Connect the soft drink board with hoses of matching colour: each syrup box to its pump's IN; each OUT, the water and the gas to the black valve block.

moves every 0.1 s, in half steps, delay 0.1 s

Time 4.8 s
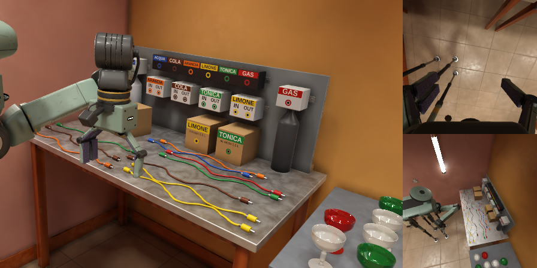C517 R459575416500600500590500457120e436543499

hold
R500494500
R500480500e500482500
R500464500e500464500
R500452500e500452500
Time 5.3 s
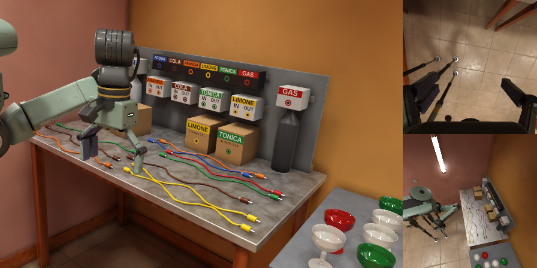C517 R459571416500600500590500457120e436542498

R500452500e500454500
R500458500e500456500
R500470500e500464502
R500488500
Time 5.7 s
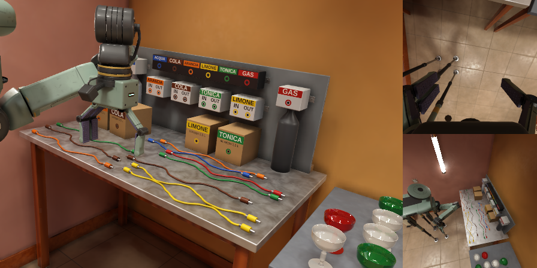C517 R459562416500600500590500457120e436532498

hold
hold
hold
hold
B501500499
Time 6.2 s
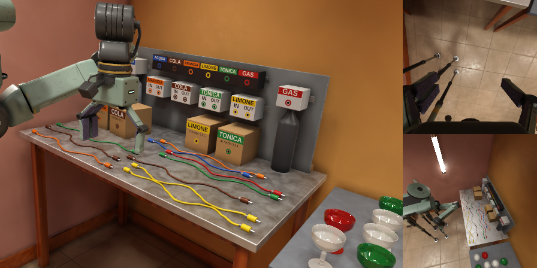C517 R459561416500600500590500457120e436529499

B509500496
B523500489
B538500482
B550500476
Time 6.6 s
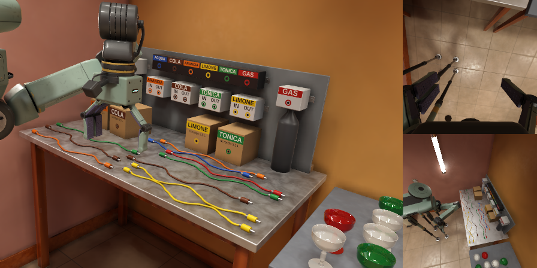C517 R461561419500600500589500455120e439529501

B557500472
B561500470
B559500471
B553500474
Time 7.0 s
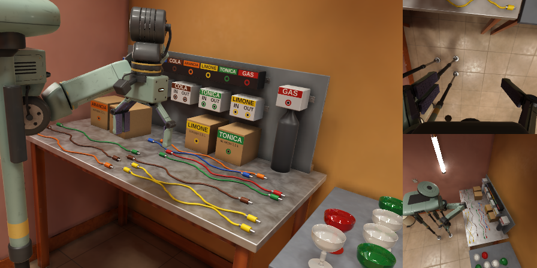C517 R474561431500600500585500448120e457529514

B544500479
B531500485
B516500492
hold
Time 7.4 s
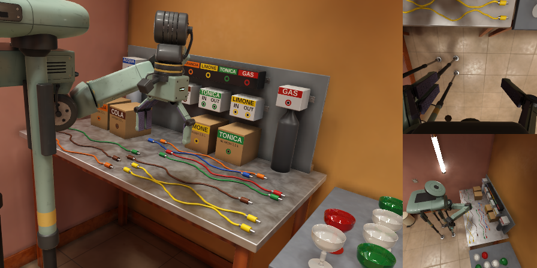C517 R483561439500600500582500443120e473529524

hold
hold
hold
hold
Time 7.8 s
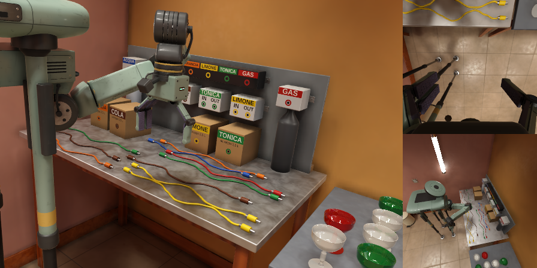C517 R483561439500600500582500443120e474529524

hold
hold
Re506510497
Re515526492
Re522540486
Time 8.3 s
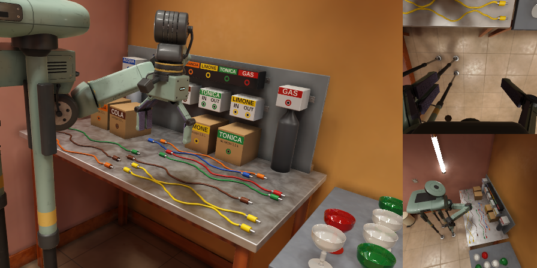C517 R483561439500600500582500443120e475532523

R494502497493498505460
R470504484464486530460
R451500474435472553460
R457474469420460563460
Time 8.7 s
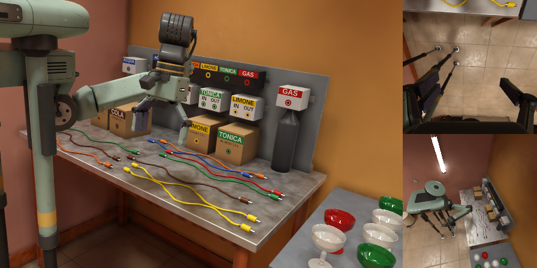C517 R479562437487598483586502448113e477540525

R477442469418452559460
R509416477419446553460
R539402495422440549460
R572392521426432548500
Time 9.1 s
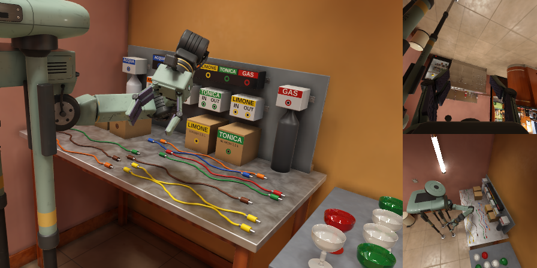C517 R478546431473555421596520480073e469572544

R597388548426424546500e426590560
R615400580433422542500e418574559
R628414610435418543500e406554563
R630434644439416541500e389532571
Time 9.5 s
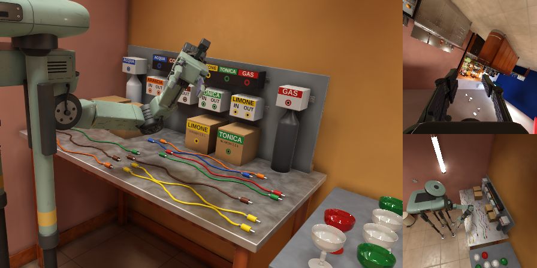C517 R498527443509512401588546513052e458584553

R621456667445418540500e376506576
R607482684451420538500e364480574
R586504690457424537500e355454569
R560524688462430536500e357448553
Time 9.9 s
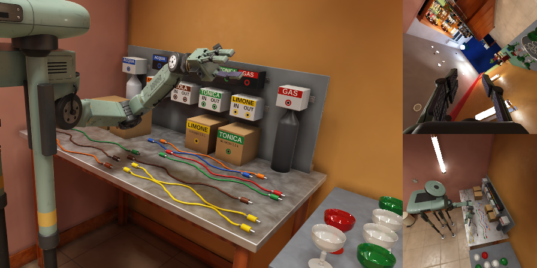C517 R522520478563488423556576533052e433586568

R542542690465432536500e375472533
R521560692465434538500e402514512
R503576698465434540500e420540498
R479594697465432544500e418542494
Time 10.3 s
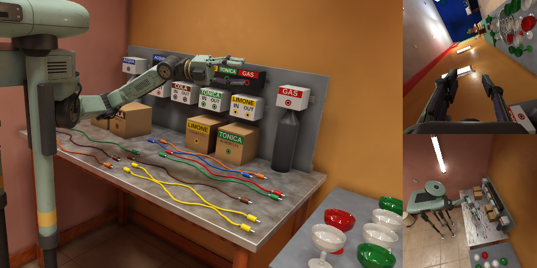C517 R530530518593494464516595528052e408582575

R454602680467436544500e420528493
R430614667468440547500e413518490
R406628660466440550500e405508487
R383632633464442552500e399498484
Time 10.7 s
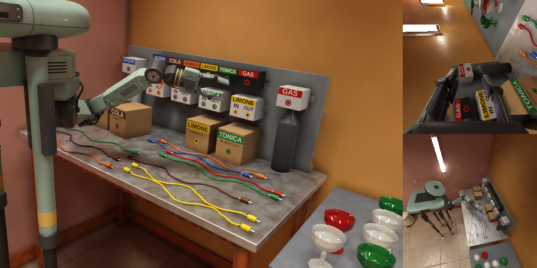C517 R519553555597522505477597502052e390589574

R362636610461446554500e392478479
R345636584461450556500e390472473
R328636560459452558500e395476465
R328622528459458556500
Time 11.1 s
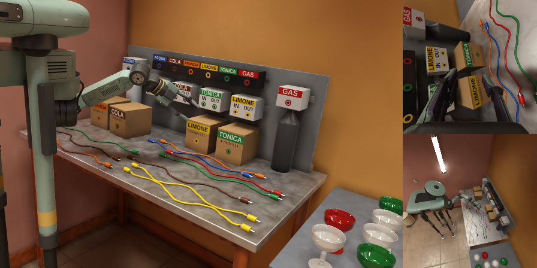C517 R489581577575560527450578463052e367588569

R322612503457462555500
R329592478458468551500
R334578460456472549500
R353558448459478543500
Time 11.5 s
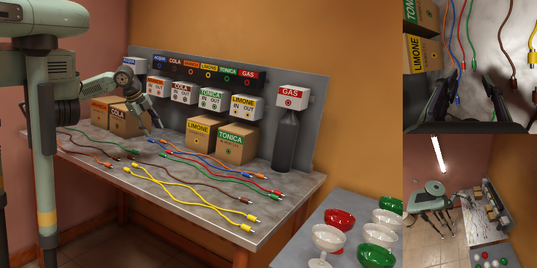C517 R453603576541589519442542430052e348586559

R376544445463484536500e435448456
R396530445468488530500e436416458
R410520447471490527500e448424462
R440510463480494518500e469458474
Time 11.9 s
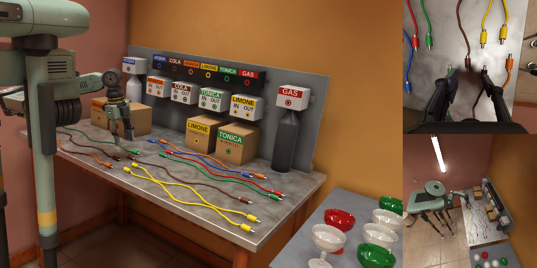C517 R428611565517598499445509417052e334577549

R476504485491498509500
R494502497
R498500500498500502500
hold
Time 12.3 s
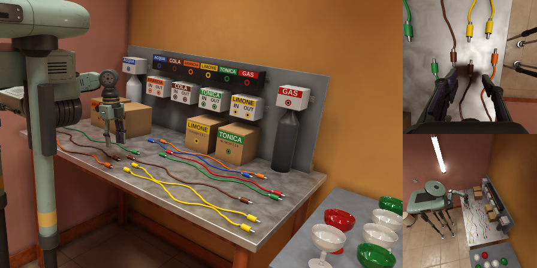C517 R423612562512599493446501416052e330572546

R500500500
Re494478497
Re489444493
Re487424488
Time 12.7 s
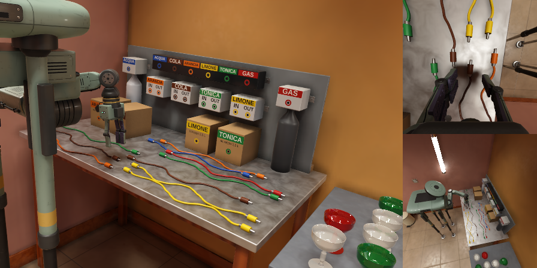C517 R423612562512599493446500416052e330570546

Re491416487
Re499418488
Re504418486
Re502420482
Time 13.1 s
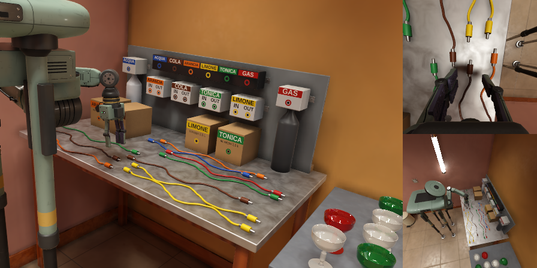C517 R423612562511599493446500416052e329553543

Re508422483
Re514422484
R519496492499504490500e508452487
R557486477494512469500e491516495
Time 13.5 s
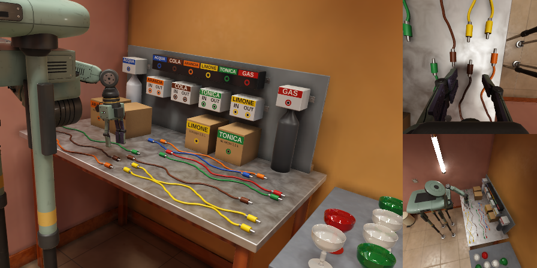C517 R423612562512599493446500416052e331536540

R595466463490518446500e477576503
R622442456490520428500
R632418457492516418500e481612506
R631394465494510413500
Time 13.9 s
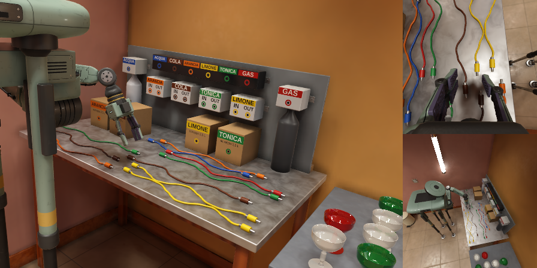C517 R445603554549585483440519423052e328547540

R615372481496502413500
R599350498499494409500
R577340517500486411500e512624499
R552336536500478413500e520608498
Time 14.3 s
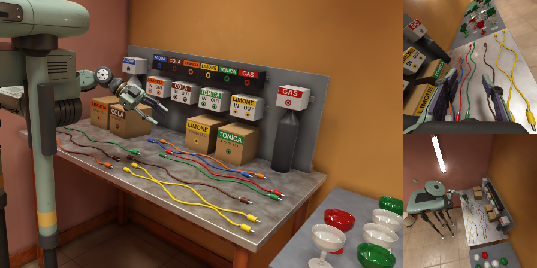C517 R468575551590540482462550422052e327570542

R526340553498472419500e515578496
R502338569497464421500e507540495
R479352576497462427500e485476490
R457364577496460431500e468414482
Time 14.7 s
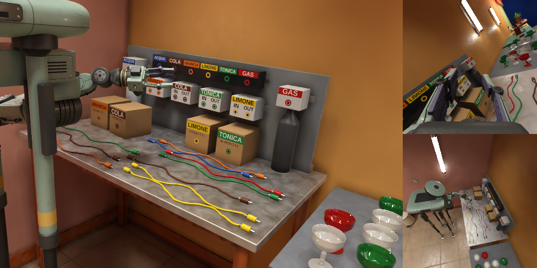C517 R472542563599486503511557419052e330585542

R442382582495458437500e472398485
R422400597493452441500
R407424618488442446500
R404472632478432465500e495410491
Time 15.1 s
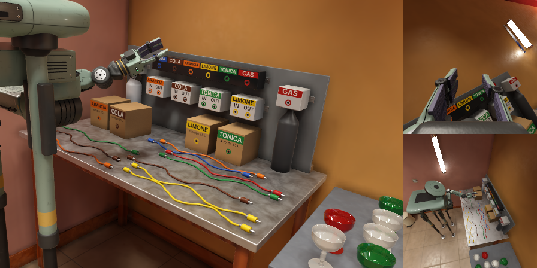C517 R459518581578447534557539428052e325568539

R409518638469428486500e503390490
R422568630460430511500e508382485
R438608617452436531500e520374486
R449640593446446548500e524394489
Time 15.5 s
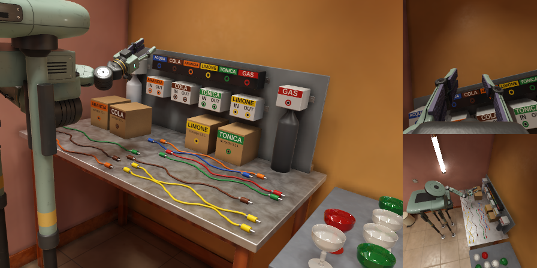C517 R441525609549457576587524458052e325548537

R456664567440458561500e519440496
R466674534437474571500e512474501
R475676503437490575500e509484505
R482672466436508579500e506490503
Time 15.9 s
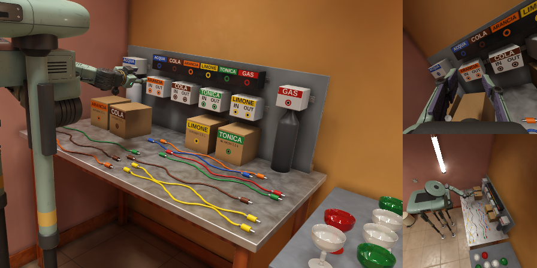C517 R433559621533512594580549466052e328535536

R483674436432524583500e503506508
R486656412432538577500e501516510
R488628398438548567500e505512513
R486608378438560561500e507490505
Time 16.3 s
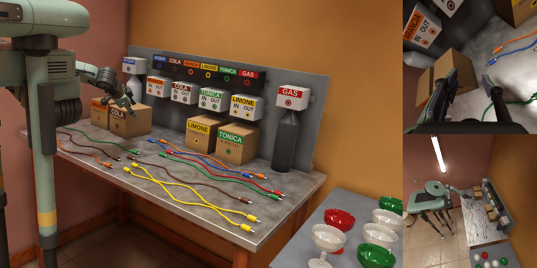C517 R429593606526568569536559428052e328536537

R484588365437568553500e505502509
R482562367441568541500e504524515
R484540377446566530500e500524514
R483522387451562520500e505518513
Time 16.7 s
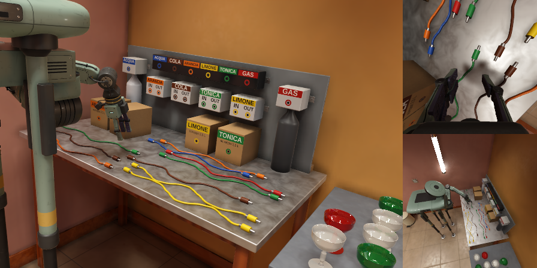C517 R425611576517597517472522406052e329539539

R484510399458558515500e503518512
R489502438473536509500e501514510
R495502475488514503500e502506504
hold
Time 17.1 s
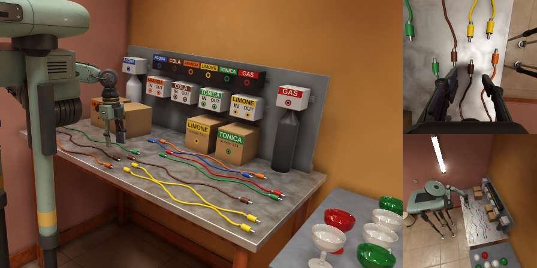C517 R423612562512599493446501416052e329542541

hold
R500530504500510502482
R500558504500518502500
R500564502
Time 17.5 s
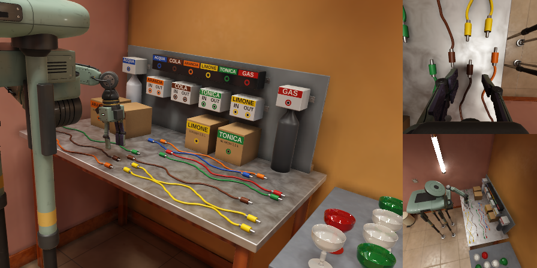C517 R423616562511599492442500418048e329543542

R500552500500504500500e503522510
R500538500
R500524500
R500512500
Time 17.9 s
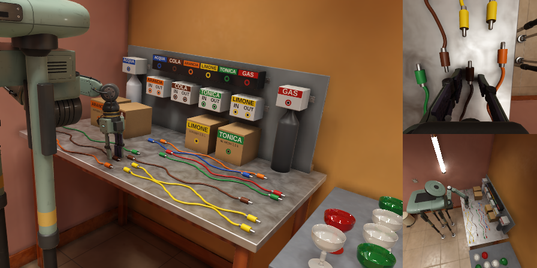C517 R423626562511599491439499421034e330549545

hold
hold
hold
R500504500498500500466
hold
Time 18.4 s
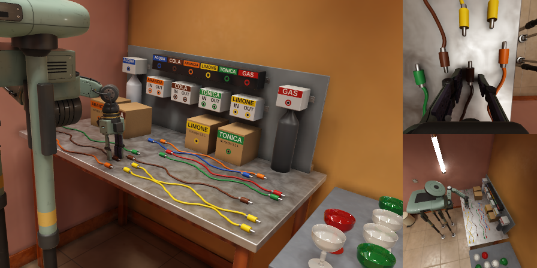C517 R423627562511599492439500421034e330550545

hold
hold
hold
hold
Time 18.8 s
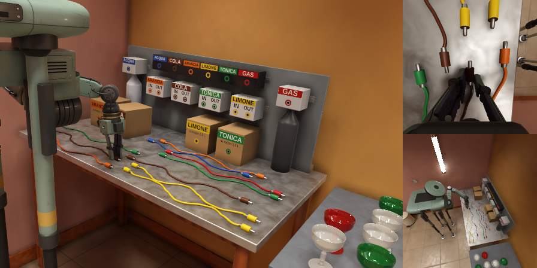C517 R423627563511599492439500421017e330550545

hold
hold
hold
hold
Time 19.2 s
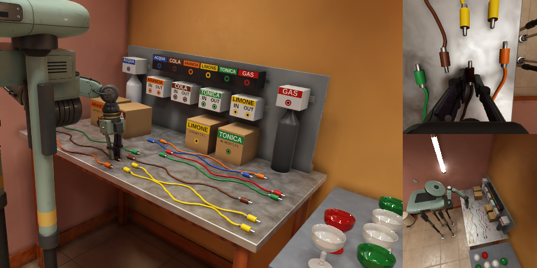C517 R423627563511599492439500421016e330550545

hold
hold
R496474498500496502500
R492442497500490502500
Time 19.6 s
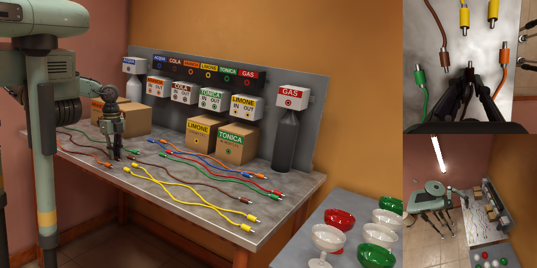C517 R423627562511599491439500420016e330550545

R486418498500474500500e484452464
R478408497500460500500e480446451
R472408499500448500500e477444441
R468414496498442500500e478448435
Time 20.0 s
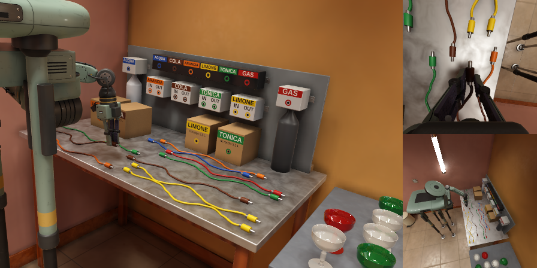C517 R419609562512599495458500409016e327541538

R466422496498440500500e475472441
R466424496500440500500e476490449
R468426498500438500500e480484449
R466426498500436500500e483490454
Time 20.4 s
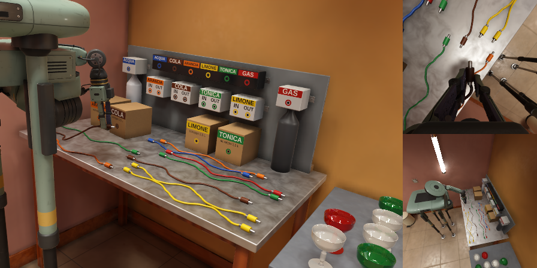C517 R412592561513599501500500400016e322534525

R466426496498438500500e489484454
R468428494498440500500e493484461
R469424492500438500500e494482463
R468426494500438500500e495486471
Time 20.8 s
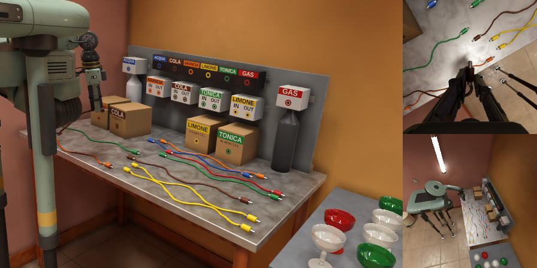C517 R405577560512599506545500410016e319531515

R465444508498442500500e498492482
R464472528498450502500e496504498
R468522553500470502500e496522518
R475568572500492502500e494538532
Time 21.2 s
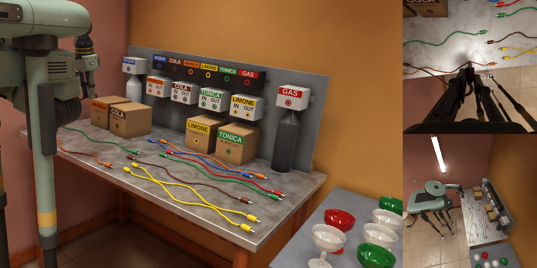C517 R398567564509599510576500435016e318530511

R478590582500502500500e496544536
R478596586502504500500e499546538
R478592586502504500500e501546540
R475592588e503558545
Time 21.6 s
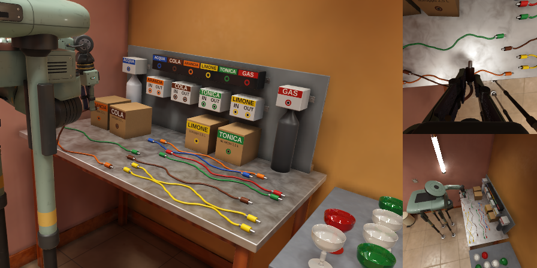C517 R393586581509599509576499435016e318538519

R477590588502502502500e506566549
R482588586e512554548
R488582587
R493576592
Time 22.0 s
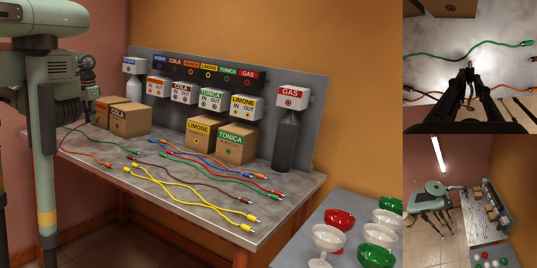C517 R389604599508599508575499434016e320550529

R508562588
R523544579
R530524566e540508555
R534512552e537502547
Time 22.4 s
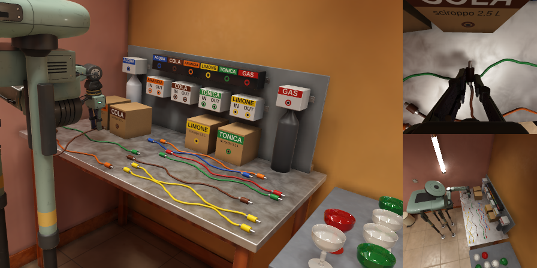C517 R392616618508599508575500434016e328558544

R523506531e523498527
hold
R502498502
hold
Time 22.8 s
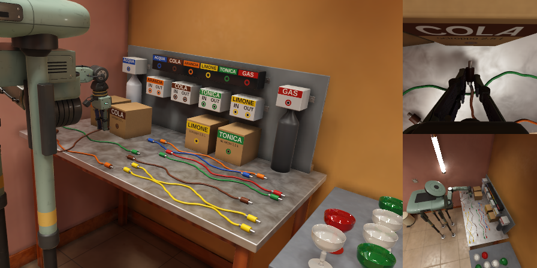C517 R395617622508599509575500434016e331558547

hold
R509500507498498500500
R518500514498496500500
R522498521
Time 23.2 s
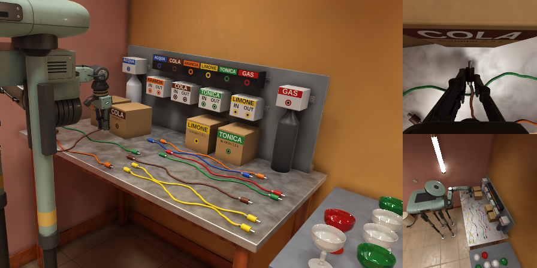C517 R396616623508599509576500435016e332558548

R519496522
R518498520502500500500
R514502516
R510504513
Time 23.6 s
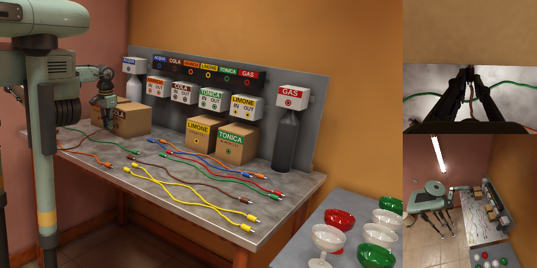C517 R400616627508599509576500435016e336558553

R509502511
hold
hold
hold
R519500522
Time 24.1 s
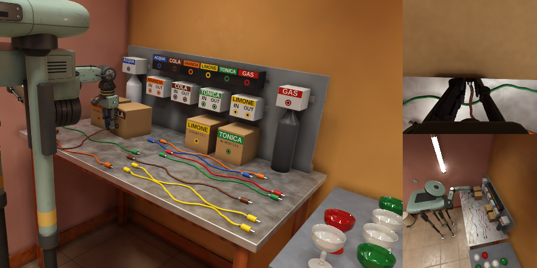C517 R401617629507599509576500435016e338558554

R534500538e537496531
R528500532
hold
R507498505
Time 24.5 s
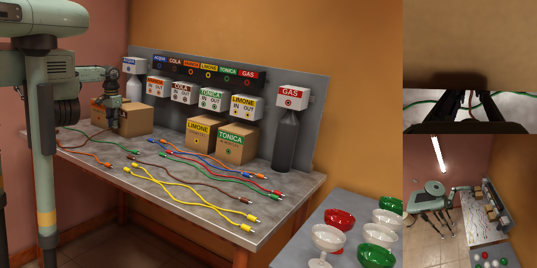C517 R404617633506600507576500436016e343558558

R504496500
hold
hold
R518498518500500500500
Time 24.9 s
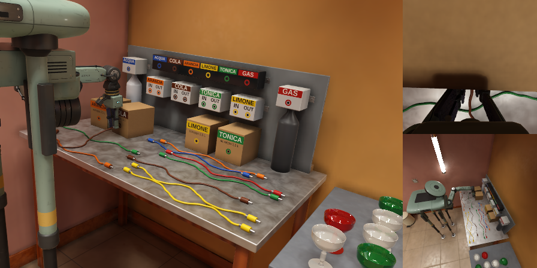C517 R405617633507599509576500436016e343558558

R528500532
R528500532
R516498516
R507498505
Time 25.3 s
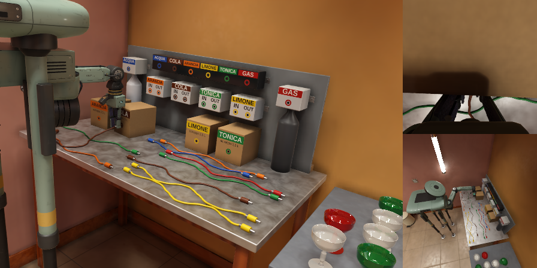C517 R407617636505600506577500436016e348558562

hold
hold
R519498510500494500500
R530500518500488500500
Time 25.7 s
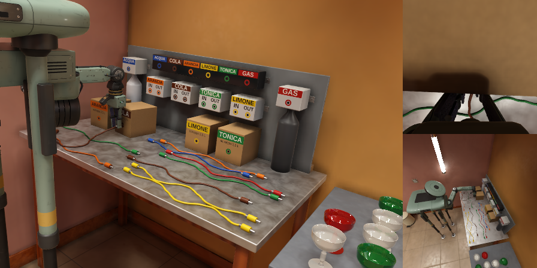C517 R407617637506600508577501436016e347558561

R539500527500490498500
R540500535e538494523
R536500537504498497500e536494520
R532498536
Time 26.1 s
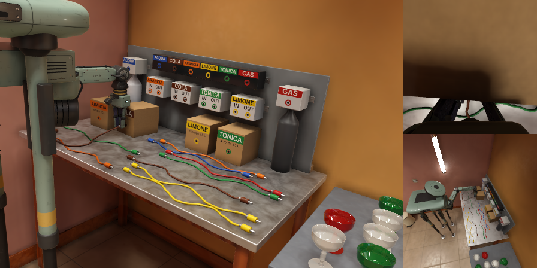C517 R412618640503600505581500441016e354558566

R532498536
R534498538
R532496538
R532496538
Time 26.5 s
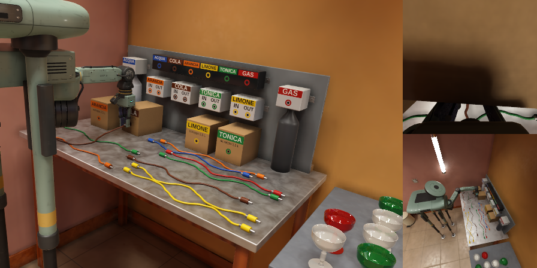C517 R416618645503600505581500441016e361558569

R532496536
R532496536
R534496538507500495500
R534496538509500493500
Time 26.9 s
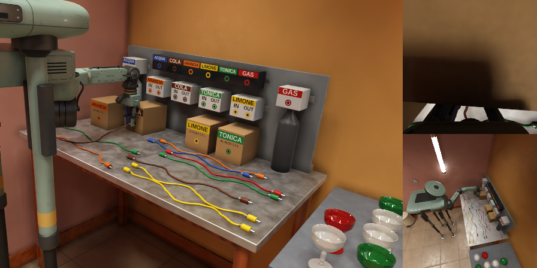C517 R421618651503600505581500441016e369559573

R533496540511502493500
R528494536509500495500e529496508
R523494525e523492507
hold
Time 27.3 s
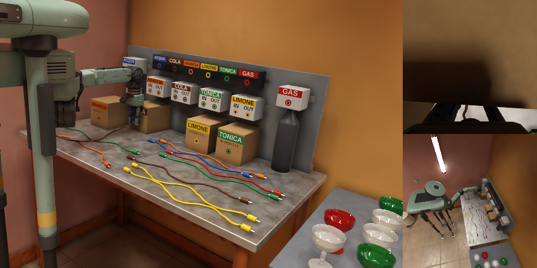C517 R425618656505600506581500441015e376560575

R512496516506500497500
R505496509504500498500
R503496506
hold
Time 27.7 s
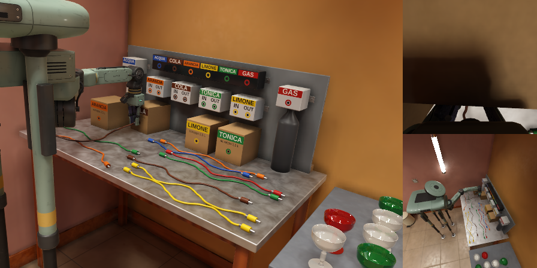C517 R425618656504600506581500441015e376559575

hold
R502496502502500500500
R500496498500500500500
R498496496
R497496494
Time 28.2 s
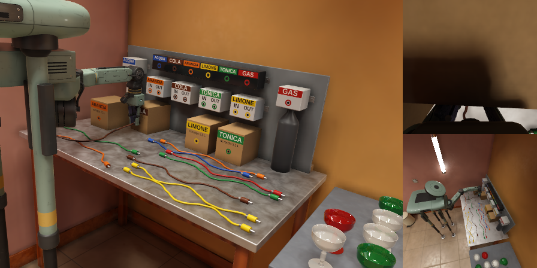C517 R425618656504600506581500441015e376559575

R495496493
R493496491
R491496491
R491496489
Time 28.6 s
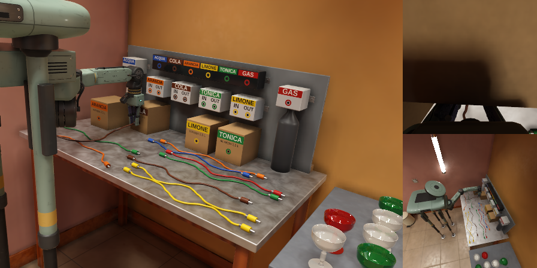C517 R425618655505600506581500441015e375559574

R489496489
R489496491
R489496491
R489496491
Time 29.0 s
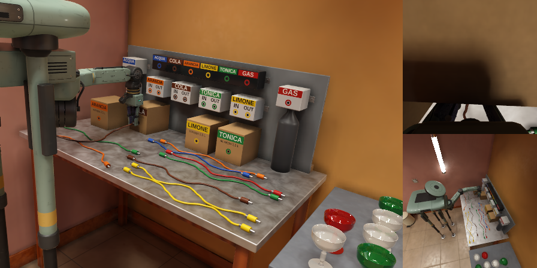C517 R424618654505600506581500441015e373559574

R489496491
R489496491
R489496491
R487496488
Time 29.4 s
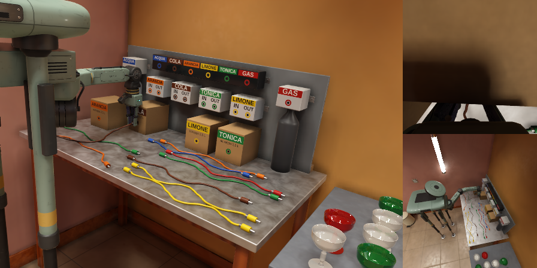C517 R423618653505600506581500441015e371559573

R487496490
R487496490
R489498491
R489498491
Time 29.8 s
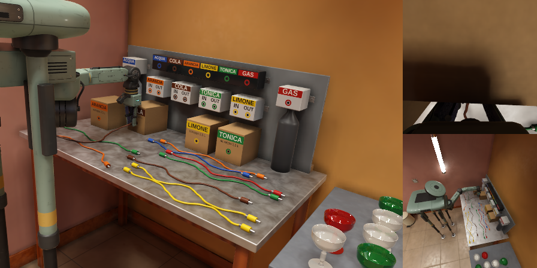C517 R422618652505600506581500441015e369559573

R489498491
R487498488
R487498488
R487498488
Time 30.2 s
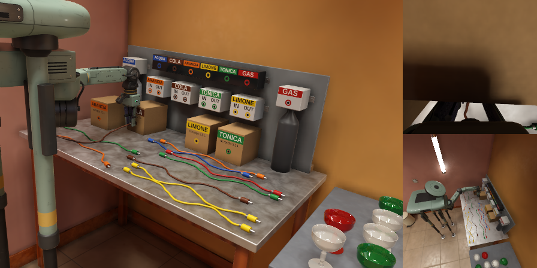C517 R421618651505600507581500441015e367559572

R487498488
R487498488
R491500493
R494502497
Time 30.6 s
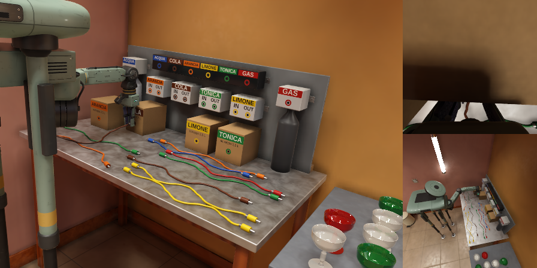C517 R420618649505600507581500441015e365559571

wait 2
R496500498
R496496498500500500500
R497496496e494492497
R495496493e492492497
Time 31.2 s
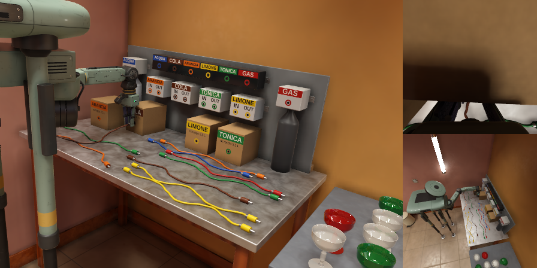C517 R420618649505600507581500441015e365559571

R493496493e492496497
R491496491e494496499
R491496489
R489496489
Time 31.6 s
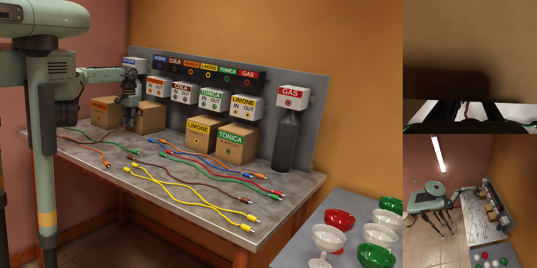C517 R420618649505600507581500441015e364559571

R489496489
R487496488
R487496488
R488496486
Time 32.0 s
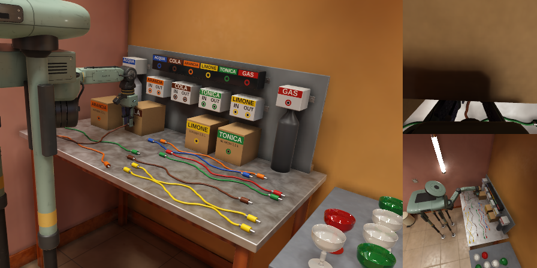C517 R419618647506600507581500441015e362558570

R488496486
R486496486
R486496486
R484496484
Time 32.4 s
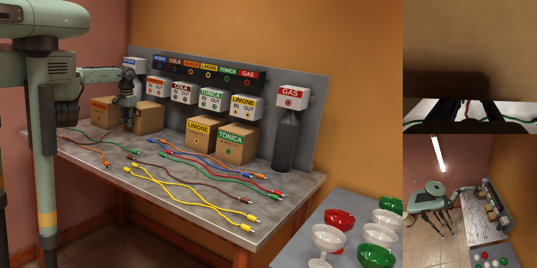C517 R418618646506600507581500441016e360559569

R484496484
R484496484
R484496486
R486496486
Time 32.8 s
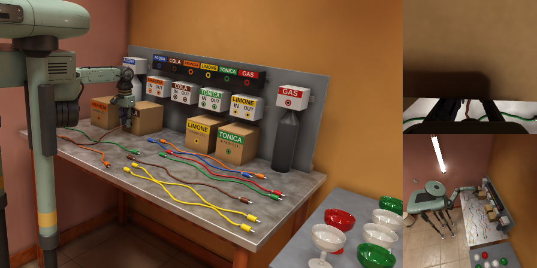C517 R416618644506600507580500441016e358559568

R486496486
R484496484
R484496484
R484496484
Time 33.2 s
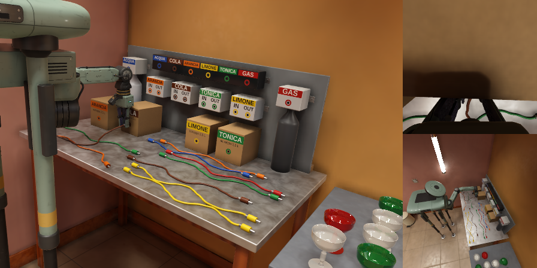C517 R415618642506600507580500441016e356559567

R486496484
R484496484
R484496484
R484496484
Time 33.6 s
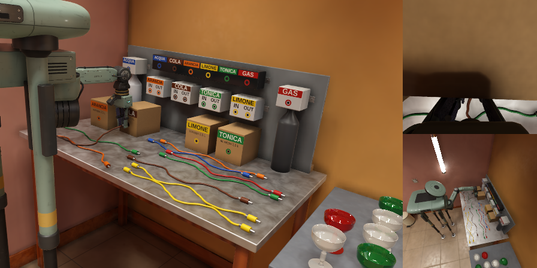C517 R414618641506600507581500441016e354559566

R486496486
R486496486
R484496484e485488490
R484496484e489486493
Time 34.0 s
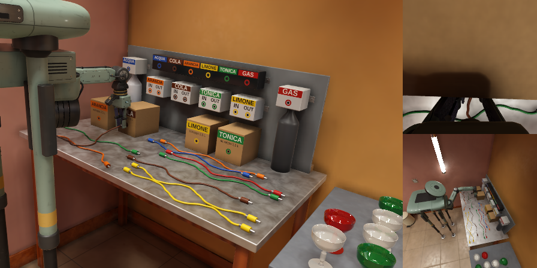C517 R412618639506600507580500441016e352559564

R487498488e493496495
R493500495
hold
hold
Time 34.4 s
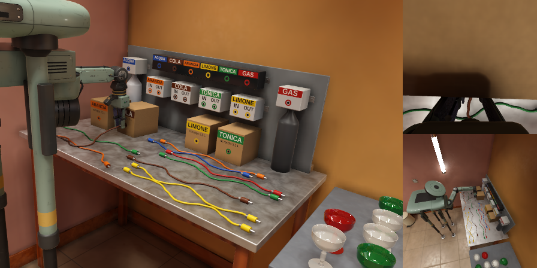C517 R411618638506600507580500441015e350558563

R496498498
R496496498500500500500
R495496495
hold
R493494493
R491494491
R489494489
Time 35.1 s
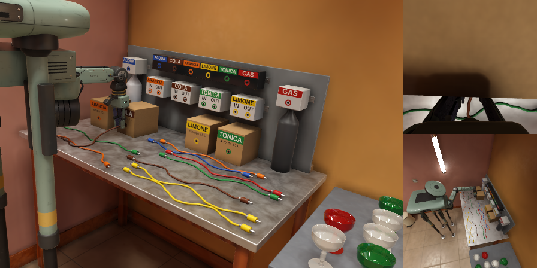C517 R411618638506600507580500440015e350558563

R489494489
R489494489
R489494489
R489494491
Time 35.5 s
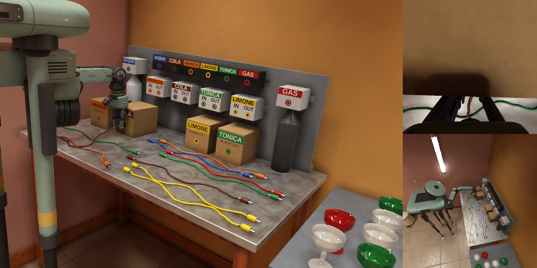C517 R410618636506600507580499440015e348558562

R491494491
R491494491
R489494489
R489494489
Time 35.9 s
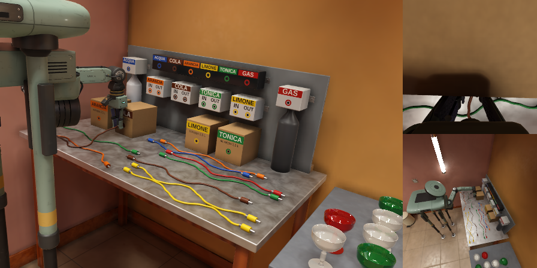C517 R409618635506600507580499440015e347558561

R489494489
R489494489
R487496488
R491498493
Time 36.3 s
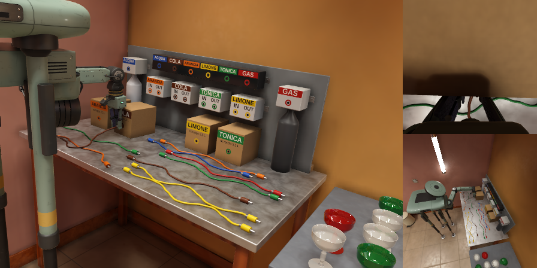C517 R408618634506600507580499440015e346559560

R494500497
hold
hold
R496500498498500502513
hold
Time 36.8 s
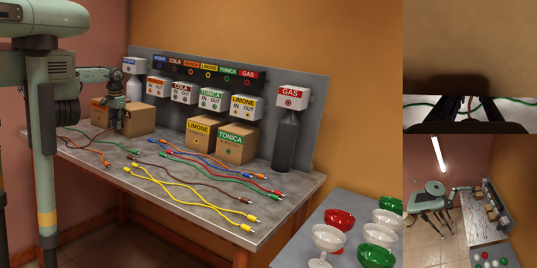C517 R408618634506600507580499440015e345559560

hold
hold
hold
hold
hold
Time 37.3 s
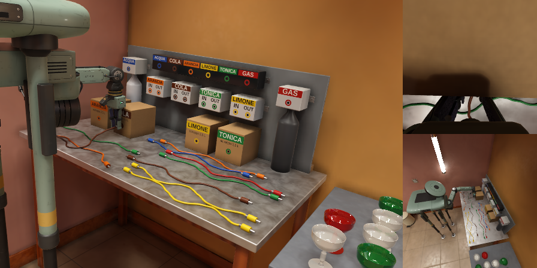C517 R408618633506600507580499440018e345559560

hold
hold
hold
R491486493500498500524
R473460477502494500500e473472477
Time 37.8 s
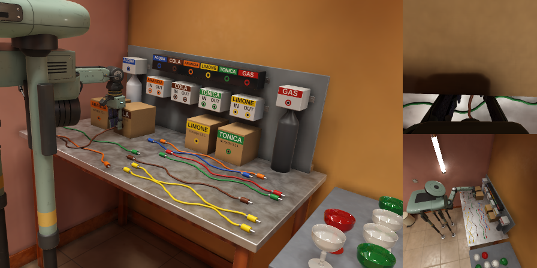C517 R407618633506600507580499440028e346559560

R448446466502486500500e456462461
R423446467502476500500
R408460475500466500500
R395474482500458500500
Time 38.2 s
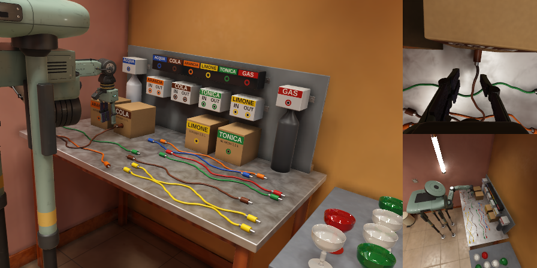C517 R398608627505600509586500449048e337553553

R395484487500454498500e454488444
R396490492502452498500e462488449
R396492494502452500500e467490454
R396494494502452500500e471494456
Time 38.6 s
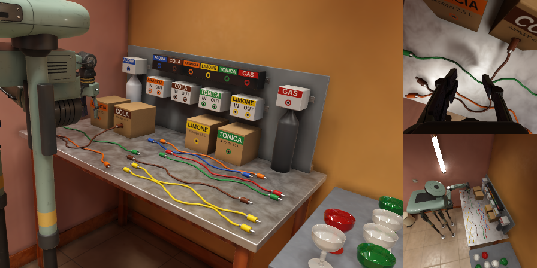C517 R375604625502599511598500479052e327550541

R394496493502452500500e475492459
R396498494502452502500
R402500494502454502500
R406506495502456500500
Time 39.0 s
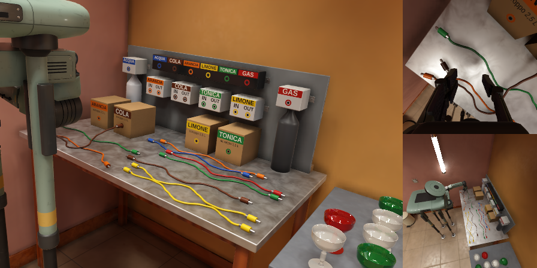C517 R353603623498599512599500514052e321549532

R420520497502464500500
R442536497500474502500e491512487
R468536498500484502500e495508491
R486518500
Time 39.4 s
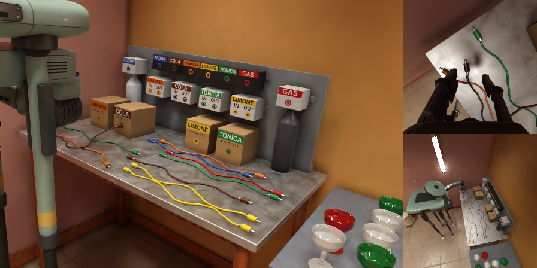C517 R336607623495599512592500540052e319551527

R496504500
hold
hold
R502518498500492500482
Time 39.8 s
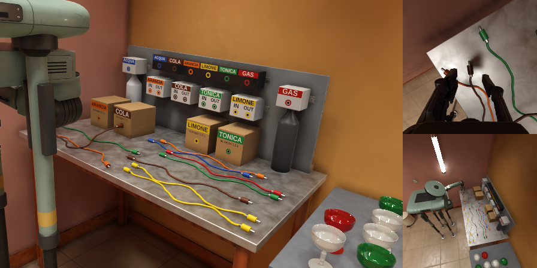C517 R335609622494599512590500543052e318552527

R506538499502484500500
R508548499502480500500
R506546499500480500500
R502548498
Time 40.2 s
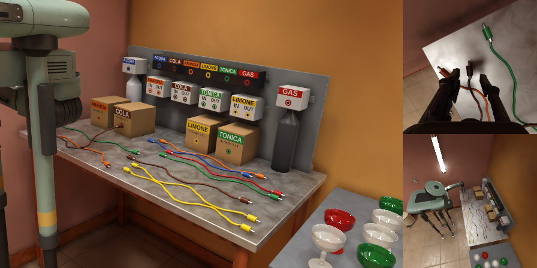C517 R336616622492599512586500551038e318555527

R500550500500496500500e500516502
R500540500e500512502
R500524500
R500512500
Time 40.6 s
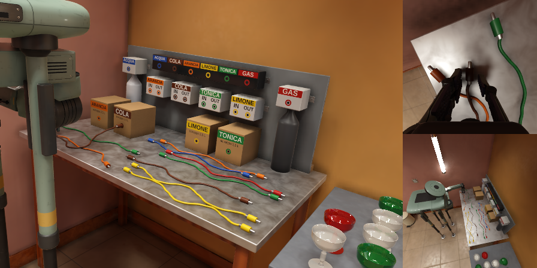C517 R336626622492599511583500556034e318559528

hold
R500502500500500500466
hold
hold
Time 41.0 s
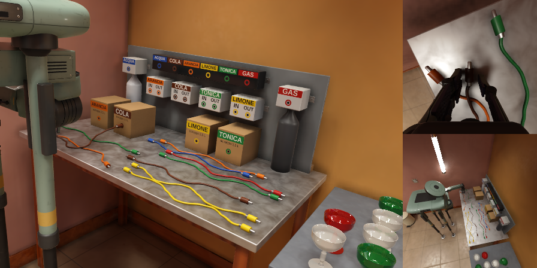C517 R336627622492599511583500556034e318560528

hold
hold
hold
hold
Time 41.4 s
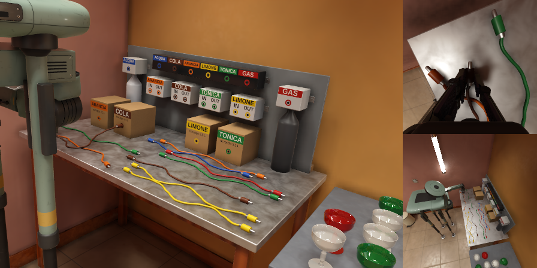C517 R336627622492599511583501556017e318560528

hold
hold
R500502500
hold
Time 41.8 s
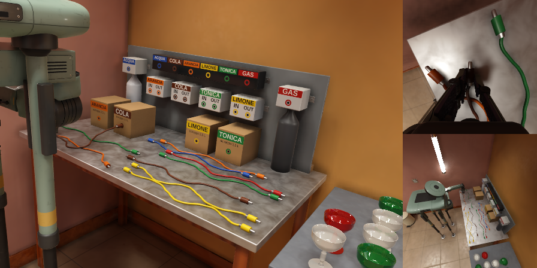C517 R336627622492599511583500556016e318560528

hold
R508476501500502500500
R522450501500506500500
R544432499500512500500
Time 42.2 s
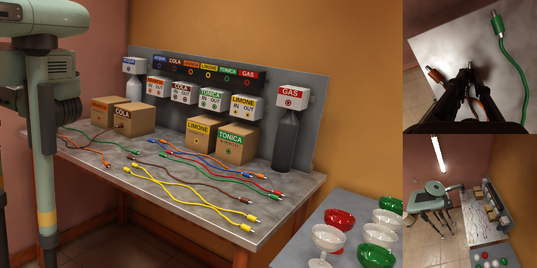C517 R337625622492599512583500556016e318559528

R568430500500520500500e511460511
R589434500500526500500e516460520
R601442500500530500500e519468526
R607446501500530500500e523474531
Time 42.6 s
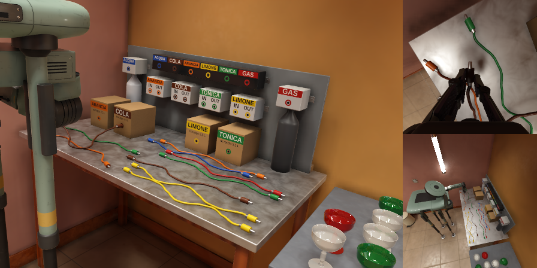C517 R350611622493599513590500544016e320552530

R607452501500530500500e526476535
R609454501500532500500e530478538
R610454503500532500500e535478542
R613458501500532498500e539480545
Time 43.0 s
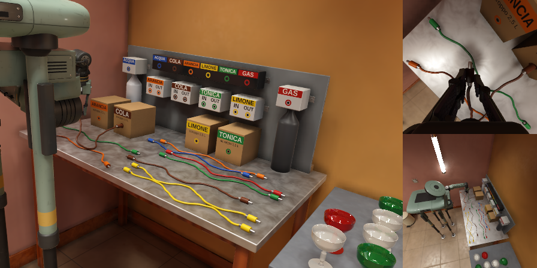C517 R372600622496599515597501523016e326546537

R610460503500532498500e543478545
R608462503500532500500
R612462505502532500500
R614466506502532498500
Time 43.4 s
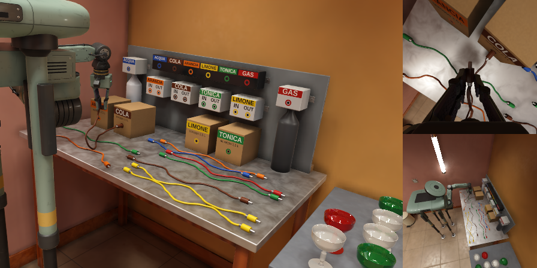C517 R396592622499599515600501499016e335542547

R612470507500532498500e563486550
R614472510500532500500e569484548
R612474509502532500500e573488547
R613476511502532498500e577494545
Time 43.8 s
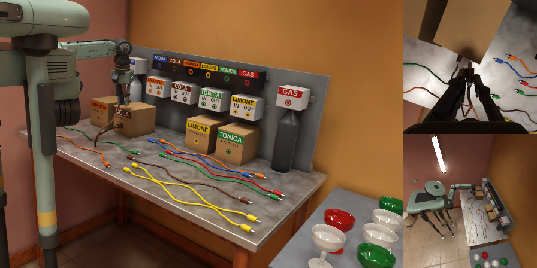C517 R423584624503599515596501473016e353538561

R615478516502532498500e585496544
R612482521502530498500e590496541
R604484526502526498500e591498535
R589488535502520498500e587500529
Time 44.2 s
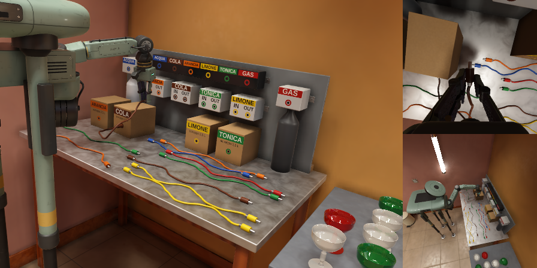C517 R447580628508599514587500451016e372537570

R576492541502514498500e586504524
R557496543502508500500e575504517
R542498539502504500500e563504512
R521500527e536502506
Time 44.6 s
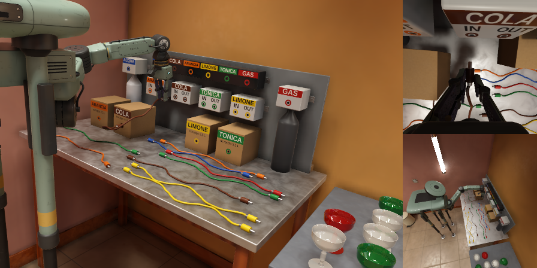C517 R461578635509599514583500444016e386538573

hold
hold
R498500500
hold
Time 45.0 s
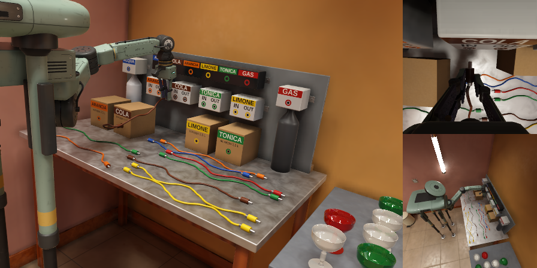C517 R464578638509599515582501443016e390538574

R503498506
R510494521498500498500
R515494528
R515500524
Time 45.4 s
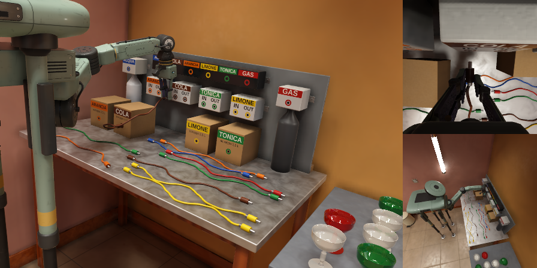C517 R465577640510599514582500443016e393538574

R512504516
R510502513
R507500511
hold
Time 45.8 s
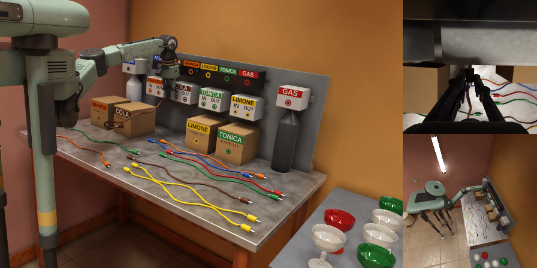C517 R468578644510599514582499443016e399539574

R502500502
hold
hold
R509500511504500498500
R514500520504500497500
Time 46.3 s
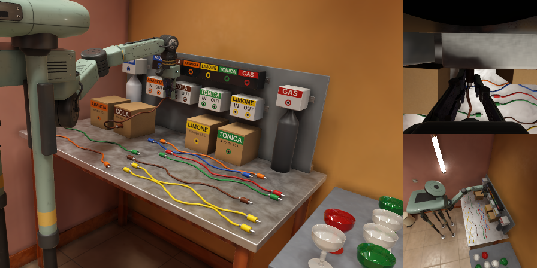C517 R468578644510599514582500443016e400539574

R515500524504500497500
R517500524506500497500
R514498520
hold
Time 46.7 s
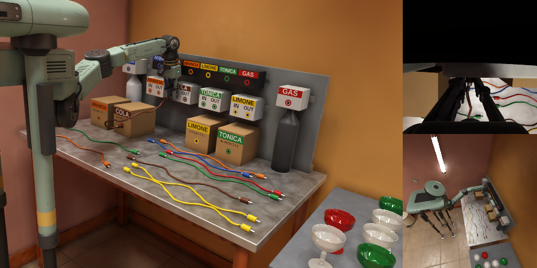C517 R470578646510599514582500443016e404540574

R507498511504500497500
R500498502502500498500
R498498500
R500498500500500500500
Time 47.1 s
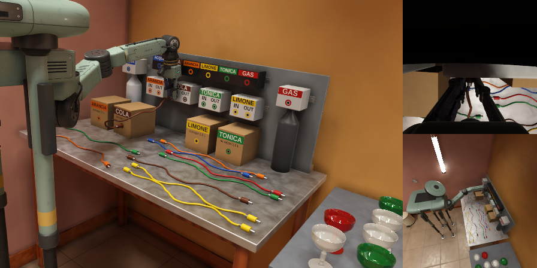C517 R470578646510599514582500443016e403540574

R500498500500500500500
hold
hold
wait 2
R500498500500500500512
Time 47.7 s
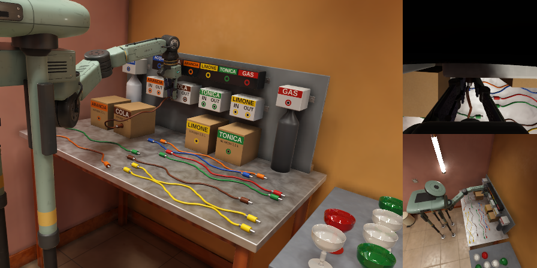C517 R470578646510599514582500443016e403540574

hold
hold
hold
hold
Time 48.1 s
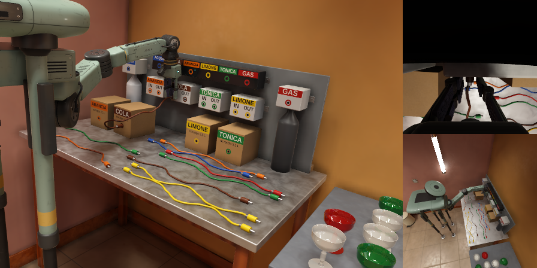C517 R470577646510599514582500443029e403540574

hold
R487488490500498500524e480486496
R465466476500492500500
R436452464500482500500
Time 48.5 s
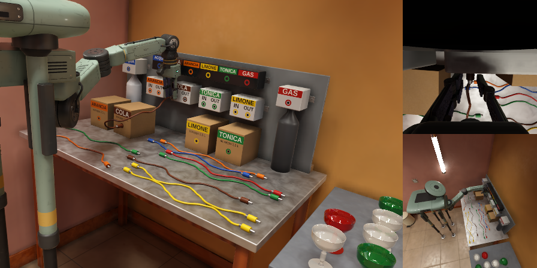C517 R468576645510599514583500444032e402539574

R412460463500470500500
R395476469498462500500e398476478
R388490475498458500500e401480472
R386502478498454502500e409488471
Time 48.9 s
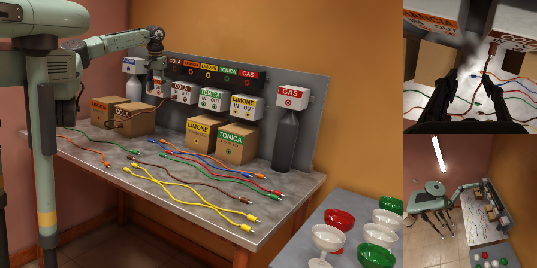C517 R449568638506598517593500464052e382533571

R386512480498452502500e411496467
R387516483496454500500e417498466
R389518481496454500500e422500463
R388522481498454500500e424502459
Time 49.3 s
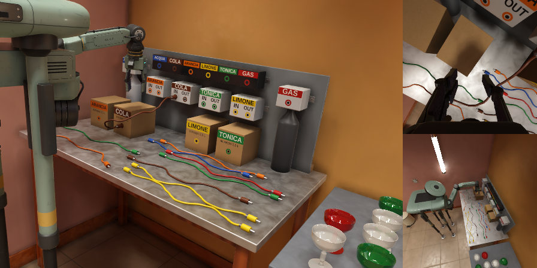C517 R425571634501599517600500497052e363531564

R390528479498454500500e429504457
R394530479498456500500e435506458
R390534479498454502500e437506454
R392534479498454502500e443508455
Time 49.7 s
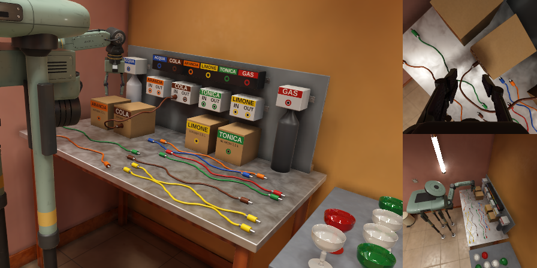C517 R401577630496599516595499531052e347532555

R394536479498454500500e447508453
R394536479498456500500
R394538477498456500500
R392538477500454500500
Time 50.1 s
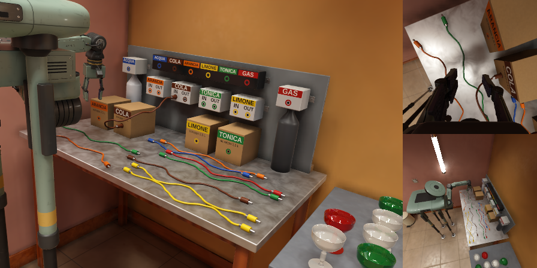C517 R379584625491599512580500560052e335534545

R392540477500454500500e459512453
R394540479498456500500e467510458
R398540480498456500500
R398542480500456500500
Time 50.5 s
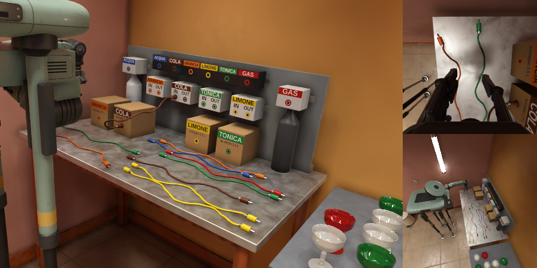C517 R356593621488599508556500583052e326538535

R394546477500456500500
R398546478500458500500e478516467
R410546481500462500500
R425548485500468502500
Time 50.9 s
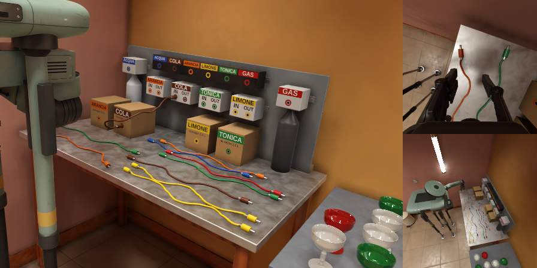C517 R334602616487599504527500596052e320542527

R443554487500476500500
R465544492500486500500
R486520496
R498504500500498502500
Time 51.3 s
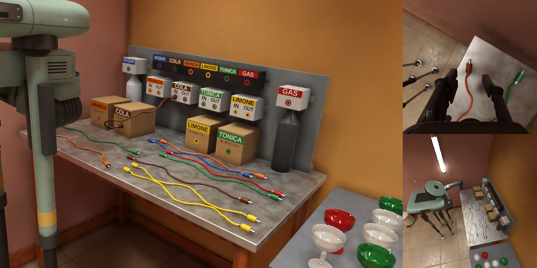C517 R323612614487599502512500599052e318548524

hold
hold
R500528498500514500482
R499556494500526500500e491522489
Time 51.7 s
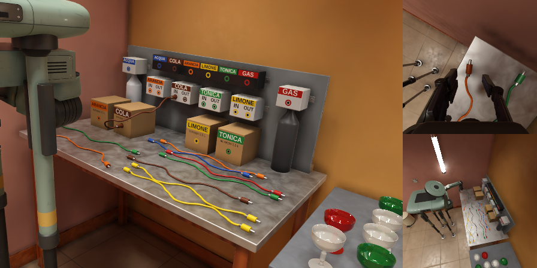C517 R323612614486599502512500599052e318548524

R499564494500522500500
R500550500
R500538500
R500524500
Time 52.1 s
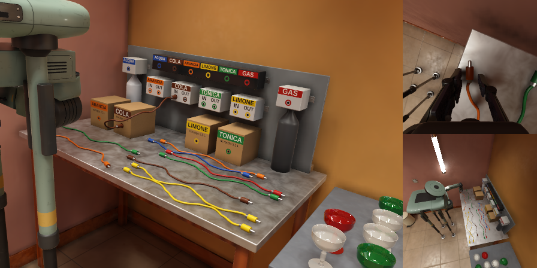C517 R323625613486599503524500597034e316553523

R500512500
R500504500
R500502500500500500466
hold
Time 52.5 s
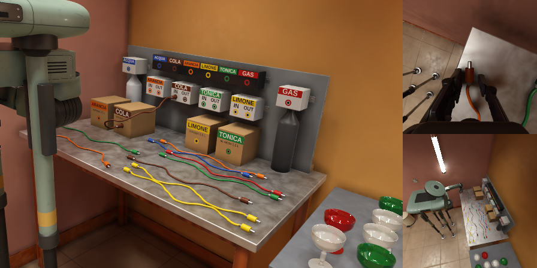C517 R323627613486599503524500597034e316555523

hold
hold
R500502502
hold
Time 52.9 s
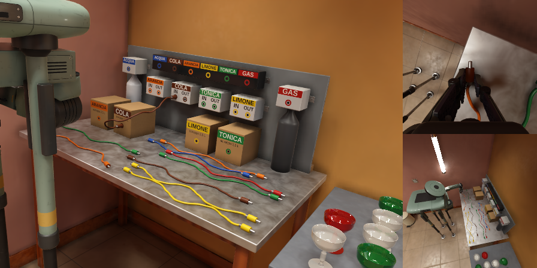C517 R323627613486599503524500597017e316555523

hold
hold
hold
hold
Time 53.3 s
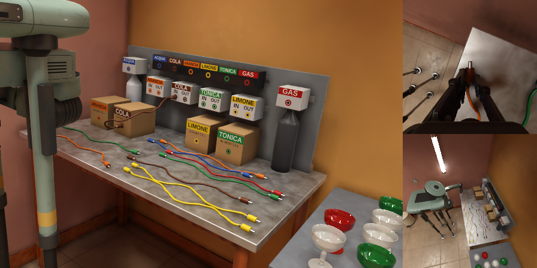C517 R323627613486599503524500597016e316555523

hold
hold
R503474504500504500500
R510444513500510500500
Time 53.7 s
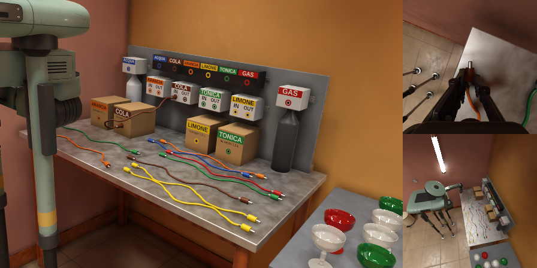C517 R323627613486599503524500597016e316555523

R523424531502524502500e514460518
R535422546502538504500
R543430560501548506500
R547440564503552506500
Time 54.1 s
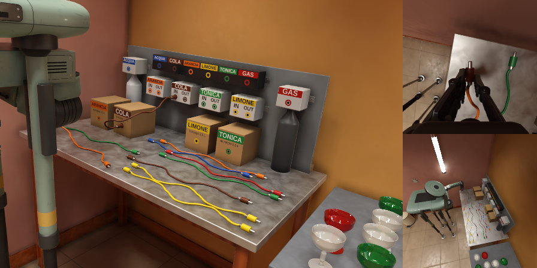C517 R329611621486599507544500590016e319548527

R549446566503554504500e531478544
R551448566505556505500
R552450571505558505500
R550456568506556503500
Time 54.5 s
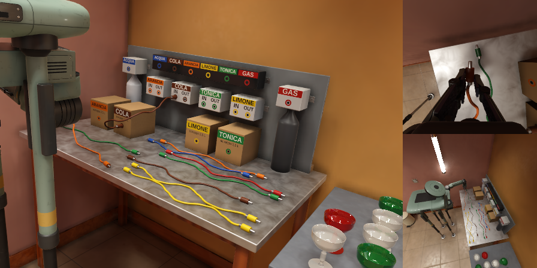C517 R341598637487598517580500560016e327544539

R552458569506556503500e537494545
R552460569506558503500e541492545
R556464571508558503500e544498550
R554470571508556501500e547504548
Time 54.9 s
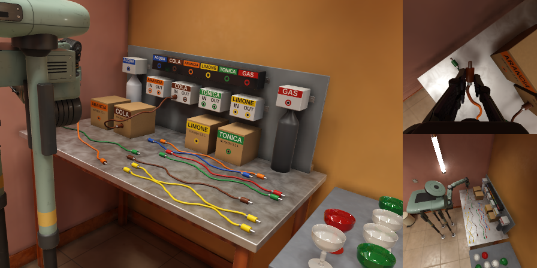C517 R352590652494597524597500523016e336543550

R554476573508556501500e554508551
R554480567508556501500e557508549
R549484546506558501500e544506533
R531490512502554500500
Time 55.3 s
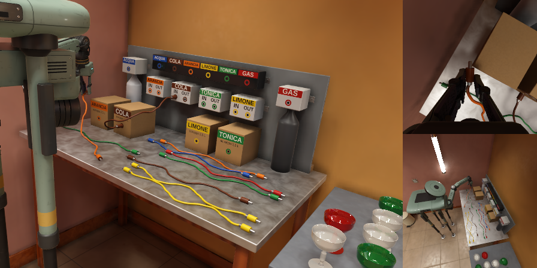C517 R363586664504596528599500486016e346544558

R501506458496538502500
R476528413492520503500
R470556400487516505500e417518432
R481580409486518502500
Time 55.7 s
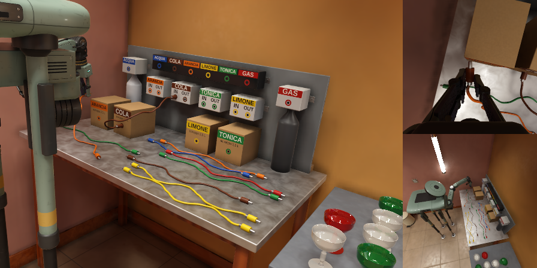C517 R362589654509597524593501462016e341546554

R492600429487520505500
R499606443487520505500e469544472
R513590473490516503500
R526572503492512503500
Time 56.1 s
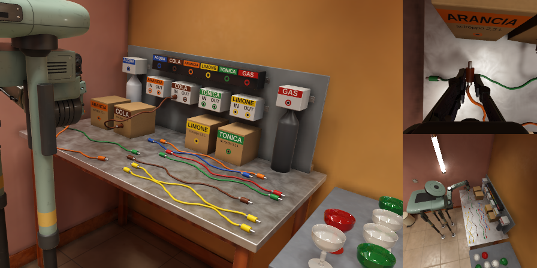C517 R361609640508599515586500449016e330554545

R535546530496508503500
R533522540
R521506527
R507500511
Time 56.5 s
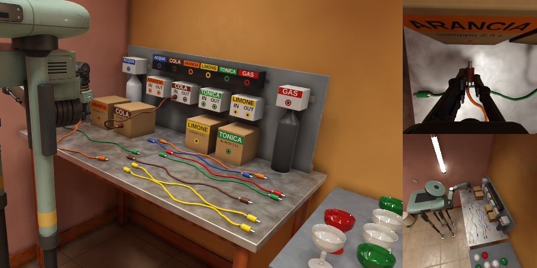C517 R368617646508599511584500445016e336559552

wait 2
R500500500
hold
R503500504
R510500513
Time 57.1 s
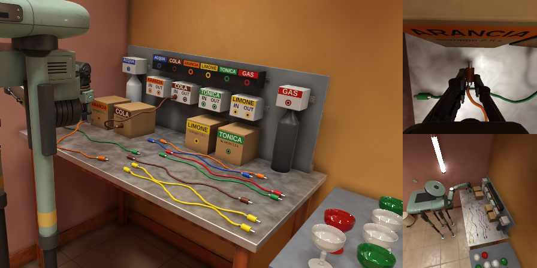C517 R368617647508599512584500445016e337560553

R516498522
R517494524e527488525
R515496524
R512500520
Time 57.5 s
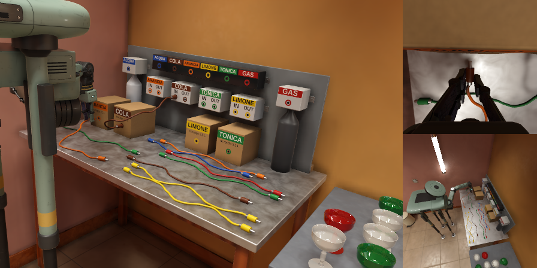C517 R371617650508599511584500445016e341559557

R510506515
R509504511
R507500509
hold
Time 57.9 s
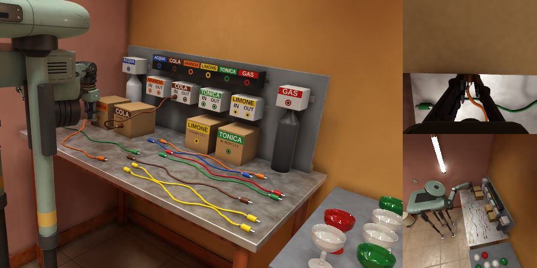C517 R372617654508599512584500445016e344559559

hold
hold
R505502507
R510502513
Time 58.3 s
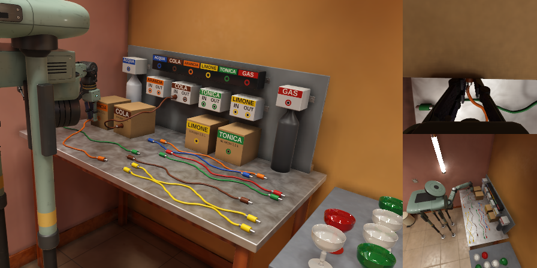C517 R373617654507599511584500445016e345559560

R517502524
R524502533
R529502542504500498500
R535502548508500497500
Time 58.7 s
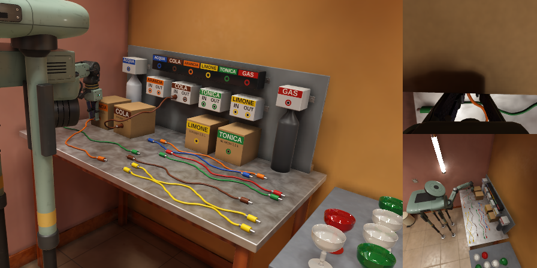C517 R375617658507599510584500446016e350559563

R535502546509500495500
R533500540509500495500
R525500529
hold
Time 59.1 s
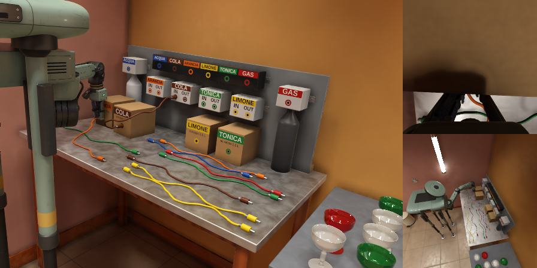C517 R378617663507599511584500446016e358560568

R513498512504500497500
R508498503502500498500
R508500501
hold
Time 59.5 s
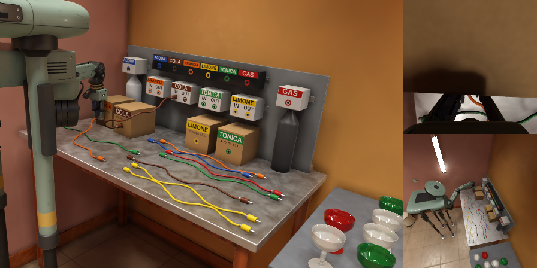C517 R378617663506599511584500446016e358560568

hold
R508500503500502498512
hold
hold
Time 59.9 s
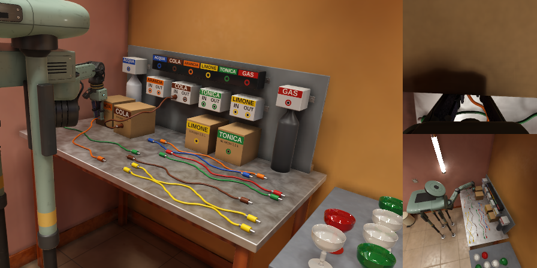C517 R378617663507599511584500446020e358560568

R504500502502500498500
R502496502502500498524
R497476494e485480490
R490454487
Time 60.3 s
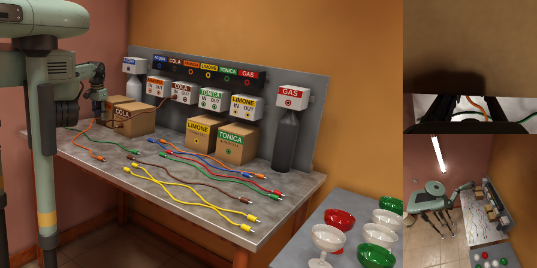C517 R379617663508599511584499446034e358560568

R484440482
R488444482
R493464491
hold
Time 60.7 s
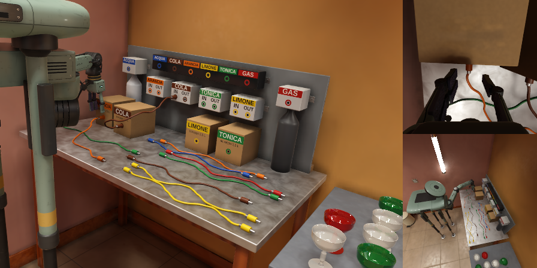C517 R376605660508599512584500446053e353554565

R500500500
hold
B498500500
B491497499
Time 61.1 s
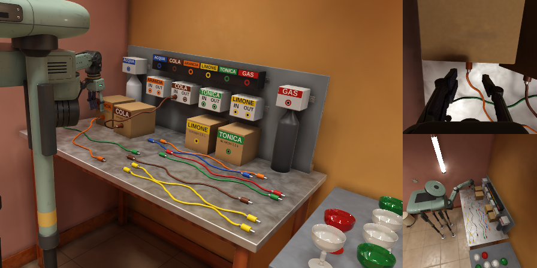C517 R376605660508599511584500446053e353554565

B479492497
B470489496
B471490496
B484494498
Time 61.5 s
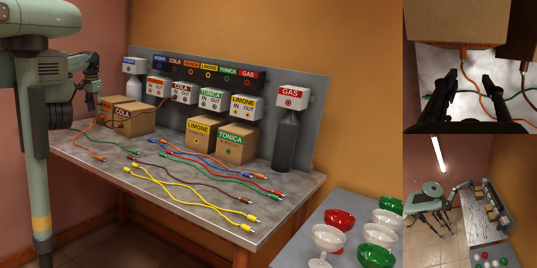C517 R376604650508599511583500445053e352554557

hold
hold
hold
hold
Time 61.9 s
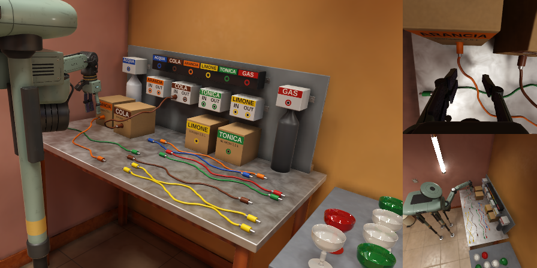C517 R376605648508599511583500445053e351554553

hold
hold
R507476479500510500500
R515454456500522500500
R522458430500534500500
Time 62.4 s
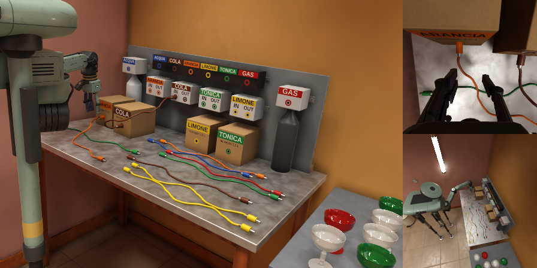C517 R376603646508599511582500442053e350553552

R529480411500542500500e435492452
R532496399500548500500e432496444
R534500397498550500500e444500449
R536504400496550500500e455506456
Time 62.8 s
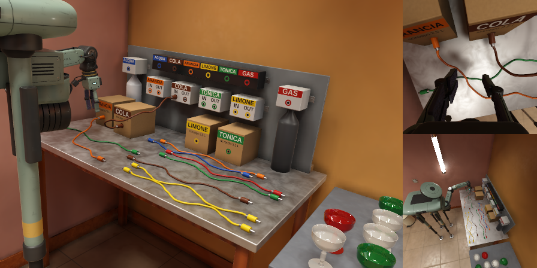C517 R382597629510599510562501422052e337550542

R536506400496550500500
R536508398498550500500
R534510399498550500500e466516464
R536512402498550498500e474510469
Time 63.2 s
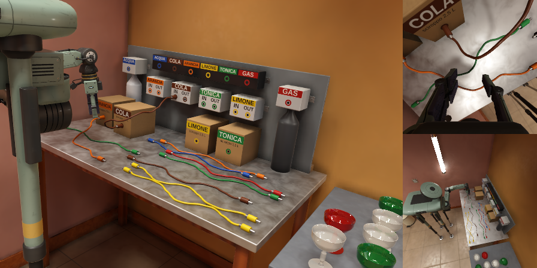C517 R389598608512599505531501405053e328552533

R538512404496550498500
R540514400496552500500
R540512404498550500500
R540516402498550500500e488514484
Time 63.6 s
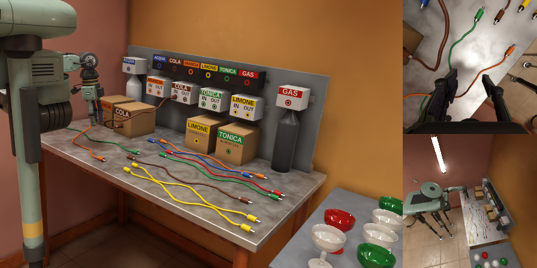C517 R397601587513599500494501400053e323555527

R539518408498548500500e493512491
R537522412498546500500e497514496
R534528419498542500500
R526538437498532500500
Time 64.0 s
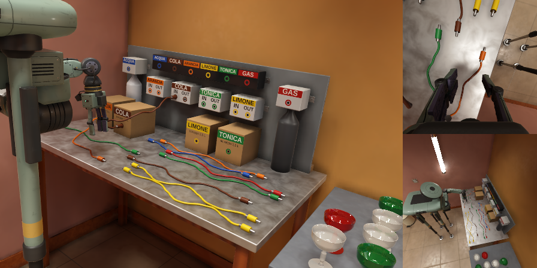C517 R405604567512599495460501408053e320558525

R519544458498522500500
R511532477498512500500
hold
hold
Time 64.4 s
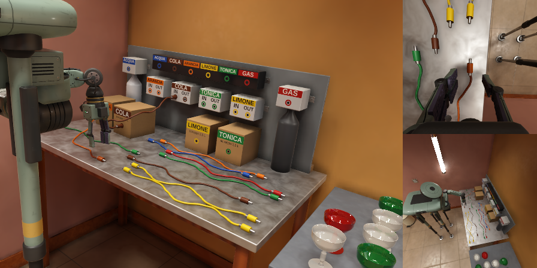C517 R409612557511599493444500417053e320563525

hold
hold
hold
R502528500500502498482
R502556498498504498500e498528496
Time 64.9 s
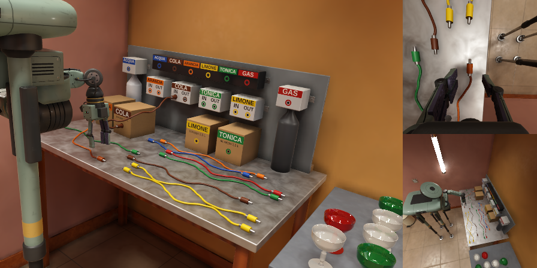C517 R409613557511599493444500417053e320564525

R502562498
R500552500
R500538500
R500524500502500500500
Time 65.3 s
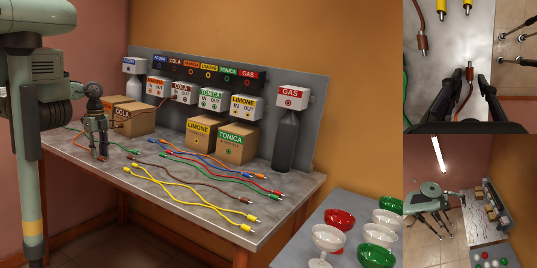C517 R409626557512599491443500418035e320571524

R500512500
hold
R500504500500500500466
hold
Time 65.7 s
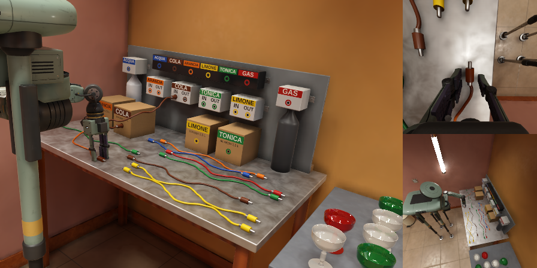C517 R409627557512599492443500418034e320571524

hold
hold
hold
hold
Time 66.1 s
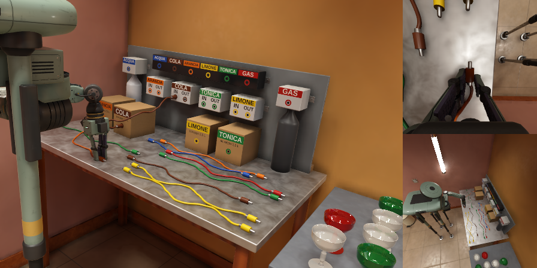C517 R410627557512599493442501418017e320572524

hold
hold
hold
hold
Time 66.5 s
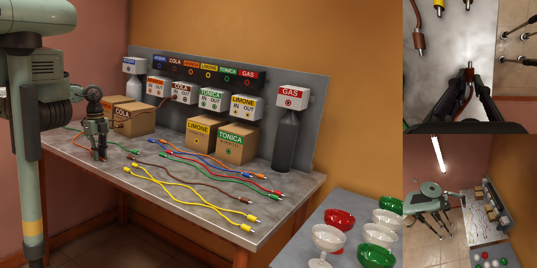C517 R410627557512599493442501418016e320572524

hold
hold
R500474502498496500500
R499444508498488500500
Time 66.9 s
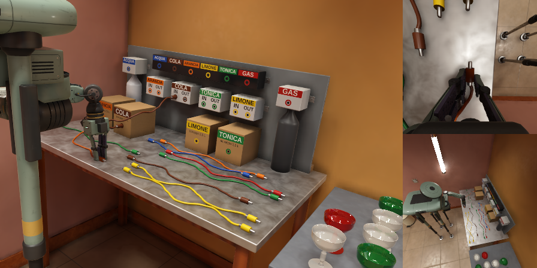C517 R409627557512599492443501418016e320572524

R501424522498474502500
R502420536500458502500e508450517
R503428547500448500500e509448513
R504436553500442500500e509452513
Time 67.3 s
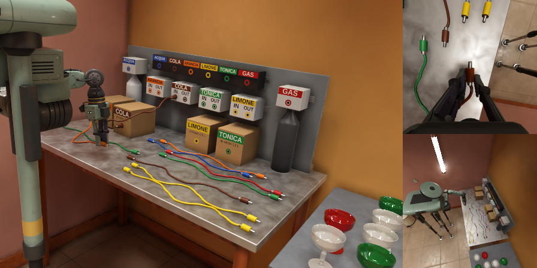C517 R410611563513599495463500407016e321564526

R504444555500440500500e514454516
R504446555500440500500
R504446555500438500500
R504450555502438500500
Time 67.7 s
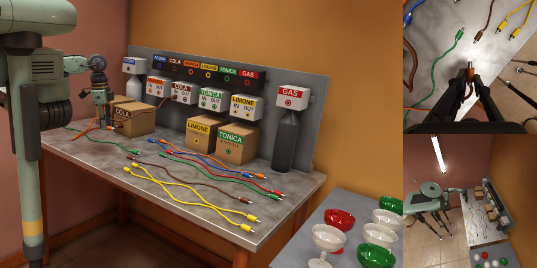C517 R410598574514599500507499400016e324554529

R503450557502436502500e524450517
R506448555500438502500e524446515
R504450553500440500500e528450515
R504452553502440500500e528456515
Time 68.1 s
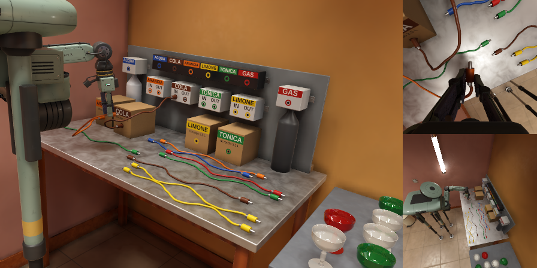C517 R411588586511599506550499414016e329544533

R504452553502440500500e532454516
R504456549500448500500e532460516
R502472530500466500500e521474509
hold
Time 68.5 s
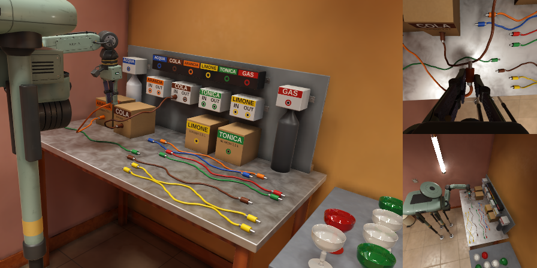C517 R412578597508599510580499440016e336535537

R500500500
hold
B501500500
B507503500
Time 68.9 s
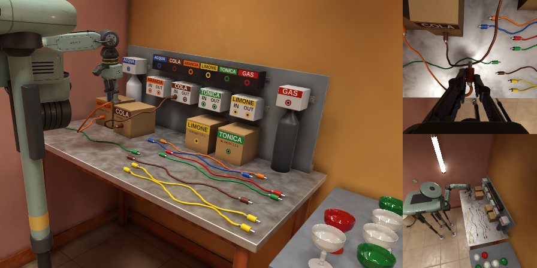C517 R412578597508599510582500442016e337533537

B517509500
B530515500
B541520500
B549524501
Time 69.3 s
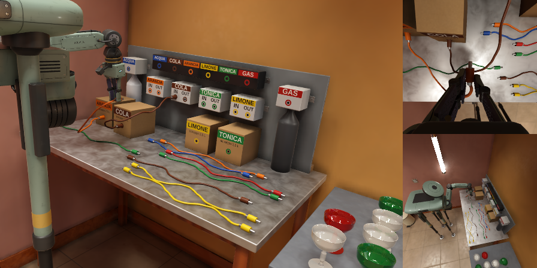C517 R414577609508599511582500442016e339533549

B554527501
B557528501
B555527500
B550524500
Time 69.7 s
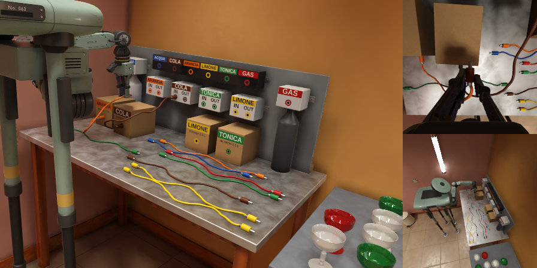C517 R418578633508599510582500442016e342533569

B542520500
B533516500
B521511500
B509505500
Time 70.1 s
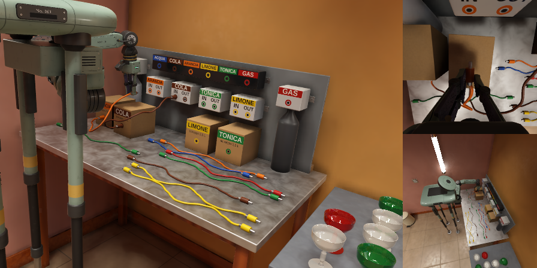C517 R421578651507599510582500442016e345533589

hold
hold
hold
hold
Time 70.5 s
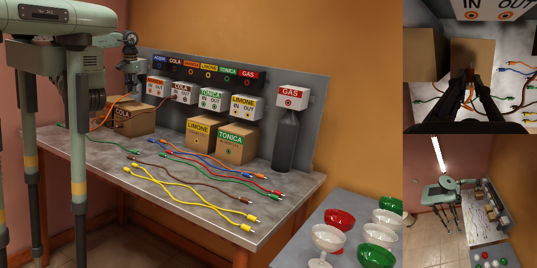C517 R421577652508599510582500442016e346533592

hold
hold
hold
R509500505
R519498512
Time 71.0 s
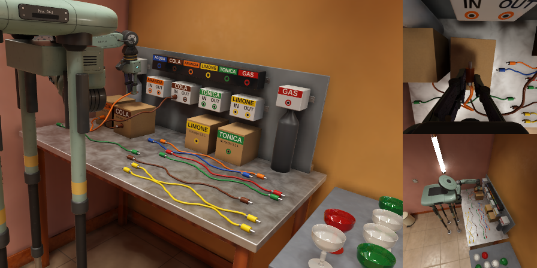C517 R421578652508599510582500442016e346533592

R525498525
R528500536
R528500538
R524500533e530496522
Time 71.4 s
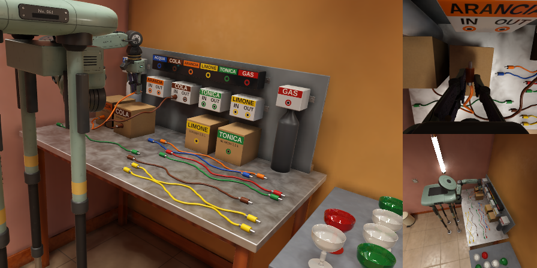C517 R426577657507599510582500442016e351534596

R512500518
R503500506
hold
hold
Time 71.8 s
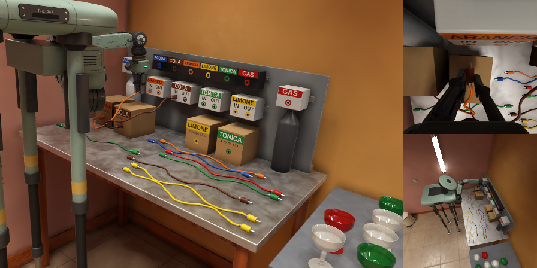C517 R429578661507599510582500442016e355533599

R481500474
R465498454
R479498475500498500500
R507500513
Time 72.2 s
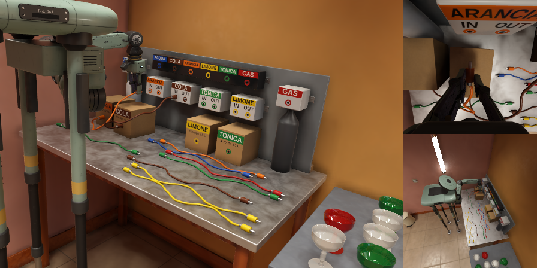C517 R424577656508599511582500443016e350534596

R526502537e533494524
R528502540
R517498524
hold
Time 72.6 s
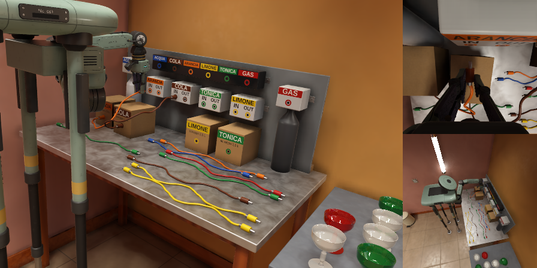C517 R429577662507599510582500443016e355533600

hold
R498500500
hold
hold
R510498515
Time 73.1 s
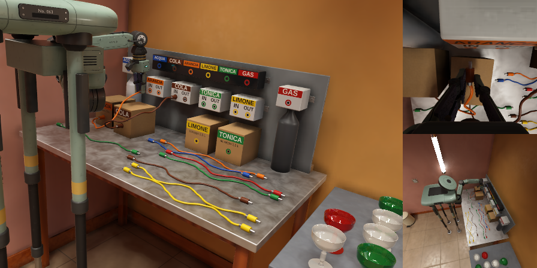C517 R429577663507599510582500443016e356533600

R519496528
R521500527
R514504518
R509502513
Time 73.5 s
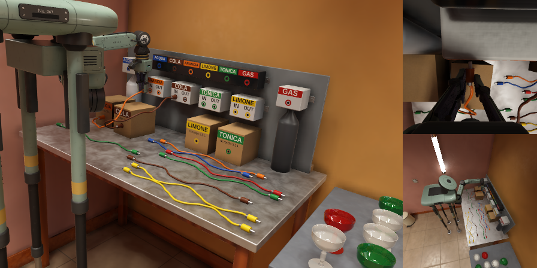C517 R432577667507599510582500443016e360534603

R507500513
R505500509
hold
hold
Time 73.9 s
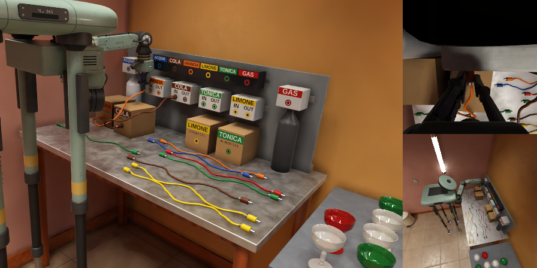C517 R433577669507599510582500443016e363534605

R510502513504498497500e504496500
R516502522506498497500
R519500526506500497500
R519500528
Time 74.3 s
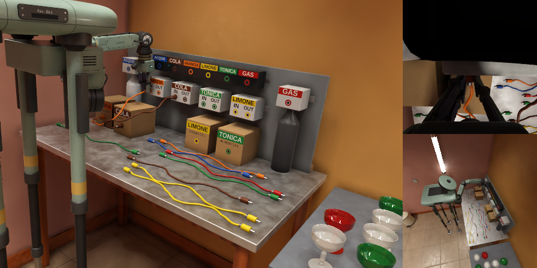C517 R434577670507599510582500443016e363534605

R519502528
hold
R507500511506498497500
R502500504504500498500
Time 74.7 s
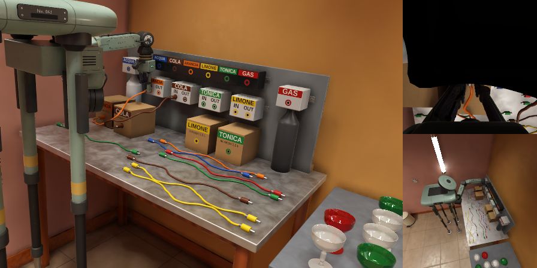C517 R435577671507599510582500443016e365534606

R500500502502500498500
R502500502
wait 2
R502500502500500500512
hold
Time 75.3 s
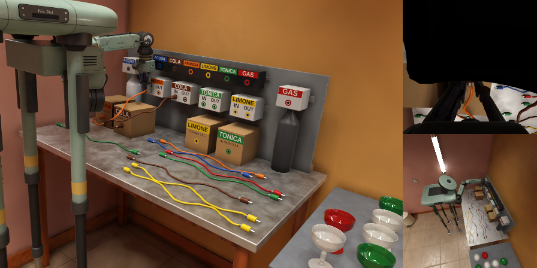C517 R435577671507599510583500444016e365534606

hold
hold
hold
hold
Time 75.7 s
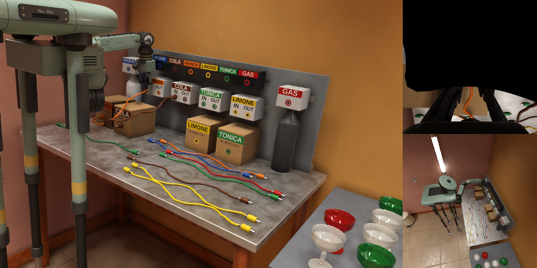C517 R435577671507599510583500444028e365534606

R500488486500502498524
R501464460500506498500e482476480
R512450431502514500500
R535454411502522500500
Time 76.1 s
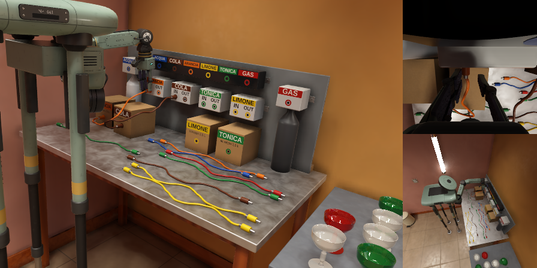C517 R435573666508599511581500441038e363532604

R558468402500528500500e501480492
R570484406498530500500e514484502
R580494405498532500500e523488509
R582500405498534500500e532494516
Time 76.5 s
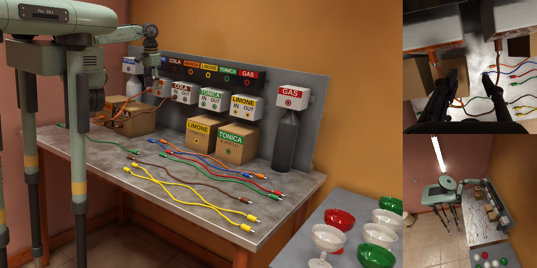C517 R447567646510599510567500426052e362527601

R583506409498534500500e539506525
R585510411498534500500e552528538
R587514414500534500500
R585518415500534500500
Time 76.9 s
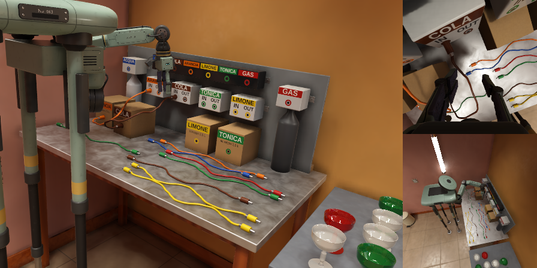C517 R465568626512599507547501412052e370529606

R585522415498534500500
R586526418498534498500e574504523
R586530424498532498500e578502519
R588530422500532500500e587502516
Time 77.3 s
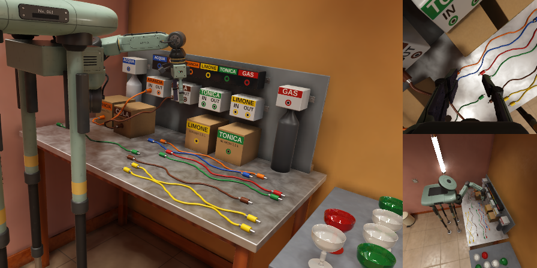C517 R483573609513599504524500403052e385531612

R590534422500534500500e593510515
R588536424500534498500e594512509
R585536426498532498500e594516505
R587538426498534498500e601520500
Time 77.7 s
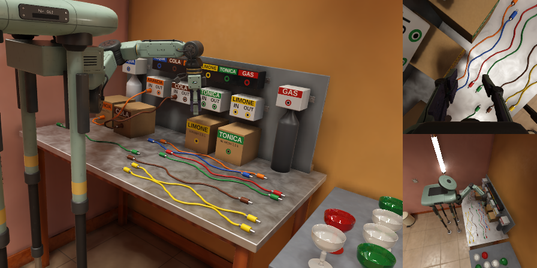C517 R502581592513599500499500400052e405532615

R589540428500534498500e601522494
R589544428500534498500e604524486
R589544428500534498500e603526480
R589544430500532498500e602528474
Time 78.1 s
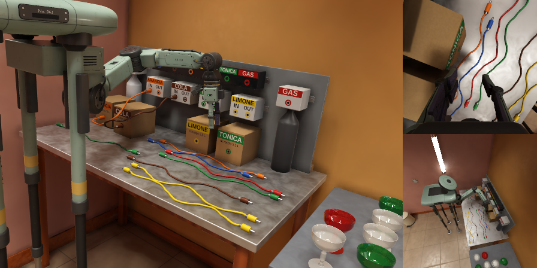C517 R521590576513599497474500403052e427537614

R587546432500532498500e599530467
R589548432500532498500e595532461
R584550437500530498500e588534458
R575550442500528498500e575534459
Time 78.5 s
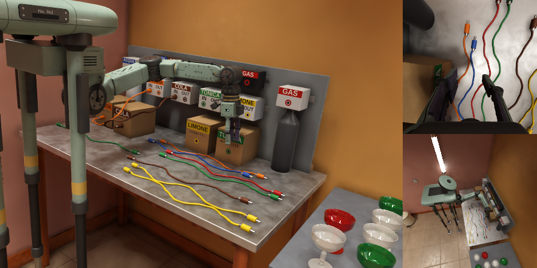C517 R541601559512599494450500414052e453545604

R562552453500524498500e565536461
R548554465500518498500e548536469
R531544479498510498500e528524481
R513522493
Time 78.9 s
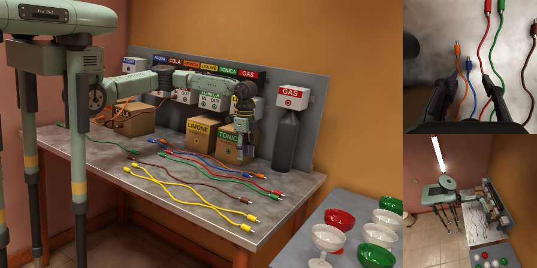C517 R551611551510599492438500421052e463550598

R502504502
hold
R500500500500500500500
R502516500503498504472
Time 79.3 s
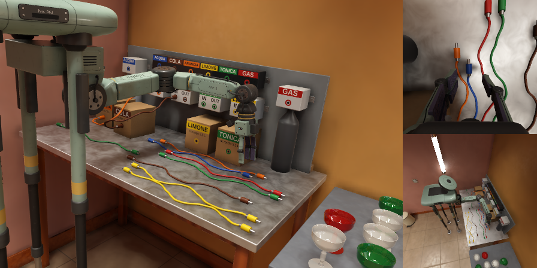C517 R552612551511599491438500422052e464552597

R506542501509492511500
R506556501510490513500
R502556500
R500542500
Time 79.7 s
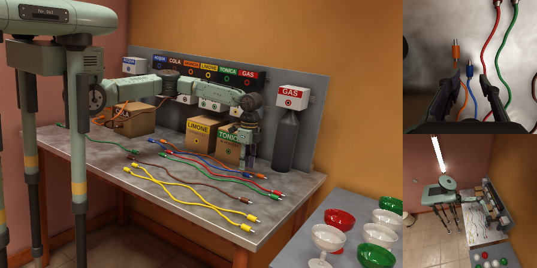C517 R553621551504600497442500419037e469554593

R500530500e504510498
R500518500
R500506500
hold
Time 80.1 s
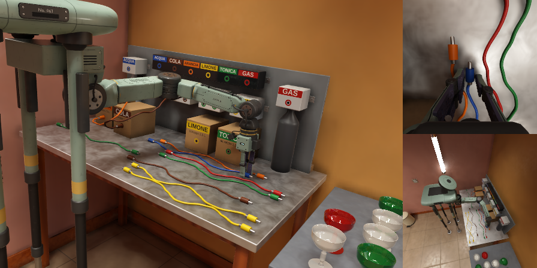C517 R553626551504600497442500419024e470557593

hold
R500502500500500500476
hold
hold
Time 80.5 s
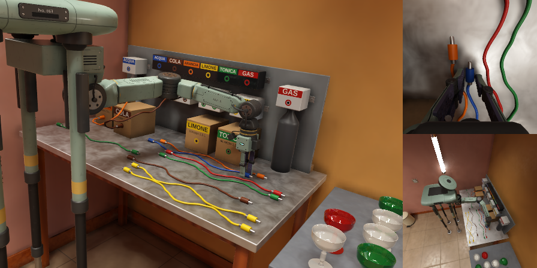C517 R553626551505600498442501419023e470557593

R500500500
hold
hold
hold
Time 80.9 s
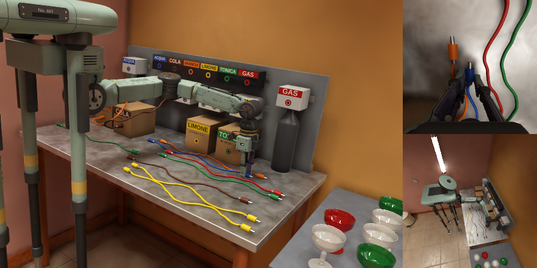C517 R553627551505600497442500419017e470557593

hold
hold
hold
R492474497498502500500
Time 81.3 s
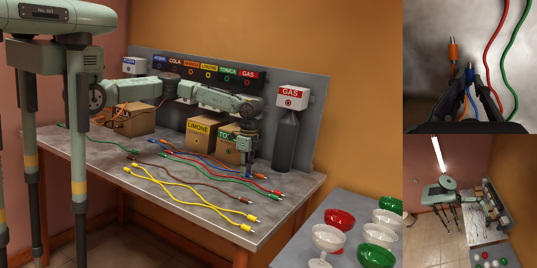C517 R553627551505600497442500419016e470557593

R483448494498504498500
R469424490497508494500e469462524
R456414485495512493500e456454531
R444404481491514493500e450456534
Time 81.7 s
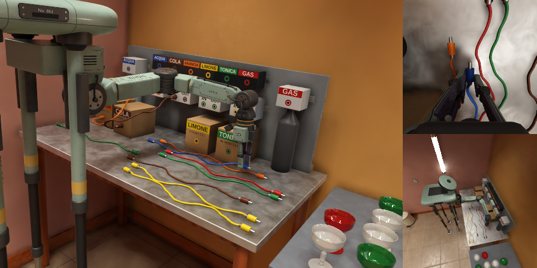C517 R547612549509599494437501422016e463550598

R440406481491516493500e446464534
R436406480489518491500e442466533
R434406478489518491500
R430404478489518491500
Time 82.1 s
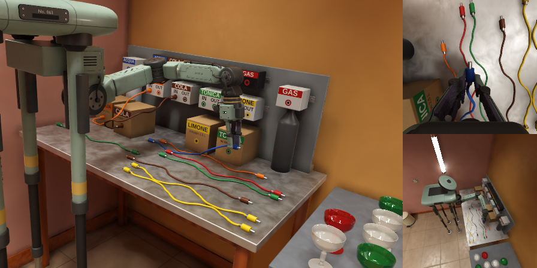C517 R535595545514598487430501429016e454544603

R430406478489518493500
R428408479489518493500e447482522
R428410479489518493500e450482518
R428410479489518495500e454488517
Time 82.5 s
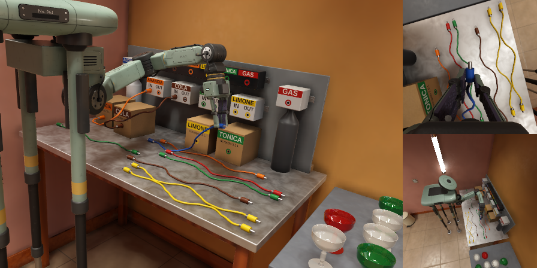C517 R520575541519596478421501438016e442540609

R428410479487518494500e460492513
R428410479487518494500e462494512
R426410479487518494500e467494510
R426412481487520494500e473496507
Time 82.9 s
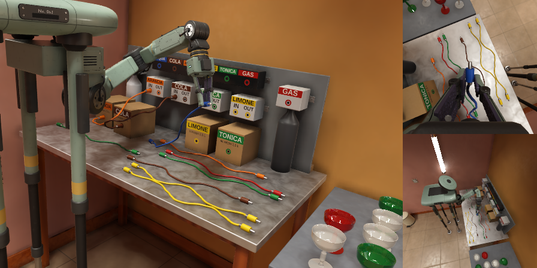C517 R505556537521592468414501449016e433537612

R426410481487520494500e479494504
R426412481486518496500e482492502
R424410481486518496500e486490500
R424412481486518496500e488488499
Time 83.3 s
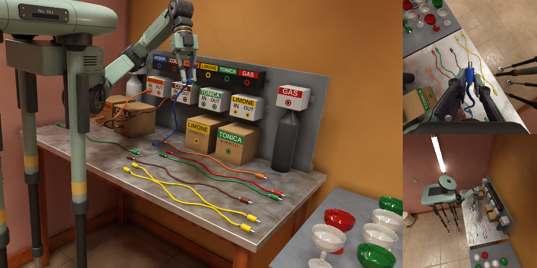C517 R489537533520588457408501460016e427535613

R425414483486520498500e492486497
R425414483486520498500e495484495
R427416483488518499500e497480494
R431422486488516499500e497478492
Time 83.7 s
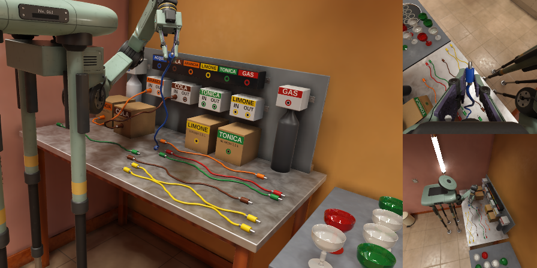C517 R473519529516583447404501473016e425532613

R441434489490514499500
R464460494
R488484497496504500500
hold
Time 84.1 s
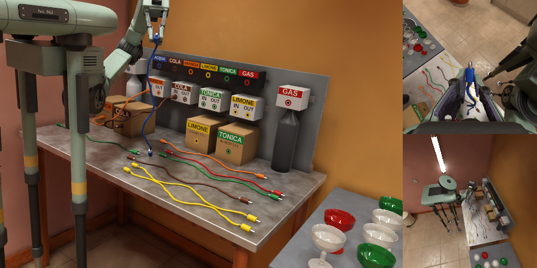C517 R462508527512581442402501480016e424528611

hold
hold
B498502500
B494509500
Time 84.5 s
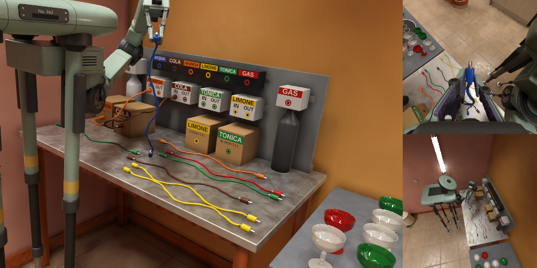C517 R463508527512580441402501481016e424529611

B489519499
B485528499
B482534499
B480536499
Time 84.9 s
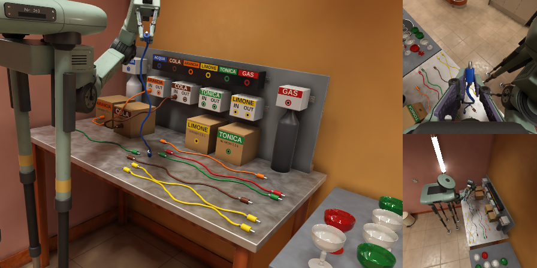C517 R453508528512580441402500481016e417529612

B480535499
R500500500 B482531499
B486526499
B490518499
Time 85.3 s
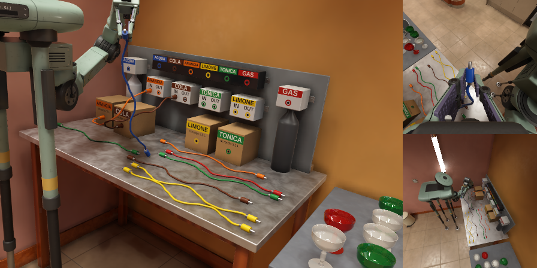C517 R435508530512580441402501481016e397529614

B496508500
hold
hold
R500500500500500502500
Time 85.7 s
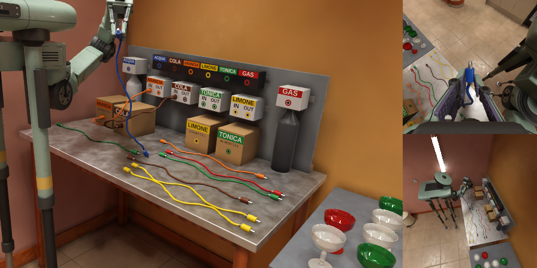C517 R433508530512580441402501481016e394529615

hold
hold
hold
hold
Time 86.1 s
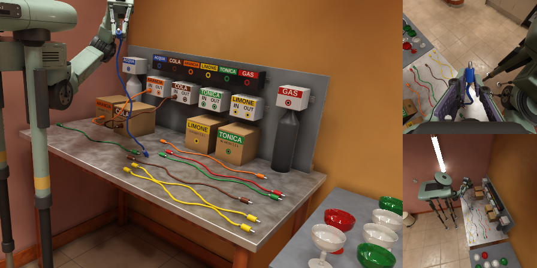C517 R433508530511580441402500481016e395528614

R479498528500482500500
R457496557500462500500
R441494576498450498500e379516520
R440494579500448500500e374514509
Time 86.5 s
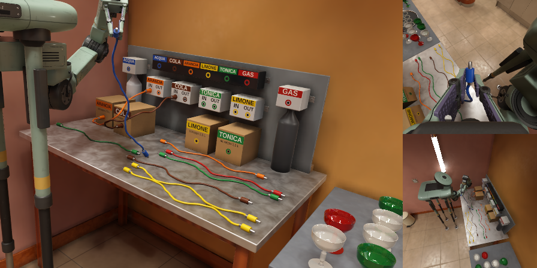C517 R427507538522580444407500464016e386530617

R440494579500446502500e377514499
R440492579500446502500e384514490
R438492581502446500500e389512483
R440492579502446500500e396510476
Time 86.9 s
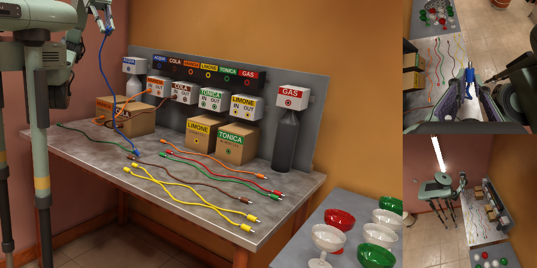C517 R414506555543579456428500430016e360534617

R442490578500448502500e405508471
R442490580500448502500e394506457
R442490582502448500500e373494431
R440490581502446500500e373488414
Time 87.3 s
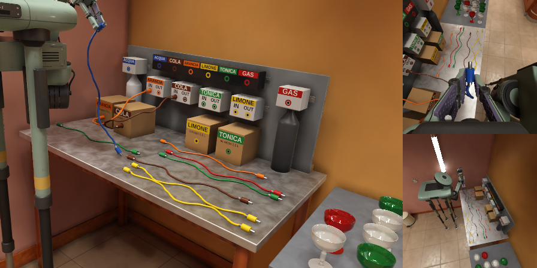C517 R402504572556579476461500408016e337536611

R440488579502448502500e387484404
R442488580500448502500e401478398
R442488584500446502500e423478406
R442486584502446500500e440476410
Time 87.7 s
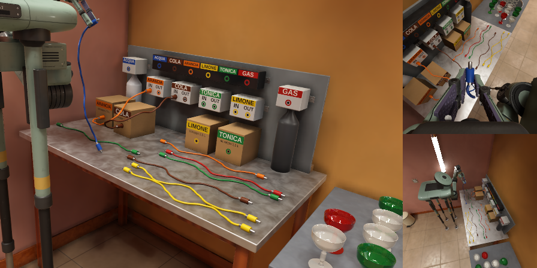C517 R389501589560580498498499400016e313533592

R441488586502448500500e457476422
R443488586502450502500e469472426
R445490588502450502500e478468431
R443492590502450502500e486472446
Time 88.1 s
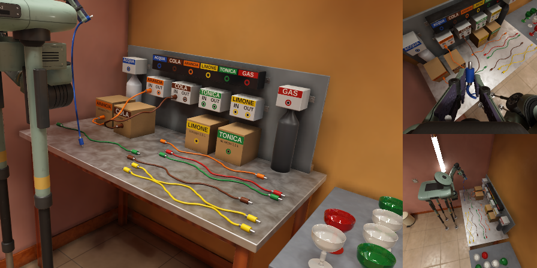C517 R375499610555580523539499408016e301527571

R443500592502450500500e492482467
R449512593502452500500e494492479
R459534592500456502500e493504489
R471558589500462502500e492516499
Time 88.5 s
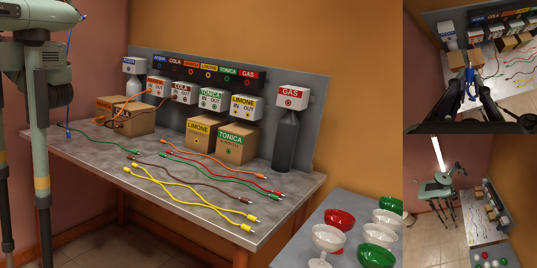C517 R364500627545580539566499425016e300525566

R494580582497474506500e495522511
R515592574493484507500e503520527
R536596573486490512500e515508542
R548596570482494516500e530498556
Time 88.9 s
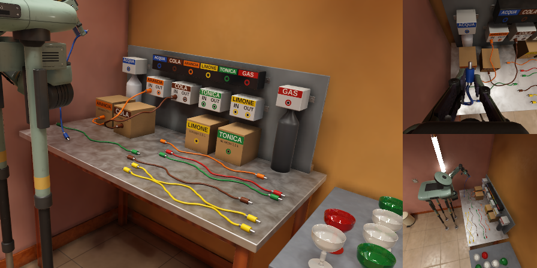C517 R363517643534584542578500438016e299528568

R554592571478496517500e544488568
R558588573476498517500e557484577
R559580576476498519500
R563578578475498521500
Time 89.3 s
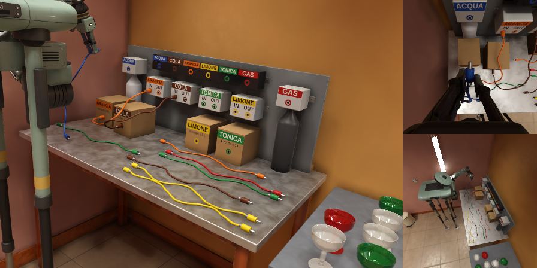C517 R374536658522594528580499440016e308527581

R565570578478498519500
R565564578478498517500e607498585
R562552574482498514500e608500575
R556540567486500512500e603504563
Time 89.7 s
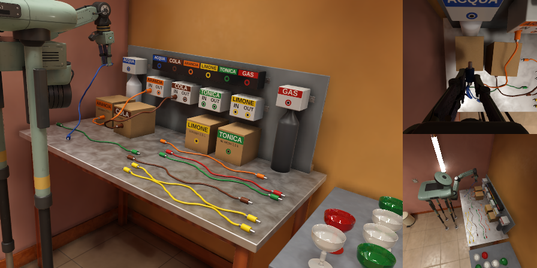C517 R386550675509599511582499442016e327525600

R551526558491500509500
R543516547495500505500
R527508527
hold
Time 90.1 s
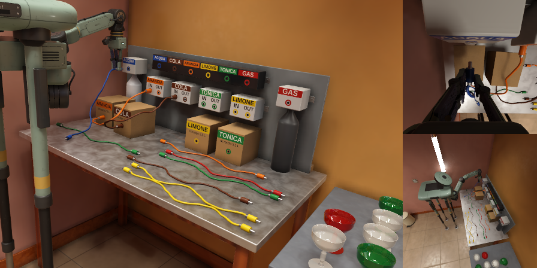C517 R395555686503600504582500443016e347527611

hold
hold
hold
hold
R504500500
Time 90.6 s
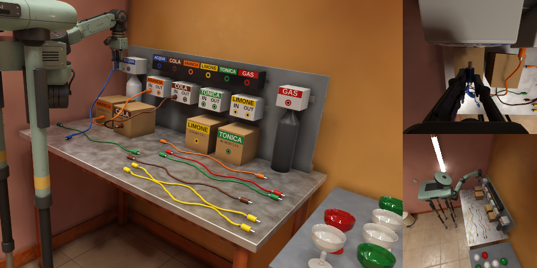C517 R395555686503600505582500443016e349527612

hold
R504500500
hold
hold
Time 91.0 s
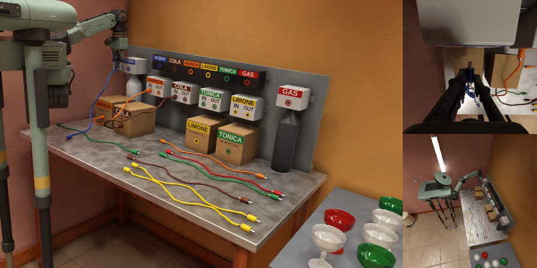C517 R396555686503600505582500442016e349527612

hold
R506494517498500502500
R514492532496498502500
R519498528
R514504520500500502500
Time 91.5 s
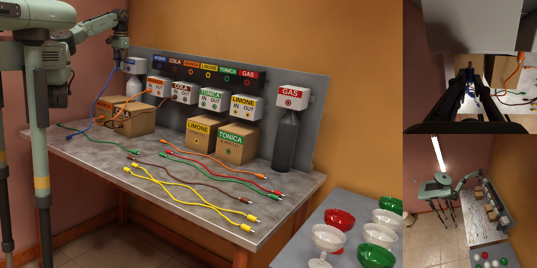C517 R398554691503600502582499443016e359527615

R509502513
R509500511
R507500507
hold
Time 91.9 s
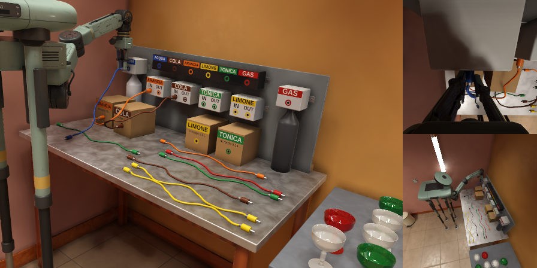C517 R400555693502600502582500443016e363528616

hold
R509500513504500498500
R514500522506500497500
R517498526
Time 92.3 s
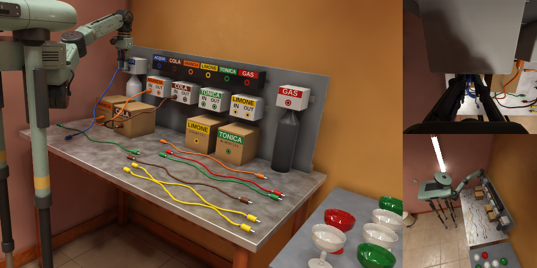C517 R401555694502600503582500443016e365528616

R517498526507498495500
R519498526509498495500
R515500524
R509500513506500499500
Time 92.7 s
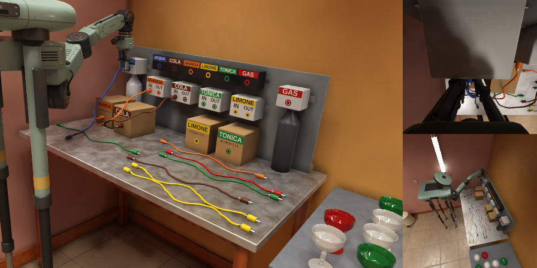C517 R401555695502600501582499443016e370528617

R500498502504500500500
R500498500
hold
hold
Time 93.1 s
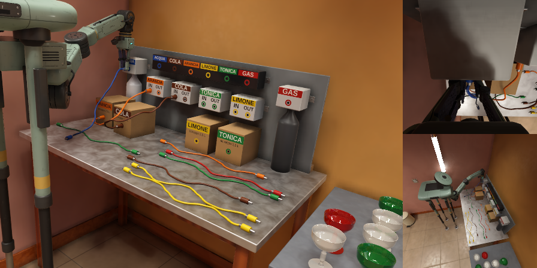C517 R401555695502600503582500443016e368528616

hold
R500498502500500498512
hold
hold
R500500500
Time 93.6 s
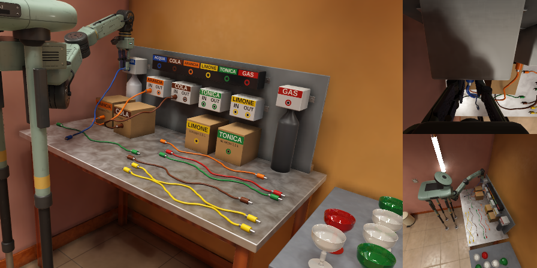C517 R401555695502600503582500443025e368528616

hold
hold
R495490493500500500524
R488470482
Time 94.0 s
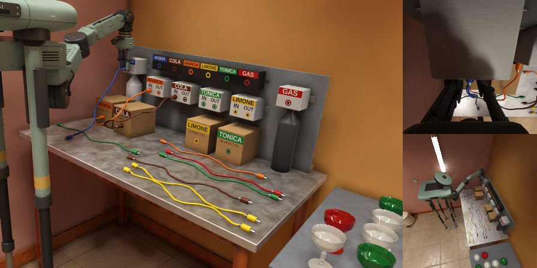C517 R401555695502600503582500443029e368528616

R477460469e464474484
R473468458e440474477
R474482463
R486492482
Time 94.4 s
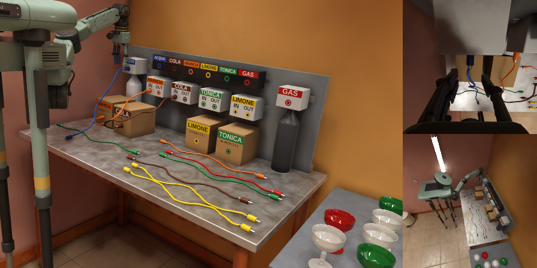C517 R396548688502600503582500443053e359524613

hold
hold
hold
hold
hold
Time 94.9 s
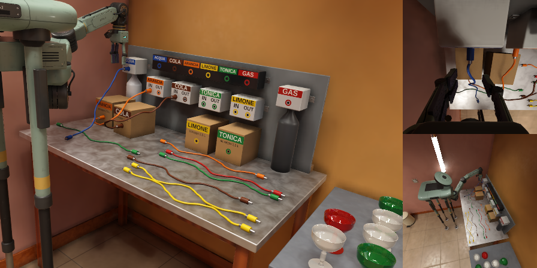C517 R395547687502600503582500443053e356523612

R498500500
hold
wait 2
B500498500
B500495500
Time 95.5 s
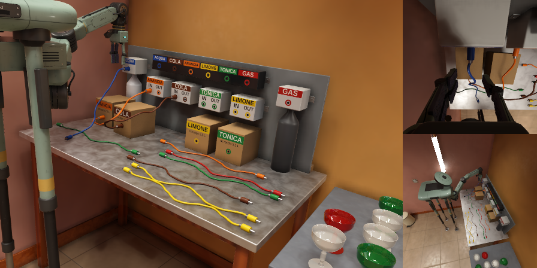C517 R395547687502600503582500443053e356523612

B500490500
B501485500
B501479500
B501475500
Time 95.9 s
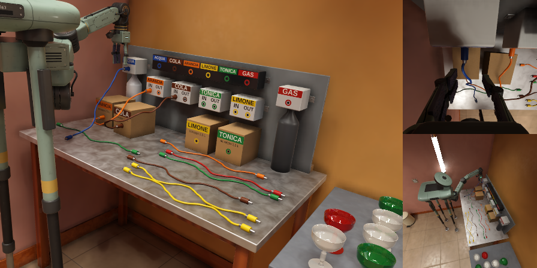C517 R399547685502600503582500443053e359523610

B500471500
B501468500
B501463500
B501461500
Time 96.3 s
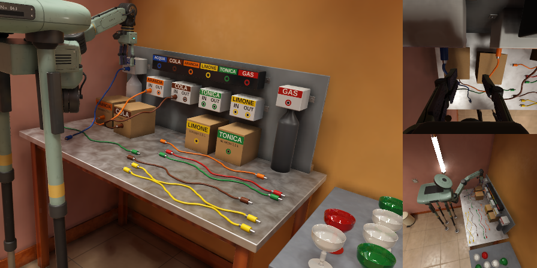C517 R410547677502600503582500443053e369523603

B501458500
B501458500
B501457500
B501457500
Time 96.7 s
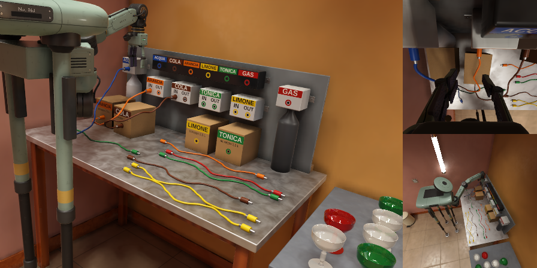C517 R425547667502600503582500443053e384523593

B501457501
B501458501
B501460500
B501462500
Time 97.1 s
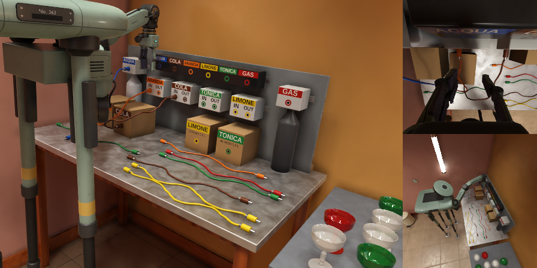C517 R440547657502600503582500443053e398523583

B501465500
B501468500
B500473500
B500477500
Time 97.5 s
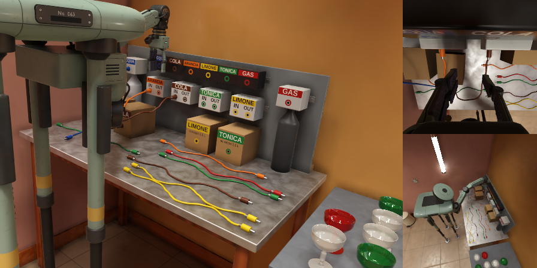C517 R452547649502600503582500443053e411523574

B500481500
B501486500
B501492500
hold
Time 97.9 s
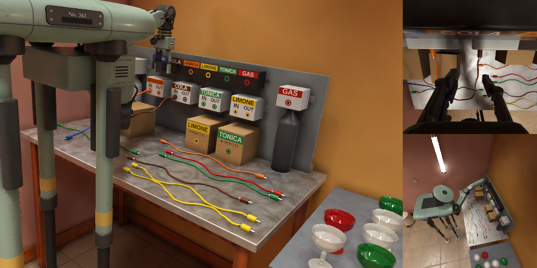C517 R458547645502600503582500443053e418523570

hold
hold
hold
hold
R523510477500510500500
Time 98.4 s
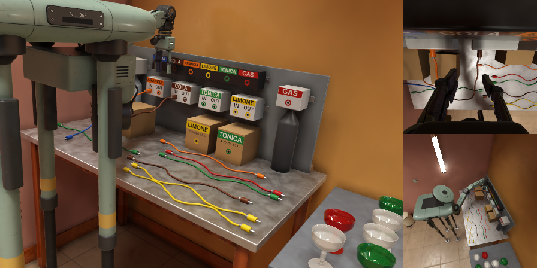C517 R458547645502600503582500443053e419523569

R546522449502522500500
R563530429502530498500e451510490
R568532421500532498500e461510491
R572534420500532498500e474512497
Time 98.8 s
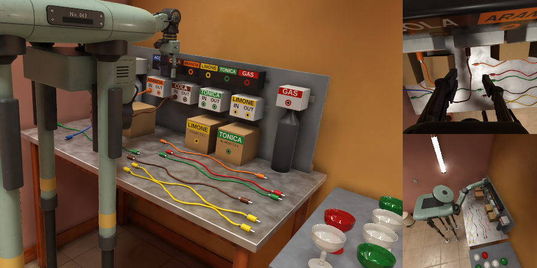C517 R466551636503600504574501432053e412524568

R574536420500532498500e484514500
R576536418500534498500e492516503
R576536416500536496500e499516508
R574534420498534496500e507516511
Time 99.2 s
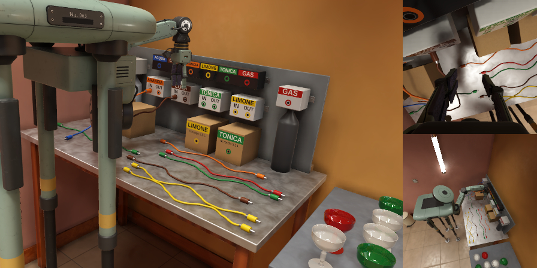C517 R481559618505600504555501417053e408527568

R574536420498534498500e516518514
R576538420500534498500e524520517
R578538421500534498500e530518518
R576538422498534498500e538516519
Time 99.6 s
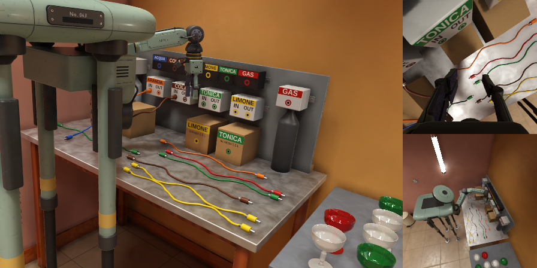C517 R499568599507600503530501405053e412531571

R578538423498534498500e544518519
R577540425498534496500e550518518
R577540429498534496500e556522519
R579542431500536498500e564522518
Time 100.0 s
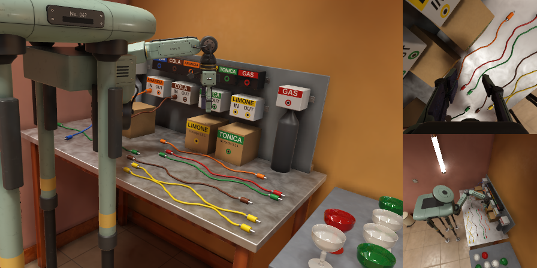C517 R513575585509600501508500400053e420534574

R580544433500536498500e571520514
R584546434498534498500e575524513
R582546439498534496500e577526509
R583548443500534496500e580528505
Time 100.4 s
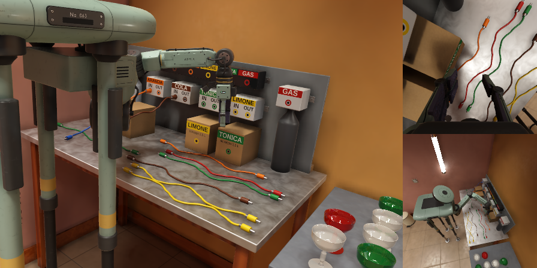C517 R531584570510599498482500402053e436538578

R583552447500534498500e582532502
R587556450498534498500e587532496
R586558454498534496500e584534492
R577558461498530496500
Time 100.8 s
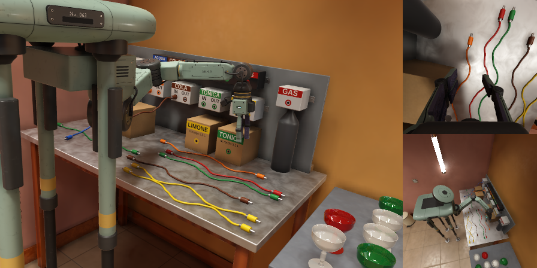C517 R549595558510599495458500409053e454545578

R569558466498526496500
R551558476500520498500
R536554484500514498500
R519534492
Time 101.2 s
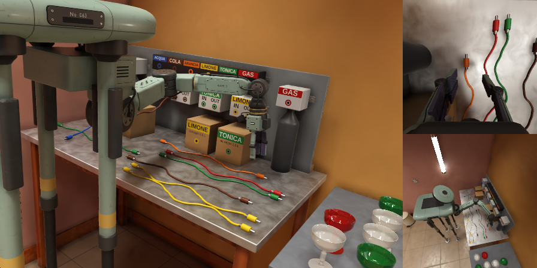C517 R563608551510599492441500419053e468553575

R506512499500502498500
Re494492501
hold
hold
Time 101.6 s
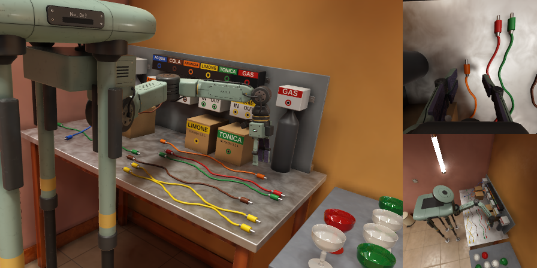C517 R565612550511599492438500421053e470554575

R503530506500494500482
R509558511500488500500
R507566507
R504552502e502522500
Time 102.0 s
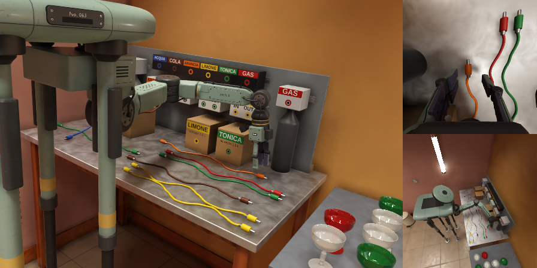C517 R566618551511599492442500419048e471558575

R500536500500500500500
R500522500
R500512500
hold
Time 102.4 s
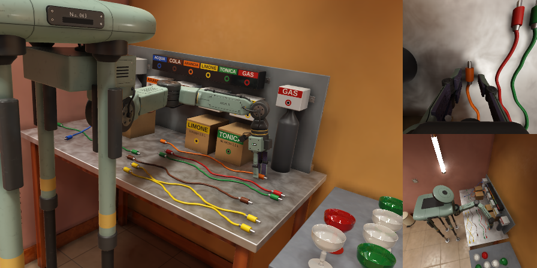C517 R567626551511599492443500418035e471562575

R500502502500500500466
hold
hold
hold
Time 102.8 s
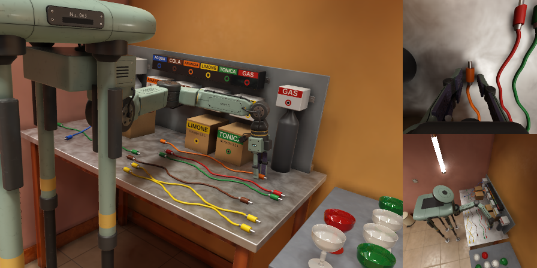C517 R567627551511599492443500418029e471562575

R500502498
hold
hold
hold
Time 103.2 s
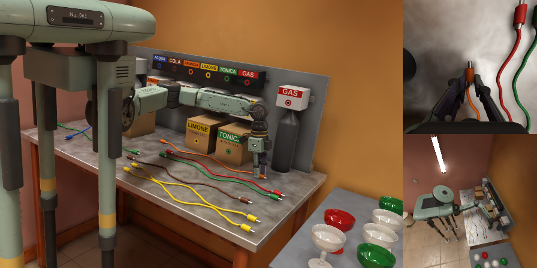C517 R567627551511599492443500418017e471562575

hold
hold
hold
hold
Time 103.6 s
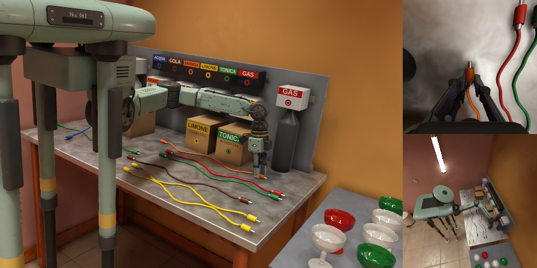C517 R567627551511599492443500418016e471562575

R492474499
R482444500498498498500
R468418500498496496500e462460512
R454408499496494498500e450452512
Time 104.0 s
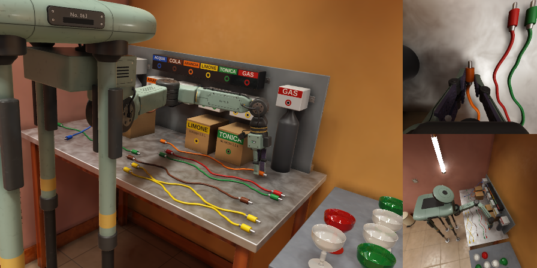C517 R565621551512599492443500418016e469560576

R442402499496494498500e438452513
R434400500497494496500e428456512
R430398500497494494500e422458509
R426402499495492495500e421462505
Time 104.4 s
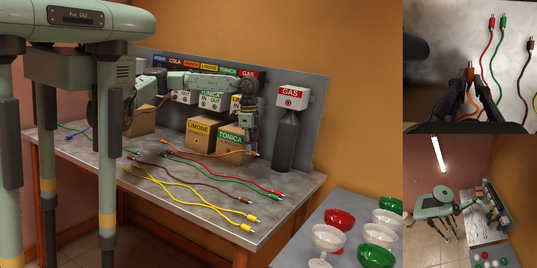C517 R553601551516598491447501415016e456550578

R424404499495492495500e419466500
R421404501495490493500e418468496
R419404500495490493500e414474494
R419406500495490493500e419478490
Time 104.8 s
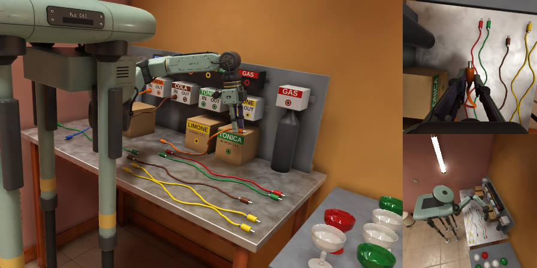C517 R537581551522597489452501412016e438542579

R419408500495490493500e419480486
R419408500493490493500e422482483
R417408500493488491500e422484479
R417410500495488489500e422486475
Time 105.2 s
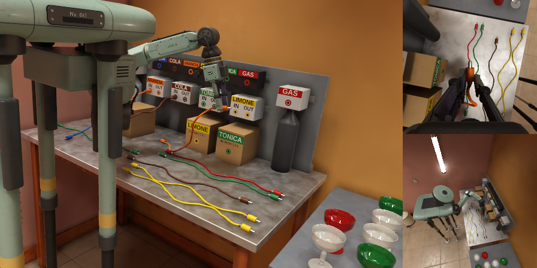C517 R520561551529595488459501409016e421538576

R415410502495486489500e425490473
R413410502495486489500e427492469
R413412502493484487500e429496467
R413412502493482487500e434492464
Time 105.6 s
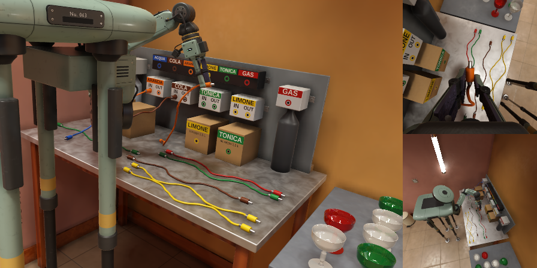C517 R502542551538592488469501405016e404536570

R411412504495480487500e436492462
R411412505496480485500e438492458
R411416505498478486500e441494457
R410416507498474486500e443490453
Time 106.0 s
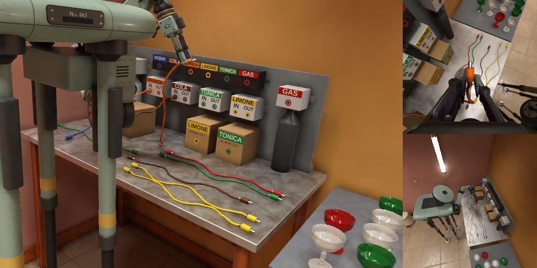C517 R483523552549587492483500402016e390534562

R410418507498472486500e446488449
R410420509498470486500e450482446
R410420511499464488500e453474438
R414426514501460492500e459470437
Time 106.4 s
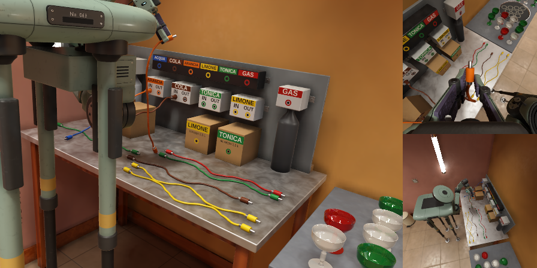C517 R464506554559581502503500400016e378532551

R416442526500454496500e462466429
R423464539500450500500e456464412
R433500556499450506500e459480421
R448538568497454508500e470502450
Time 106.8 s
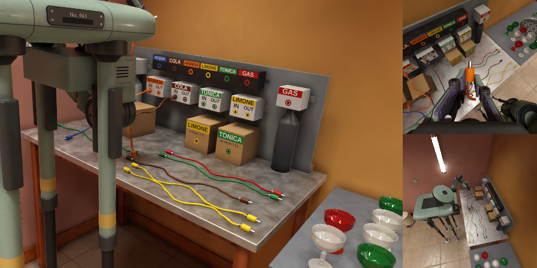C517 R447494559558579521535499406016e369525536

R466568579495464509500e471514458
R476584584495472509500e474516465
R480588580495478509500e483522488
R487588579493482509500e493524509
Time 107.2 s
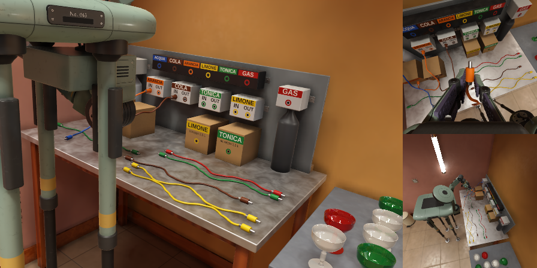C517 R438506575545583533559500419016e363526526

R493590580491484511500e500522520
R494592582491486511500e505520527
R494590584491488511500e508520531
R496586584491488511500e514514536
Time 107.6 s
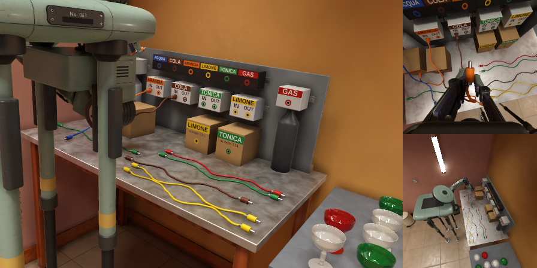C517 R436526592534588532568499427016e363531530

R498586584491488511500e517514540
R498586584491490511500e523514545
R500586587489492511500e530512552
R501586591488490513500
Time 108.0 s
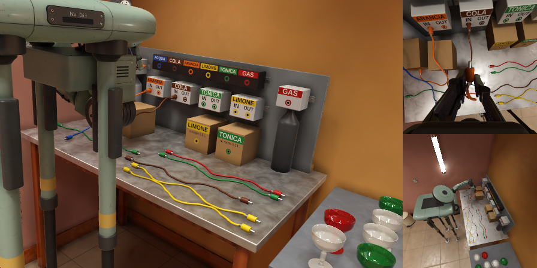C517 R435544610525593527574499433016e366535538

R503584591489490511500
R505582591489492511500
R509576592491494511500e557512563
R513572592491494511500
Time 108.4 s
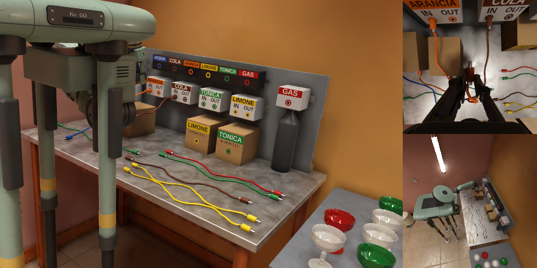C517 R435562629516597519579499438016e375538551

R516558583493494507500
R519546575493494505500
R524532565
R526520555500498504500
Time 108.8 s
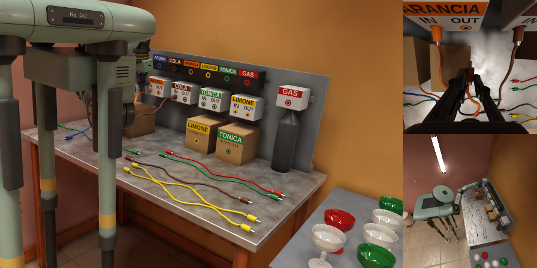C517 R437575646509599512581499442016e389541564

R518508532500500502500
hold
hold
hold
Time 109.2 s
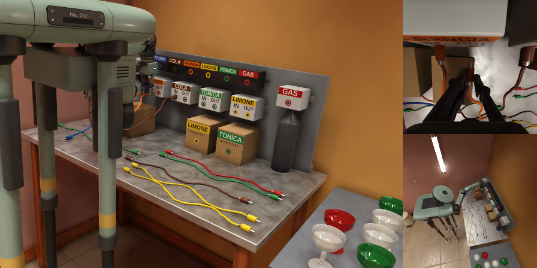C517 R441578654508599511582500443016e398542569

hold
hold
R502500500
R509498509e512490501
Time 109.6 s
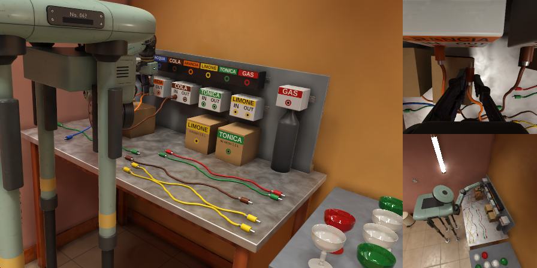C517 R441577654508599511582500442016e398542569

R519496522500498500500
R523496529
R519502522
R512502518
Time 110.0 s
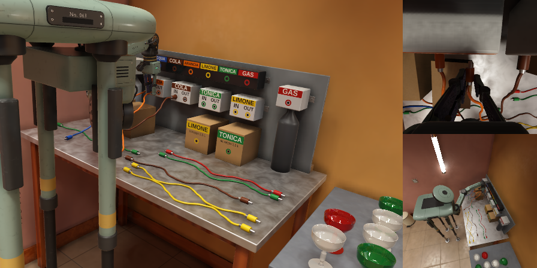C517 R444577657508599511582500443016e404541571

R510502513
R507500509
R505500505
hold
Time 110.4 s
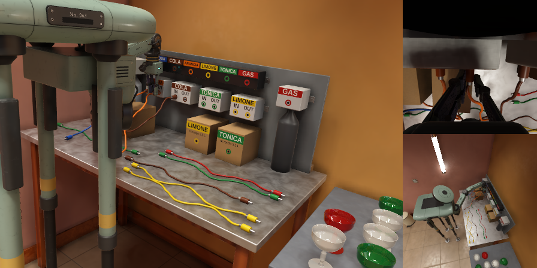C517 R446577660508599511582500443016e408541573

hold
R510500513502500498500
R516500522504500497500
R519500524506500497500
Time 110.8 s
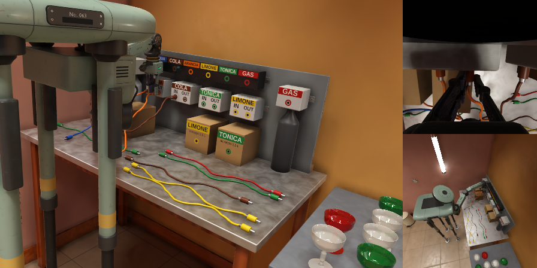C517 R446577661508599511582500443016e409541574

R519500526
R517500522506500497500
hold
R509500511504500498500
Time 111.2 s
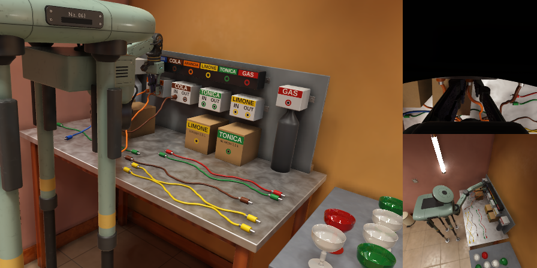C517 R447577662508599510583499444016e413542575

R504500502502500500500
R502500500
hold
hold
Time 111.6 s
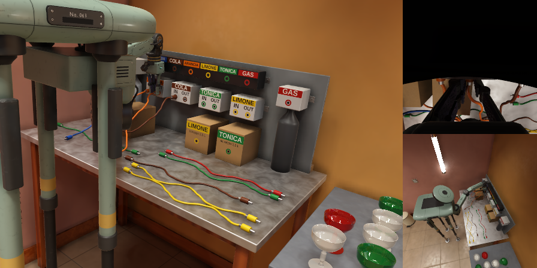C517 R447577662507599511583500444016e412541574

R504500502500502500512
hold
hold
hold
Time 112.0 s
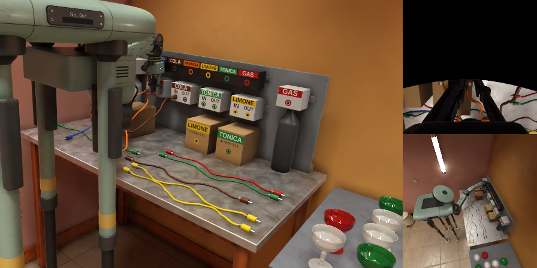C517 R447577662507599511582500443020e412541575

hold
hold
R498496496500498500524
R493476475500496500500
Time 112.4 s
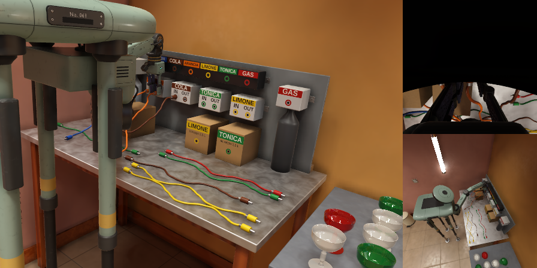C517 R448577662507599511582500443028e412541575

R488452450502492498500e443472473
R495448425502480498500e428468463
R509458406500468500500e427472455
R524480400498458500500e440478461
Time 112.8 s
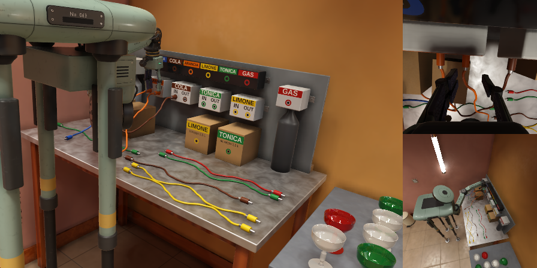C517 R446570653507599513586500450053e401537569

R534498399498452500500e450482464
R540510404498452498500e463488471
R542522404498450498500e473488477
R543534410496450500500e482492484
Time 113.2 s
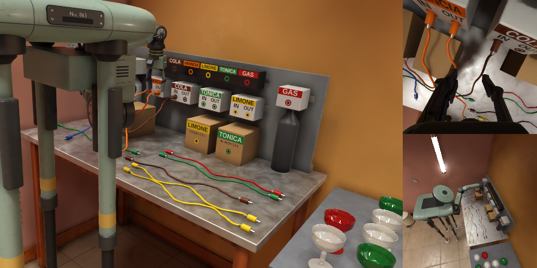C517 R452568632502599515598501480052e390533561

R544542419496450500500e491492491
R545552423498450498500e498494496
R543560425498450498500e502496498
R543566431498450500500
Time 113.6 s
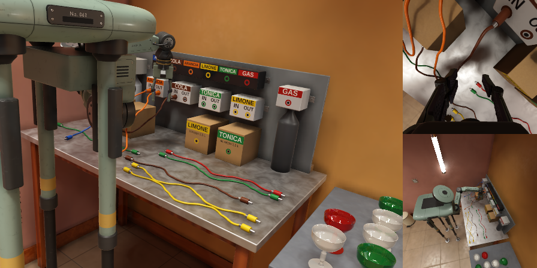C517 R461576614497599514599500517052e387531558

R542570435498450500500
R540574438500452500500
R537576442500454498500e517538528
R535576446498458498500e518550532
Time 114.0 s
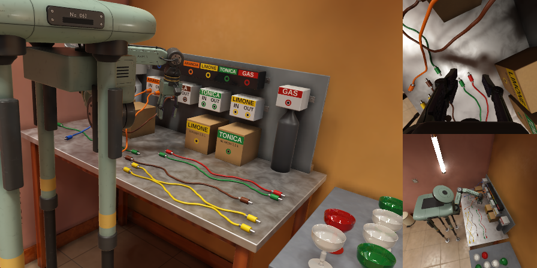C517 R470591600492599513586500551052e390531561

R530574455498464498500e519534524
R522570466500474500500
R515562478500482500500
R505538491
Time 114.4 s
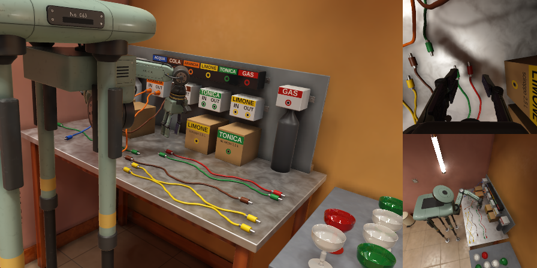C517 R476607590490599510570500571052e394539566

hold
R500500500
hold
R500506500500498500482
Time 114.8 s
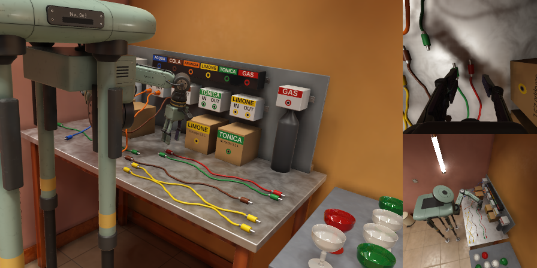C517 R477612589490599510567500574052e395541567

R503528504500488500500
R505554507500478500500
R505560507500482500500
R502554502e507524509
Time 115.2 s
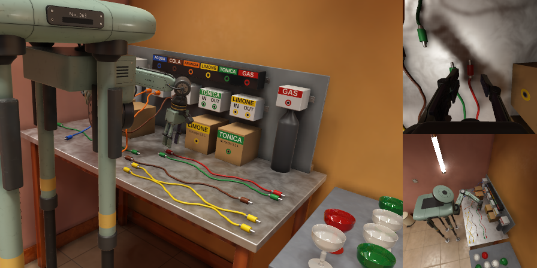C517 R478618590489599509561500579042e396544569

R500536500e502514504
R498524500e500510502
R500512500e496504500
hold
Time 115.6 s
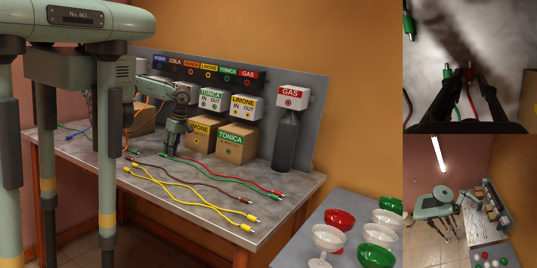C517 R478626590488599508558500581034e397548570

hold
hold
R500502500500500500466
hold
hold
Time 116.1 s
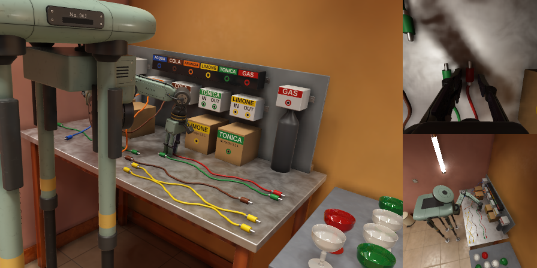C517 R478627590489599508558500581033e397548570

hold
hold
hold
hold
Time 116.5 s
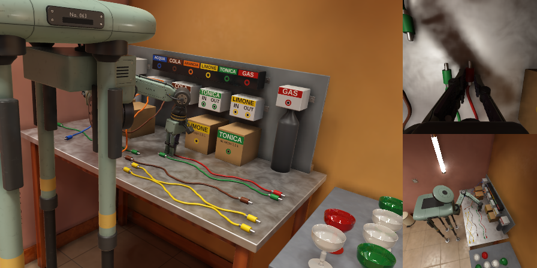C517 R478627590489599508558500581017e397549570

hold
hold
hold
hold
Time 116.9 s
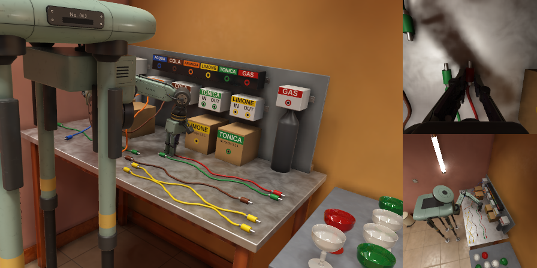C517 R478627590489599508558500581016e397549570

hold
R504474498500506500500
R510444497502512502500
R525422491505524507500
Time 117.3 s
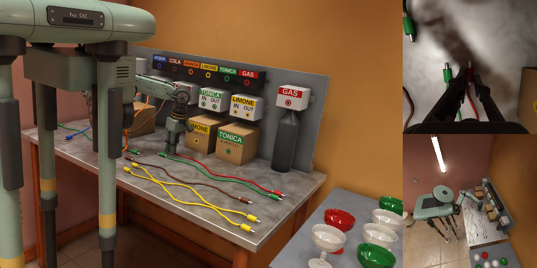C517 R478623590489599509561500579016e397548570

R538416486509538511500e540442505
R546418483513548512500e546442503
R553422480513552510500e546446501
R555430478513554510500
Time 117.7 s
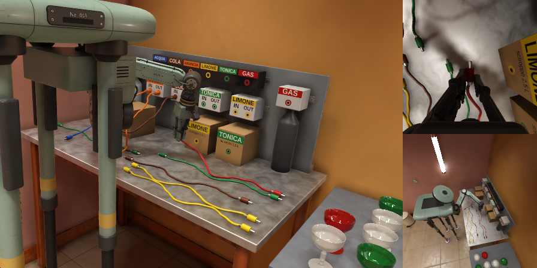C517 R487606587486597520581499559016e404537570

R561432477515556508500e545480509
R563438475515554506500e541502515
R568438474516556504500e541496511
R572438472514554502500e546482503
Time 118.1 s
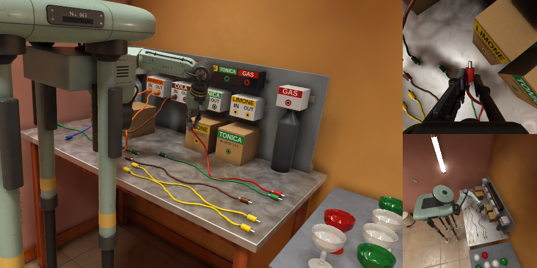C517 R500591582493593535598500522016e413532572

R578438469512550501500e550472500
R585440466508546499500e556476501
R589444462504542498500e560482501
R594446459500538498500e574498507
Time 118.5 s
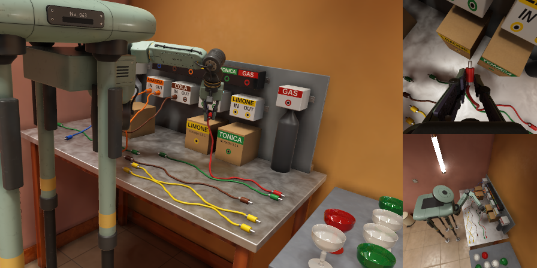C517 R517578575506590542599500486016e424527572

R600448454496534500500e591516513
R602454452492528503500e602514506
R600458452487524505500e602498492
R603458450483524506500e605492482
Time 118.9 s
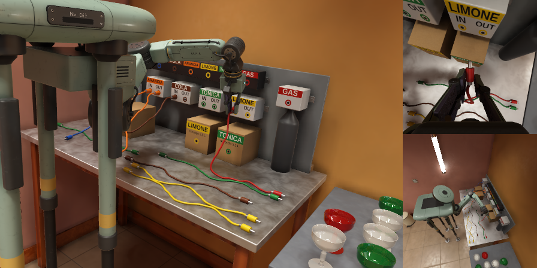C517 R538568565514592536593501463016e443528574

R605460450481522508500e610492473
R602468456483518508500e607496466
R605468462481518508500e612498457
R597472477483514508500e604500452
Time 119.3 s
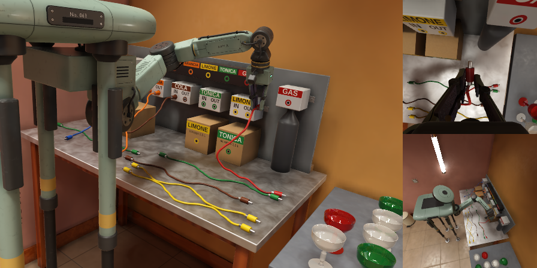C517 R560560555512597521586500449016e466526568

R587478494487510509500e595502447
R569488516491506505500e572504456
R551492528496504502500e550504466
R527498523
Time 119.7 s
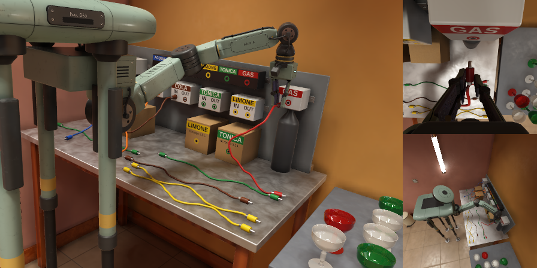C517 R577556554507599510582500443016e487527557

hold
hold
hold
R500500502
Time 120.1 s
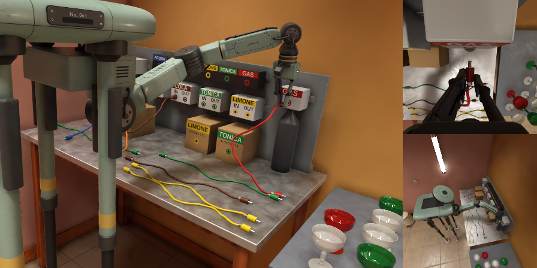C517 R579556556508599511582500443016e490527555

hold
hold
hold
R508498515
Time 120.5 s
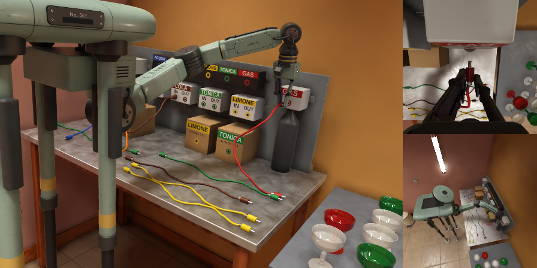C517 R579556556508599511582500443016e490527555

R517496526498500502500
R519500526
R514504520
R508504515
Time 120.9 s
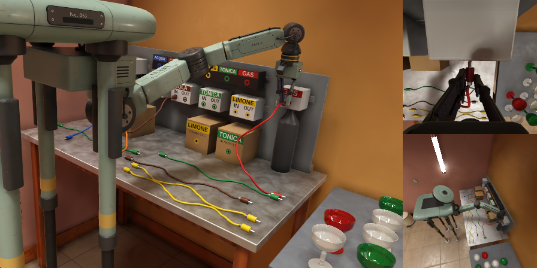C517 R582555561506599509582500443016e494528552

R509502511
hold
R503502506
hold
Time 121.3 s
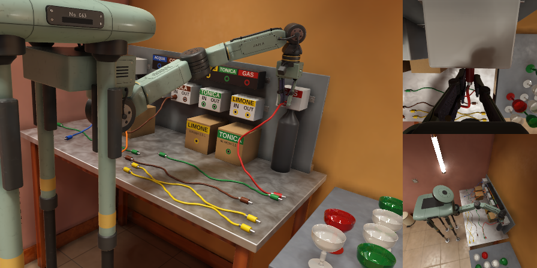C517 R583556562506599509582500443016e496528551

hold
R502502504502498498500
R507502509
R512500520504500497500
R517502526
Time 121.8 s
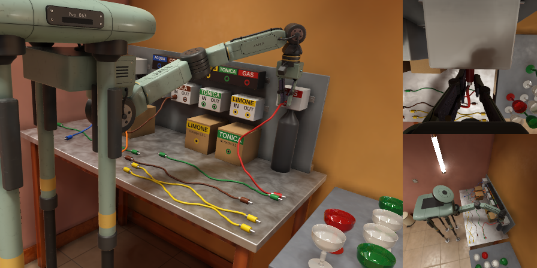C517 R584556563507599510582500443016e496528550

R519502528507500495500
R519502528
R517502526
R512502518505498495500
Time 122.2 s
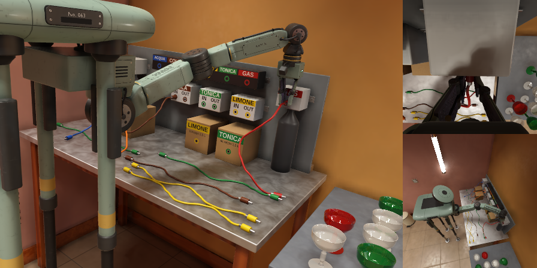C517 R585555564506599510582501443016e498529549

R505502507500498496500
R500502502500500498500
hold
hold
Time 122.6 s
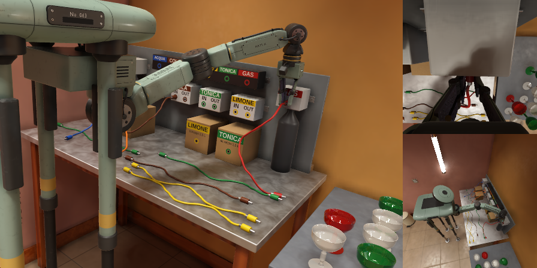C517 R585556564507599510582500443016e497529549

hold
hold
R502502502500500500512
hold
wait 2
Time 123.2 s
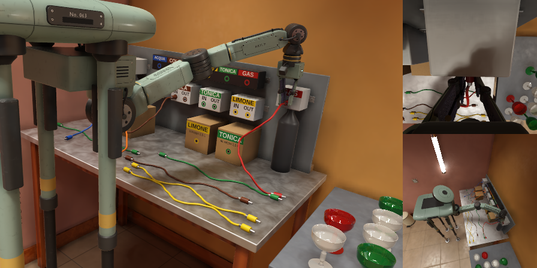C517 R585556565507599510582500443021e497529549

hold
hold
R491492495500498500524
R468472482500494500500e468478518
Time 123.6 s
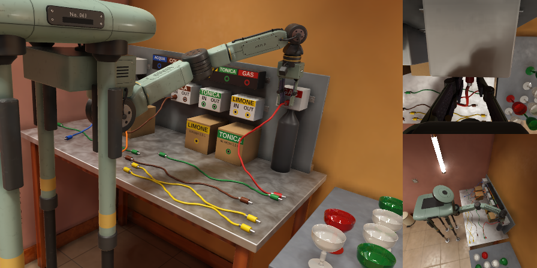C517 R585556565507599510582500443028e497529549

R441466475500486500500e441472535
R412482481500476500500e417482557
R394510495500466500500e399496567
R390530507498462500500e396506564
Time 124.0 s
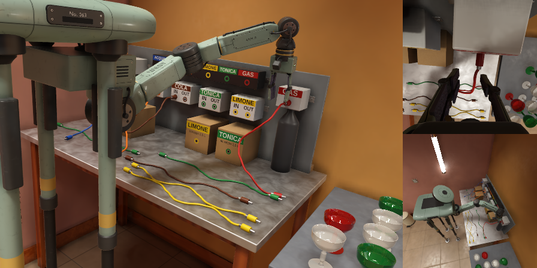C517 R571551561506599512589500454052e480525561

R392542513498460502500e397514556
R397548516498462502500e402514547
R399552516498462502500e403516539
R399552518498462502500e404518531
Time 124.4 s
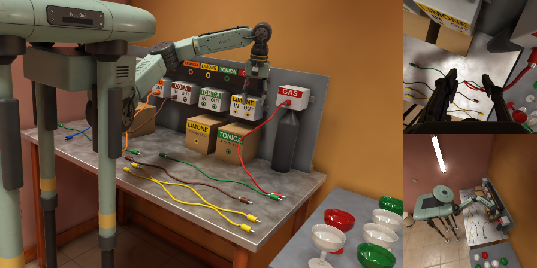C517 R551559563504599513597499478052e464526569

R397554520500460502500e402520525
R399556518500462502500e405520519
R401556518500462502500e404520513
R403556521498462502500e405522507
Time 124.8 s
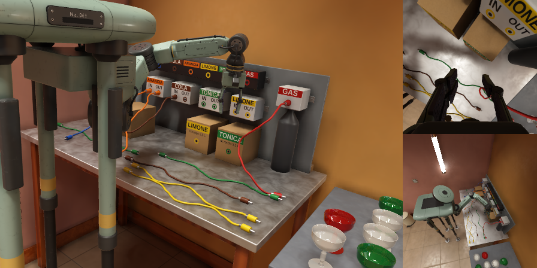C517 R529570567500599514600499505052e443530575

R401558520498460502500e403522501
R399558520500460502500
R405556519500464500500
R405558521500464502500
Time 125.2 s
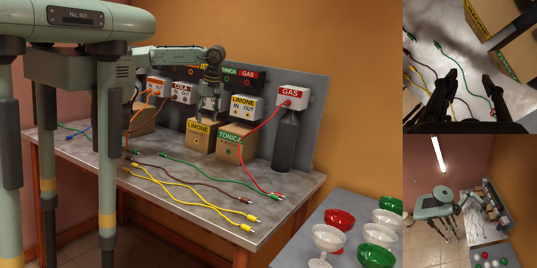C517 R508583571496599513594500534052e422535575

R401562520500462502500
R405560519500462500500e411528473
R409562519500464500500e415524468
R417560516500468502500
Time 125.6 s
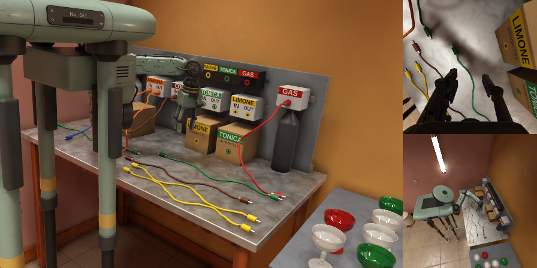C517 R488595576493599511582499558052e402542571

R430562514500474502500
R450560510500480502500
R469550506500488500500
R485528504
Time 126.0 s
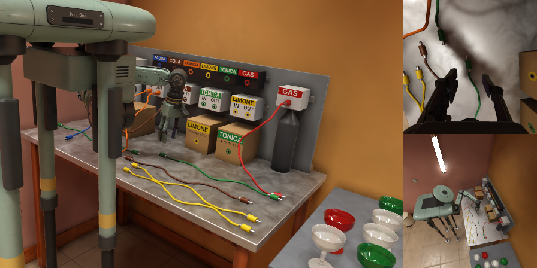C517 R472610579490599509568500574052e388550565

hold
hold
R504528502500482502482
R505554505500466502500e516516514
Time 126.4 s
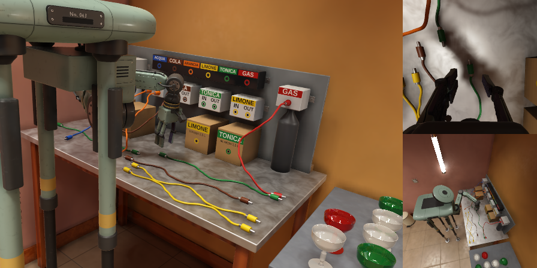C517 R471612579490599509567500574052e387550565

R503562504500474502500e513520512
R500550502
R500536500
R500524498
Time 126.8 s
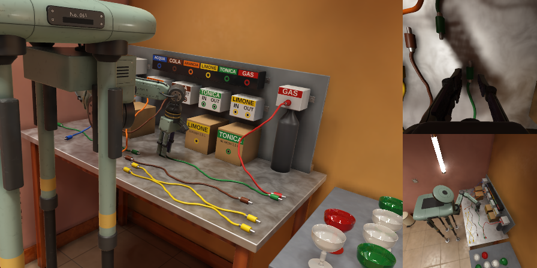C517 R472624580487599507554501584034e390555567

R500512500
R500504500500500500466
hold
hold
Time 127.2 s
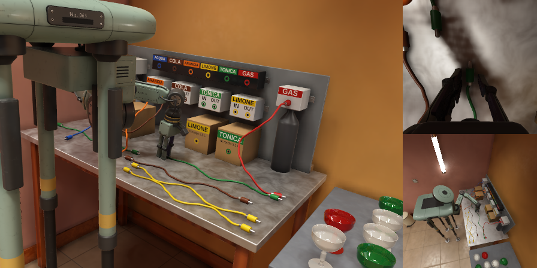C517 R472627580487599507554501584034e390556567

hold
hold
hold
hold
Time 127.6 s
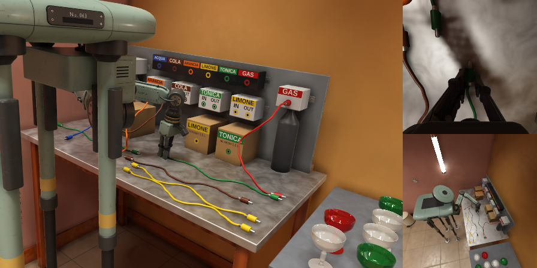C517 R472627580487599507554501584017e390556567

hold
hold
hold
hold
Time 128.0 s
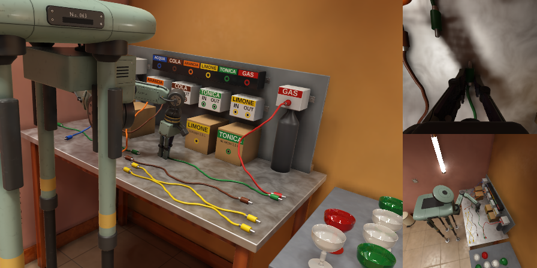C517 R472627580487599507554501584016e390556567

hold
R500472498500502498500
R500442498500504498500
R501414494500506500500e495454491
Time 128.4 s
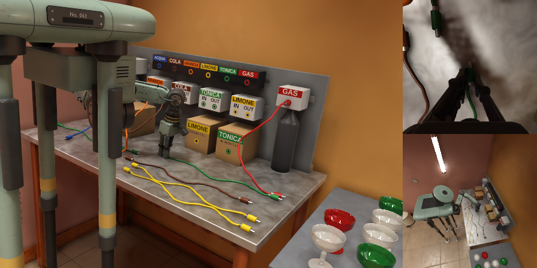C517 R472623580488599508555500584016e389554566

R503398490498510500500e497444490
R504386486498516498500
R504384482498520498500
R505382474496524498500
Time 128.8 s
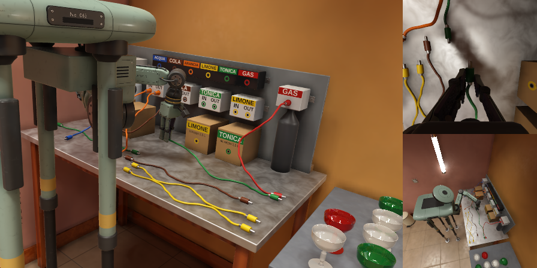C517 R472604578490599508561500579016e389546564

R508384469496528500500
R507390461496534500500e504436480
R509394455496542498500e503426472
R510406447496546498500e508450483
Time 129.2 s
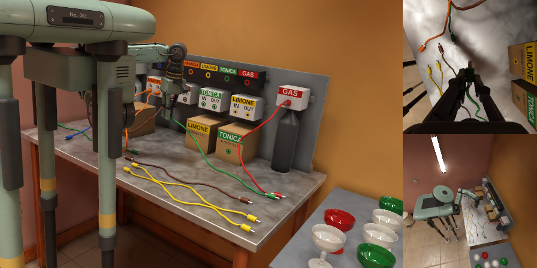C517 R474579571493599508576500565016e389535561

R513414441496550500500
R517428438496554500500
R522438434496558500500
R526456435496558500500
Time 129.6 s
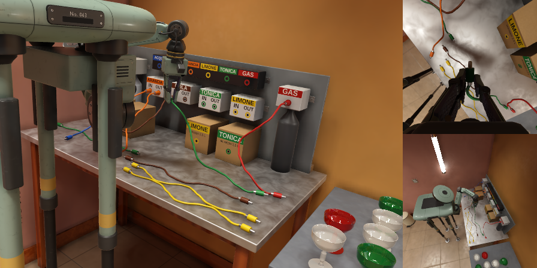C517 R476561559497600508594500534016e392527560

R532474437496560500500
R543500447498560500500
R553526460500558500500
R563558477502552500500e562522536
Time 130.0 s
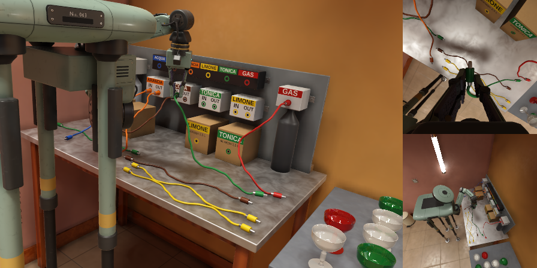C517 R483555546501600508600500491016e402527566

R567582494502542500500e544508519
R565596510502534498500e534514516
R562600519502526496500e535534524
R559600527502518496500e537546529
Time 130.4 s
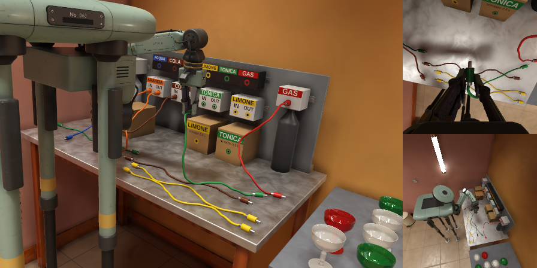C517 R497571544502600508591501460016e413530571

R558604533502514496500e537552527
R558602537502512496500e536552522
R558600541502510496500e538550519
R555594547504508497500e534548516
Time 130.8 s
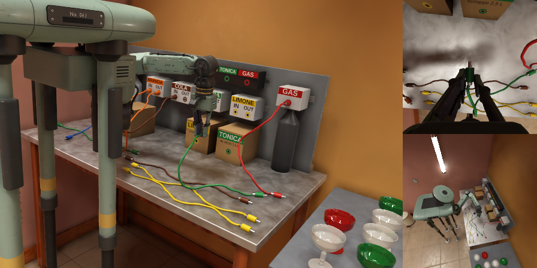C517 R509593550505600509586501449016e422541577

R554586551504506497500
R550572552502504496500e533558512
R548558552502504498500
R540540551502502498500
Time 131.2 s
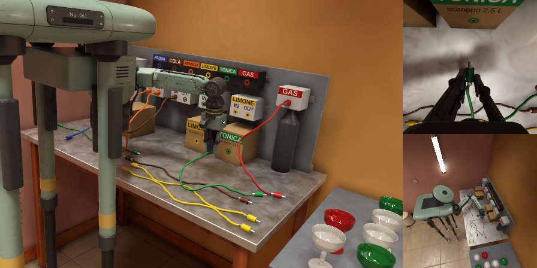C517 R522612561506599510582500443016e432554580

R535524546
R521510529
hold
hold
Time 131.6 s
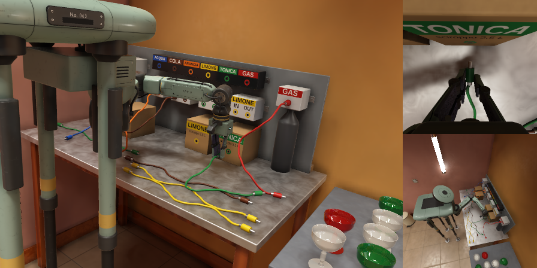C517 R528617568507599510582500443016e435557581

hold
hold
hold
R505500511
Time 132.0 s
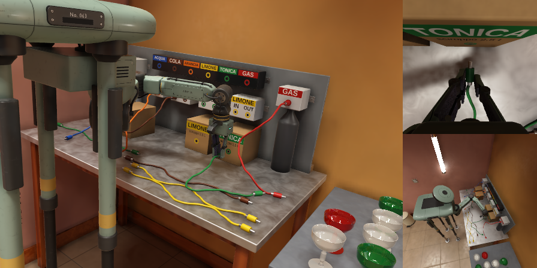C517 R528617569507599511582500443016e435557581

R512500520500498498500
R517498524
R517494524
R516498522e514496500
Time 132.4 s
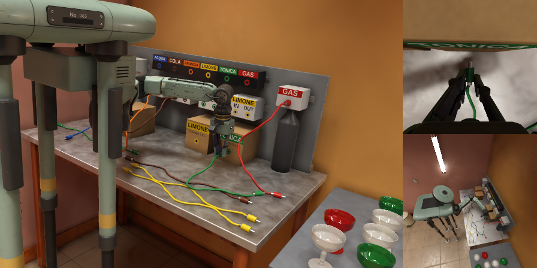C517 R530617572508599511583500444016e436557581

R512504518e512494499
R509504513
R507500511
R505500507
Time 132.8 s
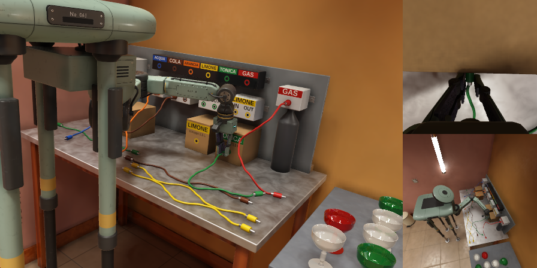C517 R533617576508599511583500444016e438556581

hold
hold
R503500506
R508500515502500498500
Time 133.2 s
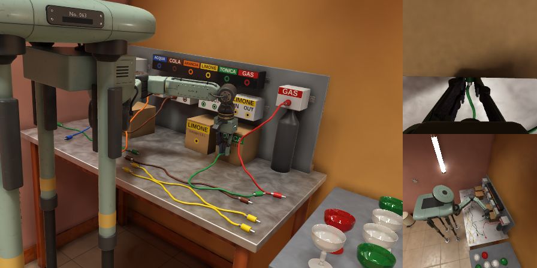C517 R533617576508599511582500443016e439557581

R515500524504500497500
R519500528507500495500
R521500531
R519500530
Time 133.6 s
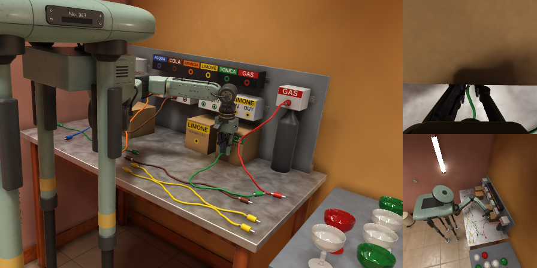C517 R534617577507599511582500443016e440557581

hold
R509500513504498497500
R502500504502498498500
hold
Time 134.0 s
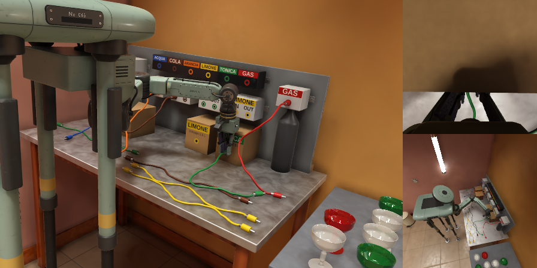C517 R535617578507599510582500443016e441557581

R502500504
hold
hold
R502500504502500498512
hold
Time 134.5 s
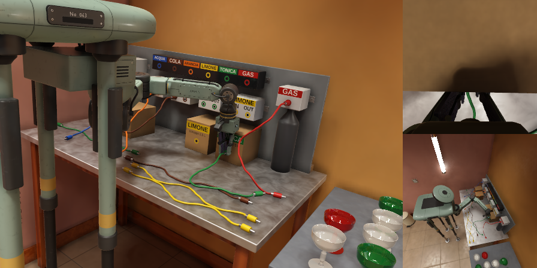C517 R535617578507599510582500443016e440557581

hold
R500500502
hold
hold
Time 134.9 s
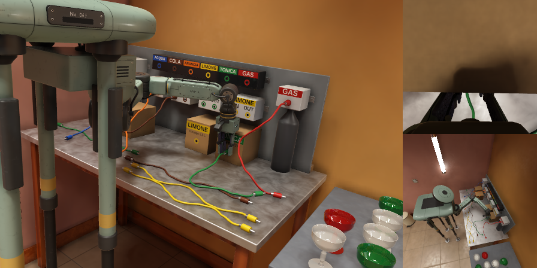C517 R535617579508599511582500443028e440557581

R493484493500500500524
R483456478e484474498
R481452474e488466497
R490472485e496480498
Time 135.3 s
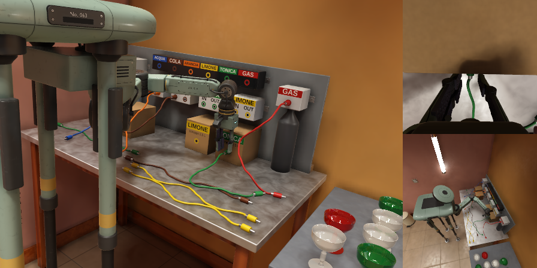C517 R533611576508599511582500443038e439555581

hold
hold
hold
hold
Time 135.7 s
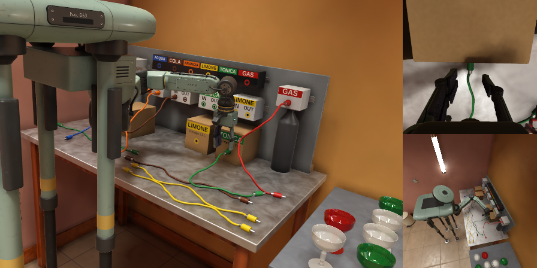C517 R532609575508599511582500443052e438553581

hold
B499500500
B491498500
B476494501
B462490502
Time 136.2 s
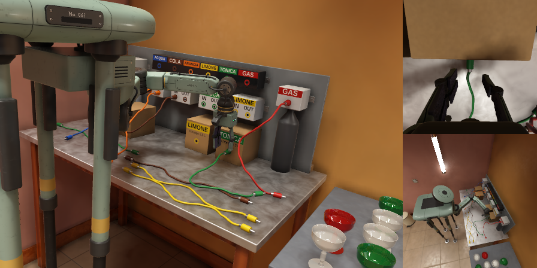C517 R531610573508599511582500443052e437553579

B453488502
B453488502
B460490501
B474494501
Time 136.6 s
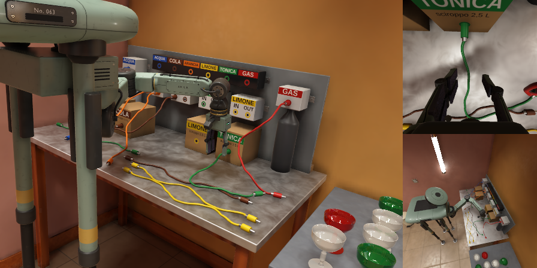C517 R523609555508599511583500444052e430553563

hold
hold
hold
hold
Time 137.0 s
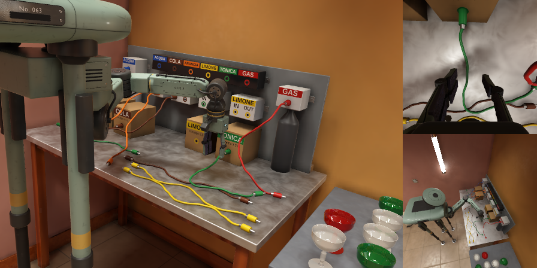C517 R522609552508599511583500444052e427553556

hold
hold
hold
hold
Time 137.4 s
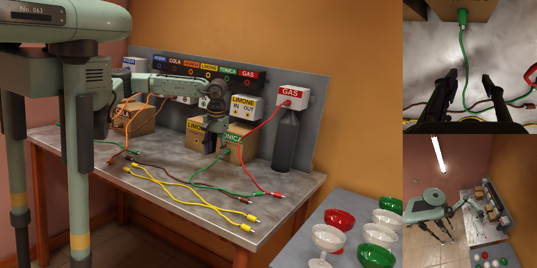C517 R522609552508599511583500444052e427553557

R482474498500490500500
R462452496500478500500
R438458495500464500500
R422480493500454500500e437478490
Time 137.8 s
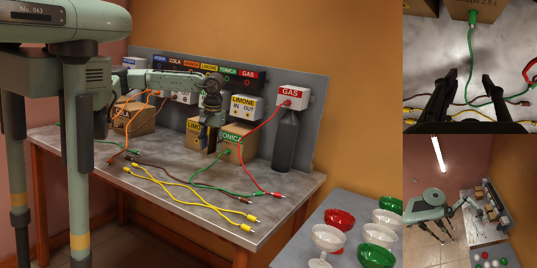C517 R516603551507599512588500453052e424550556

R414494492500446500500e429480488
R410500491500446502500e429488486
R410502491498446502500e430490482
R410504491498446502500
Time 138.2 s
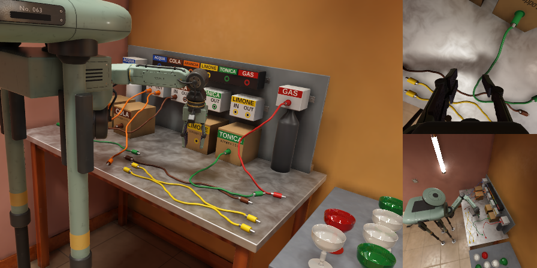C517 R498602549502599514599500490052e410547554

R414504492500448500500
R412506492500446500500
R410506491500446502500
R410508491498446502500e426492461
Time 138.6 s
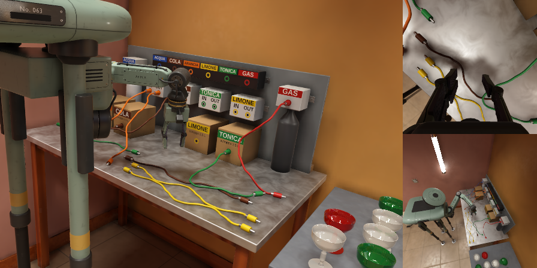C517 R479602548497599514596499529052e393546548

R412508492498448502500
R416510492500448502500
R420514493500450500500
R424522493500454500500
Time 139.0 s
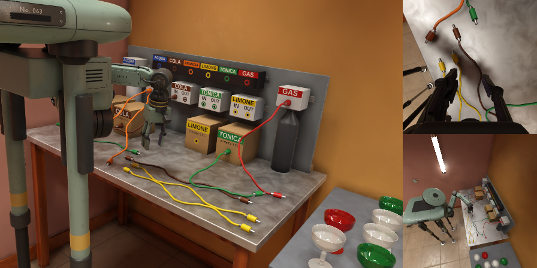C517 R461604546492599511578500563052e378545539

R438534495500464502500
R458542497500476502500
R480528500500488502500
R494510499
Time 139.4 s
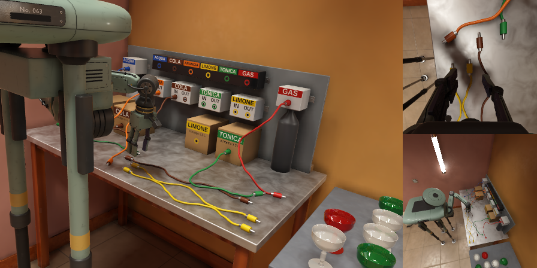C517 R449612545489599509560500580052e366549531

R500500500500500500500
hold
R500506500500500500482
R502530500e502506504
R504554502498498500500
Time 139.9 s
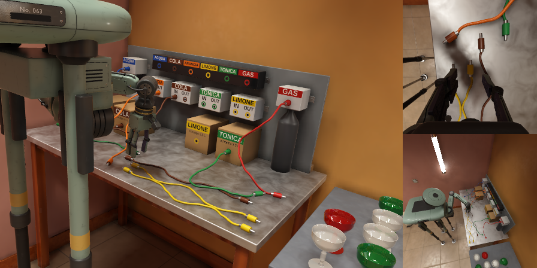C517 R449612545489599509560500580052e366549531

R504558502
R502550502
R500538500
R500524500
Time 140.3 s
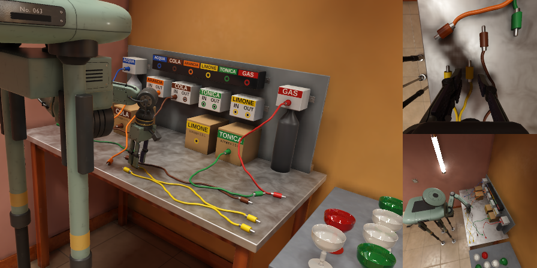C517 R450624545489599507560501580034e367554533

R500512498
hold
R500502500500500500466
hold
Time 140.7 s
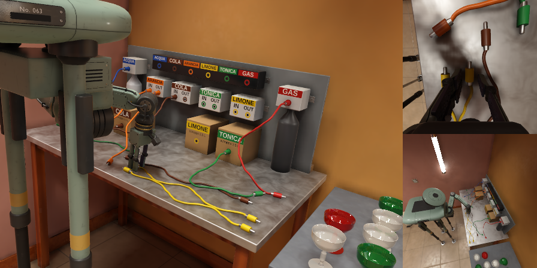C517 R450627545489599508560501580034e367556533

hold
hold
hold
hold
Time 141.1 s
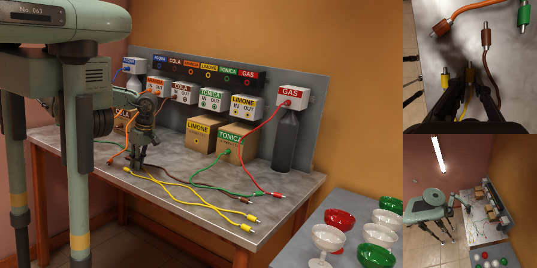C517 R450627545489599507560501580017e367556533

hold
hold
hold
hold
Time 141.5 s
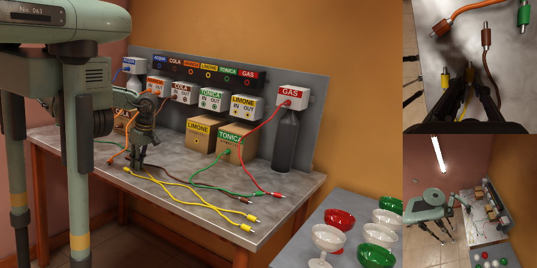C517 R450627545489599507560501580016e367556533

hold
hold
R500472502502502500500
R500440502502504500500e493464491
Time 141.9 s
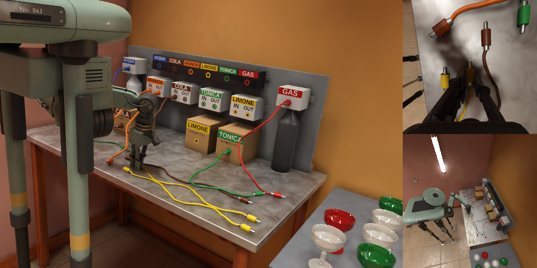C517 R450626545489599507560501580016e367555533

R499414506500510498500e494454485
R501396512498516500500
R500384518498522500500
R500382520498526500500
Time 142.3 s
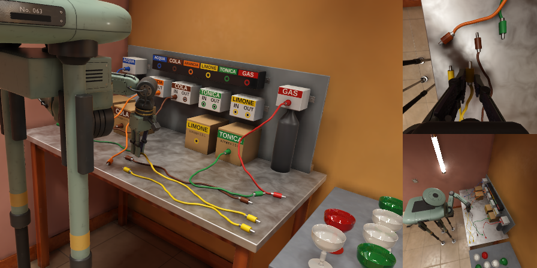C517 R450607547490599509567500574016e366545530

R499382524498530500500
R498382530500534500500e506438483
R500384534500538502500e511424479
R500386536502540502500e515444490
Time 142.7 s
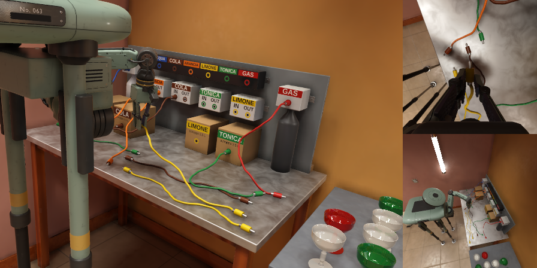C517 R450585552493599510580500560016e366538528

R501392540500546500500e520474504
R505408545500550500500e522488515
R516436548502556500500e527496523
R529472548502560500500e526488517
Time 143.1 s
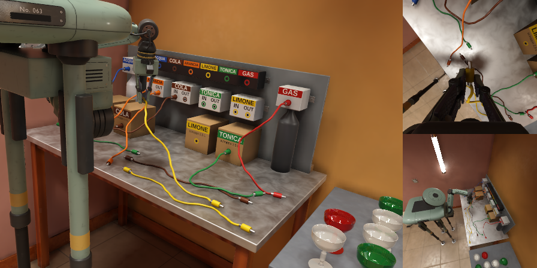C517 R450561562497599512597500526016e372530529

R539520543500560500500e525506525
R550556536498558500500e528532538
R557586531498550500500e527554545
R559598527500544500500e531560546
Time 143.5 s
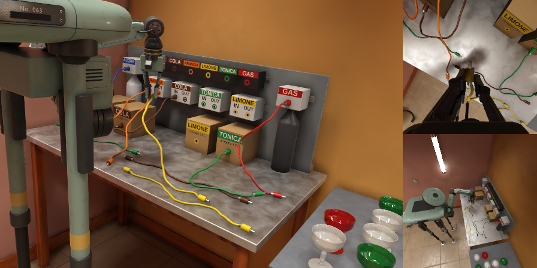C517 R458564569502599512599500489016e376532534

R557602525500536500500e531558542
R555606525500530500500e530556536
R557610527500528498500e534560534
R559610529500524498500e538560533
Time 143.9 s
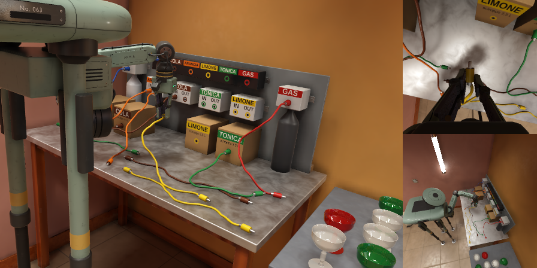C517 R470585575504599510592500461016e383544543

R558604535502520498500e545556531
R556592537502518498500e547548528
R553578543502514498500e551552526
R551562546502510498500e550548522
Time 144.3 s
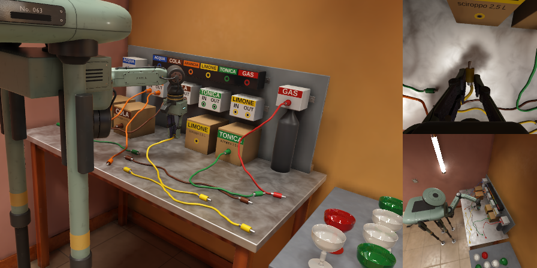C517 R482607582506599509585500447016e393555549

R545542548502506498500
R537524543
R521510527
hold
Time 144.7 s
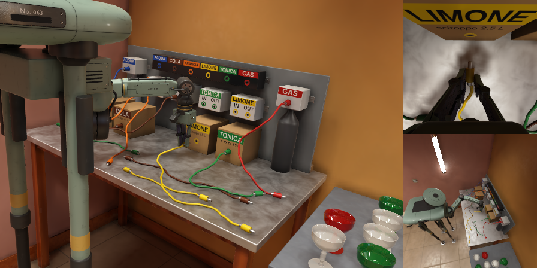C517 R492616591507599509581500442016e403562554

hold
hold
R509498511502498500500
R516498522502496498500
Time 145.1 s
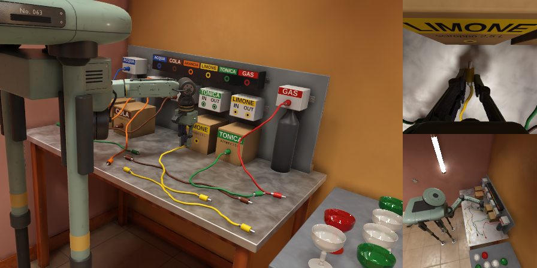C517 R493617592507599510582500442016e404563554

R519496528
R519494528
R517498522502500500500
R512504518
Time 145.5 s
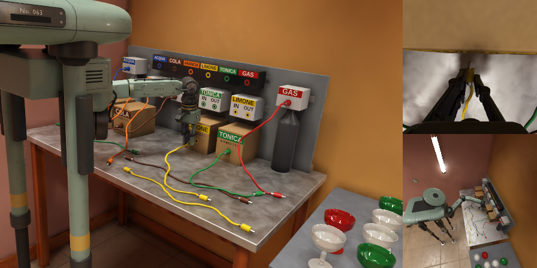C517 R496616598508599511583499444016e409563555

R509504513
R507502511e508492501
R505500507e508492503
hold
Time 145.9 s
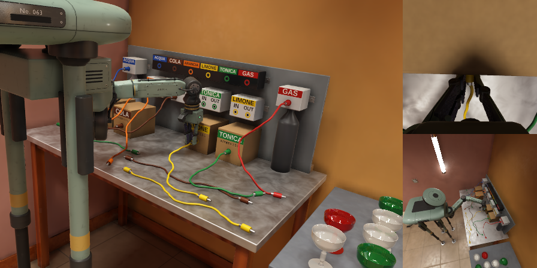C517 R499617601508599511583500444016e412562556

hold
hold
R509498513502500498500
R516498522504500497500
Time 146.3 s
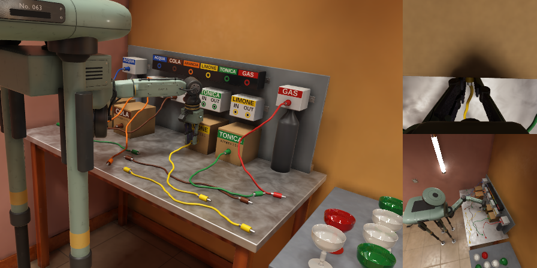C517 R499617601507599511583500444016e412562556

R517498526506500497500
R519498528507500495500
R519498528
R514498520
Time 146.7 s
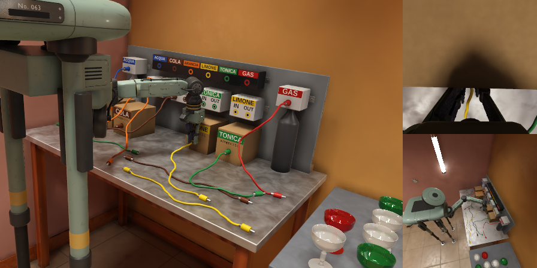C517 R500617603507599511582500443016e415562556

R507498511506500497500
R502498504504500498500
R502498502502500498500
R502498502
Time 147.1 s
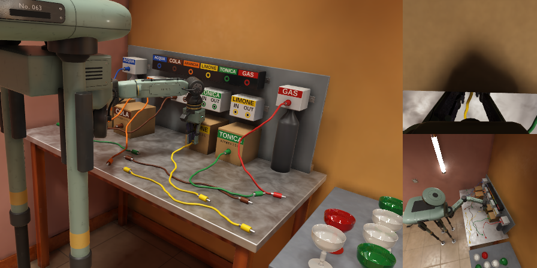C517 R500617603507599511583500444016e415562556

hold
hold
R502498502502500498512
hold
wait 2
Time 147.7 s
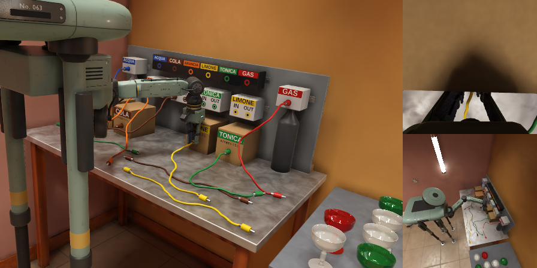C517 R500616603508599512583500444022e415562556

R500500502500500500500
R500500500
R495488487500502500524
R486464464500506500500e472476495
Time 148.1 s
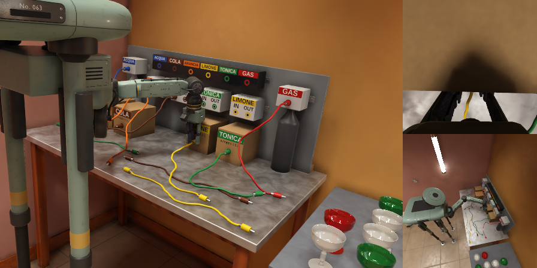C517 R500616603508599511583500444028e414562556

R483450438500516500500
R488452414500526500500
R498464401498536500500
R505478394498544500500e473492493
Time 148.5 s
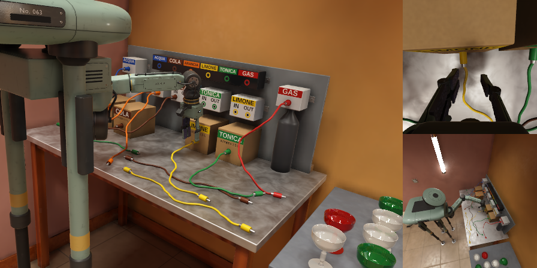C517 R498608592509599511576500435050e408558555

R510488396498548502500
R513492395500548502500
R515496395498548500500
R514498397498548500500e504500500
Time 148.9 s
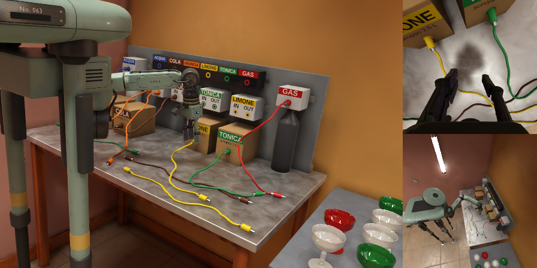C517 R499604569512599508551501414052e403558553

R515498395498550502500
R516498395498550502500
R516500395498550500500
R516502399498548500500
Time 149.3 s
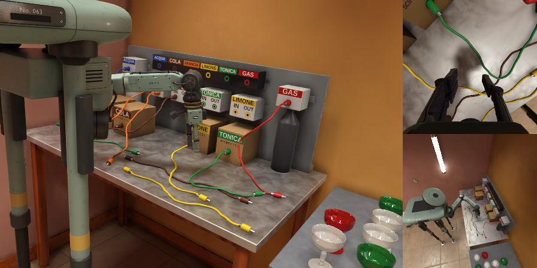C517 R502604547513599503517501402052e405558554

R516502399498548500500e535504508
R518504397498548500500e541500509
R516504399498548500500
R516506401500548500500
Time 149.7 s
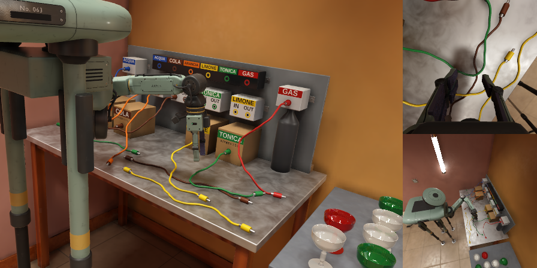C517 R506604526514599498482500402052e413559556

R515508405500546500500
R515512409498542500500
R513522423498536500500
R511536441498528500500e549512498
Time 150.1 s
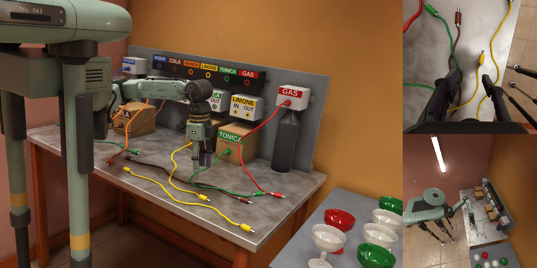C517 R509606505512599494450501413052e426560557

R506534464500518500500
R502518484
hold
hold
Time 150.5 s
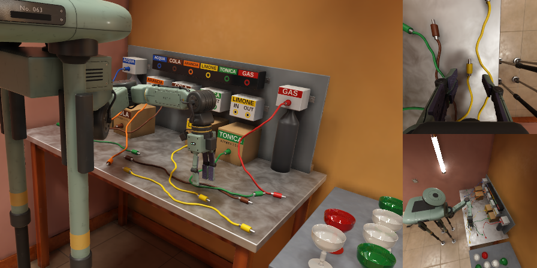C517 R510612497511599492438501421052e433562557

hold
hold
R502530500498500502482
R504558500498498502500
R502564500
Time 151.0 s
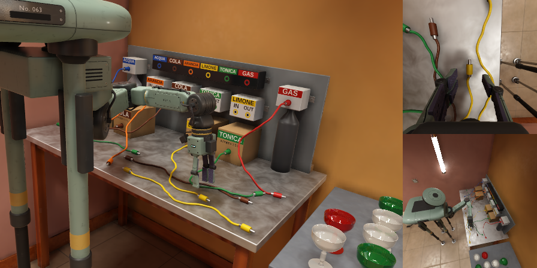C517 R511616497510599491438499421051e433564557

R500552500
R500536500
R500524500
R500512502
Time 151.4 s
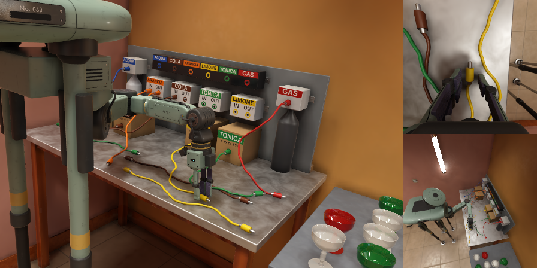C517 R511626497510599491439499421034e432570557

hold
R500504500500500500466
hold
hold
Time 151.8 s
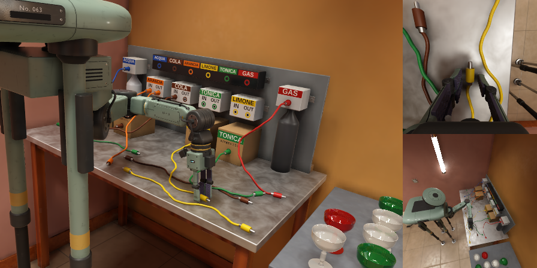C517 R511627497511599491439500421033e432571557

hold
hold
hold
hold
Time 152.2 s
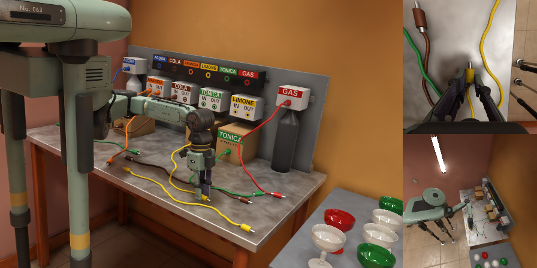C517 R511627497511599492439500421017e432571557

hold
hold
hold
hold
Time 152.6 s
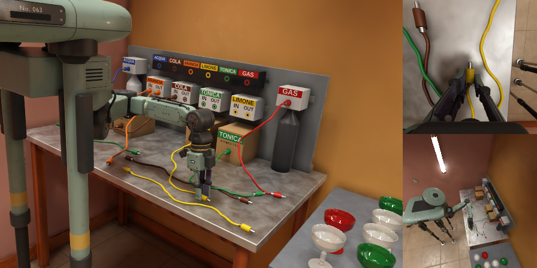C517 R511627497511599492439500421016e432571557

hold
R500476504498496500500e498482500
R500448514498490500500e490466503
R505430539500478500500
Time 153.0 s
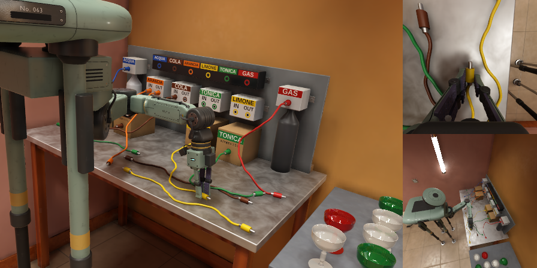C517 R511624498511599491441500419016e432570557

R509426561500466500500
R513436576500456500500
R514444584500450502500
R515450590500446502500
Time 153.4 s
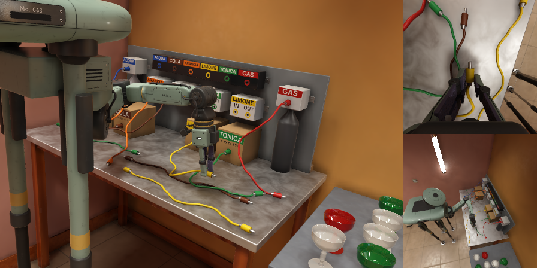C517 R513609511513599494464499407016e427562557

R513454590502446500500e480466498
R513454592502446500500e484460496
R515456590502448500500e490464497
R517458591502448500500e502468496
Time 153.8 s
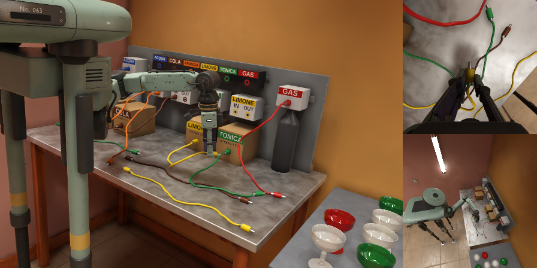C517 R516599530513599499503499400016e423555557

R517456593502446500500e502466496
R515458592500446500500e511468495
R517458593502446500500e515470496
R519460595502448500500e523470495
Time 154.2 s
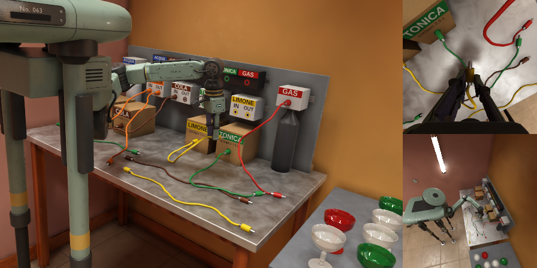C517 R520590550512599504542499409016e424548556

R519460595502450500500e529468493
R523462595502452500500e539474495
R527466596502456500500e547476494
R532474588502466500500e553482492
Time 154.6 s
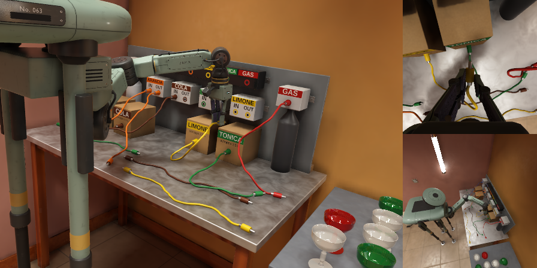C517 R524581570509599508571499430016e430542555

R535482581502476500500e559490491
R534490567502486500500e557496491
R532496554502492498500e549500492
R519500528e527498495
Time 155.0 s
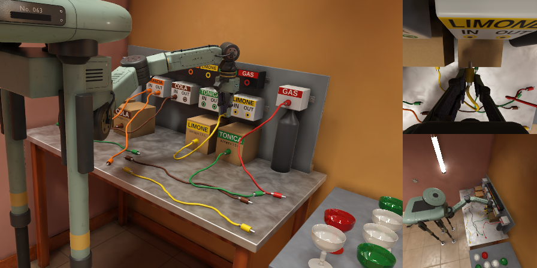C517 R531578586507599509582500443016e443540553

R507500511
hold
hold
hold
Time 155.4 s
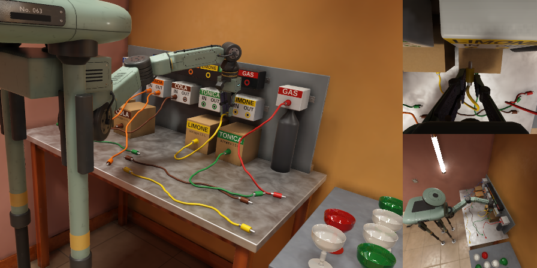C517 R533578589508599510582500443016e446539552

hold
R512496514502500500500
R521494527
R521498527
R514504520
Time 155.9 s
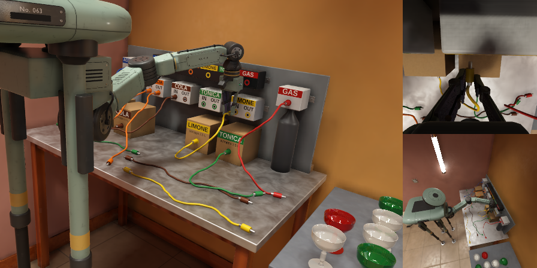C517 R536577592508599511582500443016e450539551

R510504513
R509502511
R505500507
hold
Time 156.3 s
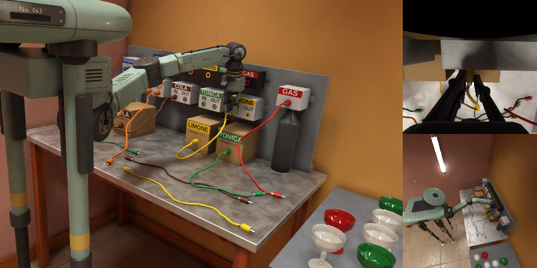C517 R537577595507599511582500443016e454540550

hold
R509502513504500498500
R516500522504500497500
R519500524504500497500
R519502526507500495500
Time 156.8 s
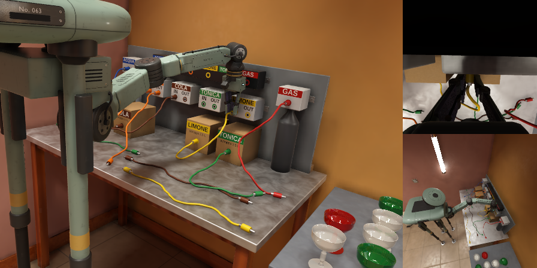C517 R538577596507599511582501443016e457540549

R519502526
hold
R509502511504500497500
R502502502502500498500
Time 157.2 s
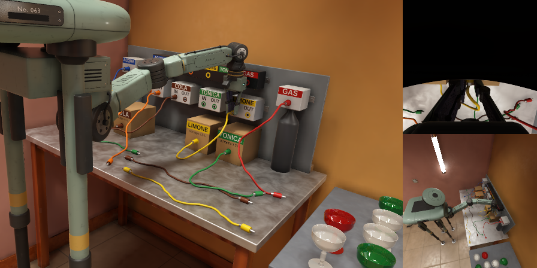C517 R539577597507599511582501443016e459540548

R500502500
hold
hold
R502500502500500500512
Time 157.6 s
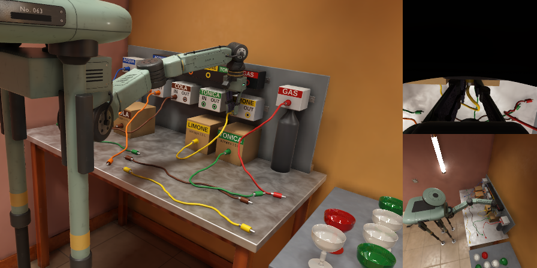C517 R539577597507599512583501444016e458540549

hold
hold
hold
R498496496500500498523
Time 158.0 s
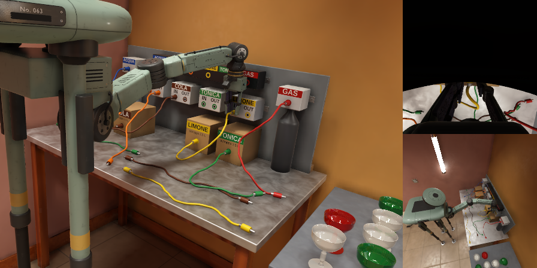C517 R539578597507599512583501444029e458540549

R491476477500502498500e475484505
R483454454500504500500e463470504
R487448424498508500500e460466501
R495458405498512500500e464476502
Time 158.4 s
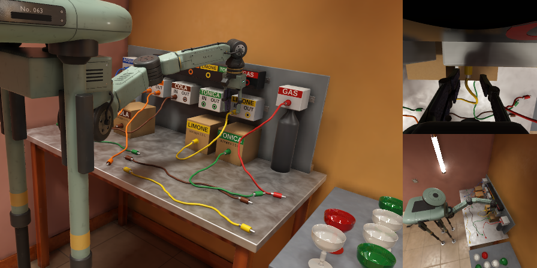C517 R537573592508599512582501443047e453537549

R505478392500516500500e471486503
R513496387500520502500e484496502
R520516386498520502500e496508503
R522530386498520502500e504512502
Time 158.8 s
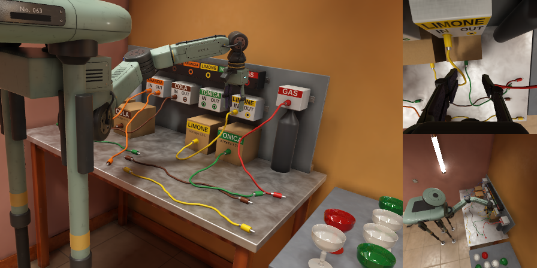C517 R538567571509599512575501434052e447534550

R523540390498520500500e510516503
R526546398498520500500e518520502
R530556399496522500500e526524501
R531562407498520500500
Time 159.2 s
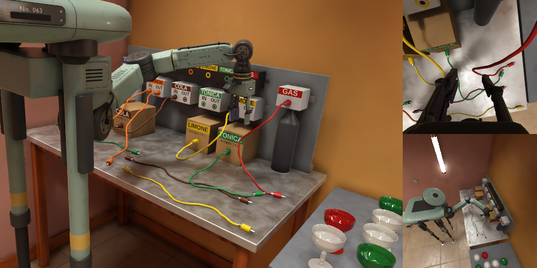C517 R543576545511599510563501423052e450538550

R533566409498520500500
R534568415498520500500
R536572418498520500500e547530492
R537574424500518500500e550530488
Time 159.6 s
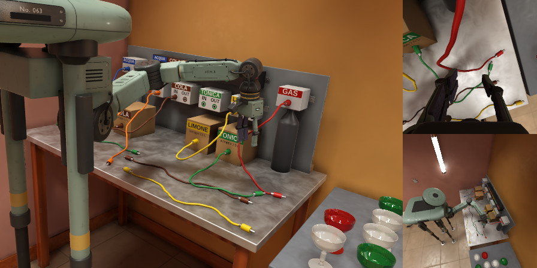C517 R549589528512599507552500415052e457543550

R534572432500516500500e546532487
R529570443498514500500e540534489
R521566460498510500500
R513558473500506500500
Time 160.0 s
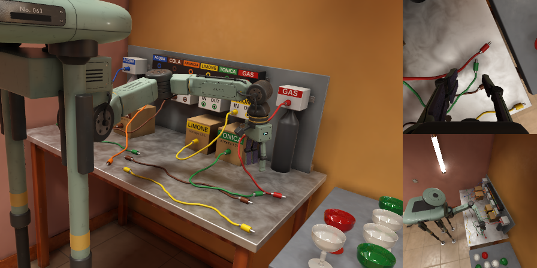C517 R556604514512599506542500409052e467550547

R508536487500504498500
R502514496
hold
hold
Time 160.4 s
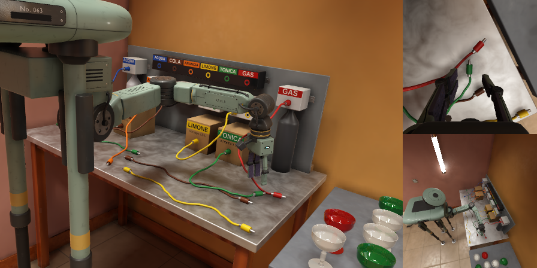C517 R558612510513599505539500408052e469554547

R498528500500502500482
R498554502500504500500e498526504
R498560502e500524502
R500548502
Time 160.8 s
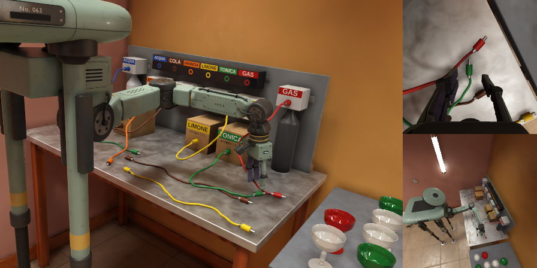C517 R558618510513599505537500407048e469557547

R500536500
R500526500
hold
R500504500
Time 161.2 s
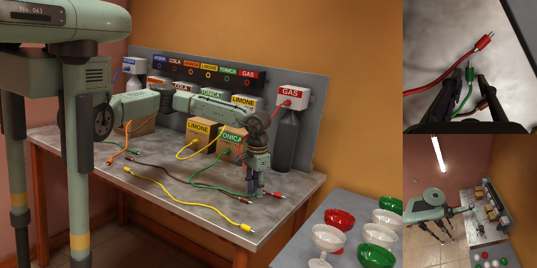C517 R558626510513599505537500407034e469561547

R500502500500500500466
hold
hold
hold
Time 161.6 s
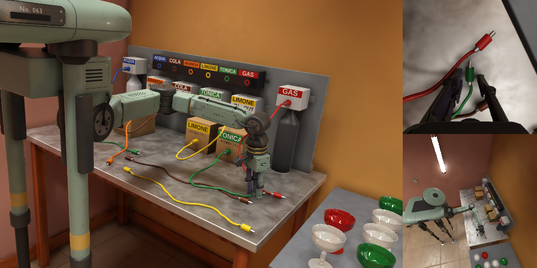C517 R558627511513599505537500407030e469561547

hold
hold
hold
hold
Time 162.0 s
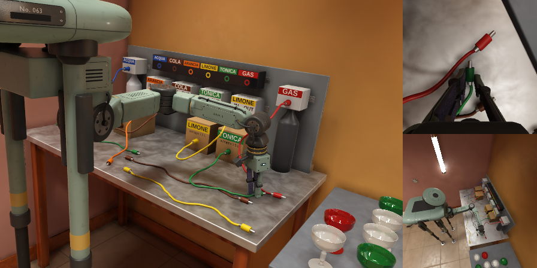C517 R558627511513599505537500407017e469561547

hold
hold
hold
hold
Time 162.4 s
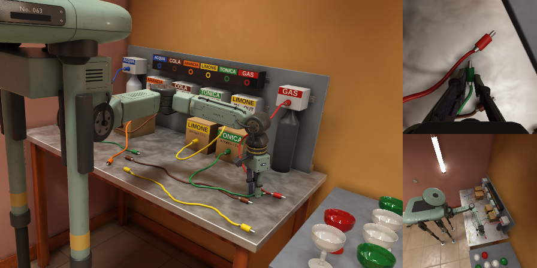C517 R558627510513599505537500407016e469561547

R495474505
R487448510500498500500
R471428523500494500500e468460512
R456422535500492500500e450454518
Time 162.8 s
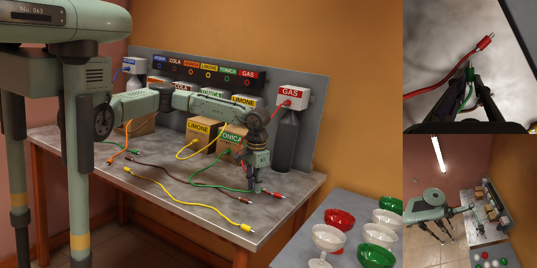C517 R557622512513599505538500407016e467559548

R442422549500490500500e433460522
R433426556500488502500e425464521
R428432560500488502500e423468517
R424434563500486502500e416468514
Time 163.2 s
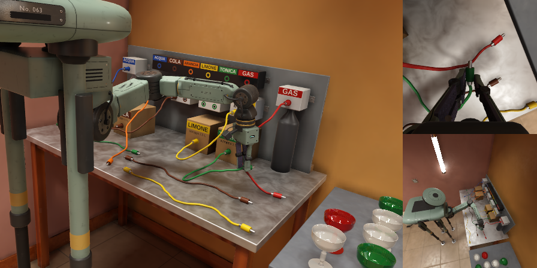C517 R545605521513599506544500410016e454550552

R423438567500486502500e414470510
R425440572500486502500e417476506
R427444574500486502500e419480502
R428450578500486502500e424484499
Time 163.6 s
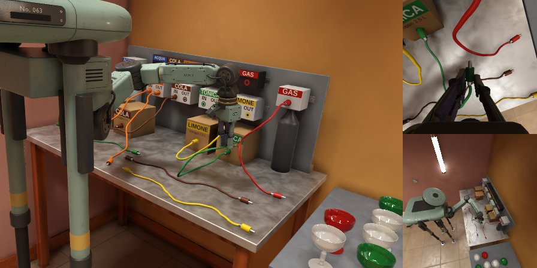C517 R529592535512599507553500415016e435544555

R430456584500484502500e428486495
R433462587500482500500e436488492
R437468593500482500500e440494493
R440474600500482500500e451496492
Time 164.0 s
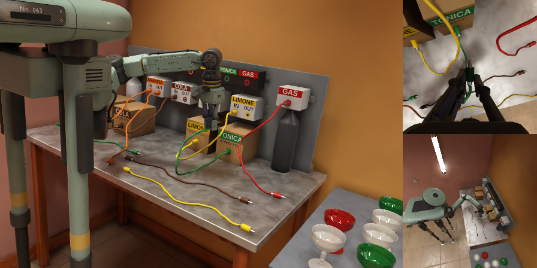C517 R514582553511599508563500422016e420542554

R446482602502484502500e463498494
R447488606502482502500e470500494
R455494605502482500500e484502498
R459498610502484500500e492502499
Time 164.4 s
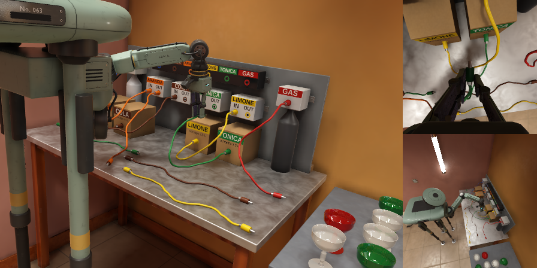C517 R501577577509599509573500432016e410542553

R469500609502486500500e506500501
R480502604502486500500e524500505
R495502594502488500500e537500506
R508502586502492500500e551500508
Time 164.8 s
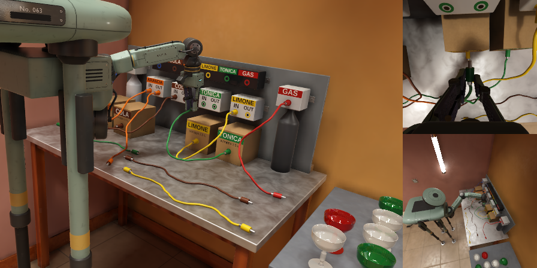C517 R495577597508599510579499439016e412542553

R518502569502496500500e556498507
R524500553
R519500530
hold
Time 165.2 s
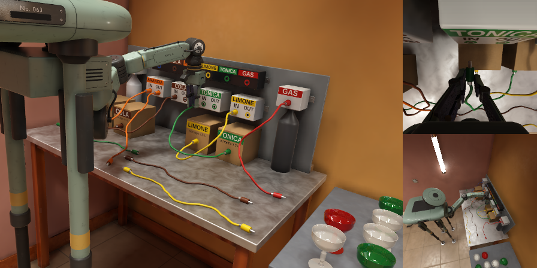C517 R498577613508599510582499442016e424542554

hold
hold
hold
hold
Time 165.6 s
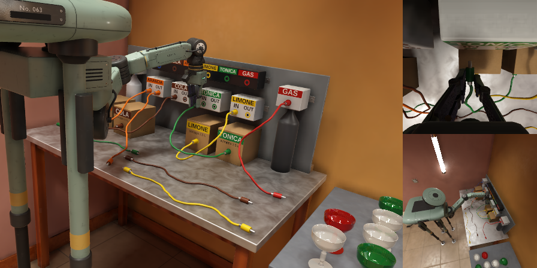C517 R499578614508599511582500442016e425542554

R502500500
hold
R502500500
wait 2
R509498511500498500500
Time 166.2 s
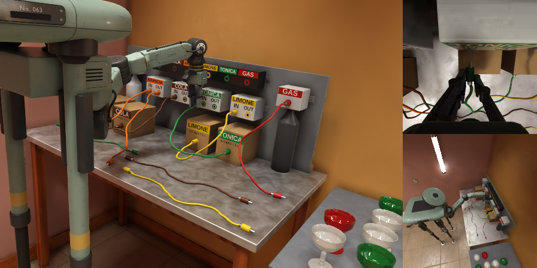C517 R499578614508599511582500442016e425542554

R516496522
R517498522
R512502518
R510504515
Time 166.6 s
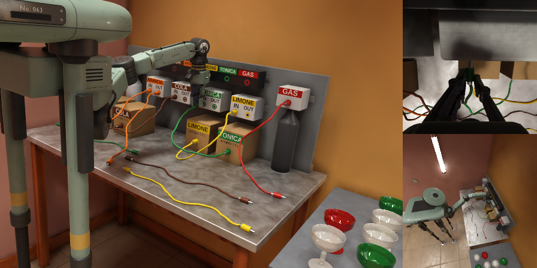C517 R502577618508599510582500443016e432542554

R509502513
R505500507502500500500
R503502504
hold
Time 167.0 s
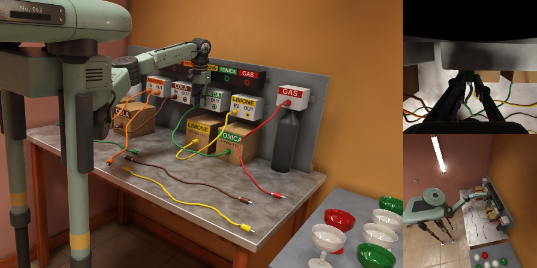C517 R503577620507599511582500443016e435542554

hold
R509502513502500498500
R516500522504500497500
R517500524
R519502526506500497500
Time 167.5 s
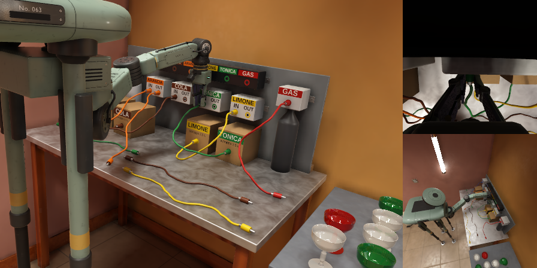C517 R504577621507599511582500443016e437542554

R516502522
R514502520509500495500
R509502511506500497500
R502502502502500498500
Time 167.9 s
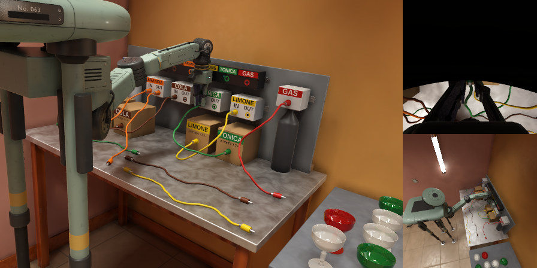C517 R504577622507599510582500443016e440542554

R500502500
hold
hold
R502502502500500498512
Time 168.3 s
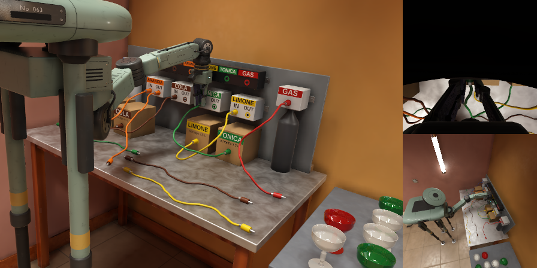C517 R504577622507599511582500443016e438542554

hold
hold
hold
R497494496502500500523
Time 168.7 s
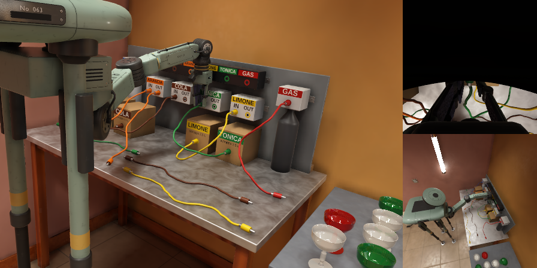C517 R505578622508599511582500443029e438542554

R483474478500496500500e466480498
R465452456500488500500
R445452437500474500500
R432468425500462500500
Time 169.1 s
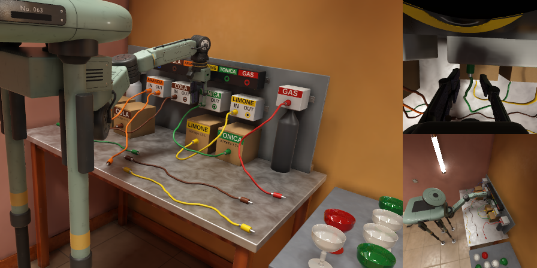C517 R501573617507599512585500447047e431539554

R424490425498452500500e393488485
R426508427498446500500e400492480
R426524429498442500500e408500479
R429534433498444500500e414506476
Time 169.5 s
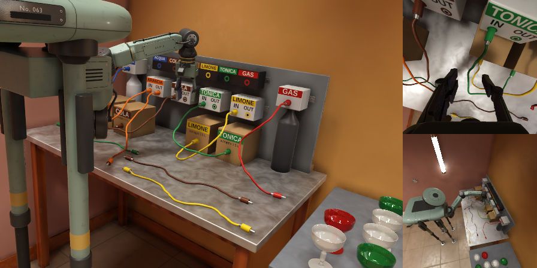C517 R486570602503599514597500477052e409536551

R429542435498444500500e420510474
R429548437496444500500e427512473
R433552440496446500500e431512472
R433554440498446502500
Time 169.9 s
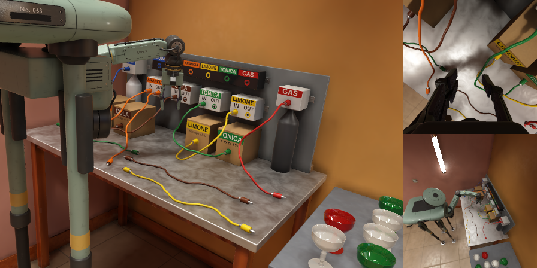C517 R471578588498599515598499517052e391538545

R433558440498446502500
R432560442498446500500
R432562444498446500500e436516458
R436562446498448500500e444516459
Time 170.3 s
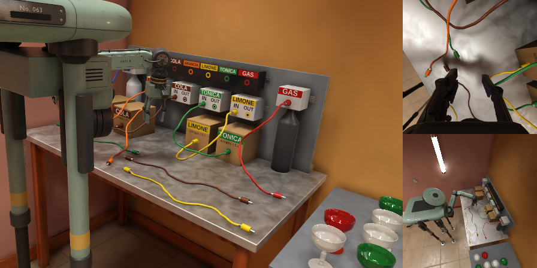C517 R457590576493599512584500554052e377542538

R440564449498452500500e448518460
R447564455500458500500
R460566465500468502500
R475560477498480500500
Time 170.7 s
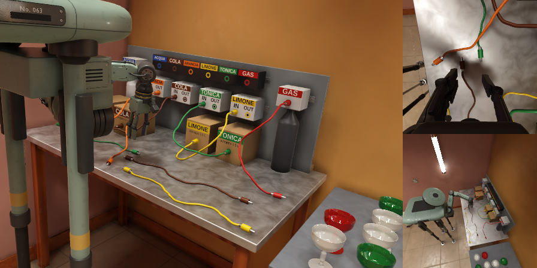C517 R444604565489599509560499580052e365546529

R487536488498490500500
R495514495
hold
hold
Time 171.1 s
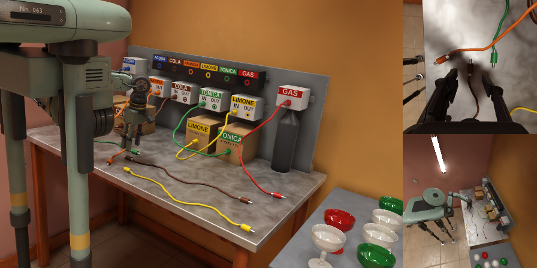C517 R440612562488599507552500585052e362550527

hold
hold
hold
R498498502
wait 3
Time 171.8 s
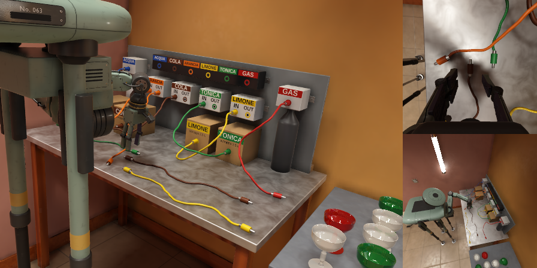C517 R440612562488599507552500585052e362550527

R500530500500502500482
R500558502500504500500
R502564502500504500500e503524506
R500554500e503516504
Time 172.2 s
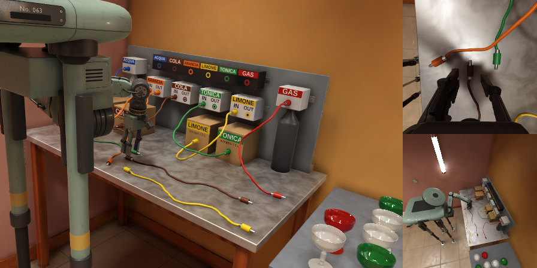C517 R440620562488599507554500584043e362553528

R500536500e500516502
R500524500
R500512500
hold
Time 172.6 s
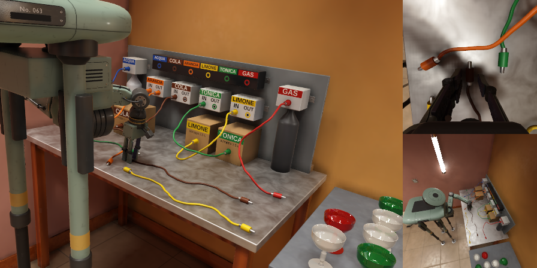C517 R440627562488599508554500584034e362557528

R500504500500500500467
hold
hold
hold
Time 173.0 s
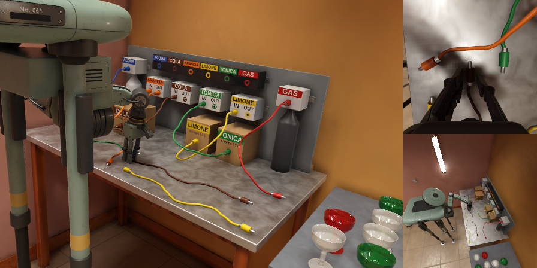C517 R440627562488599507554500584022e362557528

hold
hold
hold
hold
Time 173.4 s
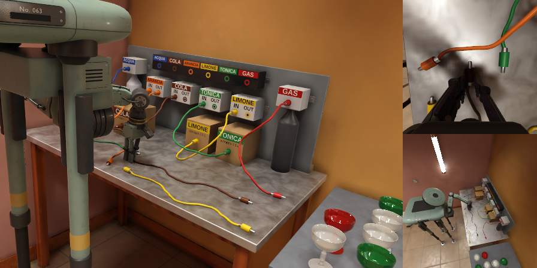C517 R440627562488599507554500584017e362557528

hold
hold
hold
hold
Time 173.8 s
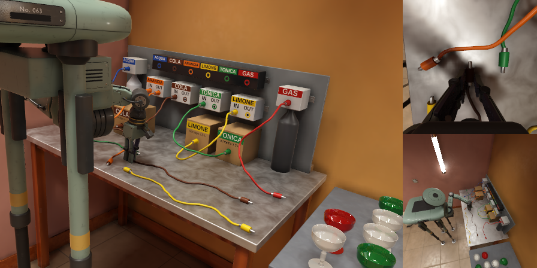C517 R440627562488599507554500584016e362557528

R504478498502506502500
R509450495502514502500
R518426486502526502500
R524418481502536502500
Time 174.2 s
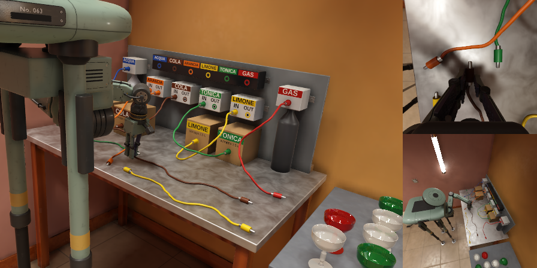C517 R441620561488599509560500580016e362555528

R531416477502546502500e514454504
R533418476500550502500e514456504
R535420474502552502500
R535422474502552502500
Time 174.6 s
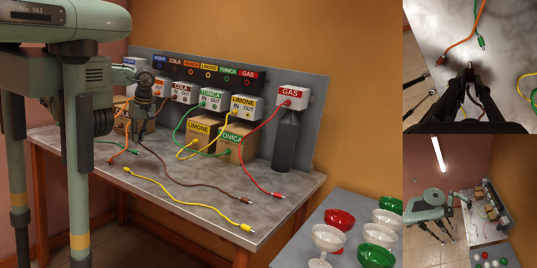C517 R449600556491598515586500552016e365544529

R536424472500554502500
R537426474500554500500
R537426474500554500500
R537426474500554500500e523480513
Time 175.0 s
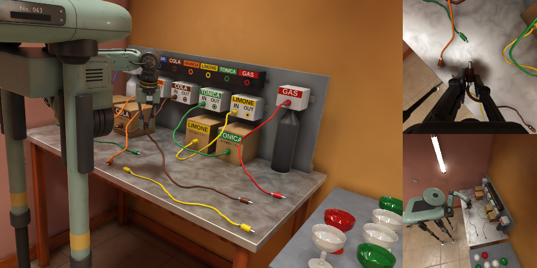C517 R455586551496598518598500519016e368541531

R537426474498552500500e525468509
R537426476498552500500e524452499
R537430478496548500500e526456501
R533438480496542502500
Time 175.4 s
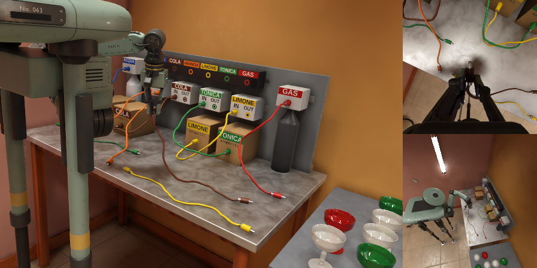C517 R463570545503598518598500481016e373533532

R522460486498526502500
hold
hold
R498502502500500498500
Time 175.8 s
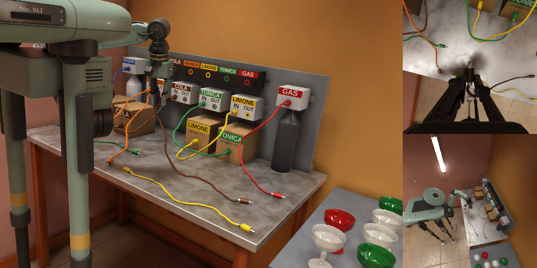C517 R467563543505599516594501465016e378530534

hold
R500500500
hold
B501502500
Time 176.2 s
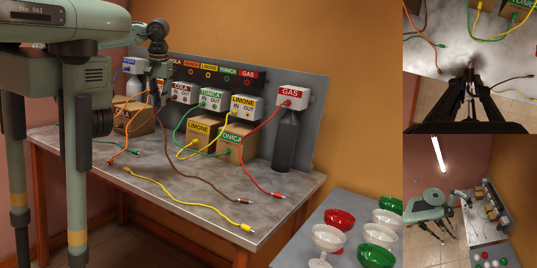C517 R467563543506599516594500465016e377530534

B502505500
B504511500
B505517500
B507522500
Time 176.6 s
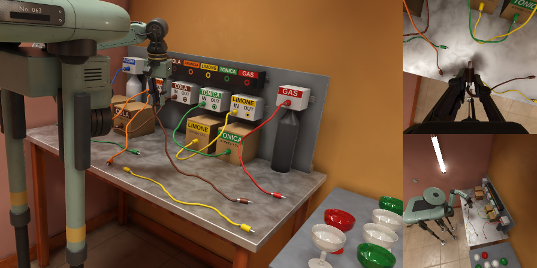C517 R465563545506599516594500465016e376530536

B508527500
B510531499
B511534499
B512537500
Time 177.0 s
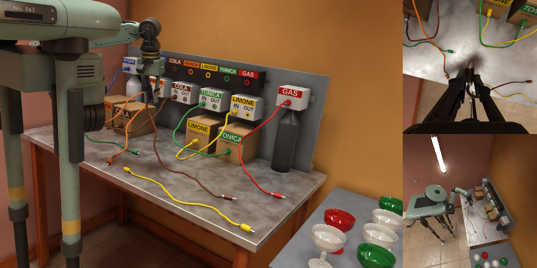C517 R458563555506599516594500465016e369530545

B513540500
B514543500
B514543499
B513543499
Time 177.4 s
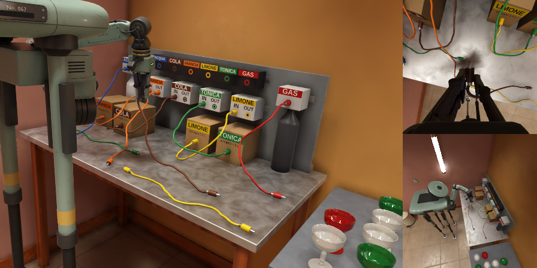C517 R447563570506599516594500465016e358530559

B513543500
B513542500
B513540500
B512537499
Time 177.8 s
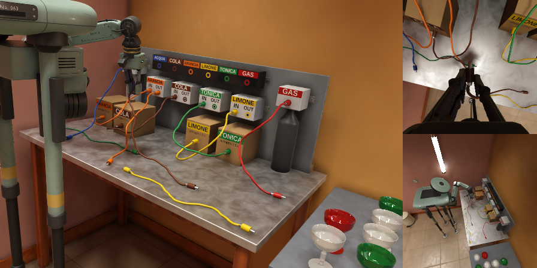C517 R435563585506599516594500465016e347530575

B511533499
B509529500
B508525500
B507521500
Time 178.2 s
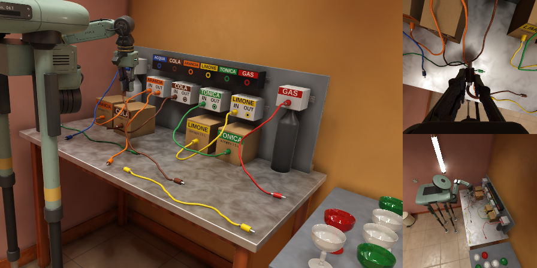C517 R427563597506599516594500465016e338530587

B505516500
B503510500
B501505500
hold
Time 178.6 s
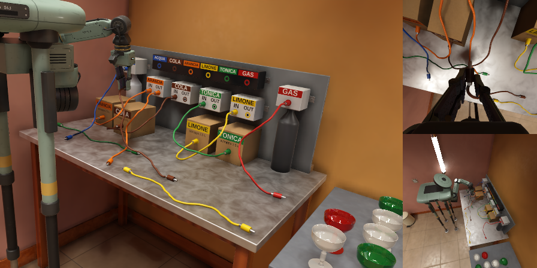C517 R423563602506599516594500465016e333530593

hold
R535504508500508500500
R572510519500516500500
R601520528500520500500
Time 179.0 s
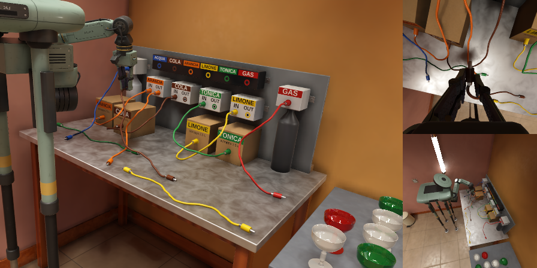C517 R427564603507599515592500461016e335530594

R609524535502520500500
R612528542500520500500e600498542
R611532545498516500500
R605534549498512500500
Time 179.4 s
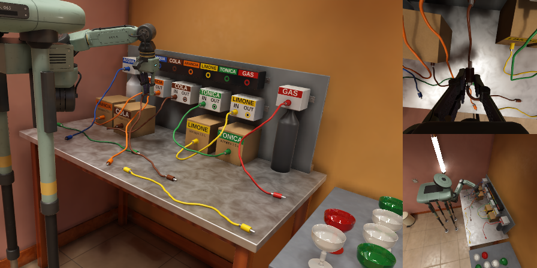C517 R450569610507599513586501449016e355529604

R599534552498510500500
R584530554e578516517
R570522553500504498500e567510510
R555514549
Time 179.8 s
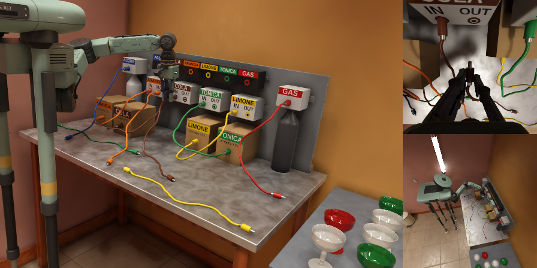C517 R470576621507599511583500444016e375533610

R543508543
R523504527500500500500
hold
hold
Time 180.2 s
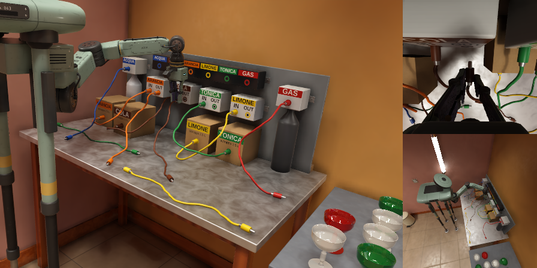C517 R477578628507599510582500443016e385535611

R500500500
hold
hold
R499500508
R500498518
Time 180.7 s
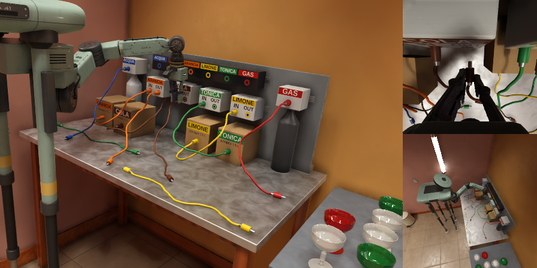C517 R477578628507599510582500443016e385535611

R505496523
R510494521
R512498518
R510504515
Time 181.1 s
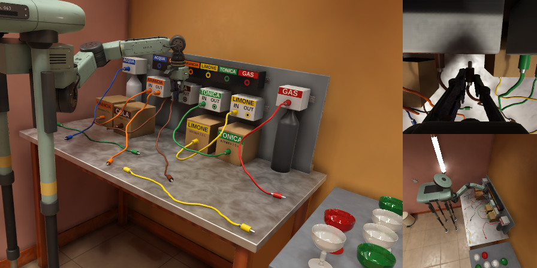C517 R478577632507599510582500443016e387536611

R510504515
R509502513
R505500509e504494498
R503500504
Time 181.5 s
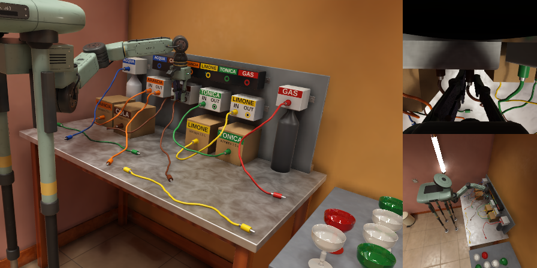C517 R480577635507599510582500443016e390536611

hold
R502500502502500498500
hold
hold
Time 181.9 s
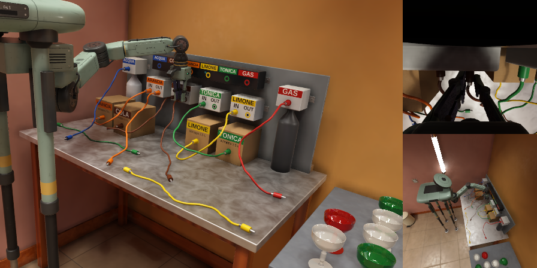C517 R480577636507599510582500443016e390535611

R509500513502500498500
R516500522504500497500
R517500524
R519500526507498495500
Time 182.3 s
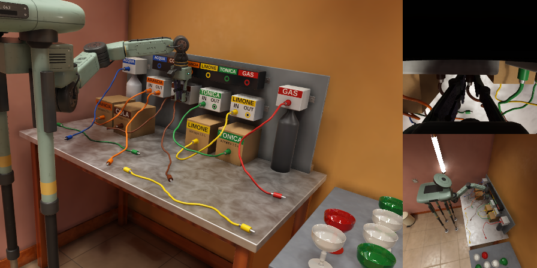C517 R481577637507599510582500443016e391536611

R519500526
R514500520
R507500511502500496500
R502500502
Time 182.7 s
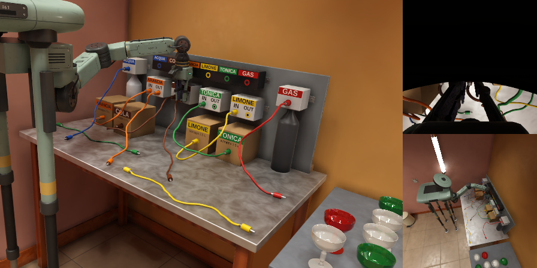C517 R482577638506599511582501443016e392536611

R500500500500502498500
hold
hold
hold
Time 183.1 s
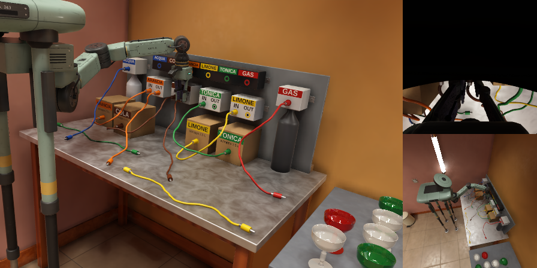C517 R482577638507599510582500443016e391536612

R502500502500500500512
hold
R500500500
hold
hold
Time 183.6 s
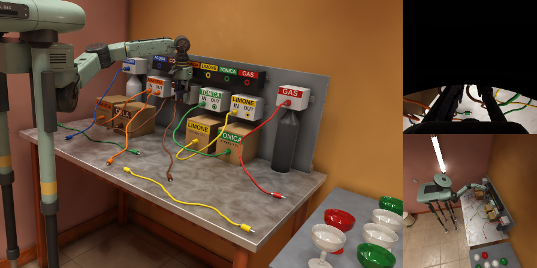C517 R482577638507599510582500443028e392536611

hold
R495490487500504500524
R486468462500510500500e479478493
R480458433500522500500e467474492
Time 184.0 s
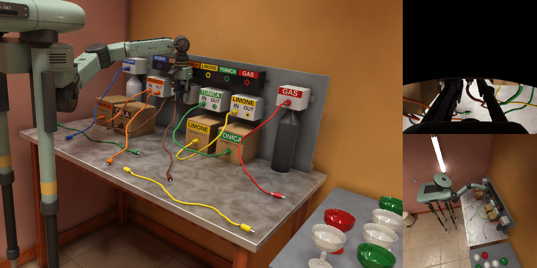C517 R482577637507599510582500442028e391536611

R482472411500536500500e466486496
R489494402500548500500e472500501
R495512403500554500500
R500522401500558500500
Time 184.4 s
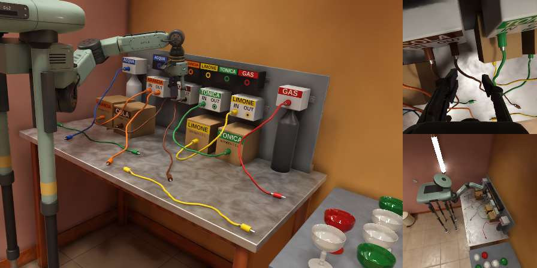C517 R478571620510599509566500425053e384533611

R501528403498560502500
R503530408498558502500e507522507
R503532406498558500500e509524507
R503532408498558500500e515528508
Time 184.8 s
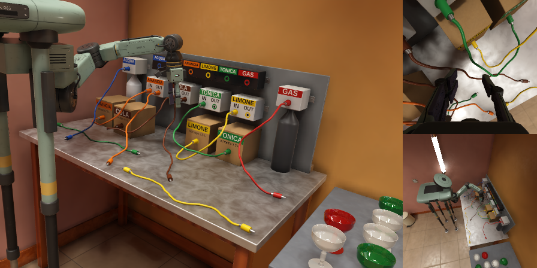C517 R478576600513599504528501404052e384537612

R505534406498560500500e525530507
R504534412500556500500e530526506
R504536412500556500500e536528504
R504536412498556500500e540530503
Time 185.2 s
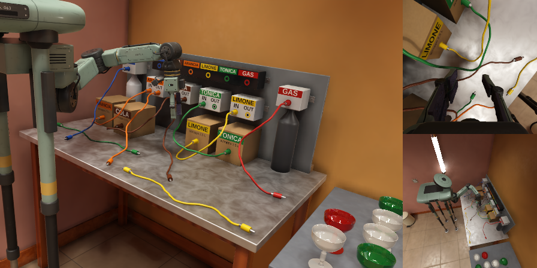C517 R479584580513599499486501401052e389543613

R505538408498558500500e546528499
R504538412500558500500e549524498
R504538412500558500500
R506540412498556500500
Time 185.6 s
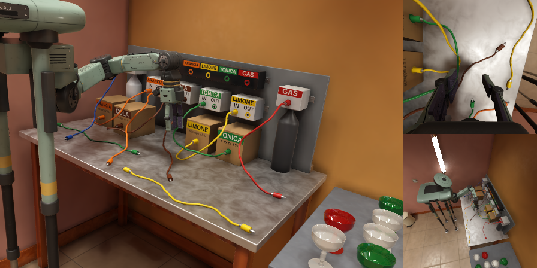C517 R479592561512599493446501416052e398548613

R506542412498556502500
R506544414500556502500
R505546420500552500500e563522481
R504550432498544498500e548522484
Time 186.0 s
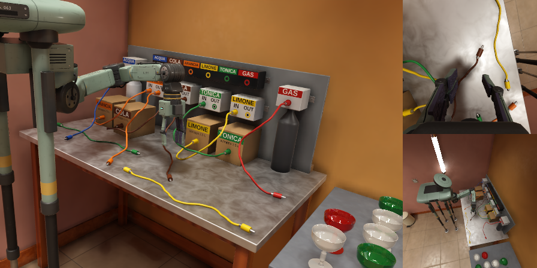C517 R481600542507599489416500445052e412555611

R502554448498534500500
R502548466498522500500
R502526484
hold
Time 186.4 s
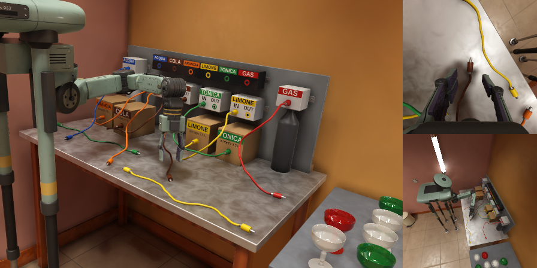C517 R481611530504599487405500469052e421560608

hold
hold
R500528502502510500482
R500556502502516500500
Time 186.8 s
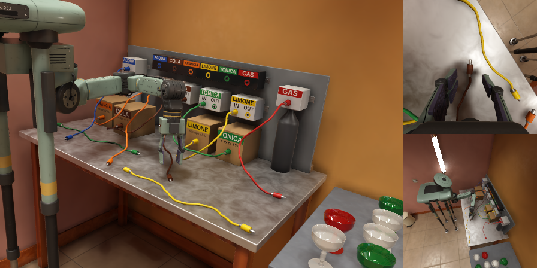C517 R481613530504599487405500470052e421562607

R500562500500512500500
R500550500
R500538500e498514500
R500526500
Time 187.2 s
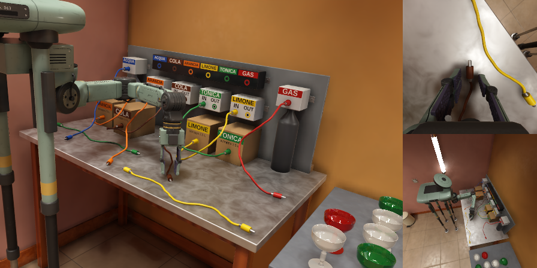C517 R481623530503599487403500477034e421568607

R500512500
hold
hold
R500502500500500500466
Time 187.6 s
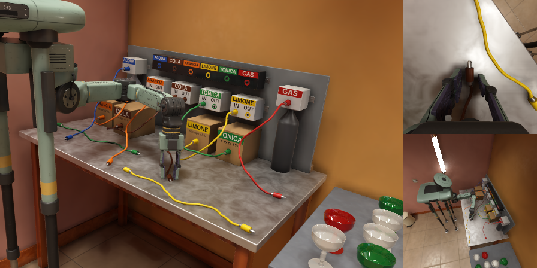C517 R481627530503599487403500477034e421568607

hold
hold
hold
hold
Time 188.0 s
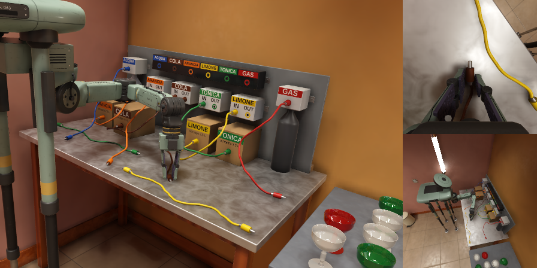C517 R481627530504599487403500477017e421568607

hold
hold
hold
hold
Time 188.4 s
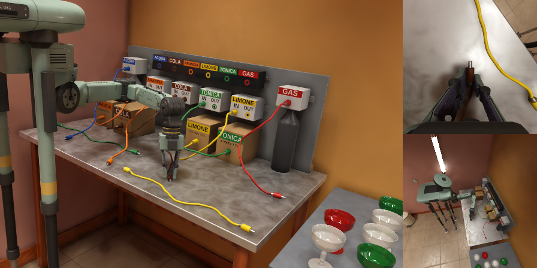C517 R481627530503599487403500477017e421568607

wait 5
R500502500
hold
hold
R497476506500496500500
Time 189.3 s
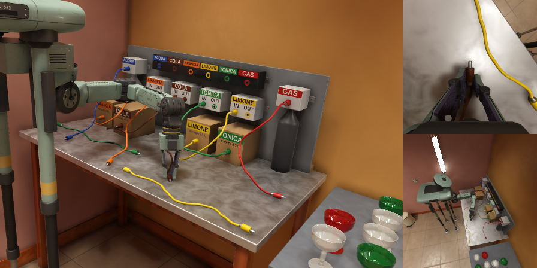C517 R481627530503599487403500477016e421568607

R494450515500490500500
R490430533500478500500
R486424551500468500500e451458520
R480426564500460500500e435456522
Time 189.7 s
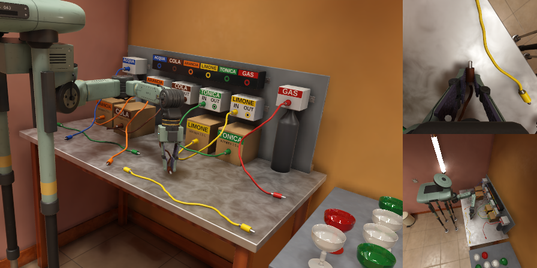C517 R480618534505599487405501469016e418565609

R477430574500454502500e427462522
R475438578500450502500e421468519
R477442578500450500500e424468513
R476442580500450500500e424468509
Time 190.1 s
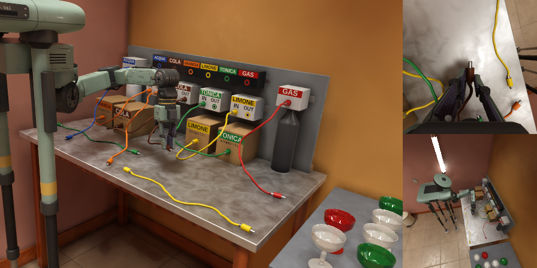C517 R476603548508599489420500440016e403556614

R477444578500450502500
R476444580500448502500
R476446580502450500500
R476444582502450500500
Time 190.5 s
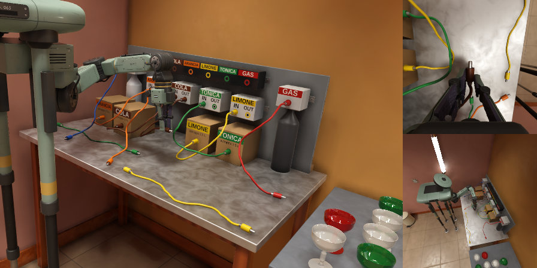C517 R471591565512599492447500415016e387550615

R476444580500448500500e443464491
R476446580500448500500e449460488
R476448580500450500500e455464487
R478448580500450500500e461466485
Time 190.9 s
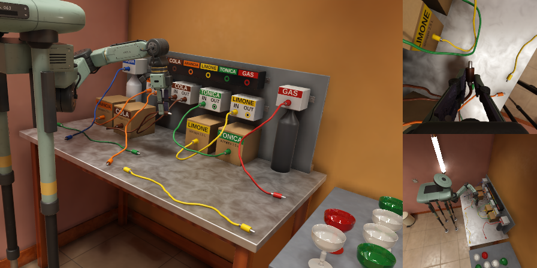C517 R465579583514599497483500401016e375543613

R478446582502450500500
R478446582502450502500
R478448582502450502500
R480450582500450500500
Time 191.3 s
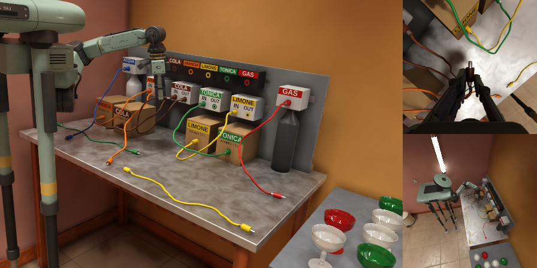C517 R461567600513599503520500402016e368536610

R480448582502450500500e488462484
R482448582502450500500e494458483
R484450585502452500500e504462484
R490454587502454500500e516468488
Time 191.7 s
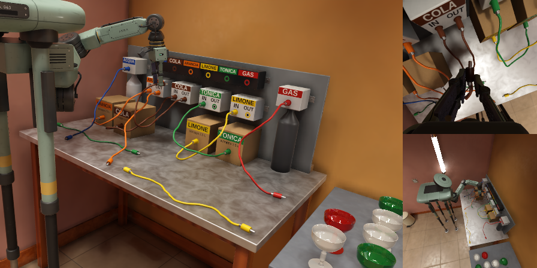C517 R457556618511599507555500416016e366528607

R498456586502458500500e527472491
R506462583502464500500e539476495
R513474578502474500500e543484497
R520486567502484500500e546492501
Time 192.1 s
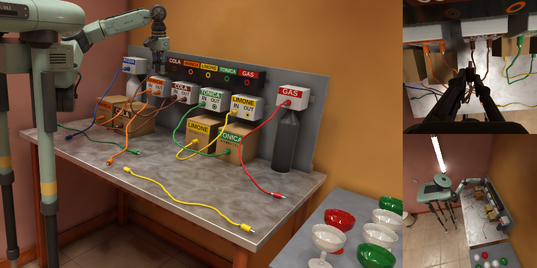C517 R456546638508599510579500439016e374522605

R524492553502492500500e546496501
R517498528
R507500509502500498500
R502500500
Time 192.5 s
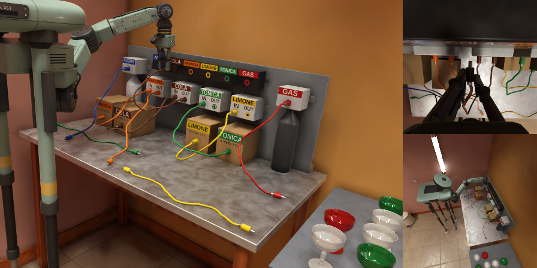C517 R459545647507599511583500444016e380521605

R500500500500500500500
hold
hold
hold
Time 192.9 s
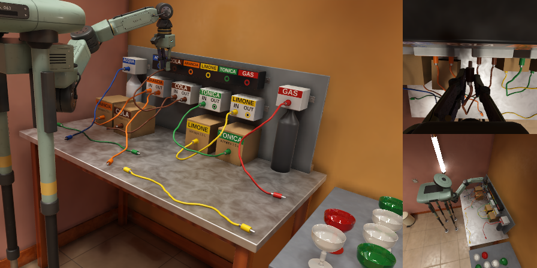C517 R459545647508599512583500444016e380521605

R511496511498500502500
R519494524
R519498524498500502500
R512504520
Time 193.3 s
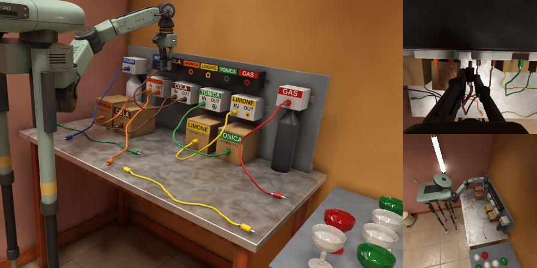C517 R462544650507599510583500444016e385521605

R510504515
R509502513
R505500507
hold
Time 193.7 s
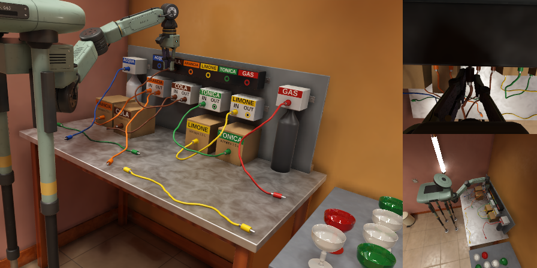C517 R464545653506599509583500444016e389522606

hold
R509500511504500498500
R516500522504500497500
R519500526505500495500
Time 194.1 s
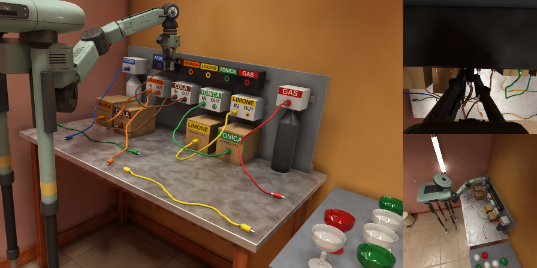C517 R465545654506599510582501443016e391522606

R519500526507500495500
R519500526
R517502522
R510502513507498495500
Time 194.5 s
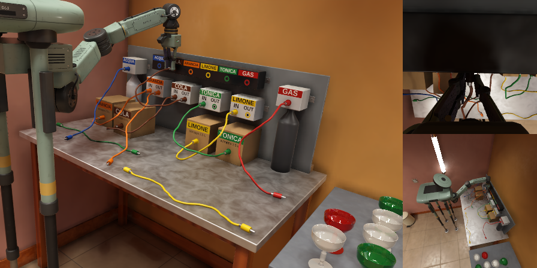C517 R465544655505599509582501443016e394523605

R505502505502498496500
R503502504
hold
hold
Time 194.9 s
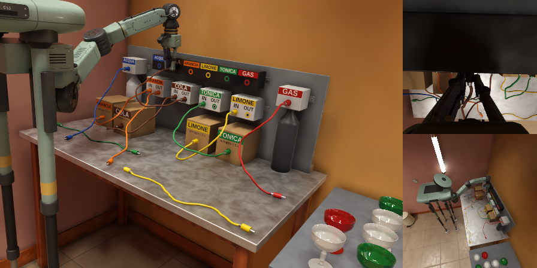C517 R465544655506599509583500444016e393522606

R507500507
R509500511504500498500e502494496
R514500518506500497500e506494497
R519500526e515498496
R521500527
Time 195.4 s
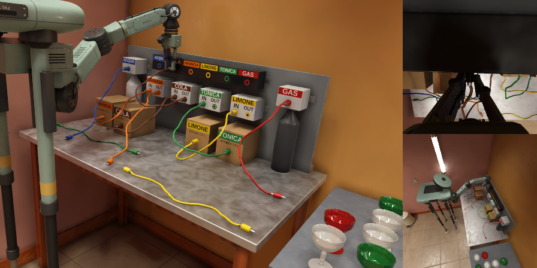C517 R465544655505599509583501444016e393522605

R519500526
R512500516507500495500
R503500504504500497500
R504500502
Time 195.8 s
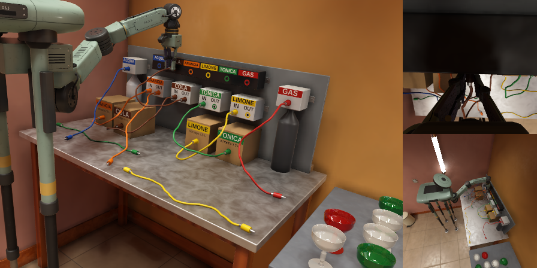C517 R465544655504600508583501444016e395522605

hold
R503500504
hold
hold
R507500507
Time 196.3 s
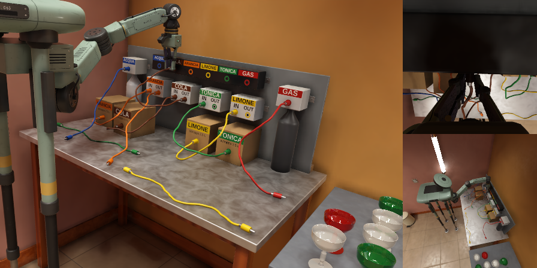C517 R465544655505600509583501444016e393522605

R509500511504500498500
R514500520
R519500526506500497500
R521500529
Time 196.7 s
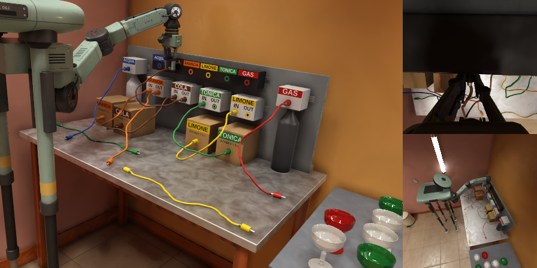C517 R465544655503600507582502443016e396522605

hold
R512500516507500495500
R505500507505500495500
R503500504
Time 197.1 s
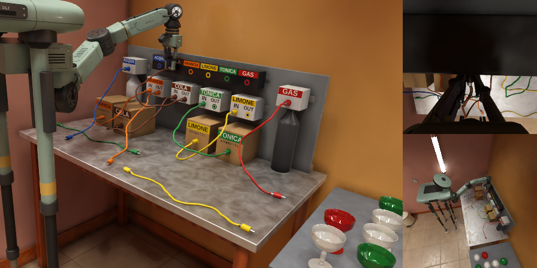C517 R465544655503600507582502443016e397522605

R503500504
hold
R505500505502500498500
hold
hold
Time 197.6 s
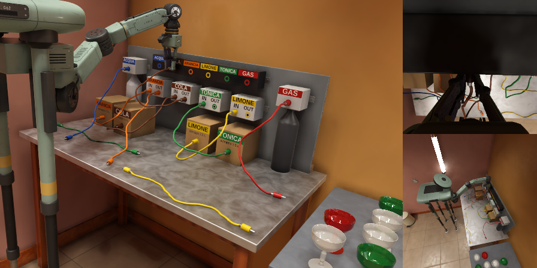C517 R465544655504600508582501443016e395522605

R505500507
R509500511504500498500
R514500520504500497500
R519500526507500495500
R521500529
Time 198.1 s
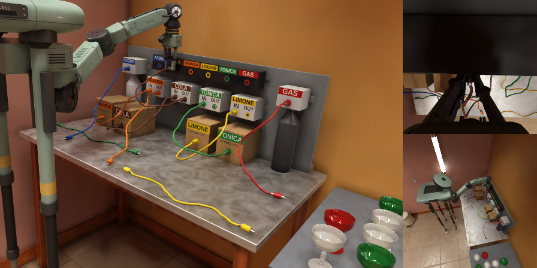C517 R465544655503600507582502443016e396522605

hold
R512500516507500495500
R505500507504500497500e484490498
R503500504
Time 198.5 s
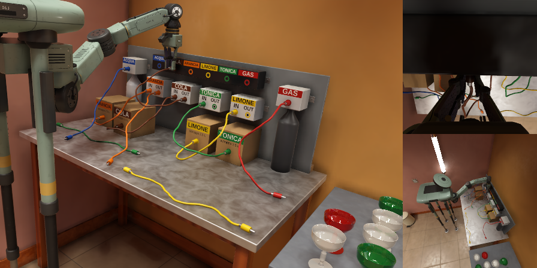C517 R465544655502600506582502443016e397523605

R503500504
hold
R505500505502500498500
hold
hold
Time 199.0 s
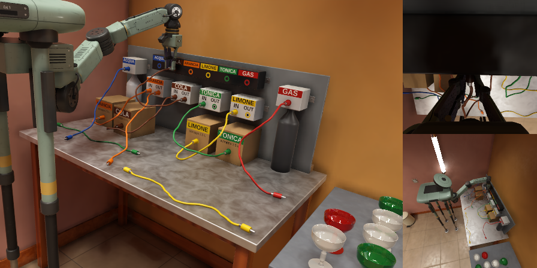C517 R465544655503600507582502443016e396521605

R502500502
R500500500502500498510
hold
hold
hold
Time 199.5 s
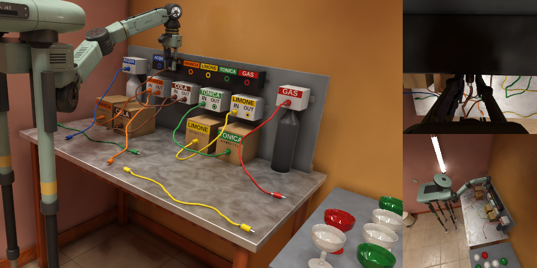C517 R465544655503600508582502443026e395521605

R500500498
R498500498
R498500498
R498500498
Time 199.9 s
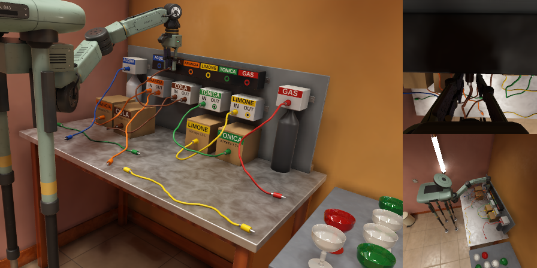C517 R465544655503600508582502443027e394521605

hold
hold
hold
R500502500503500494500
R498502500507502491500
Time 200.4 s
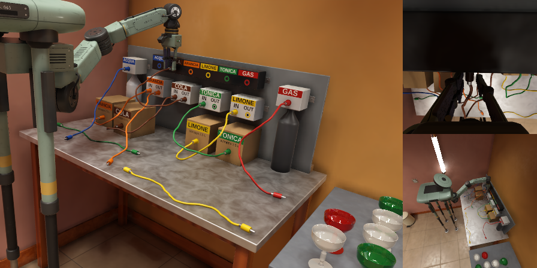C517 R465544654503600508582502443027e394521605

hold
hold
R502500500500500498500
R500502500500500498474
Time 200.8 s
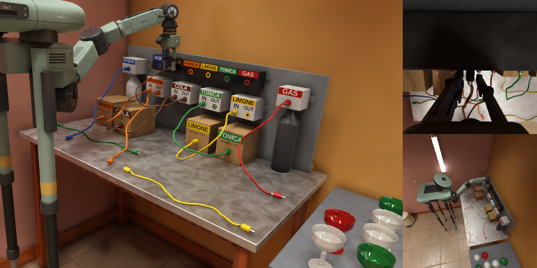C517 R464544654508599511582500442027e389522606

R500500500500500500500
R500500500
hold
hold
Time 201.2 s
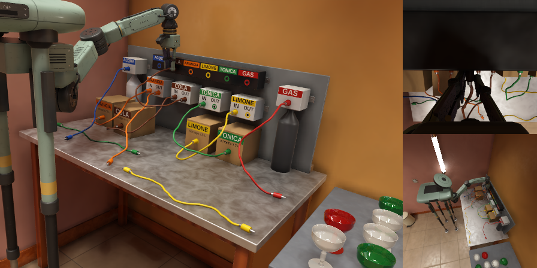C517 R465545654508599511582500442017e389522606

hold
hold
hold
hold
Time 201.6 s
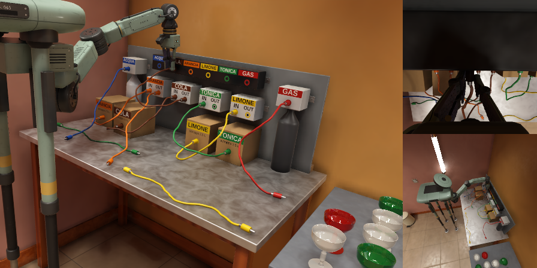C517 R465545654508599511582500442016e389522606

hold
hold
hold
R503500504502500498500
R507500509504500498500
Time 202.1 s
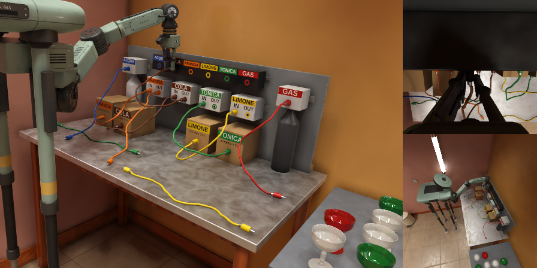C517 R465545654508599511582500442016e389522606

R510500513504500497500
R512500516
R512500518
R514500518507500495500
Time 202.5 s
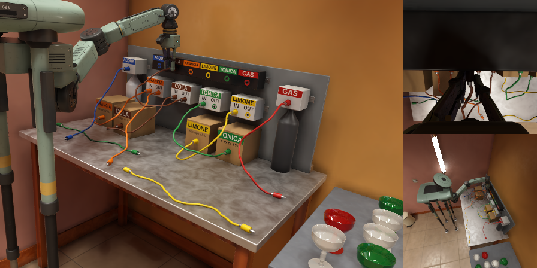C517 R465545654508599511582500442016e390522606

hold
hold
R507500509504500497500
R502500502502500498500
R500500498
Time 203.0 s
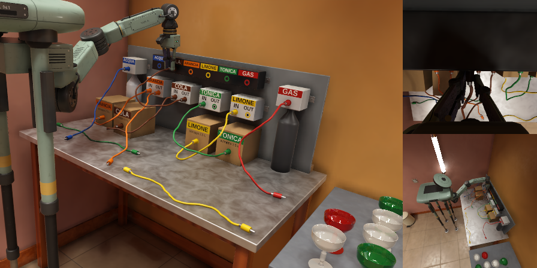C517 R465545654508599511582500443016e390522606

R498500496
R498500496500500500500
hold
hold
R495500491
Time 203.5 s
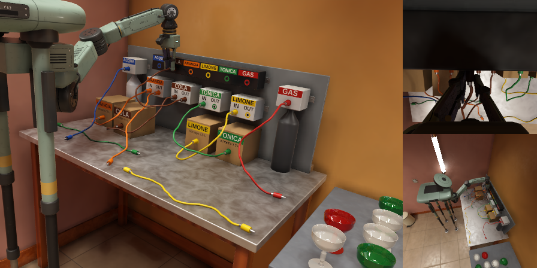C517 R465545654508599512582500443016e388522606

R490500485
R485500476e476494497
R479498471
R481498472
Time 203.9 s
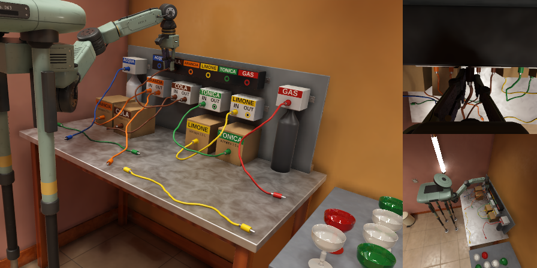C517 R462545651508599512582500443016e384521606

R483500476
R490502485
hold
R500500500
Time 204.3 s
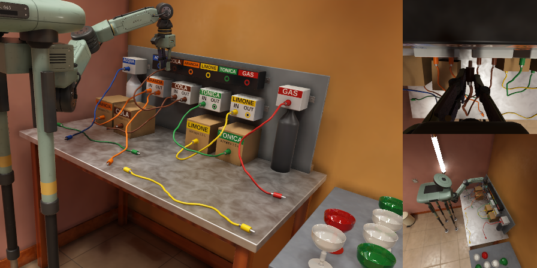C517 R460545647508599512582500443016e380522606

hold
hold
hold
R509496511504498497500
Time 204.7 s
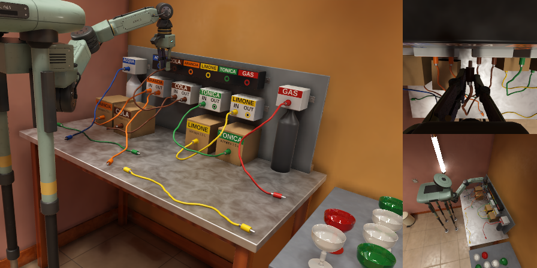C517 R459545647508599511582500443016e380522606

R516494522507496495500
R516498522
R512504518
R510504513
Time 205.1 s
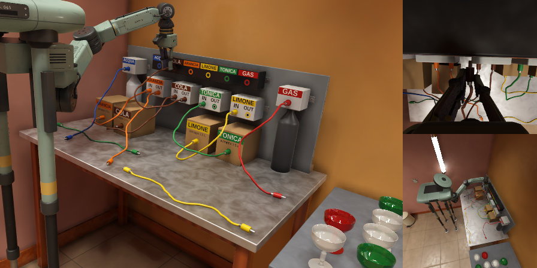C517 R462544651510598514583500444016e382522606

R509502511
R505500507502500500500
hold
hold
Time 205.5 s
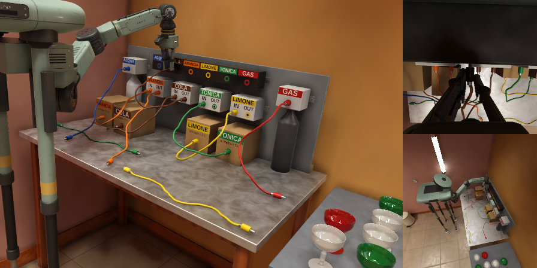C517 R463545653509599514583500444016e385522606

R509498513504500497500
R516498522
R519498526507500495500e516494498
R519498526
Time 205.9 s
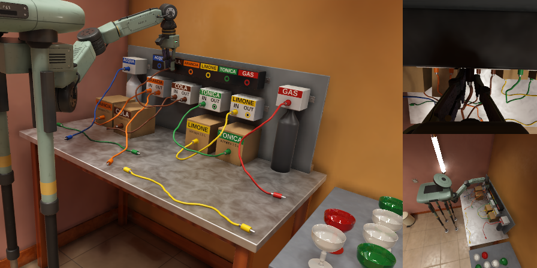C517 R464545654509599514583500444016e387522606

R519500526
R517500524
R509500513505500495500
R502500504502500496500
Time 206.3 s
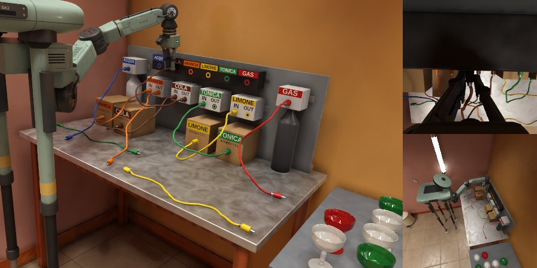C517 R465544655509599514583501444016e388522606

R502500502
hold
hold
R505500507
R509500511504500497500
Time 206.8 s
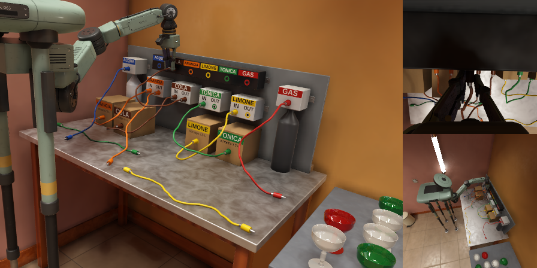C517 R465544655510598514583500444016e387522606

R510500513509500493500
R510502515513500491500
R510502515513500490500
hold
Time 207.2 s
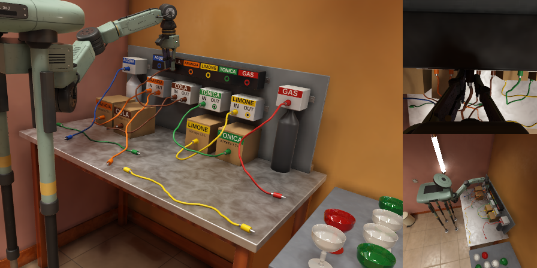C517 R465545655511598517583500444016e386522606

R512496518500498500500
R512494518491498505500
R512494518493500505500
R512496518500500500500
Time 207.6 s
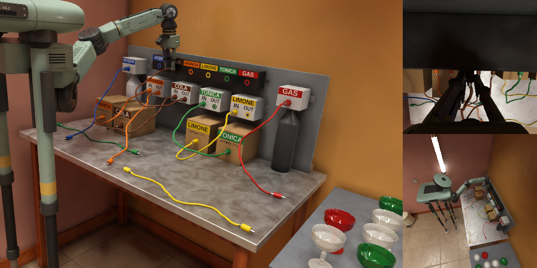C517 R465544655509599513583500444016e389522606

R512498516509496495500
R512500516513494490500
R510500515513494490500
hold
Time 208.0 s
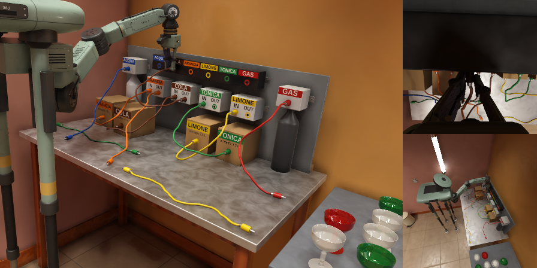C517 R465544655508599513583501445016e390522606

R510498517509504495500e492494497
R508498517507510495500e492494497
R508498517507510495500
hold
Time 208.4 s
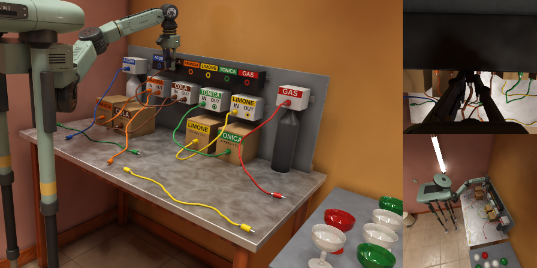C517 R465545655509599514582500443016e388522606

R510498515507500495500
R510498513507496495500
R507498507504494497500
R502498502502496498500
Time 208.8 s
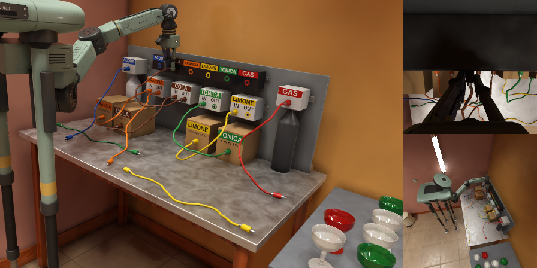C517 R465545655510598514582500443016e388522606

hold
R500498502
hold
R502498502500500500500
hold
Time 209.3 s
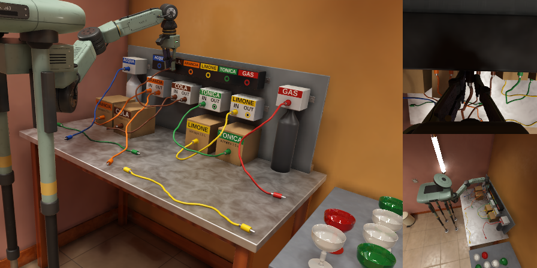C517 R465545655510598515583500444016e387522606

hold
R505498509504500497500
R510498515507500495500
hold
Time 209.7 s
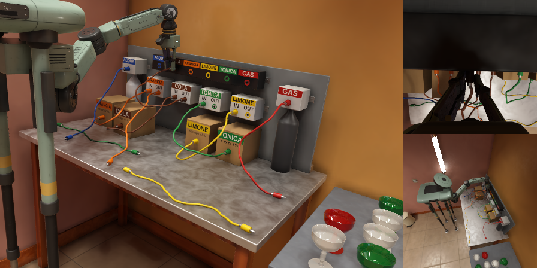C517 R465545655510598515583500444016e387522606

R510498515
R510498515
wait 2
R514498520
R515498524
R517498524509498495500
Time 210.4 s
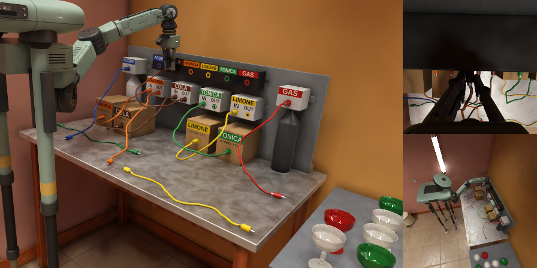C517 R465545655510598515583500444016e388522606

hold
R515498524509500493500
hold
hold
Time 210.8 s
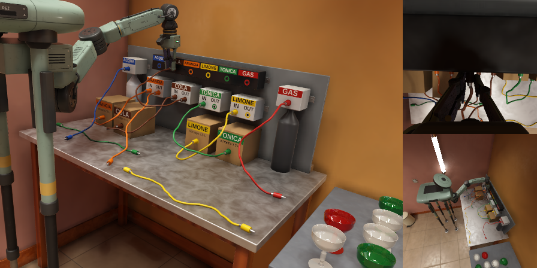C517 R465545655509598515583501444016e389522606

R517498524
R517498526509498493500
R519498526
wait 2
R509498513505500495500
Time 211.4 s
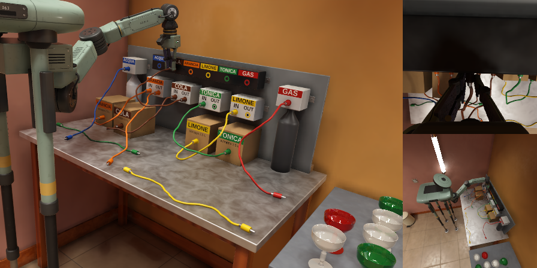C517 R465545655509598515583501444016e389522606

R500498502502502496500
R500498500500502498500
R500498500
hold
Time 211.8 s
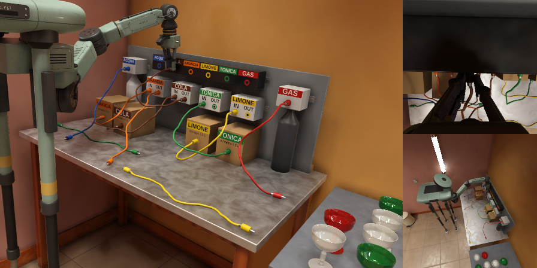C517 R465545655510598515583500444016e388522606

hold
R500498500500500500512
hold
hold
hold
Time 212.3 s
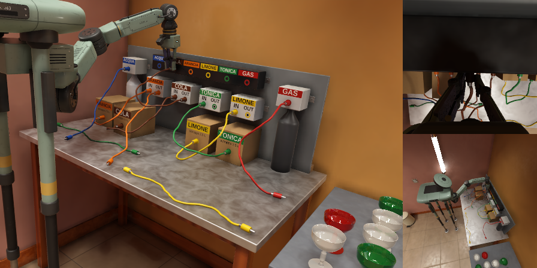C517 R465544655510598515583500444021e388522606

hold
hold
R489488491500504500524
R469466472500512500500e467480492
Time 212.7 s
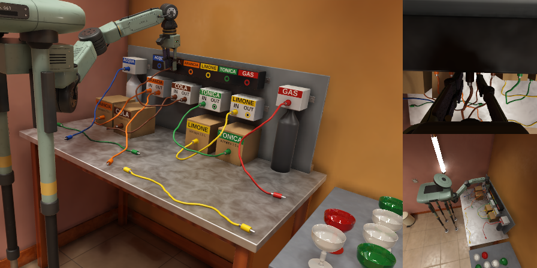C517 R465544655510598515582500443028e388522606

R447454457500524500500e439478489
R429466455500540500500e422492493
R420486460498552502500e414508494
R418502464498556502500
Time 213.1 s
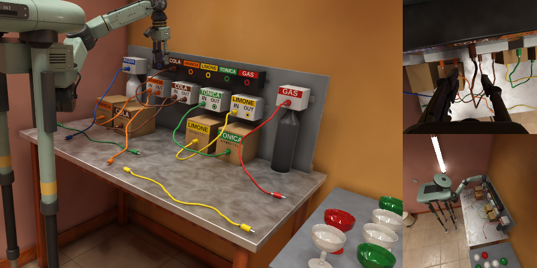C517 R453537647513598513568501427052e376519604

R419512466498558502500
R419520470498560502500
R423528473498560502500e428538495
R425534473498560502500e424524481
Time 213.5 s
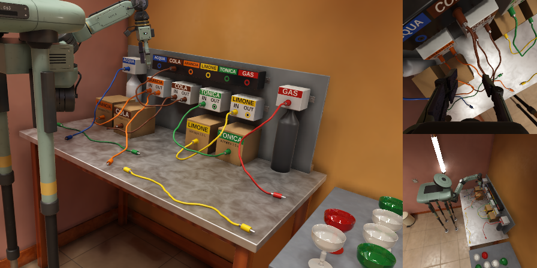C517 R436539640517598507532501405052e358526604

R425540471498560502500e421512470
R425544471498558504500e425518469
R427548473498556502500e431520470
R429554473500558502500e434522466
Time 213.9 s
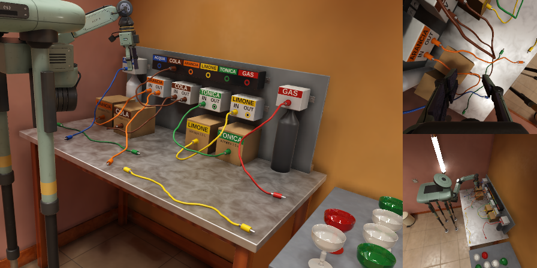C517 R420548634516599499489501401052e342530599

R431556474500558502500e436514460
R431558474500558502500e439512456
R431558474500556502500e441512455
R431560474500556502500e447510453
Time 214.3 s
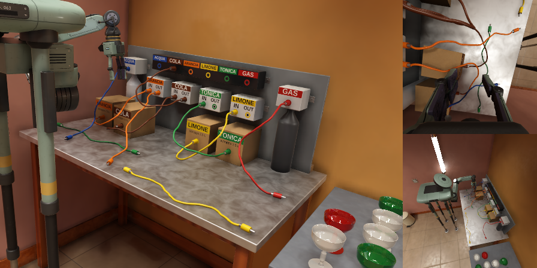C517 R405560629514599493450501414052e328534590

R435562474500554502500e450506450
R435564474500554502500e453514452
R433566472500556500500e456514450
R435566474500556500500e459518453
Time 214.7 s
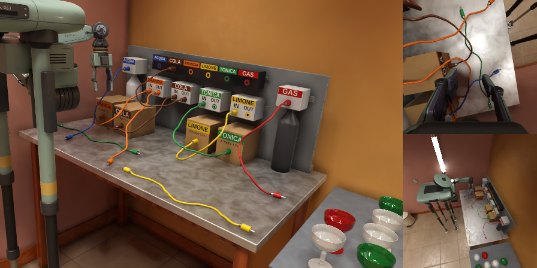C517 R391574623509599488420500441052e316536580

R437564474500554502500e463514453
R437566472500554502500e463518451
R437566474500554500500e465528454
R437568474500554500500e468518448
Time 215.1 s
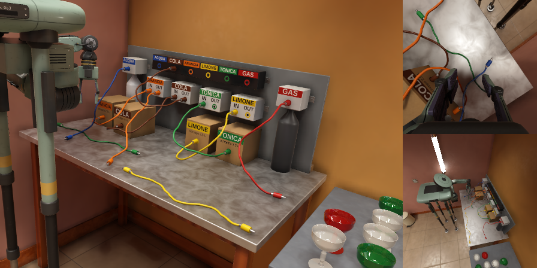C517 R377588617504599486403500477052e308540569

R439570475500550500500e472520450
R443572475502548502500e473532455
R454570480502540500500e478544465
R467566486500530500500e483540474
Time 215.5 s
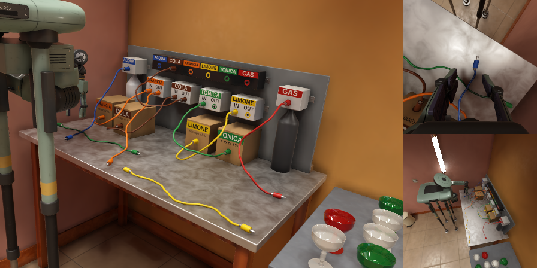C517 R365604612498599486401500514052e301547559

R479548491500518500500
R491524495
R498504500
hold
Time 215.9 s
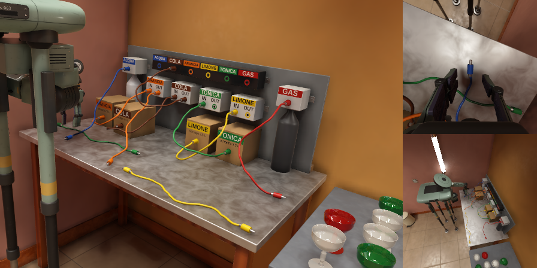C517 R361612610497599487403501525052e298553555

hold
hold
R500528500500506502482
R498556500500510502500
R500564500500508500500
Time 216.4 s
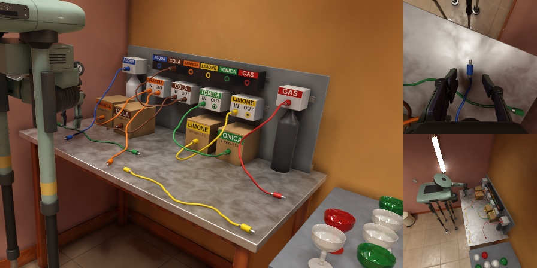C517 R361616610496599486404500527051e299554555

R500552500e500522502
R500536500
R500524500
R500512500
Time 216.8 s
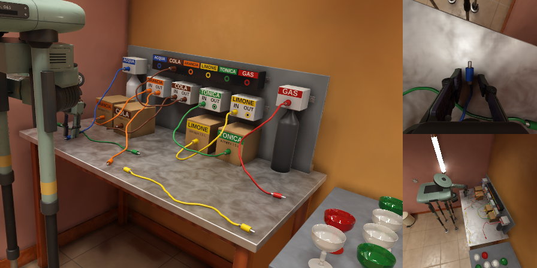C517 R361626610496599487404500529034e298560556

R500504500
R500502500500500500466
hold
hold
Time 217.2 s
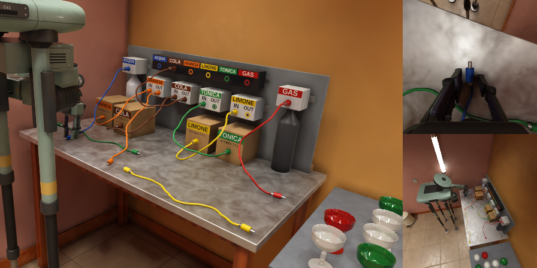C517 R361627610496599487404500529031e298560556

hold
hold
hold
hold
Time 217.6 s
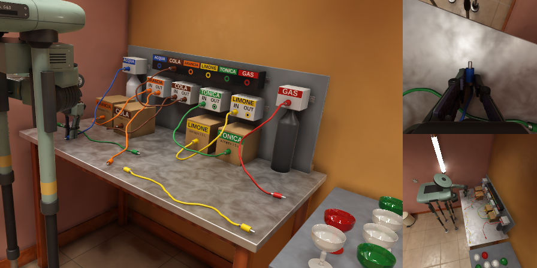C517 R361627610496599487404500529017e298561556

hold
hold
hold
R504472502500494500500
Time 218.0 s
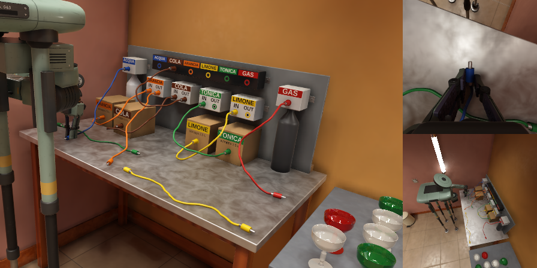C517 R361627610496599487404500529016e298561556

R511444507500486500500
R524426515500472500500e513458524
R538422523500458500500e518456534
R545426526500446500500e524454539
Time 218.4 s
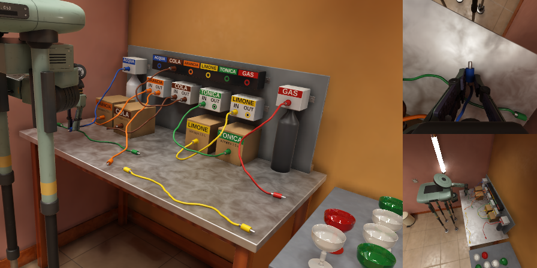C517 R364615613498599487401500515016e299556558

R549434528500442500500e526454539
R551442528500442498500e524462535
R553442530500440498500e526460533
R551444530500438500500e528456532
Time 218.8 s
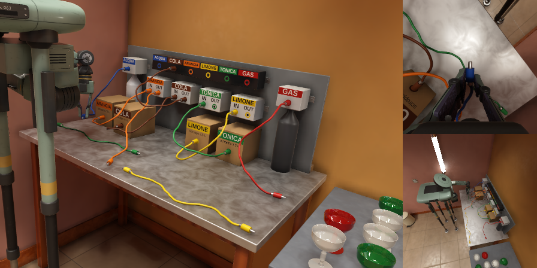C517 R375601619504599487404500473016e304546566

R551446528500438500500e529454528
R553446528500438498500e529452524
R551446528500438498500e532454522
R551446530500438500500e529470526
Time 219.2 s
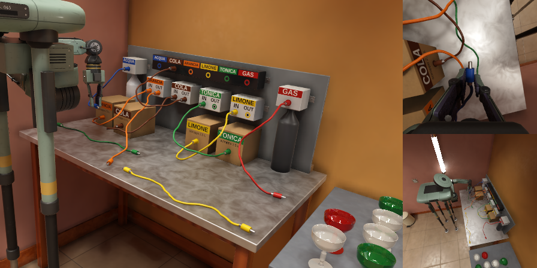C517 R386589625509599489426500433016e311536572

R551448530500440500500e530484532
R551448528500440500500e530492534
R553446528500440500500e532488534
R553450528502440498500e534490534
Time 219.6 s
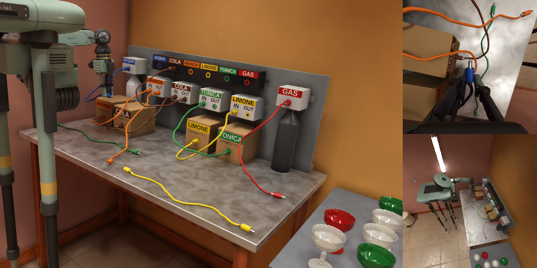C517 R397578631513599494462499407016e318531579

R553450530502440498500e538486533
R553450530500438500500e542488535
R553450530500440500500e546482534
R555448533500440500500e552482534
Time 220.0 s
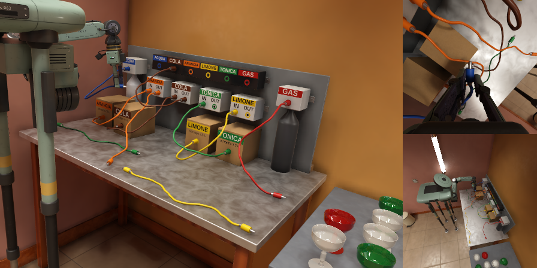C517 R408567637514599501506500400016e326528586

R553448532502440500500e555480533
R556448535502438498500e560482533
R556450535502440500500e565482532
R560452539500442500500e575476529
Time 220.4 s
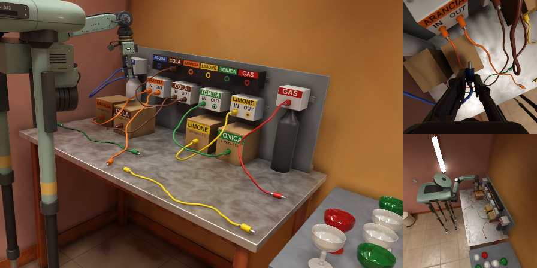C517 R420556644513599507549500413016e338524593

R561454546500446500500e581482532
R559462549502454498500e583490532
R558470553502462498500e584488524
R550480554502474500500e579488515
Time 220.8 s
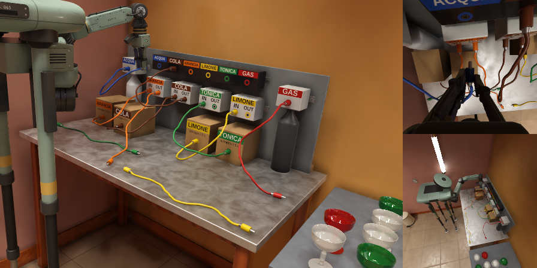C517 R434546655509599511579500438016e360520601

R539488547502486500500
R521496529
hold
hold
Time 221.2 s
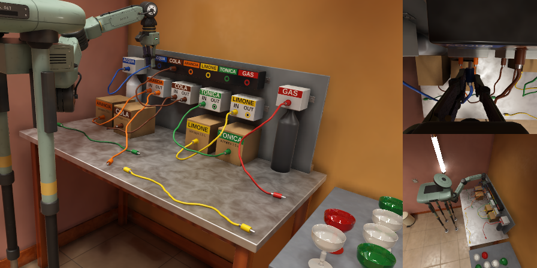C517 R440544662508599512583500444016e370519603

hold
hold
hold
R507498513
R515496524498500502500
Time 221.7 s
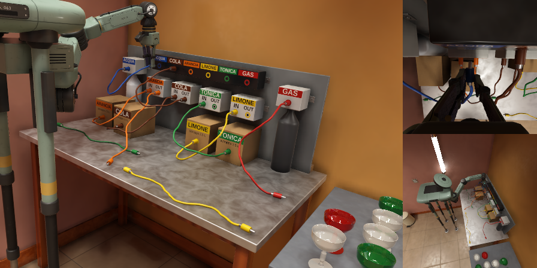C517 R440544662508599512582500443016e369519603

R517500524
R514506518
R508504515
R507500513
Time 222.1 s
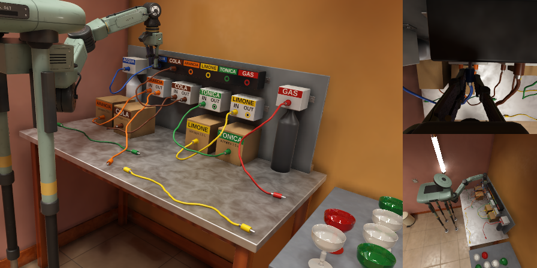C517 R443545667507599511582500443016e376520605

R505500509
hold
hold
R509500511502500498500
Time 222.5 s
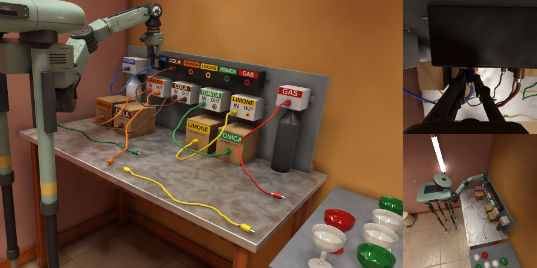C517 R443545668507599511582500443016e379521605

R514500520504500497500
R517500524507500495500
R519500528509500493500
R519500526
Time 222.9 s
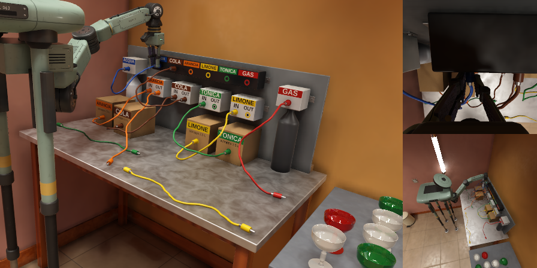C517 R445545670508599511582500443016e381521605

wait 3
R516498522
R514498520
R507500511506500497500e490492497
R500500500502500500500e491490495
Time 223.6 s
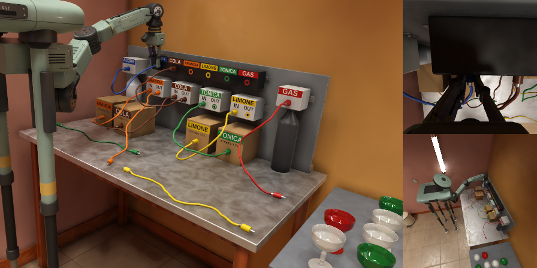C517 R445545670508599511582500443016e382522606

R500498498500500500500
hold
R500498500
hold
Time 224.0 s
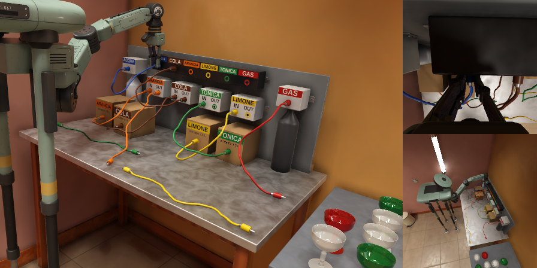C517 R445545670508599511582500443016e382521605

R500500500500502500512
hold
hold
hold
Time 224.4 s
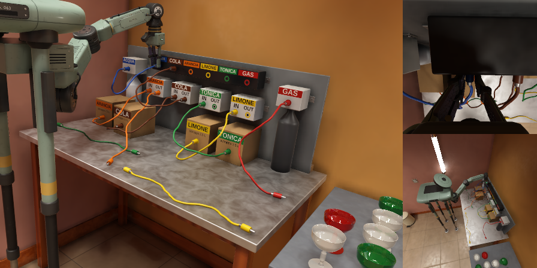C517 R445545670508599511582500443024e382521605

R496496498500500500525
R490474485502500498500
R481450472504500497500
R474440461511500493500
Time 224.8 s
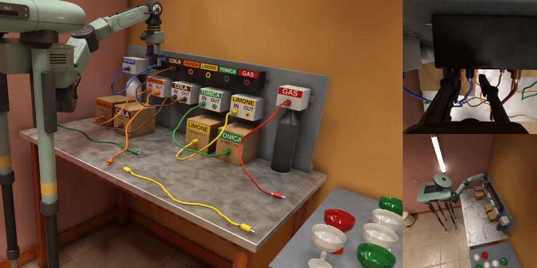C517 R444541668508599512582500443043e380520605

R471448458513500490500e427488483
R481470474509500493500e453500492
R493490491e484504500
R502500500500500500500
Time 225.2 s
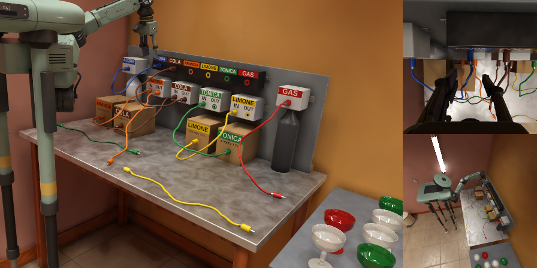C517 R439532661513597520582500443052e368517601

hold
hold
B500497500
B500492500
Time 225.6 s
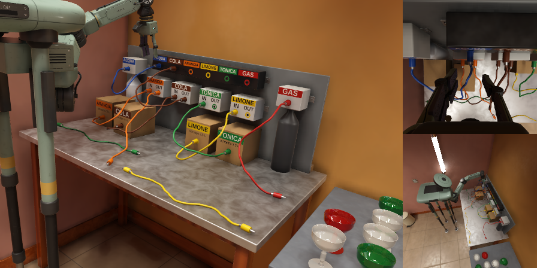C517 R439532661513597520582500443052e368517602

B500485500
B500479500
B500473500
B500470500
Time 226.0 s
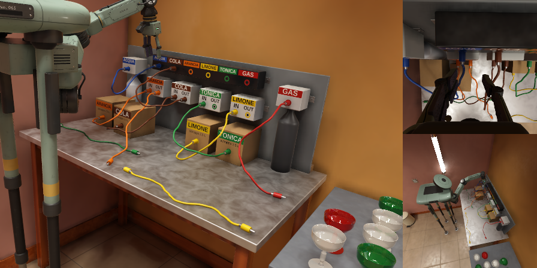C517 R445532657514597520582500443052e372517598

B500466500
B500462500
B500459500
B500458500
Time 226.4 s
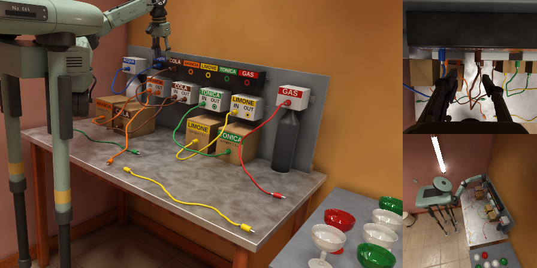C517 R457532649513597520582500443052e384517590

B500457500
B499458500
B499459500
B500462500
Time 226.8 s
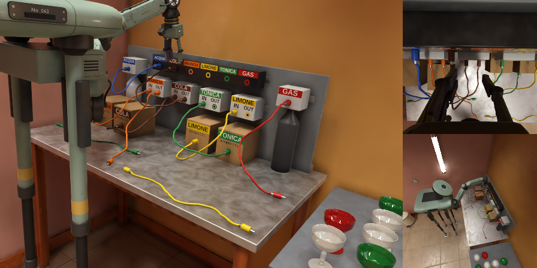C517 R472532638513597520582500443052e399517579

B500465500
B500469500
B500474500
B500479500
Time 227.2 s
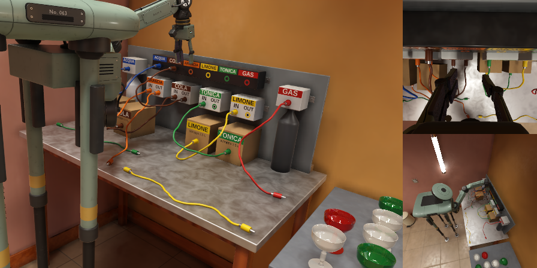C517 R484532629513597520582500443052e411517571

B500485500
B500491500
hold
hold
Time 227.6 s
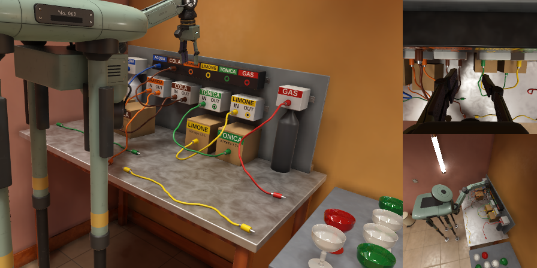C517 R488532626513597520582500443052e417517566

hold
hold
hold
R482520480500520500500
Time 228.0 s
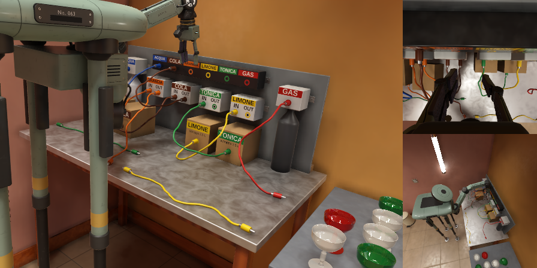C517 R488532626513597520582500443052e417517566

R462540461498540502500
R449550452498552502500
R448554445498558502500e416548494
R449556442498558502500e421550491
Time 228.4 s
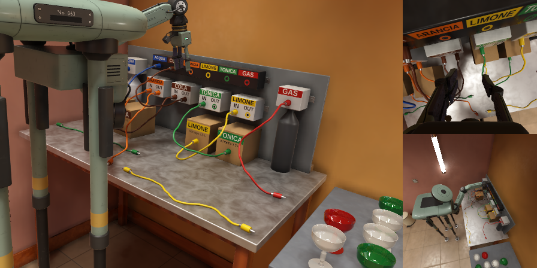C517 R480540618518597515562501422052e405523567

R447556441498558502500e427554489
R446556443498560504500e432540480
R446558443498560504500e433532472
R448556443498558504500e438522466
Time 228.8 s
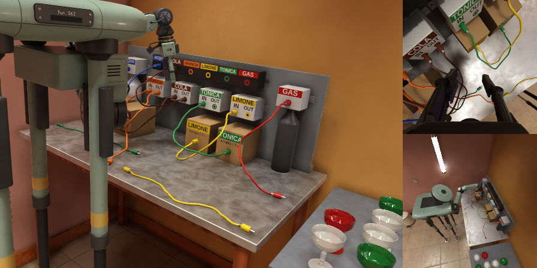C517 R469552606520598506523501403052e389533564

R448556443498558504500e440524465
R448556443498560504500e442520461
R448554443498558502500e447514457
R448556443500558502500e447508451
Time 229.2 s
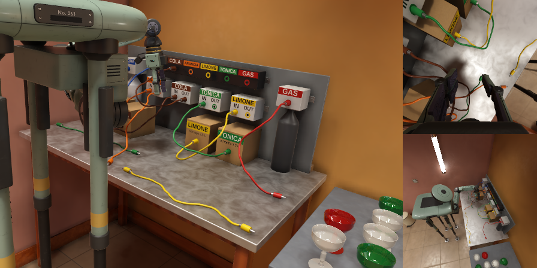C517 R458564594519598497480501402052e375538556

R448556443500558502500e453516456
R448556443500560504500e453512452
R450556444500558502500e459522457
R450558444500558502500e459520453
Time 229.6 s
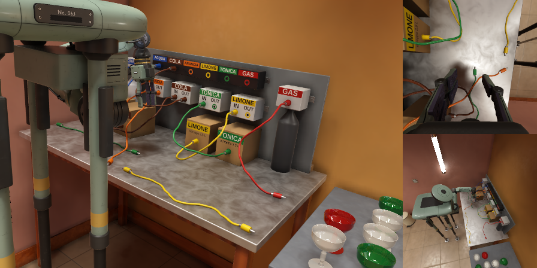C517 R447576582514598490441501419052e364541546

R450556446500558502500e463520453
R448556443502558502500e463528451
R450556444502556502500e466516446
R452558446502556502500e468520446
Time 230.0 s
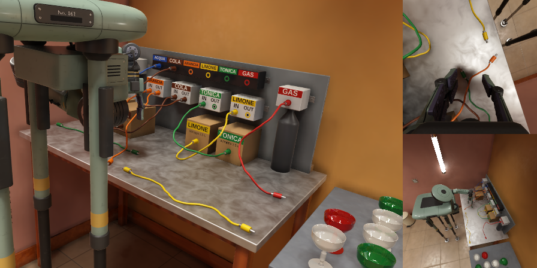C517 R436589570509599487413501451052e356547535

R450560446502556502500e469518440
R452562448502554502500e471514438
R458564451500550502500e474524445
R468562462500538500500e481540457
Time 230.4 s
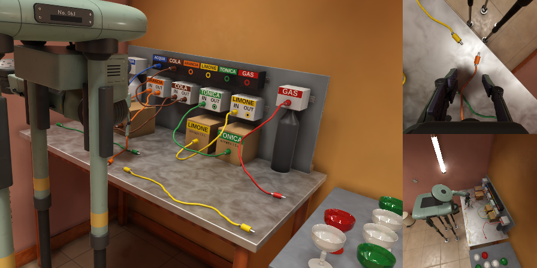C517 R426602559501599486401500489052e349550522

R477560473500526500500e488538468
R488538486500514500500
R497514496500506500500
hold
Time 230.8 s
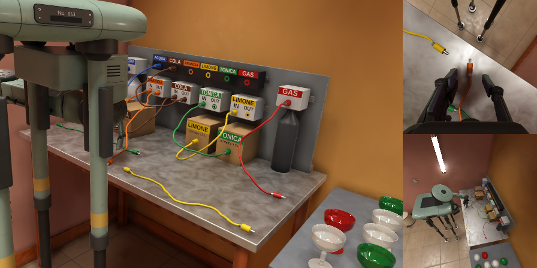C517 R422612554500599486400500506052e346557515

R500498500
R500504500500500500482
R500528498500502500500
R500552496500504502500
R500558496
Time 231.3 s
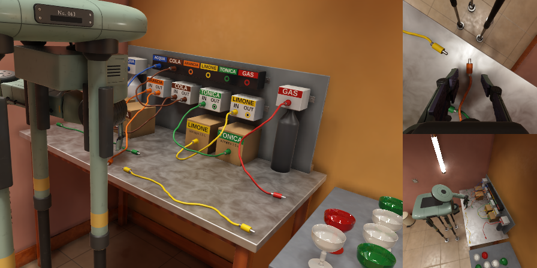C517 R422614554499599486400500507044e345559515

R502550498
R500538500
R500524500
R500512500
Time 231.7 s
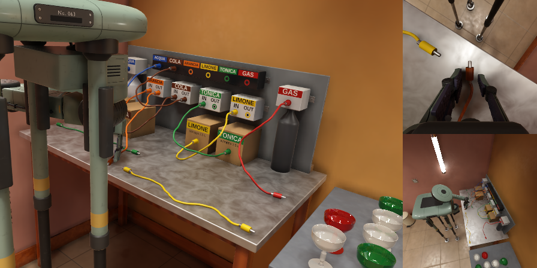C517 R422625553498599486400499508034e346565516

hold
hold
R500500500500500500466
hold
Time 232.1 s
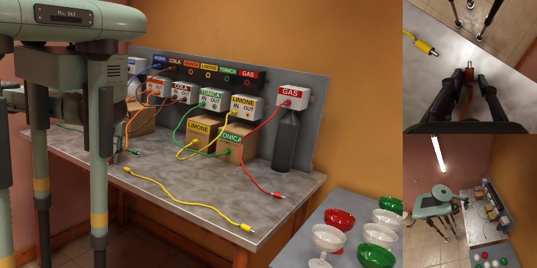C517 R422627553498599486400499508033e346566515

hold
hold
hold
hold
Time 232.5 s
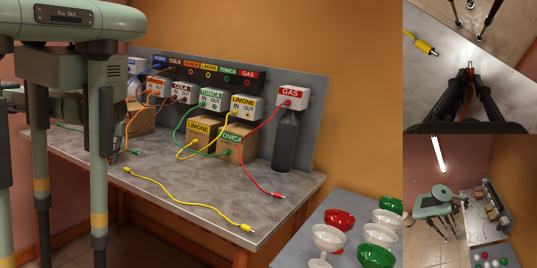C517 R422627553498599486400499508017e346566515

hold
hold
hold
hold
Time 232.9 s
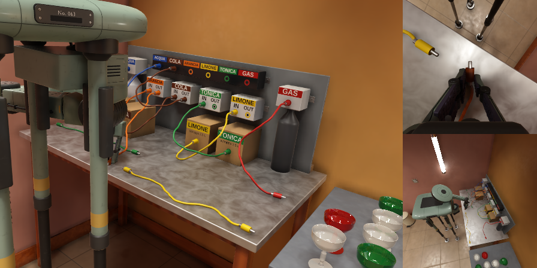C517 R422627553498599486400499508017e346566515

hold
hold
R503474504500496500500e498480504
R507446511500488498500e503466510
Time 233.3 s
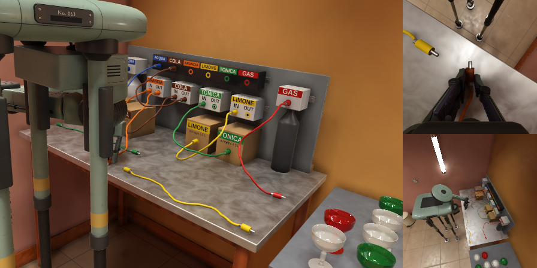C517 R422626553498599486400500508016e346566515

R515428524500476500500e505462523
R524426535500462500500e514456536
R531430542500452500500
R537430549500446500500
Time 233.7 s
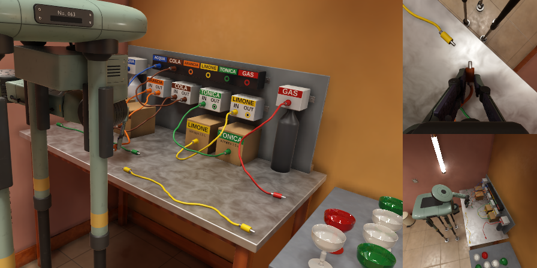C517 R426611559501599486401500486016e347558520

R536438551500444500500
R536442553500442498500e524450535
R536444551502442498500e526448531
R536444551502444500500e528448532
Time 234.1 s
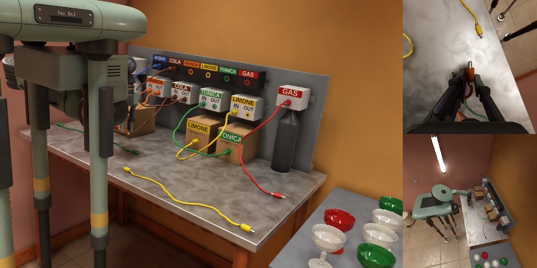C517 R434598570507599488415500447016e352547529

R536446551500444500500e531448530
R536446551500444500500e531446526
R536446551502442500500e534446522
R536446551502442500500e533466528
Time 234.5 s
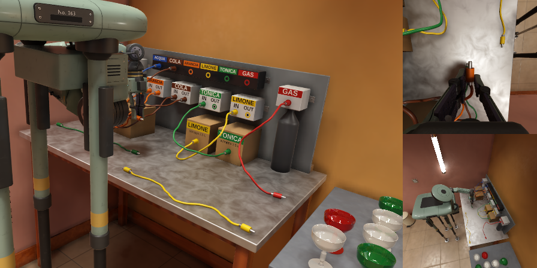C517 R442586580511599492443499418016e359536535

R538446551502442498500e532482534
R538448551500444498500e533492540
R538448551500444500500e537488541
R536448551500444500500e541490541
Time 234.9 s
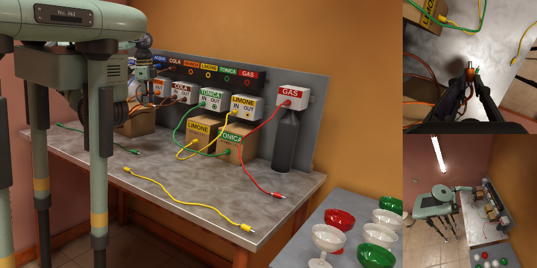C517 R450574591514599497483499401016e366530543

R536448551502444500500e544486539
R538448553502442500500e549486542
R540450551502444500500e552484538
R540450553500444500500e557476533
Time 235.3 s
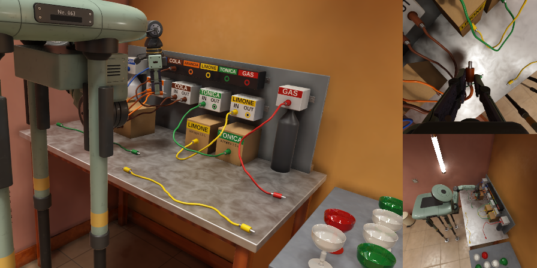C517 R459562604513599504530500405016e379527554

R540448555500444500500e562482538
R542448555502446500500e566478534
R545452560502446500500e573470527
R549454564502450500500e583476530
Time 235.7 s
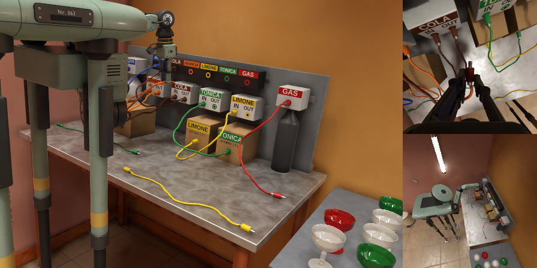C517 R467552614511599508561499421016e389523559

R547464564502460500500e584496536
R545474564502470500500e583498532
R540484557502480500500e576496523
R533490548502490500500e563496516
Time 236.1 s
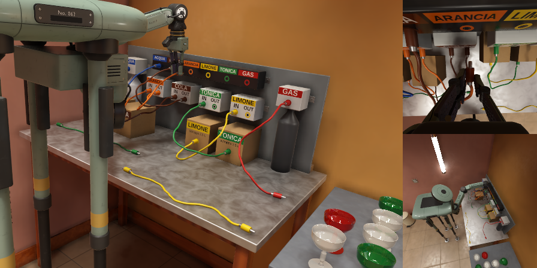C517 R477545627508599510580500441016e407520566

R519498528
R507500511502500500500
hold
hold
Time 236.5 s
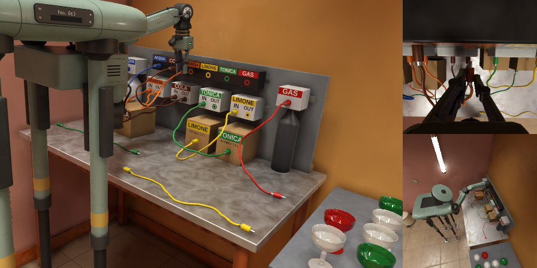C517 R480544632507599511582500443016e416520568

hold
R500502500
hold
R507498513
R515496528500498500500
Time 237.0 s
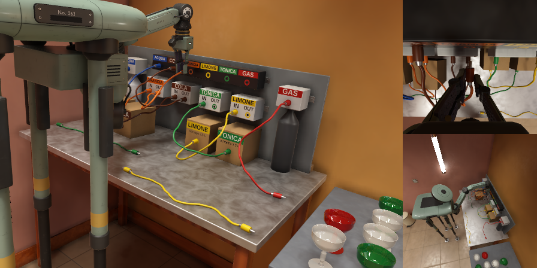C517 R480544632507599511582500443016e416520568

R517500528
R514504520
R510504515
R509502513
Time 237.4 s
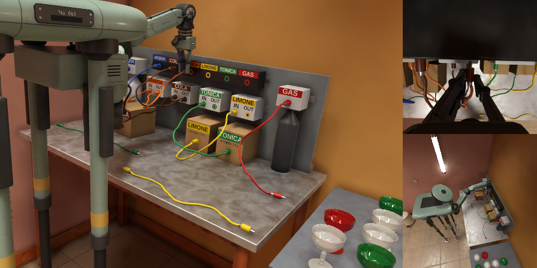C517 R483544637507599511583500444016e423521570

R507502509
hold
R502500502500500498500
hold
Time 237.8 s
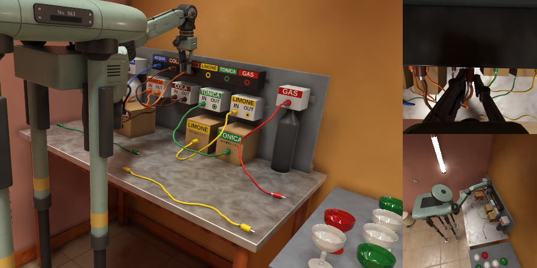C517 R484544639507599511583500444016e426521570

hold
R507500509502500498500
R512500520504500497500
R517500526506500497500
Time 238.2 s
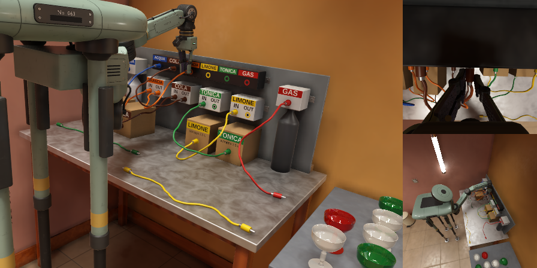C517 R485544639508599511582500443016e427521570

R519500528509500495500
R517500524
R516500522
hold
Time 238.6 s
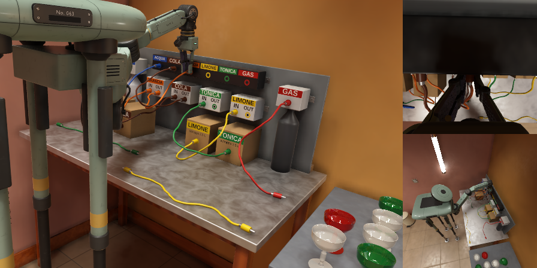C517 R486544641508599511582500443016e430522571

hold
R515500524
R516500522
R509500513506500497500
R502500502502500498500
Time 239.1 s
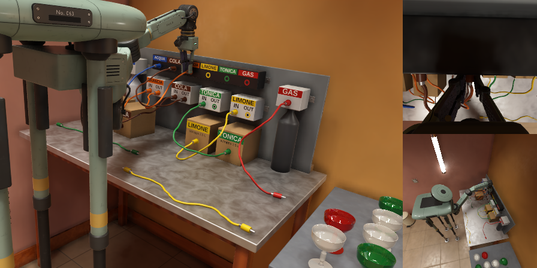C517 R486544641508599511582500443016e431522571

R500500500500500500500
R500500500
hold
hold
R500500500500500500511
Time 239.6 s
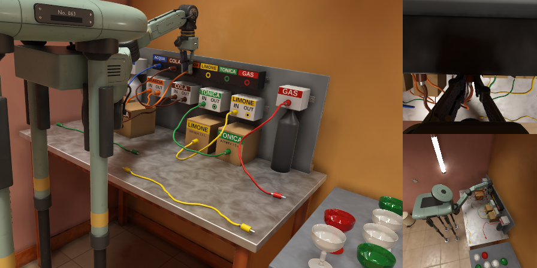C517 R486544641508599511583500444016e430522571

hold
hold
hold
R495492491500502500524e489488493
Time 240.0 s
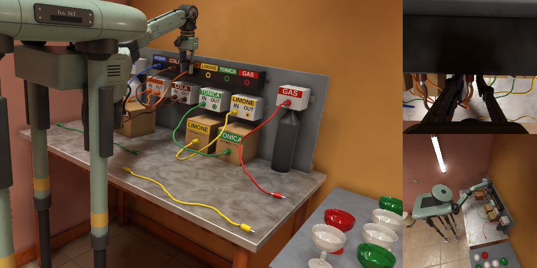C517 R486545641508599511583500444028e429522571

R479470471500504500500
R460458447502512500500
R442468427500524500500
R432488415500534500500e383494470
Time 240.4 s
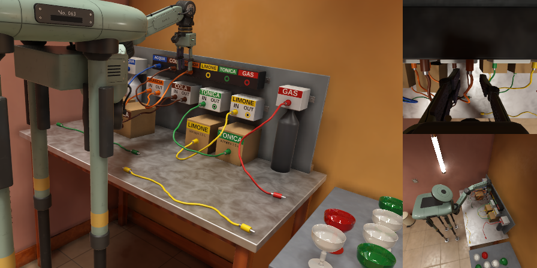C517 R480539633508599511579501438050e416518567

R430512415498540500500e381508466
R432530415498544500500e385524466
R437544420498544500500e399540472
R439554424498544502500e405550473
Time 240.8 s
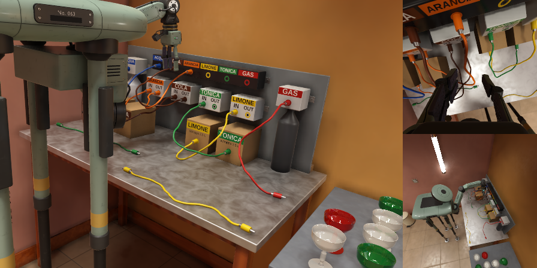C517 R467541618511599510561501421052e397520562

R440562428496544502500e416556474
R444570433496546500500e421562470
R449578440498546500500e424548459
R452584444498544500500e433542456
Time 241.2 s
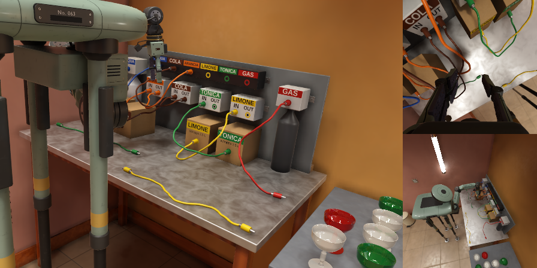C517 R455554602513599505532501405052e378531555

R456590448498546502500e437534450
R461592457498546500500e449538456
R464598462498546500500e456556467
R468598466498544500500e464572478
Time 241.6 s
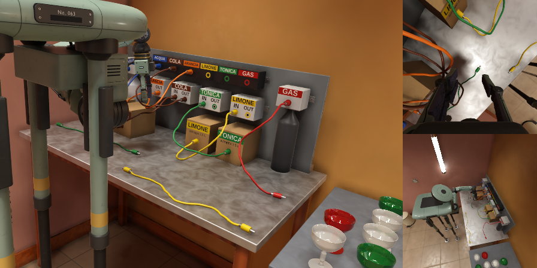C517 R445572591514599501499501400052e364540545

R471602470498542500500e470576480
R477600477500540500500e476574481
R480598482500538500500e484568484
R486588486500530500500e488556486
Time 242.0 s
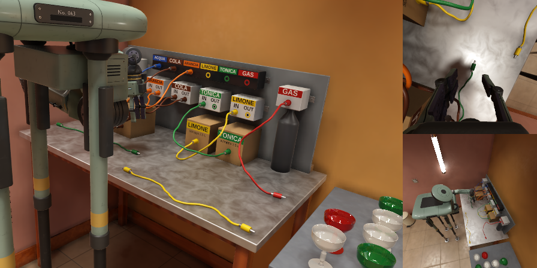C517 R439594585514599496468500405052e357556540

R489580491500522502500
R493562493500514502500
R496532498
hold
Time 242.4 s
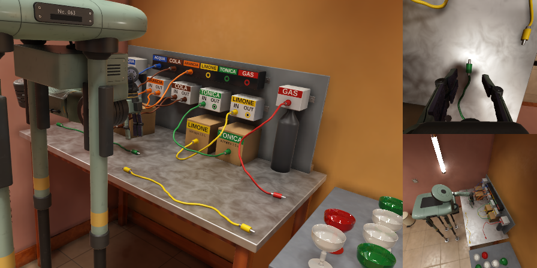C517 R437612583512599493452500412052e355567537

hold
hold
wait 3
R500498500
hold
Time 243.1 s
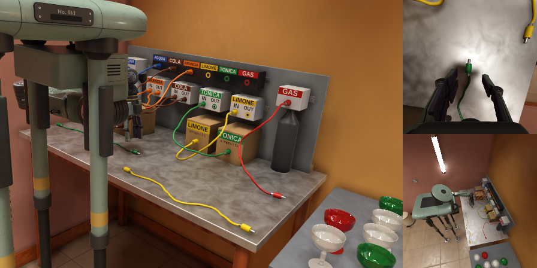C517 R437612583512599493452500412052e355567537

hold
hold
R503530504500506498482
R505558507502512498500e502526500
R505564505500510500500
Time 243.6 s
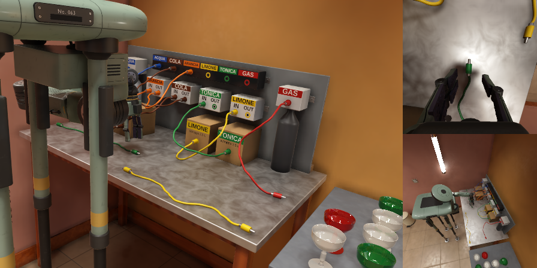C517 R437614583512599493451500413051e355568537

R502550500500504500500
R500538500
R498526500
R500514500
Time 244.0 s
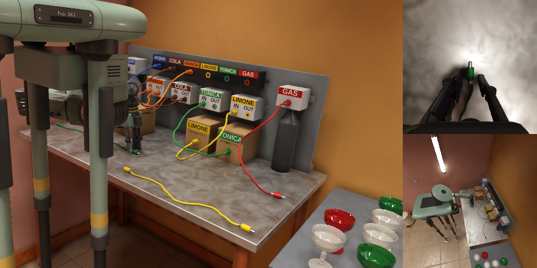C517 R438625584512599492447500415034e356574537

R500504500
hold
R500502500500500500466
hold
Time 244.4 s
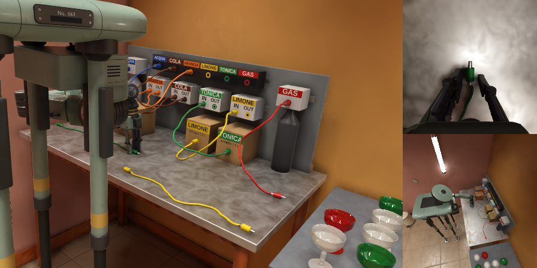C517 R437627584512599493447501415034e356575537

hold
hold
hold
hold
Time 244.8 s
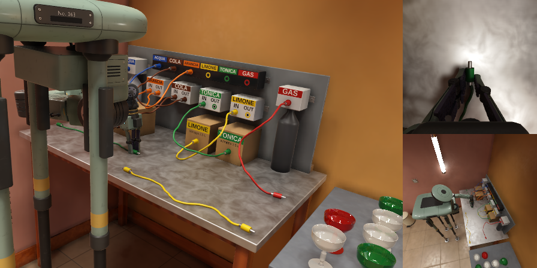C517 R437627584512599493447501415017e356575537

hold
hold
hold
hold
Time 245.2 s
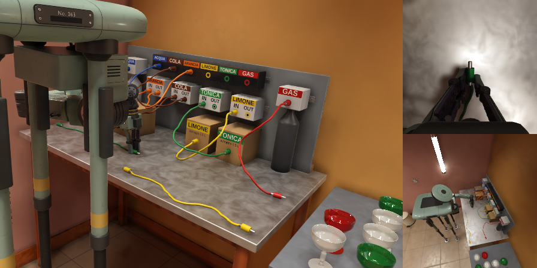C517 R437627584512599493447501415016e356575537

hold
hold
R504472497500496500500
R511442489500488500500
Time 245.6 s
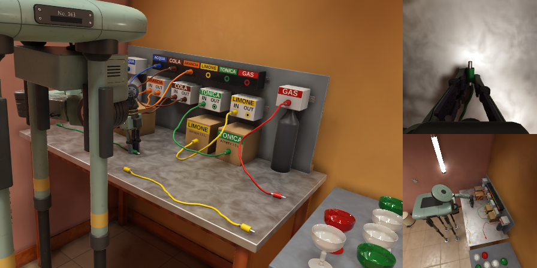C517 R437627584512599493447501415016e356575537

R525424479500474500500e503456510
R536416470500460502500e506448515
R545422463498450500500e510448521
R551426460498444500500e514444522
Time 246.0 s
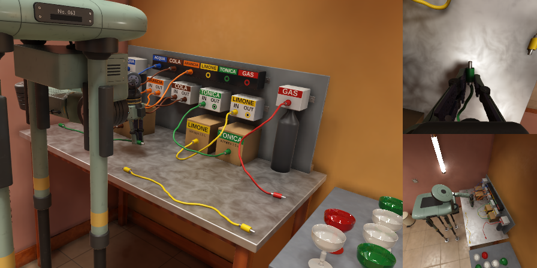C517 R442612580513599496463501407016e356566539

R555432458498442500500e519436524
R557436460500442500500
R561438463500440500500
R564440469498440500500
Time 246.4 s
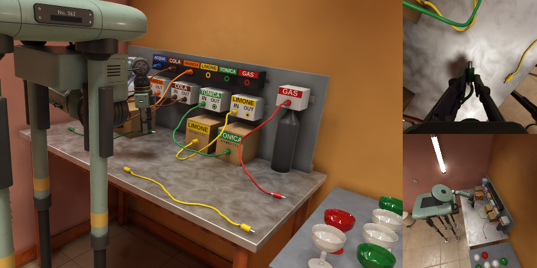C517 R453597571513599501504501400016e360553544

R567442476498440498500e553418532
R573440482498440498500e563408530
R579440493498442500500e575428543
R586442506498444500500e588452555
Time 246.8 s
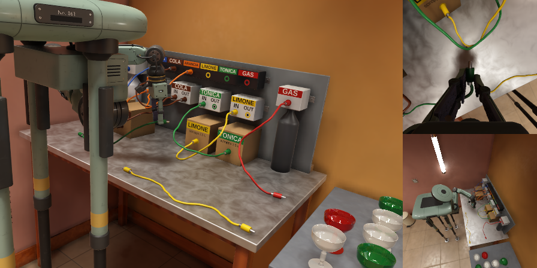C517 R467585565511599506546501411016e371535551

R587450527500450500500e597480562
R587456547500454500500e600484556
R586470569500460500500e600504556
R582486586500470500500
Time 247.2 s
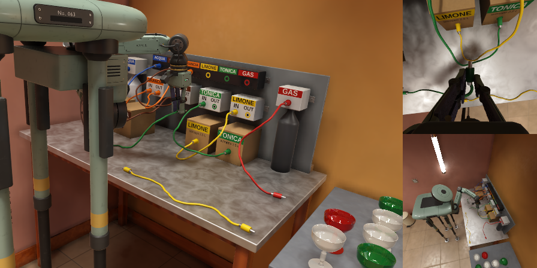C517 R486573570507599509575500434016e392528563

R569510597502486498500
R559524600
R549528592504504497500e548520522
R544524584504506497500
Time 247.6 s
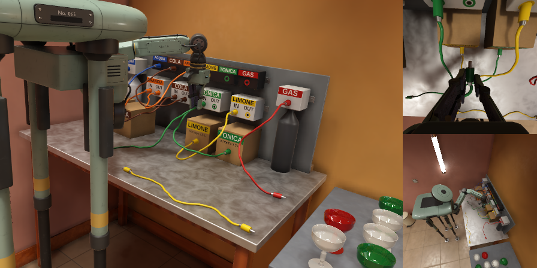C517 R501573589506599509584500445016e410531572

R538514569
R532508556504502498500
R518506534
hold
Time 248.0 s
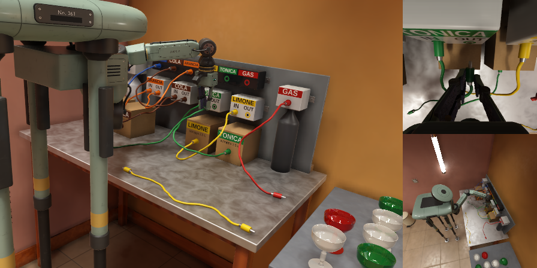C517 R511577605508599511582500443016e421535575

hold
hold
hold
hold
R507498513
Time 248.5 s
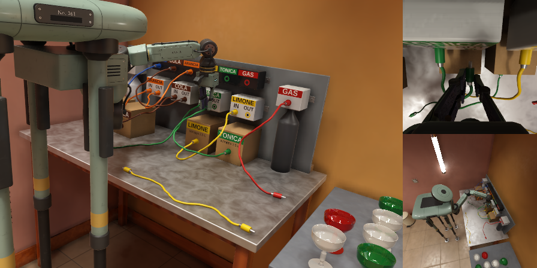C517 R511577605508599511582500443016e420535575

R515496524498500502500
R517500522e526496501
R512504518
R508502515
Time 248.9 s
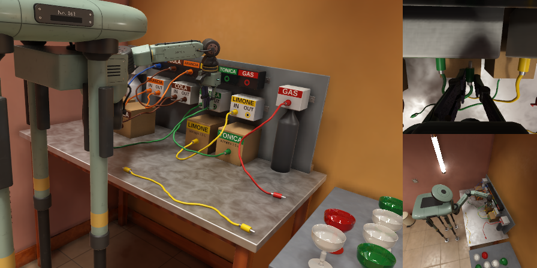C517 R514577609507599510582500443016e425534576

R509502513
hold
hold
hold
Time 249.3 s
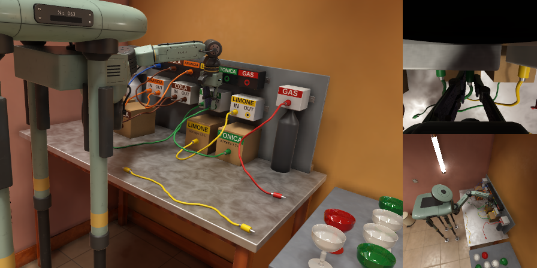C517 R515577611507599510582500443016e427535576

R509500513504500497500
R514500522
R517500526507500495500
R519500528
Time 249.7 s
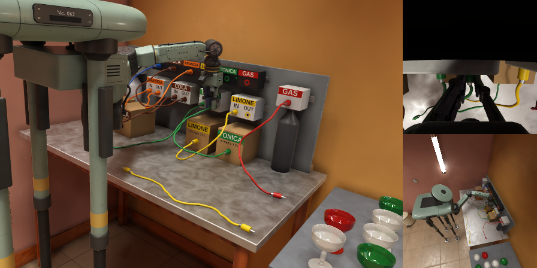C517 R516577612507599510582500443016e428535576

R519500526509498493500
R516500522
R507500511504500497500
R500500502500500500500
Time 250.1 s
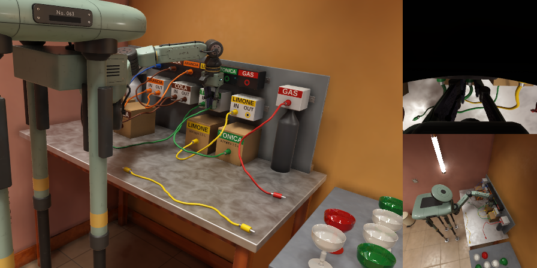C517 R516577613508599511582500443016e429536576

R500500500
hold
hold
R500500502500500500512
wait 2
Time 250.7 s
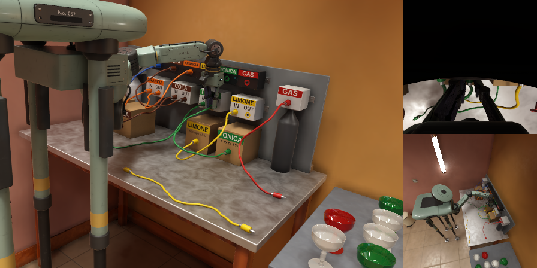C517 R516577613507599511582500443016e429536576

R500500500
hold
hold
hold
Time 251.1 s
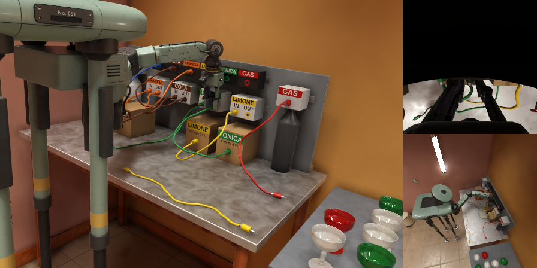C517 R516577613507599511582500443029e429536576

hold
R496488485500502500524e491486495
R489468458500506500500e479478491
R487460426500514500500e469474488
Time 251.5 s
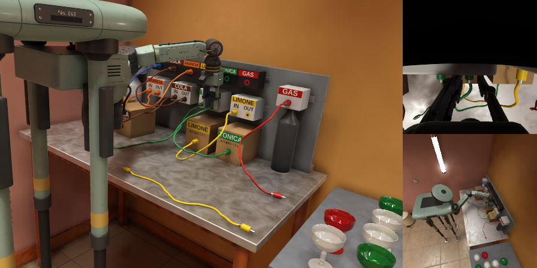C517 R516576611508599511582500442035e428535576

R494472401500522500500e469482490
R504488386500528500500e477490493
R512504381498532500500e490498499
R516514379498534500500e500504502
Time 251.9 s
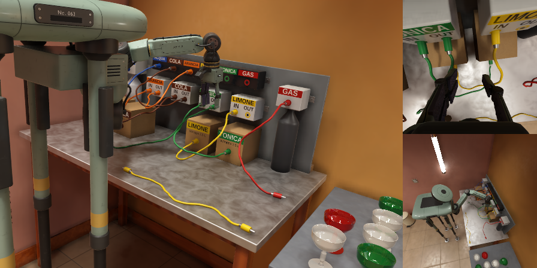C517 R515571590510599510571501429052e422531574

R518520381498536500500e510506503
R520524386498534502500e520508504
R522526384498536502500e530506506
R524526382498536500500e537508506
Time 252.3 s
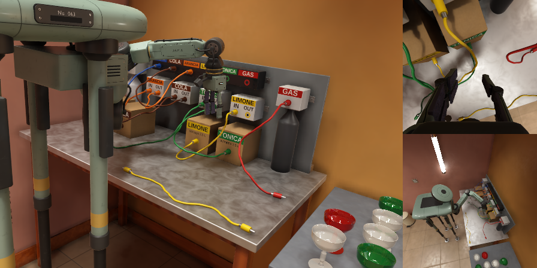C517 R519575565511599508551501414052e423531574

R522528382498536500500e544506505
R522528386498534500500
R524530384498534500500
R526530386498534500500
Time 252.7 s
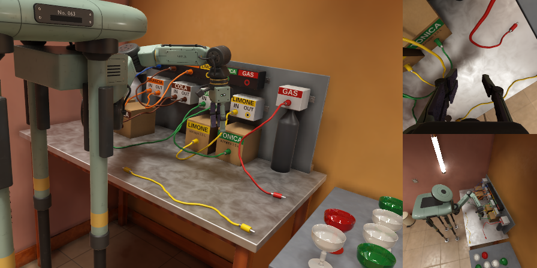C517 R523581540513599504527501404052e432532575

R524532386498536500500e575504495
R523532390498534500500e578500489
R523532388500534500500e584500484
R526532386500534500500e591504479
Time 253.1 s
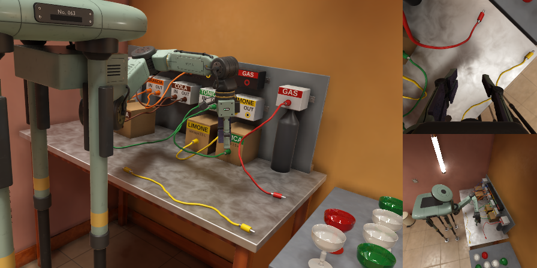C517 R528588516513599501502500400052e448533574

R525532388498534498500e592508473
R524534386498534498500
R524534386498536500500
R525534390498534500500
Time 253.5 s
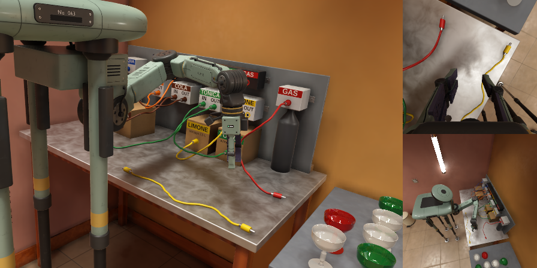C517 R534596489513599497474501403052e474535565

R525536390498534500500e593512443
R522540396500532498500
R521540406500528498500
R519544422498524500500
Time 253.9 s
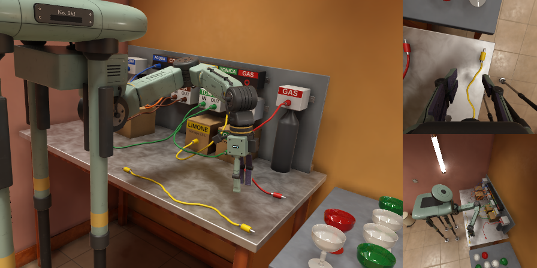C517 R538604467512599494452501412052e493538552

R515550441498518500500
R508542465498512498500
R504518486
hold
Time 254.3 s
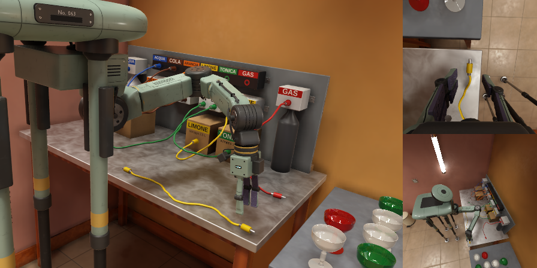C517 R540612458512599493444500417052e500543547

hold
hold
R502530502500506500482e502512502
R503558504500512502500e503524504
R503564504500510502500
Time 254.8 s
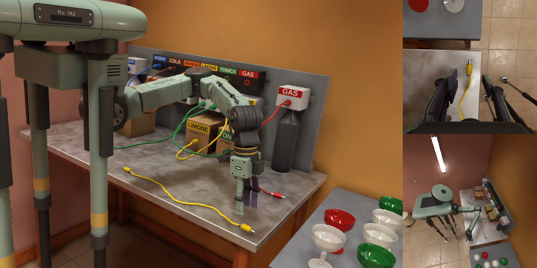C517 R541614458512599492443500418052e500544547

R502550502
R500536500
R500526500
hold
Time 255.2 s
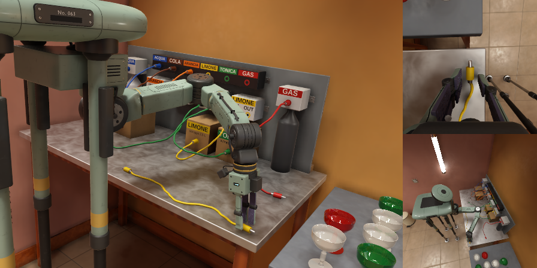C517 R541626459511599491439500421034e502550547

R500504500
R500502500500500500466
hold
hold
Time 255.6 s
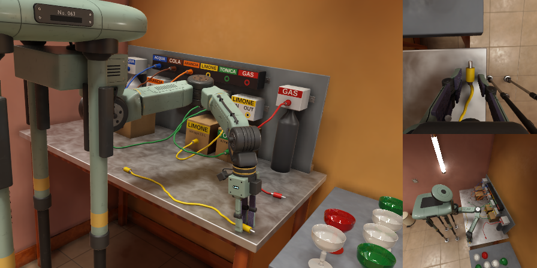C517 R541627459511599492439500421034e502551547

hold
hold
hold
hold
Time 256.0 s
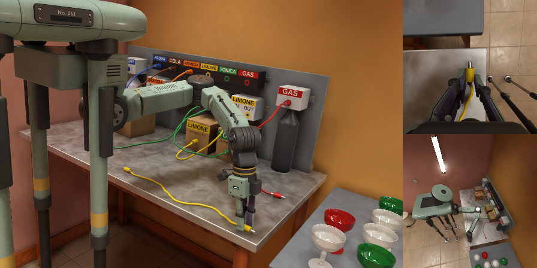C517 R541627459511599492439500421017e502551547

hold
hold
hold
hold
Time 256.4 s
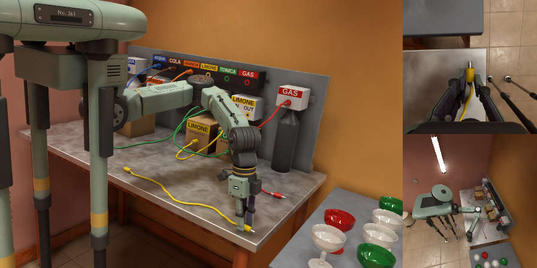C517 R541627459511599492439500421016e502551547

hold
R504472502500496500500
R511444507500492500500e492468501
R524420515500484498500e488454501
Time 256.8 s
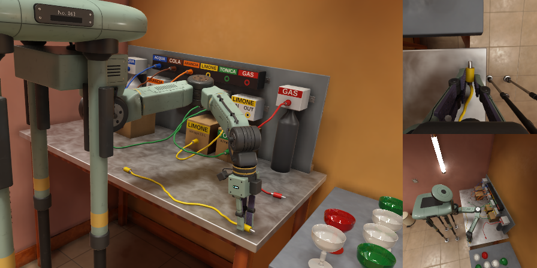C517 R541625459511599491440500420016e502550547

R536408520500476500500e488452499
R543402525500468500500e488454497
R549400530500464500500e489452495
R551402532500464500500e489452491
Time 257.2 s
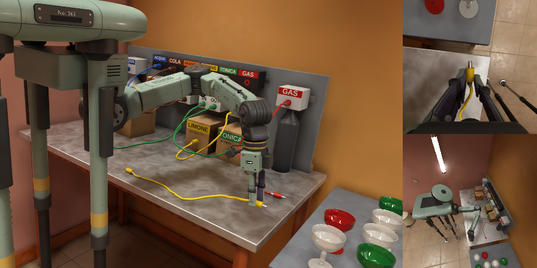C517 R549603464513599494457500410016e498538547

R552404534500462498500e497470490
R554404535500462498500e503486488
R554404537500462498500
R554404539500462498500
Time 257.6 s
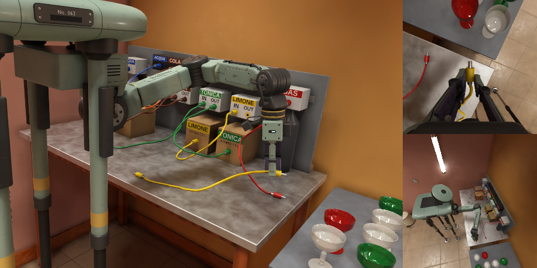C517 R559585470514599496480499402016e498533545

R556402541502462498500
R551406542502464498500e510472469
R551404544500464496500e512476467
R549402548500466496500e506468464
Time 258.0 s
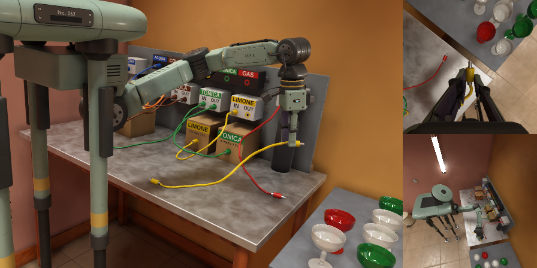C517 R571565478515599501507500400016e499527539

R544402552502470496500e503460460
R538404555502474496500e499458460
R531406562502476496500e497458461
R519412575502480496500e491464471
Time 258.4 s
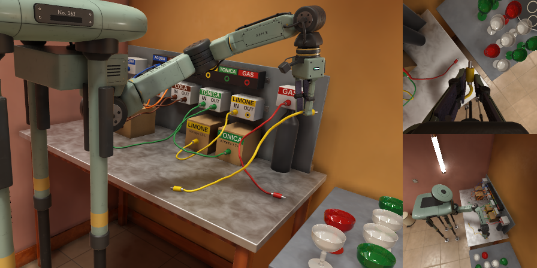C517 R580544489516599505530499405016e500519531

R506422585502482496500e486468484
R484452597502486498500e474480519
R467480605502488502500e462492550
R453512607500490504500e451506577
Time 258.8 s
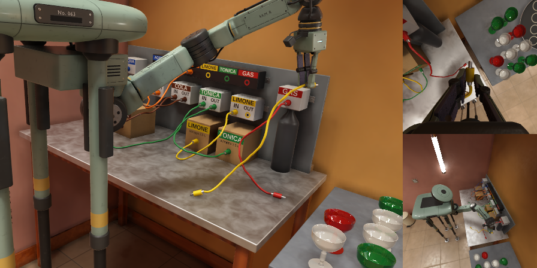C517 R580527510517598508543500410016e495512532

R444538598498488504500e441516588
R441556590498486504500e437526589
R439564585498484504500e434530585
R440568579498482504500e434532577
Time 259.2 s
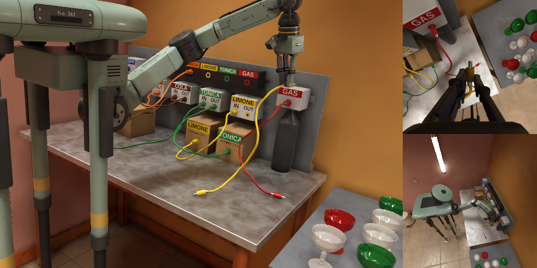C517 R570534528515599508550500414016e485515547

R442572580498480504500e433534569
R444574578500478504500e434536561
R447576576500478502500e435536555
R446576578500478502500e434538549
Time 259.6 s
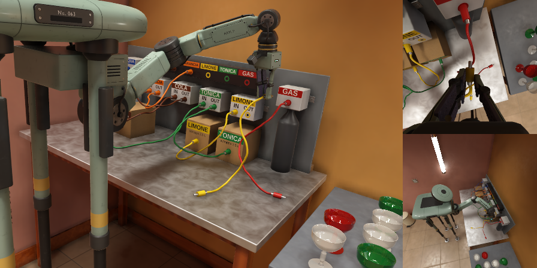C517 R558549545512599509562500422016e470523562

R450576579498478502500e436540543
R459572578498478502500e444530532
R462570580500478500500e445520526
R471560575500482500500e457520519
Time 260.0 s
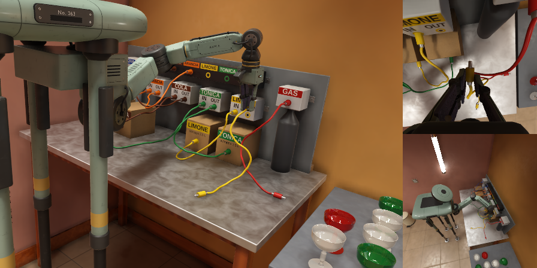C517 R548565562509599510574500433016e457530571

R484548569500486500500e476522513
R501534563502488500500
R510522554502492500500
R511508529
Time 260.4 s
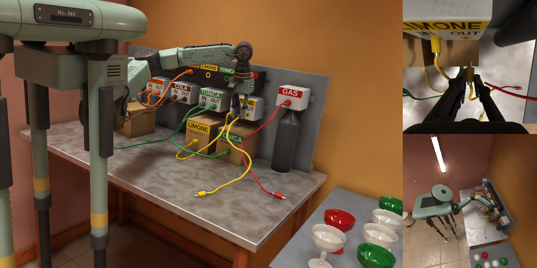C517 R545577578508599511582500442016e452536574

hold
R500498500
hold
hold
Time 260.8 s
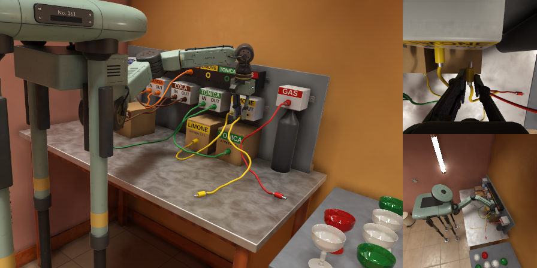C517 R545577581508599512582500443016e452536574

hold
hold
hold
hold
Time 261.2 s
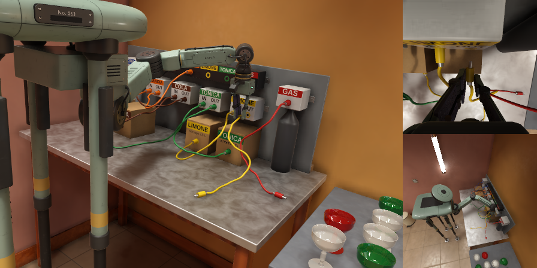C517 R545577581508599512582500443016e452536574

R509498511
R517496522498498500500
R517500522
R514504518
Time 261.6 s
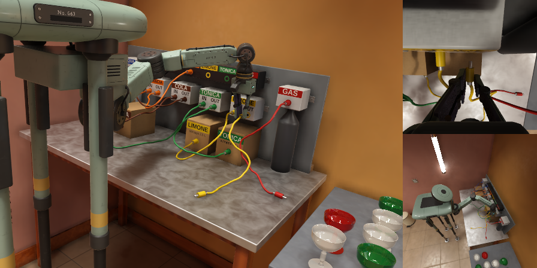C517 R547577583508599511582500443016e454536574

R510502513
R509500511
hold
hold
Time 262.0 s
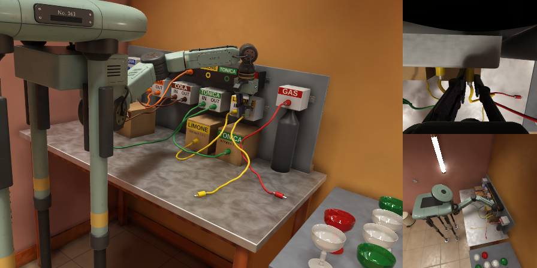C517 R549577586508599511583500444016e457537573

R502500502
hold
hold
R507500509502500498500
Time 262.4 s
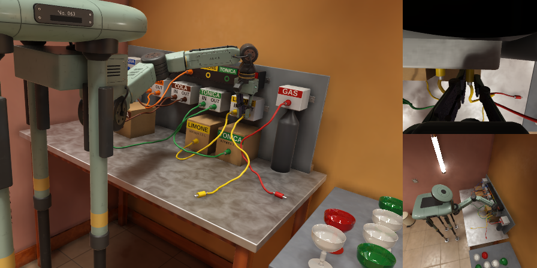C517 R550577586507599511583500444016e457537573

R512500518504500497500e506492497
R517500524507500495500
R517500526507500495500
R519500526509500493500
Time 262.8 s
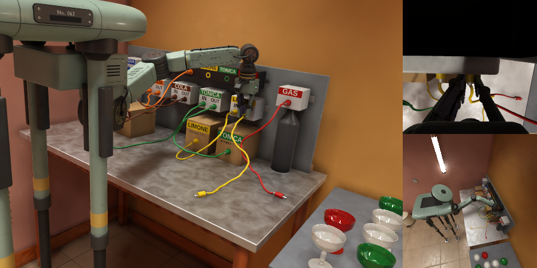C517 R550577587507599511583500444016e458536573

hold
R509498513505500495500
R502498504500500498500
R500498500498500500500
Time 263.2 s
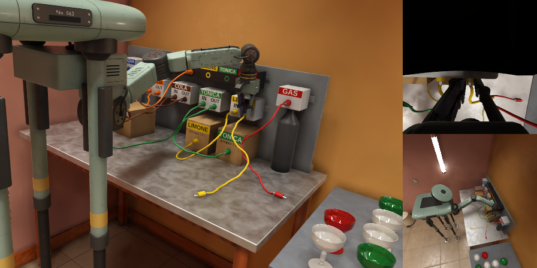C517 R551577588508599512583500444016e459537573

hold
R500498500
hold
R500498500500502500512
hold
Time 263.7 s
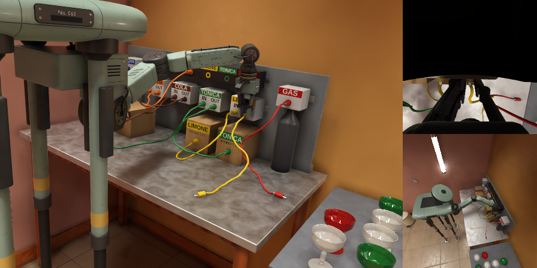C517 R551577588508599511583500444016e459537573

hold
hold
R500502500500500500520
R487488488500496500500
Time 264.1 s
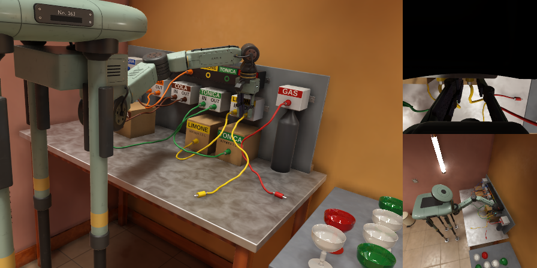C517 R551577588508599511582500443028e459537573

R465464472500492500500
R438452460500484500500e443466503
R414456458500474500500e423464503
R400472460500464500500e409470503
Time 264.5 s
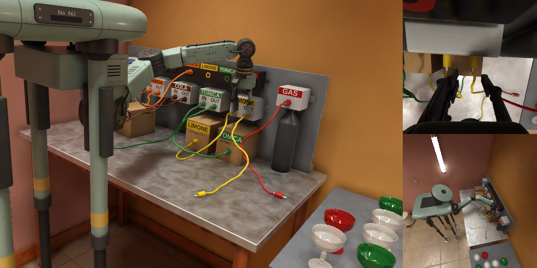C517 R542570582507599512587500451048e447531574

R393488465498460502500e407480501
R389498469498458502500e402484498
R388508475498456502500e400490494
R388514479498456502500e401494488
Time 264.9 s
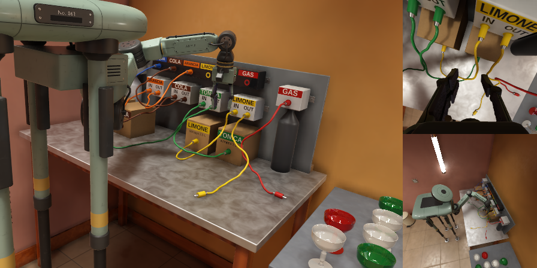C517 R522567576504599514596499474048e432528574

R388520481498456502500e399500484
R387526483498456502500e398502478
R391530485498458502500
R389534489498458502500
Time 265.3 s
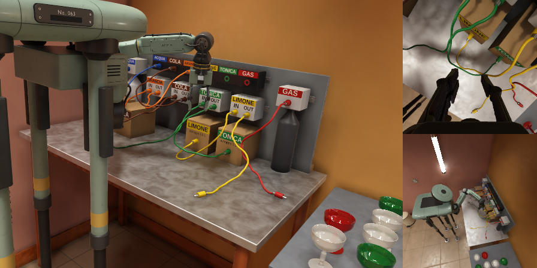C517 R496572571499599514600499509048e405528569

R390536491498458502500
R390540495500458502500
R394540497500458502500e407516449
R393540501498458502500e406518441
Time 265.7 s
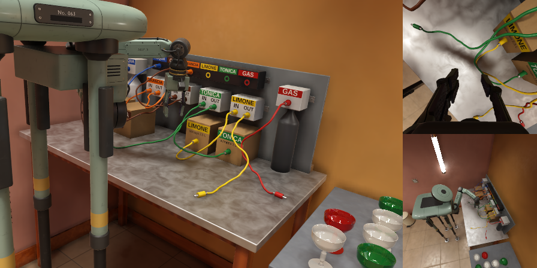C517 R475579570496599513594499535048e389531563

R395540506498458500500e411522435
R394542510500456500500
R398542514500456502500
R395544520500456502500
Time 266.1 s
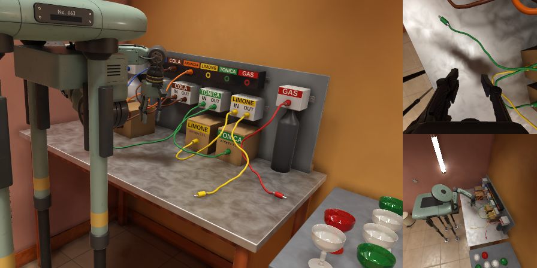C517 R453588571492599511578499562048e369536549

R398542524500456502500
R400542530500454502500e450520432
R405540533500456502500
R411542536500458502500
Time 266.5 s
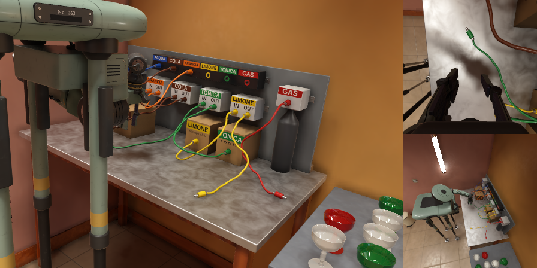C517 R431597576489599507554500584048e356542534

R419544535500462500500
R432550530500468500500
R449552524502474502500
R472540515502484502500e495514493
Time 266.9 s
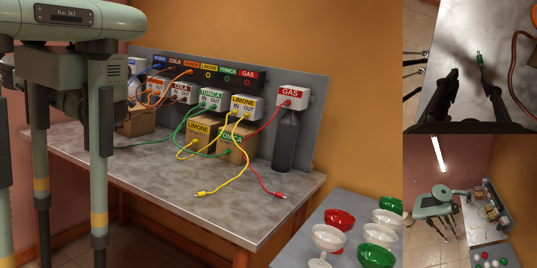C517 R414607583488599503528501596048e350548525

R491518507e498500498
hold
R502498500
R502500500500500500494
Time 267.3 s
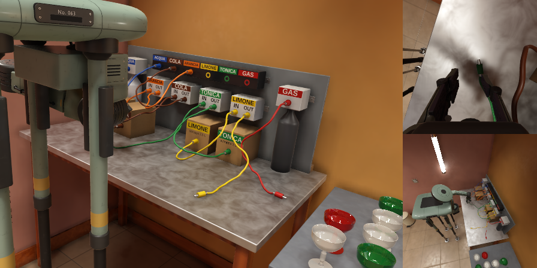C517 R410612585486599503521500598048e350550525

R505516513500498500500
R508544533500492500500
R510560535500490500500
R506556519
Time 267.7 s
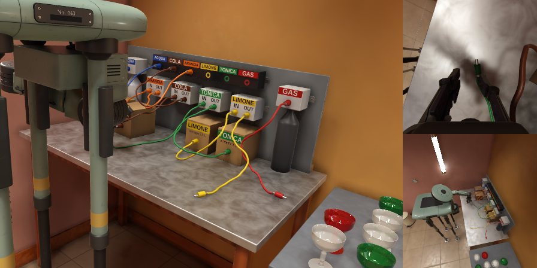C517 R411616588486599502518500598042e351552528

R502540502
R500528498
R498518500
hold
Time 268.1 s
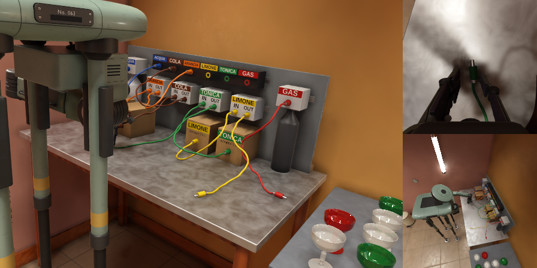C517 R412626590486599502516500599042e352558531

hold
R500500500500500500460
R500500500500500500460e498492498
R500500500500500500460
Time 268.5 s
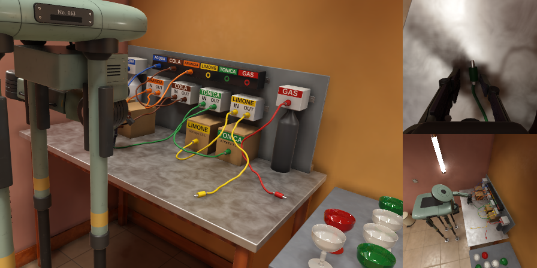C517 R412627590486599502516500599042e352558531

R500500500500500500462
hold
hold
hold
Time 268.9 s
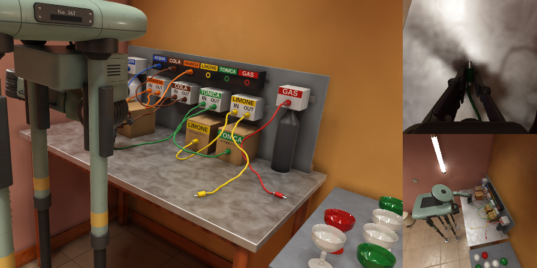C517 R412627590486599502516500599018e352557531

hold
hold
hold
hold
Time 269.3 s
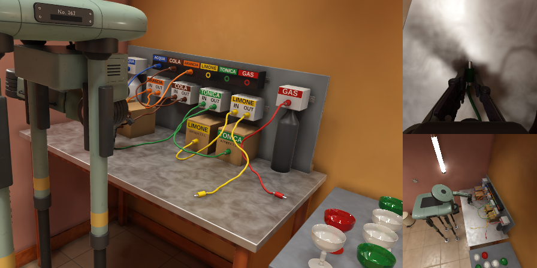C517 R412627590486599502516500599017e352557531

hold
R507474491500508500500
R514450482500518500500
R528444465500534500500
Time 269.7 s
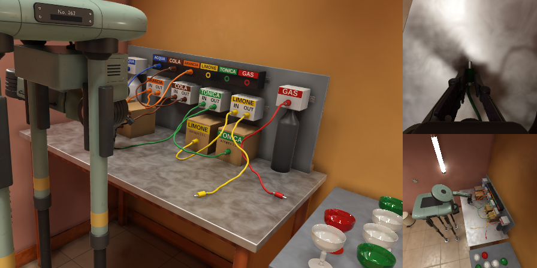C517 R412625590487599502518500598016e351556530

R544454451500548500500
R555464448500556500500e502480498
R560468449498558500500e505478507
R567466458498558500500
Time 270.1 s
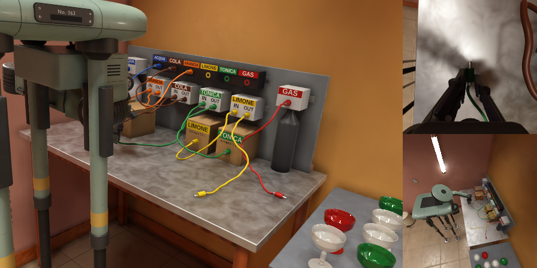C517 R421614581488599508548499588016e351552528

R574460467498560500500
R579452479498558500500
R586444490500556500500
R588438502500550500500
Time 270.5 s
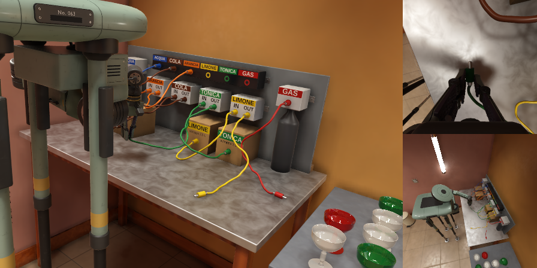C517 R436606573491599511581500559016e356548536

R589434511498546498500e560466568
R591430515498546498500
R590430519500544498500
R590428523500542500500
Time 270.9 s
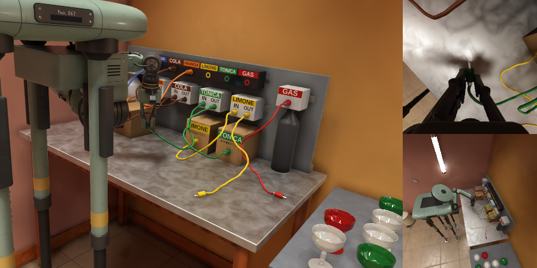C517 R455592575496599513596500527016e369541551

R590428525500540500500
R589430527500538498500e581470546
R591426529502540498500e584468540
R589428531502538500500e587468534
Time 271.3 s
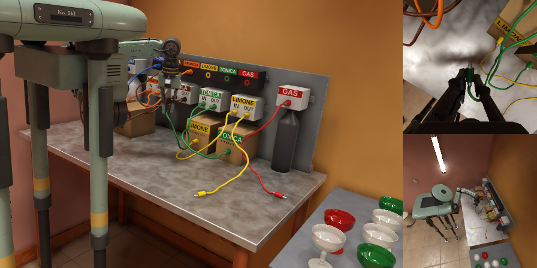C517 R474576580500599513600500496016e386534563

R591426531500538500500e591470531
R591430535500538498500e592474525
R592430537502536498500e594474519
R590434541502534498500e597476516
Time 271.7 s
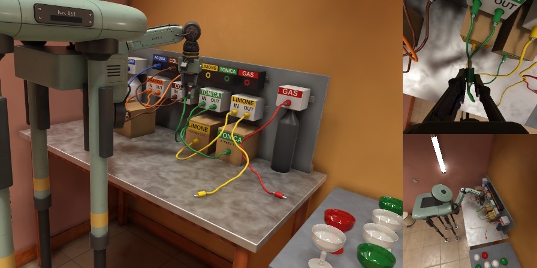C517 R496559587505599512594500465016e411526570

R585440544502530500500e596480509
R577452549502524500500e592484503
R567466550502518498500e581488500
R554478551502512498500e569492498
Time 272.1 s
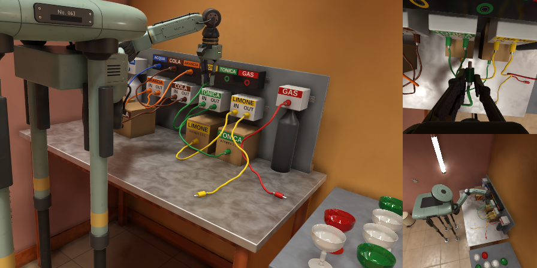C517 R512548595506599510585500448016e427523571

R543486545502506498500
R523496529
hold
R498502504502500500500
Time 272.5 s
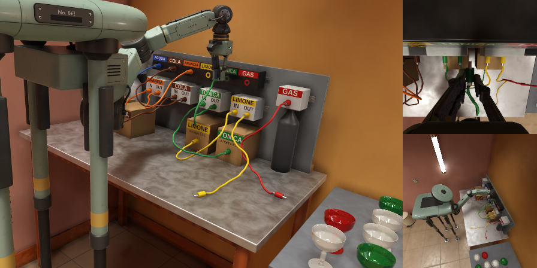C517 R521544604508599511582500443016e439522571

hold
hold
hold
hold
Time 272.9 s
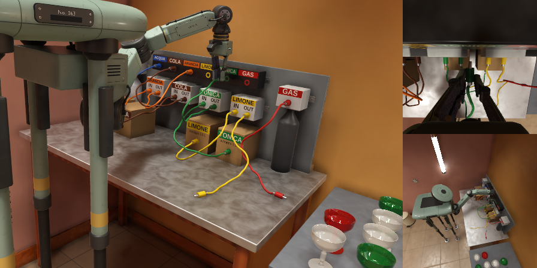C517 R521544604508599511582500442016e439522571

hold
hold
R509498513
R517496526498500500500
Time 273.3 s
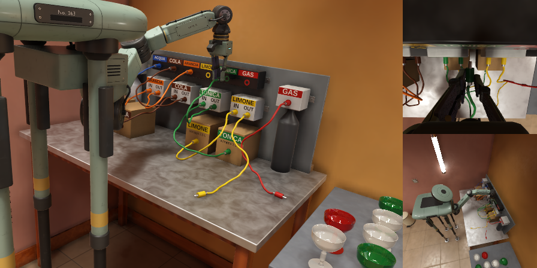C517 R521544604508599511582500443016e439522571

R517500526
R514504520
R510504515
R509502511
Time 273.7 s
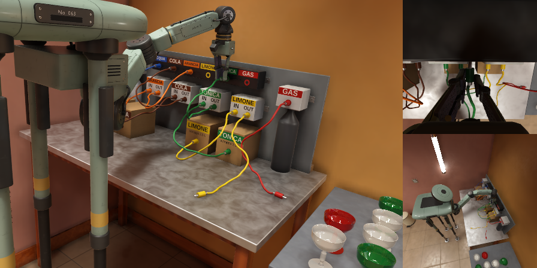C517 R524544609508599510582499442016e445523570

R505500507
hold
R502500502
hold
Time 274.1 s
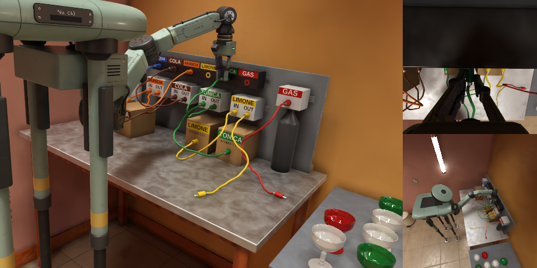C517 R525544610507599510582500443016e447523570

R502500504
R509500511502500498500
R514500520504498498500
R517500524506498497500
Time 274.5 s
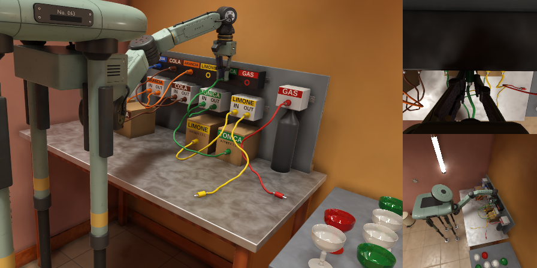C517 R526544611507599510582500443016e449523570

R519500528509500493500
R515500524
hold
hold
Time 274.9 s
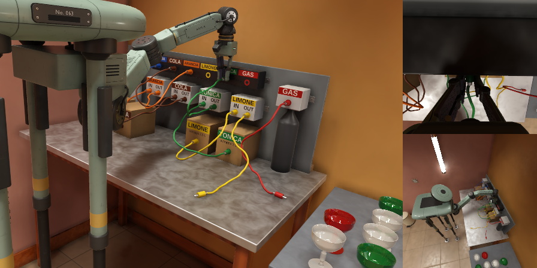C517 R527544612507599511582500443016e450524570

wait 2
R516500522
R509500513504500497500
R502500502500500498500e494492497
R500500500500500500500
hold
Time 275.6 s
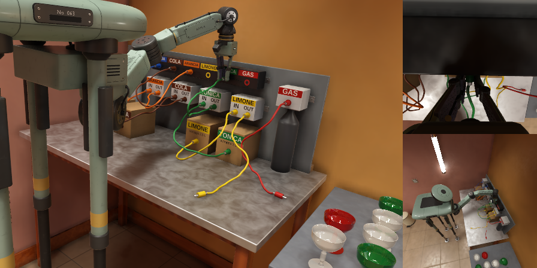C517 R527544612507599510582500443016e449523570

hold
R502500502500500500512
hold
hold
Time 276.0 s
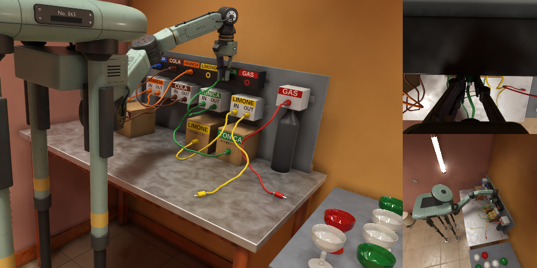C517 R527544612507599510582500443017e449523569

hold
R497494494500502500523
R489476473500510500500
R480456449500520500500
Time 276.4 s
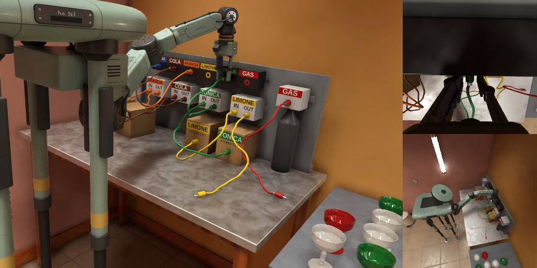C517 R527544612507599510582500443032e449523569

R478456429500538500500
R483472421500552500500e460490501
R491490420498558500500e463500506
R493500423498562500500e473510509
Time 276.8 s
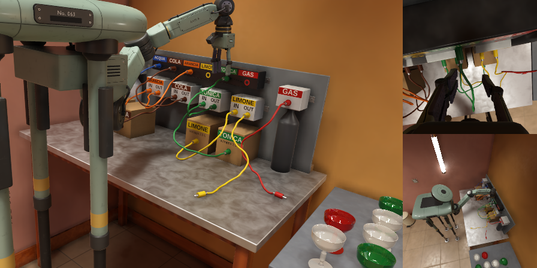C517 R523536599510599509565500424052e442520569

R494510429498562502500e481518510
R496516429498564502500e487520510
R498520431498564500500
R498524433500562500500
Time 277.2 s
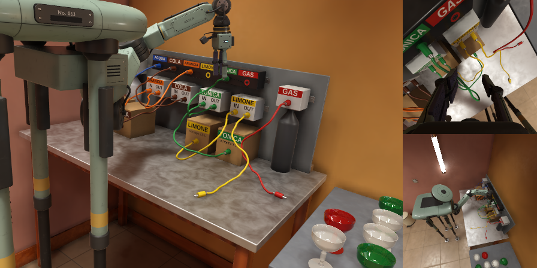C517 R522538583512599503525500403052e437523571

R498530433500562500500e489520509
R498534433498562500500e485510504
R495538437498562502500e491520509
R495542439498562502500e499528512
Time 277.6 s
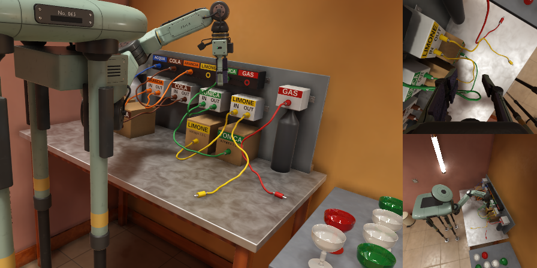C517 R521544569513599498479501402052e434527573

R495544439498562500500e493516507
R495546439498560500500e495516505
R493548439500560500500e503524508
R495550441500560500500e503518506
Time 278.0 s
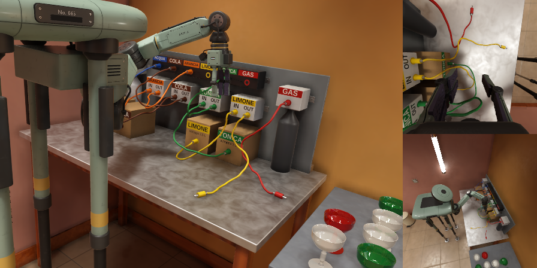C517 R520553555510599492438500422052e433531575

R495550443498560500500e505514505
R495552441498560500500e513524508
R495556441498560500500e512512503
R495556441500560500500e516512504
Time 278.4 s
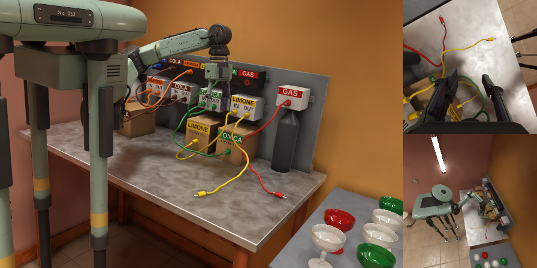C517 R518564543506599488410500456052e435536576

R493554443500560500500e525528507
R493558443500560500500e535540508
R495560443498560500500e539544507
R495558441498560500500e542542505
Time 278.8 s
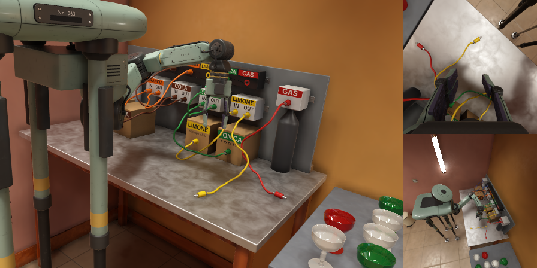C517 R517576530500599487400500500052e439541578

R495558443500560500500e546540501
R493560443500560500500e546540499
R493562443500558500500e549540496
R495562443500558500500e549542496
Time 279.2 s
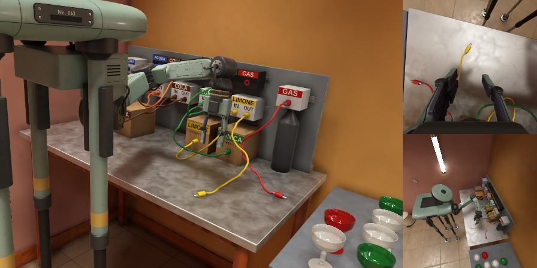C517 R516589518494599488410500544052e449550578

R494564445500556500500e549538492
R494566451500552500500e546536489
R495568459498542500500e537540490
R498562470498530500500
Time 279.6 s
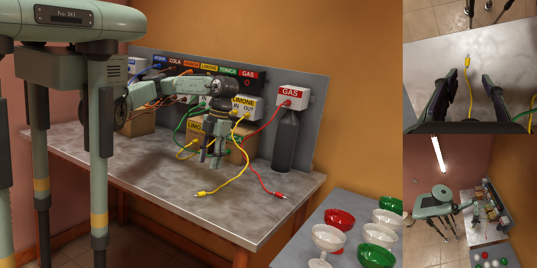C517 R514603506490599491435500576052e460558576

R498540484500516500500
hold
hold
hold
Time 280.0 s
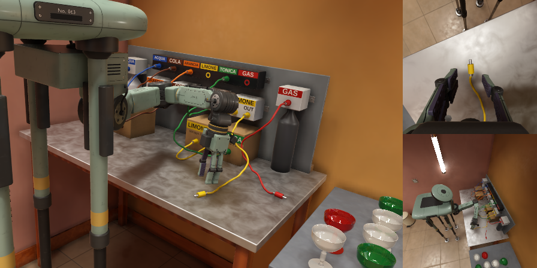C517 R514612502488599493447500585052e464563575

R498528504500492500482
R495556505500484500500
R495564505
R498550502e490522503
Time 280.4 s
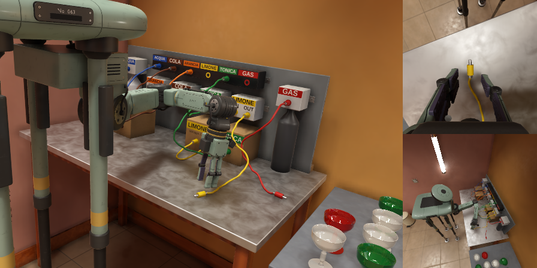C517 R513618503489599492442500581045e462566576

R500538500e494512503
R500524500
R500512500500498500500
hold
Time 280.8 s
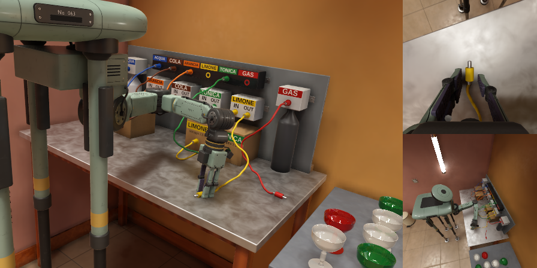C517 R513626503489599492441500581034e461570576

hold
hold
R500500500500500500466
hold
hold
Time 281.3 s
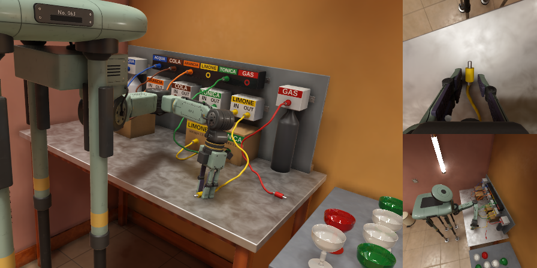C517 R513627503489599492440500580032e460570576

hold
hold
hold
hold
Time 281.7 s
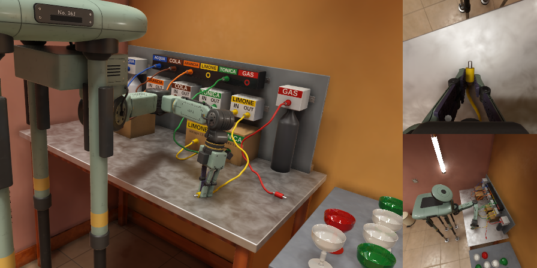C517 R513627503489599492440500580017e460570576

hold
hold
hold
hold
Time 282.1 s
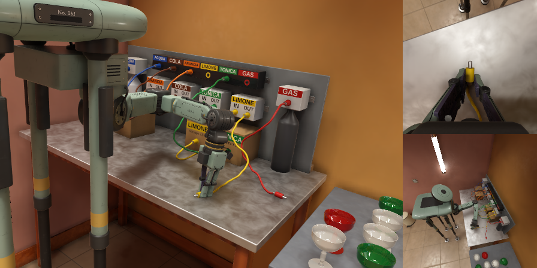C517 R513627503489599492440500580016e460570576

hold
R497472506500494500500
R492444513500486500500
R487424525500474500500
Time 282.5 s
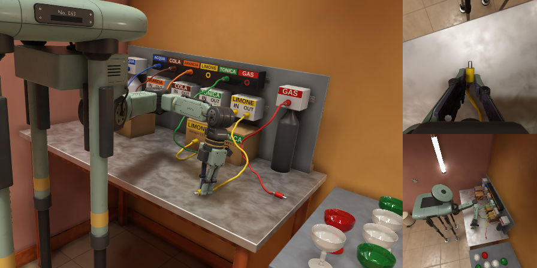C517 R513623504489599491438500578016e460569576

R482414534500460500500e450454514
R477412544500450500500e438450513
R472416547500446502500e430456512
R470422549498444502500e420458509
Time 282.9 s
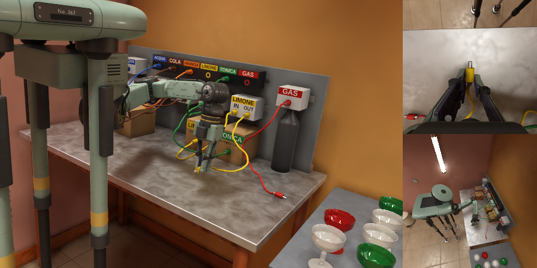C517 R509605511493599489417501556016e450561579

R472426549500442502500
R474426551500440502500
R474428551500440502500
R474432553500442500500e423458491
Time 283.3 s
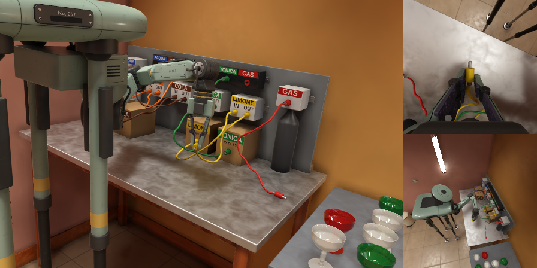C517 R503589522498599486401500516016e434552580

R472432553500442500500e423454485
R474432553500440500500e430452480
R476436553500440502500e438458479
R477438556500440502500e441456475
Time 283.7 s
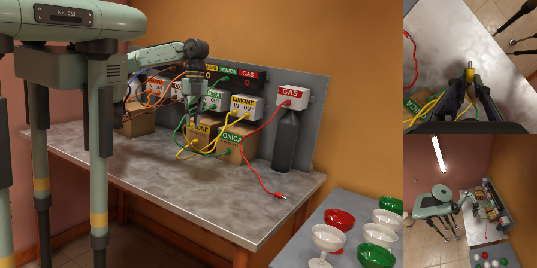C517 R496573535505599486405500468016e414541576

R477442558500440500500e443460473
R477442558500440500500e447462472
R481448558500442500500e455462470
R485452561500442502500e461460469
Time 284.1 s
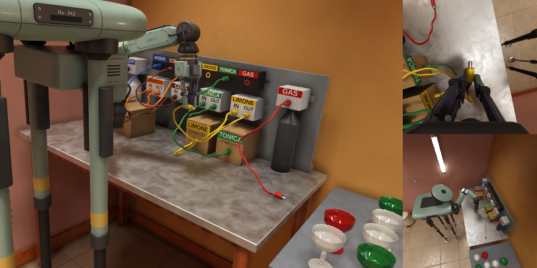C517 R492562545510599489425500434016e405534572

R484454565502438500500e468458468
R486460563502440500500e473462471
R490462567500438500500e479460471
R494468568500438500500e487462472
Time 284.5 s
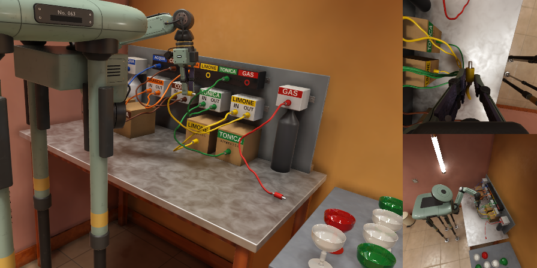C517 R489552559513599494461500408016e398526565

R495472572502438500500e494468479
R497476572502440500500e508490499
R499480572500440500500e514494504
R505486575500440500500e516488500
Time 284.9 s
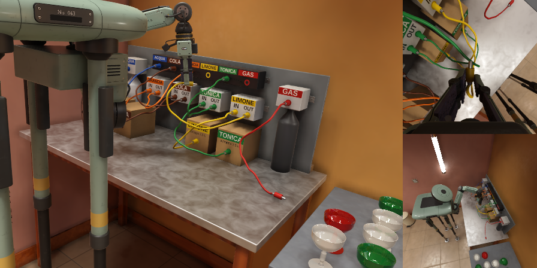C517 R489546574514599500505499400016e397520562

R507488577502438500500e525496509
R510492582502438500500
R514498582502442500500
R520498587502442500500e546504520
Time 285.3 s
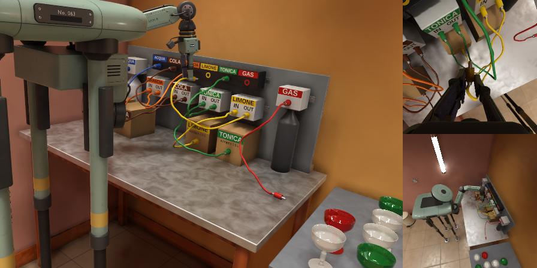C517 R490544591513599506549499413016e402519563

R524500587502446500500
R528502586502456500500
R531502580502464500500
R533502564502478500500
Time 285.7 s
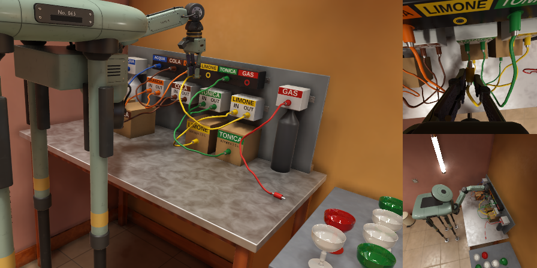C517 R495544610509599510577499436016e413519567

R530502554502488500500
R521500531
R509500509502500498500
R502500500
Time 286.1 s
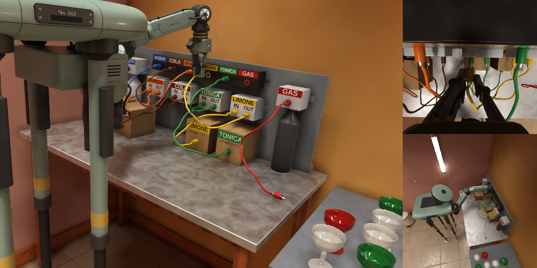C517 R500544619508599511582500443016e424520569

hold
hold
hold
hold
hold
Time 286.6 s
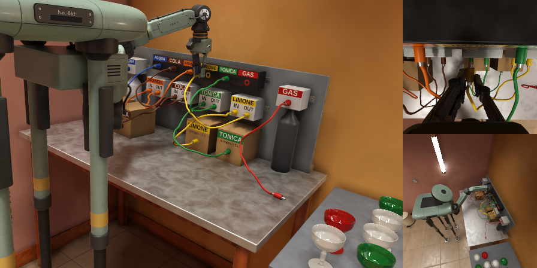C517 R500544619509599512582500443016e424520570

hold
R511498511e518492498
R518494520500498502500
R517498522
R514502518
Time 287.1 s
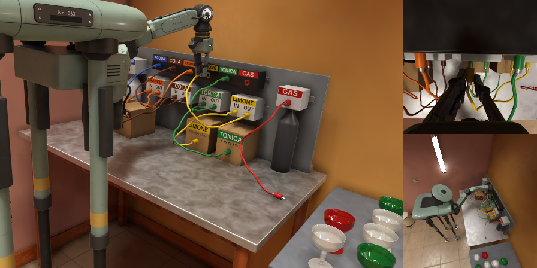C517 R503544621508599511582500443016e427519569

R510504515
R509502511
R505500507
hold
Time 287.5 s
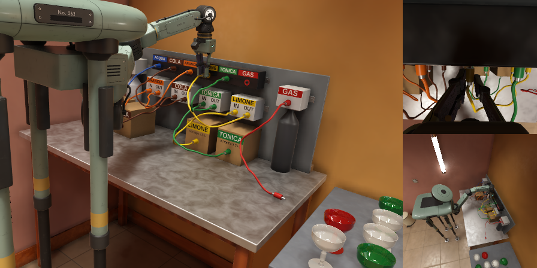C517 R505545624507599511583501444016e432520570

hold
R509500511502500498500
R514500520504500497500
R517500524507500495500
R519498526509500493500
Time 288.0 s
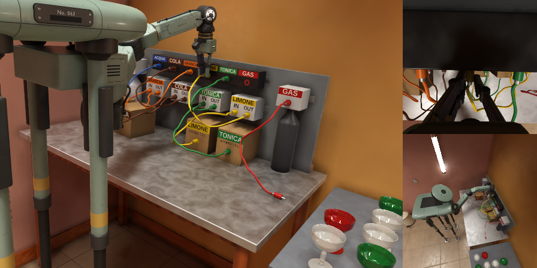C517 R506545626507599512583501444016e434520570

R516498522
hold
hold
hold
R516498522
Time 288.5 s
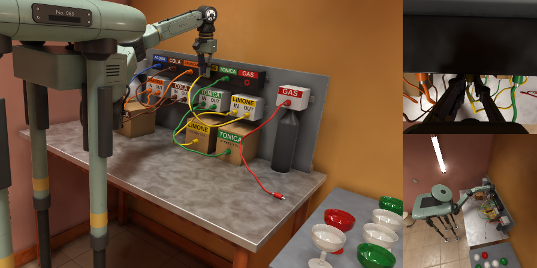C517 R506545626508599512583500444016e436521570

R514498520507500495500
R507498509504500497500
R500498500500500500500
R500498498
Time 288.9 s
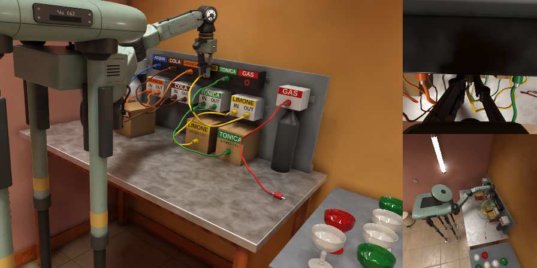C517 R506545627508599512583500444016e436521570

hold
hold
R500500498500502500512
hold
hold
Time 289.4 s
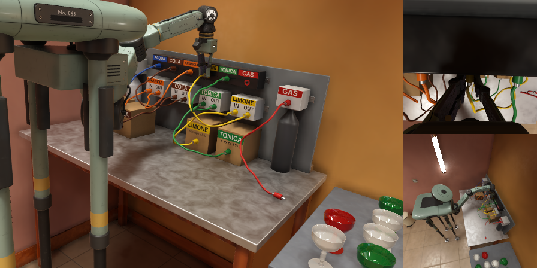C517 R506545626507599511583500444018e435521570

hold
hold
hold
R498496496500500500524
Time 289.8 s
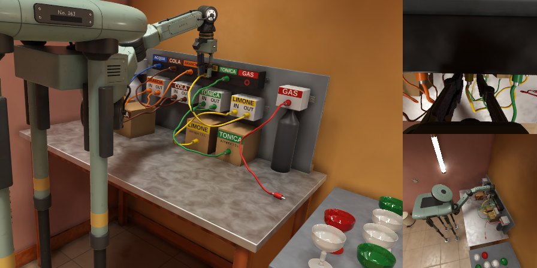C517 R506545626507599511582500443028e435521570

R499474474500504500500e489482491
R500454448500510500500e484470484
R519452422500522500500e488472482
R541466406498532500500e497482488
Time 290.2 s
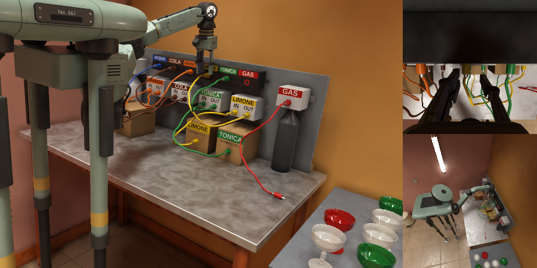C517 R506540621508599511580500441047e433518569

R558484402498538500500e509490493
R566500403500540500500e518498498
R565512407500540500500e524506503
R568520405498540500500e530510506
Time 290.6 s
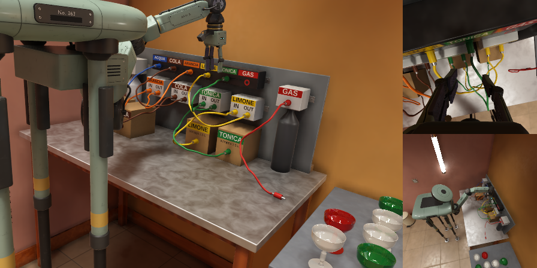C517 R517535601510599509563501422052e434515567

R565530407498540500500e532514506
R563538409498538500500e532516506
R561546409498540500500e535520508
R557550414498538500500e535524510
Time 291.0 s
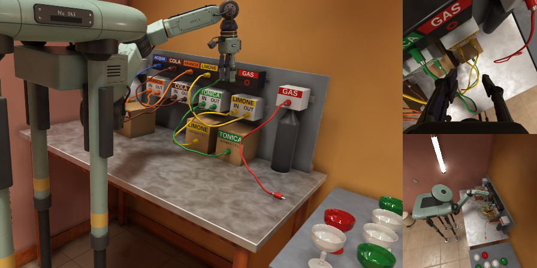C517 R531541580512599505537501407052e441517568

R555556412498538500500e539528509
R553560414500536498500e541528507
R552566416500536498500e543532507
R550568419498536500500e548534506
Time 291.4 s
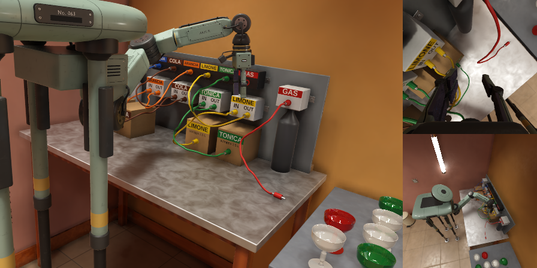C517 R542553562513599502510500400052e449523569

R550572421498536500500e552536502
R550576421500536500500e555538498
R547576425500536500500e553538496
R547576427500536498500e557540493
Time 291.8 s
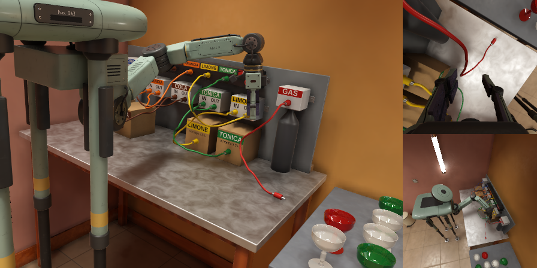C517 R553569544513599498483500401052e461530570

R549580427498534498500e562544489
R548580431498534500500e560544485
R550582433500534500500e561544481
R550584433500534498500e563550477
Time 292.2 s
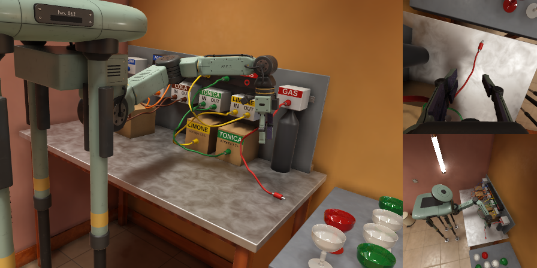C517 R563585529512599494458500409052e473539567

R545582441500530498500e553546478
R538580450500526498500e547544477
R529572463500520498500e534536482
R519562476498514500500
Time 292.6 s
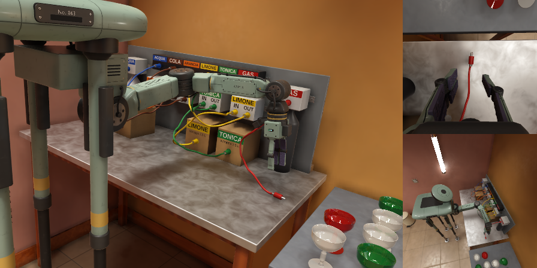C517 R573605515510599491437500422052e487550561

R509538489
R502512496
hold
hold
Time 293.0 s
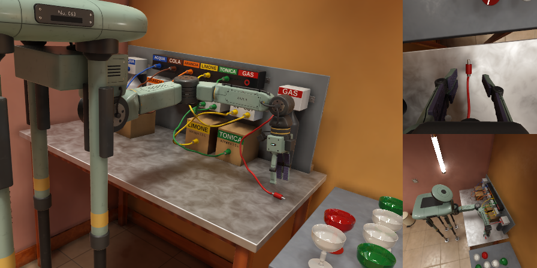C517 R575612512510599490434499425052e489554560

hold
hold
hold
R500500502
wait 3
R502528500502502498482
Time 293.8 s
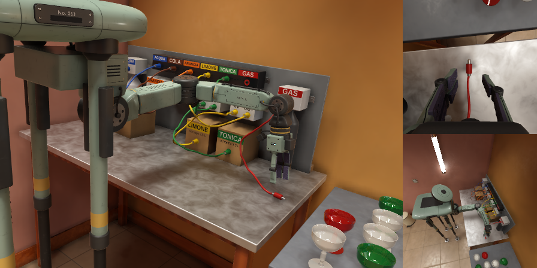C517 R575612513510599490434499425052e489553560

R502556500
R502564500e506528499
R502554500e502520500
R500536500
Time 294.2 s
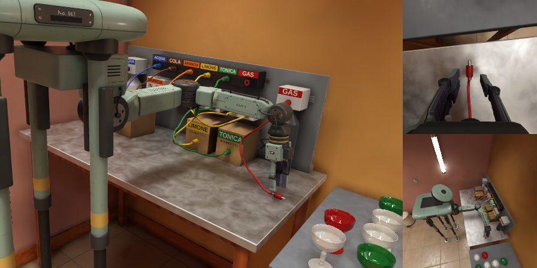C517 R576621513511599491433500426040e489558561

R498526500
R500512502
hold
R500500500
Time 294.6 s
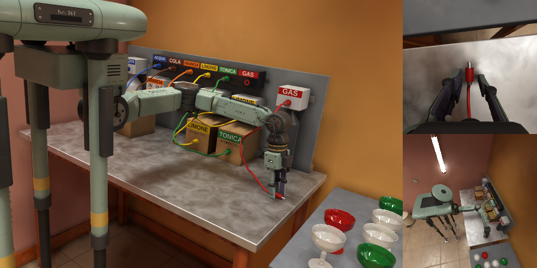C517 R576627513511599491433501426034e489560561

R500500500500500500466
hold
hold
hold
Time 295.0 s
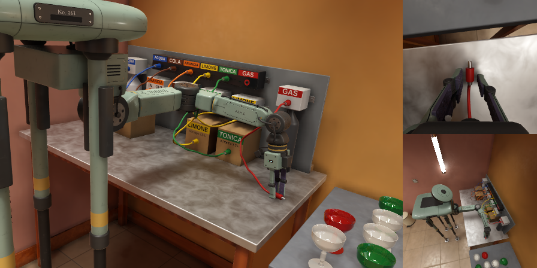C517 R576627513511599491433501426028e489561561

hold
hold
hold
hold
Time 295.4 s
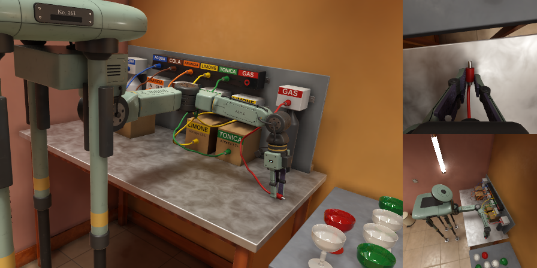C517 R576627513511599491433501426017e489561561

hold
hold
hold
hold
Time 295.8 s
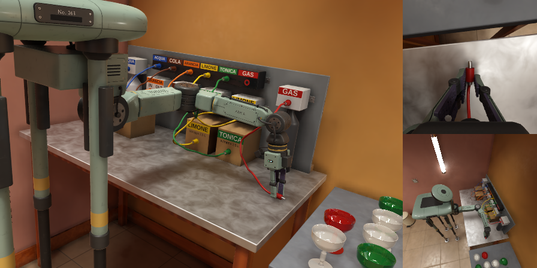C517 R576627513511599491433501426016e489561561

R498474504500496500500
R493444511500492502500
R481422524500482502500e474456515
R473416537500470500500e465450520
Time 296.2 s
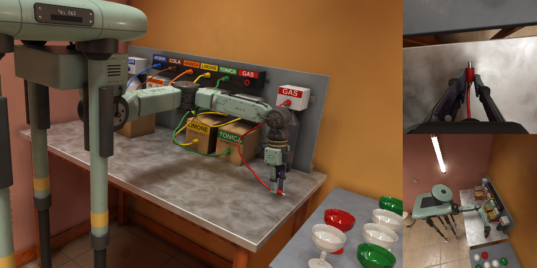C517 R575621514511599491435500424016e488558561

R466414552500460500500e451450526
R459416560500456500500e447450526
R456422561500454500500e443452523
R456424563500452500500e443452519
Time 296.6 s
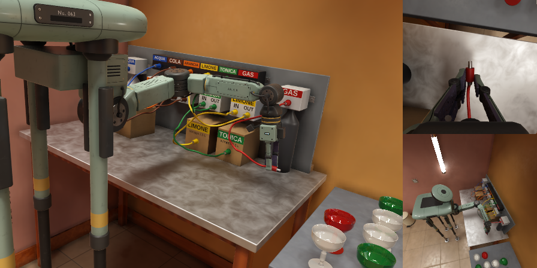C517 R568603524513599495458501409016e478548567

R456428563498452502500e444454515
R456428565498450502500
R458428565500450500500
R458430564502452500500
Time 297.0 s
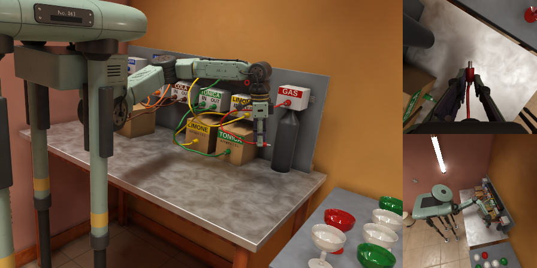C517 R559587538515599499493500400016e466538570

R456428565500452500500e450454500
R456428565500450500500e453470503
R460430566500452500500e467486504
R460432568500452502500
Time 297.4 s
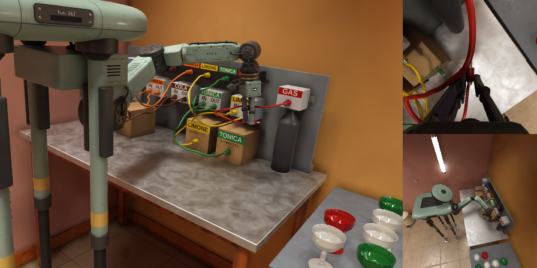C517 R549572552515599504529500404016e455530571

R459430572500450502500
R461430570500452500500
R467432575502452500500
R475440576502456500500e492464483
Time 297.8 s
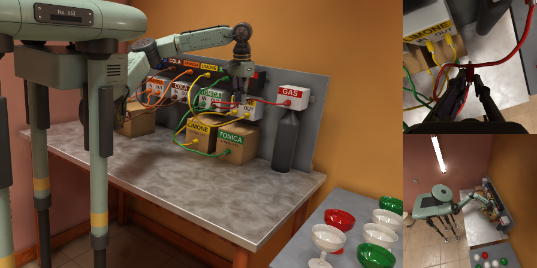C517 R541557566512599508561499421016e448524571

R489450577502464500500e506470483
R503462573500474500500e522482484
R517478562500484500500
R522488553502492500500
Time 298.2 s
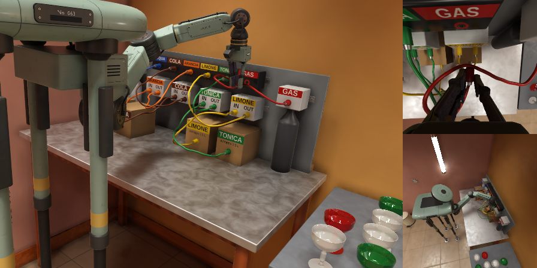C517 R538546582509599511580499440016e449519567

R516496532
hold
hold
hold
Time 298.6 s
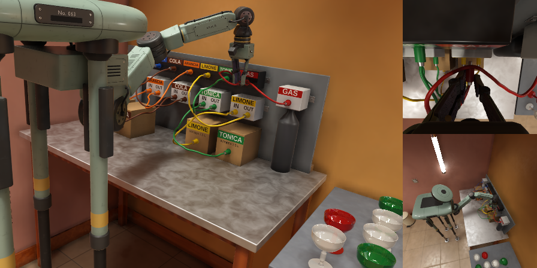C517 R541544590508599512582500443016e454519566

R510498513498498502500
R519496524496496503500
R519502524
R514504518
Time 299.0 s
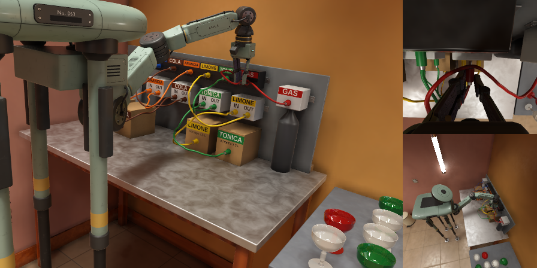C517 R543544592507599510583500444016e459520565

R508502515
R509502513
hold
hold
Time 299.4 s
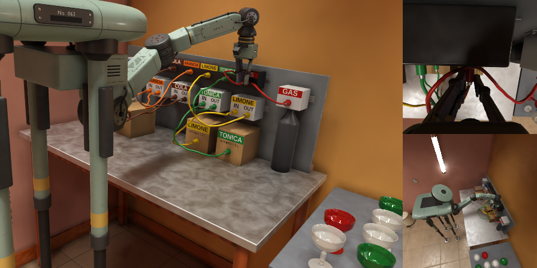C517 R545544595507599510583500444016e463521564

hold
R509500513502500498500
R516500522504500497500
R519500526507500495500
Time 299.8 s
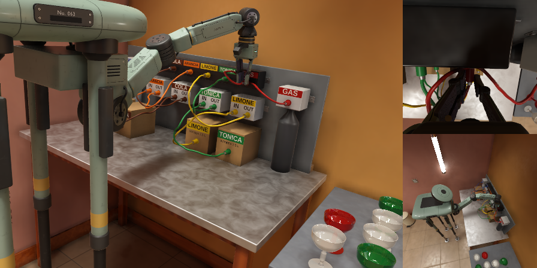C517 R546544596507599510583500444016e464521564

R523500531511498491500
R523500531
hold
R521500529509500491500
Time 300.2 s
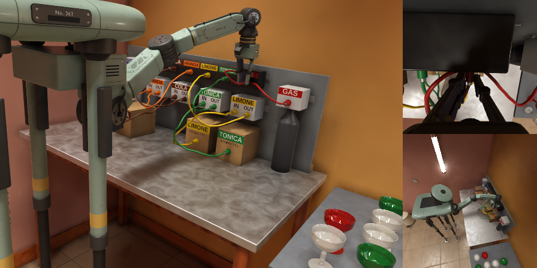C517 R546544597506599511583501444016e466521563

hold
hold
R519502528
R512502518505500493500e490492501
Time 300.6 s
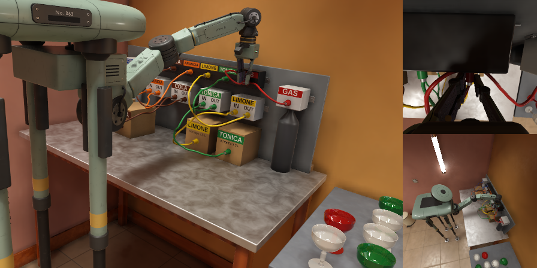C517 R546544597505599510583501444016e466521563

R507500509500500496500
R505500507
R505502507
hold
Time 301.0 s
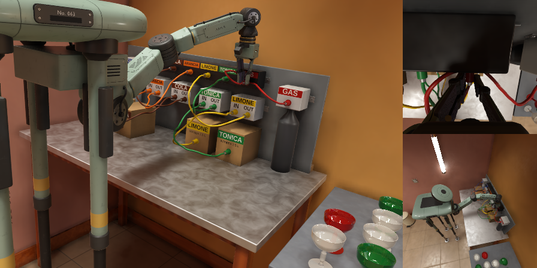C517 R546544597506599510583500444016e465520563

hold
R507500511
R510498515504500498500
R516500522507500495500
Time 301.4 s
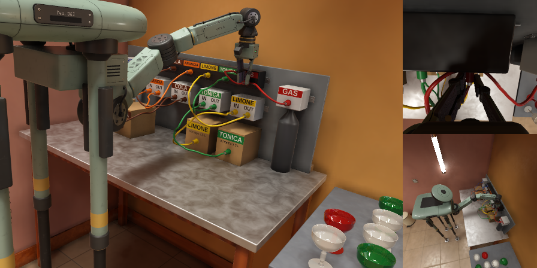C517 R546544597506599510582501443016e466520563

R521500529509500493500
R523500531
R523500531509498491500
hold
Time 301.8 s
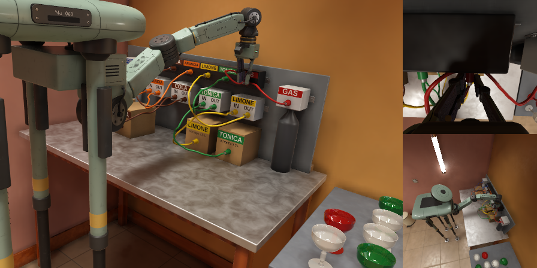C517 R546544597505599509582502443016e467521562

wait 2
R521500529
R514500520507500493500
R507500509502500496500
R505500507
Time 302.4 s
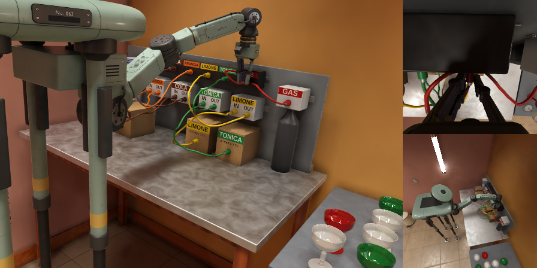C517 R546544597505599509582501443016e467521562

hold
hold
R509500511
R512498516504500497500
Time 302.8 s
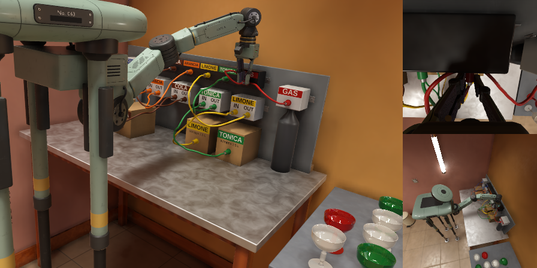C517 R546544597505599509582501443016e466521563

R517498524509500495500
R522500533511500493500
R524500533
hold
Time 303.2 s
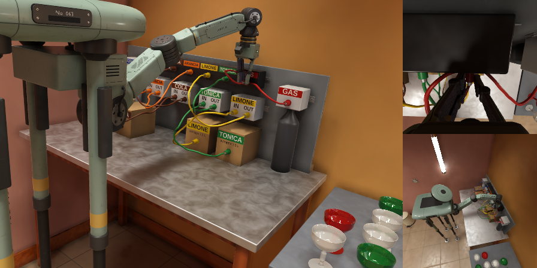C517 R546544597504600509582502443016e468521562

hold
R505508505500500500500 B500500500
hold
R505506507
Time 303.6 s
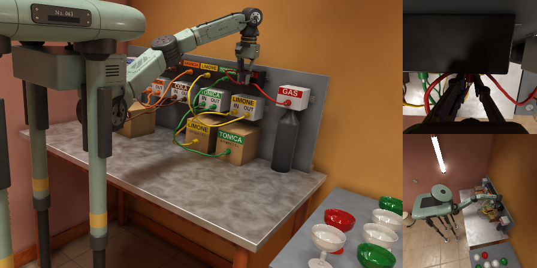C517 R546545597502600508582503443016e469521562

hold
hold
hold
R512502516
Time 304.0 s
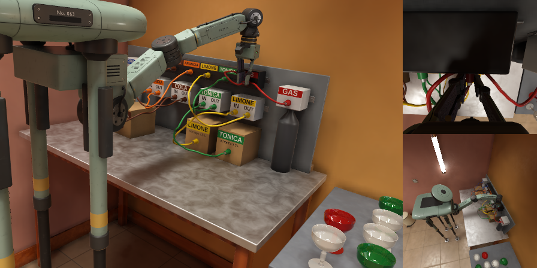C517 R546545597502600508582503443016e469521562

R517502524505500495500
R524504533509500493500
R530504540513498490500
R530504540
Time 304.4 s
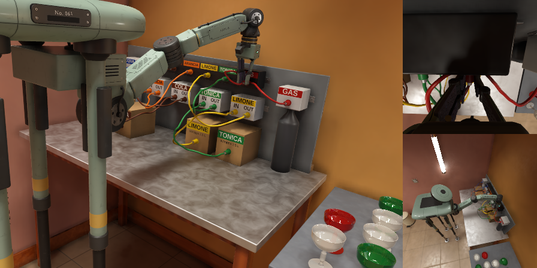C517 R547545597501600508582503442016e471522561

R505508507500500500500 B500500500
hold
R505508507
hold
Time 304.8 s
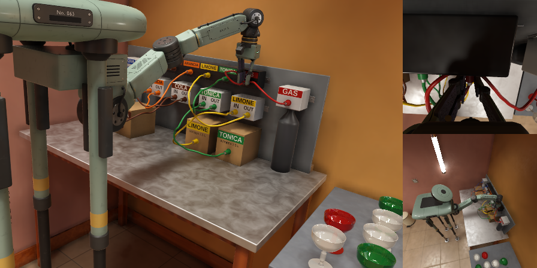C517 R547545597502600508583503444016e470522561

hold
R492506485498504498500
R474502461497510496500
R454492428494524497500e420492529
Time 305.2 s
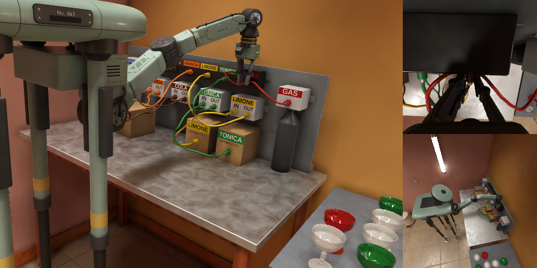C517 R546545597504599510582502443016e468522562

R448476409496536498500e421486521
R456466416500548498500e438486511
R466466428500556498500e459492505
R474460432500562498500e473494503
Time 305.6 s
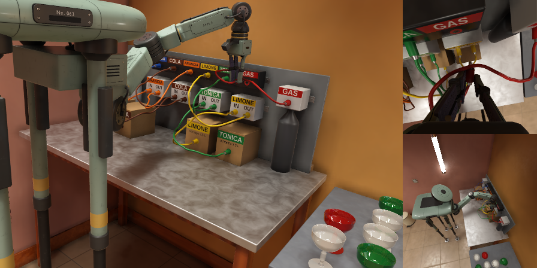C517 R536540579508599507563501422016e452520567

R479456439500564498500e486494500
R486456446500564498500e496494498
R492458453498562498500e507494495
R497458457498562500500e515490492
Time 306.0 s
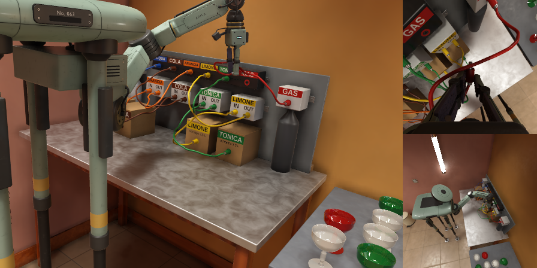C517 R533531567513599503522500402016e448519567

R503456462500562500500e516480484
R506456464500560498500e513468477
R510458469500556498500e511464473
R506474483500536500500e508474481
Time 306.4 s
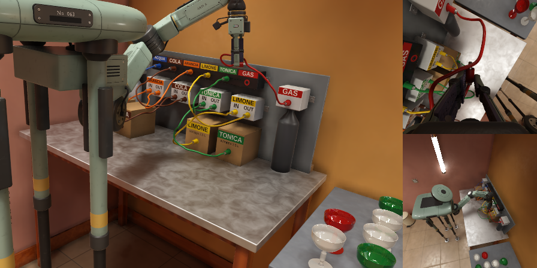C517 R533522559513599497477500403016e451515564

R503492494e503490492
hold
hold
R487504494498526498500e487508509
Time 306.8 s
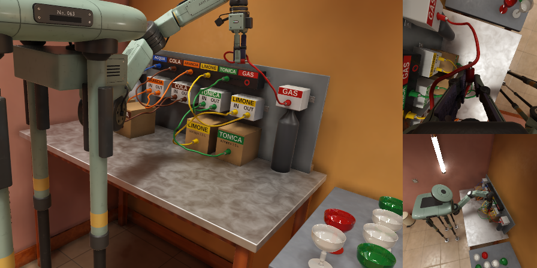C517 R534520558512599495467500406016e452511561

R473508491498552496500e474514515
R463510490497564496500e468516516
R463510486496564498500e470510513
R464510484498562500500e471504509
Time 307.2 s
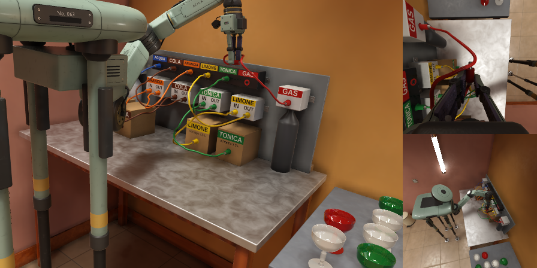C517 R528522556513599489436500423016e448513564

R464510484498562500500e471500505
R462510483498564500500e470498500
R465510486498556500500e474494499
R479506491500534500500e484496498
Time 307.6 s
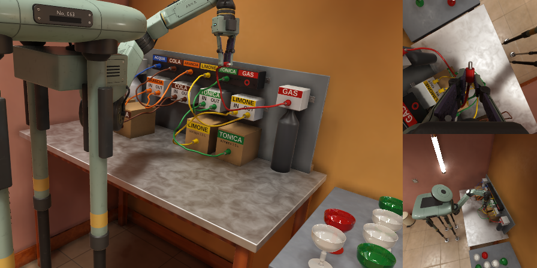C517 R520524552507598484408500460016e441514565

Re496498500
R500500500500502500500
hold
hold
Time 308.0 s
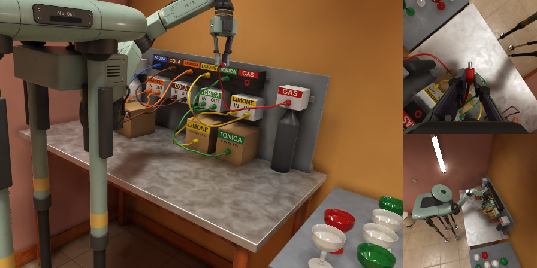C517 R518524552506598483405500469016e439513565

hold
hold
hold
hold
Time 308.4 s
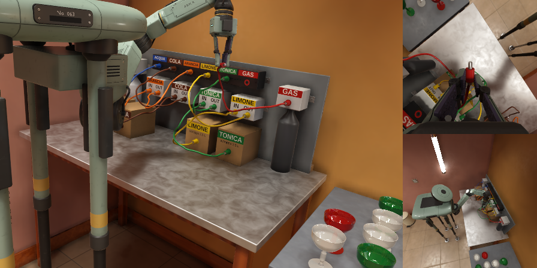C517 R518524552506598483405500469016e439513565

hold
R493498493494476499500
R483498488490450497500
R479498487491438493500e447510508
R481496488491440493500e456524515
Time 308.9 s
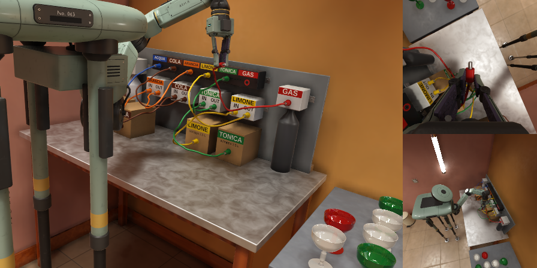C517 R516524550511598481415500448016e435513565

R483498488491438493500e456522511
R483498490491438493500e449508502
R483498490493438493500e455510503
R485498492495440493500e458504497
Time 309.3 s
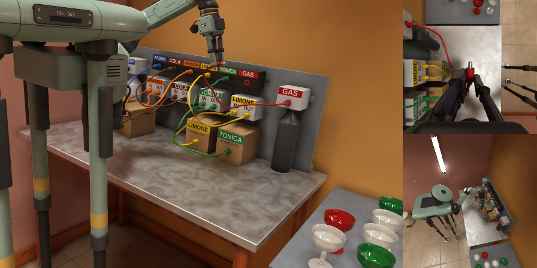C517 R513524548525595484446500416016e424516567

R489502495497440494500e464502494
R490502497498440496500e471498492
R490502497498438496500e479496493
R492502499498438498500e485492492
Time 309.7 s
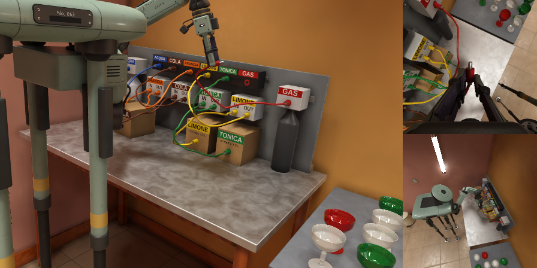C517 R510524547534594496488500401016e416517566

R494502503500438498500e495490491
R497504508500438500500e501484490
R501506510500438502500e511482491
R506510515500438504500e519480492
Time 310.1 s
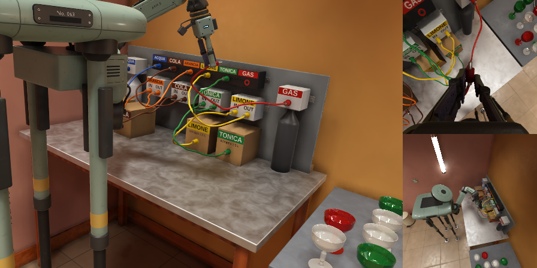C517 R509525547533594511534500406016e415515564

R514514522498438504500e531484496
R521518531495440505500e540488499
R533528548491446509500e559502509
R549540564486454512500e575516517
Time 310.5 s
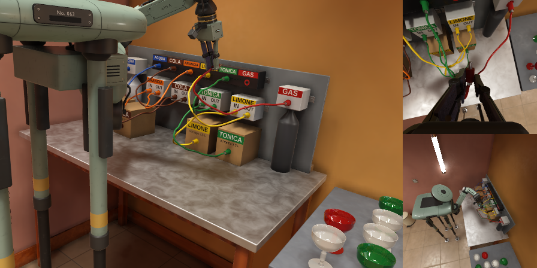C517 R512528553522595522571500430016e421511563

R561548576482470516500
R569550583480486516500
R569546583480496514500
R567542582480500512500
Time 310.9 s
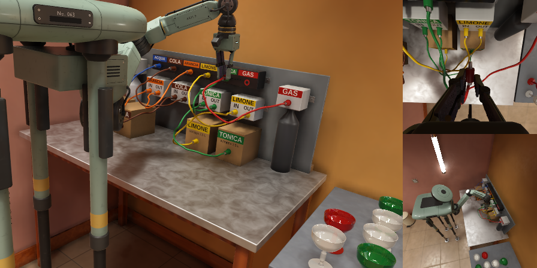C517 R526538569507599511583500445016e438516567

R561534578485502508500e581524498
R554524571491504505500e572508486
R543512560498504502500e561500481
R535504548500502500500e552502482
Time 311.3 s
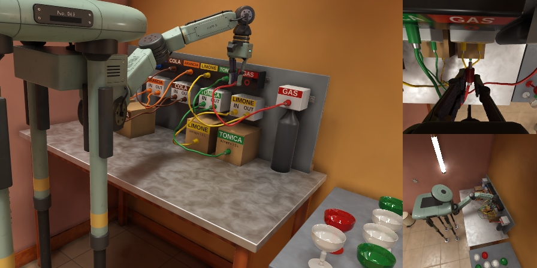C517 R538544585500600500583500444016e456521566

R523502529
R509500511
hold
hold
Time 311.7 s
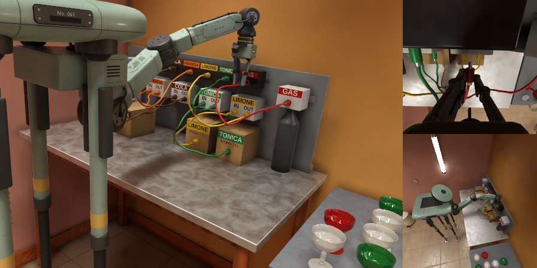C517 R542545590500600500583500444016e464521564

hold
R510496513498500500500
R517492526
R517498526
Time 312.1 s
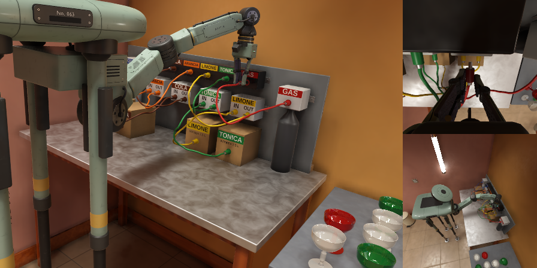C517 R543544592500600499583499444016e465521563

R512504520
R508504515
R509500511500500500500
R505500507
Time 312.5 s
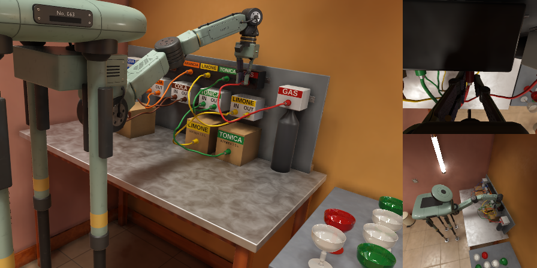C517 R545544596500600499583499444016e472522560

hold
R502500502
hold
R503500504
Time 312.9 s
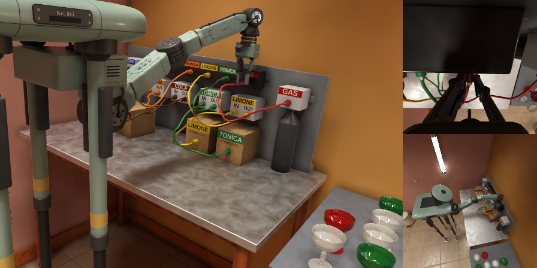C517 R546544596500600499583500444016e473522559

R509500511502500498500
R516500520504500497500
R519500526507500495500
R521500529509500493500
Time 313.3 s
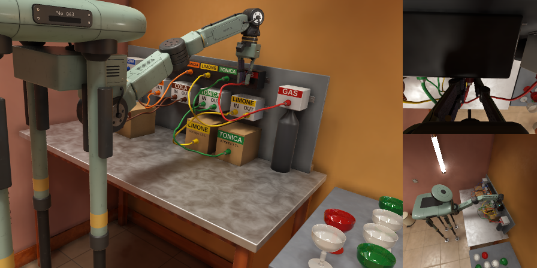C517 R547544598500600499583500444016e478523557

R517500524509500493500
hold
hold
R517500522
hold
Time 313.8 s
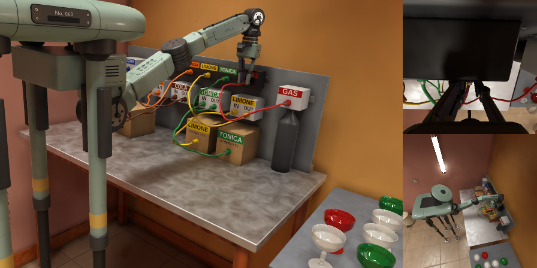C517 R547544598500600499583500444016e479523556

R516500522
R509500511504502497500
R502500502500500498500
R500500500
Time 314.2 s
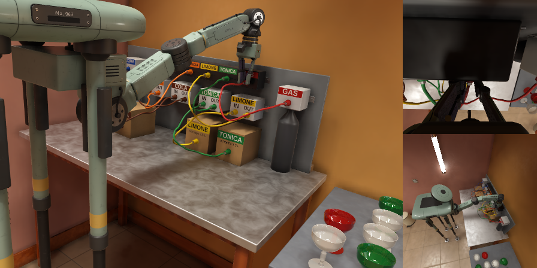C517 R547544598500600499583500444016e478523556

R500500500500502500500
hold
hold
R500500500500500500512
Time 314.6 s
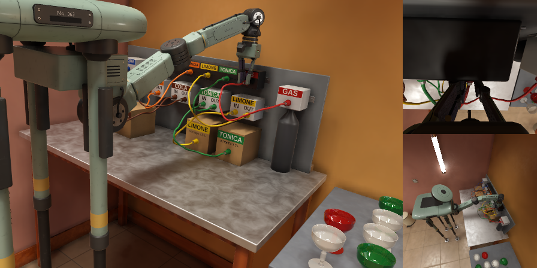C517 R547544598500600499583500444016e477523557

hold
hold
hold
R498496498500500500523
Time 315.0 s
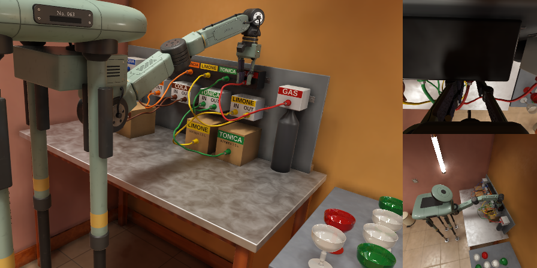C517 R547544598500600499583500444029e477523557

R488480482e473484505
R474462463e448468510
R458456443e425462517
R448458427e415464518
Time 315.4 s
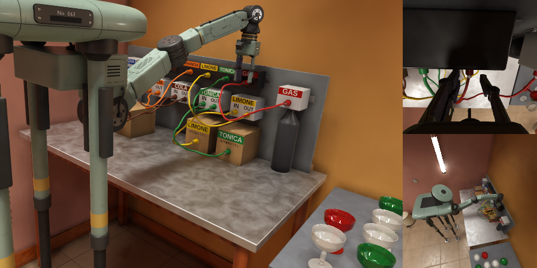C517 R544539593500600500583500444051e468517559

R445466423e416470514
R443470421e422476511
R445476423e431482506
R446480427e441488505
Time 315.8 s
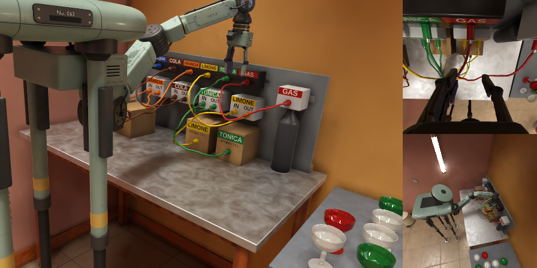C517 R534533579500600500583500444052e455513562

R453484436
R460488445
R478494467
hold
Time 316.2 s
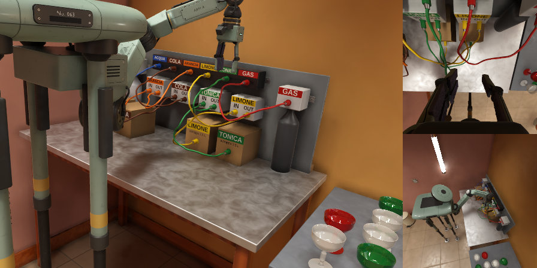C517 R523530565500600500583500444052e443510562

R500500500
hold
hold
hold
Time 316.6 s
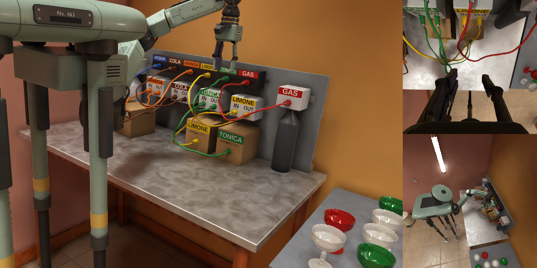C517 R523529563500600499583500444052e443510562

hold
hold
hold
hold
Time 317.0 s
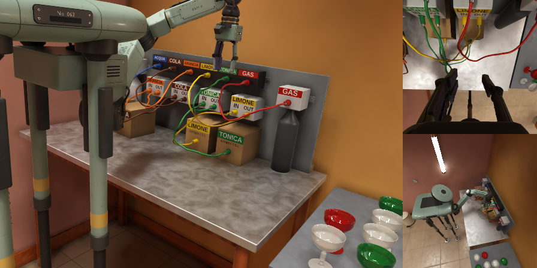C517 R523529563500600499583500444052e443510562

hold
hold
hold
hold
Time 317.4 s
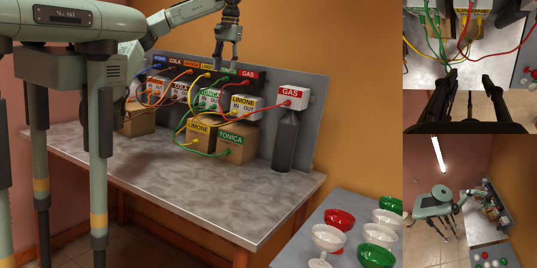C517 R523529563500600499583500444052e443510562

done
